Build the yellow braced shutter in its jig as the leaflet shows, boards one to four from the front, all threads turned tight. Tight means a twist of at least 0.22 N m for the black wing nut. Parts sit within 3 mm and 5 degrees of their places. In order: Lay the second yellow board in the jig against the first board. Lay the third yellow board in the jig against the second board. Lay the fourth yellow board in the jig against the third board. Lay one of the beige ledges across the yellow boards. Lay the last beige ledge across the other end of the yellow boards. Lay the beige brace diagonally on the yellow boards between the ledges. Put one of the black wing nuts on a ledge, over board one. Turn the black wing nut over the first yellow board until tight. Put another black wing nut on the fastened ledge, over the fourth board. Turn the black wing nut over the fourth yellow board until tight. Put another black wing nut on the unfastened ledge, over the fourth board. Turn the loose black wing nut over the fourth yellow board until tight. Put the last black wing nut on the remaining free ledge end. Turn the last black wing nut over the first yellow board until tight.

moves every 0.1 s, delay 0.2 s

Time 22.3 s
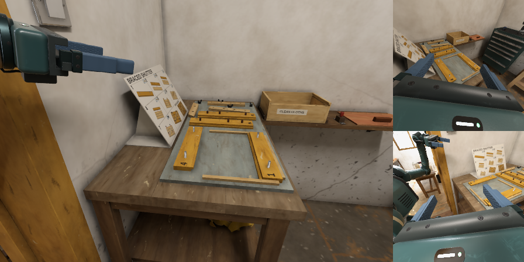C526 R571524299413518546544488589110e615586252 L462504339569521570569513428110e389558291 E502526

hold
E490506
E465520
E433539
E408553
E401557
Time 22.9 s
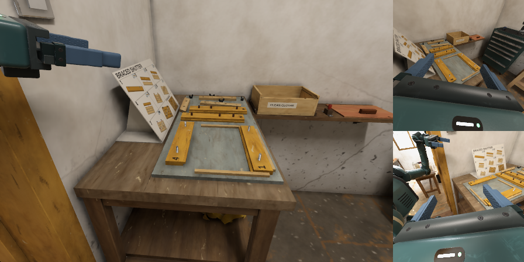C530 R562523308408518535534488593110e611584267 L449503335560521577577513437110e382557279 E495530

E417548
E447530
hold
hold
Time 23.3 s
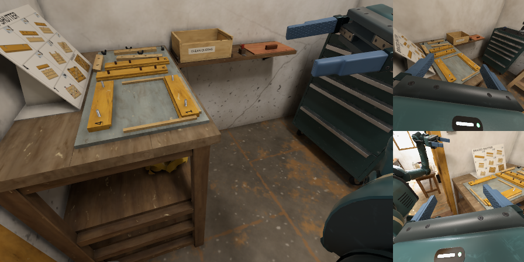C542 R529518329402518500498488599110e590580308 L414498313528521594594513469110e372552236 E474542

hold
hold
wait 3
R500496500e500496500 L500496500e500496500
R500490500e500490500 L500490500e500490500
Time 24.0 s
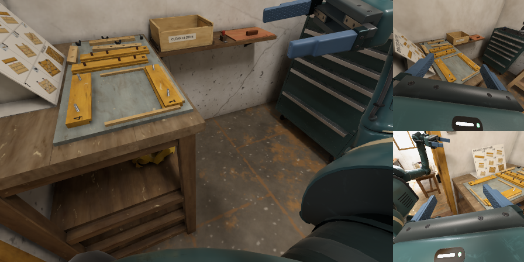C543 R526518330402518496494488599110e587580311 L411498310525521595595513472110e372552232 E472543

R500484500e500484500 L500484500e500484500
R500479500e501479501 L500479500e500479501
R500475500e502475502 L500475500e500476502
R500475500e501476502 L500475500e500476502
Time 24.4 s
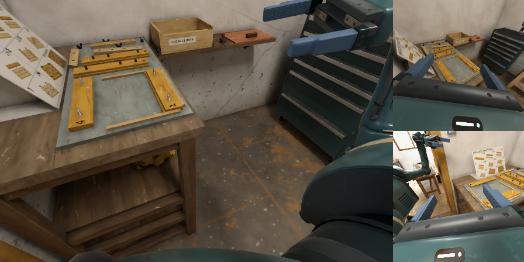C543 R526517330402518496494488599110e588579312 L411497310525521595595513472110e372551233 E472543

R500478500e500478500 L500478500e500478501
R500479500e500479500 L500479500e500479500
R500480500e500480500 L500480500e500480499
R500480500e500480500 L500480500e500480500
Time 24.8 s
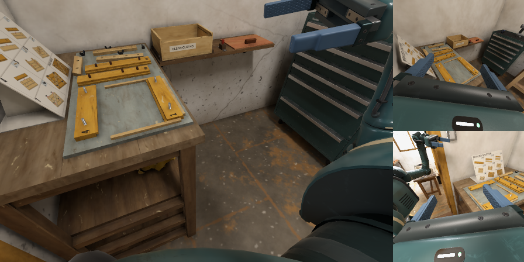C543 R526516330402518496494488599110e588578312 L411496310525521595595513472110e372551233 E472543

R500480500e500480500 L500481500e500480500
R500480500e500481500 L500480500e500481500
R500481500e500481499 L500481500e500481499
R500480500e500480499 L500480500e500480500
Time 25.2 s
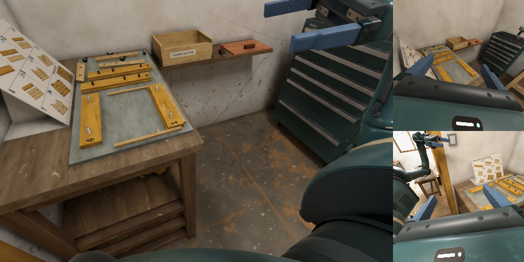C543 R526516330402518496494488599110e588578312 L411496310525521595595513472110e372551233 E472543

R500480500e499480500 L500479500e500480500
R500480500e499480500 L500479500e500479500
R500483500e499482499 L500483500e500482498
R500488500e497487497 L500488500e500487496
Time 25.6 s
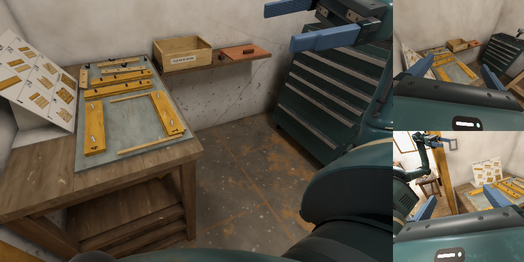C543 R526516330402518496494488599110e588578312 L411496310525521595595513472110e372551233 E472543

R500494500
R500499500
hold
hold
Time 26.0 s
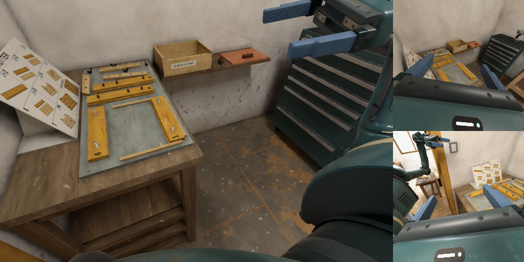C543 R526518330402518496494488599110e587580311 L411499310525521595595513472110e372552232 E472543

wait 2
B500499501
B499498503
B498496506
B498494508
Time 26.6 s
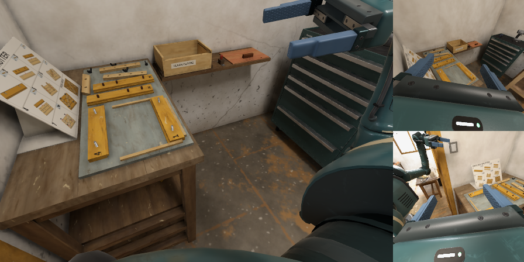C543 R526518330402518496494488599110e587580311 L411498310525521595595513472110e372552232 E472543

B498492510
B497490512
B496488515
B496486518
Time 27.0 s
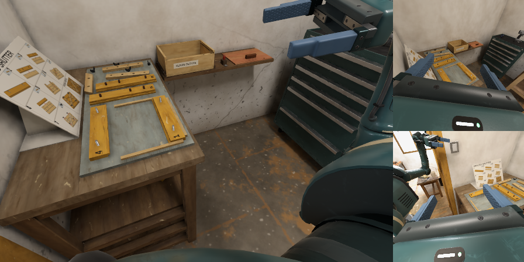C543 R526518330402518496494488599110e587580312 L411498310525521595595513472110e372552232 E472543

B495485520
B495484522
B494482524
B494480526
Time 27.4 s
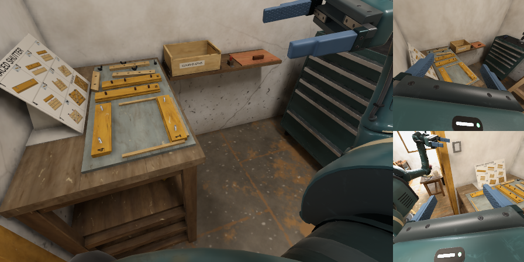C543 R526518330402518496494488599110e587580312 L411498310525521595595513472110e373552231 E472543

B493478528
B493476530
B492475532
B492474534
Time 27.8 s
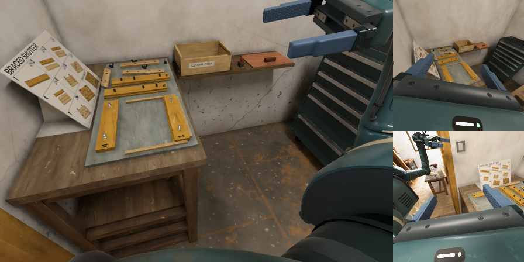C543 R526518330402518496494488599110e588580313 L411498310525521595595513472110e373552231 E472543

B492472536
B491471538
B491469540
B491468541
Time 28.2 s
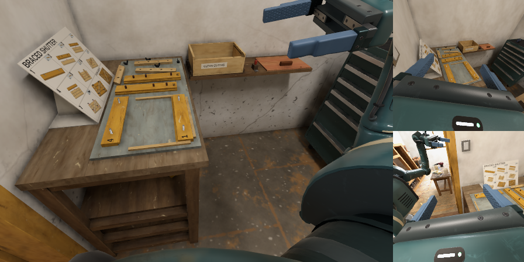C543 R526518330402518496494488599110e588580313 L411498310525521595595513472110e373552231 E472543

B490467542
B490466544
B490465545
B490464547
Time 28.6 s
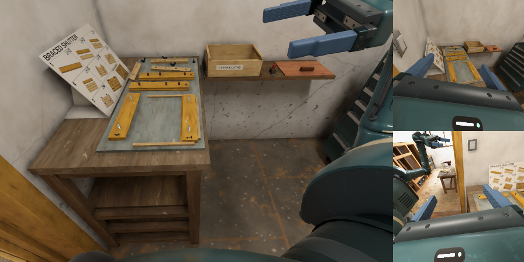C543 R526518330402518496494488599110e588580313 L411498310525521595595513472110e373552230 E472543

B489463548
B489463549
B489462550
B489461551
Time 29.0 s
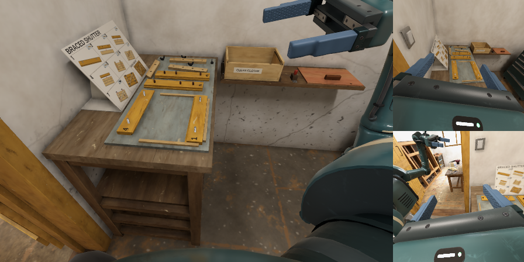C543 R526518330402518496494488599110e588580313 L411498310525521595595513472110e374552230 E472543

B488460551
B488459552
B488459553
B489459553
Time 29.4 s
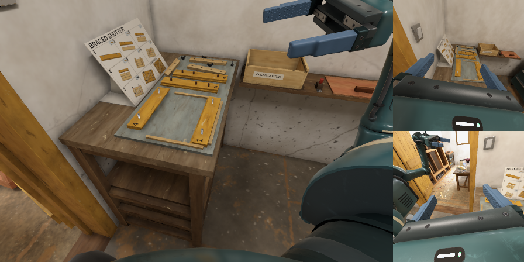C543 R526518330402518496494488599110e588580313 L411498310525521595595513472110e374552230 E472543

B489458553
B488458553
B488459553
B488459554
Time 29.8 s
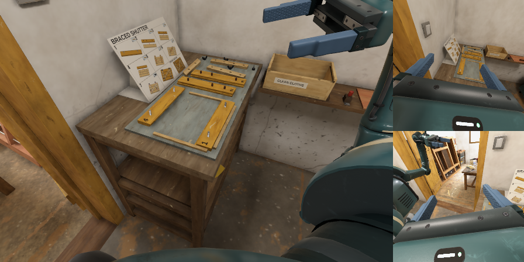C543 R526518330402518496494488599110e588580313 L411498310525521595595513472110e374552230 E472543

B488458554
B488458554
B489459553
B489459553
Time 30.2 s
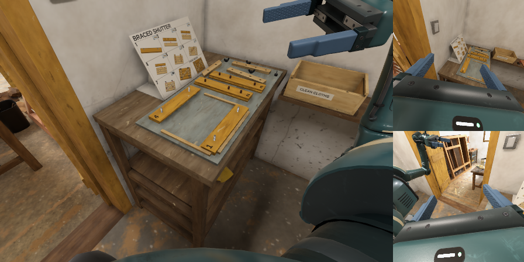C543 R526518330402518496494488599110e588580313 L411498310525521595595513472110e374552230 E472543

B488459552
B488460552
B489461551
B489462550
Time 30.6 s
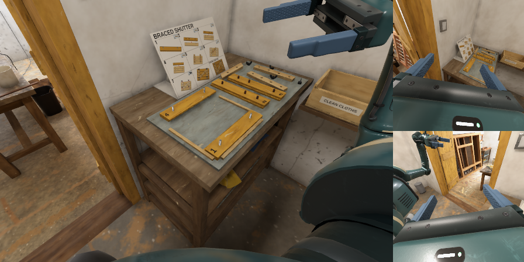C543 R526518330402518496494488599110e588580313 L411498310525521595595513472110e374552230 E472543

B489462549
B489463547
B490463547
B490465546
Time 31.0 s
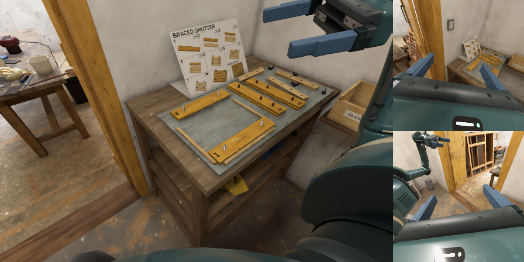C543 R526518330402518496494488599110e588580313 L411498310525520595595513472110e374552230 E472543

B490466545
B490467543
B491468541
B491469539
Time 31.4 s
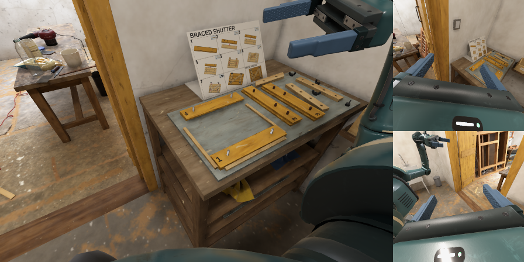C543 R526518330402518496494488599110e588580313 L411498310525521595595513472110e373552231 E472543

B491470538
B491472537
B492474535
B492475532
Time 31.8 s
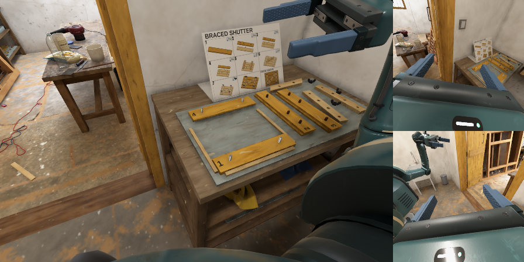C543 R526518330402518496494488599110e587580313 L411498310525521595595513472110e373552231 E472543

B493476530
B493478528
B494480527
B494481525
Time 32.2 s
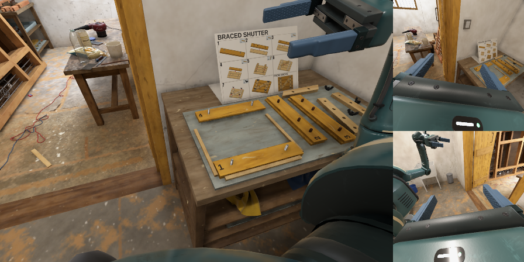C543 R526518330402518496494488599110e587580312 L411498310525521595595513472110e373552231 E472543

B495483522
B495485520
B496486518
B496488516
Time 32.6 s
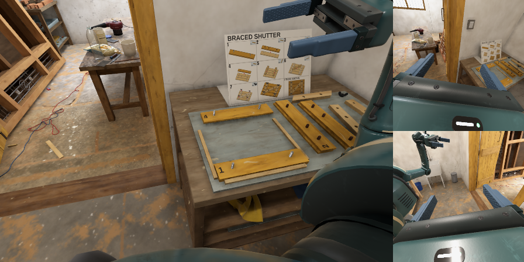C543 R526518330402518496494488599110e587580312 L411498310525521595595513472110e372552231 E472543

B497490513
B497492510
B498493508
B498495506
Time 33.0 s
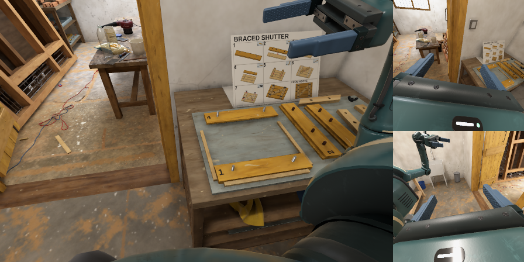C543 R526518330402518496494488599110e587580312 L411498310525521595595513472110e372552232 E472543

B499497504
hold
hold
hold
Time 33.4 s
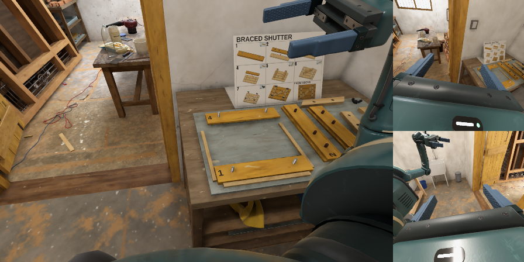C543 R526518330402518496494488599110e587580311 L411498310525521595595513472110e372552232 E472543

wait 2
R499500500
R498499501500500499500
R496499503
R493498504499500498500
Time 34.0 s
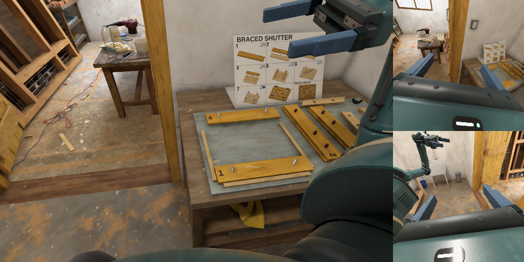C543 R526518330402518496494488599110e587579311 L411498310525521595595513472110e372552232 E472543

R490498505498500497500
R489497506498500497500e501490507
R487498507498501496500e500489509
R485498509498502495500e502486509
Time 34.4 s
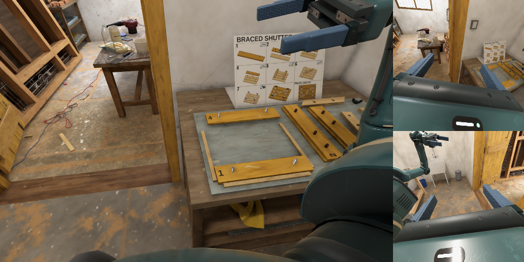C543 R522517332402521496494490599110e589576314 L411498310525521595595513472110e372552232 E472543

R484499511498502495500
R484500512498503494500
R483501514498504493500
R484503516497505493500
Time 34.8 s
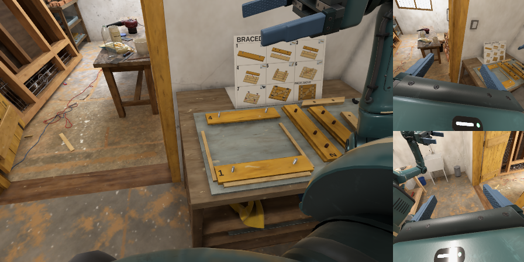C543 R516517336404529497495494600110e590568317 L411498310525521595595513472110e372552232 E472543

R485505518497506493500
R487507520497508492500e508476503
R489509523497509491500e511474501
R493512526497511491500e511475499
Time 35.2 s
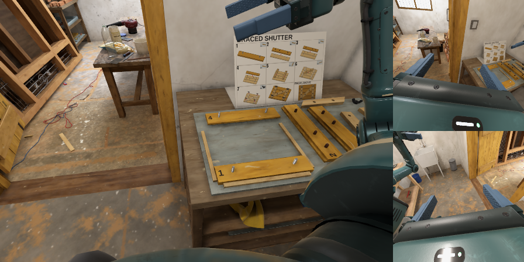C543 R509519343408539503502498600110e593559319 L411498310525521595595513472110e372552232 E472543

R498514529498512491500e513476496
R503516531498514492500e514476493
R509517533498515492500e513478492
R516519535498516492500e515478489
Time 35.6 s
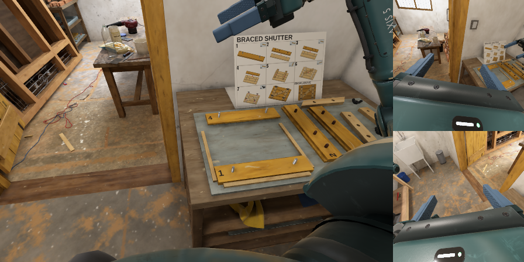C543 R506524355416552516519500598110e598548318 L411498310525521595595513472110e372552232 E472543

R523521537498518493500e515480487
R531522537498519493500e515482486
R537523536498519494500e515485484
R543523534498519494500e515487482
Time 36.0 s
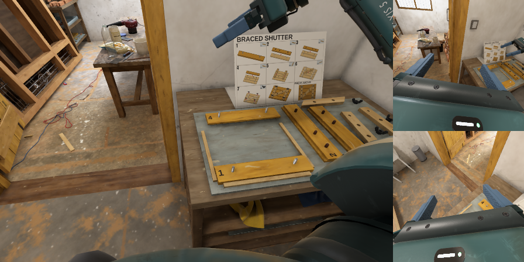C543 R514533370429562533543500590110e604539313 L411498310525521595595513472110e372552232 E472543

R548525531498519495500
R553526528498520496500
R557527524498520496500e515494478
R558527519498519497500e512500479 Le501501503
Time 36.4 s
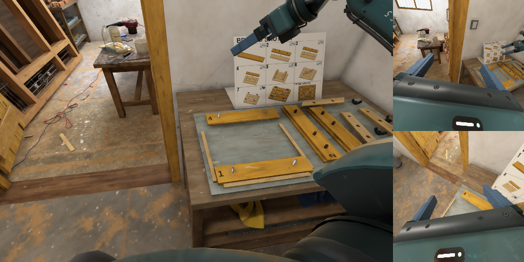C543 R534545384446568549566498575110e611535304 L411499310525521595595513472110e372553232 E472543

R559528515498518498500e511503479 Le501500502
R561529511498518498500e512502478
R561534506497517498500e511504478
R555534502497515499500e508506480 Le501501501
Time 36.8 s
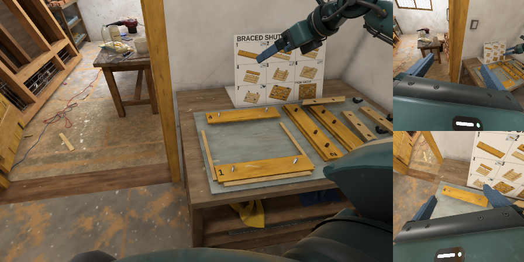C543 R558555392464572560584497554110e616534295 L411498310525521595595513472110e372552233 E472543

R549531499497514500500e508506482
R544531496497513500500e506507483 Le499499497
R541531493497511499500e504509485
R535527493498510500500e504508485
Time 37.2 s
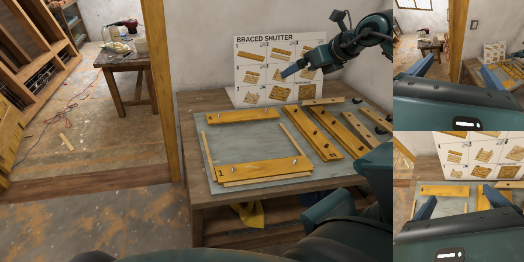C543 R582569393479575563594498534110e619537286 L411498310525521595595513472110e372552233 E472543

R529526492497509500500e503508487
R524524492497507500500e502506491
R520520493498506501500e502505490
R516516493499505501500e501507493
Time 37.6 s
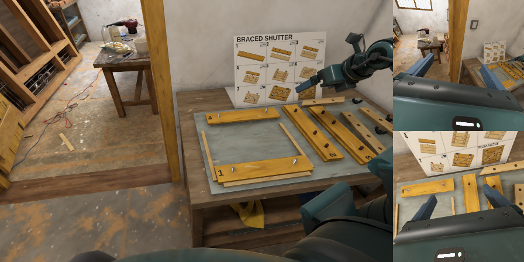C543 R596581389488577562598499521110e620540281 L411498310525521595595513472110e372552232 E472543

R512512494499503500500
R507509497499502500500
R503505498
hold
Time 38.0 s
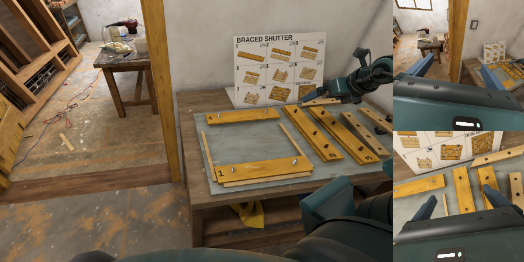C543 R602588387491578562599500515110e621542279 L411499310525521595595513472110e372552232 E472543

hold
R500500500
hold
R500504500500500500467
R500513500
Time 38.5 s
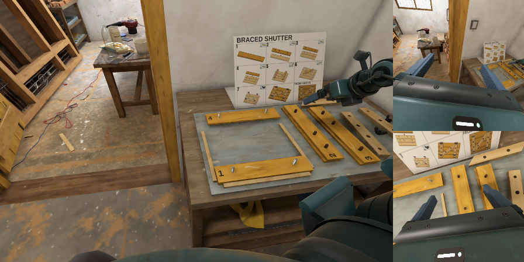C543 R603588386491578561599500514110e621542278 L411499310525521595595513472110e372552232 E472543

R500525501
R500537501e499501505
R500541501e498501509
R500534500e498501508
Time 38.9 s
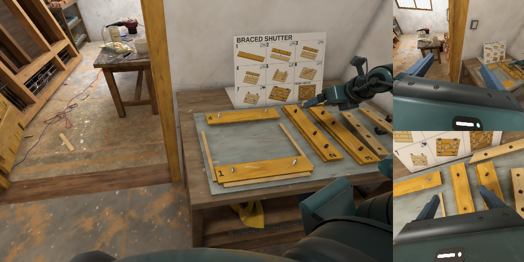C543 R603596387491578561599500514086e621542280 L411498310525521595595513472110e372552232 E472543

R500521500
R500510500
hold
hold
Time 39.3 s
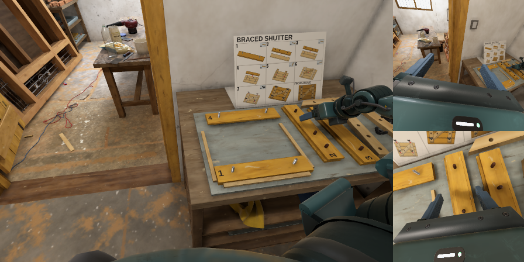C543 R603608386491578561599500514077e620542282 L411498310525521595595513472110e372552232 E472543

hold
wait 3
R500507499499500500500
R500515498499499499500
R500519499
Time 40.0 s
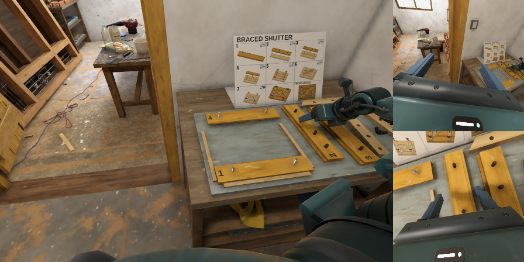C543 R603609386491578561599500514077e620542283 L411498310525521595595513472110e372552232 E472543

R500518500
R500517500
R501514500
R500508500
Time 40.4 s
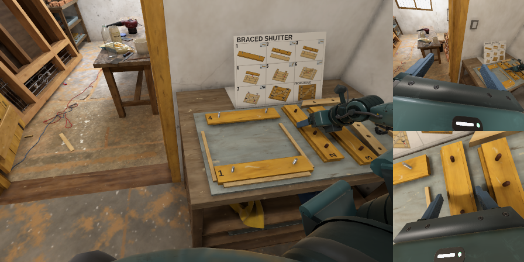C543 R603617386491579561599499515077e619541286 L411498310525521595595513472110e372552232 E472543

hold
hold
hold
R500500500499500500460
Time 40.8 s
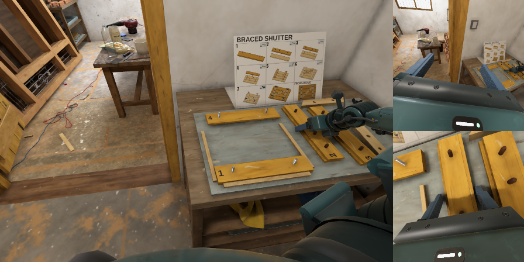C543 R603620386491579561599499515077e619541287 L411498310525521595595513472110e372552232 E472543

R500500500499500500460
R500500500500500500460
R500500500501500500460
R500500500500500500490
R500500500500500500490
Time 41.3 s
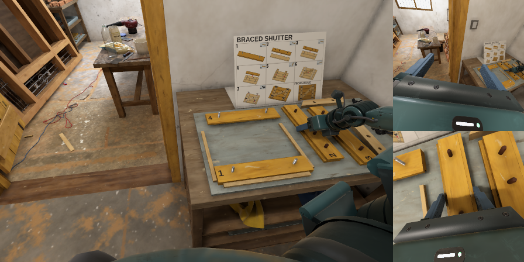C543 R603620386491579560599500515067e619541287 L411498310525521595595513472110e372552232 E472543

R500495500500500500490
R500487500
R500473500e504504485
R498458499501501500500e505505481
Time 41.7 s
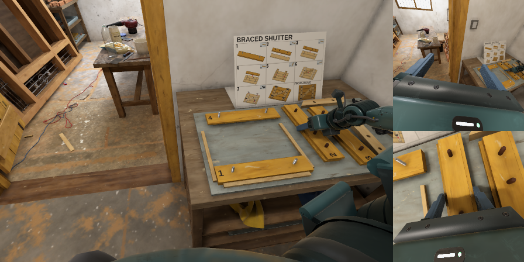C543 R603617386491580560599500515067e619541286 L411498310525521595595513472110e372552232 E472543

R491459496500507500500e503506486
R480476492499516500500e501503495
R472489489500523500500e499500504
R467496487500527500500e496498515
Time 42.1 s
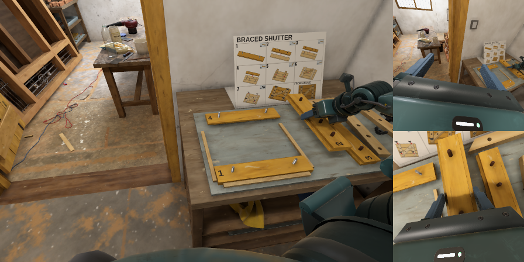C543 R599603384499580560600499503066e620543280 L411498310525521595595513472110e372552232 E472543

R463498485500530501500e492496527
R459501484499533501500
R456502482499535501500
R454502479500536501500
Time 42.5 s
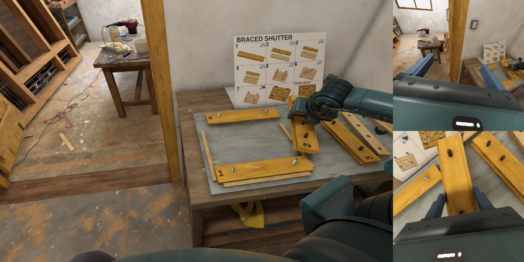C543 R583602378524580554592499460066e617541291 L411498310525521595595513472110e372552232 E472543

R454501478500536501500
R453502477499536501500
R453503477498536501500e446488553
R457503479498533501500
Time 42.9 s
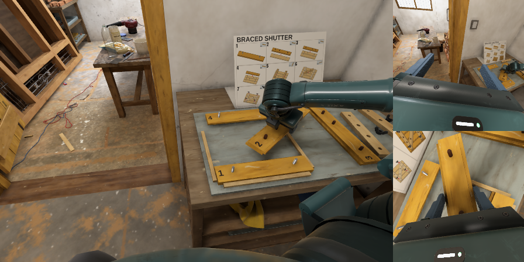C543 R564603368548580535559499419066e601535317 L411498310525521595595513472110e372552232 E472543

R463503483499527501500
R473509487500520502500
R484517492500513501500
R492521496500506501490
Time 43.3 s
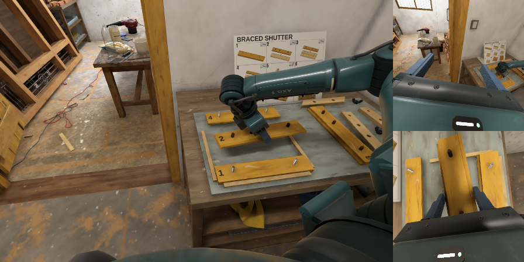C543 R548605361558581512522499402065e583533330 L411498310525521595595513472110e372552232 E472543

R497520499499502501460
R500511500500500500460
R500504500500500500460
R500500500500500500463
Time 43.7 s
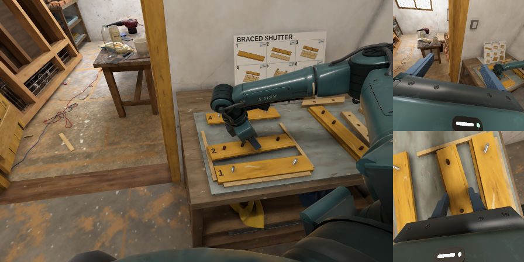C543 R546612360558581508516499401037e579536332 L411498310525521595595513472110e372552232 E472543

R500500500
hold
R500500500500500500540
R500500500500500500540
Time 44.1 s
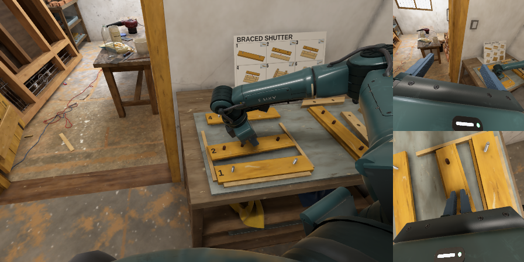C543 R546612360558581508516499401001e579536332 L411498310525521595595513472110e372552232 E472543

R500500500500500500540
R500500500500500500540
R500500500500500500540
R500500500500500500540
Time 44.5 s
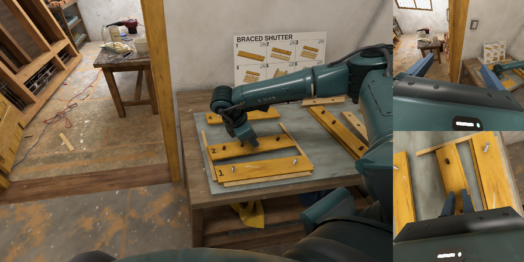C543 R546612360558581508516499401027e579536332 L411498310525521595595513472110e372552232 E472543

R500500500500500500540
R500500500500500500535
hold
hold
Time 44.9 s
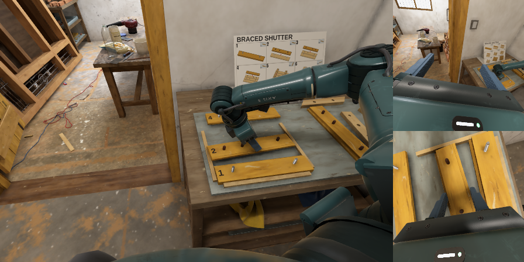C543 R546612360558581508516499401063e579536332 L411498310525521595595513472110e372552232 E472543

hold
hold
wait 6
R500491500500499500497
R500484501500498500500
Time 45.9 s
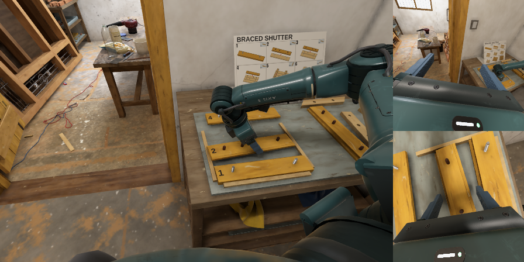C543 R546612360558581508516499401080e579536332 L411498310525521595595513472110e372552232 E472543

R499492503500495499500
R498504504500492498500
R498507503500494498500
R500503501
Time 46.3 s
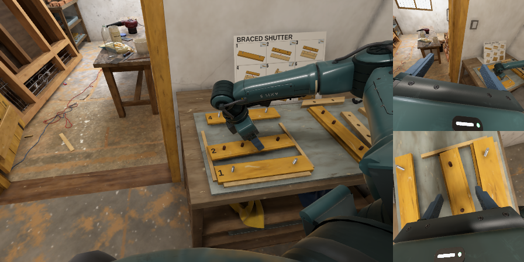C543 R546609361558581511521498402077e580535332 L411498310525521595595513472110e372552232 E472543

hold
hold
hold
hold
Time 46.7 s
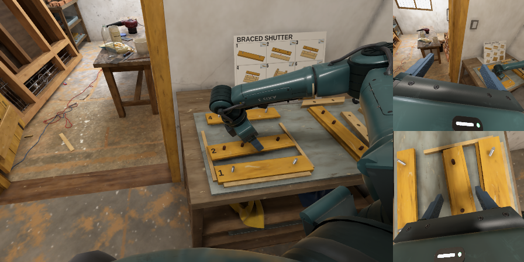C543 R546610361559580513525498403077e579535332 L411498310525521595595513472110e372552232 E472543

hold
R500505500500499502500
R500511501500499503500
R500514501500500503500
R500514501
R500513500
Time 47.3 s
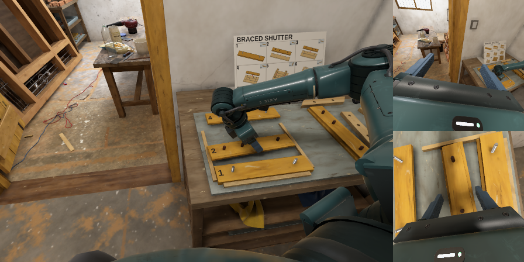C543 R546614361556582514525499403077e580537332 L411498310525521595595513472110e372552232 E472543

R500511500
R500506500
R500502500
hold
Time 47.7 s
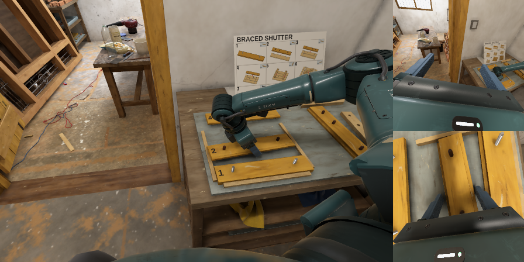C543 R546618361556582514525499403077e579539333 L411498310525521595595513472110e372552232 E472543

hold
R500500500500500500460
R500500500500500500460
R500500500500500500460
R500500500500500500460
R500500500500500500490
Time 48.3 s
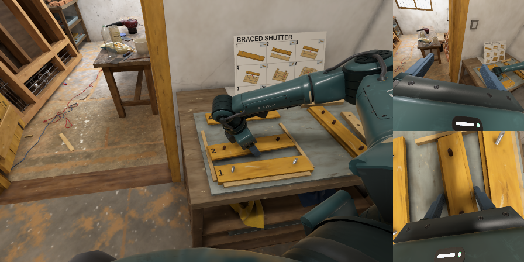C543 R546618361556582514525499403067e579539333 L411498310525521595595513472110e372552232 E472543

R500500500500500500490
R500496499500500500490
R500488499500501500500
R501486497500503501500
R503491494499507501500
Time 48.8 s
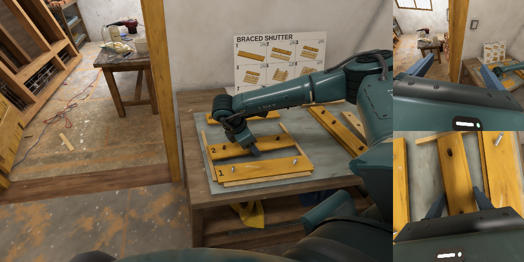C543 R546616361556582513525499403066e580538332 L411498310525521595595513472110e372552232 E472543

R503496494499507501500
R501499497500504501500
hold
hold
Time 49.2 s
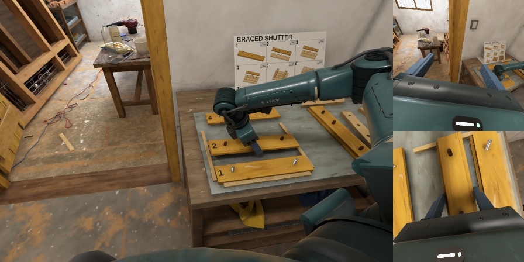C543 R547614359555583508517499401066e581537331 L411498310525521595595513472110e372552232 E472543

hold
hold
R500499500
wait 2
R500504500
R501509500501500499500
R503509500
R505505501
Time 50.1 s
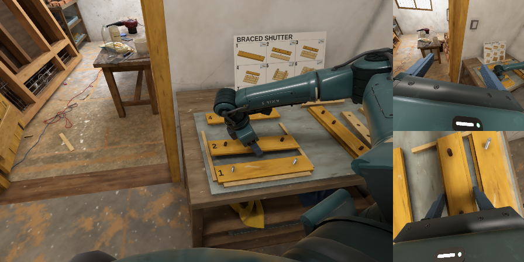C543 R547616359556583509517499401066e581538332 L411498310525521595595513472110e372552232 E472543

R504503501500500498500
R501504500500500496500
R500506500501500496500e490500505
R499505500
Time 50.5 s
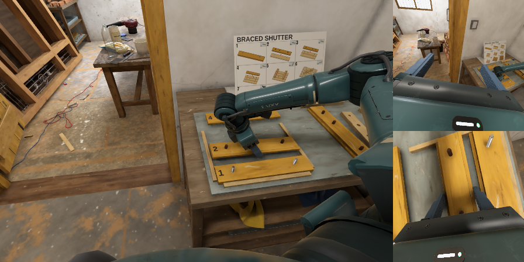C543 R548618359558581509517499401066e580539332 L411498310525521595595513472110e372552232 E472543

R499503500500500499500
R500501499500500500510
R500501499500500500508
hold
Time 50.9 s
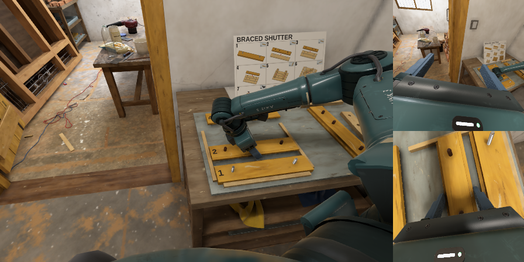C543 R548620359559580509517499401071e578539333 L411498310525521595595513472110e372552232 E472543

hold
R500500501
R501499501497497499500
R502497501493494498500
R502495501489491497500
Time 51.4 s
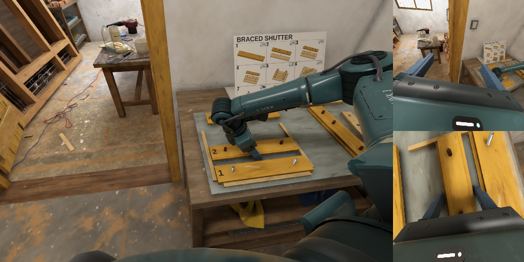C543 R548620359559580509517498401074e578539333 L411498310525521595595513472110e372552232 E472543

R502494501487489497500
R503495497490491497500
R503497491494495498500
R503499487
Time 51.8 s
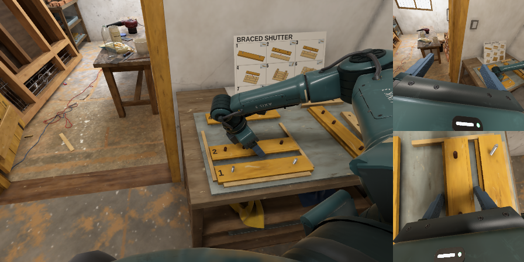C543 R549617360562578505530482406074e577538333 L411498310525521595595513472110e372552232 E472543

R503500486
R502500489
R501500492
hold
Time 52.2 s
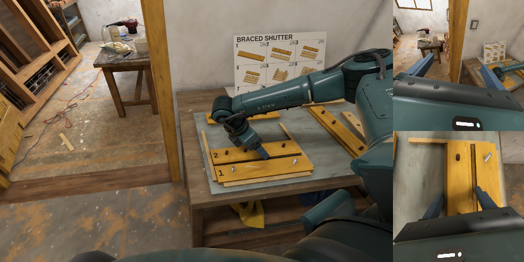C543 R550617354563578504532479408075e579538332 L411498310525521595595513472110e372552232 E472543

hold
R500500502
R499500504
R499500504
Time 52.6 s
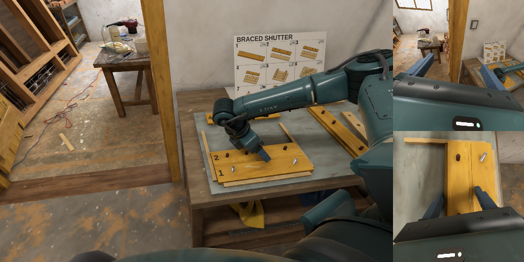C543 R550617353563578504532479408074e580538332 L411498310525521595595513472110e372552232 E472543

hold
hold
hold
hold
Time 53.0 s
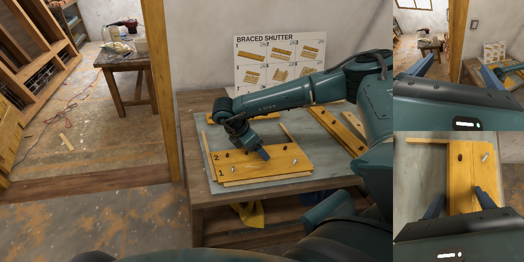C543 R550617354563578504532478408074e579538333 L411498310525521595595513472110e372552232 E472543

R500491500
R501480500500499500503
R504467501500498500500
R511460503501495500500
R529471511502487501500
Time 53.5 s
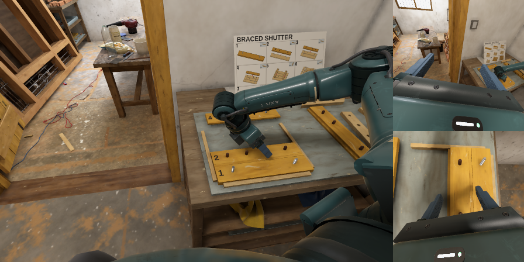C543 R551609354563578505534478408077e582535331 L411498310525521595595513472110e372552232 E472543

R547489517503479501500
R556500520503475501500
R556502521503473502500
R555502520503473502500
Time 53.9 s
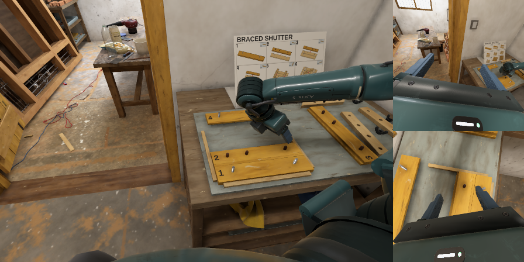C543 R568601361557579524558483420077e601535316 L411498310525521595595513472110e372552232 E472543

R554502520504473502500e537518434
R554503520503473502500e529519435
R553503519503473503500
R553503519502473503500
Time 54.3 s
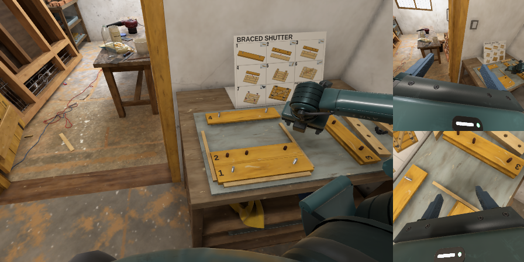C543 R591602370539580547585489449077e618542289 L411498310525521595595513472110e372552232 E472543

R552503518502473503500
R546502516502476503500
R540501513501479503500e502489493
R536502513501481503500e500490504
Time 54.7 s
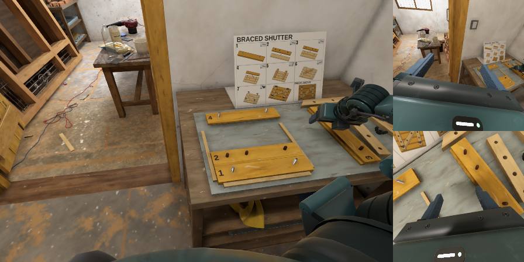C543 R612604377514580559599494484077e622543273 L411498310525521595595513472110e372552232 E472543

R534506512501482502500e499498511
R532511511501483502500e497508515
R523514508501487502500e496509513
R510515505502493501500
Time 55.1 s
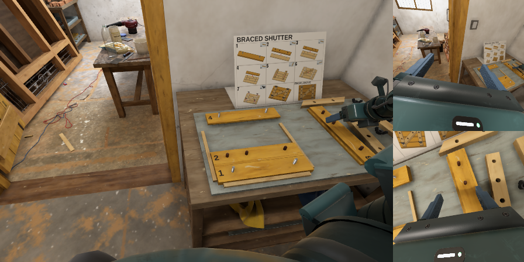C543 R628606382495579560599498510077e621542277 L411498310525521595595513472110e372552233 E472543

R503512501
hold
hold
hold
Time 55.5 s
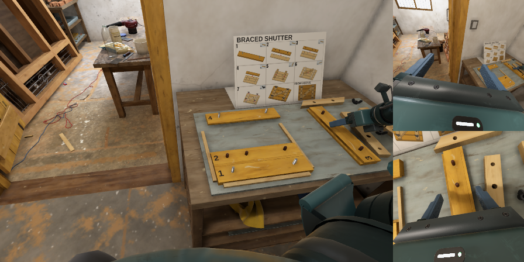C543 R631611383491578561599499516077e620544280 L411498310525521595595513472110e372552232 E472543

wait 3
R500506500499499500500
R499511499
R499514500
R500515500
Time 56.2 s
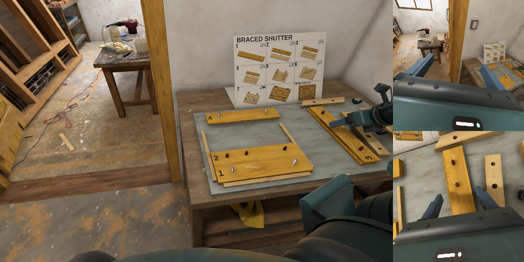C543 R631613383490579561599499517077e620545281 L411498310525521595595513472110e372552232 E472543

R500513500
R500511500
R500506500
R500502500
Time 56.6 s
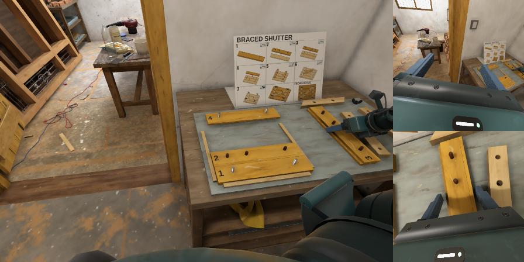C543 R631619383490579561599499517077e619545283 L411498310525521595595513472110e372552232 E472543

hold
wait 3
R499501500
hold
hold
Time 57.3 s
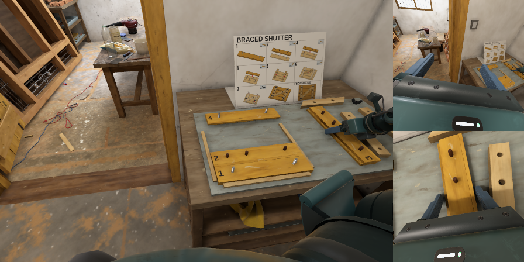C543 R631620383491579561599499517078e619545283 L411498310525521595595513472110e372552232 E472543

hold
R500501500500500500460
R500501500500500500460
R500501500500500500460
R501501500500500500490
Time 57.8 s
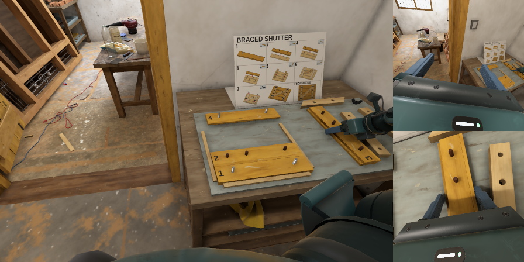C543 R631620383491579561599499517067e620545283 L411498310525521595595513472110e372552232 E472543

R501501500500500500490
R501501500500500500490
R501496500
R501487500
R498472500500501500500
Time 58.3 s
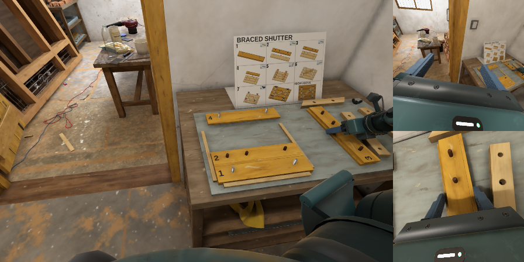C543 R631619383491579561599499517067e620545283 L411498310525521595595513472110e372552232 E472543

R496457499500502500500e505491487
R489459499500506500500e504490484
R478476499499513500500e503487490
R468490499500517500500e502486496
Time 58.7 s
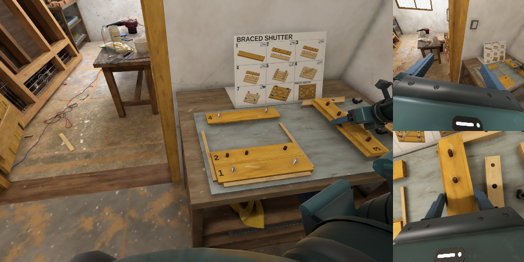C543 R629605383493579561599499513067e621541277 L411498310525521595595513472110e372552232 E472543

R463497498500519500500e500498500 Le501501502
R461498497500521501500e499509503
R459500498500522501500e497512511
R455502497500525500500e494507524
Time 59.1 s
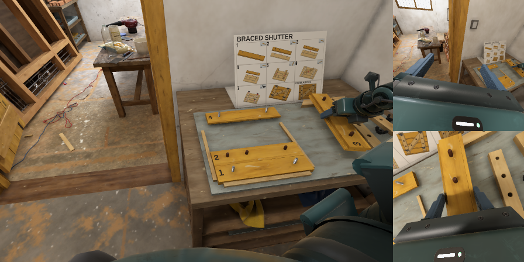C543 R613602382510580560599499485067e621539277 L411498310525521595595513472110e372552233 E472543

R449500496500528500500e489498539
R445501494500530501500
R443501494500530501500
R443502493499530501500
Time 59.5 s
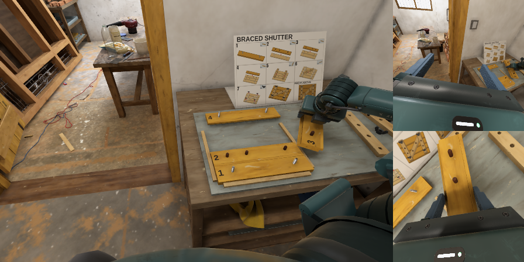C543 R591602380533580551585499448067e617540293 L411498310525521595595513472110e372552233 E472543

R442502493499530501500
R442502493500530501500e445488560
R441502492500530501500e441491553
R445502492500528501500e442493542
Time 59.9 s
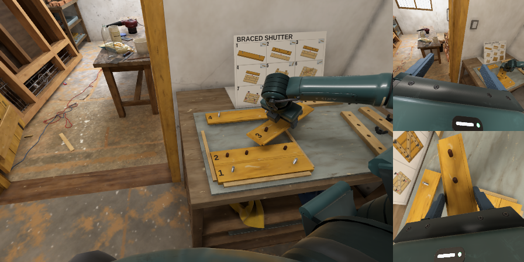C543 R567604376551580531554498416067e598535320 L411498310525521595595513472110e372552233 E472543

R451505492499524501500e448497531
R465510495500517501500
R480517498500510501500
R492520499
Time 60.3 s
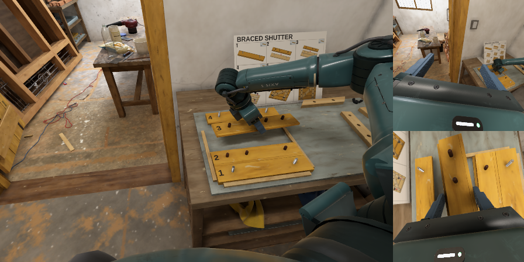C543 R547606373559580511521498402067e576533334 L411498310525521595595513472110e372552233 E472543

R497519500
R499513500
R500505500
hold
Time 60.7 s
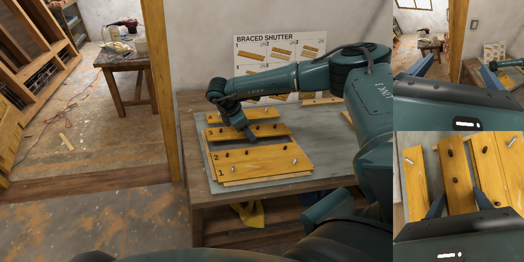C543 R544614373559580509518498402067e572537335 L411498310525521595595513472110e372552233 E472543

hold
R500499500500501500500
hold
hold
hold
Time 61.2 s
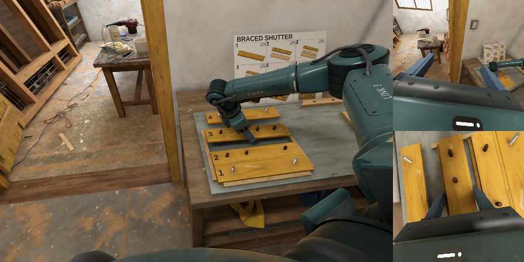C543 R545614373559581509517498401067e572537336 L411498310525521595595513472110e372552233 E472543

hold
hold
R500499500
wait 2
R500504501
R501508502501500500500
R503507501
R505504501
R504504500500500498500
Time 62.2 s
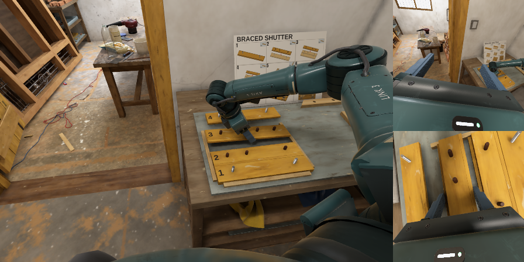C543 R545616374559581509517499401067e572538336 L411498310525521595595513472110e372552233 E472543

R501505500501500496500
R500506500501500496500
R499505500
R499503500500500499500
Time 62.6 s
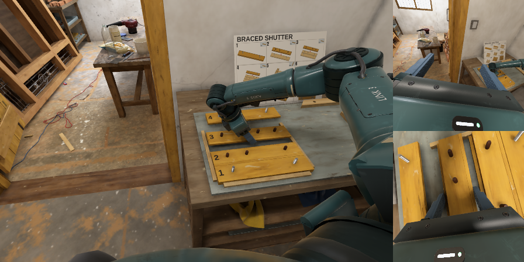C543 R546618374561578510517499401067e570539336 L411498310525521595595513472110e372552233 E472543

R499501500500500500510
R500500500500500500508
hold
hold
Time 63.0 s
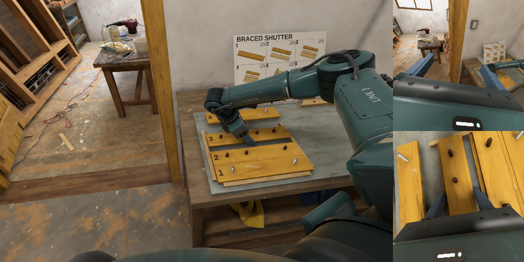C543 R546619374562578510517499401073e569540336 L411498310525521595595513472110e372552233 E472543

hold
R500498500497497499500
R501496501493494498500
R502495501489491497500
R503494501487489496500
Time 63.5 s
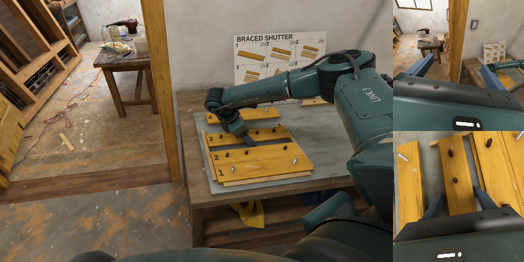C543 R546619374562578509520496402075e569539337 L411498310525521595595513472110e372552233 E472543

R503495496490491497500
R502497491494495499500
R502499487
R502500487
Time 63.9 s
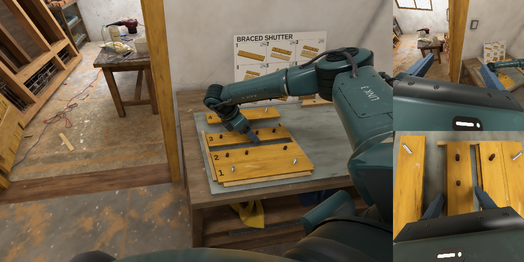C543 R547617373565576506532480407075e569539337 L411498310525521595595513472110e372552233 E472543

R502500489
R502500492
R501500496
hold
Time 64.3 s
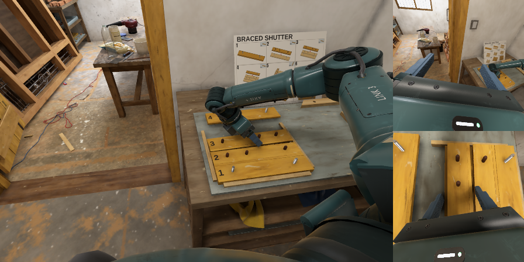C543 R548616368565576505533479408075e572538336 L411498310525521595595513472110e372552233 E472543

R499500502
R499500504
R499500504
R500500502
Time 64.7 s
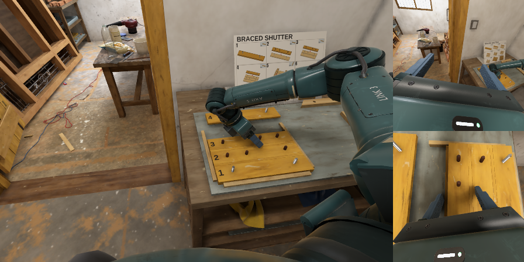C543 R548616368565576505533479408075e571538336 L411498310525521595595513472110e372552233 E472543

hold
hold
hold
R500492500
R500481500
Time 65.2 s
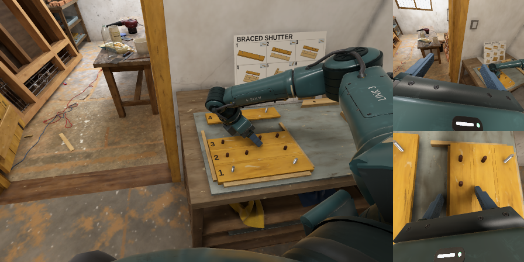C543 R548616369565576505533478408075e571538336 L411498310525521595595513472110e372552233 E472543

R500468502e505484498
R500462508501501500500
R498473526504504501500
R498489545507506501500
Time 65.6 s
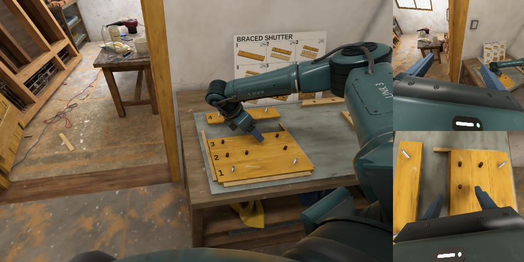C543 R548607370565576505533479408075e573533335 L411498310525521595595513472110e372552233 E472543

R497500555509507502500
R497506555509508502500
R497513550509507502500
R498518541508505501500
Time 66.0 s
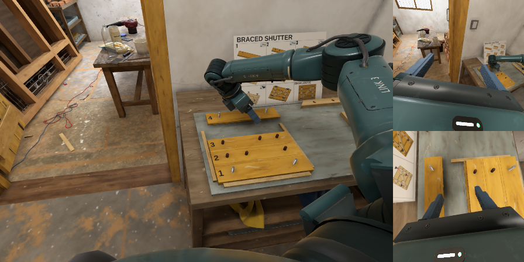C543 R547603389564577507524489403075e562535338 L411498310525521595595513472110e372552233 E472543

R499519526505503501500
R499518512
R500512503501500500500
hold
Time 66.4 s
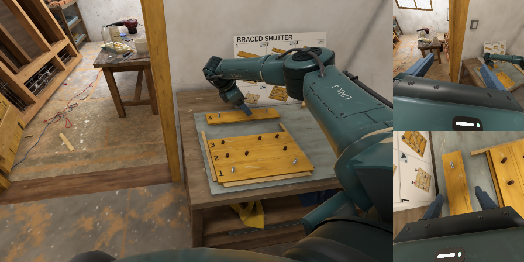C543 R546610404563577509517498401075e551542340 L411498310525521595595513472110e372552233 E472543

R500500501501500500500
hold
R500500500
hold
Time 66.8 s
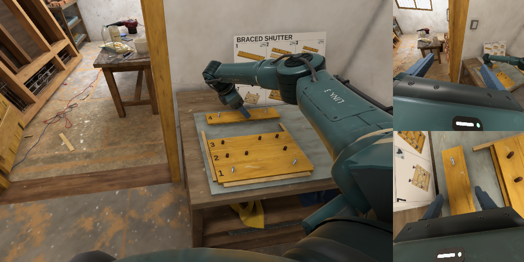C543 R546612404563577510517499401075e550543340 L411498310525521595595513472110e372552233 E472543

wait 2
R500505500
R501511500
R501514499
R500514499
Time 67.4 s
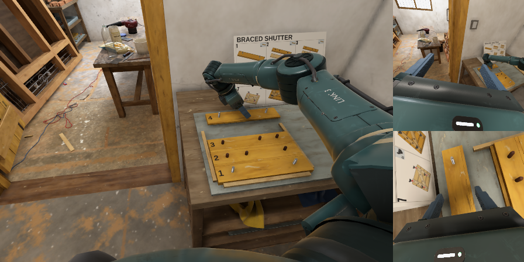C543 R546613404563577510517499401075e550544340 L411498310525521595595513472110e372552233 E472543

R500513500
R500511501
R500507500
hold
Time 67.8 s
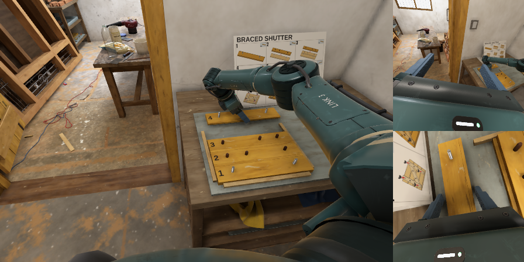C543 R546619404563577510517499401075e548547340 L411498310525521595595513472110e372552233 E472543

hold
R500500500500500501460
R500500500500500501460
R500500500500500500460
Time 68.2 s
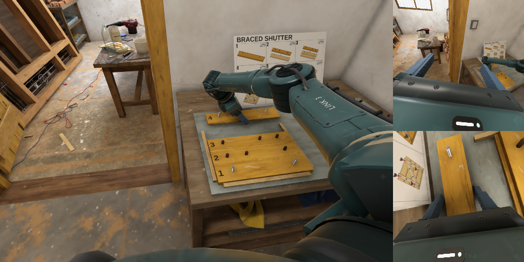C543 R546620404563577510517499401073e548547340 L411498310525521595595513472110e372552233 E472543

R500500500500500500490
R500499500500500500490
R500492500500500500490
R500483500
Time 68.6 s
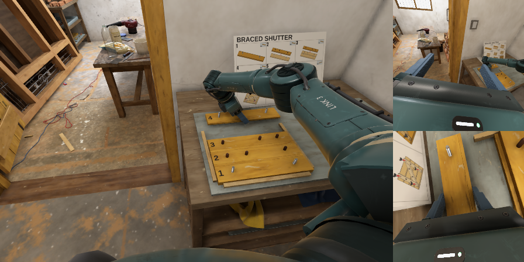C543 R546620404562578510517499401063e548547339 L411498310525521595595513472110e372552233 E472543

R500469500
R499461497
R496467483500500501500
R493480469499500502500e529479496 Le500499500
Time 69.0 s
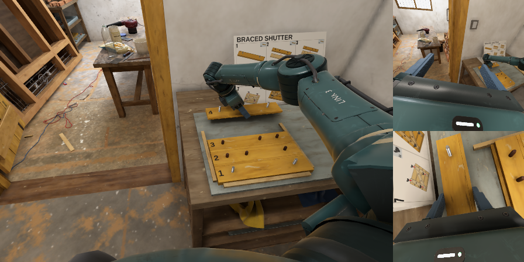C543 R546608403562578510517499401063e553540340 L411498310525521595595513472110e372552233 E472543

R493496466499500503500e524487496
R493509472
R495518482
R497521490500500501500
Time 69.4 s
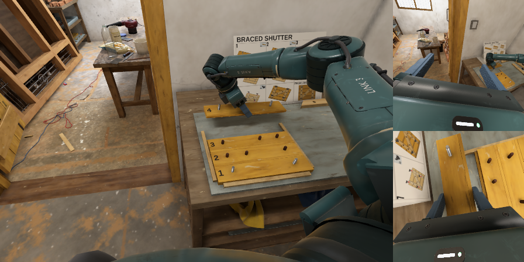C543 R543605391559580510517499402063e563535338 L411498310525521595595513472110e372552233 E472543

R499519496500500501500
R500516499
R499509500
hold
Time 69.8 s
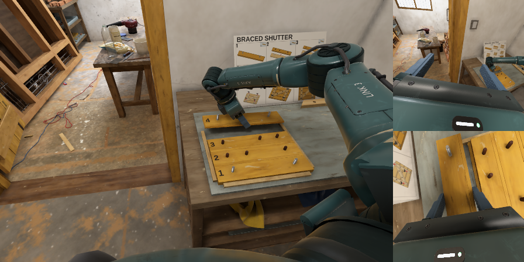C543 R542613388559581509517499401063e563538338 L411498310525521595595513472110e372552233 E472543

R500499500
hold
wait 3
R500504500
R500509500
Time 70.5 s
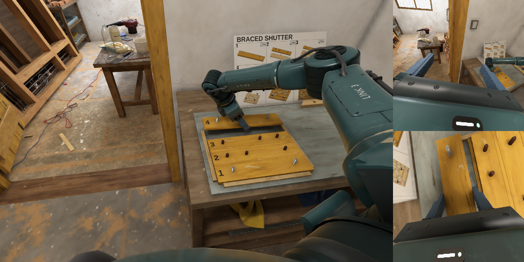C543 R542614388559581509517499401063e563539338 L411498310525521595595513472110e372552233 E472543

R502508500
R504505500
R504504500500501498500
R501505500500501497500
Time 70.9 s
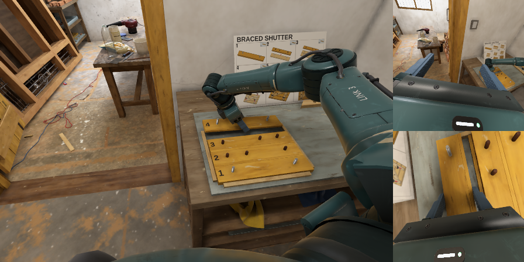C543 R543617388559581509517499401063e563540338 L411498310525521595595513472110e372552233 E472543

R500506499501500497500
R499505499501500498500
R499503499500500499500
R499501500500500500510
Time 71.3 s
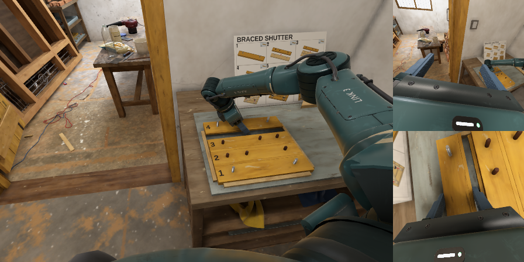C543 R543620388562578510517499401063e560542339 L411498310525521595595513472110e372552233 E472543

R499501500500500500508
hold
hold
R500500500499500500500
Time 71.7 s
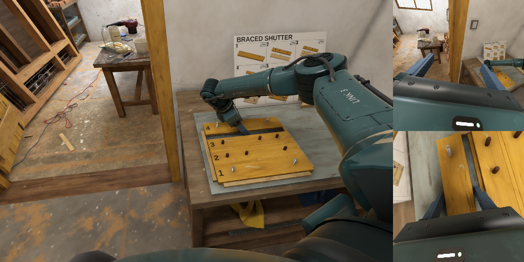C543 R543620388562578510517499401073e559542339 L411498310525521595595513472110e372552233 E472543

R501499500496497499500
R502497501493494498500
R503495501490491498500
R503494501488489497500
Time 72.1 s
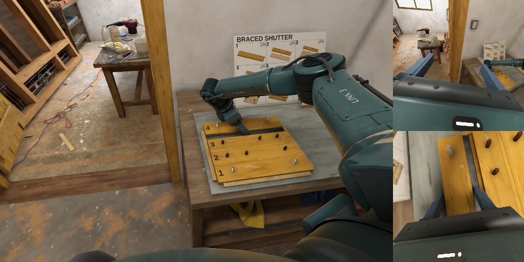C543 R543619388563577508521493402071e559542339 L411498310525521595595513472110e372552233 E472543

R503495497490491497500
R503497491494495498500
R503499487497498500500
R502499486
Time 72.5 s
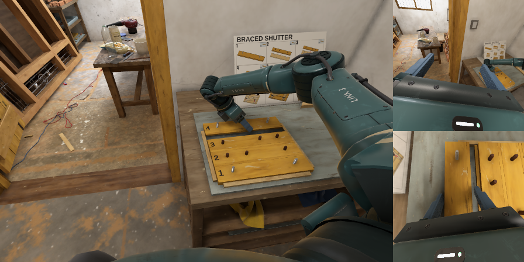C543 R545617387565576505532479408071e559541339 L411498310525521595595513472110e372552233 E472543

R502500489
R501500493
hold
hold
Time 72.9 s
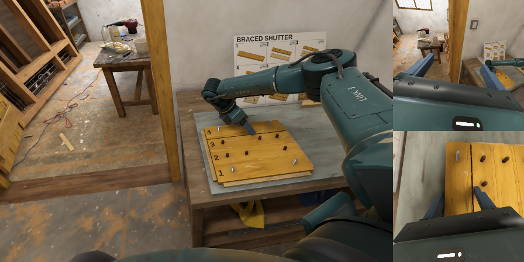C543 R546617382564576505533478408071e563540338 L411498310525521595595513472110e372552233 E472543

R500500502
R499500504
R499500504
hold
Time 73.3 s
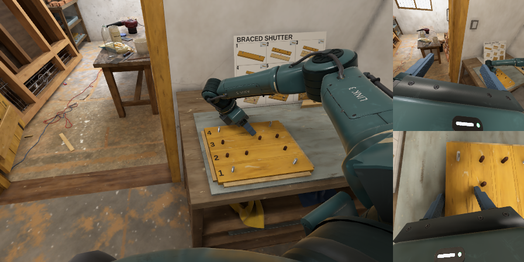C543 R545617383565576505533478408071e562540338 L411498310525521595595513472110e372552233 E472543

hold
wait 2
R500491500
R500479499
R500466499
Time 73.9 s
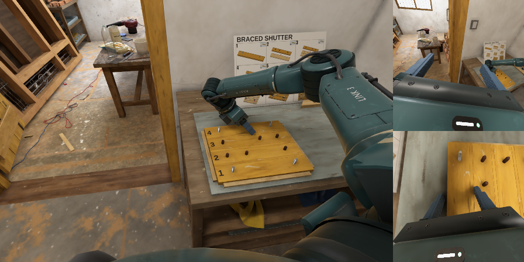C543 R545617383565576504533478408071e562540338 L411498310525521595595513472110e372552233 E472543

R500459500
R500464500
R500476499
R500488500
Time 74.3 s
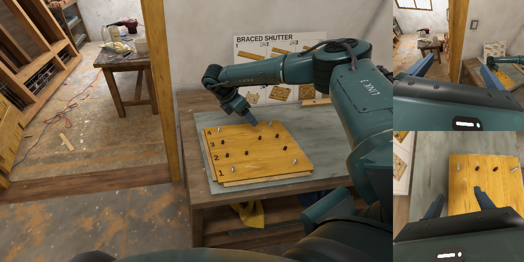C543 R545602383564576505533478408071e566533337 L411498310525521595595513472110e372552233 E472543

hold
hold
R500500500
hold
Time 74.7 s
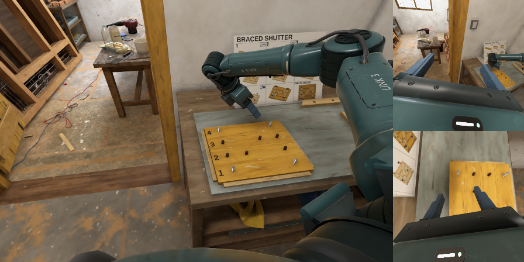C543 R545597383565576504533478408071e567532337 L411498310525521595595513472110e372552233 E472543

B498497500
B496493500
B492488500
B489482501
B486477501
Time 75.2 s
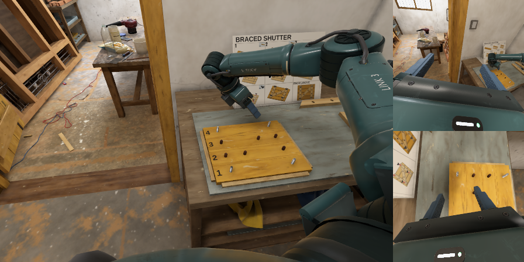C543 R545597383565576504533478408071e567532337 L411498310525521595595513472110e372552233 E472543

B484474501
B482471500
B481468501
B479465501
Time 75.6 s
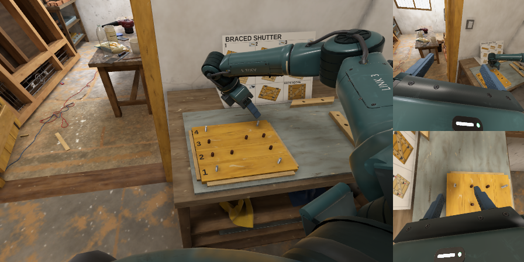C543 R545597383565576505533478408071e567532337 L411498310525521595595513472110e372552233 E472543

B478464501
B478463501
B478463501
B478464501
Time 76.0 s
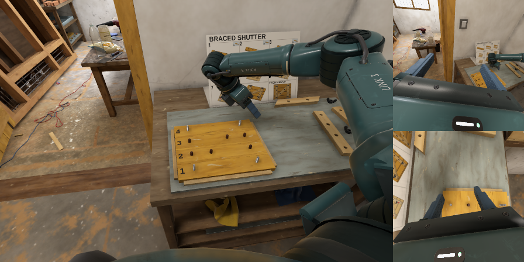C543 R545597383565576505533478408071e567532337 L411498310525521595595513472110e372552233 E472543

B479466501
B480468501
B482471500
B485475500
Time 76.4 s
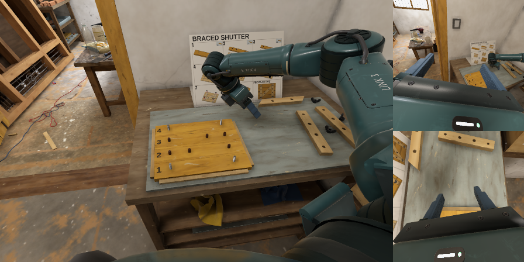C543 R545597383565576505533478408071e567532337 L411498310525521595595513472110e372552233 E472543

R500500500 B487478500
B490483501
B493488501
B496493500
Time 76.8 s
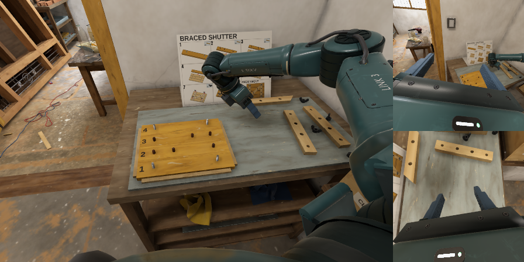C543 R545598383564576505533478408071e567532337 L411498310525521595595513472110e372552233 E472543

hold
hold
hold
hold
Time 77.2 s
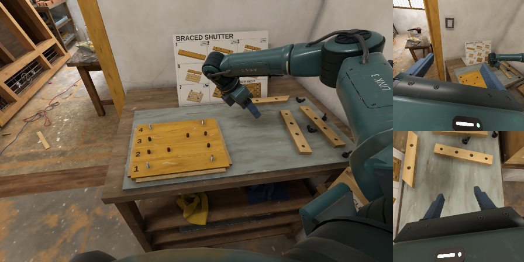C543 R545598383565576505533478408071e567532337 L411498310525521595595513472110e372552233 E472543

hold
R506501500501496500479
R513502501502490501500
R523503502503484502500
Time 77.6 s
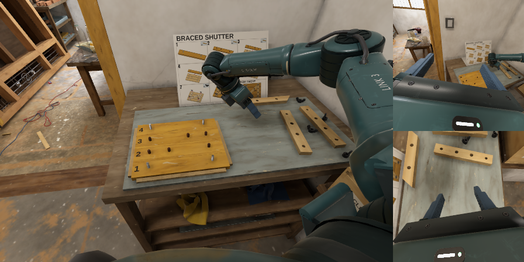C543 R546598383565576506535478409067e568531337 L411498310525521595595513472110e372552233 E472543

R531504503503478502500
R538506503504472502500
R541507502505468503500
R543507501505466504500
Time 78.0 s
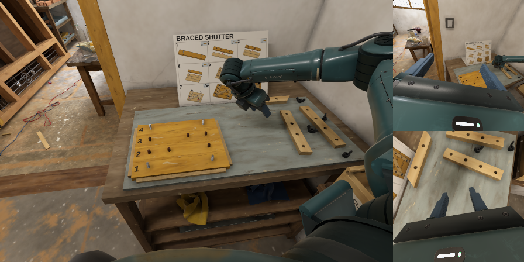C543 R559599384556577529562484424050e587531328 L411498310525521595595513472110e372552233 E472543

R543506501505466504500
R543506500504466504500
R541508499503467504500
R536512499503470504500e525515444
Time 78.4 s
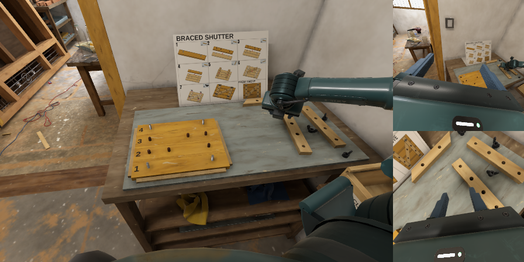C543 R577602385528578556593493463050e612538302 L411498310525521595595513472110e372552233 E472543

R528516499502476504500e514511461
R517517500502485502500
R507516500
R502511500500498500500
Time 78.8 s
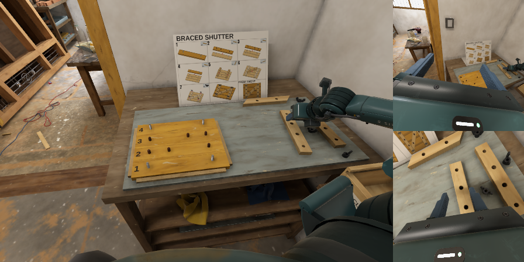C543 R589608384502576564600499497050e619542285 L411498310525521595595513472110e372552233 E472543

hold
hold
hold
hold
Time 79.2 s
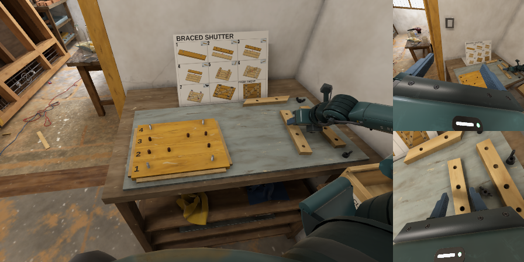C543 R589611384501576564600499499050e619542285 L411498310525521595595513472110e372552233 E472543

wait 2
R500505500500501500500
R500510501
R500513502
R500514501e497496510
R500513500501500500500e498493508
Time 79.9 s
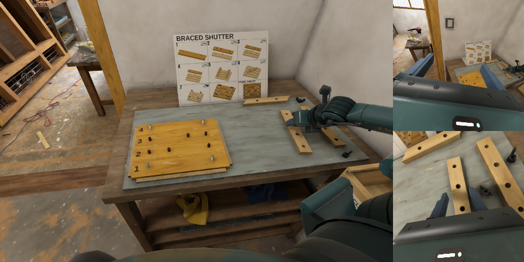C543 R589614384502576564600499498050e619542287 L411498310525521595595513472110e372552233 E472543

R500512500
R500507500
hold
hold
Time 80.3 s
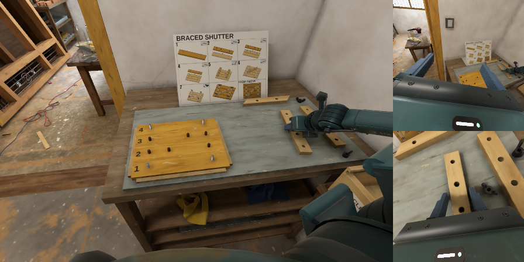C543 R589619384502576565600499498050e618540290 L411498310525521595595513472110e372552233 E472543

hold
R500500500500500500460
R500500500500500500460
R500500500500500500460
R500500500500500500460
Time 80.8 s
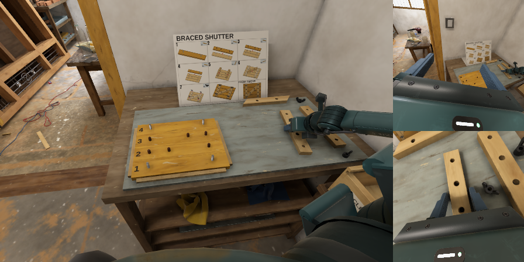C543 R589619384502576565600499498043e618540290 L411498310525521595595513472110e372552233 E472543

hold
hold
R500494500
R500484500
R499470499
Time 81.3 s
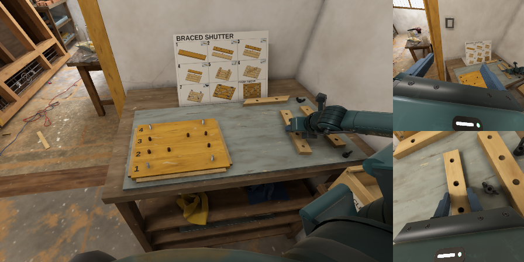C543 R589619384502576565600499498039e618540290 L411498310525521595595513472110e372552233 E472543

R498455498
R485456496
R462472493500499500500
R445488492500498500500
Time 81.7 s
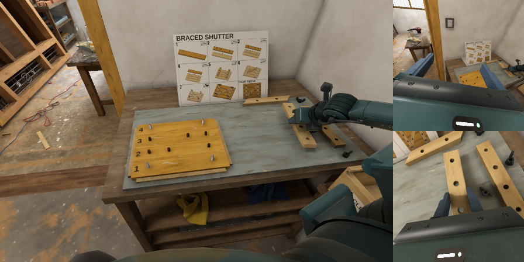C543 R588604384502576565600499498039e620540284 L411498310525521595595513472110e372552233 E472543

R438497491500497500500
R437501490500497500500
R436502490500497500500
R437502490
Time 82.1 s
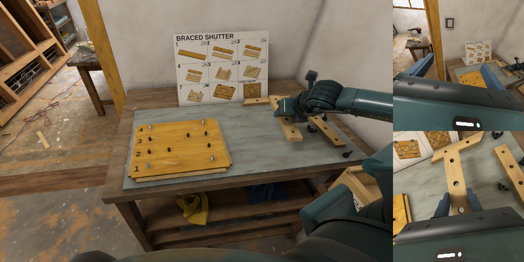C543 R565600380500576565600499501039e616538295 L411498310525521595595513472110e372552233 E472543

R437502490500497500500
R437501490500497500500e464492546 Le500501500
R436501489500497501500
R437500490
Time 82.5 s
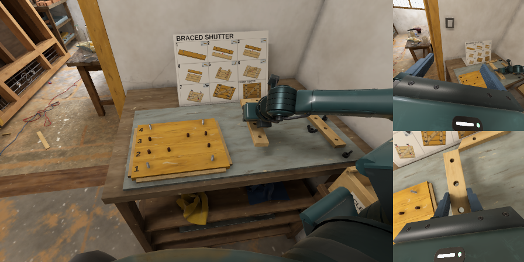C543 R538601375497576565600499505039e603536314 L411498310525521595595513472110e372552233 E472543

R437502489500498500500
R437501489500497500500e443496535
R437502489500497500500
R437501489500497500500
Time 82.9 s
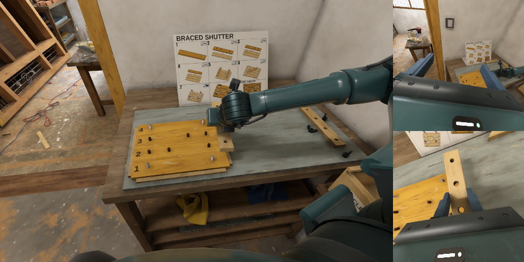C543 R510601371495576565600499508039e581535332 L411498310525521595595513472110e372552233 E472543

R437502489499497501500
R437501489500497501500e439504512
R437501489500497500500e438502507
R441501489500497500500e444502502
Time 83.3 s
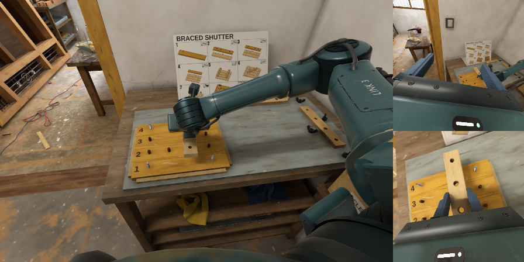C543 R483603366493576564599499512039e555536340 L411498310525521595595513472110e372552233 E472543

R451503490
R466507494500498501500
R482513497
R493513499
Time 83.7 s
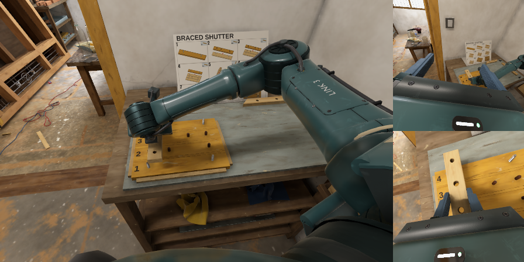C543 R460603362491576564599499515039e534538340 L411498310525521595595513472110e372552233 E472543

R498507500
hold
hold
hold
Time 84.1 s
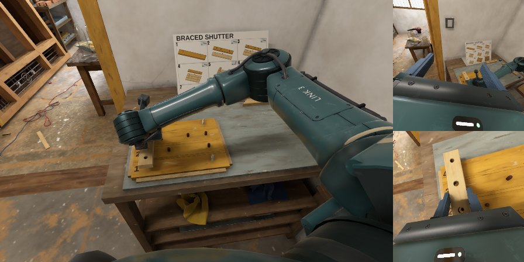C543 R457608361490576564599500516039e532540339 L411498310525521595595513472110e372552233 E472543

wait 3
R501504500501501499500
R501508500
R500510500
R500510500
R500511500
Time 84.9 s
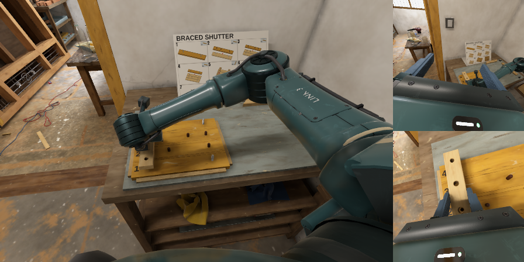C543 R457610361491576565599499515039e532542339 L411498310525521595595513472110e372552233 E472543

R500511501
R500509501
R500508501
R500505501
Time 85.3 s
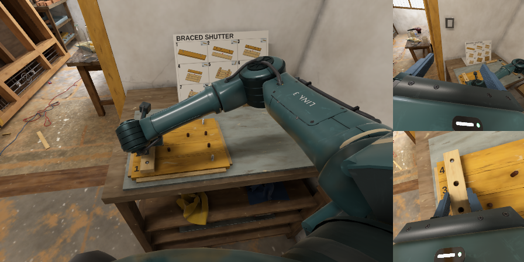C543 R457614362491576565599499515039e531545339 L411498310525521595595513472110e372552233 E472543

hold
hold
R500502501500500500510
hold
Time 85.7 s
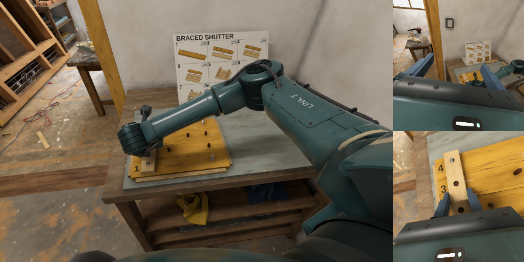C543 R457616362491576565599499515039e531545339 L411498310525521595595513472110e372552233 E472543

R500501500
hold
R500496500
R500486500
R503471500e507481503
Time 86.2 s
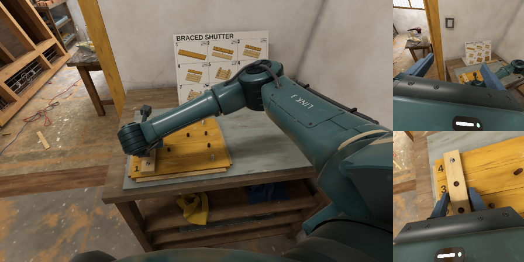C543 R457616362491576565599499515049e531545339 L411498310525521595595513472110e372552233 E472543

R510460501e515474504
R524464504
R544481509
R558496511
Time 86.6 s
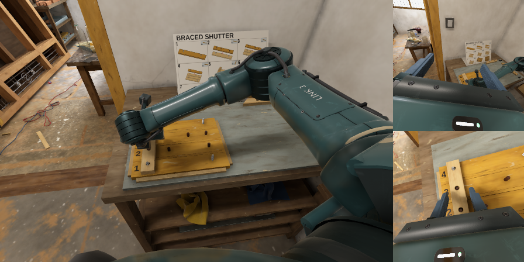C543 R460603362491576565599499516049e538536340 L411498310525521595595513472110e372552233 E472543

R561501512501500500500e559496495
R561502511e558494490
R561502511
R562502512
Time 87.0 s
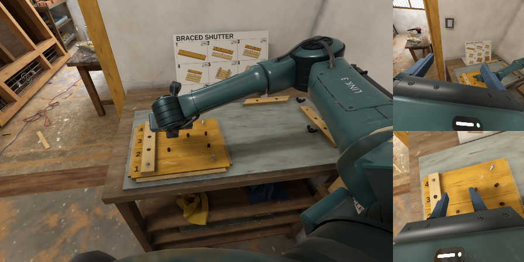C543 R484600367491575565599499516049e563534338 L411498310525521595595513472110e372552233 E472543

R562503512
R561501512
R561501511
R561501511
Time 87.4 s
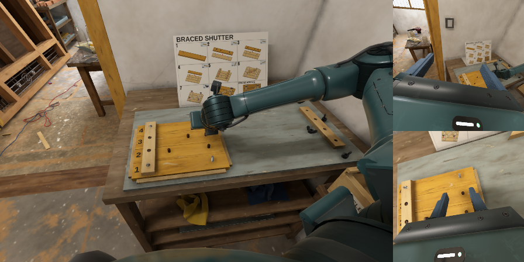C543 R511602372490575565599499516049e590536326 L411499310525521595595513472110e372553232 E472543

R562502511500501499500
R562502511
R562501511e531507455
R561501511e525508457
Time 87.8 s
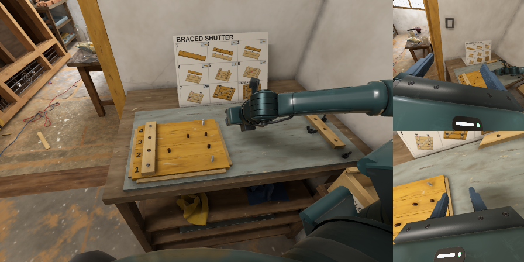C543 R537603377491575565599499515049e608537308 L411499310525521595595513472110e372553232 E472543

R561501512e519508460
R561501511e515506465
R561502511e511504471
R561502511e508501477
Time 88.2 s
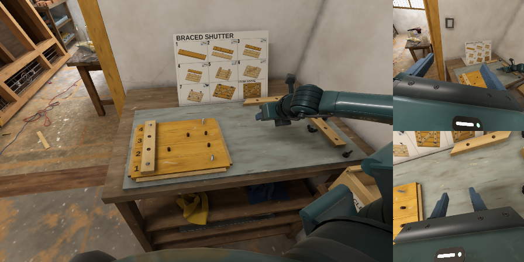C543 R563602382491575565599499515049e618540290 L411498310525521595595513472110e372552233 E472543

R561501511e505499484
R561501511e503501489
R560501511
R557504510500499500500
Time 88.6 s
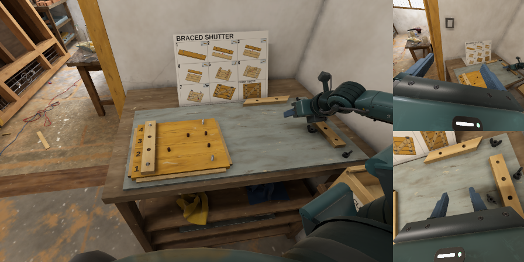C543 R590602387491575565599499514049e620540282 L411498310525521595595513472110e372552233 E472543

R553509509
R540514507
R522517505
R507515502
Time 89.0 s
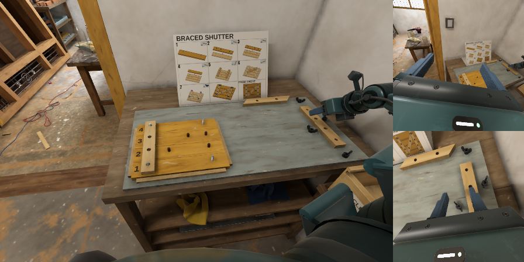C543 R614605391491575565599499515049e620540284 L411498310525521595595513472110e372552233 E472543

hold
R500502500
hold
hold
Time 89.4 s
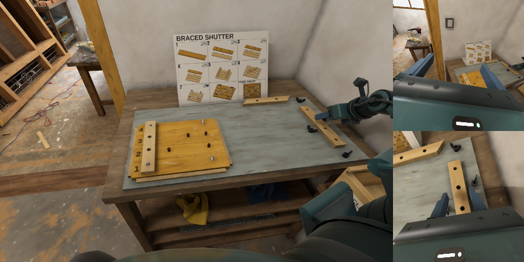C543 R618610392491575566599499515049e619541286 L411498310525521595595513472110e372552233 E472543

hold
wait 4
R499500500
hold
R499500501
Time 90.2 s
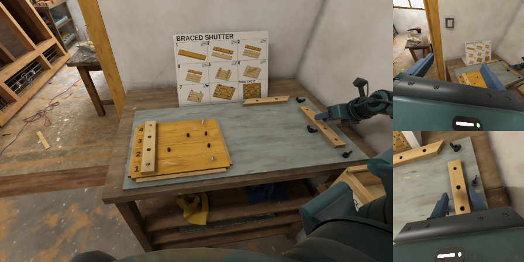C543 R618610392491575565599498515049e619541286 L411498310525521595595513472110e372552233 E472543

hold
hold
R500506500
R499512501
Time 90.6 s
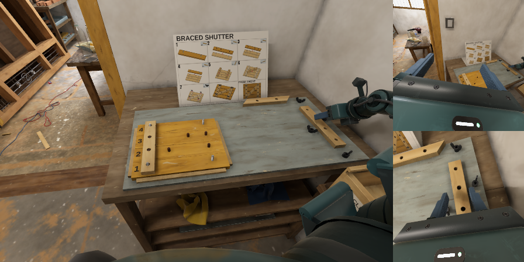C543 R617610392491575565599498515049e619540286 L411498310525521595595513472110e372552233 E472543

R500515502
R500515501
R499514501
R500512500
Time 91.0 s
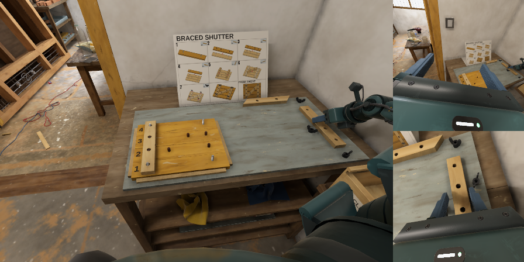C543 R617616392491575565599499515049e618540289 L411498310525521595595513472110e372552233 E472543

R500508500
hold
R500500500
hold
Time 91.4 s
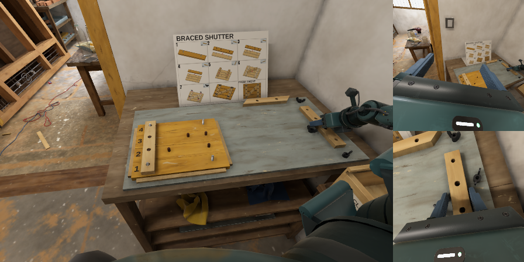C543 R617619392491575565599498515049e617541291 L411498310525521595595513472110e372552233 E472543

R500500500500499500460
R500500500500500500460
R500500500500500500460
R500500500500500500460
R500499500
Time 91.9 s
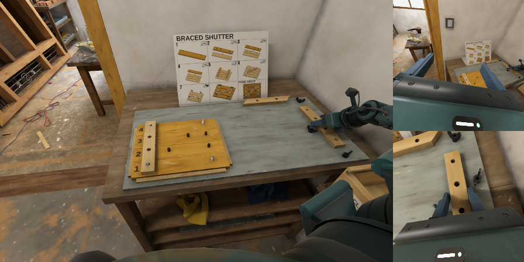C543 R617619393491575566599498515040e617541291 L411498310525521595595513472110e372552233 E472543

R500491500
R500479499
R499464499
R495454498
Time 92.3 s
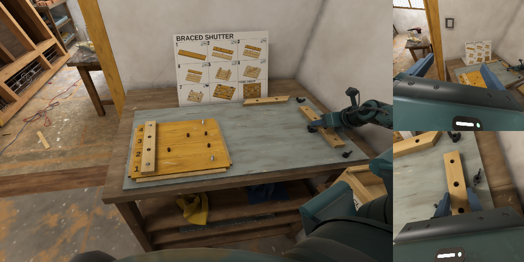C543 R617617392491575565599498515039e618540289 L411498310525521595595513472110e372552233 E472543

R478462495
R458478491e503498489
R445492490500500500500e502499494
R442498489e500498500
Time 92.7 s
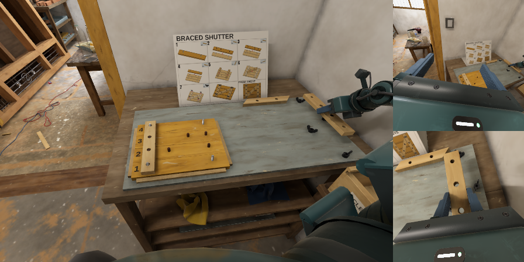C543 R611601391491575565599498515039e620538282 L411498310525521595595513472110e372552233 E472543

R441502487e498500506
R440502488e497500510
R440502488e494502517
R440502488
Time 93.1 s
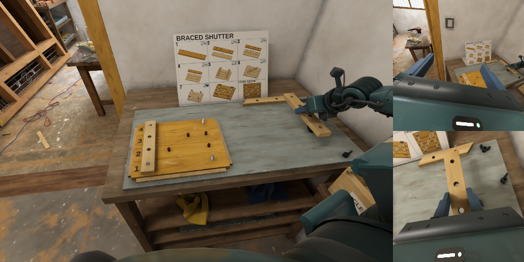C543 R585600385491575565599498515039e620538284 L411498310525521595595513472110e372552233 E472543

R440502488
R441502488
R441502488
R440502488
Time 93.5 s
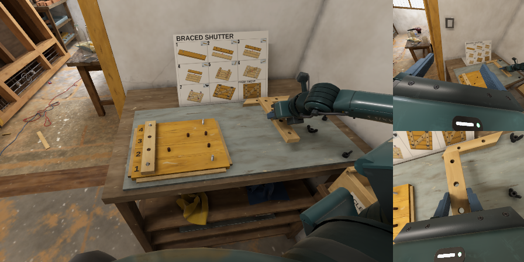C543 R559601380491575565599498516039e615538296 L411498310525521595595513472110e372552233 E472543

R441502488
R441502487
R440501487e460498545
R442501488500499501500e456496541
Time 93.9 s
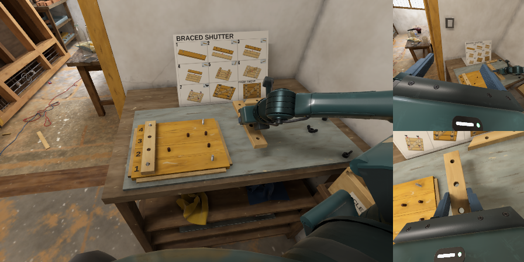C543 R534602375491575565599499516039e603538314 L411498310525521595595513472110e372552233 E472543

R450502490e460500532
R461506491e465504524
R477511495
R490514498
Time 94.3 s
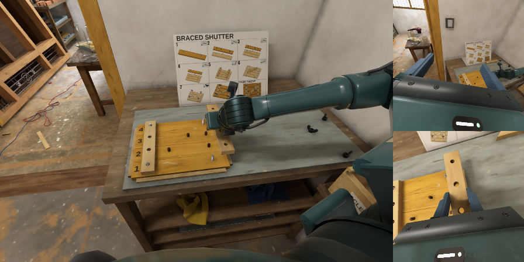C543 R511603369490575565599499516039e586538329 L411498310525521595595513472110e372552233 E472543

R497510500
hold
hold
hold
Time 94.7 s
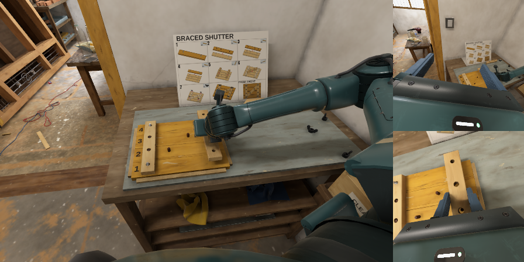C543 R506608369490575565599499516039e582540331 L411498310525521595595513472110e372552233 E472543

hold
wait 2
R501504500501501500500
R502508500
R501510500
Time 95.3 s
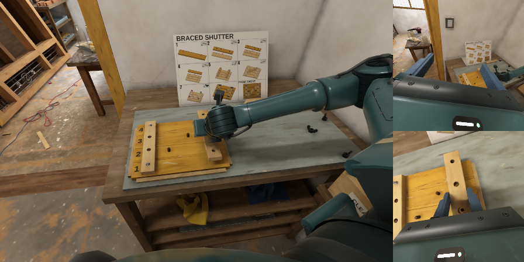C543 R506608369490575565599499516039e582540331 L411498310525521595595513472110e372552233 E472543

R500509500
R501511500
R500510501
R500510501
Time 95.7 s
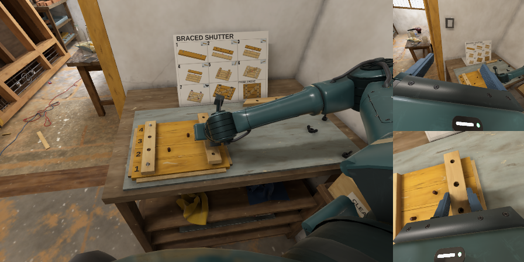C543 R507613369490575566599499516039e582542331 L411498310525521595595513472110e372552233 E472543

R500508501
R501505501
hold
hold
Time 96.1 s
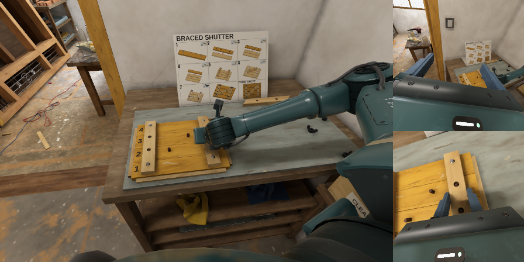C543 R506616369490575565599499516039e581544331 L411498310525521595595513472110e372552233 E472543

hold
R501501500500500500510
hold
hold
hold
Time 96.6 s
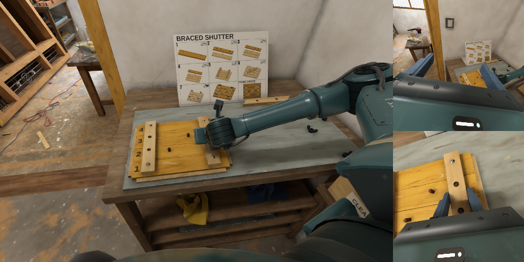C543 R507616369490575565599499516049e581544331 L411498310525521595595513472110e372552233 E472543

R499495500
R499486500
R500474500e506488498
R500463499e508483497
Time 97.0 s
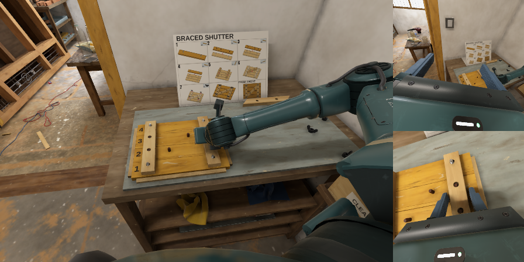C543 R507613369490575565599499516049e582543331 L411498310525521595595513472110e372552233 E472543

R500462499e507484497
R500471500e506488498
R500483500
hold
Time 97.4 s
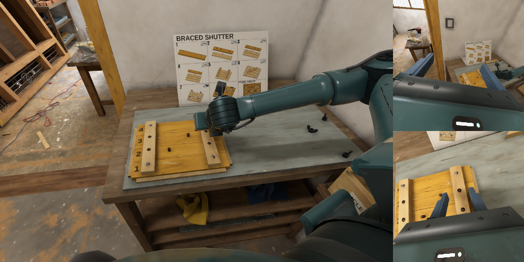C543 R507599369490575566599499516049e585536330 L411498310525521595595513472110e372552233 E472543

R500499500
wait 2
R500500500 B501499501
B502494505
B505487510
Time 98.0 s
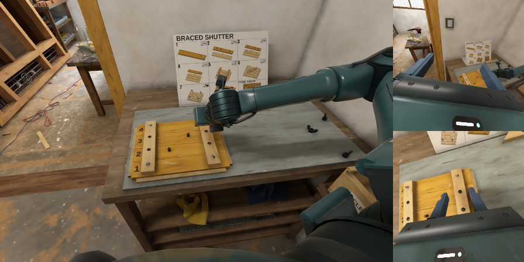C543 R507597369490575566599499516049e585536330 L411498310525521595595513472110e372552233 E472543

B508479516
B510474520
B511470523
B512468525
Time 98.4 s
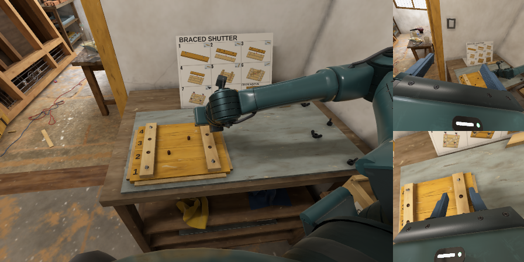C543 R507597369490575566599499516049e585536329 L411498310525521595595513472110e372552233 E472543

B512467526
B512467526
B512469524
B511473521
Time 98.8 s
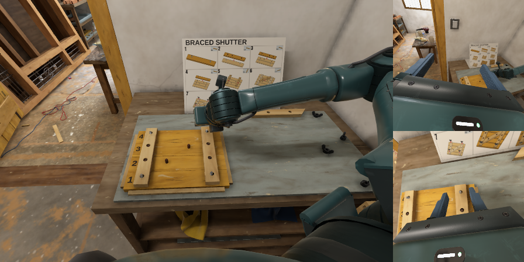C543 R507597369490575566599499516049e585536329 L411498310525521595595513472110e372552233 E472543

B508478517
B506484512
B503491507
hold
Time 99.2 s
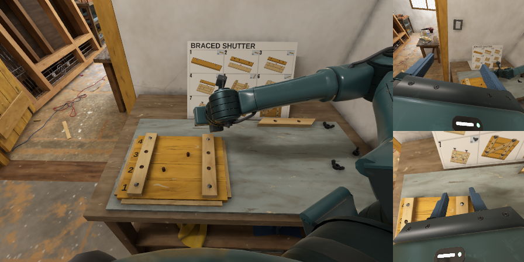C543 R507597369490575566599499516049e585536329 L411498310525521595595513472110e372552233 E472543

hold
hold
hold
hold
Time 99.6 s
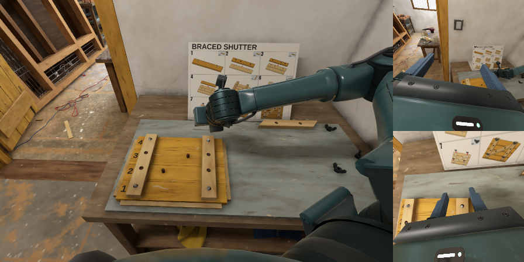C543 R507597369490575566599499516049e585536330 L411498310525521595595513472110e372552233 E472543

hold
R509501503499495499497
R520503507497489499500
R535505511494482498500
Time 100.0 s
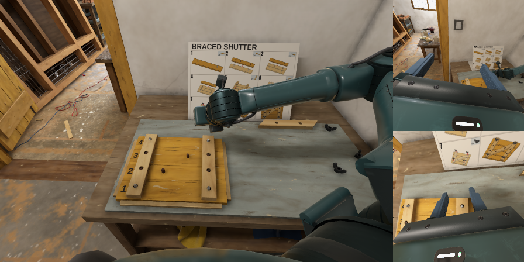C543 R508597369489575565598498519046e587536328 L411498310525521595595513472110e372552233 E472543

R545505513493477497500
R546505514493476497500
R543505513494476496500
R542505512495477496500
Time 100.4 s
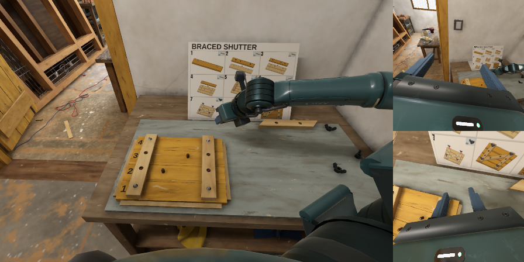C543 R525599375474582551588499547046e604536313 L411498310525521595595513472110e372552233 E472543

R543505512495477496500
R544505512495476495500
R547506513495475494500
R550505513495473494500
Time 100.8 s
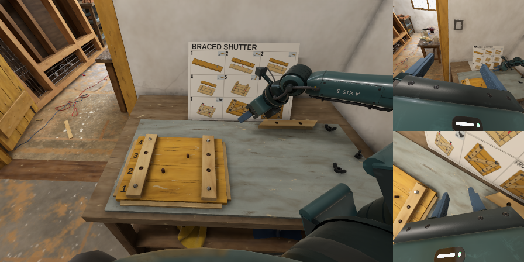C543 R544601380464587534568499574046e610537305 L411498310525521595595513472110e372552233 E472543

R553505514495472493500
R556506515496470492500
R556509516497471492500e482498525
R553513516498473492500e477499528
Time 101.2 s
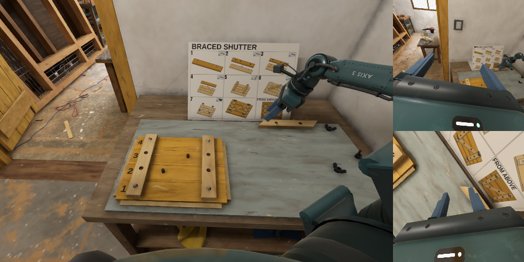C543 R567604387463592513533500595046e607537309 L411498310525521595595513472110e372552233 E472543

R541517512499479493500e477501526
R523520507500489496500
R509516503500496498500
R503509500
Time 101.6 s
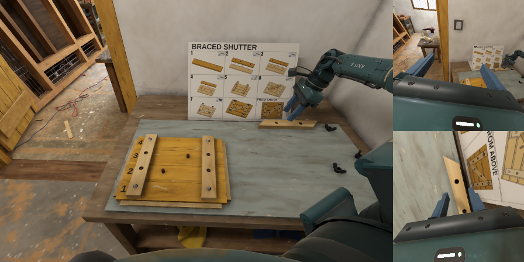C543 R584610392469595500504501600046e599537319 L411498310525521595595513472110e372552233 E472543

hold
R500500500
hold
hold
hold
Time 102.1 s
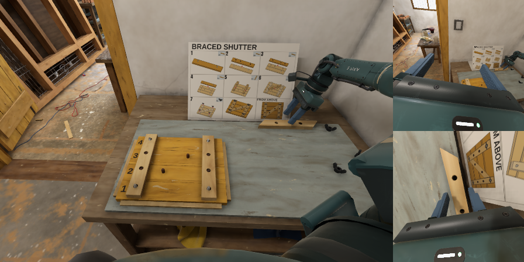C543 R585612392470595500503501600046e598538320 L411498310525521595595513472110e372552233 E472543

hold
R500505499
R500510497500499500500
R500513498
R500514499
R499513500
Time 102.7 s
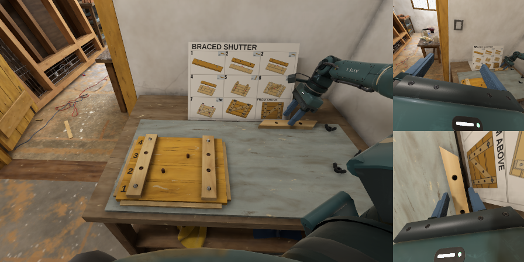C543 R585615391470595500502501600046e597539320 L411498310525521595595513472110e372552233 E472543

R500511500
R500506500
R500502500
hold
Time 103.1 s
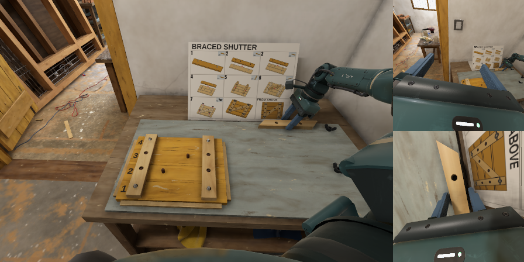C543 R585620391470595500502501600046e596541321 L411498310525521595595513472110e372552233 E472543

hold
hold
hold
R501499500
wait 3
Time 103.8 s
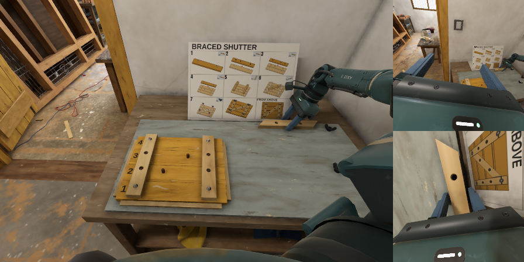C543 R585620391470595500502501600046e596541321 L411498310525521595595513472110e372552233 E472543

R500500500500500500460
R500500500500500500460
R500500499500500500460
R500500500500500500490
R500500500500500500490
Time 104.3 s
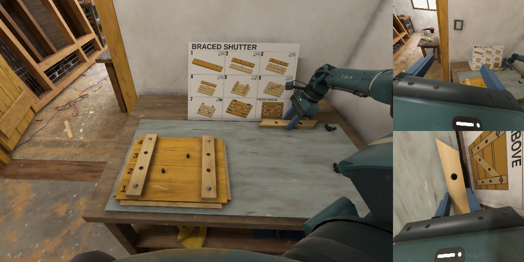C543 R585620391470595500502501600035e596541321 L411498310525521595595513472110e372552233 E472543

R500500500500500500490
R500495500
R500485500
R499470499
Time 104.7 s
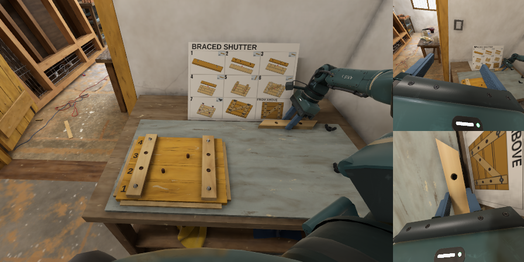C543 R585620391470595500502501600035e597541321 L411498310525521595595513472110e372552233 E472543

R498455498
R486456491500497500500
R467471480500494500500
R452487473500491500500
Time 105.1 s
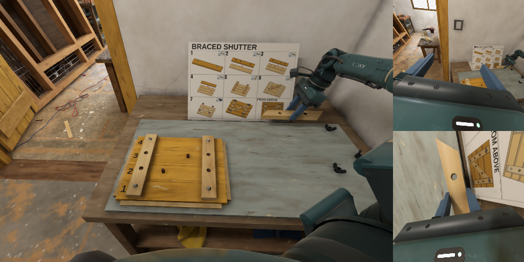C543 R583604389470595500501501600035e602536316 L411498310525521595595513472110e372552233 E472543

R446496470500490500500
R444499469500489500500
R444500468500489501500
R444501468500489501500
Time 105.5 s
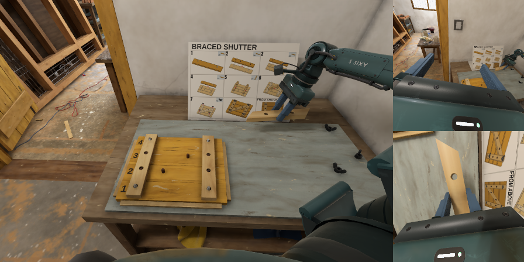C543 R560600377471596496486500599035e606536311 L411498310525521595595513472110e372552233 E472543

R444501469499490500500e492495509 Le500499500
R444500470499490500500e487493515
R444500472500489501500e483494518
R443503473500488501500
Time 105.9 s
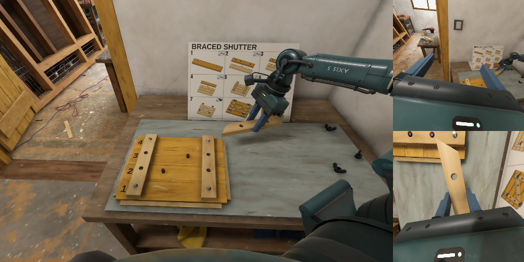C543 R536600363471595491471500596035e603534314 L411498310525521595595513472110e372552233 E472543

R442503475500488500500
R442504476499489500500
R441504476499488500500
R442503476500488501500e457495526
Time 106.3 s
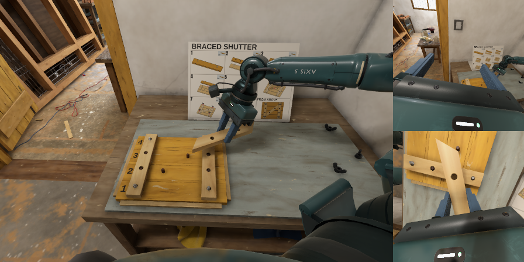C543 R511602352473595486455501589035e591532325 L411498310525521595595513472110e372552233 E472543

R443503476500489501500e452495524
R449505479500490500500
R460509484500492500500
R474513490500495501500
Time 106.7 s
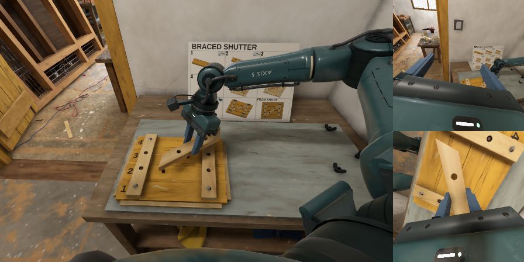C543 R487604342476595481440501580035e571531336 L411498310525521595595513472110e372552233 E472543

R488517496
R497515499
R500507500500500500500
hold
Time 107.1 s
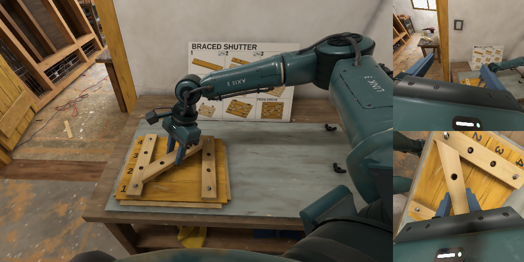C543 R480610339476595480437501577035e564534338 L411498310525521595595513472110e372552233 E472543

hold
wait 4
R500504501
R499508501
R499510501
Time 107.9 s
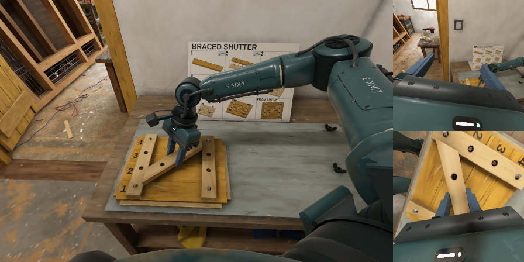C543 R480610339477595480437501577035e564534338 L411498310525521595595513472110e372552233 E472543

R500510500
R500510500
R500509500
R500505500
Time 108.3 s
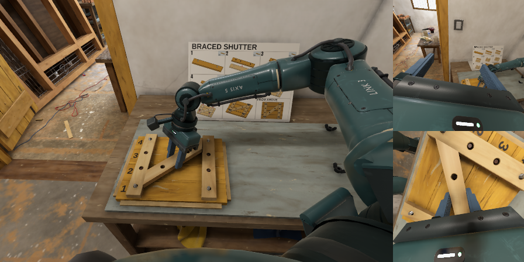C543 R480615339477595480437501577035e563536338 L411498310525521595595513472110e372552233 E472543

hold
hold
R500502500500500500510
hold
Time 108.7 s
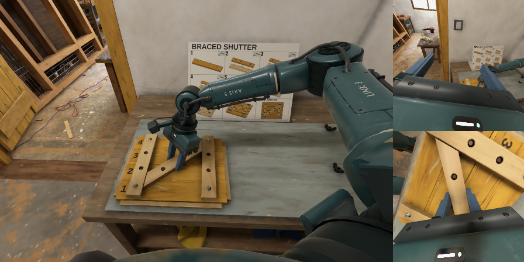C543 R480616339477595479437501577035e562537338 L411498310525521595595513472110e372552233 E472543

hold
hold
R500499500
R500491500
R501480500500501500487
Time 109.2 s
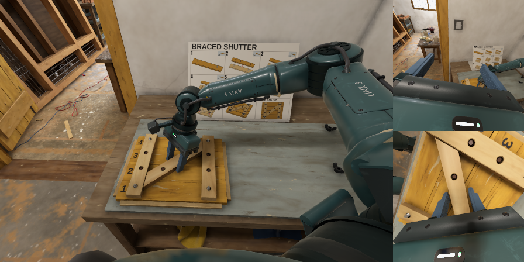C543 R480616339477595480437501577045e563537338 L411498310525521595595513472110e372552233 E472543

R509468501500504500500e513481496
R519463502500510499500e524478492
R537475504501520498500
R553492506501528497500
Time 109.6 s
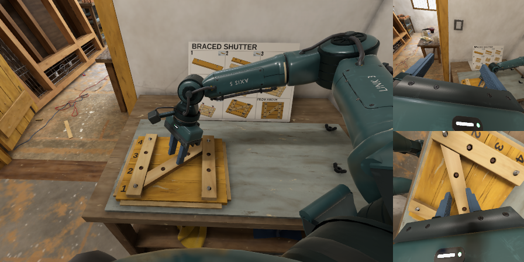C543 R484604340476595482442501582032e569530337 L411498310525521595595513472110e372552233 E472543

R562501507501532497500
R563502507501533497500
R562502507501533496500
R562502506500532496500
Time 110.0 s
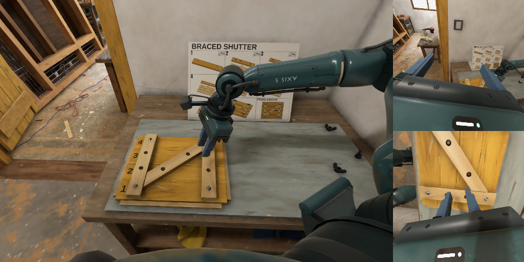C543 R509602343474597495484501599032e593531324 L411498310525521595595513472110e372552233 E472543

R563502507499532496500
R563502506499533496500
R563501506499533496500
R563502506498532496500
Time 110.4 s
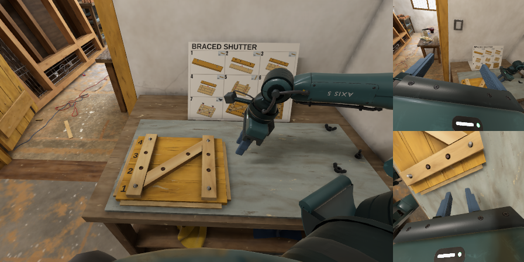C543 R535603345480598506533501595032e611537304 L411498310525521595595513472110e372552233 E472543

R563502505497532496500e517514460
R564502505497533497500e513516462
R563501505497533497500
R563501504497532497500
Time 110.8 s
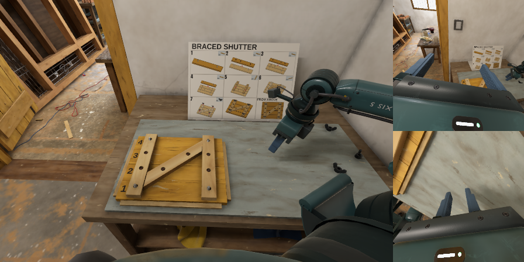C543 R563603348489599510573501568032e619543286 L411498310525521595595513472110e372552233 E472543

R563502504497532497500
R563502504496532498500e503506482
R562501503496532499500e501506489
R561501503496533499500e501503492
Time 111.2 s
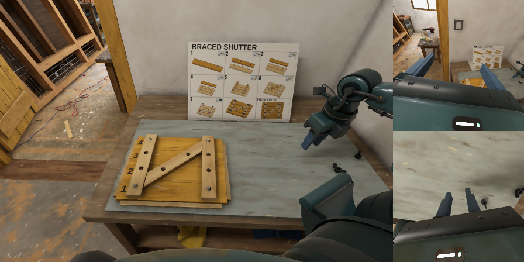C543 R590604350498600508597500526032e621546276 L411498310525521595595513472110e372552233 E472543

R561501503496533500500e500501499
R560502504496532500500e500498502
R557504504497530500500e499499508
R549506503497526500500
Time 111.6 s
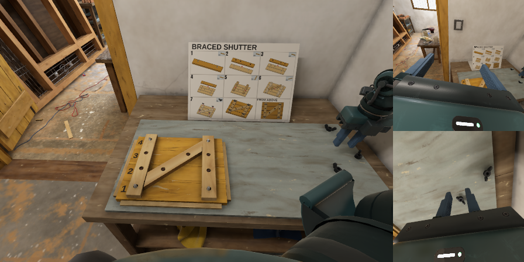C543 R617605351501600503597500477032e621546274 L411498310525521595595513472110e372552233 E472543

R533510503498517500500
R516514503499509499500
R506510502
hold
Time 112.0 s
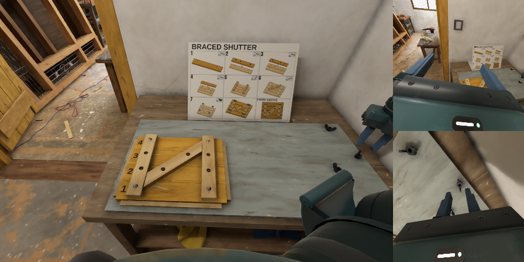C543 R632609352501600499587499450032e621545278 L411498310525521595595513472110e372552233 E472543

hold
R499500500
hold
hold
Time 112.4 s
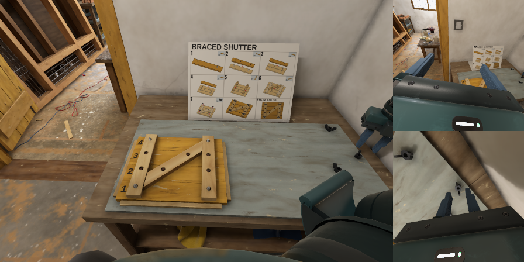C543 R632610352501600499587498450032e621545279 L411498310525521595595513472110e372552233 E472543

hold
R499507500500500501500
R498514499
R498517499
R499518500
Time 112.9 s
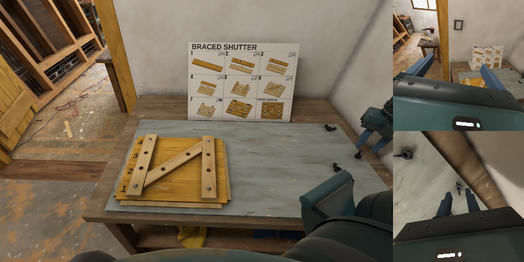C543 R632612352501600499587499450032e621545279 L411498310525521595595513472110e372552233 E472543

R500516500
R500513500e499504502
R500510500
R500507501
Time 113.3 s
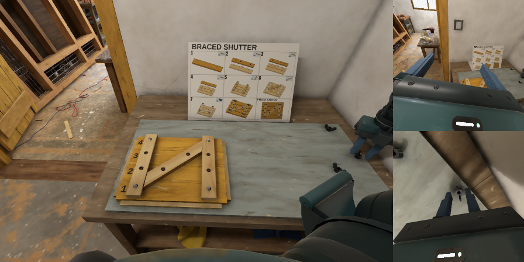C543 R632619352501600499587499450032e620546280 L411498310525521595595513472110e372552233 E472543

R500504501
hold
hold
R500504500500500500468
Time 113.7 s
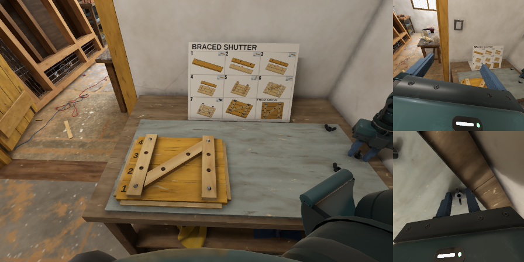C543 R632621352501600499587499450032e620546281 L411498310525520595595513472110e372552233 E472543

hold
hold
hold
hold
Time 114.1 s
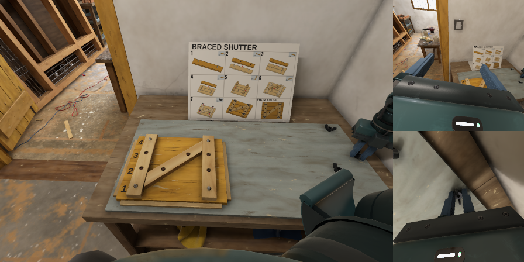C543 R632621352501600499587499450017e620546281 L411498310525520595595513472110e372552233 E472543

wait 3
R501493499
R501481499
R498462499500499500500
R493451498500495500500e502499490
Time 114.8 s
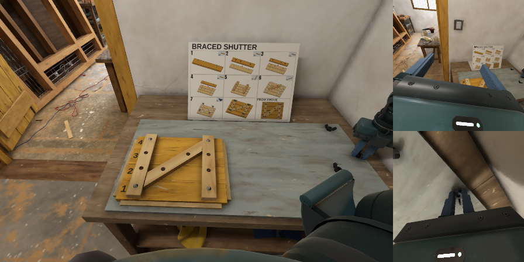C543 R632617352501600499587499450017e620546279 L411498310525521595595513472110e372552233 E472543

R476460495500483500500e502501489
R457476493500470500500e501503490
R445489491500461500500
R439497491500457500500
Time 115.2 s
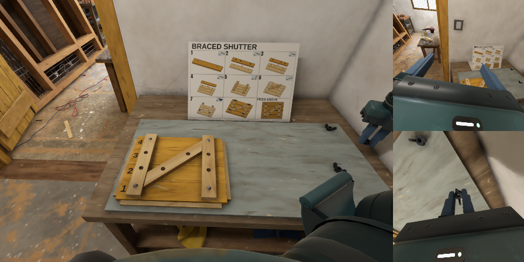C543 R622601350501600500596499473017e621546275 L411498310525521595595513472110e372552233 E472543

R436501491500456500500e500499503
R436501491500456500500e499500508
R436501491500455501500
R435501491500455501500
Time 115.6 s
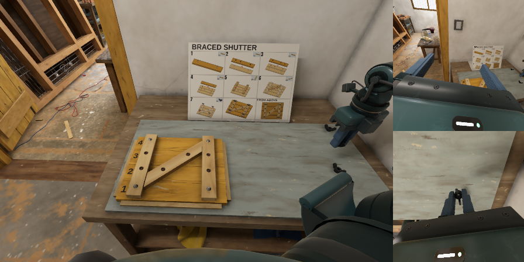C543 R595600346502600501593498536017e621545275 L411498310525521595595513472110e372552233 E472543

R436502490500455500500
R435502490500455500500
R436501491500456500500
R436501491500456501500
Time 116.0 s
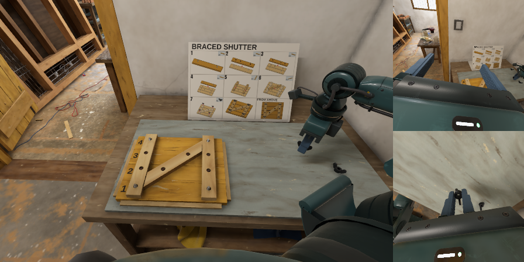C543 R568601342501600501551499586017e619541286 L411498310525521595595513472110e372552233 E472543

R436501491500456501500
R436501490500456500500
R437501490500456500500e462486552 Le500500500
R437501490500456500500e454484551
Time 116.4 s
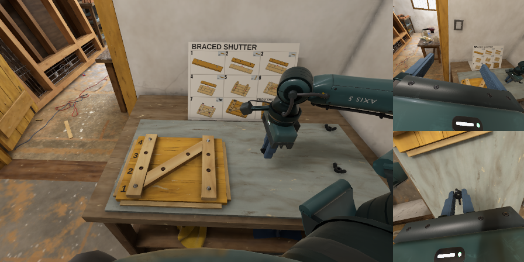C543 R540601337500600501487499599017e609536307 L411498310525521595595513472110e372552233 E472543

R437500491500456500500
R436500491500456500500
R436500491500456500500
R437500490500457500500
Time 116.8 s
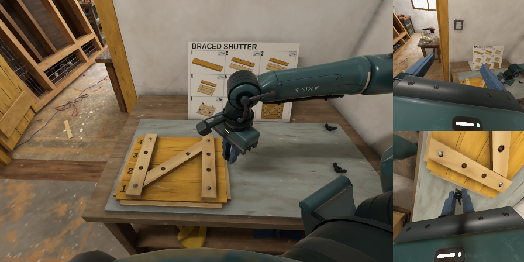C543 R513601333500600500428500569017e587530328 L411498310525521595595513472110e372552233 E472543

R437500490500456500500e435494523
R437501490500456500500e436496517
R437500491500456500500e434498510
R438500490500457500500
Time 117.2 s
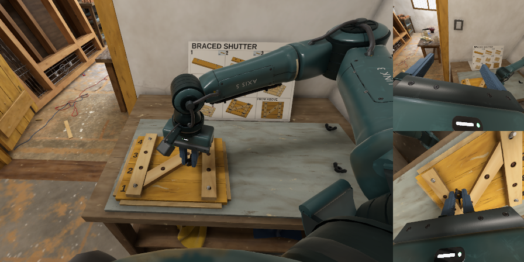C543 R486602329500600499401500511017e558528339 L411498310525521595595513472110e372552233 E472543

R442500491500459500500
R448501492500463500500
R460505494500471501500
R471509496501479501500
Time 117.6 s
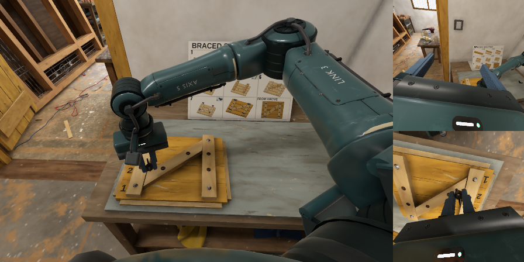C543 R461602325501600499412500452017e532529339 L411497310525521595595513472110e372552233 E472543

R484514498501489500500
R494516500500496500500
R500511501
hold
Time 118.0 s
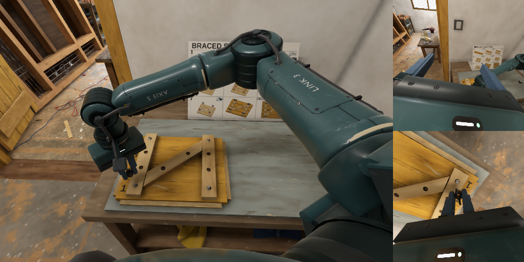C543 R452607323501600500424500435017e524533337 L411497310525521595595513472110e372552233 E472543

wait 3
R500500500
hold
hold
R504502494
R508504488
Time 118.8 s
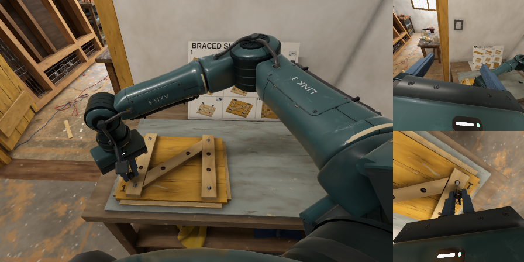C543 R453608324500600499424500435017e524533337 L411497310525521595595513472110e372552233 E472543

R507505489
R504505493500500499500
R502505497
R501505499
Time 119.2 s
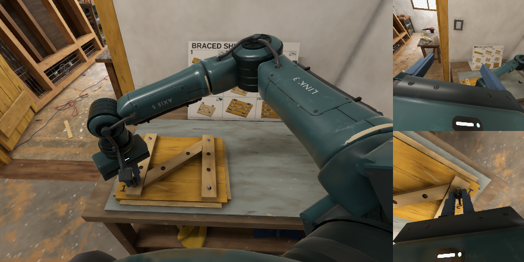C543 R455610320500600500424500435017e525534338 L411497310525521595595513472110e372552233 E472543

hold
hold
hold
hold
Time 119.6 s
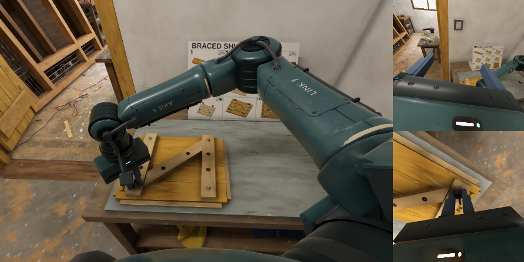C543 R455611319501600499424500435017e525534338 L411497310525521595595513472110e372552233 E472543

hold
R500502499500523500500
R500501499500546500500e500497500
R499501499500555500500
R499501499501556500510
R499501499501556501500
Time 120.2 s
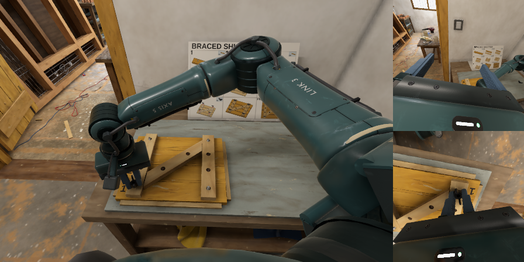C543 R455612319501600499401501483017e525534338 L411498310525521595595513472110e372552233 E472543

R499501499500556501500
R500500500500556500500
R500499501500556500500
R500499500500556500492e500498500
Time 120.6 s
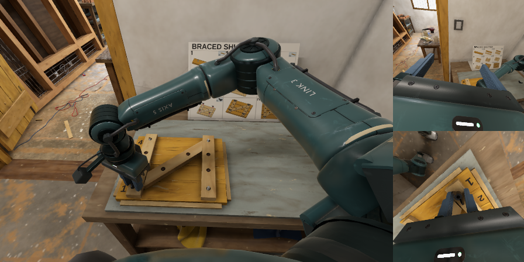C543 R455612319501600500421501562027e525535338 L411498310525521595595513472110e372552233 E472543

R500500500501556501500
R500500500501556500500
R500500500500556500500
R500500500500556500500e500499500
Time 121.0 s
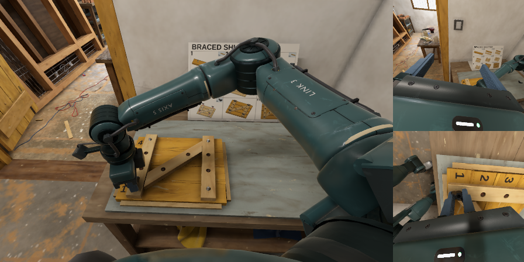C543 R455612319501600500492500600019e525535338 L411498310525521595595513472110e372553232 E472543

R500500500500556501500
R500500500500556500500
R500500500500556500500
R500500500501556500500e499497500 Le499500500
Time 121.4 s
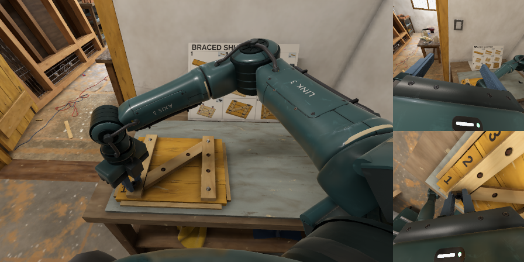C543 R455613319501600499569500573019e525536338 L411499310525521595595513472110e372553232 E472543

R500500500501556500500
R500500499500556500500
R500500499500548501500
R500500499500508500500
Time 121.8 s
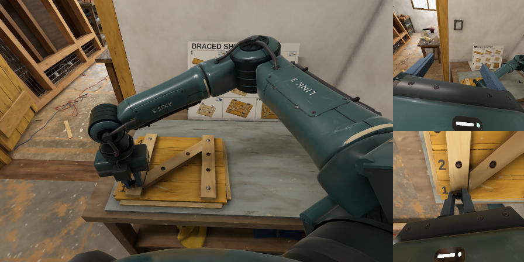C543 R455612319501600500600499498019e525534338 L411498310525521595595513472110e372552232 E472543

R500500500500465500531
R500500500500444500500
R500500500500440499500e500498500
R500500500500440499500
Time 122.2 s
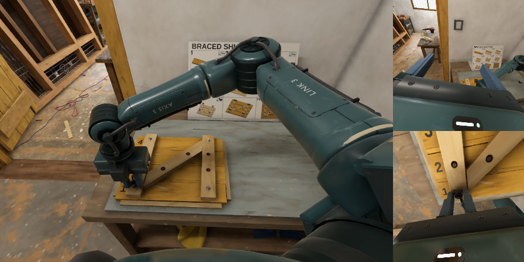C543 R455612319501600500596500527031e525535338 L411498310525521595595513472110e372552232 E472543

R499500500500439500500
R500499500499440500500
R500498501500440500500
R500498501500440500500
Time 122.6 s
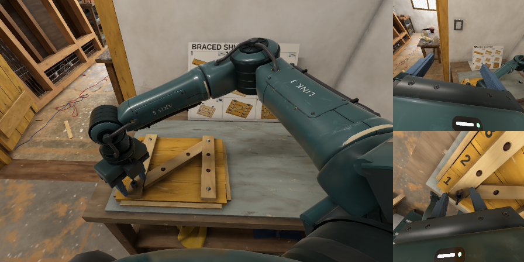C543 R455612319501600500539500592050e525535338 L411498310525521595595513472110e372552232 E472543

R500499500500439499500e500498500
R500500500500440499500 Le501501503
R500500500500440500500
R500500500499439500500e500499500
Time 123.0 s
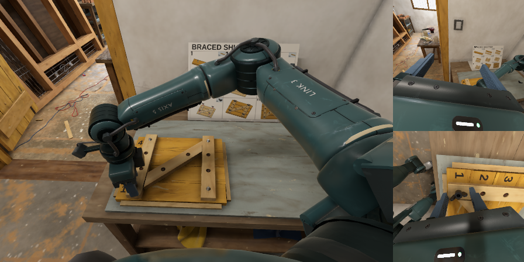C543 R455612319501600500453500588050e525535338 L411498310525521595595513472110e372552232 E472543

R500500500499439499469
R500500499500440499500
R500501500500448500500
R500500500500490500500
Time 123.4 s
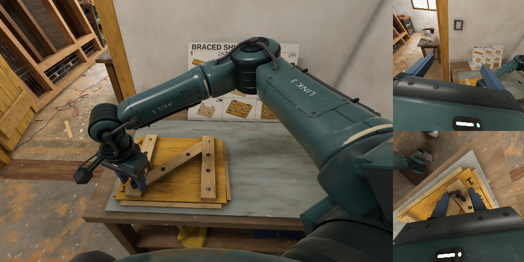C543 R455612319501600500402501517039e525535338 L411498310525521595595513472110e372553233 E472543

R500500500500534500500
R500500500500556500500e501496500
R500500500500560501500
R499500500501561501500
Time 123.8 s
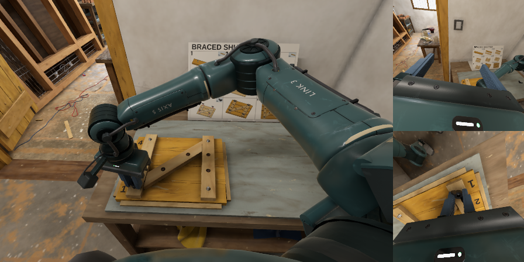C543 R455611319501600499409501542019e525534338 L411498310525521595595513472110e372552233 E472543

R500500500501561500500
R500500500500560500500
R500500500500560500500
R500500500500561501500
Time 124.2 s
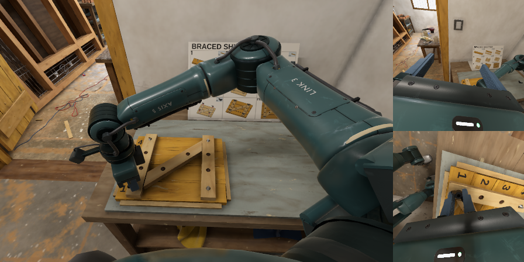C543 R455611319501600500477501597019e525534338 L411498310525521595595513472110e372552233 E472543

R500500500501561501500e500498500
R500500500500560500500
R500500500500560500500
R500500500500561500500
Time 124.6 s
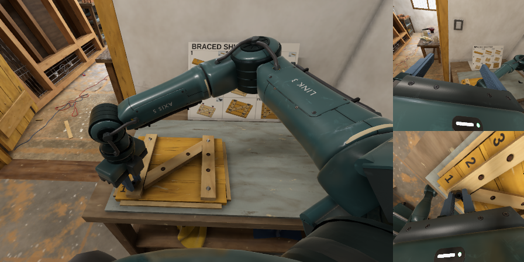C543 R455612319501600500562500579019e525534338 L411498310525521595595513472110e372552233 E472543

R500500500500561500500e500498500
R500500500500560500500
R500500500501556500500
R500500500501535500500
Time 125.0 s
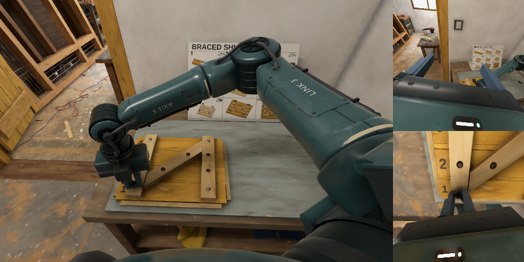C543 R455612319501600499600499501019e525535338 L411499310525521595595513472110e372553232 E472543

R500500499500513500500
hold
hold
R499500500500475500500
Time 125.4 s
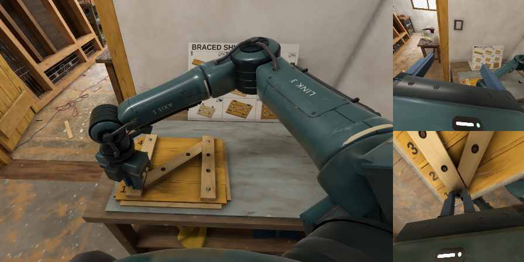C543 R455612319501600500595499470019e525535338 L411499310525521595595513472110e372553232 E472543

R499500500500450500531
R500500500500440500500
R501500500500440500500
R500500500500440499500
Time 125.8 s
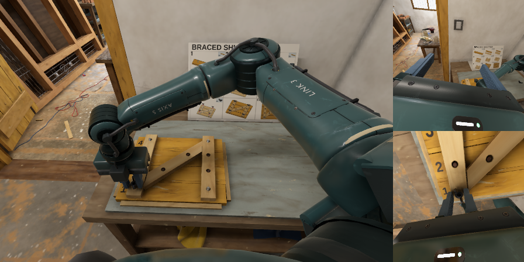C543 R455612319501600500596499527034e525535338 L411499310525521595595513472110e372553232 E472543

R500500500500440499500e499497500 Le500500501
R500500500500439500500
R500500500499440500500
R500500500499440500500
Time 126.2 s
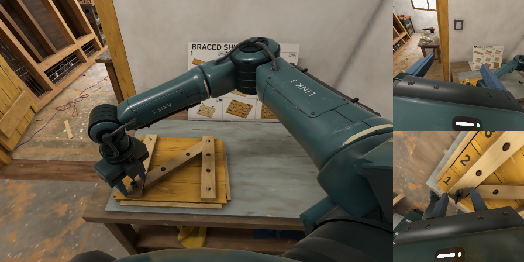C543 R455612319501600500539500592050e525534338 L411498310525521595595513472110e372552233 E472543

R500500500500440500500
R500500500500440500500
R500500500500440499500
R500500501500440499500e500498500
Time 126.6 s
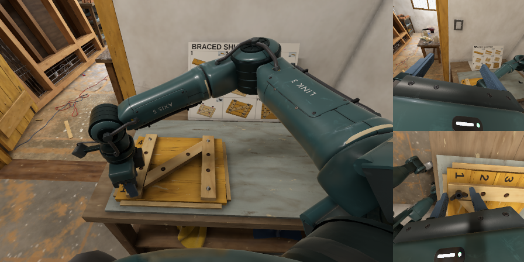C543 R455612319501600500452501588050e525535338 L411498310525521595595513472110e372552233 E472543

R500500500500440500469
R500500500500440500500
R500500500500448500500
R500500500500489500500
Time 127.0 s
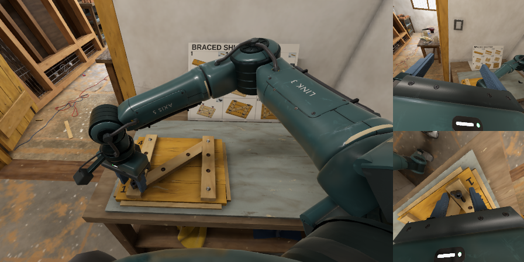C543 R455612319501600500402501518040e525535338 L411499310525521595595513472110e372553232 E472543

R500500500500534500500e500499500
R500500500500556500500
R499500500500560500500
R499500500500560500500e499498500 Le499500500
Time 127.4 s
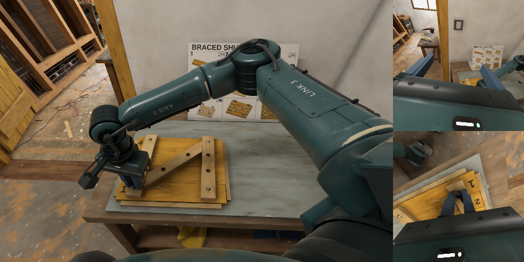C543 R455612319501600500410501543019e525536338 L411499310525521595595513472110e372553232 E472543

R500500500500560501500
R500500500501561501500
R500500500500561500500
R500500500500560500500
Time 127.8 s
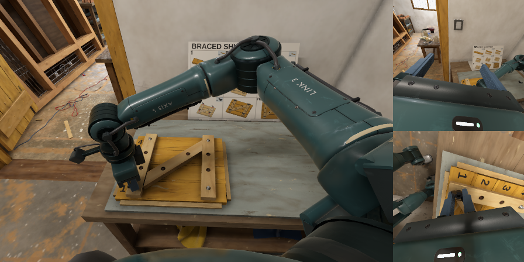C543 R455611319501600500477500597019e525534338 L411498310525521595595513472110e372552232 E472543

R500500500500560500500e500498500
R500500500500560500500
R500500500501561500500
R500500500501560500500
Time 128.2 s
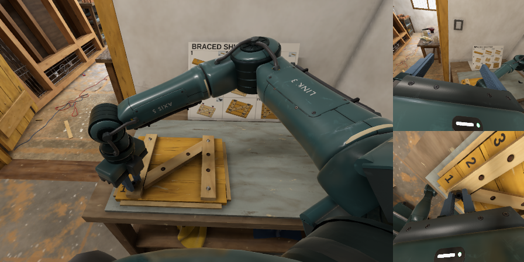C543 R455612319501600499562500579019e525535338 L411498310525521595595513472110e372552232 E472543

R500500500500560501500
R500500500500560501500e501496500
R500500499500553500500
R500500499500511499500
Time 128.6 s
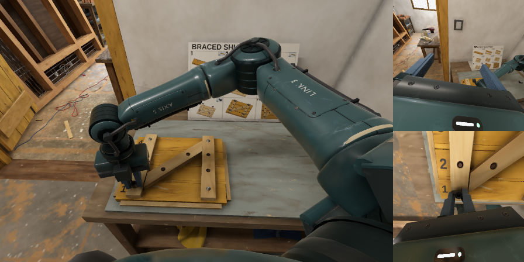C543 R455611319500600500600500501019e525534338 L411498310525521595595513472110e372552232 E472543

R500500500500466500531
R500500500500444500500
R500500500500440500500
R500500500500440500500
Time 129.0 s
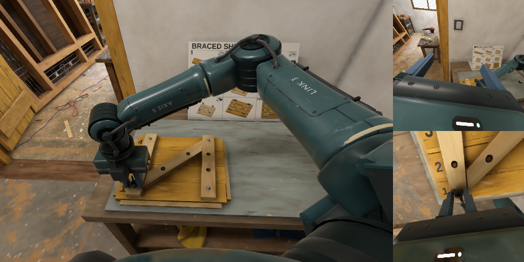C543 R455611319501600500596499527033e525534338 L411498310525521595595513472110e372552232 E472543

R500500501500440500500
R500500500500439499500
R500500500500439499500e499499500
R500501500500440500500 Le501501501
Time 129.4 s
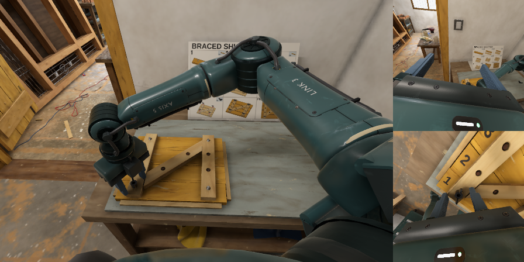C543 R455611319501600500539500592050e525534338 L411498310525521595595513472110e372552232 E472543

R500501500499440500500
R500501500499440499500e500499500
R499499501500440500500
R500500500500439500500
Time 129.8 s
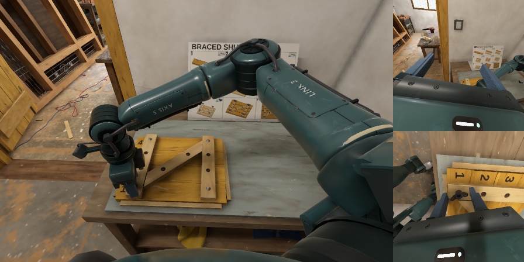C543 R455612319501600499453501588050e525535338 L411498310525521595595513472110e372553233 E472543

R501500499500439500469
R500500500500440500500
R500500500500444500500
R500500500500465499500
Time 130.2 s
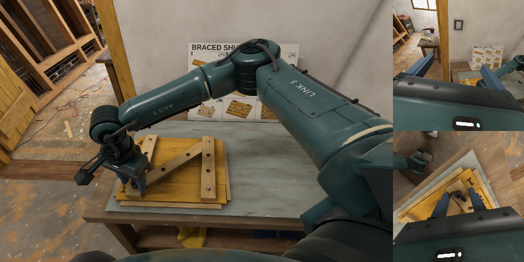C543 R455612319501600500402501517039e525536338 L411499310525521595595513472110e372553232 E472543

R500500500500487499500
hold
hold
hold
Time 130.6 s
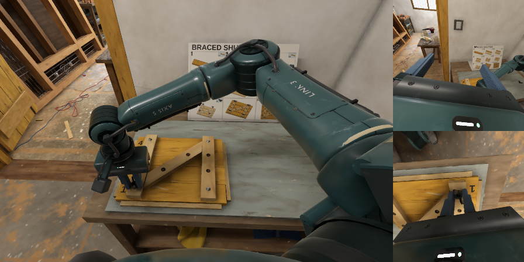C543 R455612319501600500401501486019e525536338 L411499310525521595595513472110e372553232 E472543

hold
R500500500500525501500
R500500500500550501500e500497500 Le499500500
R500500500500559500500
R499499500500560500500
R499499500500560500497
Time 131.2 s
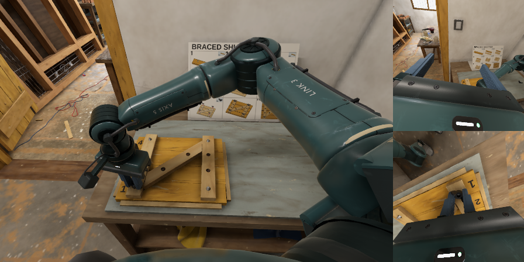C543 R455611319501600500410501543020e525534338 L411498310525521595595513472110e372552232 E472543

R500500500501560501496
R500500500501561501500
R500500500500561500500
R500500500500560500500e500499500
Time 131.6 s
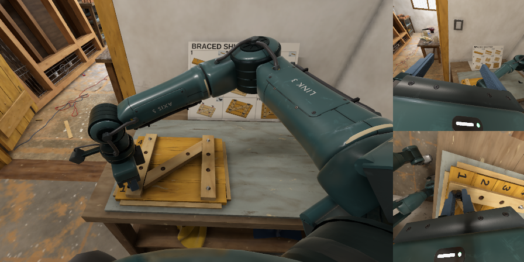C543 R455611319501600500477500597017e525535338 L411498310525521595595513472110e372552232 E472543

R500500500500560500500
R500500500500560501500
R500500500501561501503e500498500
R500500500501561500500
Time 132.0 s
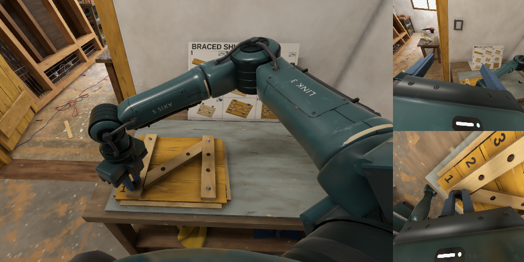C543 R455612319501600499561500579017e525535338 L411498310525521595595513472110e372552232 E472543

R500500500500560500500
R500500500500560500497
R500500500500552500500e500499500
R499500500500511500500
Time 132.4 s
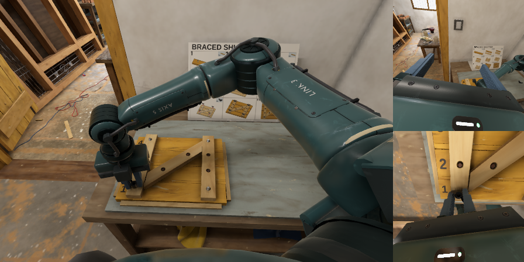C543 R455612319501600500600499501018e525535338 L411498310525521595595513472110e372552232 E472543

R499500500500466500532
R500500500500444500500
R500500500500440500500
R500500500500440500500
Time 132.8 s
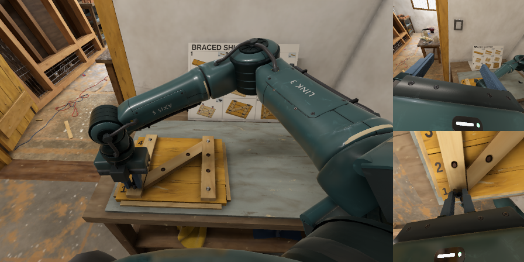C543 R455612319501600500596499527028e525535338 L411499310525521595595513472110e372553232 E472543

R500500500500440500500e499497500 Le500500501
R500500500500440499500
R500500500500439499500
R500500500499440500500
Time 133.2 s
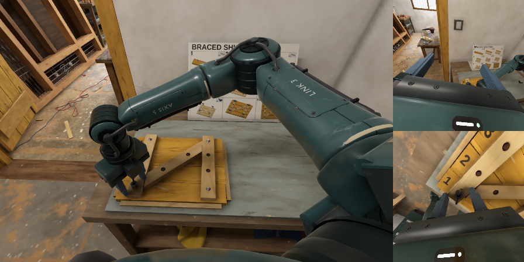C543 R455612319501600500539500592050e524534338 L411498310525521595595513472110e372552232 E472543

R500500500499440500500
R500500500500440500500
R500500500500439500500
R500500500500439499500
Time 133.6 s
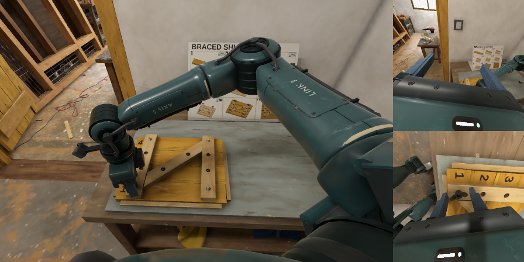C543 R455612319501600500453501588050e525535338 L411498310525521595595513472110e372552232 E472543

R500500500500440499469e500498500
R500500500500440500500
R500500500500448500500
R500501500500490500500
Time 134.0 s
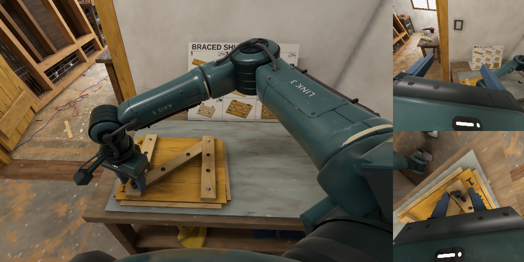C543 R455612319501600500402501518039e525535338 L411499310525521595595513472110e372553232 E472543

R500500500500534500500
R500500500500556500500e499498500 Le499500500
R500500500500560500500
R499500500500561500500
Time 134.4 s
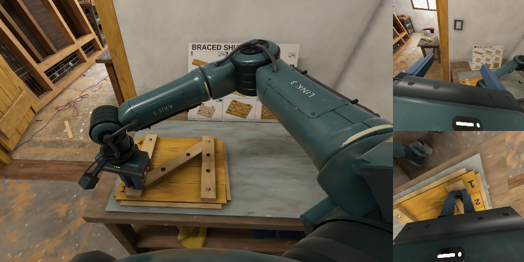C543 R455612319501600500409501542019e525535338 L411498310525521595595513472110e372552232 E472543

R500500500500560501500
R500500500501561501500
R500500500500560500500e500498500
R500500500500560500500 Le501503502
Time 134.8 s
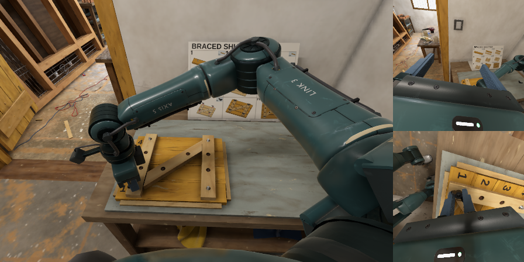C543 R455612319501600500477500597019e525535338 L411498310525521595595513472110e371552232 E472543

R500500500500560500500
R500500500501560500500
R500500500501561500500
R500500500500560501500e500499500
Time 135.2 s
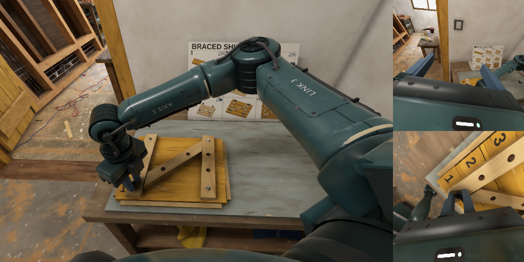C543 R455612319501600500562500579019e525535338 L411498310525521595595513472110e372552233 E472543

R500500500500560501500
R500500500500560500500
R500500499500557500500
R500500499500536500500
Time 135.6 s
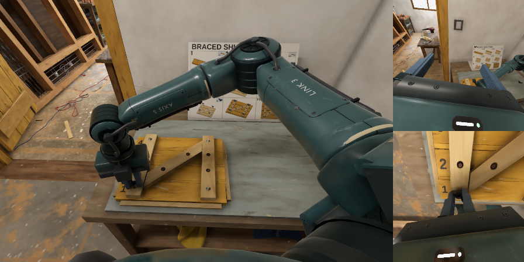C543 R455612319501600500600499501019e525535338 L411498310525521595595513472110e372552233 E472543

R500500500500513500500
hold
hold
R499500500500475500500
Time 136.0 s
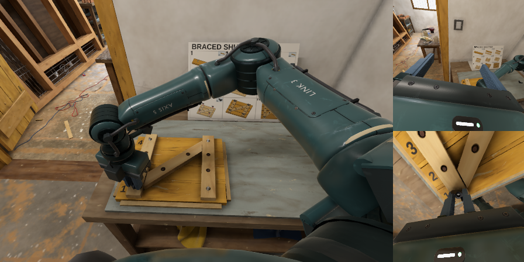C543 R455612319501600500595499470019e525535338 L411498310525521595595513472110e372552233 E472543

R499500500500450500531e497497499
R500500500500440500500
R501499500500440500500
R500499500500440499500
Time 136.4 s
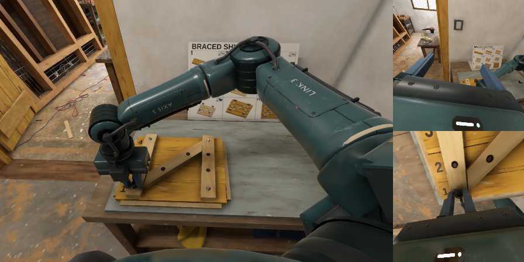C543 R455612319501600500596499527030e525534338 L411498310525521595595513472110e372552233 E472543

R500500500500440499500
R500501500500439500500
R500501500500440500500
R500500500500440500500e500499500
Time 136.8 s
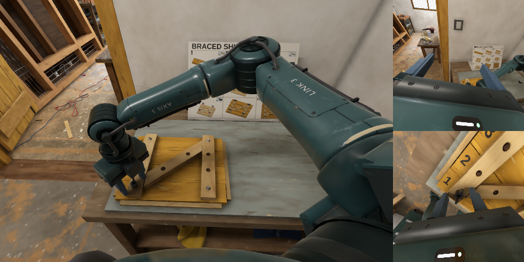C543 R455612319501600500539500592050e525535338 L411498310525521595595513472110e372552233 E472543

R500500500499440499500
R500500500499440499500
R500500500500440500500
R500500500500440500500
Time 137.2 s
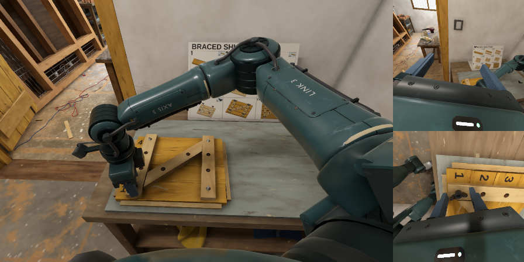C543 R455612319501600499453501588050e525535338 L411498310525521595595513472110e372552233 E472543

R500500500500440500469e500498500
R500500500499439500500
R500500500500447500500
R500501500500489500500
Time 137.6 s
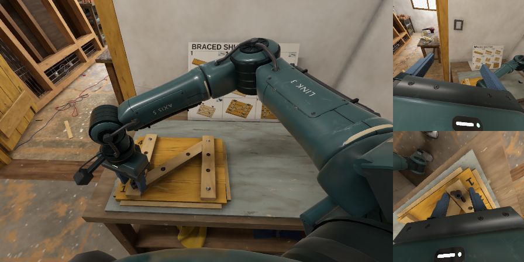C543 R455612319501600500402501518039e525535338 L411498310525521595595513472110e372553233 E472543

R500500500500534500500
R500500500500556500500e500498500
R500500500500560500500
R499500500500561500500
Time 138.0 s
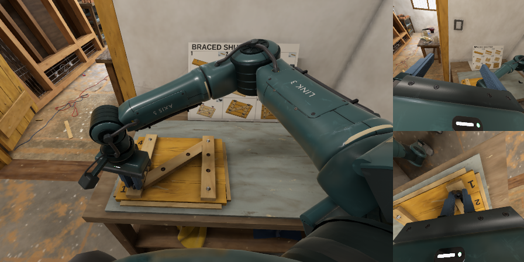C543 R455613319501600500409501542019e525535338 L411499310525521595595513472110e372553232 E472543

R500500500500561500500
R500500500501560500500e499498500 Le499500500
R500500500501560500500
R500499500500561501500
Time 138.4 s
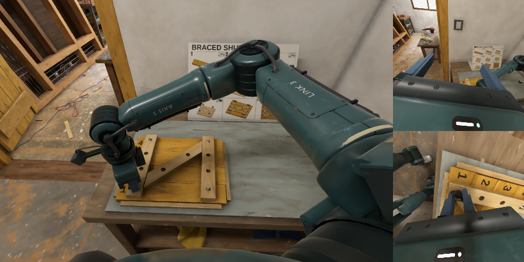C543 R455612319501600500477501597019e525535338 L411498310525521595595513472110e372552232 E472543

R500499500500561501500
R500500500500560500500
R500500500500560500500e497496499
R500500500501560500500
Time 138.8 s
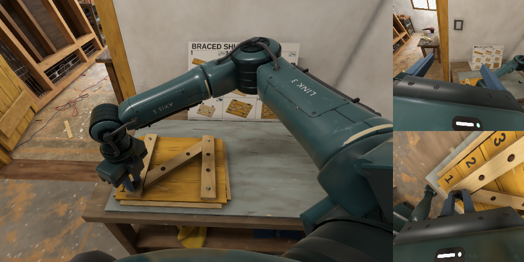C543 R455612319501600499562500579019e525535338 L411498310525521595595513472110e372552232 E472543

R500500500501561500500
R500500500500561500500
R500500500500552500500
R500500500500510500500
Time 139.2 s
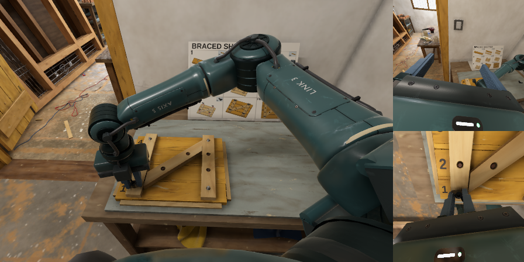C543 R455612319501600500600499500019e525534338 L411498310525521595595513472110e372552232 E472543

R500500500500466500531
R500500500500444500500
R500500500500440500500
R500500500500440500500
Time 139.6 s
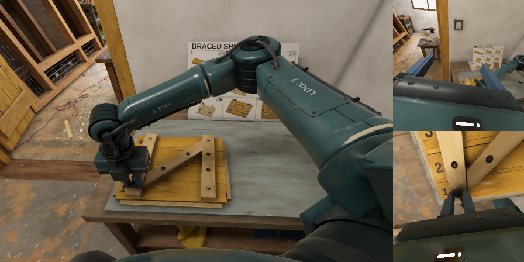C543 R455611319501600500596499527030e525534338 L411498310525521595595513472110e372552233 E472543

R500500500500440499500e500498500
R500501500500439499500
R500501500499440500500
R500501499499440500500
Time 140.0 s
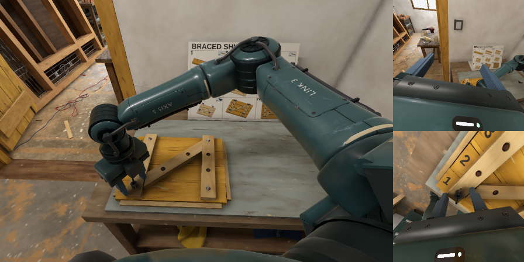C543 R455612319501600500539499592050e525535338 L411498310525521595595513472110e372552232 E472543

R500500500500440500500
R500500500500439500500
R500500500500440500500e500498500
R500500500500440499500
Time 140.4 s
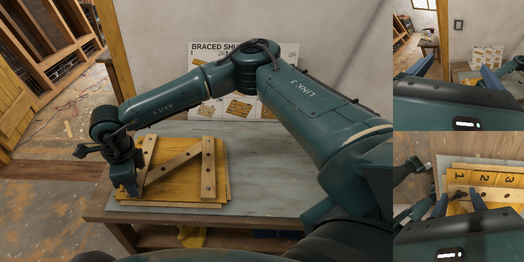C543 R455612319501600500452501588050e525536338 L411498310525521595595513472110e372552232 E472543

R500500500500440499469
R500500500500440500500
R500500500499444500500
R500500500500464500500
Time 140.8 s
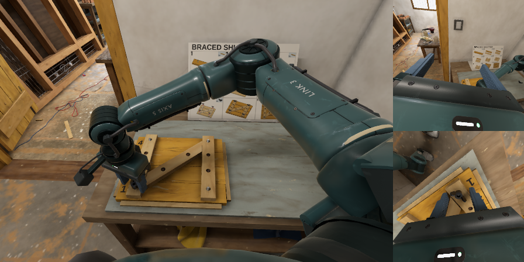C543 R455613319501600500402501518041e525535338 L411499310525521595595513472110e372552232 E472543

R500500500500487500500
hold
hold
hold
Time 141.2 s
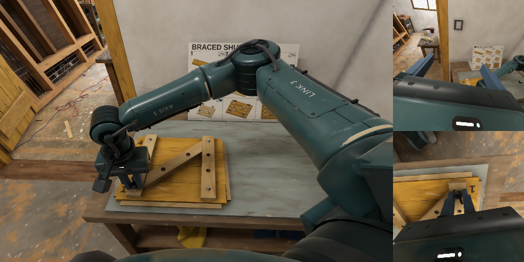C543 R455613319501600500401501486019e525536338 L411498310525521595595513472110e372552232 E472543

hold
R500500500500525500500
R500500500500550500500e497498499
R500500500500559500500
R499499500501560500500
R499499500501561500500
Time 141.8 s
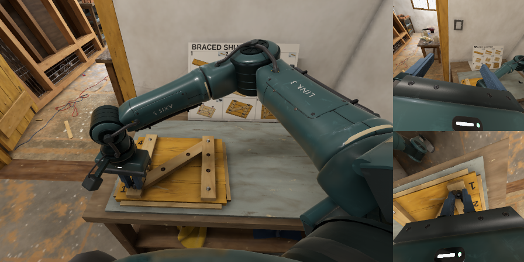C543 R455613319501600499405501532020e525535338 L411498310525521595595513472110e372552232 E472543

R499500500500560501500
R500500500500560501500e501497500
R500500500500560500500
R500500500500560500500
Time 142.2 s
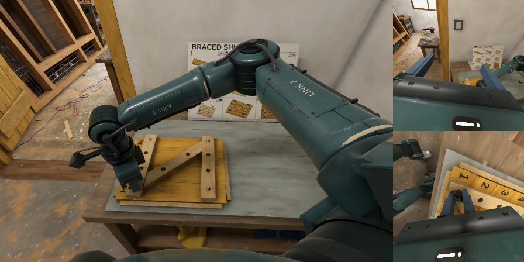C543 R455612319501600499466501594019e525535338 L411498310525521595595513472110e372552232 E472543

R500500500501560500500
R500500500501561500500
R500500500500561500500
R500500500500561501500
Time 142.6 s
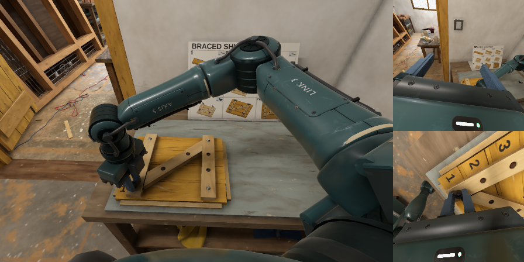C543 R455612319501600500552500585020e524534338 L411498310525521595595513472110e372552232 E472543

R500500500501560501500
R500500500500560500500e500498500
R500500499500552500500
R500500499500511500500
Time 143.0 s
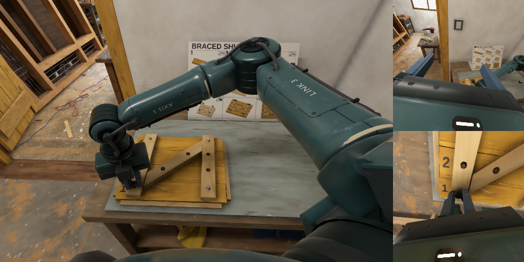C543 R455612319501600500599499512019e525535338 L411498310525521595595513472110e372552232 E472543

R500500499500466500531
R500500500500444499500
R500500501500440499500
R500500500500439500500
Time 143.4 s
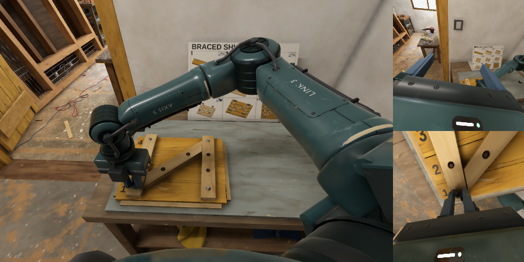C543 R455612319501600500599499516028e525535338 L411498310525521595595513472110e372552232 E472543

R500500500499439500500e501496500
R500500500500440500500
R500500500500440500500
R500500500500440499500
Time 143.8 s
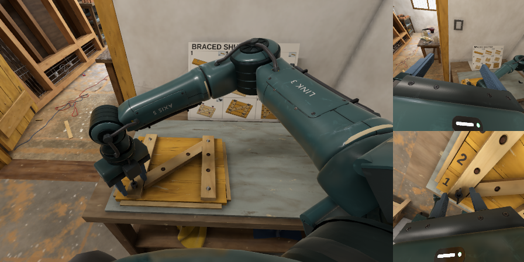C543 R455612319501600499549500587050e525534338 L411498310525521595595513472110e372552232 E472543

R500500500500440499500
R500500500499440500500
R500500500499439500500
R500501500500439500500
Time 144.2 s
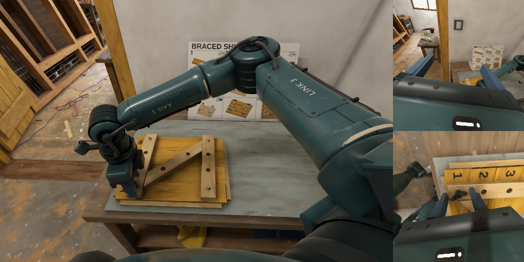C543 R455612319501600500463500593050e525535338 L411498310525521595595513472110e372552232 E472543

R500500500500440500469e500498500
R500500500500440499500
R500500500500448499500
R500501500500489500500
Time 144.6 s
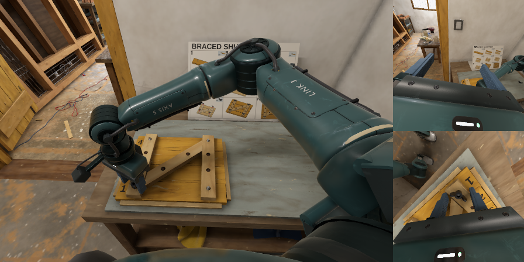C543 R455612319501600500404501529046e525535338 L411498310525521595595513472110e372552232 E472543

R500500501500534501500
R500500500500556500500e501497500
R500500500500560500500
R499500500500561500497
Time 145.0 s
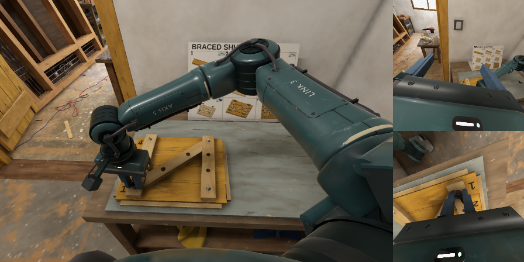C543 R455613319501600500405501532020e525535338 L411498310525521595595513472110e372552232 E472543

R499499500500560501500
R500499500501560501500
R500499500501560500500
R500500500500561500500
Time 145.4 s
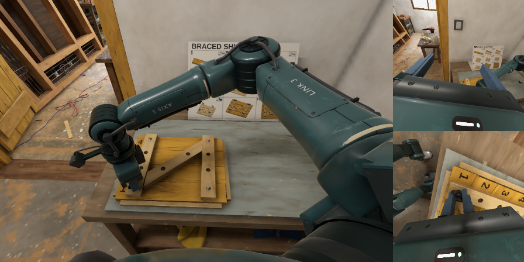C543 R455612319501600499466501594018e525535338 L411498310525521595595513472110e372552232 E472543

R500500500500561501500e500499500
R500500500500561501500
R500499500500560500500
R500499500500560500500
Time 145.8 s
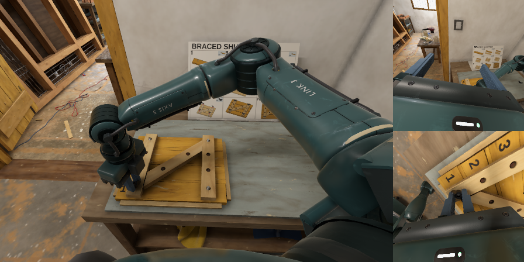C543 R455612319501600500552500585018e525535338 L411498310525521595595513472110e372552232 E472543

R500500500501560500500e497496499
R499500500501561500500
R500499500500556500500
R500499500500535500500
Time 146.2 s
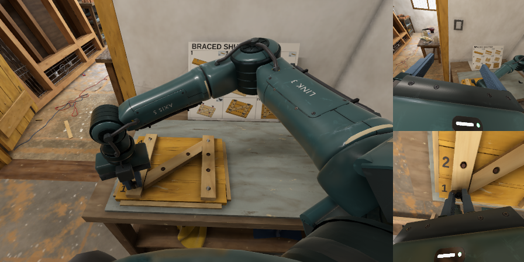C543 R455612319501600500599499512018e524534338 L411498310525521595595513472110e372552232 E472543

R500499500500513500500
hold
hold
R499500500500475500500
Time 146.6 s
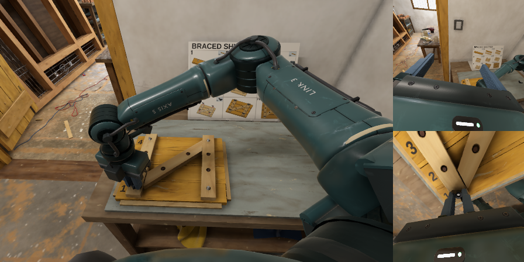C543 R455612319501600500595499470017e525534338 L411498310525521595595513472110e372552232 E472543

R499500500500450500533
R500500500500441500500
R500500500500440500500
R500500500500439499500
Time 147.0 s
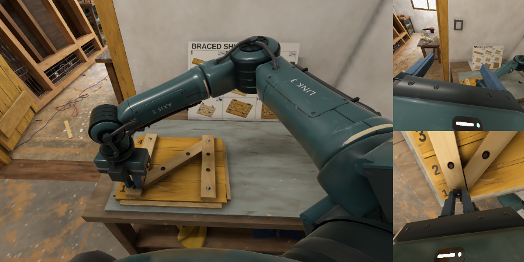C543 R455612319501600500599499516024e525535338 L411498310525521595595513472110e372552233 E472543

R500500500500440499500
R500501500499440500500e500498500
R500501500499439500500
R500500500500440500500
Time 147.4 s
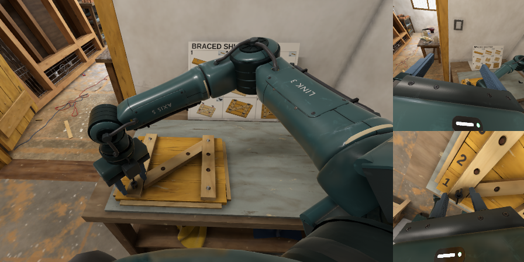C543 R455612319501600500549499587050e525535338 L411498310525521595595513472110e372552232 E472543

R500500499500440500500
R500500500500440499500
R500500500500440499500
R500500500500440500500
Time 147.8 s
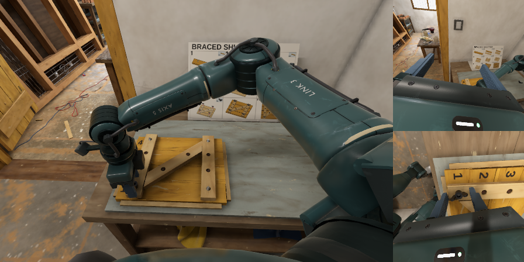C543 R455613319501600500462501593050e525535338 L411498310525521595595513472110e372552232 E472543

R500500500499439500469
R500500500499440500500e500498500
R500500500500448500500
R500500500500489500500
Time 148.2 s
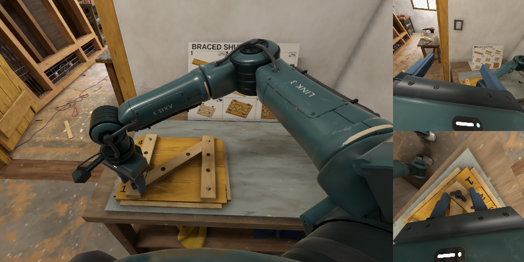C543 R455613319501600499404501528043e525535338 L411498310525521595595513472110e372552232 E472543

R500500500500534500500
R500500501500556500500
R500500500500560500500
R500500500501561500500e498498499
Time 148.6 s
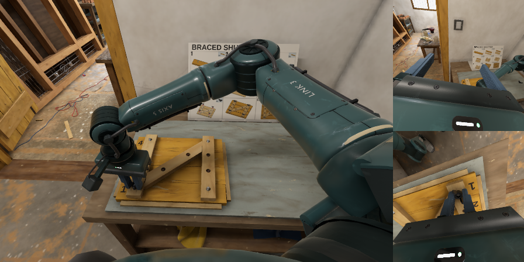C543 R455613319501600499405501532020e525536338 L411499310525521595595513472110e372553232 E472543

R500500500501561500497
R500500500500560501509
R500500500500560501500
R500500500500561500500e500499500
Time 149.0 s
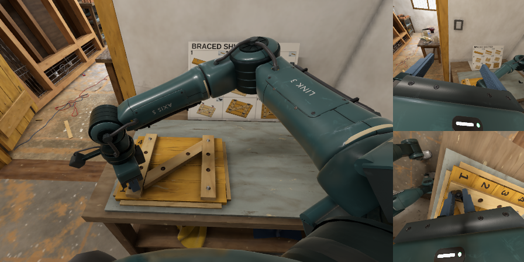C543 R455612319501600500466500594018e525535338 L411498310525521595595513472110e372552232 E472543

R500500500500561500500
R500500500500560500500
R500500500500560500500
R500500500501560500500e500498500
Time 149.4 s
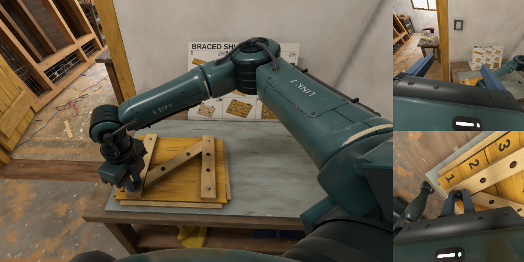C543 R455612319501600499553500585019e525535338 L411498310525521595595513472110e372552232 E472543

R500500500501560500500
R500500499500561500500
R500500499500553500500
R500500500500511500500
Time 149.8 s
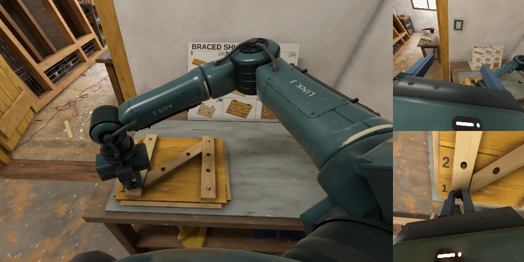C543 R455613319501600500599499513019e525536338 L411498310525521595595513472110e372552232 E472543

R499500500500466500531e500498500
R500500500500444500500
R500500500500440500500
R500500500500440500500
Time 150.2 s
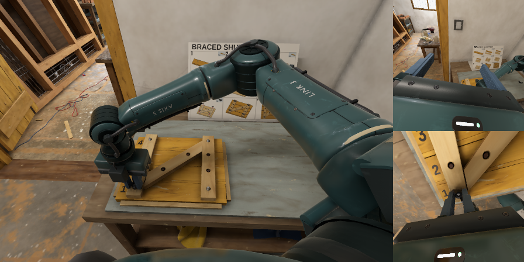C543 R455613319501600499599499516026e525536338 L411499310525521595595513472110e372552232 E472543

R500500500500439500500
R500500500500440499500
R500500500500440499500e498498499
R500500500499440500500
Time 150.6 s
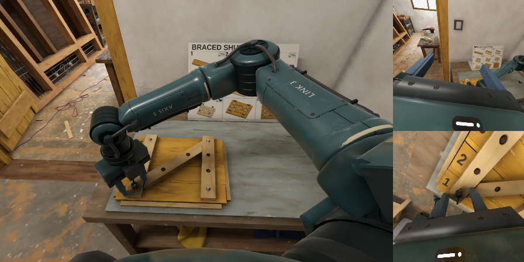C543 R455613319501600500549500587050e525536338 L411499310525521595595513472110e372553232 E472543

R500500500499440500500
R500500500500439500500
R500501500500439500500e500499500
R500500500500440500500
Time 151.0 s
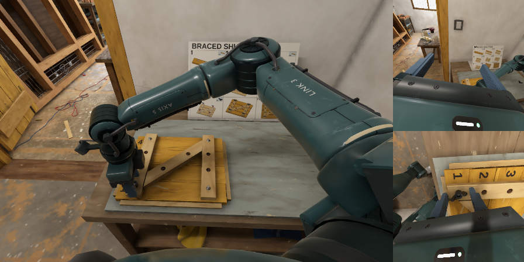C543 R455612319501600500463501593050e525535338 L411498310525521595595513472110e372552232 E472543

R500500500500440499469
R500500500500440499500
R500500500499444500500
R500500500499464500500
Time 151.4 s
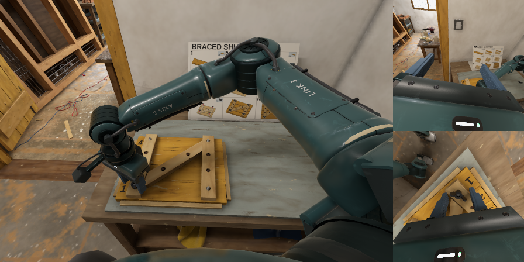C543 R455613319501600500404501529043e524535338 L411498310525521595595513472110e372552232 E472543

R500500500500487500500
hold
hold
hold
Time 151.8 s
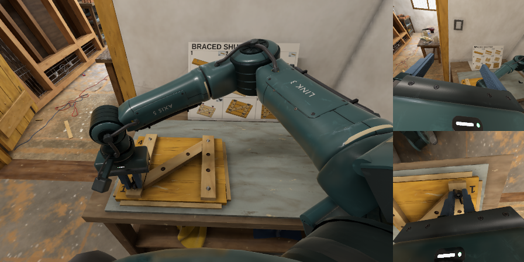C543 R455613319501600499401501486019e525536338 L411498310525521595595513472110e372552232 E472543

hold
R500500500500524500500e500498500
R500500500500547500500
R500500500500556500500
R500500500500557500500
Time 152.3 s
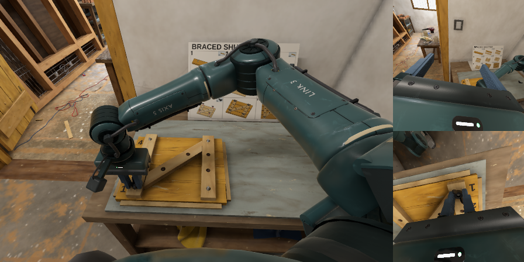C543 R455613319501600500402501520019e525535338 L411498310525521595595513472110e372552232 E472543

R500500500500558500500e500499500
R500500500501558500500
R499500500501558500500
R499500500500557501500
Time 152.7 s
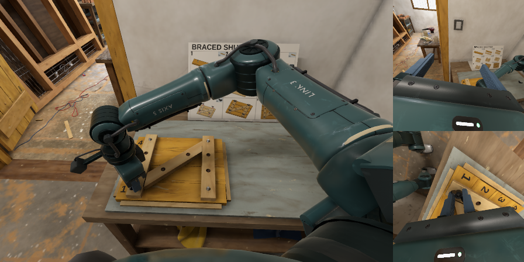C543 R455613319501600500451501587019e525536338 L411499310525521595595513472110e372552232 E472543

R500500500500557501500e501497500
R500500500501557500500
R500500500501558500500
R500500500500558500500
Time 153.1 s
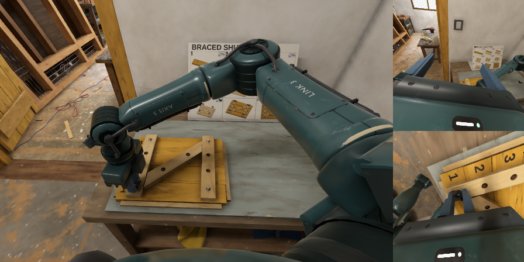C543 R455613319501600500533500595019e524535338 L411499310525521595595513472110e372552232 E472543

R500500500500557500500
R500500500500557500500
R500500500501558501500
R500500499501556501500e500497500 Le500500501
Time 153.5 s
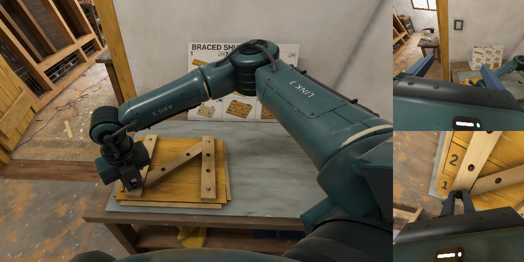C543 R455613319501600499593499538019e525536338 L411499310525521595595513472110e372552232 E472543

R500500499500544500500
R500500499499529500500
R500500500500515500500
R500500500500506500500
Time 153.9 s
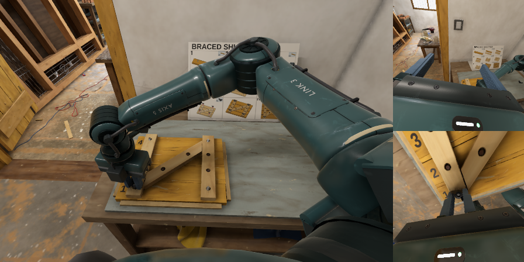C543 R455613319501600500597499475021e525535338 L411498310525521595595513472110e372552232 E472543

hold
hold
R500500500500502500511
hold
hold
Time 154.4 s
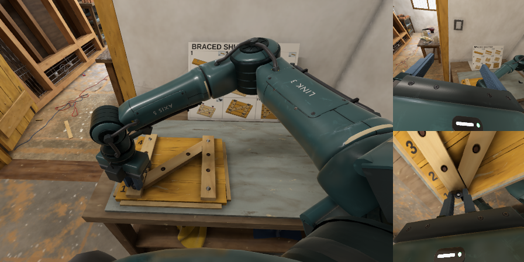C543 R455613319501600500596499471021e525535338 L411498310525521595595513472110e372552232 E472543

hold
R500494500
R500485499
R506474502500498500500
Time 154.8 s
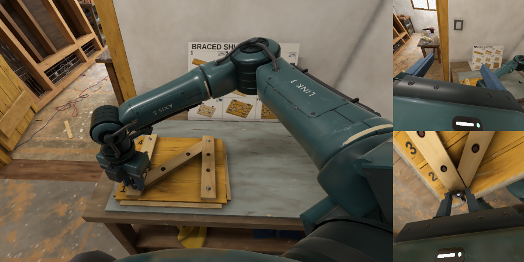C543 R455613319501600500595499469032e525535338 L411498310525521595595513472110e372552232 E472543

R517466506500496500500
R532471513500493500500
R547487519500490500500
R556498522500488500500
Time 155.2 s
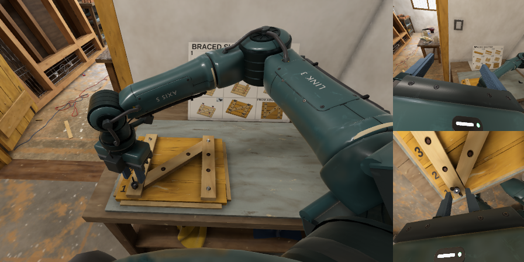C543 R460601321500600500596500473032e534528339 L411498310525521595595513472110e372552232 E472543

R559501523500488499500e562499498
R559501523500487499500e561497492
R559501523500487499500
R559501522500488499500
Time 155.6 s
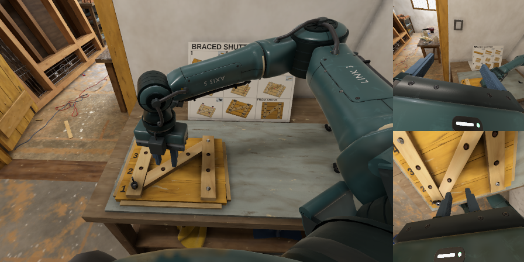C543 R484599330500600500600500491032e561527338 L411498310525521595595513472110e372552232 E472543

R560501523500488499500
R560502523500487499500
R559501523500487500500
R558501523500487500500e542506469
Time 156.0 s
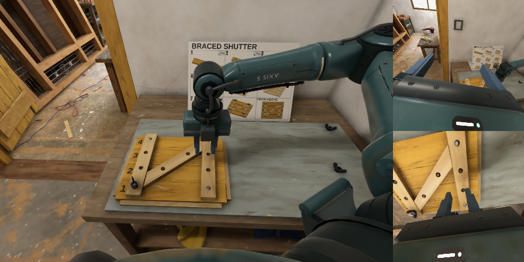C543 R510599340501600500600499509032e586530329 L411498310525521595595513472110e372552232 E472543

R559501523500488499500e536506469
R559501523500488499500e532508469
R559501522500487499500e527509470
R559501523500487499500
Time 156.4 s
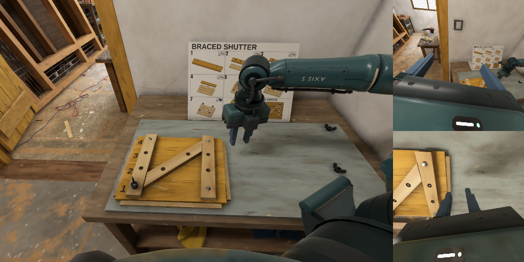C543 R535600350500600499596500527032e603533315 L411498310525521595595513472110e372552232 E472543

R559501523500487500500
R558501522500487500500
R559501522500487499500
R559501523500487499500
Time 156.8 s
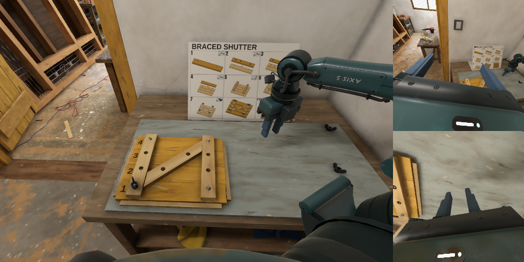C543 R561600360500600499589500545032e611537304 L411498310525521595595513472110e372552232 E472543

R558501523500487500500
R558501523500487500500
R558501523500487499500
R557501523501487499500
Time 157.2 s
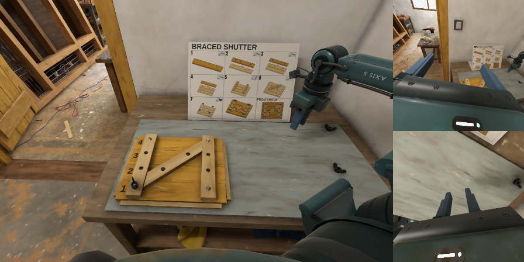C543 R586601370500600499579501561032e613537301 L411498310525521595595513472110e372552232 E472543

R557501523501487500500
R554504522500488500500
R547511520500489499500e481496527 Le500500501
R535516516501491499500
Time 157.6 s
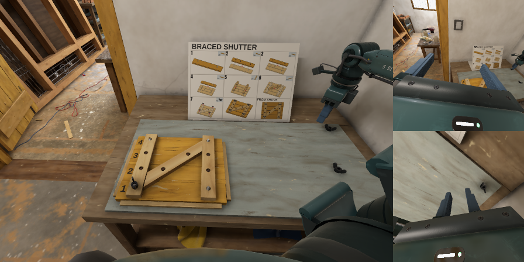C543 R612601380500600499567501575032e609536307 L411498310525521595595513472110e372552232 E472543

R520517511
R507518504
R501510502
R500503501
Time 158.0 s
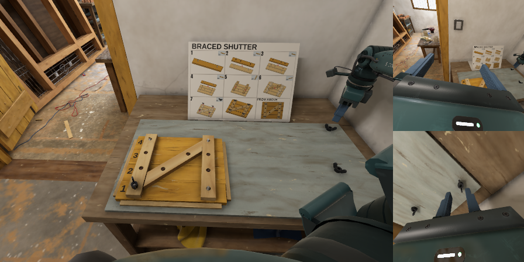C543 R625608385501600499559500581032e602537315 L411498310525521595595513472110e372552232 E472543

hold
hold
R499500501500499500500
hold
R500500500
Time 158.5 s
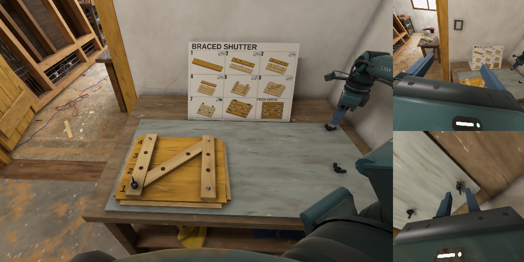C543 R625609385501600499559500581032e602537316 L411498310525521595595513472110e372552232 E472543

hold
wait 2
R501507500
R501514500
R501518500
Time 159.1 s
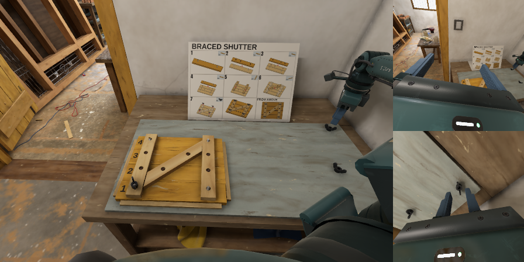C543 R625610385501600499558500581032e601538316 L411498310525521595595513472110e372552232 E472543

R501518500
R501516500
R500513500
R500510500
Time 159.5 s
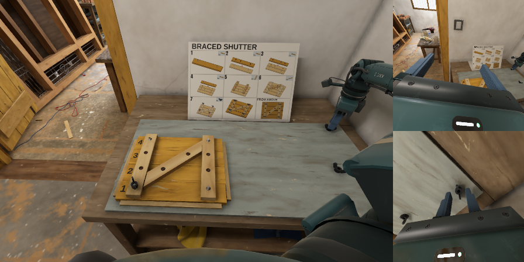C543 R626617385501600499558500581032e599541318 L411498310525521595595513472110e372552232 E472543

R500507500
hold
hold
hold
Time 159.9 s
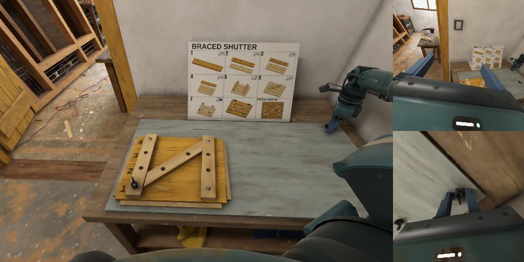C543 R626621385501600499558500581032e598542319 L411498310525521595595513472110e372552233 E472543

R500502500500500500468
hold
hold
hold
hold
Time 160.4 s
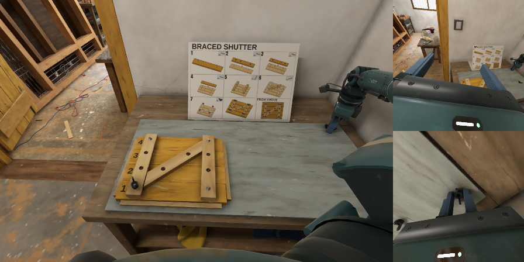C543 R626621385501600499558500581018e598543319 L411498310525521595595513472110e372552233 E472543

hold
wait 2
R500492501
R499480500
R498463499
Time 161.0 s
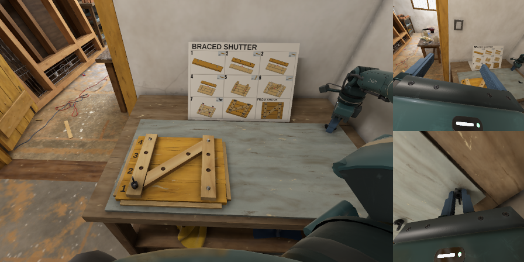C543 R626620385501600499558500581017e598542319 L411498310525521595595513472110e372552232 E472543

R493453498500497500500
R474460497500490500500
R454475496500482500500
R443488495500478500500
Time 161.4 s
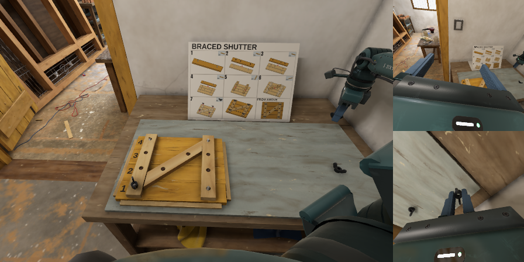C543 R620603385501600500553500585017e605536312 L411498310525521595595513472110e372552233 E472543

R439497495499477500500
R437501495499476500500
R437502494500475500500
R437501494500475501500
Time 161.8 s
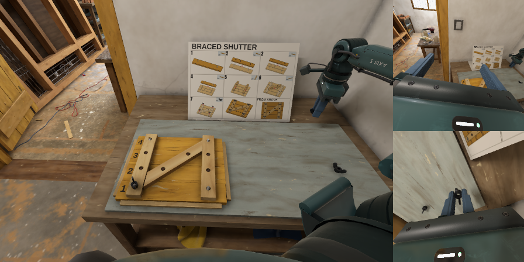C543 R595600383502600499521500598017e607535309 L411498310525521595595513472110e372552232 E472543

R437501495500476501500e488494514
R437502495500476500500e483492518
R437501495500476500500
R438501495499476500500
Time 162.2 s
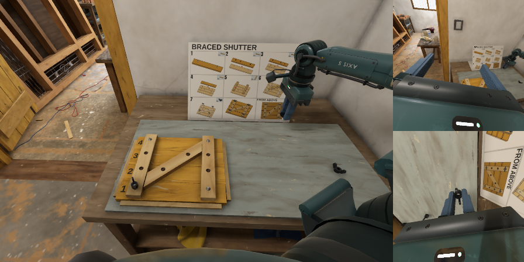C543 R567602380501600500484500599017e603534315 L411498310525520595595513472110e372552232 E472543

R438501494499476501500
R438501494500476501500
R438501495500476500500e466492524
R438501495500477500500
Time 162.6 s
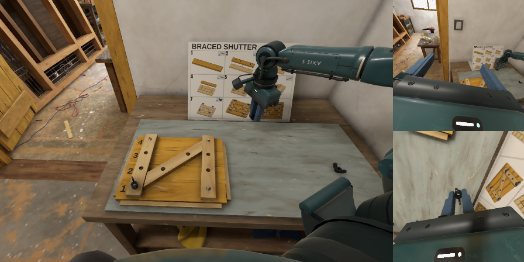C543 R541602377501600500450501587017e592531325 L411498310525521595595513472110e372552232 E472543

R438501495500477500500
R438501494500476501500
R438501494500476501500
R439501495500476500500
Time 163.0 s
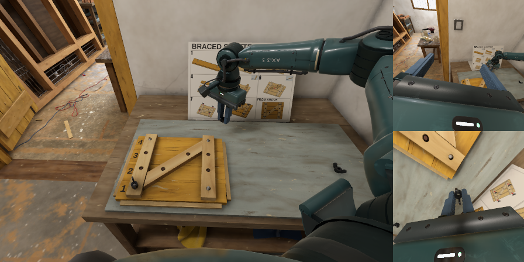C543 R513602375501600500423501563017e574530334 L411498310525521595595513472110e372552232 E472543

R438501495500476500500
R438501495500476500500
R439501494500476500500e445501504
R439501494500477500500
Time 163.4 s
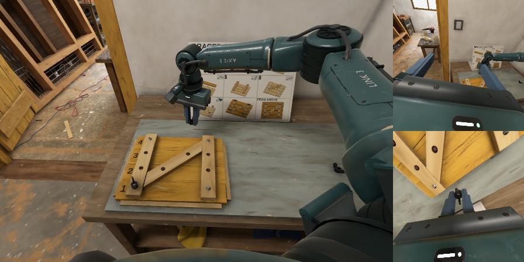C543 R487603373501600499405501532017e552531340 L411498310525521595595513472110e372552232 E472543

R441502495500478500500
R451505495500481501500
R464509497501486501500
R481514499501492500500
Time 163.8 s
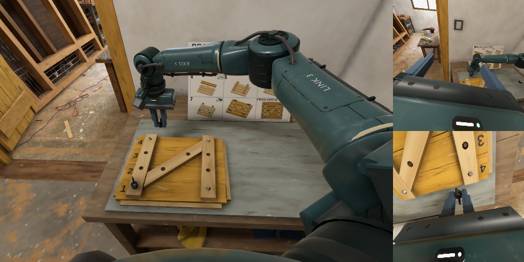C543 R462604370501600499400501499017e528534338 L411498310525521595595513472110e372552232 E472543

R493516500500497500500
R499511501
hold
hold
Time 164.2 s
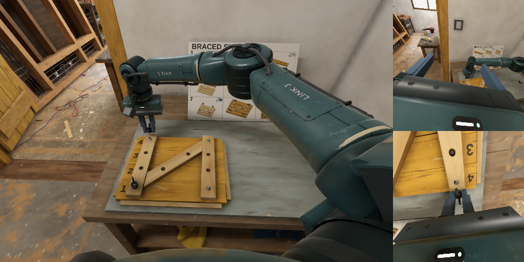C543 R457610370501600500400501492017e522538337 L411498310525521595595513472110e372552232 E472543

hold
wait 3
R501501493
R501502486
R501503487
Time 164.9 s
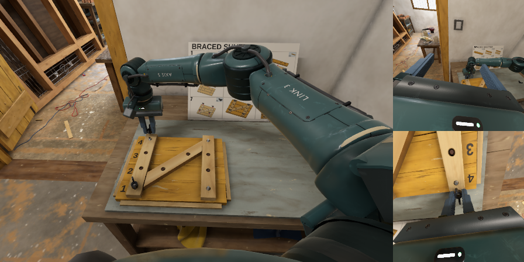C543 R457610369501600500400501492017e523537337 L411498310525521595595513472110e372552232 E472543

R501503492
R500505496
R500506498
R500504500
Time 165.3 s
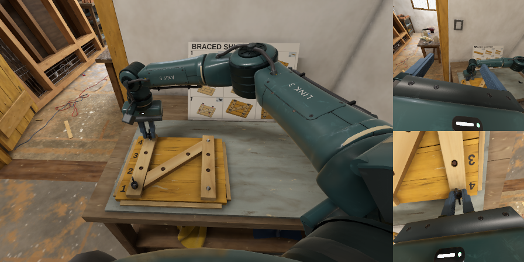C543 R457612365501600500400501492017e524537338 L411498310525521595595513472110e372552232 E472543

hold
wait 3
R500501500500523500500
R499501500500546500500
R499501500500555500500
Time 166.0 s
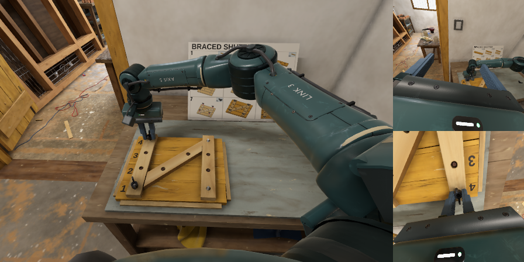C543 R457612365501600500400501496017e524538338 L411498310525521595595513472110e372552232 E472543

R499501500500556500510
R499501500501556500500e498495500
R499500500501556500500
R500499500500556500500
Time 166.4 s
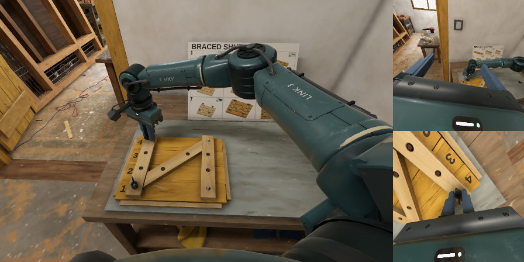C543 R457612365501600499428501570023e524537337 L411498310525521595595513472110e372552232 E472543

R500499500500556500500
R500500500500556500492
R500500500501556500500
R500500501501556500500
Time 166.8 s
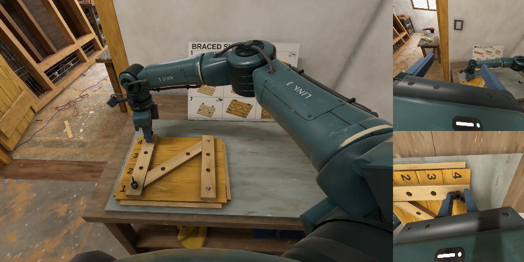C543 R457612365501600500503500600027e523536337 L411498310525521595595513472110e372552232 E472543

R500500500500556500500e498495499
R500500500500556501500
R500500500501555500500
R500500500500555500500
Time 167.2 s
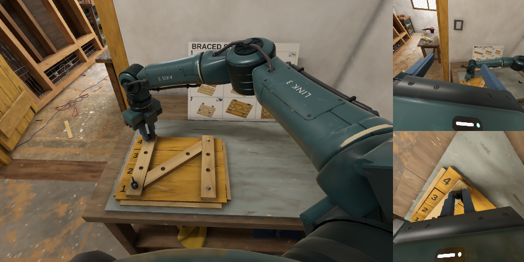C543 R457612365501600499576499565019e523534337 L411498310525521595595513472110e372552232 E472543

R500500500500556500500
R500500500500556500500
R500500500500556500500
R500500500500556500500e496494499
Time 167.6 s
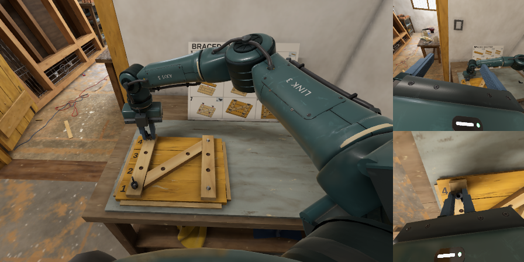C543 R457612365501600500599499488019e522533337 L411498310525521595595513472110e372552232 E472543

R500500500501548500500
R500500500500508500500
R500500500500465500531
R500500500500444499500
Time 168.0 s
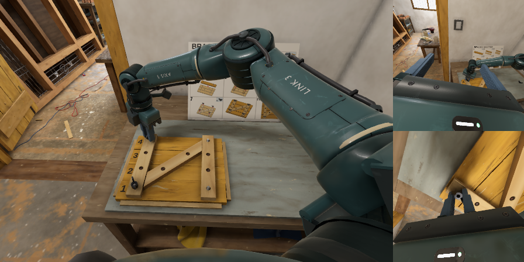C543 R457612365501600500568499427019e522531337 L411498310525521595595513472110e372552232 E472543

R500500500500440499500
R500500500500440500500
R501500500499440500500
R500499500499439500500
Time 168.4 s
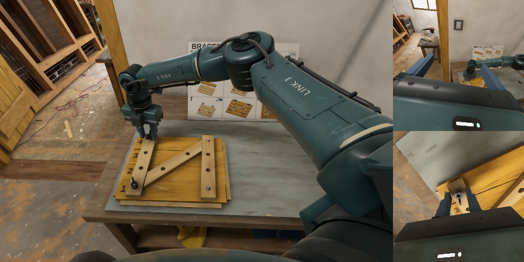C543 R457612365501600500600499498044e523533337 L411498310525521595595513472110e372552232 E472543

R500498500500439500500
R500498500500440500500
R500499500500440500500
R500500501500440500500e500500500
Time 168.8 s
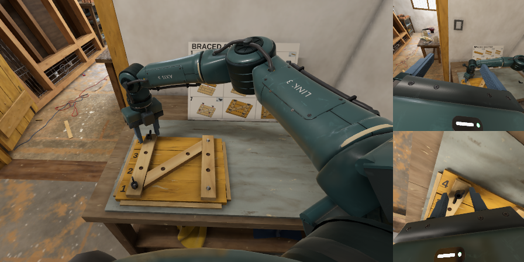C543 R457612365501600500563499577050e523535337 L411498310525521595595513472110e372552232 E472543

R500501500500440500500
R500500500499440500500
R501500500499440499469
R500500500500439500500
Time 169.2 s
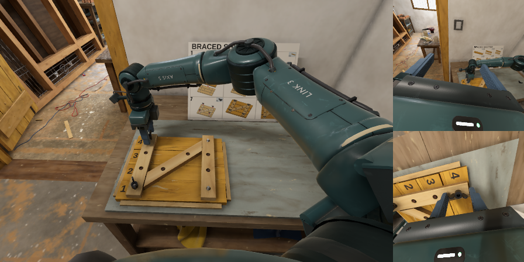C543 R457612365501600500480500598050e524536337 L411498310525521595595513472110e372552232 E472543

R500500500500448500500
R500500500500490500500
R499500500500534500500
R499500500500556500500
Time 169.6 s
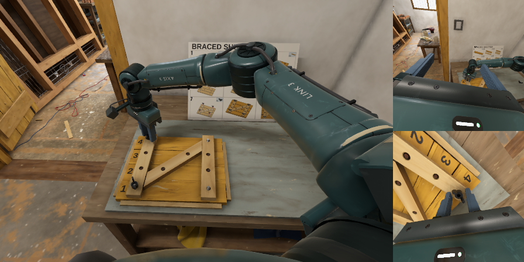C543 R457612365501600500418501557023e524537338 L411498310525521595595513472110e372552232 E472543

R500500500500560500500e499495500
R500500500501561500500
R500500500501561500500
R500500500500560500500
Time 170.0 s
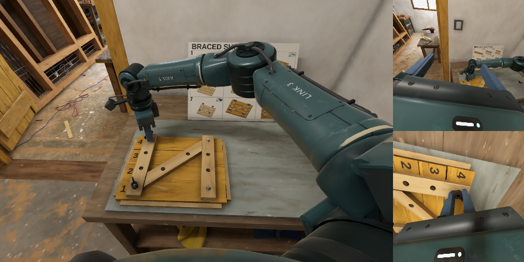C543 R457612365501600500484501599019e523536337 L411498310525521595595513472110e372552232 E472543

R500500500500560501500
R500499500501560500500
R500499500500560500500e497493499
R500500500500560500500
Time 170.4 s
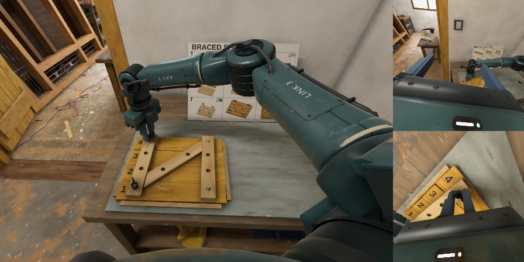C543 R457612365501600500567500574019e523535337 L411499310525521595595513472110e372552232 E472543

R500500500501561500500
R500500500501561500500
R500500500500560500500
R500500500500560500500
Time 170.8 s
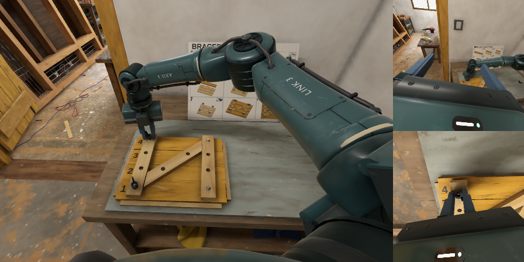C543 R457612365501600500600499494019e522532337 L411498310525521595595513472110e372552232 E472543

R500500500500556500500
R500500500500535500500
R500500500500513500500
hold
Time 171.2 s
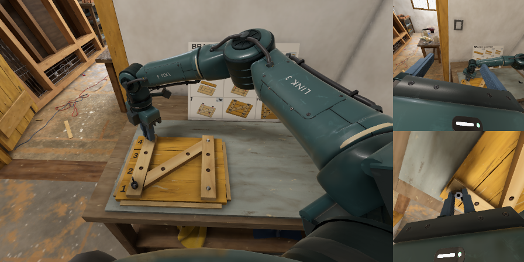C543 R457612365501600500563499423019e522531337 L411498310525521595595513472110e372552232 E472543

hold
R500500500500475500500
R500500500500450500531
R500500499500441500500
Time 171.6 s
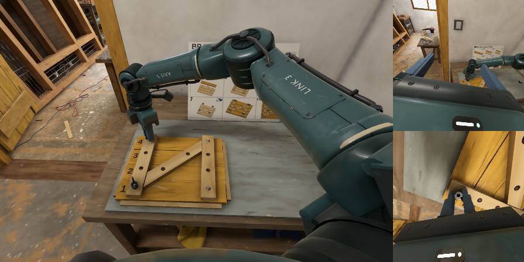C543 R457612365501600500563499422019e522531337 L411498310525521595595513472110e372552232 E472543

R500500500500440500500
R500500500500440500500
R500500500500440500500e501500500
R500500500500440499500
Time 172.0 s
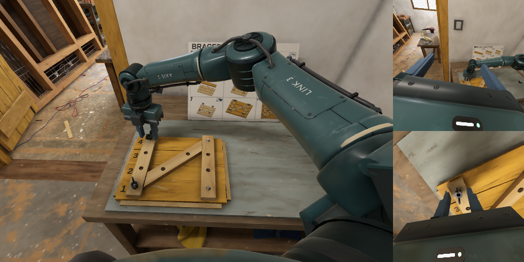C543 R457612365501600500600499498048e523533337 L411498310525521595595513472110e372552232 E472543

R500500500500439499500
R500501500499440500500
R500501500499440500500
R500500501500440500500
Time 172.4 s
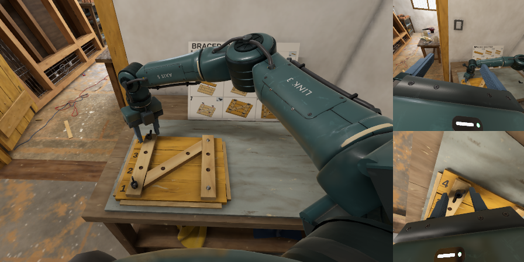C543 R457611365501600500564499577050e523534337 L411498310525521595595513472110e372552233 E472543

R500500500500440500500
R501500500500440500500
R500500500499440500469
R500500500499439500500
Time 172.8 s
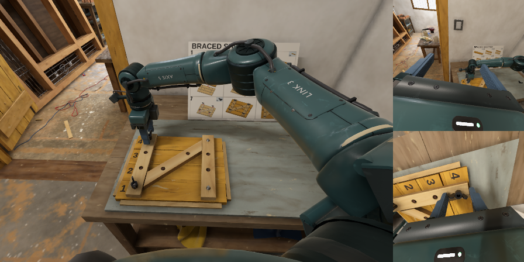C543 R457611365501600500480500598050e524536337 L411498310525521595595513472110e372552233 E472543

R500500500500448500500
R500500500500489500500e499497500
R500500500500534500500
R499500500501556500500
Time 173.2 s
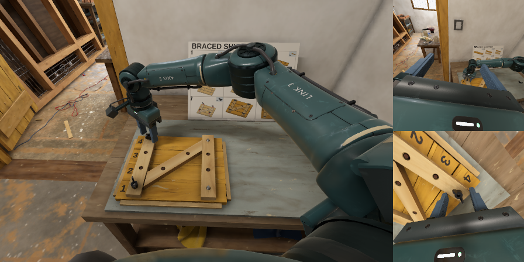C543 R457611365501600500418501557050e524537337 L411498310525521595595513472110e372552232 E472543

R500500500501560500500
R500499500500560500500
R500499500500561500500
R500500500500561500500
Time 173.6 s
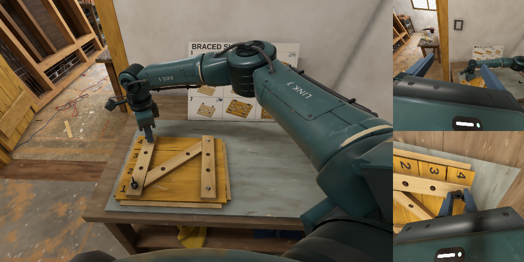C543 R457612365501600500483500599020e524536337 L411498310525521595595513472110e372552232 E472543

R500500500500560500500
R500500500501560500500e499494499
R500500500501560500500
R500500500500561500500
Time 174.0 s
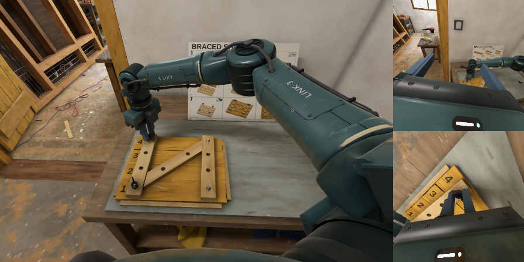C543 R457612365501600499567500575020e523534337 L411498310525521595595513472110e372552232 E472543

R500500500500561500500
R500500500501560500500
R500500500501560500500e498494499
R500500499500561500500
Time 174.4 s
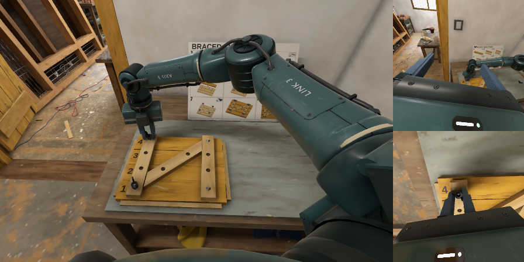C543 R457612365501600500600499494020e523533337 L411498310525521595595513472110e372552232 E472543

R500500499500553500500
R500500500500511500500
R500500500500466500531
R500500500500444500500
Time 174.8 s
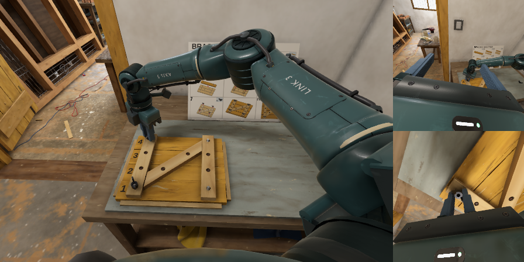C543 R457612365501600500568499427019e522531337 L411498310525521595595513472110e372552232 E472543

R500500500500440500500
R500500500500440500500
R500500500500439500500
R500500500499439499500e500501499
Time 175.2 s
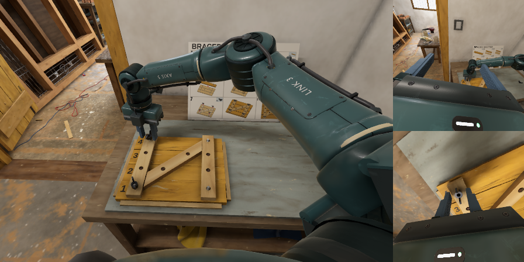C543 R457612365501600500600499498044e523533337 L411498310525521595595513472110e372552232 E472543

R500500501500440499500
R500501501500440500500
R501501500499440500500
R501500500499440500500
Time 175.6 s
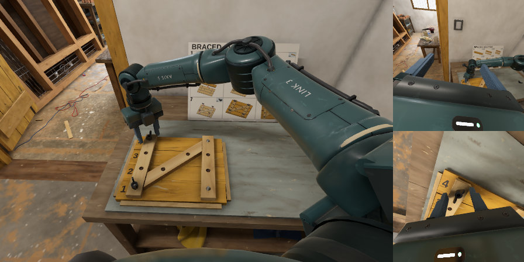C543 R457612365501600500564499577051e523535337 L411498310525521595595513472110e372552232 E472543

R500500500500440500500
R500500500500440500500
R500500500500439500469
R500500500500439500500
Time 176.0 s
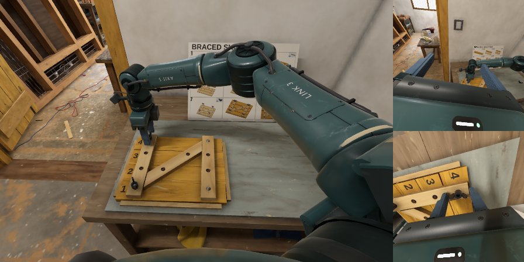C543 R457612365501600500480500598051e524537337 L411498310525521595595513472110e372552232 E472543

R500500500499444500500
R500500500500465500500
R500500500500487500500
hold
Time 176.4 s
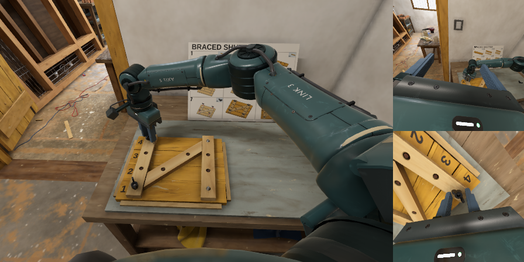C543 R457612365501600500414501551023e524538338 L411498310525521595595513472110e372552232 E472543

hold
R499500500500525500500e497495500
R499500500500550500500
R500500500500560500500
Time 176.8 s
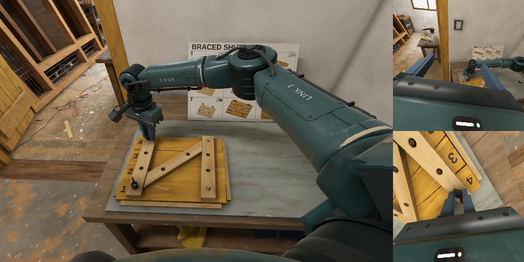C543 R457612365501600500414501550020e524537337 L411498310525521595595513472110e372552232 E472543

R500500500501561500500
R500500500501561500497
R500500500500560500509
R500500500500560500500
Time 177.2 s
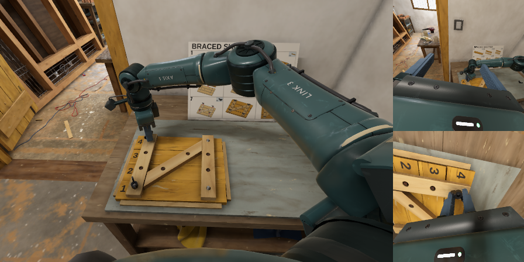C543 R457612365501600500484500599020e523535337 L411498310525521595595513472110e372552232 E472543

R500500500501560500500
R500500500501560500500
R500500500500560500500e498495499
R500500500500560500500
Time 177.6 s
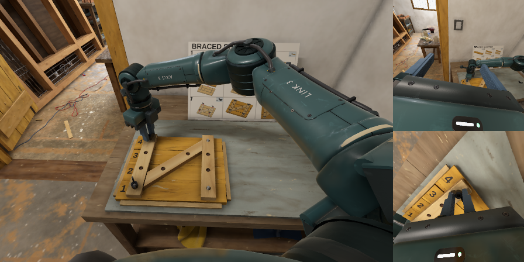C543 R457612365501600500567499574019e523535337 L411498310525521595595513472110e372552232 E472543

R500500500501560500500
R500500500501561500500
R500500500500560500500
R500500500500560500500
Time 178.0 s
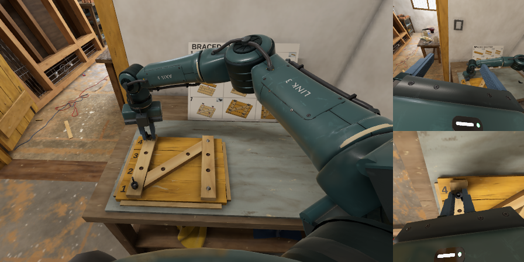C543 R457612365501600500600499494019e522533337 L411498310525521595595513472110e372552232 E472543

R500499500500553500500
R500499500500511500500e499495499
R500500500500466500531
R500500499500444500500
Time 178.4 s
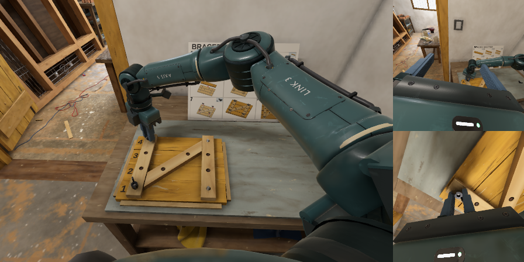C543 R457612365501600499568499427019e522532337 L411498310525521595595513472110e372552232 E472543

R501501500500440500500
R500500501500440500500
R500500500500440500500
R500500500500439500500
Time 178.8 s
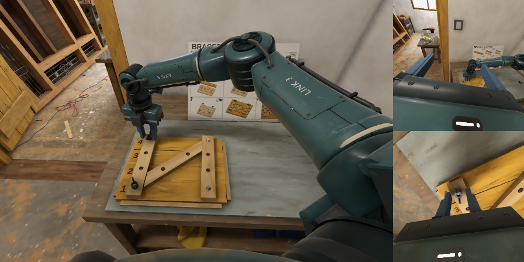C543 R457612365501600500600499498043e523533337 L411498310525521595595513472110e372552232 E472543

R500501500500439500500
R500500500500440500500
R500500500499440499500
R500500500500440499500
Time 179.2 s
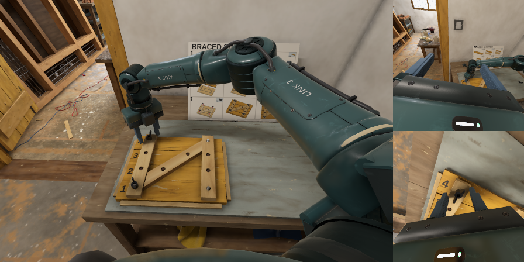C543 R457612365501600500564499577050e524535337 L411498310525521595595513472110e372552232 E472543

R500501500500440500500
R500500500499440500500
R501500500499440500469e500499501
R500500500500440500500
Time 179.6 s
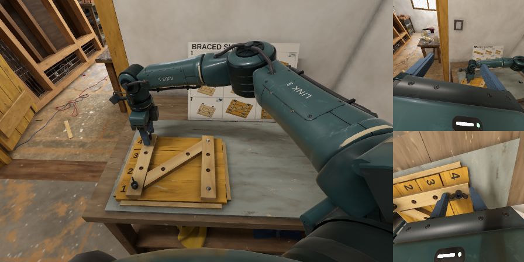C543 R457612365501600500480500598050e524537337 L411498310525521595595513472110e372552232 E472543

R500500500500448500500
R500500500500489500500
R500500500500534500500
R500500500500556500500
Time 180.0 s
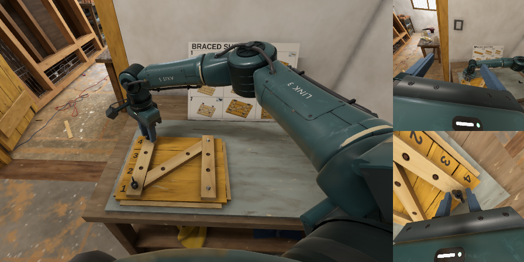C543 R457612365501600500418501557026e524537338 L411498310525521595595513472110e372552232 E472543

R500500500500560500500
R500500500500560500500
R500500500501560500500
R500500500501561500500
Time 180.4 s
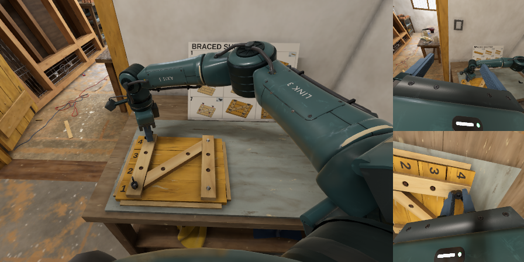C543 R457612365501600499483501599019e524536337 L411498310525521595595513472110e372552232 E472543

R500500500500561500500e498494499
R500499500500560500500 Le501501502
R500499500501560500500
R500500500500560500500
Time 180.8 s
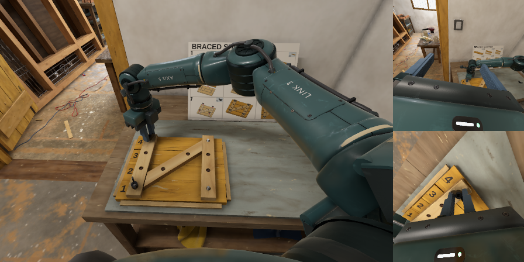C543 R457613365501600499567500574019e523535337 L411499310525521595595513472110e372553232 E472543

R500500500500560500500
R500500500501561500500
R500500500501560500500e497493499
R500500500500560500500
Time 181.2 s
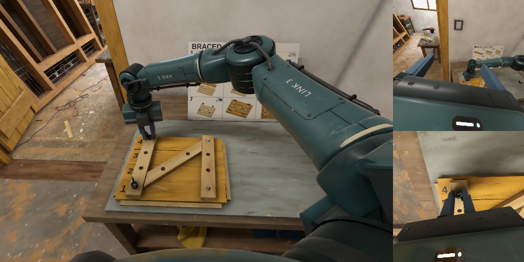C543 R457612365501600500600499494019e523533337 L411498310525521595595513472110e372552233 E472543

R500500500500556500500
R500500500500535500500
R500500500500514500500
hold
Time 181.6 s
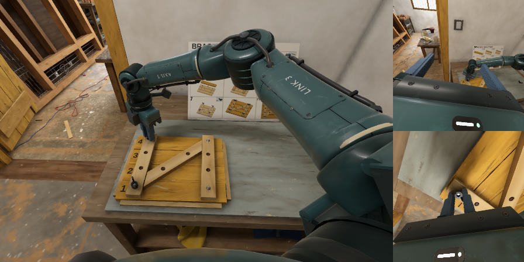C543 R457612365501600500563499423019e522531337 L411498310525521595595513472110e372552233 E472543

hold
R500500500500474500500
R500500500500450500531
R500500500500441500500
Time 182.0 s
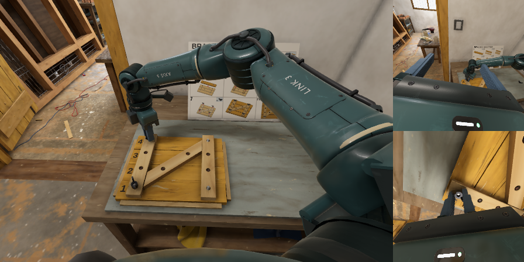C543 R457612365501600500562499422019e522531337 L411498310525521595595513472110e372552233 E472543

R500500500500440500500
R500500499500440500500
R500500500500439500500
R500501500500440500500
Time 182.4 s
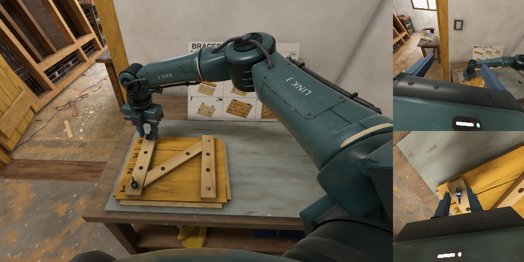C543 R457612365501600500600499498048e523534337 L411498310525521595595513472110e372552233 E472543

R500501501500440500500e500501500
R500500500499440499500
R500499500500439499500
R500501500500439500500
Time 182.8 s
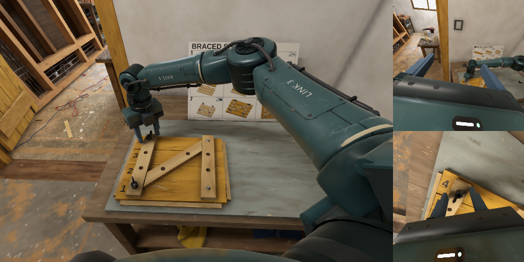C543 R457612365501600500564500577050e523535337 L411498310525521595595513472110e372552233 E472543

R500501500499440500500
R500500500499440500500
R500499500500440500469
R501500500500440500500
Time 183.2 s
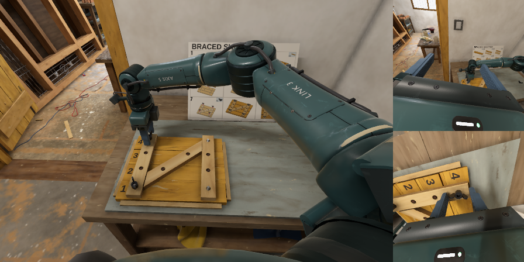C543 R457612365501600499480501598050e523537337 L411498310525521595595513472110e372552233 E472543

R500500500500448500500
R500500500500490500500
R500500500500534500500e498496500
R500500500500556500500
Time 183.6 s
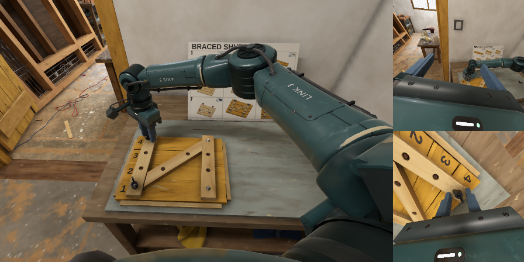C543 R457612365501600500418501557024e524538338 L411498310525521595595513472110e372552233 E472543

R499500500500560500500
R500500500500560500500
R500500500501560500500
R500500500501561500500
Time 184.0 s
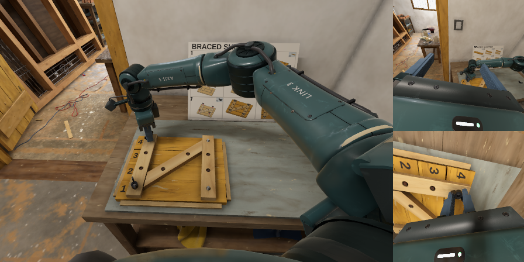C543 R457612365501600500483501599020e523536337 L411498310525521595595513472110e372552233 E472543

R500500500500561500500
R500500500500561501500e498495500
R500500500501560500500
R500500500501560500500
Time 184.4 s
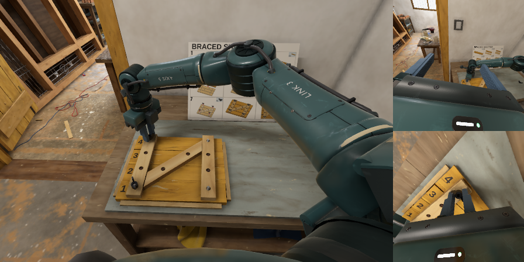C543 R457612365501600499567500574020e523535337 L411498310525521595595513472110e372552233 E472543

R500500500500560500500
R500500500500560500500
R499500500500561500500
R499500499500560500500
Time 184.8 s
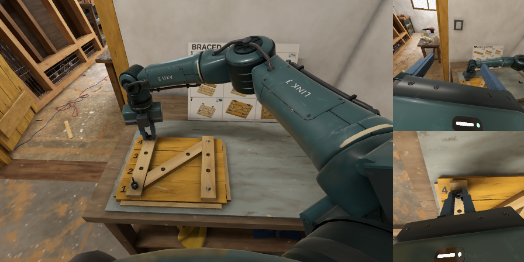C543 R457613365501600500600499494020e523534337 L411499310525521595595513472110e372553233 E472543

R500500499501552500500e497493499
R500500499500510500500
R500499500500466500531
R501500501500445500500
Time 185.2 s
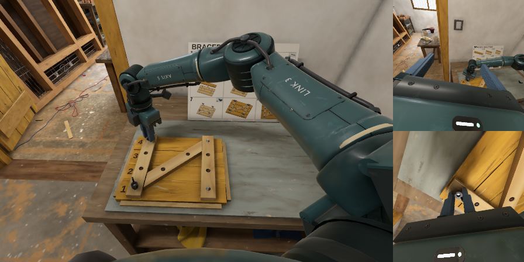C543 R457612365501600500568499427019e522532337 L411498310525521595595513472110e372552233 E472543

R500500501500440500500
R500500500500440500500
R500500500500440499500
R500501500500440499500
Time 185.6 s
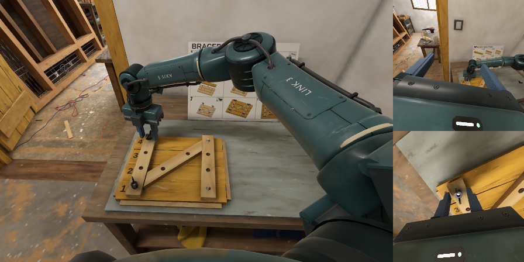C543 R457612365501600500600499498047e523534337 L411498310525521595595513472110e372552233 E472543

R500501500499439500500
R501501500499439500500
R500500500500440500500
R500500500500440500500e500500501
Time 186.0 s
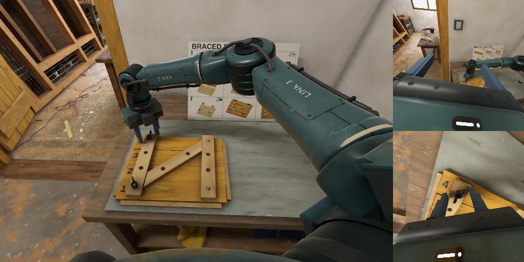C543 R457612365501600499564500577051e523536337 L411498310525521595595513472110e372552233 E472543

R500500500500440500500
R500499501500440500500
R500500500499440500469
R500500500499440500500
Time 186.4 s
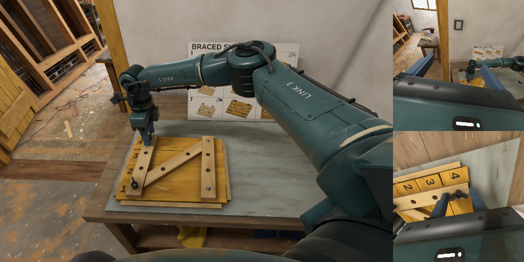C543 R457613365501600500480500598051e524537337 L411498310525521595595513472110e372553233 E472543

R500501500500444500500
R500500500500464500500
R500500500500487500500
hold
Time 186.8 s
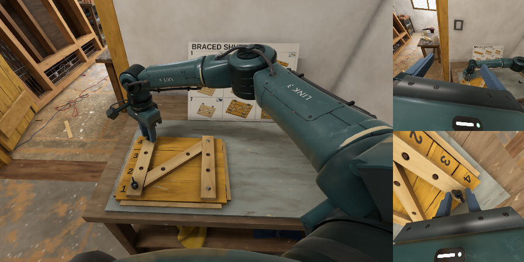C543 R457613365501600500414501551025e524538338 L411498310525521595595513472110e372553233 E472543

hold
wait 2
R500500500500525500500
R500500500500550500500
R500500500500559500500e498494500
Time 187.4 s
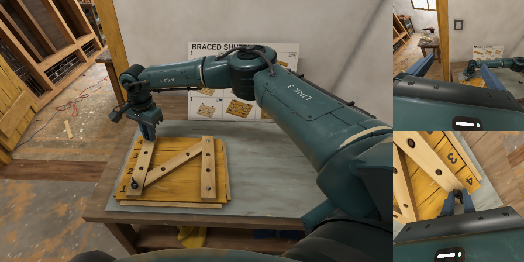C543 R457613365501600500414501551020e524538338 L411498310525521595595513472110e372552233 E472543

R500500500500560500500
R500500500500560500497
R500500500500560500509
R500500500501561500490
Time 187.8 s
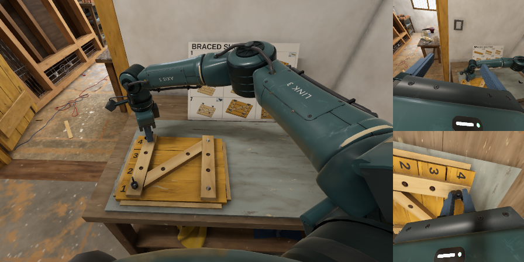C543 R457612365501600500484501599020e524536337 L411498310525521595595513472110e372552233 E472543

R500499500501560500500
R500499500500560500500
R500499500500560500500
R500499500500561500500
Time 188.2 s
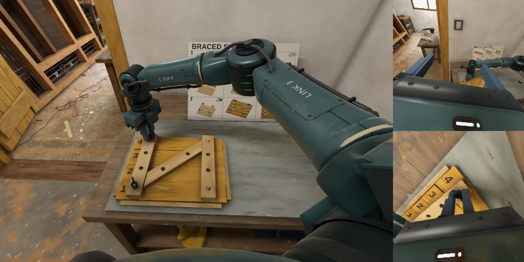C543 R457612365501600500567499575016e523535337 L411498310525521595595513472110e372552233 E472543

R500499500500561500500e497493499
R500499500501560500500
R500499500501560500500
R500499500500560500500
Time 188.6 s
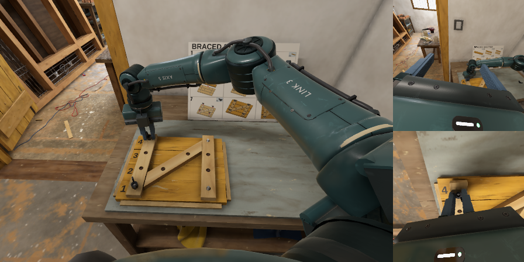C543 R457613365501600499600499494016e523533337 L411498310525521595595513472110e372552233 E472543

R500499500500553500500
R500499500500511500500
R500499500500466500534
R500499500500444500500
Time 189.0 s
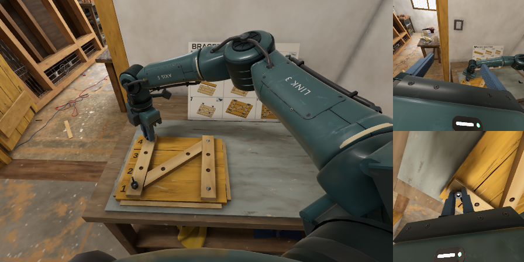C543 R457613365501600500568499427016e522532337 L411498310525521595595513472110e372552233 E472543

R500500499500440500500
R500501499500440499500
R500501500500440499500
R500500501499439500500
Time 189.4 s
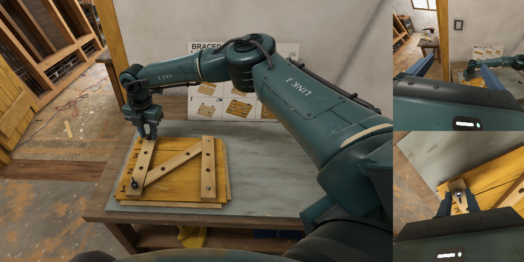C543 R457612365501600500600499498041e523534337 L411498310525521595595513472110e372552233 E472543

R501501500499439500500
R501501500500440500500
R500500500500440500500e500501501
R500500500500440500500
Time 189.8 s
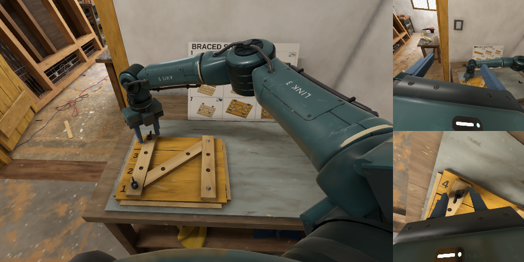C543 R457613365501600499564500577050e523536337 L411498310525521595595513472110e372552233 E472543

R500500500500440500500
R500500500500440500500
R500500500500439500469
R500500500499440499500
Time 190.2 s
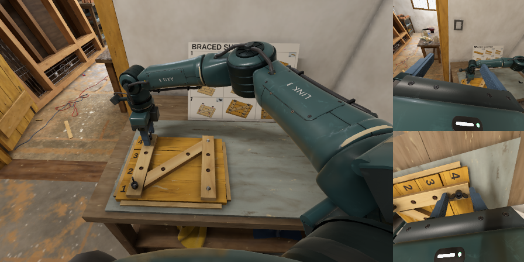C543 R457613365501600500480500598050e524537337 L411498310525521595595513472110e372552233 E472543

R500500500499448499500
R500500500500489500500
R500500500500534501500e499496501
R500500500500556500500
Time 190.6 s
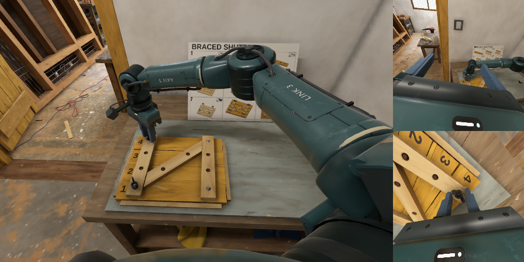C543 R457613365502600500418501557022e524538337 L411498310525521595595513472110e372552233 E472543

R500500500500560500500
R500500500501561500500
R500500500501560500500
R500500500500560500500
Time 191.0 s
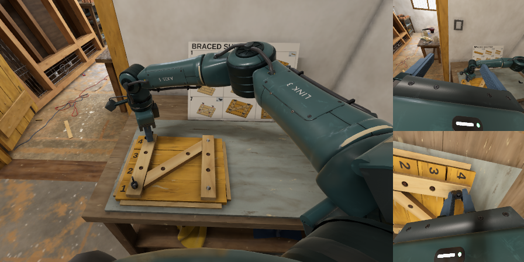C543 R457612365501600499484501599020e524536337 L411498310525521595595513472110e372552233 E472543

R500500500500561500500
R500500500500561500500
R500499499501560500500e498493499 Le500501500
R500499499501560500500
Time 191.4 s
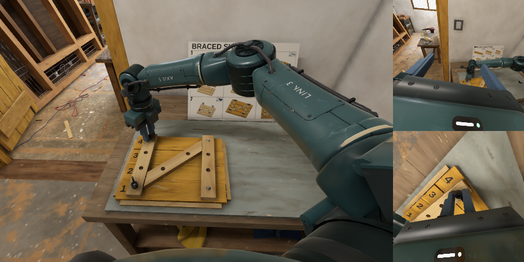C543 R457612365501600500567500574020e523536337 L411498310525521595595513472110e372552233 E472543

R500500500500560500500
R500500500500560500500
R500500500500561500500
R500500500500560500500
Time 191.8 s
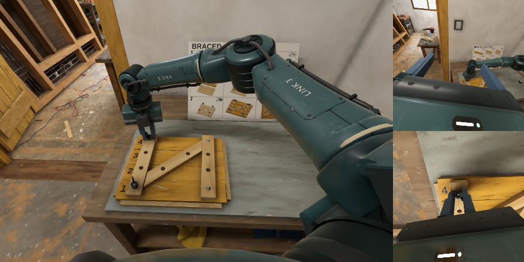C543 R457612365501600499600499494020e522533337 L411498310525521595595513472110e372552233 E472543

R499500500501556500500
R499500500501535500500
R499500500500513500500
R500500500
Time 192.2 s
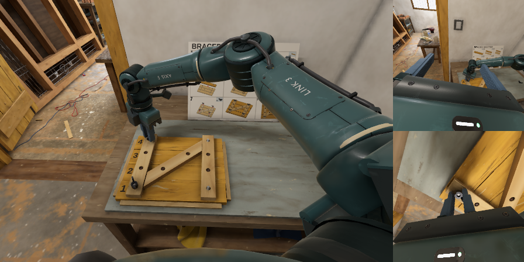C543 R457612365501600500563499423019e522532337 L411498310525521595595513472110e372552233 E472543

hold
R500500500500496500500
R500500500500475500500
R500500500500453500531
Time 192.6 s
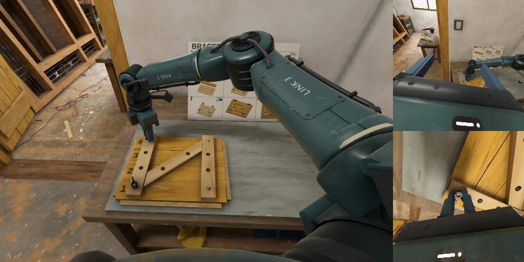C543 R457612365501600500560499420019e522532337 L411498310525521595595513472110e372552233 E472543

R500500500500442500500e502500500
R501500500499440500500
R500500500499440500500
R500500500500440500500
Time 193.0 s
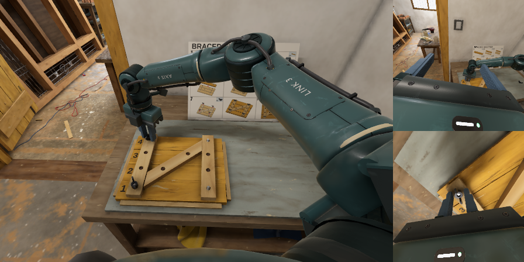C543 R457612365501600500597499476035e522533337 L411498310525521595595513472110e372552233 E472543

R500500500500439500500
R500500500500440500500
R501501501500440500500
R500501500500440500500
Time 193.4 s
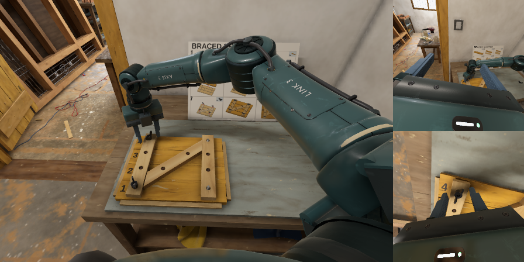C543 R457612365501600499579500561050e523535337 L411498310525521595595513472110e372552233 E472543

R500500500500440500500
R500500500500440500500
R500500500500440500500e501499500
R500500500500440500469
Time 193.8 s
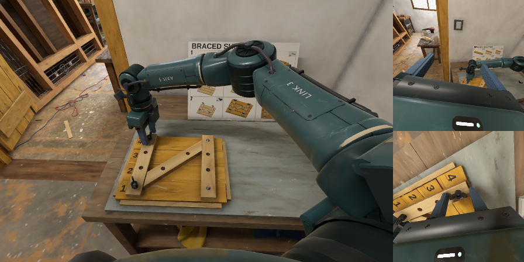C543 R457612365501600500502500600050e524537337 L411498310525521595595513472110e372552233 E472543

R500500500500440500500
R500501500500448499500
R500500500500489499500
R500500500500534500500
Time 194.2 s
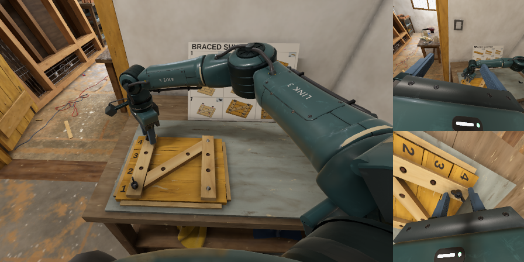C543 R457613365501600500424500565036e524538338 L411498310525521595595513472110e372553233 E472543

R500500500500556500500
R500500500500560500500
R500500500500560500500
R500500500501561501500e499494500 Le500499500
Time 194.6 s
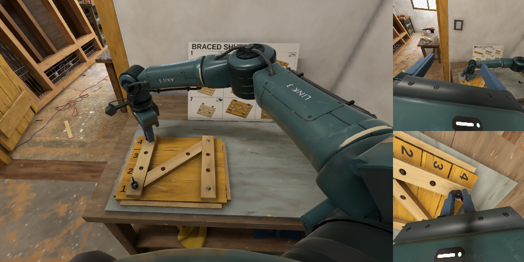C543 R457613365502600500462501592020e523537337 L411498310525521595595513472110e372552233 E472543

R500499500501561500500
R500499500500560500500
R500500500500560500500
R500500500501561500500
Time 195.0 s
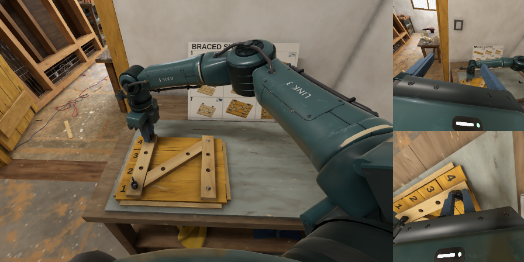C543 R457613365501600500549500587020e523535337 L411498310525521595595513472110e372552233 E472543

R500500500501561500500
R500500500500560500500
R500500500500560500500
R500500500501561500500e497493499
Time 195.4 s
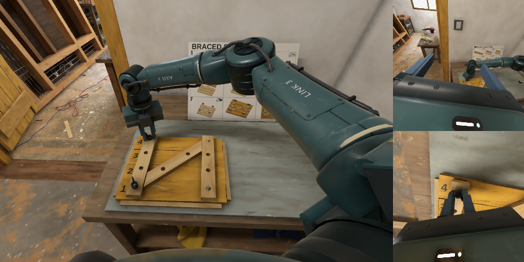C543 R457613365501600500599499517020e523534337 L411498310525521595595513472110e372552233 E472543

R500500500501561500500
R500500500500552500500
R500500500500511500500
R500500500500466500531
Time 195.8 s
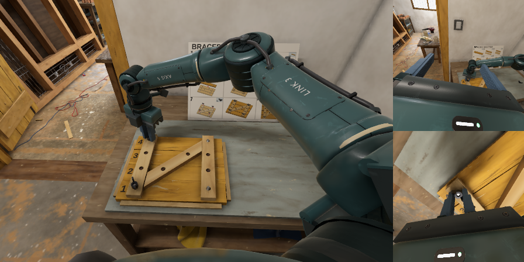C543 R457613365501600500575499434020e522532337 L411498310525521595595513472110e372552233 E472543

R500500500500444500500
R500500500499440500500
R500500500500440500500
R500500500500439500500
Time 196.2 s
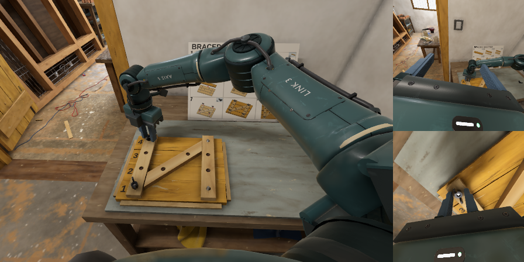C543 R457613365501600500597499476036e523534337 L411498310525521595595513472110e372552233 E472543

R500500500500439500500
R500501500500440500500
R500501500500440500500
R501500500500440499500
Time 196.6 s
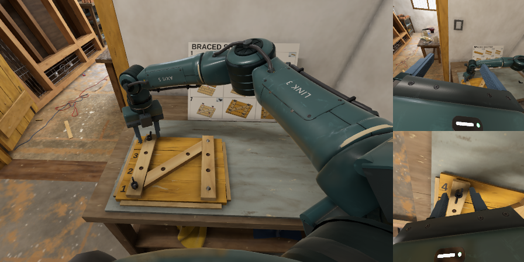C543 R457613365501600500579500561051e523536337 L411498310525521595595513472110e372552233 E472543

R501500501500440499500
R500500500499440500500e500500500
R500500500499440500500
R499500500500439500469
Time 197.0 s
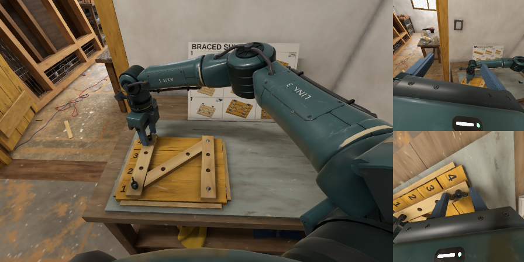C543 R457613365501600500502500600051e524537337 L411498310525521595595513472110e372552233 E472543

R500500500500440500500
R500500500499444500500
R500500500500464500500
hold
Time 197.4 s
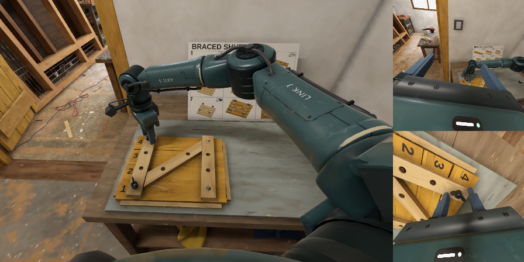C543 R457613365501600500424501565035e524538337 L411498310525521595595513472110e372552233 E472543

R500500500500498500500
hold
hold
hold
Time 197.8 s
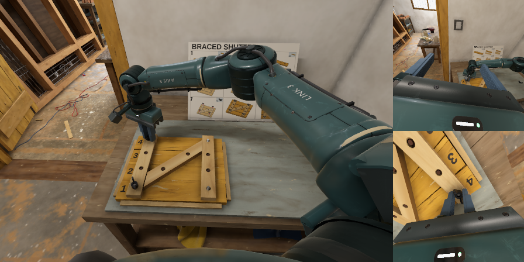C543 R457613365501600500412501547020e524538337 L411498310525521595595513472110e372552233 E472543

R500500500500524500500
R500500500500548500500
R500500500500557500500
R500500500500557500500e498495500
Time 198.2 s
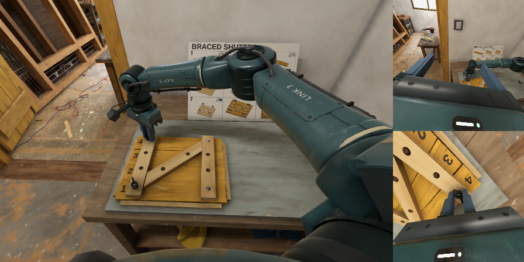C543 R457613365501600500433501574020e524538337 L411498310525521595595513472110e372552233 E472543

R500500500501557500497
R500500500501557500509
R500499500500557500500
R500499500500558500500
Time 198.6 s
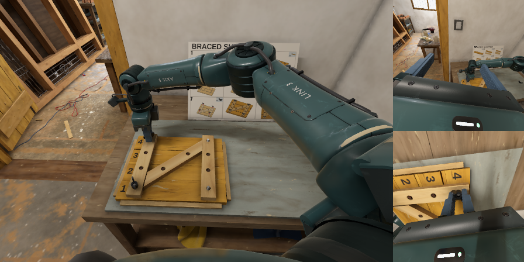C543 R457613365501600500511500599019e523536337 L411498310525521595595513472110e372552233 E472543

R500500500500558500500
R500500500501557500500
R500500500501557500500
R500500500500557500500
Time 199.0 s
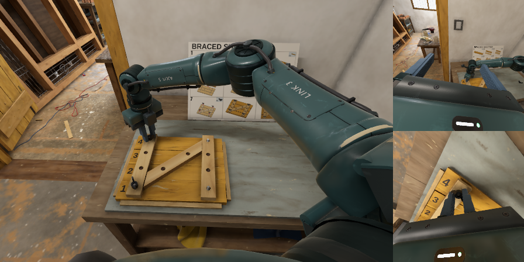C543 R457613365501600500582499557019e523535337 L411498310525521595595513472110e372552233 E472543

R500500500500558500500e498494499 Le500501500
R500500500500558500500
R500500500501557500500
R500500500501555500500
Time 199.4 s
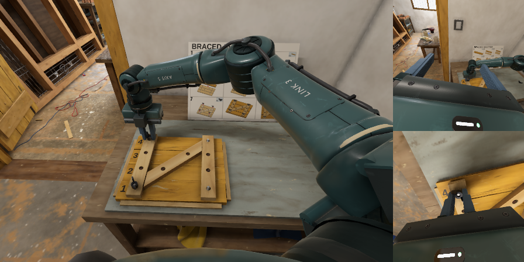C543 R457613365501600499597499476019e522534337 L411498310525521595595513472110e372552233 E472543

R500500499500543500500
R500500499500530500500
R500500500500516500500
hold
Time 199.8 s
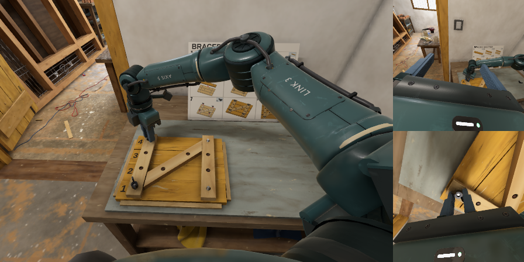C543 R457613365501600500563499422021e522532337 L411498310525521595595513472110e372552233 E472543

hold
R500500500500501500511
hold
hold
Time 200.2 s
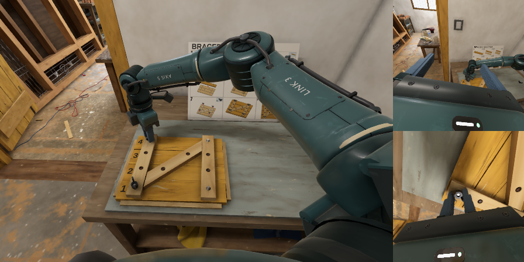C543 R457613365501600500560499420024e522532337 L411498310525521595595513472110e372552233 E472543

hold
R500498500
R500491500
R500482500
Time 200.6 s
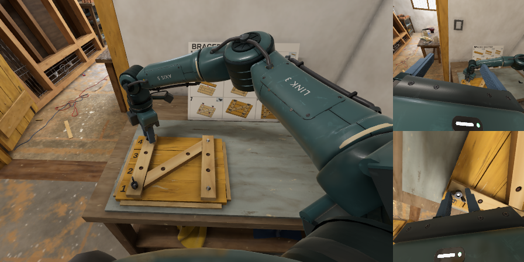C543 R457613365501600500559499419032e522532337 L411498310525521595595513472110e372552233 E472543

R500471499
R500466498
R500469499
R500479500
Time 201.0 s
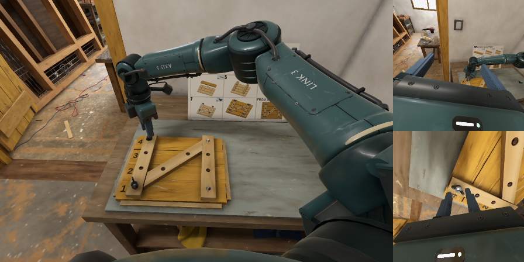C543 R457602364501600500559500419032e524526337 L411498310525521595595513472110e372552233 E472543

R500489500
hold
hold
hold
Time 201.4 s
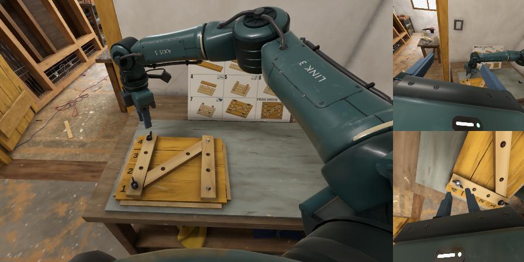C543 R457596365501600500559499419032e524523337 L411498310525521595595513472110e372552233 E472543

hold
B500500499
B500500492
B500500480
B500500465
B500500452
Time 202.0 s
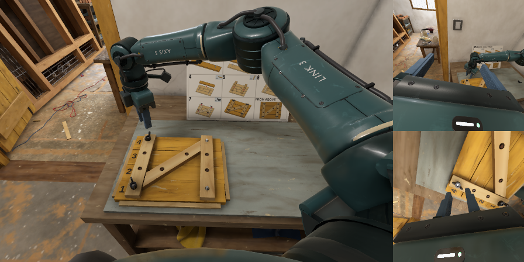C543 R457596365501600500559499419032e525523337 L411498310525520595595513472110e372552233 E472543

B500500441
B500500433
B500500429
B500500427
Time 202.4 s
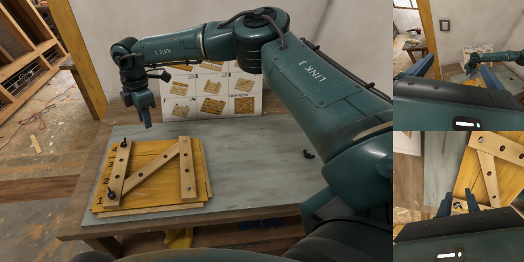C543 R457596365501600500559499419032e525523337 L411498310525521595595513472110e372552233 E472543

B500500429
B500500434
B500500441
B500500452
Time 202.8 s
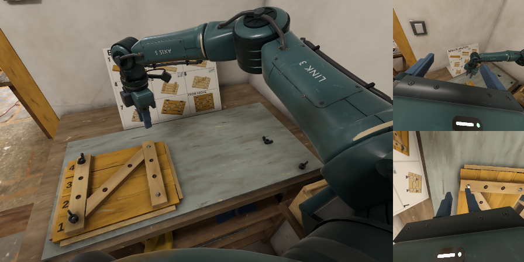C543 R457596364501600500559499419032e524523336 L411498310525521595595513472110e372552233 E472543

B500500465
B500500479
hold
hold
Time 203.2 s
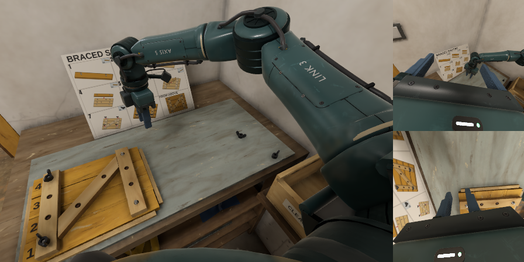C543 R457596364501600500559499419032e524523336 L411498310525521595595513472110e372552233 E472543

hold
hold
hold
R506501501500496500500
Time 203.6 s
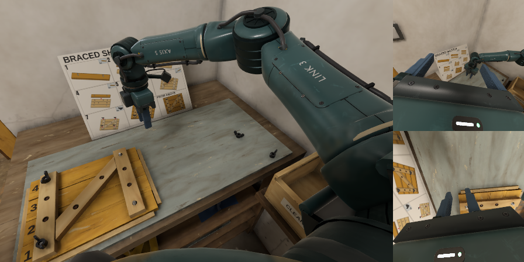C543 R457596364501600500559499419032e524523337 L411498310525521595595513472110e372552233 E472543

R514501502500490500500
R525501504500483500500
R534502505500476500500
R543504506500469500500
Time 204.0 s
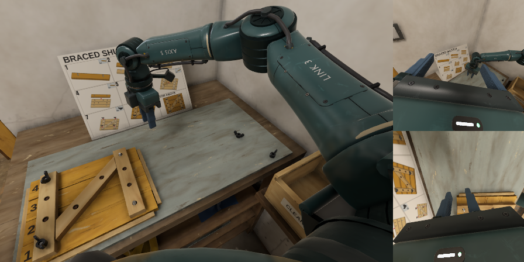C543 R463596365501600500570499429032e530523338 L411498310525521595595513472110e372552233 E472543

R551504508500464500500
R556504509500461500500
R557504508500460500500
R557505508500459500500
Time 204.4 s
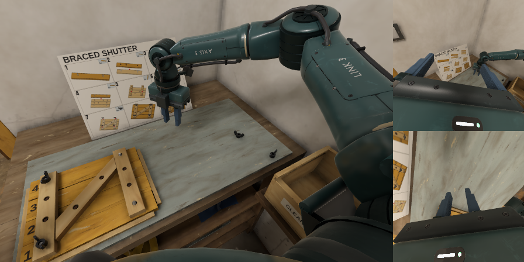C543 R484598368500600500596500472032e551523339 L411498310525521595595513472110e372552233 E472543

R558505508500459500500
R558505508499460499500e544504487
R557505508499460499500e540503485
R555504508500460499500
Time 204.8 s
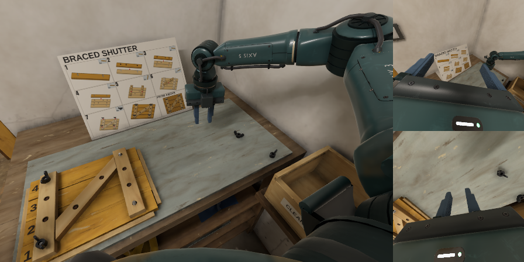C543 R509600372500600500595500532032e572526335 L411498310525521595595513472110e372552233 E472543

R553506507500461499500
R545512506500468499500
R534519505500476499500
R519521504500486500500
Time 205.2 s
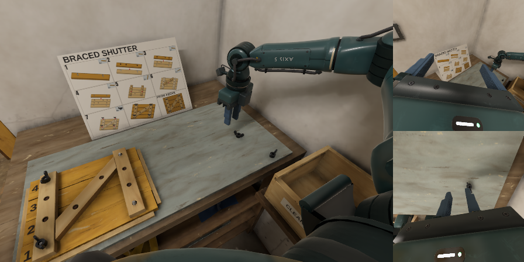C543 R531603375500600499564500577032e587529328 L411498310525521595595513472110e372552233 E472543

R507518502500494500500
R501511500
R500504500
R500500500500500500500
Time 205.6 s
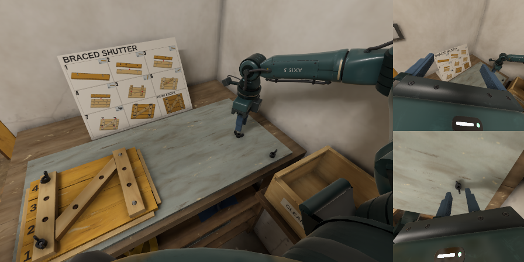C543 R536610376501600499554500584032e589532327 L411498310525521595595513472110e372552233 E472543

hold
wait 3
R499507500500499500500
R499514500500498500500
R500518500500498500500
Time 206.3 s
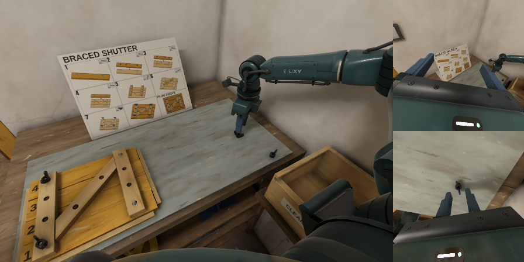C543 R536610376501600499553500585032e588532327 L411498310525521595595513472110e372552233 E472543

R500518500
R500516500
R500513500
R500510500
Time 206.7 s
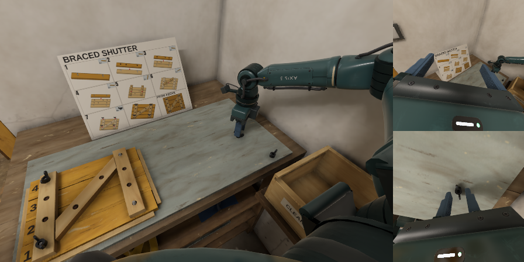C543 R536618376501600499551500586032e587534328 L411498310525521595595513472110e372552233 E472543

R500507500
R500504500
hold
hold
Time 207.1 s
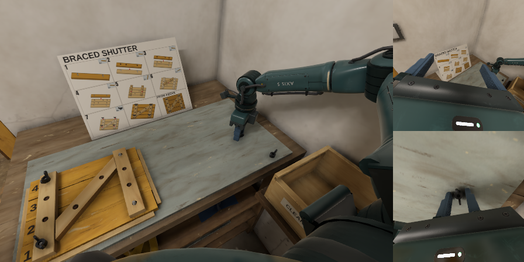C543 R536621376500600499552500586032e586535329 L411498310525521595595513472110e372552233 E472543

R500503500500500500468
hold
hold
hold
hold
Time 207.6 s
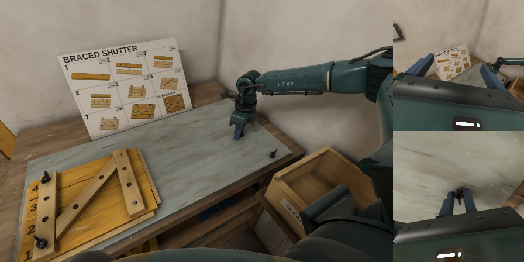C543 R536621376500600499552500586018e586535329 L411498310525521595595513472110e372552233 E472543

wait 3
R500493500e501495499
R500482500e504490497
R499465500500499500500
R496455498500497500500
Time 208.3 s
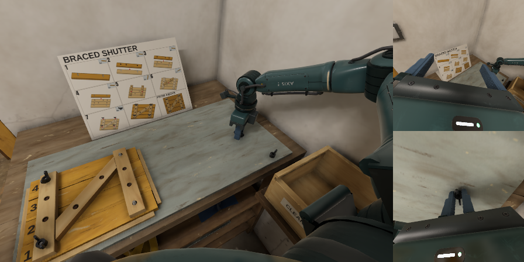C543 R536620376501600499552500586017e587534328 L411498310525521595595513472110e372552233 E472543

R482458495500487500500
R465470492500477499500
R451485489500468499500
R444496487500463500500e466493517
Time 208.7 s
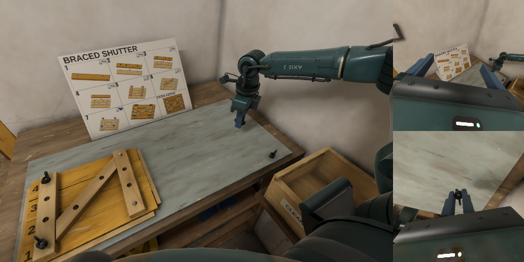C543 R531603374500600500540500592017e585529329 L411498310525521595595513472110e372553233 E472543

R442502486500462500500e461494517
R442502487500462500500
R441502487500461500500
R442502487500461500500
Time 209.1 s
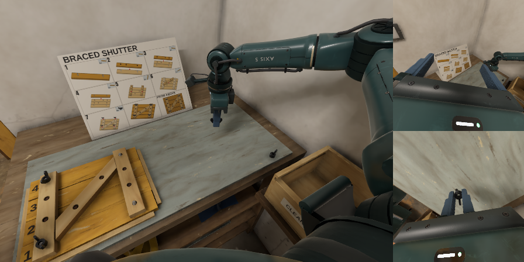C543 R507601369501600500486500599017e569527336 L411498310525521595595513472110e372552233 E472543

R442502487500462501500
R442502487500462501500
R442502486500461500500
R442502487500461500500e445505498
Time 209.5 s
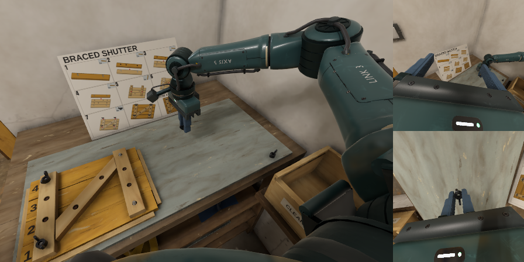C543 R482602363501600500434501575017e548529340 L411498310525521595595513472110e372552233 E472543

R443502487500461500500e447504493
R444501487500462500500
R447502487500464500500
R452503488500468500500
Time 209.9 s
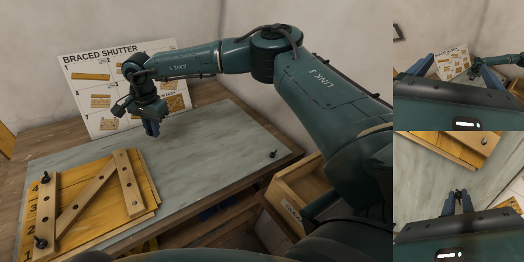C543 R457602357501600500404501526017e524531337 L411498310525521595595513472110e372552233 E472543

R463506491500475500500
R474510494500482501500
R487514498500490501500
R495516500
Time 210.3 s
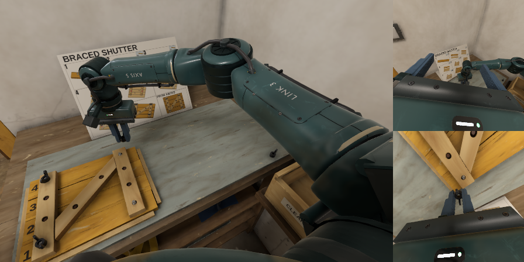C543 R438604353501600499401501484017e507535330 L411497310525521595595513472110e372552233 E472543

R499510501
hold
hold
R501500500
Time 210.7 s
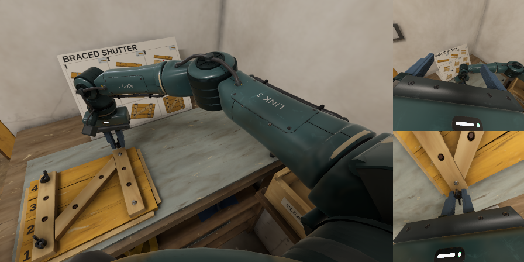C543 R435609352501600500402501478017e505538329 L411497310525521595595513472110e372552233 E472543

hold
hold
hold
R502501492
R503502486
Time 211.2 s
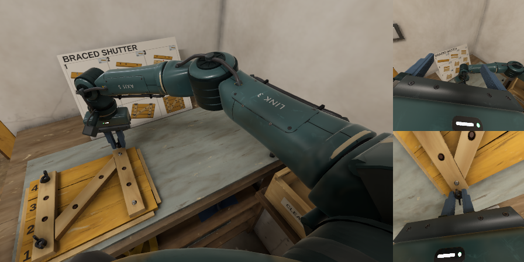C543 R436609352501600500402501478017e505538329 L411497310525521595595513472110e372552233 E472543

R503503487
R502504491
R501505495
R500506498
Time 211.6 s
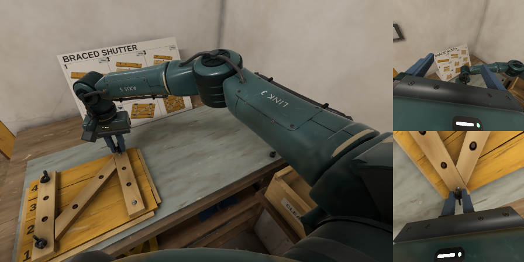C543 R437610348501600500402501478017e508538331 L411497310525521595595513472110e372552233 E472543

R501504500
hold
hold
hold
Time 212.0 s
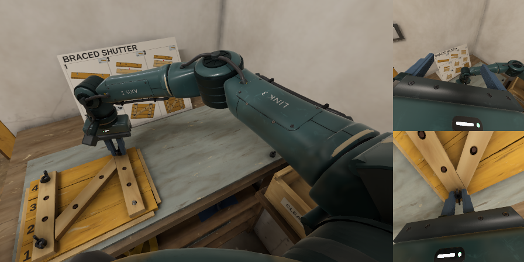C543 R437611347500600499402500478017e508538331 L411497310525521595595513472110e372552233 E472543

hold
R500501500500522499500
R500500500500545499500
R500500500500556500500
R500500500500556500510
R500500500500556500500
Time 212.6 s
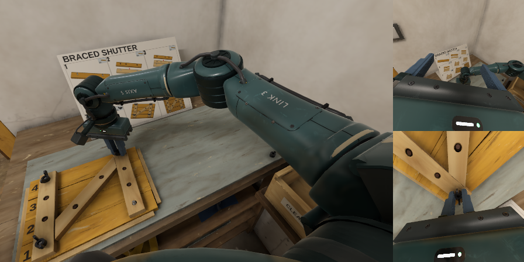C543 R437611347501600499405501531017e508538331 L411497310525521595595513472110e372552233 E472543

R500500501500556500500
R500500501500556500500e498493500
R500500500500556499500
R500500499500555499492
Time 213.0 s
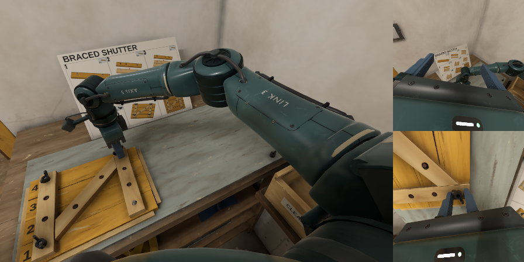C543 R437612347500600499459501591027e508537331 L411498310525521595595513472110e372552233 E472543

R500500500501555500500
R500500500501555500500
R500500500500556500500
R500500500500556500500
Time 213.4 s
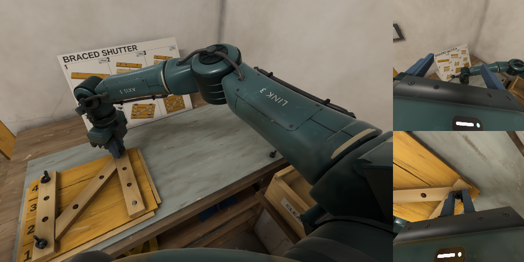C543 R437612347501600500539500592019e507535330 L411498310525521595595513472110e372552233 E472543

R500500500500556500500
R500500500500556500500
R500500500500556500500
R500500501500556500500
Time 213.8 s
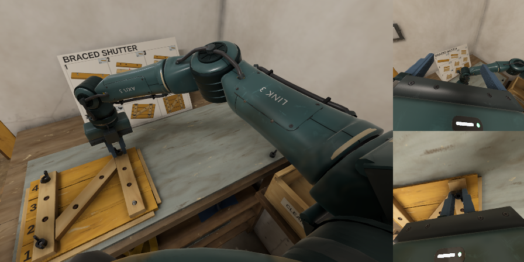C543 R437612347501600499594500533019e507534330 L411498310525521595595513472110e372552233 E472543

R500500501500556499500
R500500500500556499500
R500500500501548500500
R500500500500508500500
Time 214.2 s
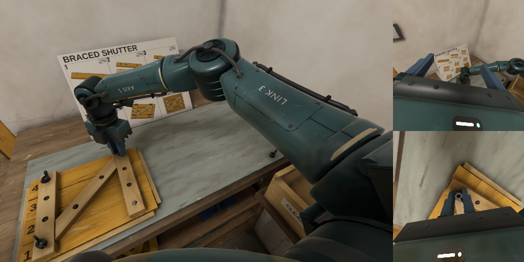C543 R437612347501600499588499452019e506533330 L411498310525521595595513472110e372552233 E472543

R500499500500465500531
R500500500500444500500
R501501500500439500500
R500500500500440500500e499500500
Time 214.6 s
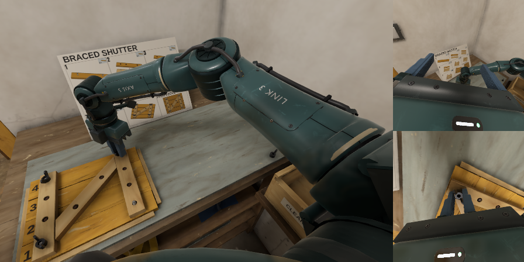C543 R437612347501600500598499479029e506533330 L411498310525521595595513472110e372552233 E472543

R500499500500440500500
R499498500500439500500
R500499500499439500500
R500499500500440500500
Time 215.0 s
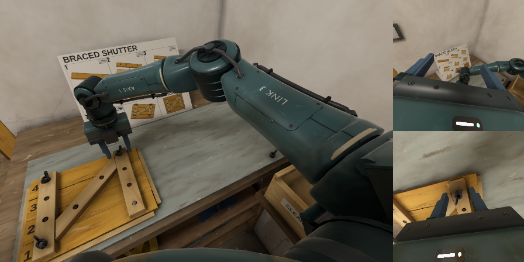C543 R437612347501600500577499564050e507534330 L411498310525521595595513472110e372552233 E472543

R501500500500440500500
R500500500500440500500
R500500500499440500500
R500500500499440500500
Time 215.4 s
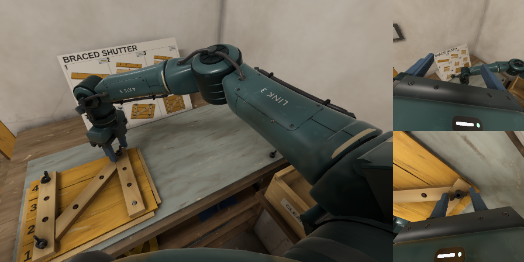C543 R437611347501600500498500600050e507536331 L411498310525521595595513472110e372552233 E472543

R500500500500439500469
R500500500500440500500
R500500500500448500500
R500500500500490500500
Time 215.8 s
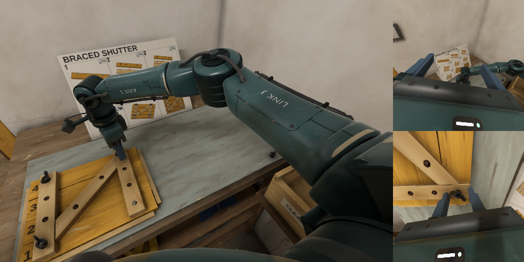C543 R437611347501600500421501561036e508538331 L411498310525521595595513472110e372552233 E472543

R500500500500534500500
R500500500500556500500
R500500500500560500500e498493500
R500500500500560500500
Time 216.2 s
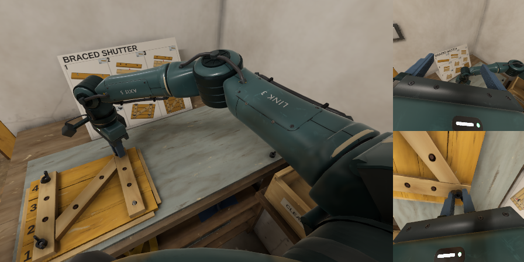C543 R437611347501600499440501580019e508538331 L411498310525521595595513472110e372552233 E472543

R500500500500561500500
R500500500500561500500
R500500500501560500500
R500499500501560500500
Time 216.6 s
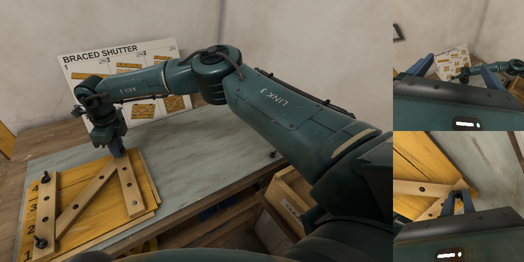C543 R437611347501600499525501597019e507535331 L411498310525521595595513472110e372552233 E472543

R500499500500561500500
R500500500500561500500
R500500501500560499500
R500500501500560500500
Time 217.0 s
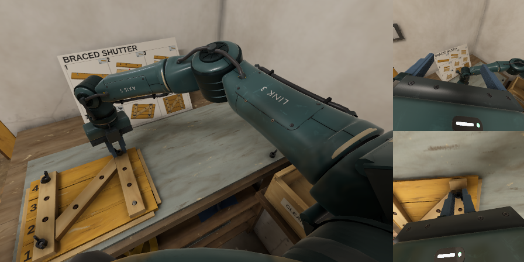C543 R437611347501600499591500541019e507534330 L411498310525521595595513472110e372552233 E472543

R500500500500561500500
R500500500500561500500
R500500500500556499500
R500500500500535499500e496494497
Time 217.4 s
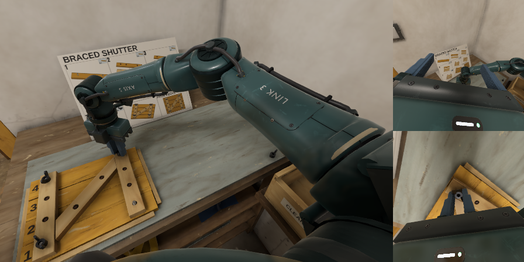C543 R437611347500600499589499455019e506533330 L411498310525521595595513472110e372552233 E472543

R500500500500513500500
hold
hold
R500500500500475500500
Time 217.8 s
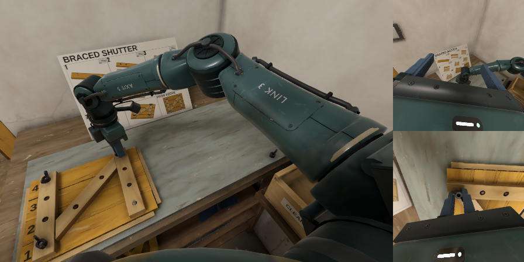C543 R437611347501600499570499429019e506531330 L411498310525521595595513472110e372552233 E472543

R500500500500450500531
R500500500500440500500
R500500500500440500500
R500500500500440500500
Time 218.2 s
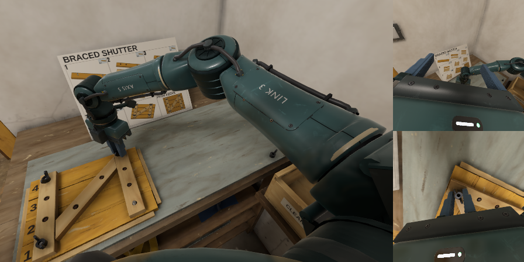C543 R437611347501600499598499479030e506533330 L411498310525521595595513472110e372552233 E472543

R500500500500440500500
R500500500500439500500
R500501500500440500500
R500501500500440500500
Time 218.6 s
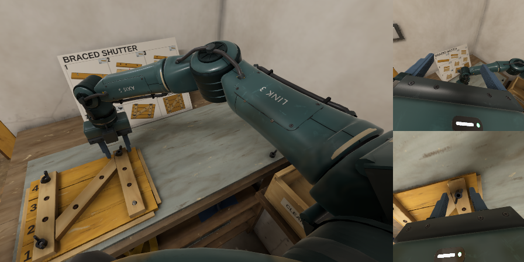C543 R437611347501600500577499564050e507535330 L411498310525521595595513472110e372552233 E472543

R500500500499439500500
R500500500499440500500
R500500500500440500500
R500500500500440501500
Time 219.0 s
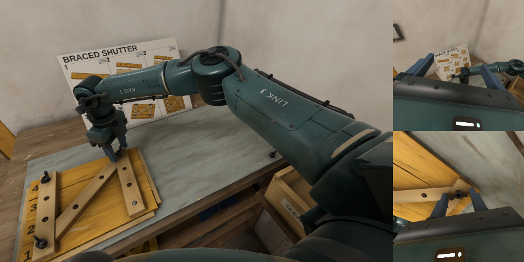C543 R437611347501600499499501600050e507537331 L411498310525521595595513472110e372552233 E472543

R500500500499440500469
R501500501500440500500
R500500500500448500500
R500500500500489500500e498498500
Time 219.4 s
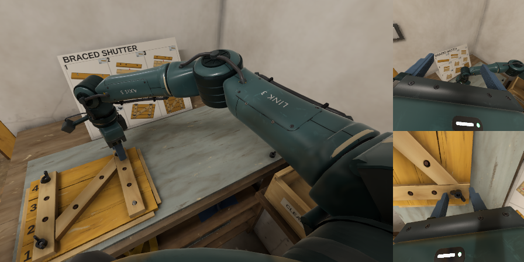C543 R437611347501600499421501561040e508538331 L411498310525521595595513472110e372552233 E472543

R500500500500534500500
R500500500500556500500
R500500500500560500500
R500500500500560500500
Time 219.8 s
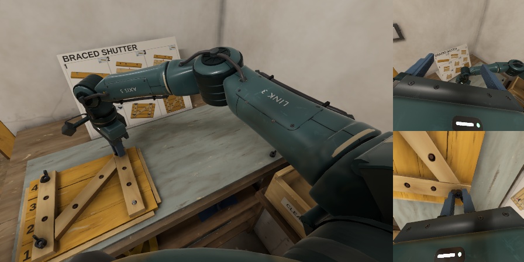C543 R437611347501600499440501580019e508537331 L411497310525521595595513472110e372552233 E472543

R500500500500560500500
R499500500501561500500
R499500500501561500500
R499500500500560500500e498492498
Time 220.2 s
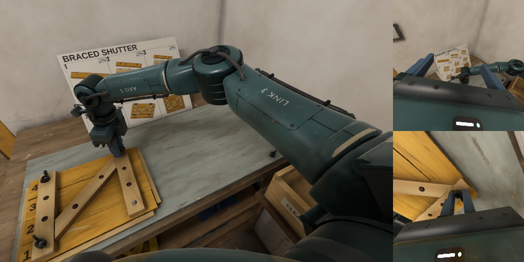C543 R437611347501600499524500597019e507536331 L411497310525521595595513472110e372552233 E472543

R500500500500560500500
R500500500500560500500
R500500500500561500500
R500500500500561500500
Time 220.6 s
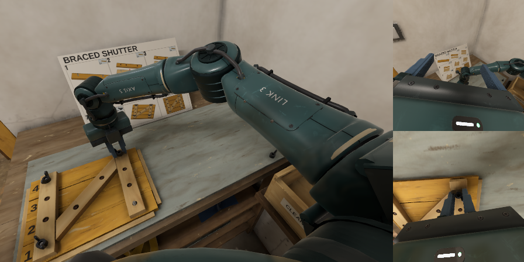C543 R437612347501600499591500542019e507534330 L411498310525521595595513472110e372553233 E472543

R500500500500560499500
R500500500500560499500
R500500500500553500500
R500500500500511500500
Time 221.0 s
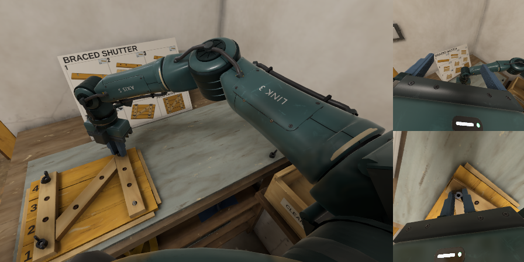C543 R437612347501600499589499455020e506533330 L411498310525521595595513472110e372552233 E472543

R500500500500466500531
R500500500500444500500
R501500500500440500500
R500500500500439500500
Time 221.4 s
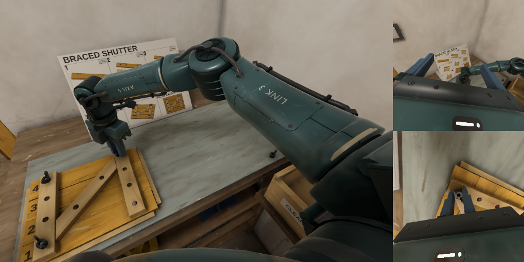C543 R437612347501600499598499479029e506533330 L411498310525521595595513472110e372552233 E472543

R500500500500440500500
R500500500500440500500
R500501500500440500500
R500501500500440500500
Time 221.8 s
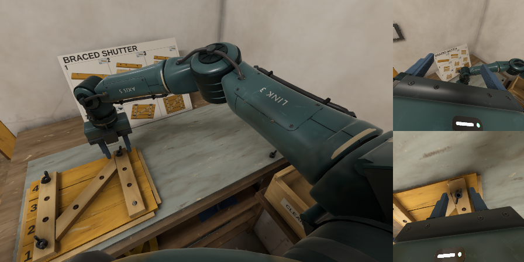C543 R437612347501600500577499563050e507535330 L411498310525521595595513472110e372552233 E472543

R500500500499440500500
R500500500499439500500
R500500501500440500500
R500500500500440500500
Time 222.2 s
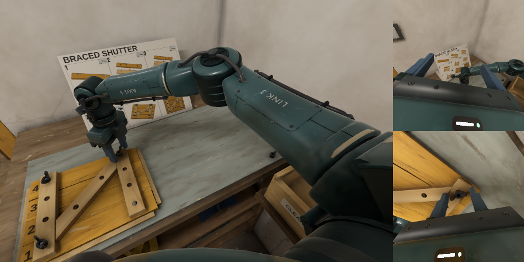C543 R437612347501600499498501600050e507537331 L411498310525521595595513472110e372552233 E472543

R500500500500440500469
R500500500500440500500e502498500
R500500500499444500500
R500500500499464500500
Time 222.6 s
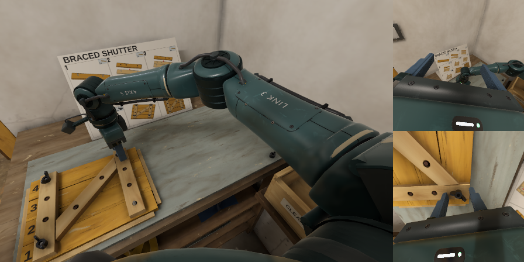C543 R437612347501600500421501561040e508538331 L411498310525521595595513472110e372553233 E472543

hold
R500500500500498500500
hold
hold
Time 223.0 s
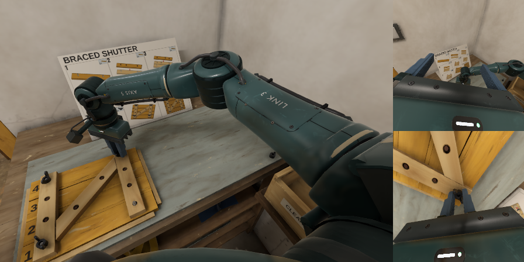C543 R437612347501600499406501533019e508538331 L411498310525521595595513472110e372553233 E472543

hold
R500500501500525500500
R500500500500550500500
R500500500501560500500
R500500500501560500500
R500500500500560500497
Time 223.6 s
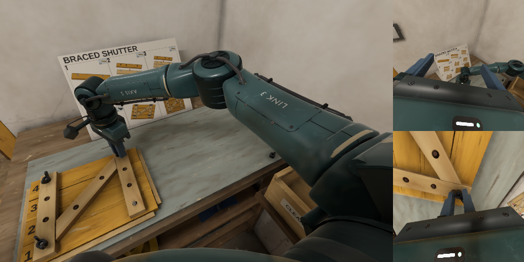C543 R437612347501600499431501572020e508538331 L411498310525521595595513472110e372553233 E472543

R500499500500560500496
R500499500500561500490
R500499500500561500500
R500499500500560500500e497493499 Le500500501
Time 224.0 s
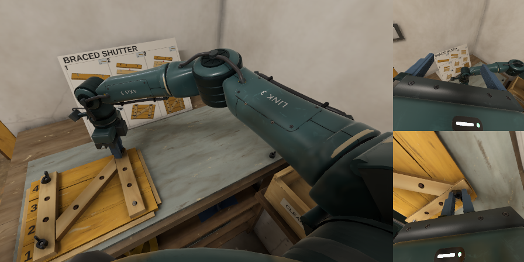C543 R437612347501600499514501599017e508537331 L411498310525521595595513472110e372553233 E472543

R500499500501560500503
R500499500501560499500
R500499500500560500500
R500500500500561500497
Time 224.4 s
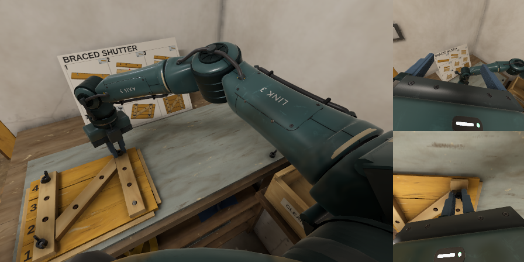C543 R437612347501600500586500552020e507534330 L411498310525521595595513472110e372552233 E472543

R500500500500561500500
R500500500500561500500
R500500500500552500500
R500500500500510500500
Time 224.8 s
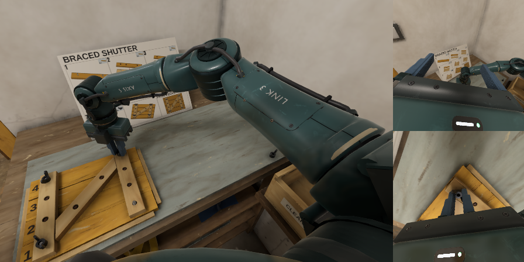C543 R437612347501600500594499465017e506533330 L411498310525521595595513472110e372552233 E472543

R500500500500466500533
R500500500500444500500
R500500500500440500500
R500500500500440500500
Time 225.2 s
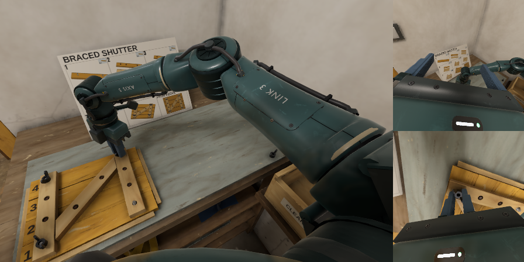C543 R437611347500600499595499469027e507533330 L411498310525521595595513472110e372552233 E472543

R500500500500440500500
R500501501500440500500
R500501500500440500500
R500501500500440500500e500501501
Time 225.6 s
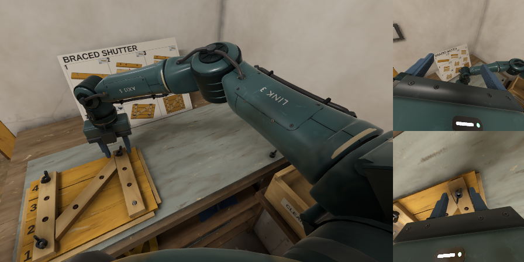C543 R437611347501600499584500555050e507536331 L411498310525521595595513472110e372552233 E472543

R500500500500440500500
R500500500500440500500
R500500500500440500500
R500500500500440500500
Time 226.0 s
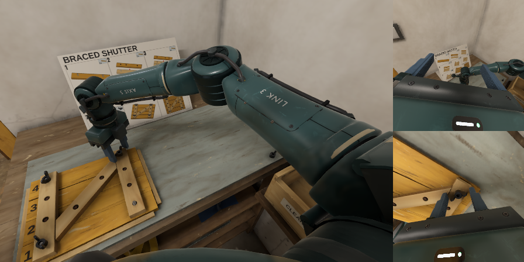C543 R437612347501600500510500600050e507537331 L411498310525521595595513472110e372552233 E472543

R501500500499440500469
R501500500499439500500
R500500501500448500500
R499500500500490500500
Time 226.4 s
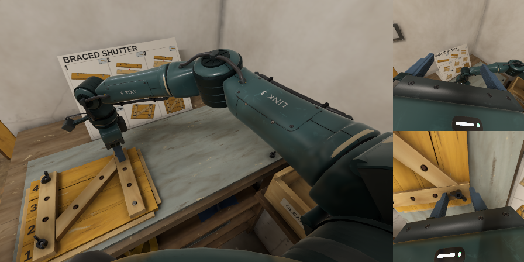C543 R437612347501600499428501570046e508538331 L411498310525521595595513472110e372552233 E472543

R499500500500534500500
R500500500500556500500
R500500500500560500500e498493500
R500500500500560500497
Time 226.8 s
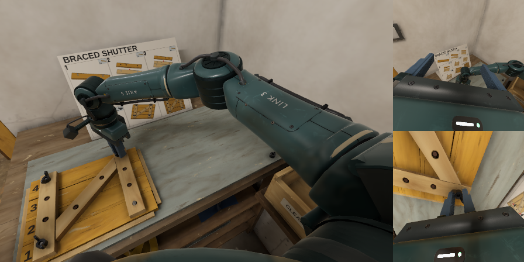C543 R437612347501600499431501572020e508538331 L411498310525521595595513472110e372552233 E472543

R500499500501561500500
R500499500501561500500
R500499500500560500500
R500499500500560500500
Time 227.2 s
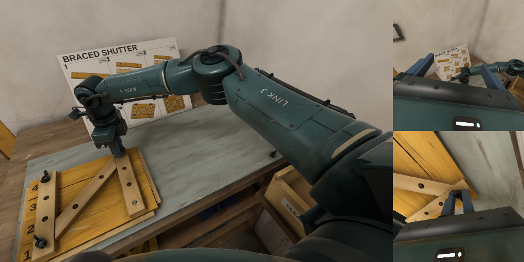C543 R437611347501600500514500599018e507535331 L411498310525521595595513472110e372552233 E472543

R500499500500560500500
R500499500500561500500
R500499500500560499500
R500499500500560499500
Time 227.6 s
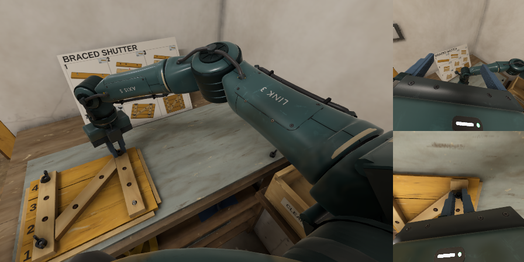C543 R437612347500600499586500551018e507534330 L411498310525521595595513472110e372552233 E472543

R500499500500560500500
R500499500501560500500
R500499500501557500500
R500499500500536500500
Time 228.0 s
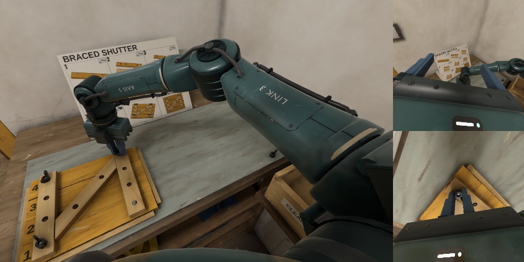C543 R437612347501600499594499465018e506533330 L411498310525521595595513472110e372552233 E472543

hold
R500500500500502500500
hold
hold
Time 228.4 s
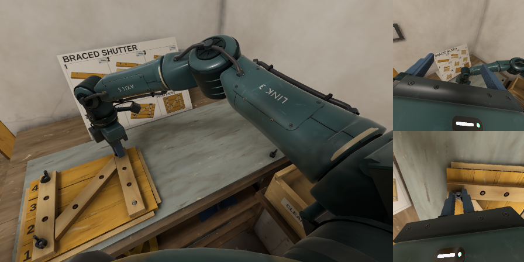C543 R437612347501600499570499429017e506532330 L411498310525521595595513472110e372552233 E472543

R500500500500475500500
R500500500500450500533
R500500501500441500500
R500500500500440500500
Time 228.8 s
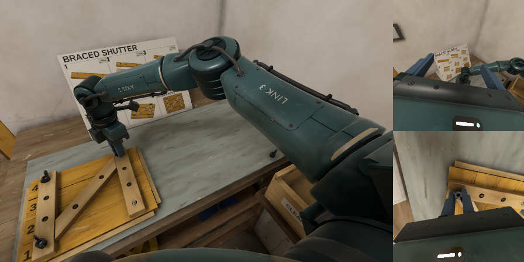C543 R437611347501600500591499458021e507533330 L411498310525521595595513472110e372552233 E472543

R500500500500439500500e499500500
R500500500500440500500
R500500500500440500500
R500501500500440500500
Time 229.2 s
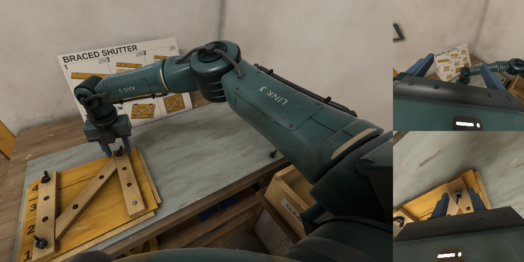C543 R437612347501600500589500545050e507534330 L411498310525521595595513472110e372552233 E472543

R500501500500440500500
R501500500500440500500
R500500500500440500500
R500500500500440500500
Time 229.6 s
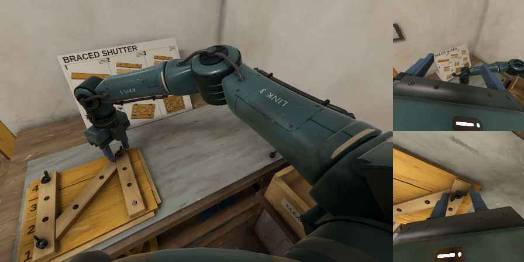C543 R437612347501600500521500598050e507536331 L411498310525521595595513472110e372552233 E472543

R500500500499439500500
R501500500499439500469
R500500500500440500500
R500500500500448500500
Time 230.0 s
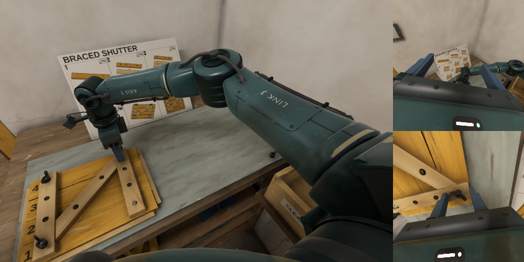C543 R437612347501600499436501577047e508538331 L411498310525521595595513472110e372552233 E472543

R500500500500490500500
R500500500500535500500
R500500500500556500500
R499500500500560500500e498494499
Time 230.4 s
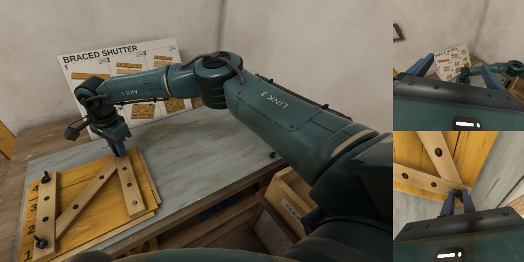C543 R437612347501600499424501565019e508538331 L411498310525521595595513472110e372552233 E472543

R500500500500560500500
R500500500501560500497
R500500500500560499496
R500500500500560500490
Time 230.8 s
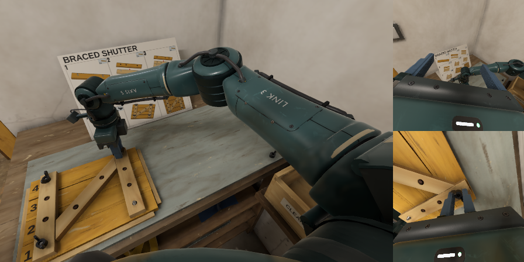C543 R437612347501600499502501600019e508536331 L411498310525521595595513472110e372552233 E472543

R500500500500560500500
R500500500500561500500
R500499500500561500503
R500499500500560499500
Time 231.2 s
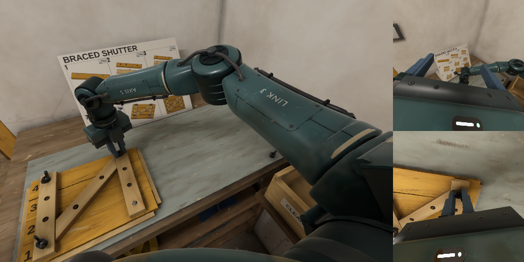C543 R437612347501600499580500560016e507536331 L411498310525521595595513472110e372552233 E472543

R500500500500560499500
R500500500501560500500
R500500500501560500500e498494499
R500500500500553500500
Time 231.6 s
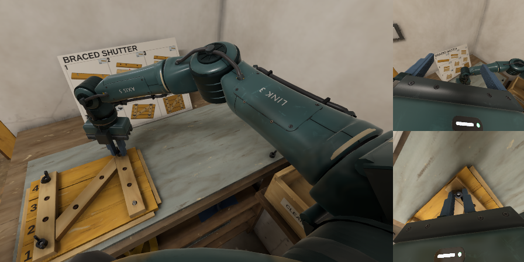C543 R437612347501600500597499476020e507534330 L411498310525521595595513472110e372552233 E472543

R500500500500511500500
R500500500500466500531
R500500500499444500500
R500500500500440500500
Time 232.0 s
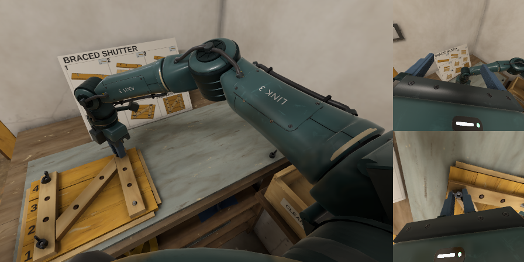C543 R437612347501600500591499458023e506534330 L411498310525521595595513472110e372553233 E472543

R500500500500440500500
R500500500500440500500
R500501500500439500500
R500501500500439500500
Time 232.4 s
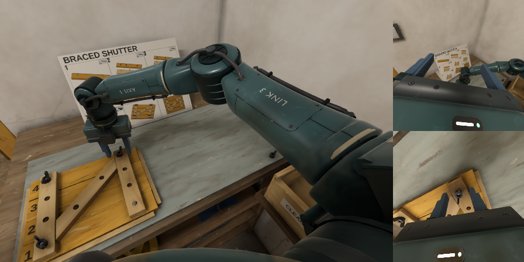C543 R437612347501600499590500544051e507536330 L411498310525521595595513472110e372553233 E472543

R500500500500440500500
R500500500500440500500
R501500500499440500500
R501501500499440500500e501499500
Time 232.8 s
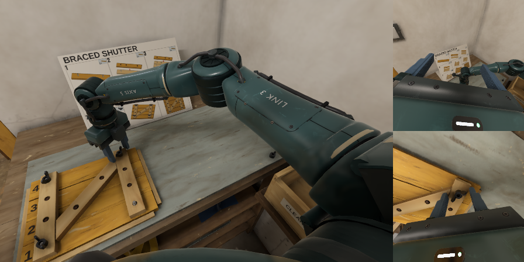C543 R437612347501600500521500598051e507537331 L411498310525521595595513472110e372553233 E472543

R500500501500440500500
R499499500500440500469
R500500500500440500500
R500500500500444501500
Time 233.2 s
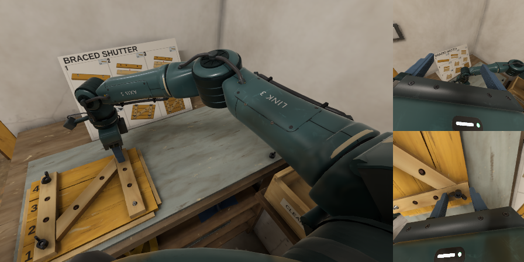C543 R437613347501600499437501577048e507538331 L411499310525521595595513472110e372553233 E472543

R500500500500464500500
hold
R500500500500498500500
hold
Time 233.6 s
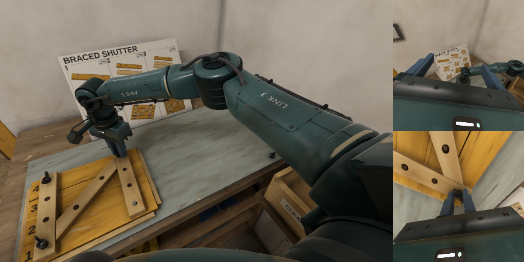C543 R437613347501600500406501533020e508539331 L411499310525521595595513472110e372553233 E472543

hold
hold
R499500500500525500500
R500500500500550500500
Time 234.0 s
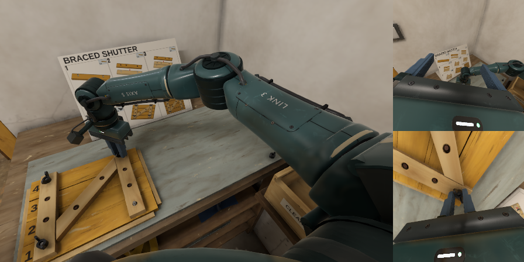C543 R437613347501600500406501533020e508539331 L411499310525521595595513472110e372553233 E472543

R500500500500560500500
R500500500500560500500
R500500500500560500497
R500500500500561500496
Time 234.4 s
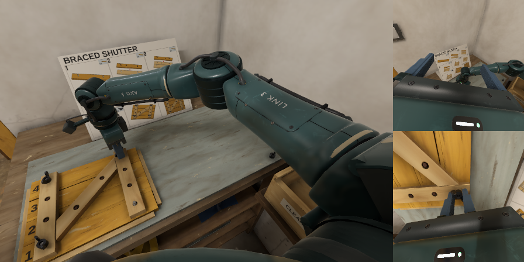C543 R437613347501600499458501591020e508538331 L411499310525521595595513472110e372553233 E472543

R500500500500560500500
R500500500500560500500e498494499 Le500500501
R500500500500561500500
R500500500500561499500
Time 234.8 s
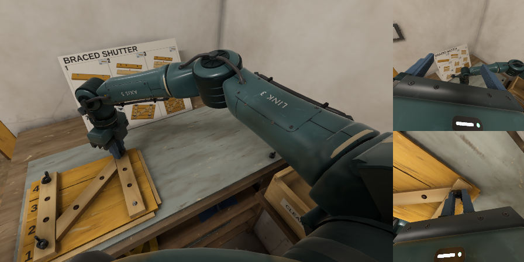C543 R437613347500600499545501589017e507537331 L411498310525521595595513472110e372553233 E472543

R500500500500561499503
R500500500501560500500
R500500500501560500500
R500500500500560500497
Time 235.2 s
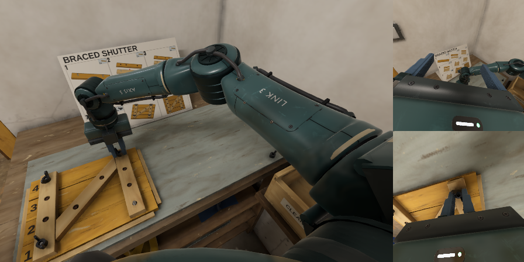C543 R437612347501600500598499520020e507535330 L411498310525521595595513472110e372552233 E472543

R500500500500561500500
R500500500500553500500
R500499500500511500500
R500499500500466500532
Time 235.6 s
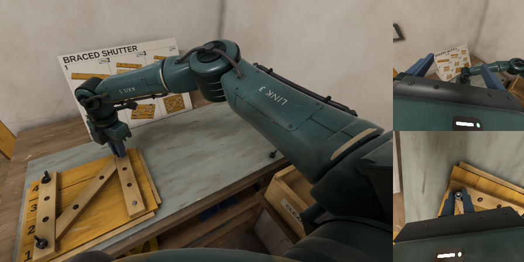C543 R437612347500600500579499439018e506533330 L411498310525521595595513472110e372552233 E472543

R500500500500444500500
R500501500500439500500
R500500500500440500500
R500500500500440500500
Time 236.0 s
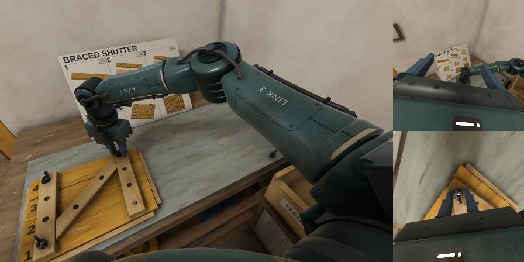C543 R437612347500600500600500502037e507535330 L411498310525521595595513472110e372552233 E472543

R500501500500439500500e499502501
R500501500500440500500
R500500500500440500500
R501500500500440500500
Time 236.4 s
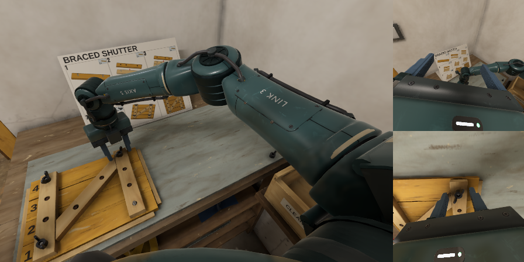C543 R437613347501600499561500579050e507536330 L411498310525521595595513472110e372553233 E472543

R500500501500440500500
R500500500500440500500
R500500500500440500500
R500500500500439500469
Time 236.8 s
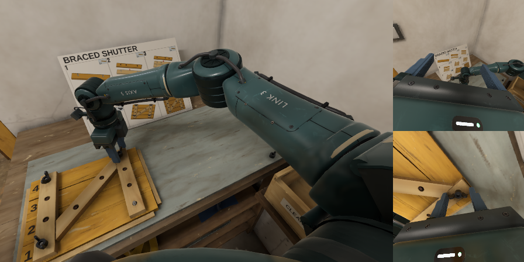C543 R437613347501600500477501597050e508538331 L411498310525521595595513472110e372553233 E472543

R500500500499440500500
R500500500499448500500
R500500500500489500500
R500500500501534500500
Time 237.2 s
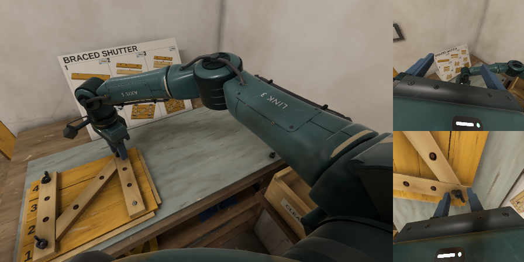C543 R437613347501600499411501546031e508539331 L411498310525521595595513472110e372553233 E472543

R500500500500556500500e498495500
R500500500500560500500
R500500500500560500500
R500500500500560500500
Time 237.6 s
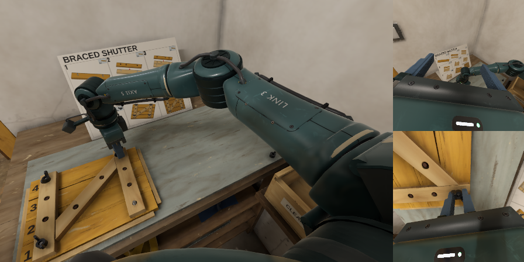C543 R437612347501600499459501591019e508537331 L411498310525521595595513472110e372552233 E472543

R500500500500561500500
R500500500500561499500
R500500500500560500500
R500500500501560500500
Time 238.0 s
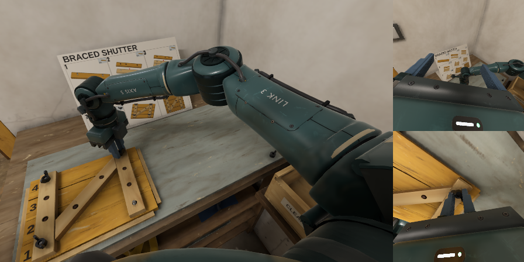C543 R437612347501600499546500589019e507536331 L411498310525521595595513472110e372552233 E472543

R500500500500561500500
R500500500500561500500
R500499500500560500500e497494499
R500499500500560499500
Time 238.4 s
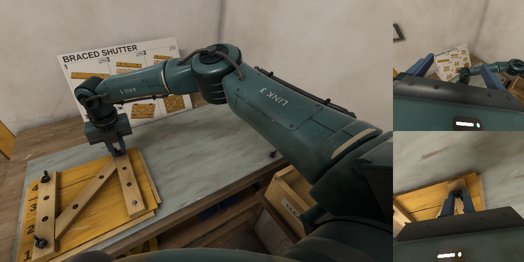C543 R437612347500600499598500520019e507535331 L411498310525521595595513472110e372552233 E472543

R500500500500560499500
R500500500500556500500
R500500500500535500500
R500500500500513500500
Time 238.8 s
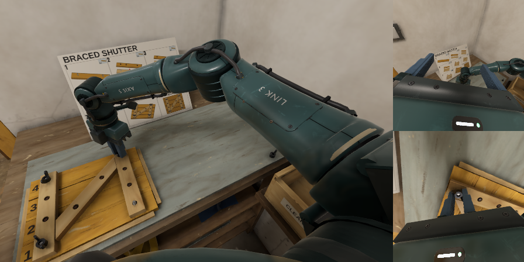C543 R437612347501600499578499438019e506533330 L411498310525521595595513472110e372552233 E472543

hold
hold
R500500500500475500500
R500500500500450500531
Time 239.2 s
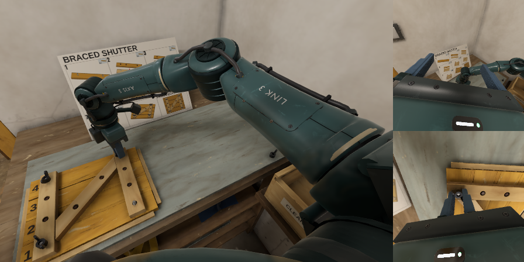C543 R437612347501600499571499429019e506533330 L411498310525521595595513472110e372552233 E472543

R500500500500441500500
R500500500500440500500
R500500500500440500500
R500500500500440500500
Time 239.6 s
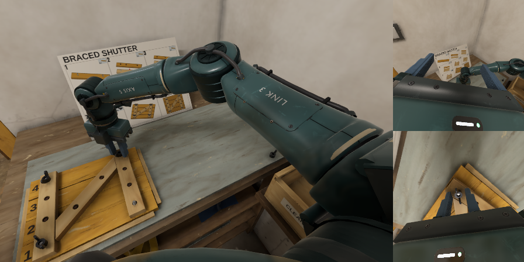C543 R437612347501600499600499502040e507535330 L411498310525521595595513472110e372552233 E472543

R500501500500440500500
R500501500500440500500
R500500500500439500500e500499501
R500500500499439500500
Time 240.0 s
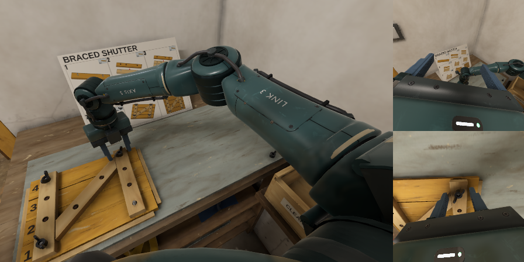C543 R437612347501600500561500579050e507537331 L411498310525521595595513472110e372552233 E472543

R500500500499440500500
R500500500500440500500
R500500501500440501500
R500500500499440500469
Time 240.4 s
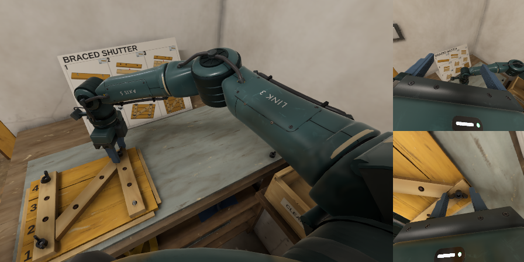C543 R437612347501600500476501597050e507537331 L411498310525521595595513472110e372552233 E472543

R501500500500440500500
R500500500500448500500
R500500500500489500500
R499500500500534500500
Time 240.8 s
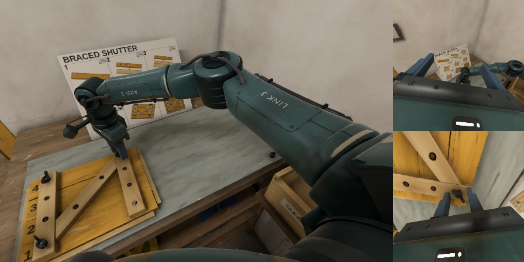C543 R437612347501600500411501546030e508539331 L411498310525521595595513472110e372552233 E472543

R500500500500556500500
R500500500500560500500
R500500500500560500500e499493500
R500500500500560500500
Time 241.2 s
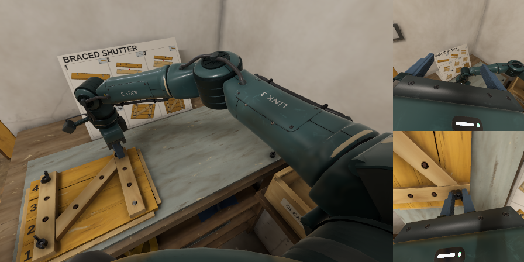C543 R437612347501600499459501591019e508538331 L411498310525521595595513472110e372552233 E472543

R500500500500560500500
R500500500500561500500
R500500500501561499500
R500499500500560499500
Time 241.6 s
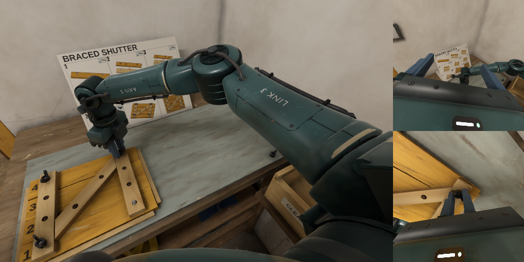C543 R437612347500600499546501589019e507535331 L411497310525521595595513472110e372552233 E472543

R500499500500560500500
R500500500500561500500
R500500500500561500500
R500500500500560500500
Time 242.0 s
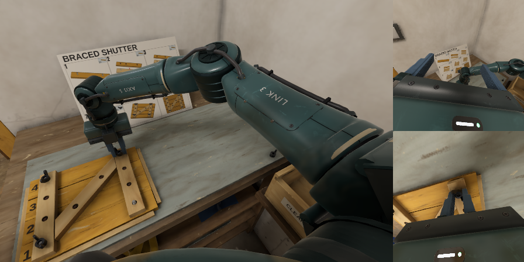C543 R437612347501600499598499520019e507534330 L411497310525521595595513472110e372552233 E472543

R500500500500560499500
R500500500500552499500
R500500500500511500500
R500500500500466500531
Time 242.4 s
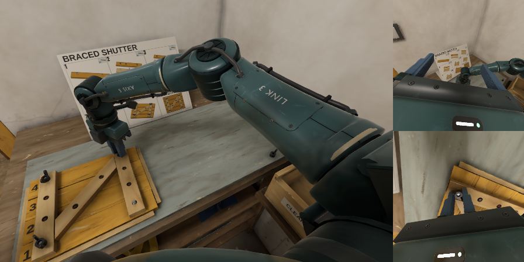C543 R437612347501600499580499439019e506533330 L411497310525521595595513472110e372552233 E472543

R500500500500444500500
R500500500500440500500
R500500500500440500500
R500500500500440500500
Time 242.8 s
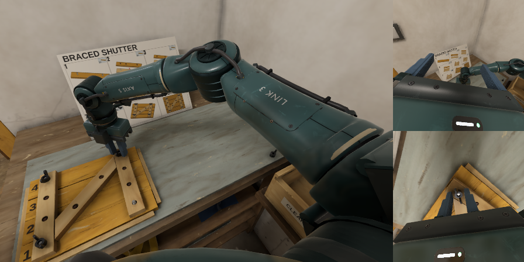C543 R437612347501600499600499501037e507534330 L411497310525521595595513472110e372552233 E472543

R500501500500439500500
R500501500500439500500
R500500500499440500500e501499500
R500500500499440500500
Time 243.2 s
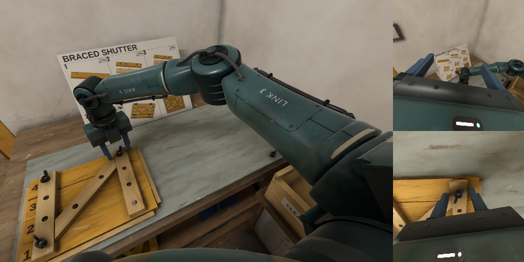C543 R437612347501600500561499579050e507536330 L411497310525521595595513472110e372552233 E472543

R500500500500440501500
R500501500500440501500
R500500501500440500500
R500500500500440500469
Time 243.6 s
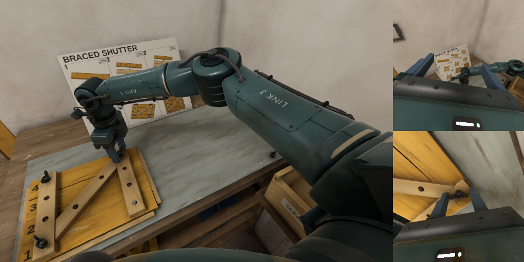C543 R437612347500600500476501597050e508537331 L411498310525521595595513472110e372552233 E472543

R500500500500439500500
R501500500500443500500
R500500500500465500500
R500500500500487500500
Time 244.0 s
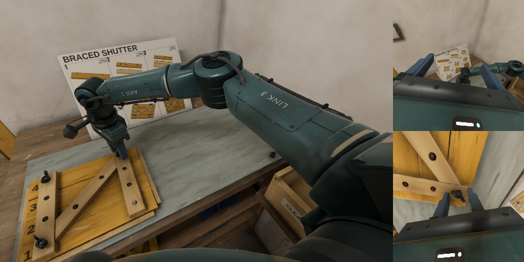C543 R437612347501600500410501544032e508539331 L411498310525521595595513472110e372552233 E472543

hold
hold
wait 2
R500500500500524500500
R500500500500548500500
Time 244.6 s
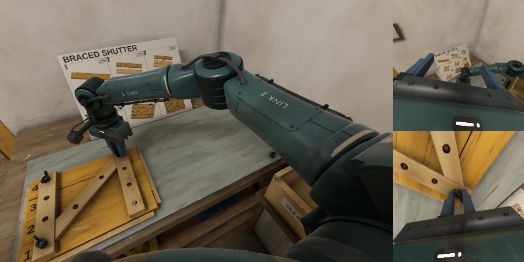C543 R437612347501600500406501533019e508539331 L411498310525521595595513472110e372552233 E472543

R499499500500557500500
R500499500500557500500
R500499500500557500500e498493500
R500500500500557500500
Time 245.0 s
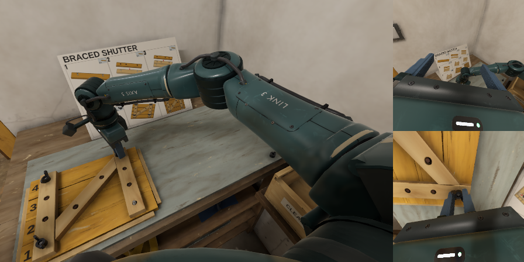C543 R437612347501600499446501584020e508538331 L411498310525521595595513472110e372552233 E472543

R500500500500557500500
R500500500500558500500
R500500500500558500500
R500500500500557499500
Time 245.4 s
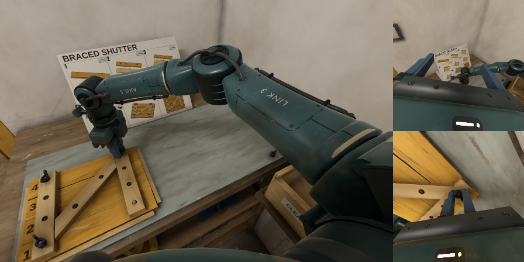C543 R437612347500600499528501596020e507536331 L411497310525521595595513472110e372552233 E472543

R500500500500557499500
R500500500500557500500
R500500500501557500500
R500500500500558500500
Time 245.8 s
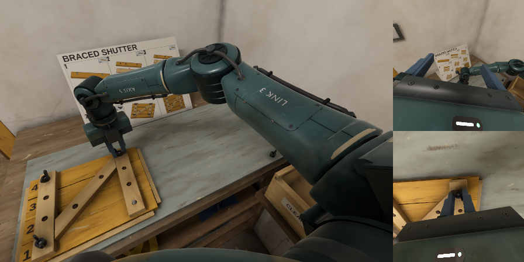C543 R437612347501600499591499542020e507535330 L411497310525521595595513472110e372552233 E472543

R500500500500558500500
R500500500500555500500
R500500500500543499500
R500500500500529500500
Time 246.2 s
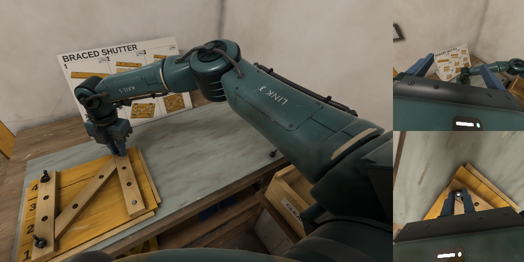C543 R437612347501600499592499460020e506533330 L411497310525521595595513472110e372552233 E472543

R500500500500515500500
R500500500500506500500
hold
hold
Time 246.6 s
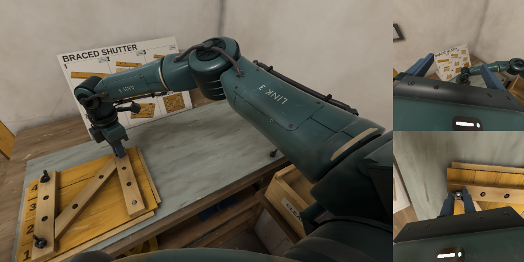C543 R437612347501600499571499430021e506533330 L411497310525521595595513472110e372552233 E472543

R500500500500501500511
hold
hold
hold
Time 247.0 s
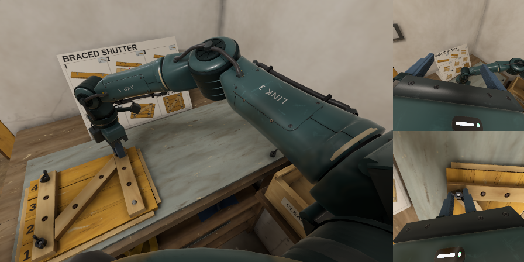C543 R437612347501600499571499429031e506533330 L411497310525521595595513472110e372552233 E472543

R500498500
R500489500
R502479500500499500500
R510469500500492500500
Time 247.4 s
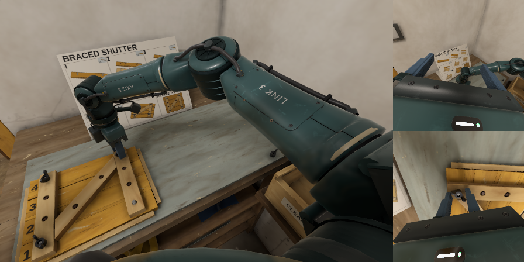C543 R437610347501600499570499429032e506532330 L411497310525521595595513472110e372552233 E472543

R521467500500484500500
R539478502500472500500
R555493503500461500500
R562501504500455500500e561490515
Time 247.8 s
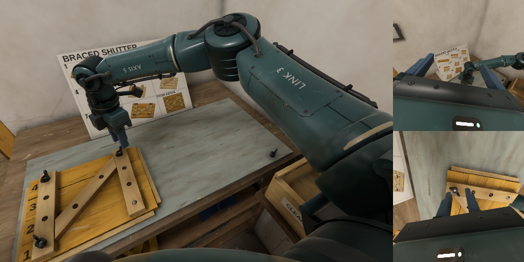C543 R446598347501600500585499448032e518523334 L411497310525520595595513472110e372552233 E472543

R564502504501453500500
R564502503501453499500
R564502503500453499500
R564502503500453499500
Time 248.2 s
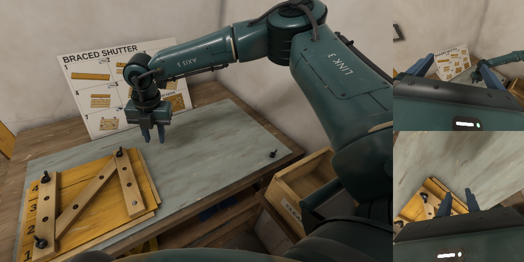C543 R474599349500600501599500514032e545521339 L411498310525521595595513472110e372552233 E472543

R564502503500453499500
R563502503500453499500e558504484
R564502503500453499500e559506478
R565502503500453499500e557510473
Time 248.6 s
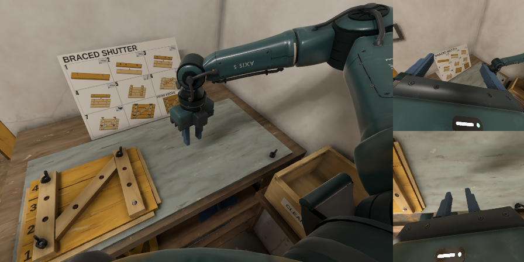C543 R501600350500600500567500574032e572523334 L411498310525521595595513472110e372552233 E472543

R565502503500453499500e555513468
R564502503500453499500e551515464
R564502503500452499500
R563502503499453498500
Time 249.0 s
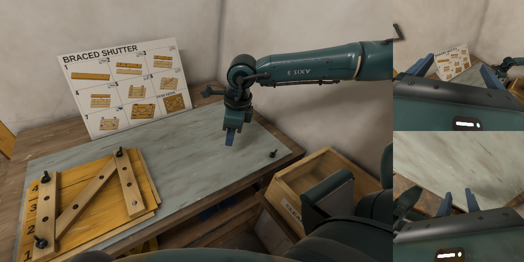C543 R529600351499600500504500600032e596528320 L411498310525521595595513472110e372552233 E472543

R560503502499456498500
R552508502500462499500
R541515502500469499500
R524519502500481499500
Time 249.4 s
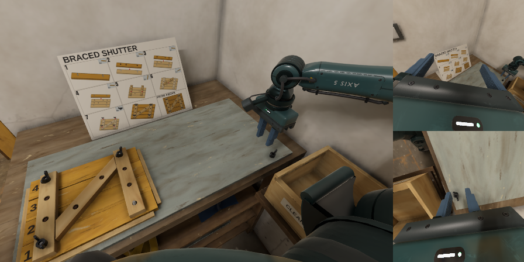C543 R554602352500600499443501582032e611537304 L411498310525521595595513472110e372552233 E472543

R510520501500492499500
R503513501
hold
hold
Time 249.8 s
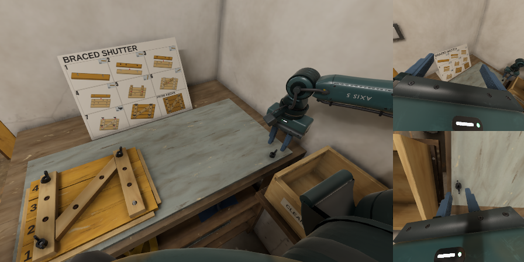C543 R561610352501600499429501571032e613538301 L411498310525521595595513472110e372552233 E472543

hold
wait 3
R500506500500503500500
R500513500500507501500
R500518501500507501500
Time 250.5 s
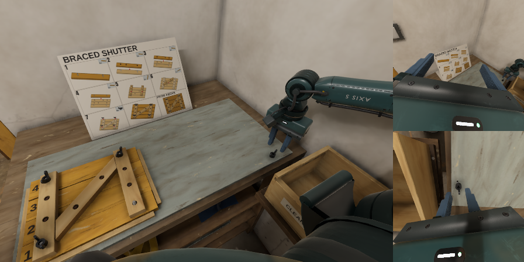C543 R561610353501600499430501571032e612538301 L411498310525521595595513472110e372552233 E472543

R500518501500505500500
R500516500
R500514500
R500511500
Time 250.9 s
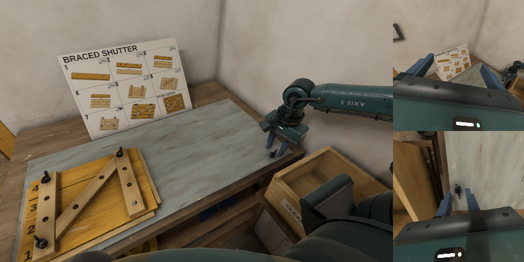C543 R561617353500600499436501577032e611538303 L411498310525521595595513472110e372552233 E472543

R500508500
R500504500
R500502500500500500468
hold
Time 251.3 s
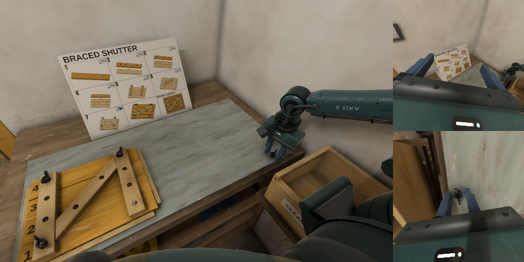C543 R561621353500600499436501577032e611538304 L411498310525521595595513472110e372552233 E472543

hold
hold
hold
hold
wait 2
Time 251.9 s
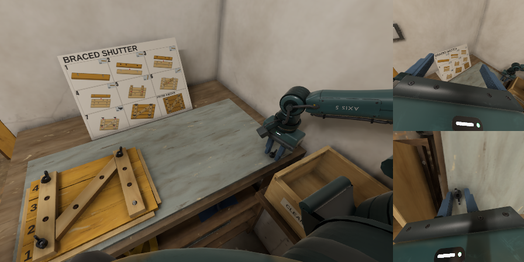C543 R561621353500600499436501577019e611538305 L411498310525521595595513472110e372552233 E472543

hold
hold
R500492500
R500480500
R499463499
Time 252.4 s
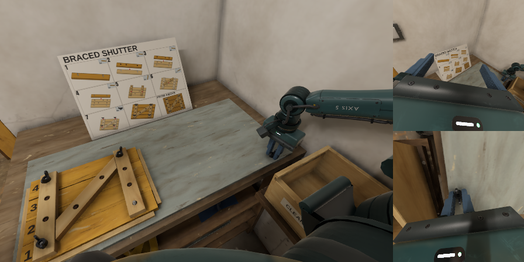C543 R561621353500600499436501577017e611538304 L411498310525521595595513472110e372552233 E472543

R493453496500497500500
R476460490500488500500
R458475483500480500500
R446488480500475500500
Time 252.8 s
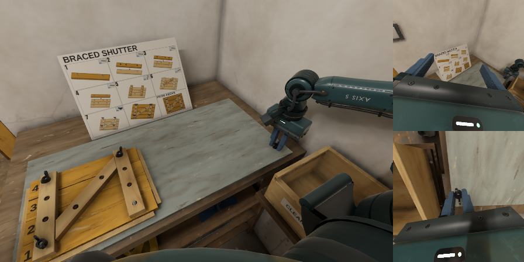C543 R558605352500600500434500575017e612537302 L411498310525521595595513472110e372552233 E472543

R442498478500473500500
R441502478500472500500
R442502478500473500500e460484539
R441501477500473501500
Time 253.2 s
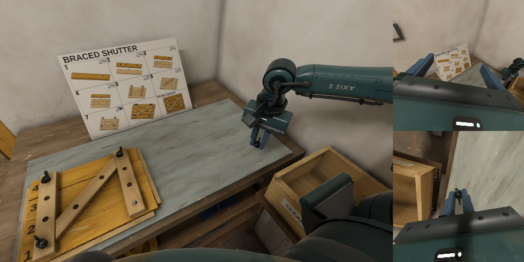C543 R535601343501600500411501545017e602533316 L411498310525521595595513472110e372552233 E472543

R441501477500473501500
R442502477499473500500
R442501478499473500500
R441501478500472501500e437492522
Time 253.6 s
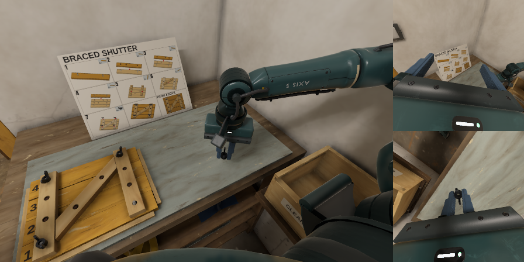C543 R510601333501600500400501505017e580527332 L411498310525521595595513472110e372552233 E472543

R441502477500473501500
R442501477500473500500
R442501477500473500500
R442501478500473501500
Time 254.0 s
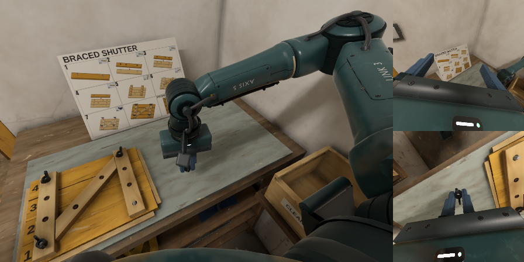C543 R485602323501600499406501465017e552525339 L411498310525521595595513472110e372552233 E472543

R445502479500474501500
R455505482500478500500
R467509487500484500500e464505492
R482514494500492501500
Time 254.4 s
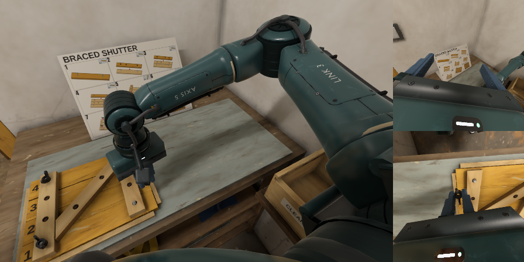C543 R461603313501600499427500431017e527528338 L411498310525521595595513472110e372552233 E472543

R493516499500497501500
R499511500
R500504500
hold
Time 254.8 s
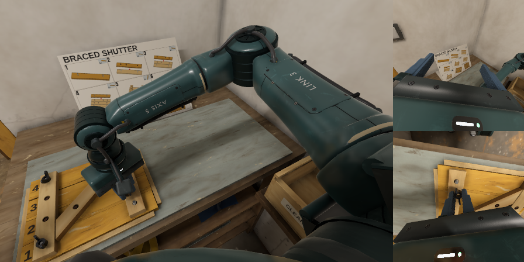C543 R454609311500600499436500423017e521531336 L411498310525521595595513472110e372552233 E472543

hold
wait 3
R506501496
R511503491
R510505491
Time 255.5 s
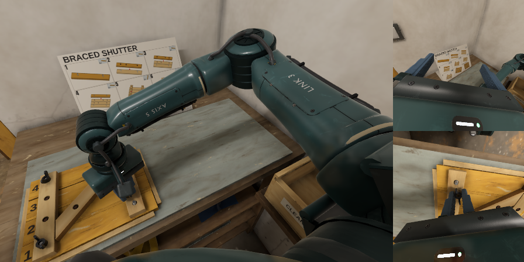C543 R454609311500600499435500424017e522531337 L411498310525521595595513472110e372552233 E472543

R506505495500500499500
R503506498
R501506499
hold
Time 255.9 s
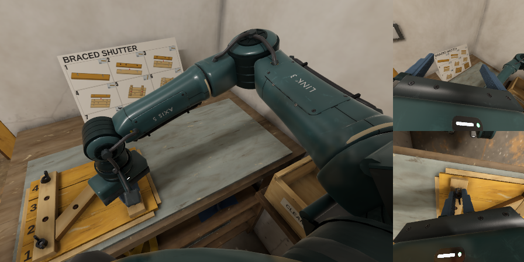C543 R458611308501600499435500424017e523532337 L411498310525521595595513472110e372552233 E472543

hold
hold
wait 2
R500501500499523500500
R500500499500546500500
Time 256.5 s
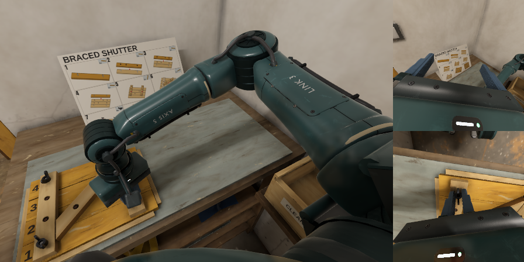C543 R458612308501600499435500424016e523532337 L411498310525521595595513472110e372552233 E472543

R500500499500555500500
R500500499500555500510
R500500499500556500503e500498500
R500500500500556500500
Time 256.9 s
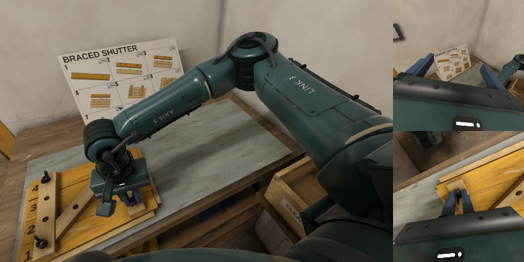C543 R458612307501600499401501487020e523533337 L411498310525521595595513472110e372552233 E472543

R500500500500556500500
R500500500500556500500
R500500500501556500500
R500500500501555500500e500498500
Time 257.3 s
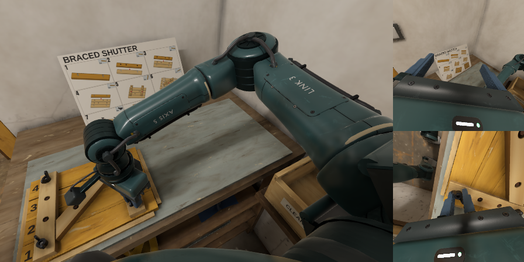C543 R458612307501600499424502565020e523533337 L411498310525521595595513472110e372552233 E472543

R500500500500556500497
R500500500500556500496
R500500501500556500500
R500500501501556500500
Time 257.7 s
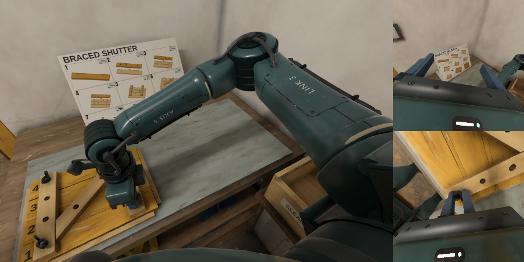C543 R458612307501600499496501600017e523533337 L411498310525521595595513472110e372552233 E472543

R500500501501556500500e500499500
R500500500500556500500
R500500500500556500500
R500500500500556500503e500499500
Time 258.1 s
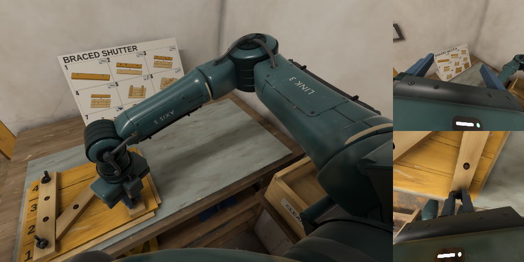C543 R458612307501600499571500570017e523533337 L411498310525521595595513472110e372552233 E472543

R500500500501556500500
R500500500501548500500
R500500500500508500497
R500500500499465500530
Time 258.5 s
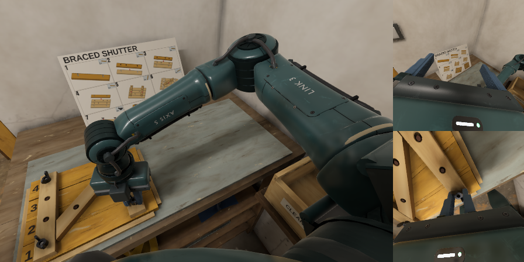C543 R458612307501600500600499498020e523533337 L411498310525521595595513472110e372553233 E472543

R500500500500443500500
R500500500500440500500
R500500500500439500500e498495499
R500499500500440500500
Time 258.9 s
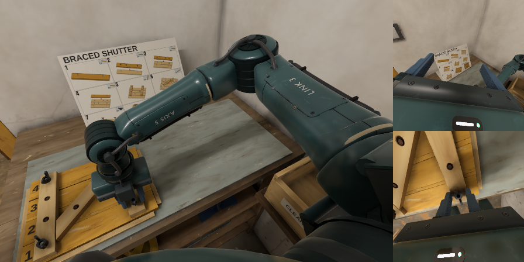C543 R458612307501600499579500562042e523534337 L411498310525521595595513472110e372553233 E472543

R500498500500440500500
R500498500500440500500
R500499500500439500500
R500500500500439500500
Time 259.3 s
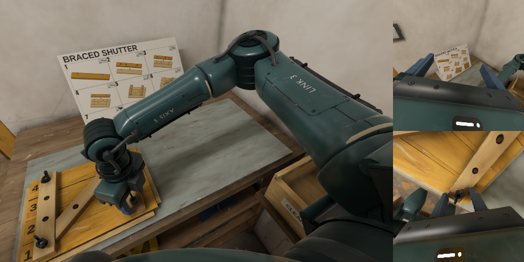C543 R458611307501600499501501600050e523532337 L411498310525521595595513472110e372552233 E472543

R500500500500440500500
R500500500500440500500
R500500500500439500500e500497500
R500500500500440499469
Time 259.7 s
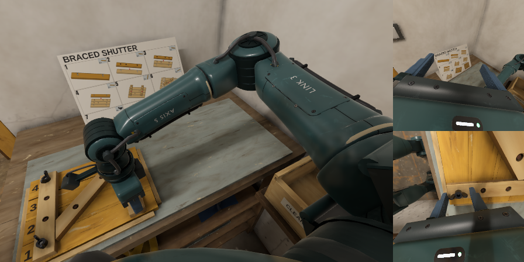C543 R458611307501600499423501563050e523532337 L411498310525521595595513472110e372552233 E472543

R499500500500440499500
R500500500499448500500
R500500500499489500500
R500500500500534500500
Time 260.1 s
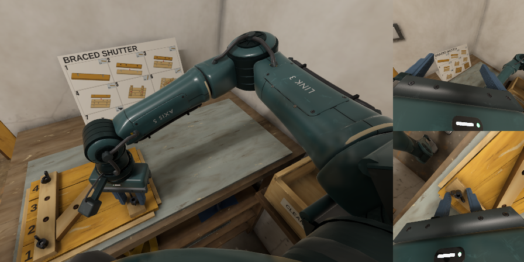C543 R458611307501600499401501484028e523532337 L411498310525521595595513472110e372552233 E472543

R500500500501556500500e500499500
R500500500500560500500
R500500500500560500497
R500500500500561500509e500499500
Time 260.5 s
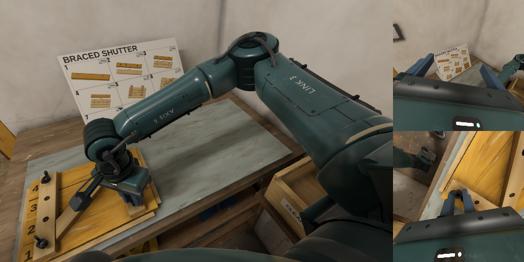C543 R458611307501600499412501548020e523532337 L411498310525521595595513472110e372552233 E472543

R500500500501561500490
R500500500501560500500
R500500500500560500500
R500500500500561500500e500499500
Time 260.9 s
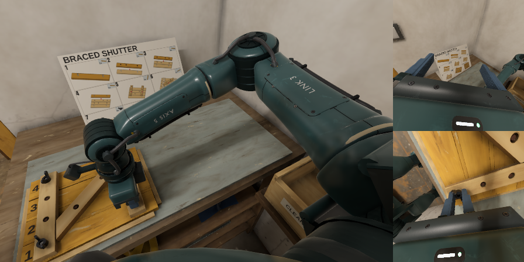C543 R458611307501600499482501598017e523533337 L411498310525521595595513472110e372552233 E472543

R500500500500561500503
R500500500500560500500
R500500500500560500500
R500500500501561500500e500498500
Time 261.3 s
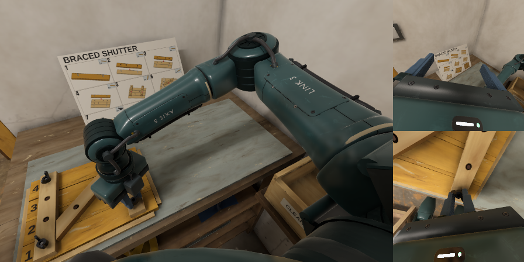C543 R458611307501600499566500575020e523533337 L411498310525521595595513472110e372553233 E472543

R500500500501560500500
R500500500500556500500
R500500500500536500500
R500500500500513500500
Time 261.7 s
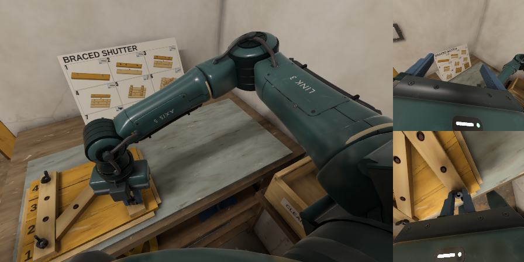C543 R458611307501600499600499498020e523533337 L411498310525521595595513472110e372552233 E472543

hold
hold
R500500500500475500500
R500500500500450500531e500498500
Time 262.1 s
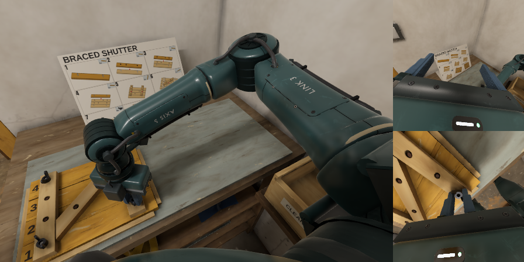C543 R458611307501600499599499486020e523533337 L411498310525521595595513472110e372552233 E472543

R500500500500440500500
R500500500500440500500
R500500500500440500500
R500500500500440500500
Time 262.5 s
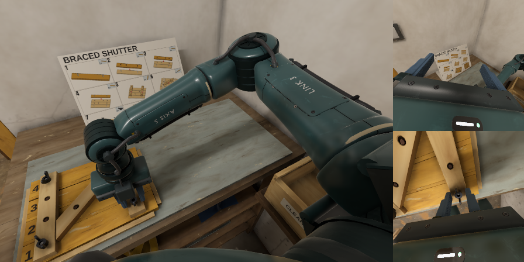C543 R458611307501600499579500562042e523533337 L411498310525521595595513472110e372553233 E472543

R500500500500440500500e498496499
R500500500500440500500
R500500500500439500500
R500500500500440499500
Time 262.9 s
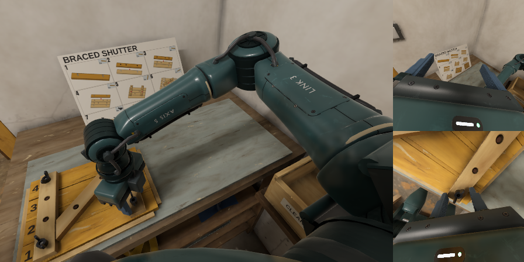C543 R458611307501600499501501600051e523532337 L411498310525521595595513472110e372552233 E472543

R500500500500440500500
R500500500499440500500
R500500500500440500500
R500500500500440500469
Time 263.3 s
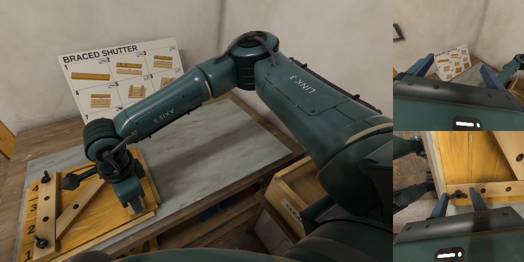C543 R458611307501600499422501563051e523532337 L411498310525521595595513472110e372552233 E472543

R500500500500440500500e498496499
R500500500500448500500
R500500500500489500500
R500500500500534500500
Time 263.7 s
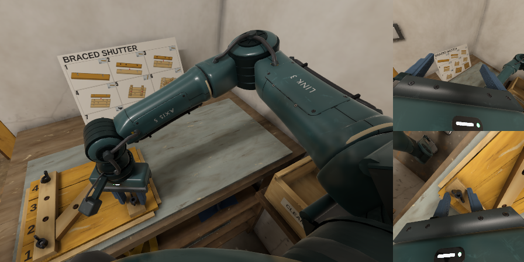C543 R458611307501600499401500483031e523531337 L411498310525521595595513472110e372552233 E472543

R500500500500557500500
R500500500500560500500
R500500500500560500497
R500500500500560500500e500498500
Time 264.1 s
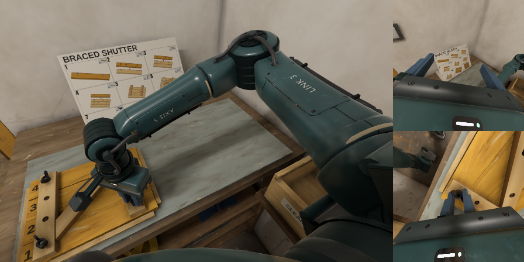C543 R458611307501600499412501548020e523532337 L411498310525521595595513472110e372552233 E472543

R500500500500561500500
R500500500500561500500
R500500500500560500500
R500500500500560500500
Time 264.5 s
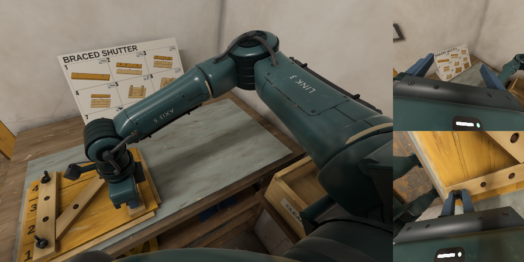C543 R458611307501600499483501598017e523532337 L411498310525521595595513472110e372552233 E472543

R500500500500561500500e500499500
R500500500500561500500
R500500500501560500500
R500500500500560500500
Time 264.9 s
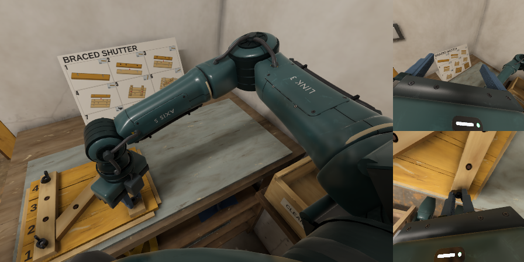C543 R458611307501600499566500575018e523533337 L411498310525521595595513472110e372552233 E472543

R500500500500560500500e500499500
R500500500500552500500
R500500500500511500500
R500500500500466500533
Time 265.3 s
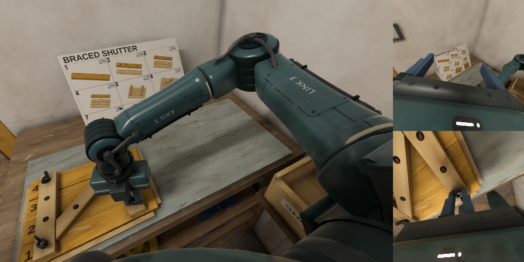C543 R458611307501600499600499500018e523533337 L411498310525521595595513472110e372552233 E472543

R500500500500444500500
R500500500500440500500
R500500500500440500500
R500500500500440500500e498495499
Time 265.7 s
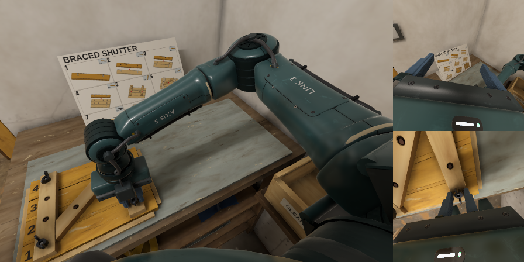C543 R458611307501600499579500561035e523533337 L411498310525521595595513472110e372552233 E472543

R500500500500440500500
R500500500500439500500
R500500500500440500500
R500500500500440500500
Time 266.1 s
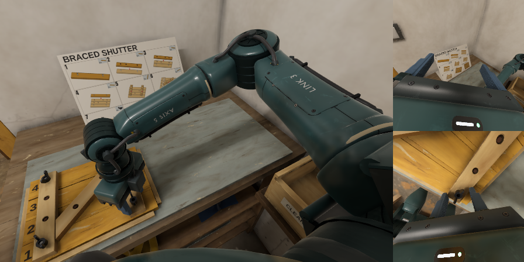C543 R458611307501600499501501600051e523532337 L411498310525521595595513472110e372552233 E472543

R500500500500440500500
R500500500500439500500
R500500500500440500500e500498500
R500500500500440500469
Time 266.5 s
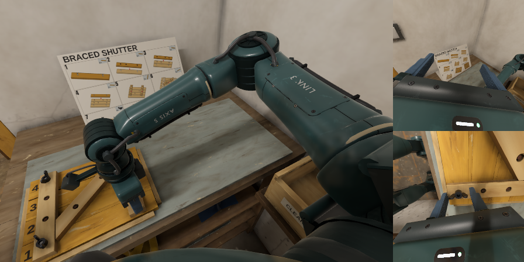C543 R458611307501600499422501563051e523532337 L411498310525521595595513472110e372552233 E472543

R500500500500440500500
R500500500500444499500
R500500500500464499500
hold
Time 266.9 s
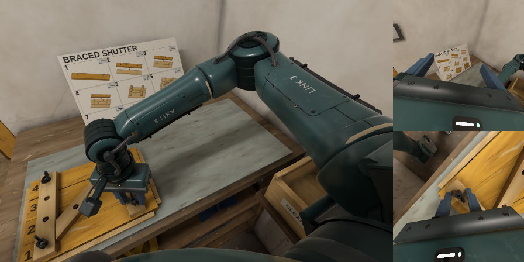C543 R458611307501600499402501481026e523532337 L411498310525521595595513472110e372552233 E472543

hold
R500500500500500500500
hold
R500500500500504500500
R500500500500525500500
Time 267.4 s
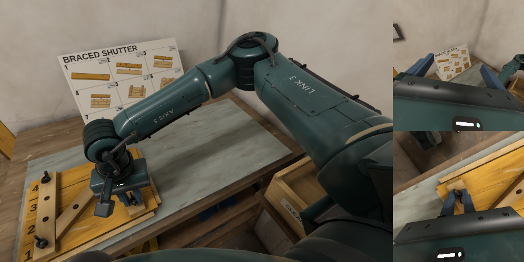C543 R458611307501600499405501470020e523532337 L411498310525521595595513472110e372552233 E472543

R500500500500547500500e500498500
R500500500500558500500
R500500500500561500500
R500500500500561501497
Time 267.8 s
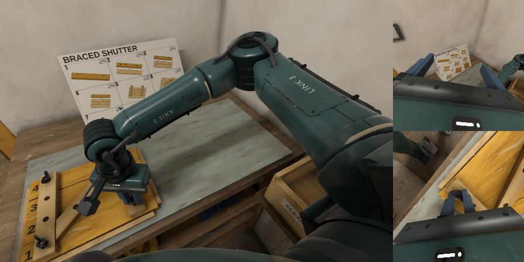C543 R458612307501600499404502527020e523532337 L411498310525521595595513472110e372552233 E472543

R500500500501560500509
R500500500500560500500e498497499
R500500500500561500500
R500500500500561500500
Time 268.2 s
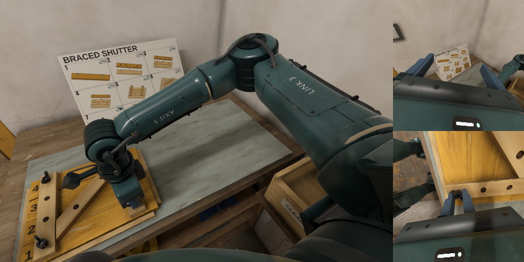C543 R458611307501600499461501592019e523532337 L411498310525521595595513472110e372552233 E472543

R500500500500560500500
R500500500501560500500
R500500500501561500500
R500500500500561500500
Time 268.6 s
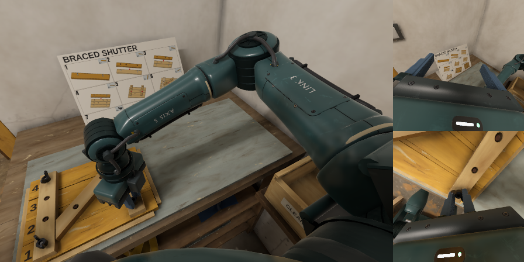C543 R458611307501600499547500588019e523532337 L411498310525521595595513472110e372552233 E472543

R500500500500560500500e500499500
R500500500500560500500
R500500500500552500500
R500500500500511500500
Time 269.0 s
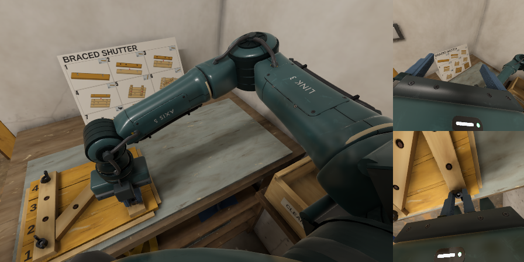C543 R458611307501600499598499518019e523532337 L411498310525521595595513472110e372552233 E472543

R500500500500466500531
R500500500500444500500e500498500
R500500500500440500500
R500500500500440500500
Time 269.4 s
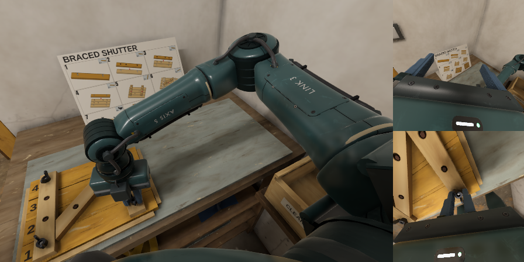C543 R458611307501600499591500542029e523533337 L411498310525521595595513472110e372552233 E472543

R500500500500440500500
R500500500500439500500
R500500500500439500500e498496499
R500500500500440500500
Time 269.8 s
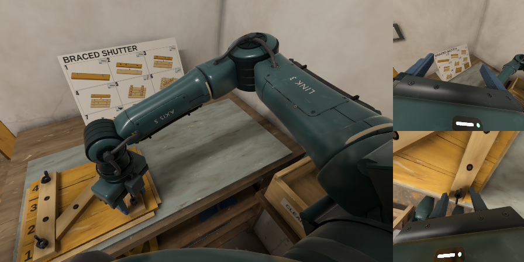C543 R458611307501600499523501597050e523533337 L411498310525521595595513472110e372552233 E472543

R500500500500440500500
R500500500500440500500
R500500500500440500500
R500500500500440499500
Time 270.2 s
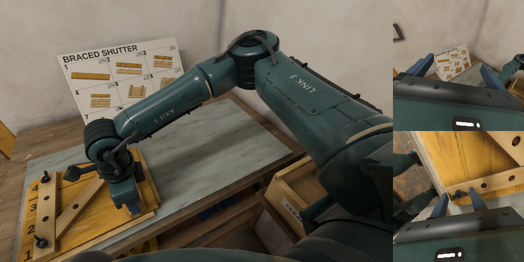C543 R458611307500600499438501579050e523532337 L411498310525521595595513472110e372552233 E472543

R500500500500440499469
R500500500499440500500e500499500
R500500500499448500500
R500500500500489500500
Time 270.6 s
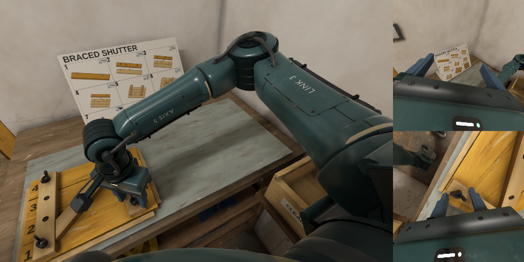C543 R458611307501600499400501501040e523532337 L411498310525521595595513472110e372552233 E472543

R500501500500534500500
R500500500500556500500
R500500500500560500500e498498499
R500500500501561500500
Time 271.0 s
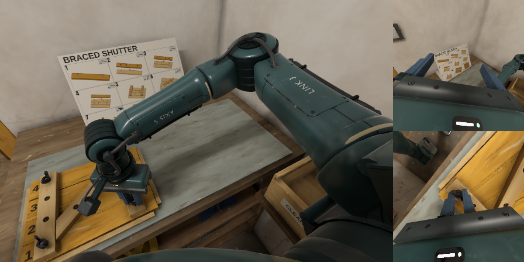C543 R458612307501600499404501527019e523533337 L411498310525521595595513472110e372552233 E472543

R500500500501561500500
R500500500500560500500
R500500500500560500500
R500500500500560500500
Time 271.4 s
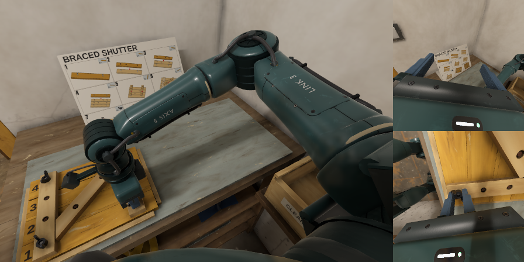C543 R458611307501600499461501592019e523532337 L411498310525521595595513472110e372552233 E472543

R500500500500560500500e500498500
R500500500500560500500
R499500500501561500500
R500500500501561500500
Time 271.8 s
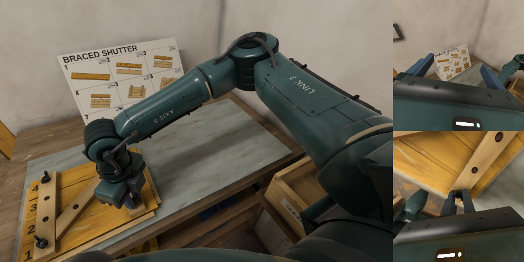C543 R458612307501600499547501588019e523533337 L411498310525521595595513472110e372552233 E472543

R500500500500560500500
R500500500500560500500e500499500
R500500500500557500500
R500500500500536500500
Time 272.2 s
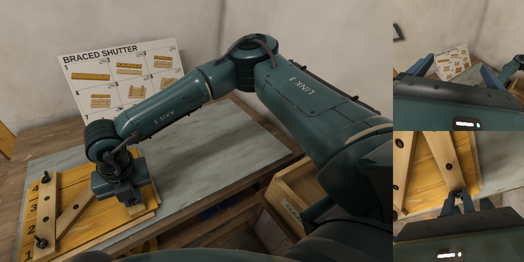C543 R458612307501600499598499518019e523533337 L411498310525521595595513472110e372552233 E472543

R500500500500513500500
hold
hold
R500500500500475500500
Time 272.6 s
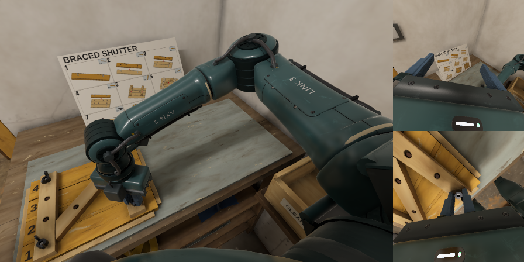C543 R458612307501600499599499486019e523533337 L411498310525521595595513472110e372552233 E472543

R500500500500450500531
R500500500500441500500
R500500500500440500500
R500500500500439500500e500498500
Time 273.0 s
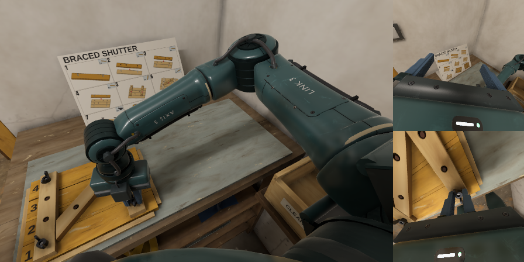C543 R458612307501600499591500542019e523533337 L411498310525521595595513472110e372552233 E472543

R500500500500440500500
R500500500500440500500
R500500500500439500500
R500500500499440500500
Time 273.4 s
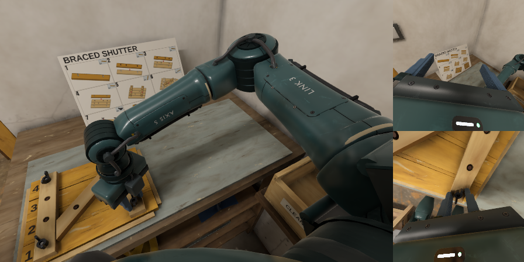C543 R458612307501600499523500597039e523533337 L411498310525521595595513472110e372553233 E472543

R500500500499440500500e498497499
R500500500500440500500
R500500500500439500500
R500500500500440500500
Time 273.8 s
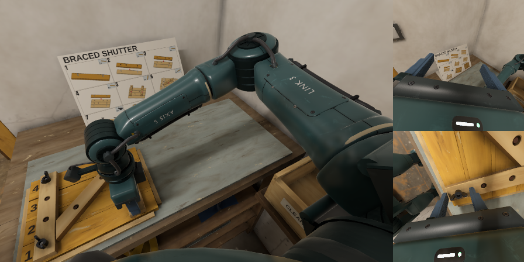C543 R458612307501600499439501579050e523532337 L411498310525521595595513472110e372552233 E472543

R500500500500440500469
R500500500500440500500
R500500500500448500500
R500500500500489500500e500499500
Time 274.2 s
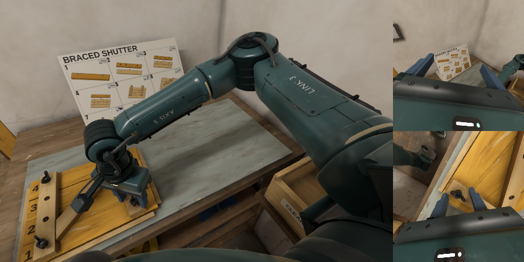C543 R458612307501600499400501501041e523533337 L411498310525521595595513472110e372552233 E472543

R500500500500534500500
R500500500500556500500
R500501500500560500500e500500500
R500500500500561500500
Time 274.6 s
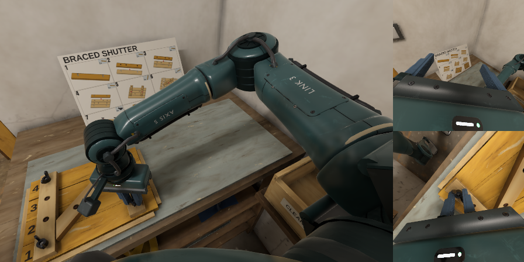C543 R458612307501600499404501527020e523533337 L411498310525521595595513472110e372552233 E472543

R500500500500561500500
R500500500500561500500e500499500
R500500500500560500500
R500500500500560500500
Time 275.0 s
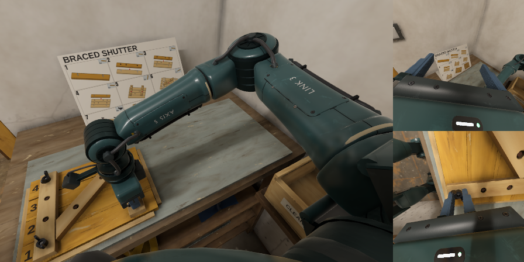C543 R458612307501600499461501592020e523533337 L411498310525521595595513472110e372552233 E472543

R500500500500561500500
R500500500501560500500
R500500500501560500500e498497499
R500500500500560500500
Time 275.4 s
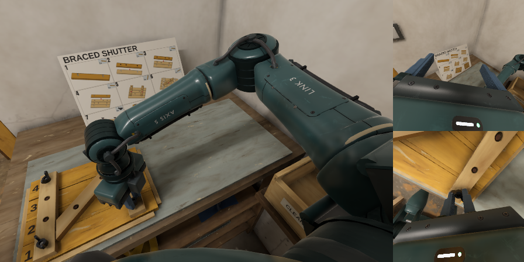C543 R458612307501600499548500588020e523533337 L411498310525521595595513472110e372552233 E472543

R500500500500561500500
R500500500500561500500
R500500500500552500500
R500500500500511500500
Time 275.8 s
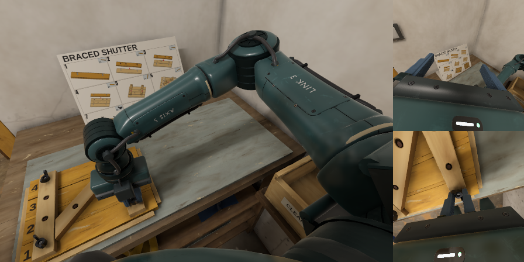C543 R458611307501600499598499518020e523532337 L411497310525521595595513472110e372552233 E472543

R500500500500466500531
R500500500500444500500e500496500
R500500500500440500500
R499500500500440500500
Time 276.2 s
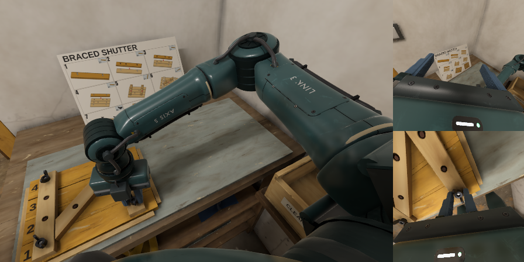C543 R458611307501600499591500543033e523532337 L411498310525521595595513472110e372552233 E472543

R500500500500440500500
R500500500500439500500
R500501500500440500500
R500501500500440500500e500497500
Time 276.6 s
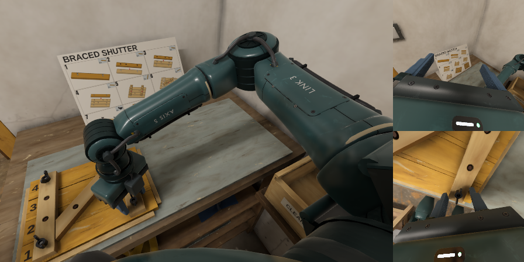C543 R458611307501600499523501597051e523532337 L411498310525521595595513472110e372552233 E472543

R500500500500440500500
R500499500500440500500
R500500500500440500500
R500500500500439500500
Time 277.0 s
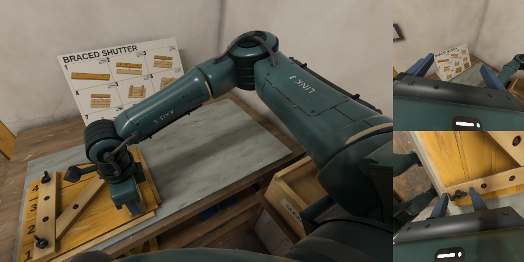C543 R458612307501600499439501579051e523532337 L411498310525521595595513472110e372552233 E472543

R500500500500440499469
R500500500500440499500
R500500500500444500500e500498500
R500500500500464500500
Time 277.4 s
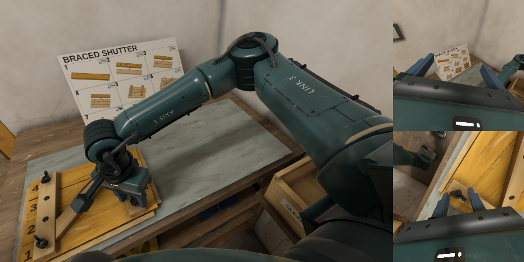C543 R458612307501600499400501501036e523533337 L411498310525521595595513472110e372552233 E472543

hold
R500500500499498500500
R500500500
hold
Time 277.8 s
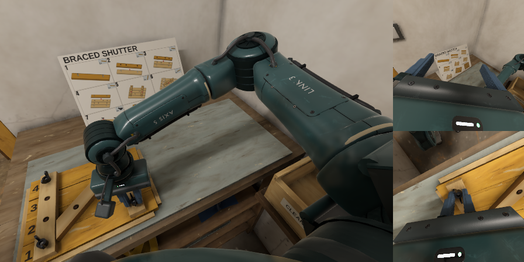C543 R458612307501600499405501470020e523532337 L411498310525521595595513472110e372553233 E472543

R500500500500505500500
R500500500501525500500
R500500500501547500500
R500500500500558500500e500500500
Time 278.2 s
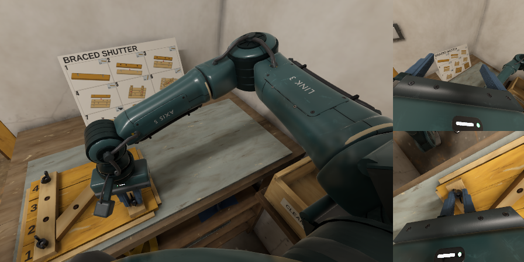C543 R458612307501600499401501485020e523533337 L411498310525521595595513472110e372552233 E472543

R500500500500560500500
R500500500500560500497
R500500500500561500509e500499500
R500500500500561500490
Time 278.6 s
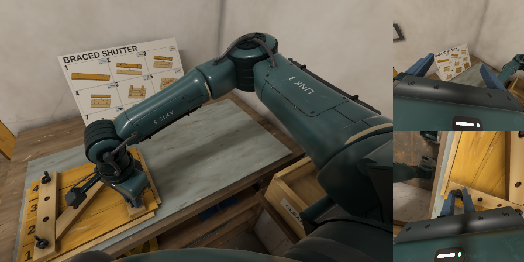C543 R458612307501600499425501566019e523533337 L411498310525521595595513472110e372552233 E472543

R500500500500561500500
R500500500500560500500
R500500500501560500500e500499500
R500500500501560500503
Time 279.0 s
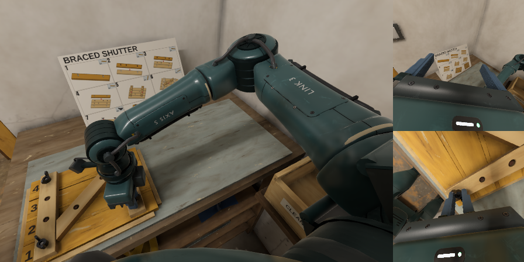C543 R458612307501600499505501600016e523534337 L411498310525521595595513472110e372553233 E472543

R500500500500560500500
R500500500500560500500e500499500
R500500500500561500497
R500500500500561500500
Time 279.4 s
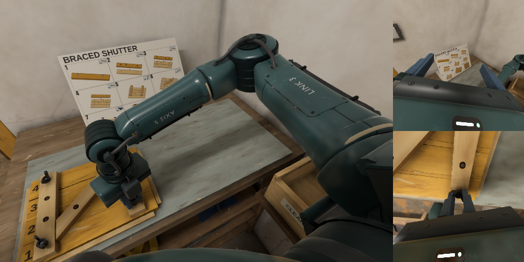C543 R458612307501600499581500559020e523533337 L411498310525521595595513472110e372552233 E472543

R500500500500552500500
R500500500500511500500
R500500500500466500533
R500500500500444500500e498495499
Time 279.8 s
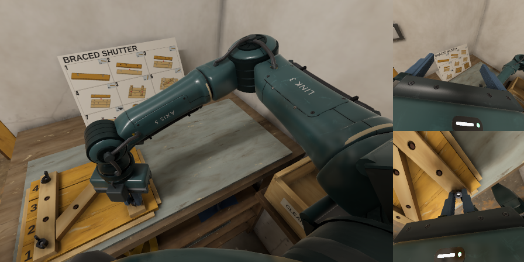C543 R458612307500600499600500503017e523534337 L411498310525521595595513472110e372552233 E472543

R500500500500440500500
R500500500500440500500
R500500500500440500500
R500500500500439500500
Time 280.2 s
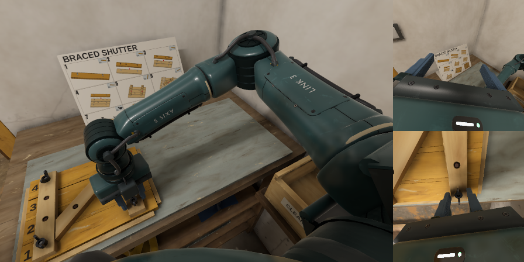C543 R458611307501600499563500577046e523532337 L411498310525521595595513472110e372552233 E472543

R500501500500439500500
R500501500500440500500
R500500500500440500500e500496500
R500500500500440500500
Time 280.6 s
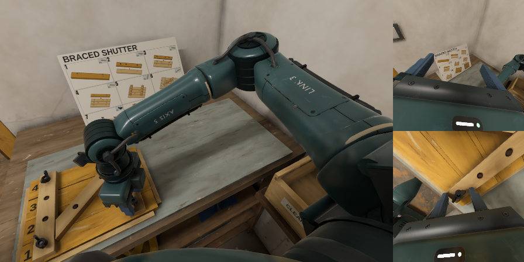C543 R458612307501600499479501598050e523533337 L411498310525521595595513472110e372552233 E472543

R500500500500439500500
R500500500500440500500
R500500500500440500469
R500500500500440500500
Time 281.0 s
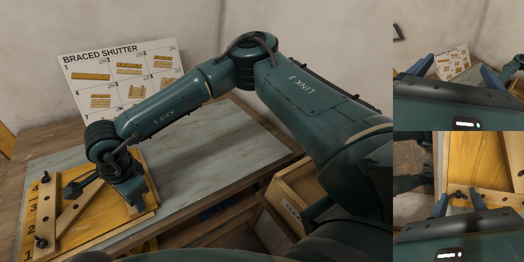C543 R458612307501600499410501545050e523532337 L411498310525521595595513472110e372552233 E472543

R500500500500448500500
R500500500500489499500e500497500
R500500500500534499500
R500500500500556500500
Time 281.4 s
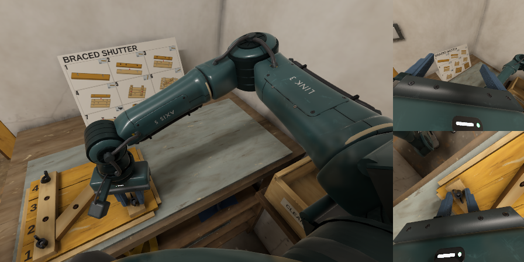C543 R458612307501600499401501486021e523532337 L411498310525521595595513472110e372552233 E472543

R500500500500560501500
R500500500500561500497
R500500500500561500500e500497500
R500500500500560500500
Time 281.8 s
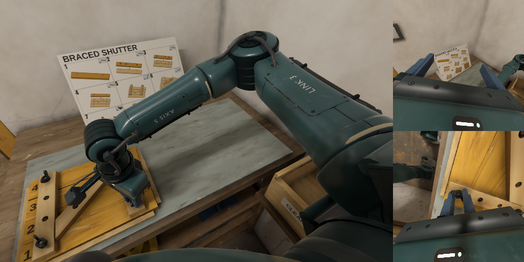C543 R458611307501600499425501566018e523532337 L411497310525521595595513472110e372552233 E472543

R500500500500560500500
R500500500500560500500
R500500500500560500500
R500500500500561500500
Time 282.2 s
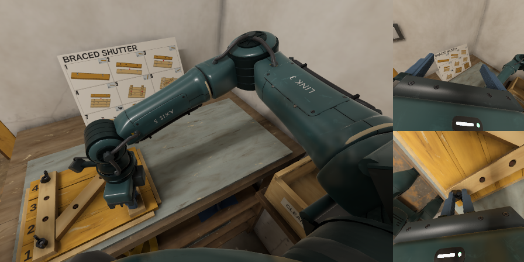C543 R458612307501600499504501600017e523532337 L411498310525521595595513472110e372552233 E472543

R500500500500561500500
R500499500500561500500e500498500
R500499500500560500500
R500499500500560499500
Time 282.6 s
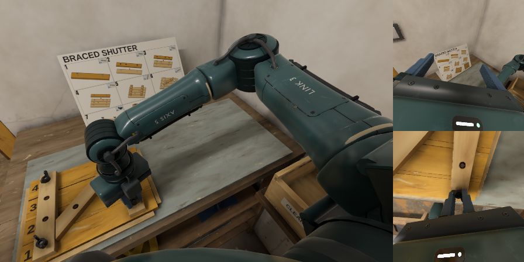C543 R458612307500600499581500558018e523533337 L411498310525521595595513472110e372552233 E472543

R500500500500556499500
R500500500500536500500
hold
hold
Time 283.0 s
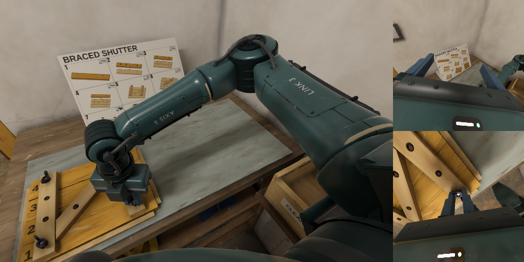C543 R458612307501600499599499488018e523534337 L411498310525521595595513472110e372552233 E472543

hold
R500500500500475500500
R500500500500450500533e498495499
R500500500500441500500
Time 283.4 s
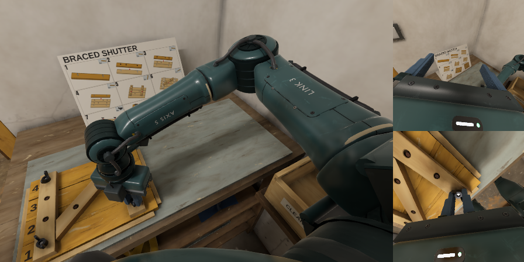C543 R458612307501600499600499500017e523534337 L411498310525521595595513472110e372552233 E472543

R500500500500440500500
R500499500500440500500
R500500500500440500500
R500501500500439500500
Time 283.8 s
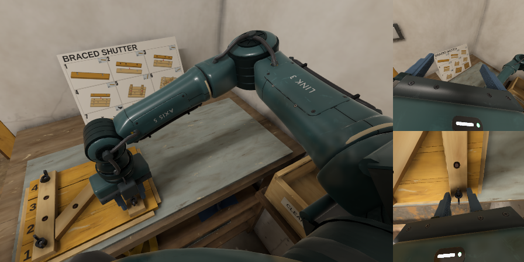C543 R458611307501600499563500577047e523532337 L411497310525521595595513472110e372552233 E472543

R500501500500440500500e500497500
R500500500500440500500
R500500500500440500500
R500500500499439500500
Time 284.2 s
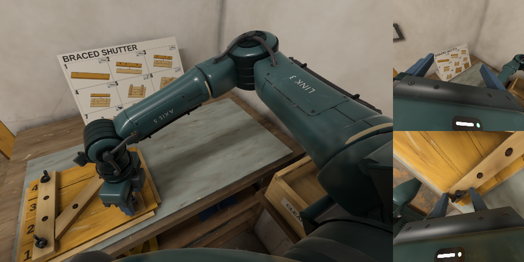C543 R458612307501600499479501598050e523532337 L411497310525521595595513472110e372552233 E472543

R500500500499439500500
R500500500500440500500e500497500
R500500500500440500469
R500500500500440500500
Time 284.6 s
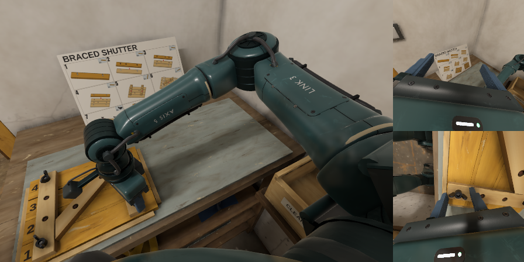C543 R458612307501600499410501544050e523532337 L411498310525521595595513472110e372552233 E472543

R500500500500448500500
R500500500500490500500
R500500500500534500500
R500500500500556500500e500497500
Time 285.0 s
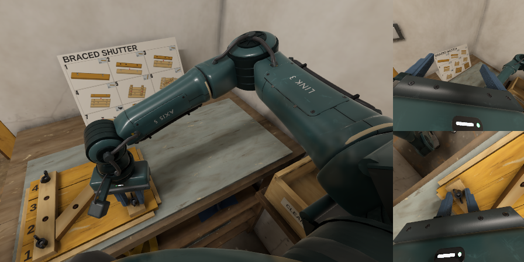C543 R458612307501600499401501487021e523532337 L411498310525521595595513472110e372552233 E472543

R500500500500560500500
R500500500500560500497
R500500500500560500500
R500500500500561500500
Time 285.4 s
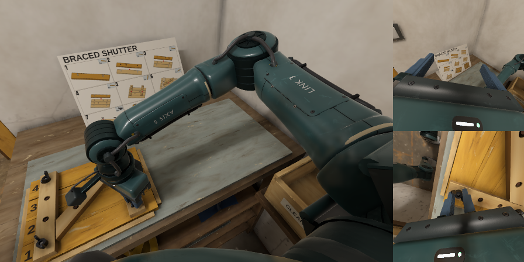C543 R458612307501600499425501566018e523532337 L411498310525521595595513472110e372552233 E472543

R500500500500561500500
R500500500500560500500e500499500
R500500500500560500500
R500500500500560500500
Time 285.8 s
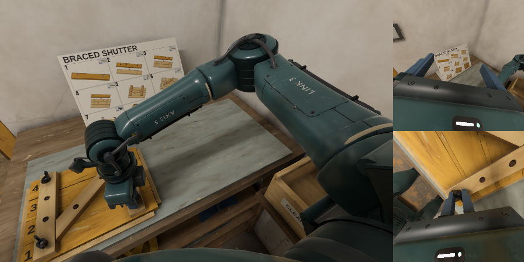C543 R458612307501600499505501600017e523533337 L411498310525521595595513472110e372552233 E472543

R500500500500561500500
R500500500500561499500e497499499
R500500500500561499500
R500500500501560500500
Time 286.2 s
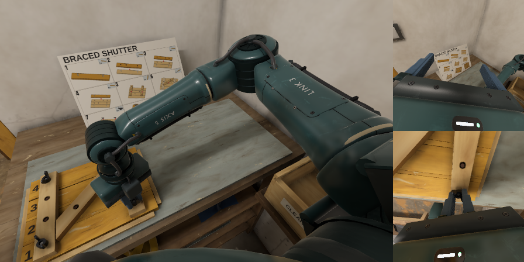C543 R458613307501600499581500558017e523534337 L411498310525521595595513472110e372553233 E472543

R500500500501552500500
R500500500500511500500
R500500500500466500533
R500500500500444500500
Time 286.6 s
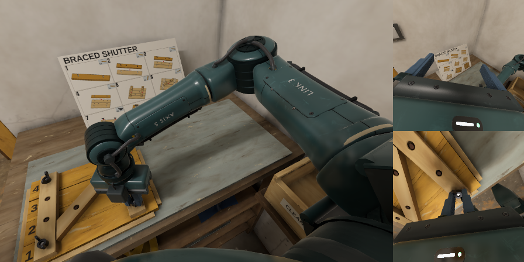C543 R458613307501600499600499503017e523534337 L411499310525521595595513472110e372553232 E472543

R500500500500440500500e498496499
R500500500499439500500
R500499500500439500500
R500500500500440500500
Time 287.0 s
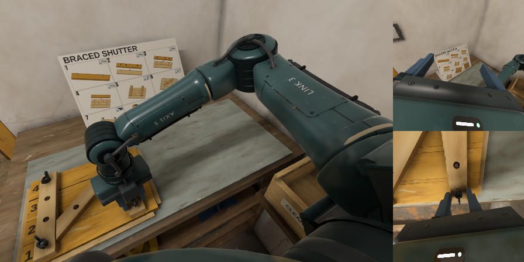C543 R458612307501600499563500578045e523533337 L411498310525521595595513472110e372552233 E472543

R500501500500440500500
R500501500500440500500
R500500500500440500500
R500500500500440500500e500497500
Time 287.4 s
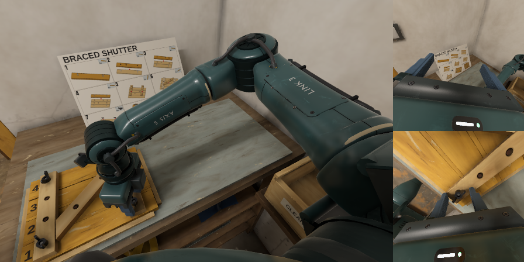C543 R458612307501600499479501598051e523533337 L411498310525521595595513472110e372552233 E472543

R500500500500439500500
R500500500500439500500
R500500500500440499469
R500500500500440499500
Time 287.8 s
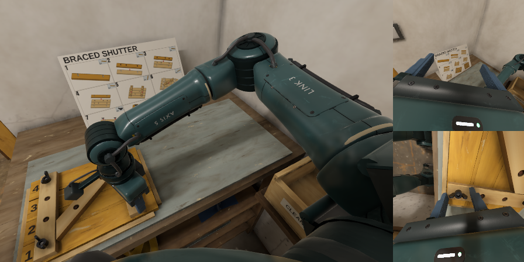C543 R458613307500600499410501544051e523533337 L411498310525521595595513472110e372553233 E472543

R500500500499444500500
R500500500499464500500
R500500500500487500500
hold
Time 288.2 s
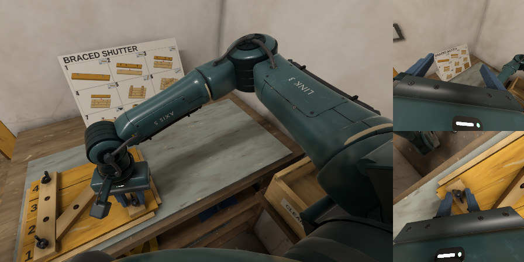C543 R458613307501600499404501472023e523533337 L411498310525521595595513472110e372553233 E472543

hold
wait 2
R500500500500524500500e498497499
R500500500500547500500
R500500500500556500500
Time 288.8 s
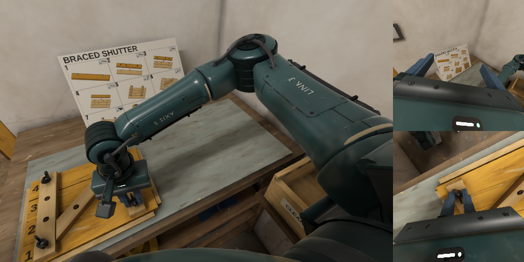C543 R458613307501600499403501474020e523533337 L411498310525521595595513472110e372553233 E472543

R500499500500557500500
R500499500500558500497
R500500500500558500509
R500500500500557500500e500499500
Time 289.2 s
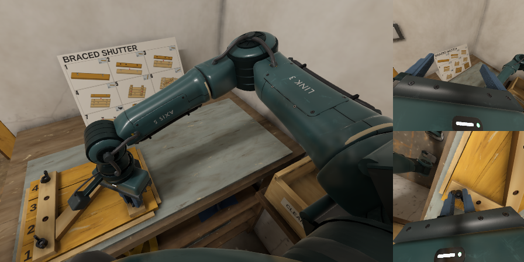C543 R458612307501600499416501554018e523533337 L411498310525521595595513472110e372552233 E472543

R500500500501557500500
R500500500501557500500
R500500500500557500500
R500500500500558500500e500499500
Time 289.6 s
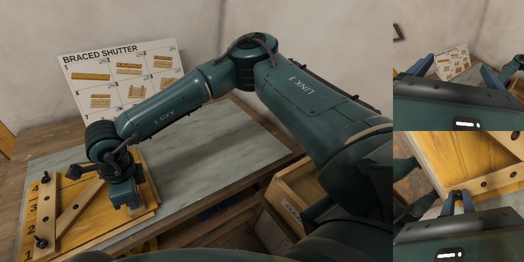C543 R458612307501600499485501599019e523533337 L411498310525521595595513472110e372552233 E472543

R500500500500558500500
R500500500500557500500
R500500500500558500500
R500500500500558500500
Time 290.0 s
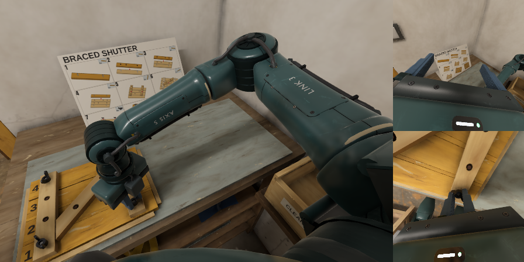C543 R458612307501600499565500576019e523533337 L411498310525521595595513472110e372552233 E472543

R500500500500555500500e500499500
R500500500500543500500
R500500500500529500500
R500500500500515500500
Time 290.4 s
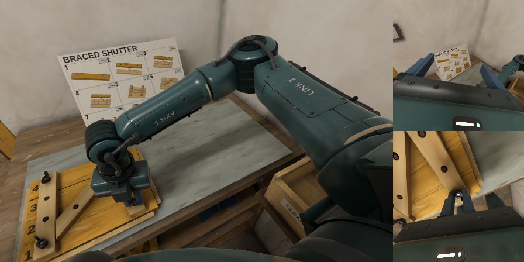C543 R458612307501600499600499505019e523534337 L411498310525521595595513472110e372552233 E472543

hold
hold
R500500500500510500500
R500500500500518500500
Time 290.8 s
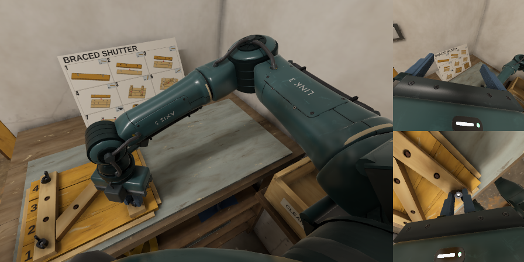C543 R458612307501600499599499487020e523534337 L411498310525521595595513472110e372553233 E472543

R500500500500514500500
hold
hold
R500500500500501500511
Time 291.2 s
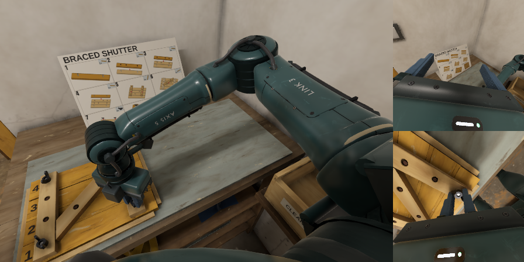C543 R458612307501600499596499470021e523534337 L411498310525521595595513472110e372552233 E472543

hold
hold
hold
R500498500500500500528
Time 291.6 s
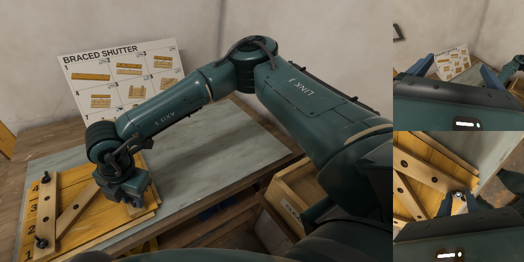C543 R458612307501600499595499470032e523534337 L411498310525521595595513472110e372552233 E472543

R500490500
R501479500500500500540
R507465500
R514456499
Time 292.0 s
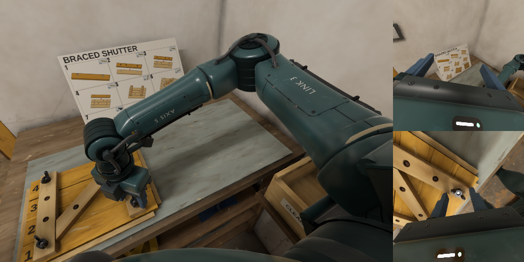C543 R458608307500600499595499470058e524532337 L411498310525521595595513472110e372552233 E472543

R524455498e525471501
R532460497
R528470498
R519481499
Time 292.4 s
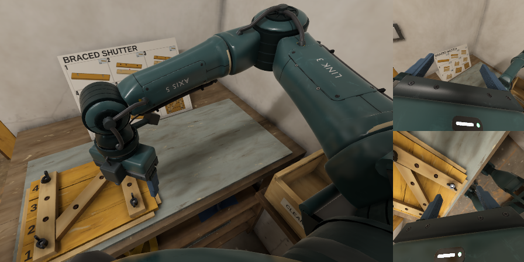C543 R467589307500600499595499470080e535520338 L411498310525521595595513472110e372552233 E472543

R509492499
hold
R500500500
hold
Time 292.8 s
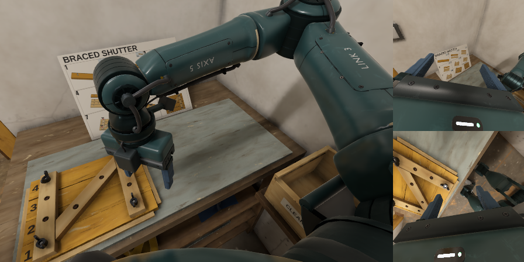C543 R473584306500600499595499470080e540518338 L411498310525521595595513472110e372552233 E472543

hold
hold
hold
hold
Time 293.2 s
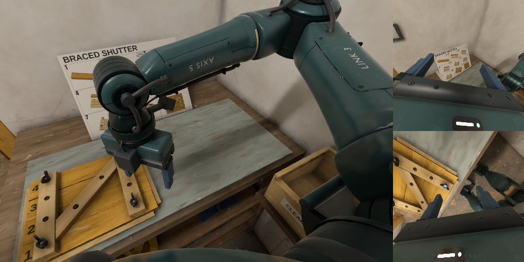C543 R473584307501600499595499470080e540518338 L411498310525521595595513472110e372552233 E472543

hold
hold
hold
hold
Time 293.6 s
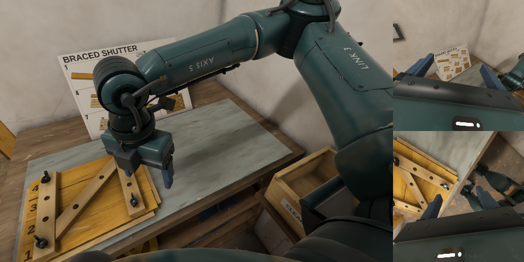C543 R472584307501600499595499470080e540518338 L411498310525521595595513472110e372552233 E472543

done
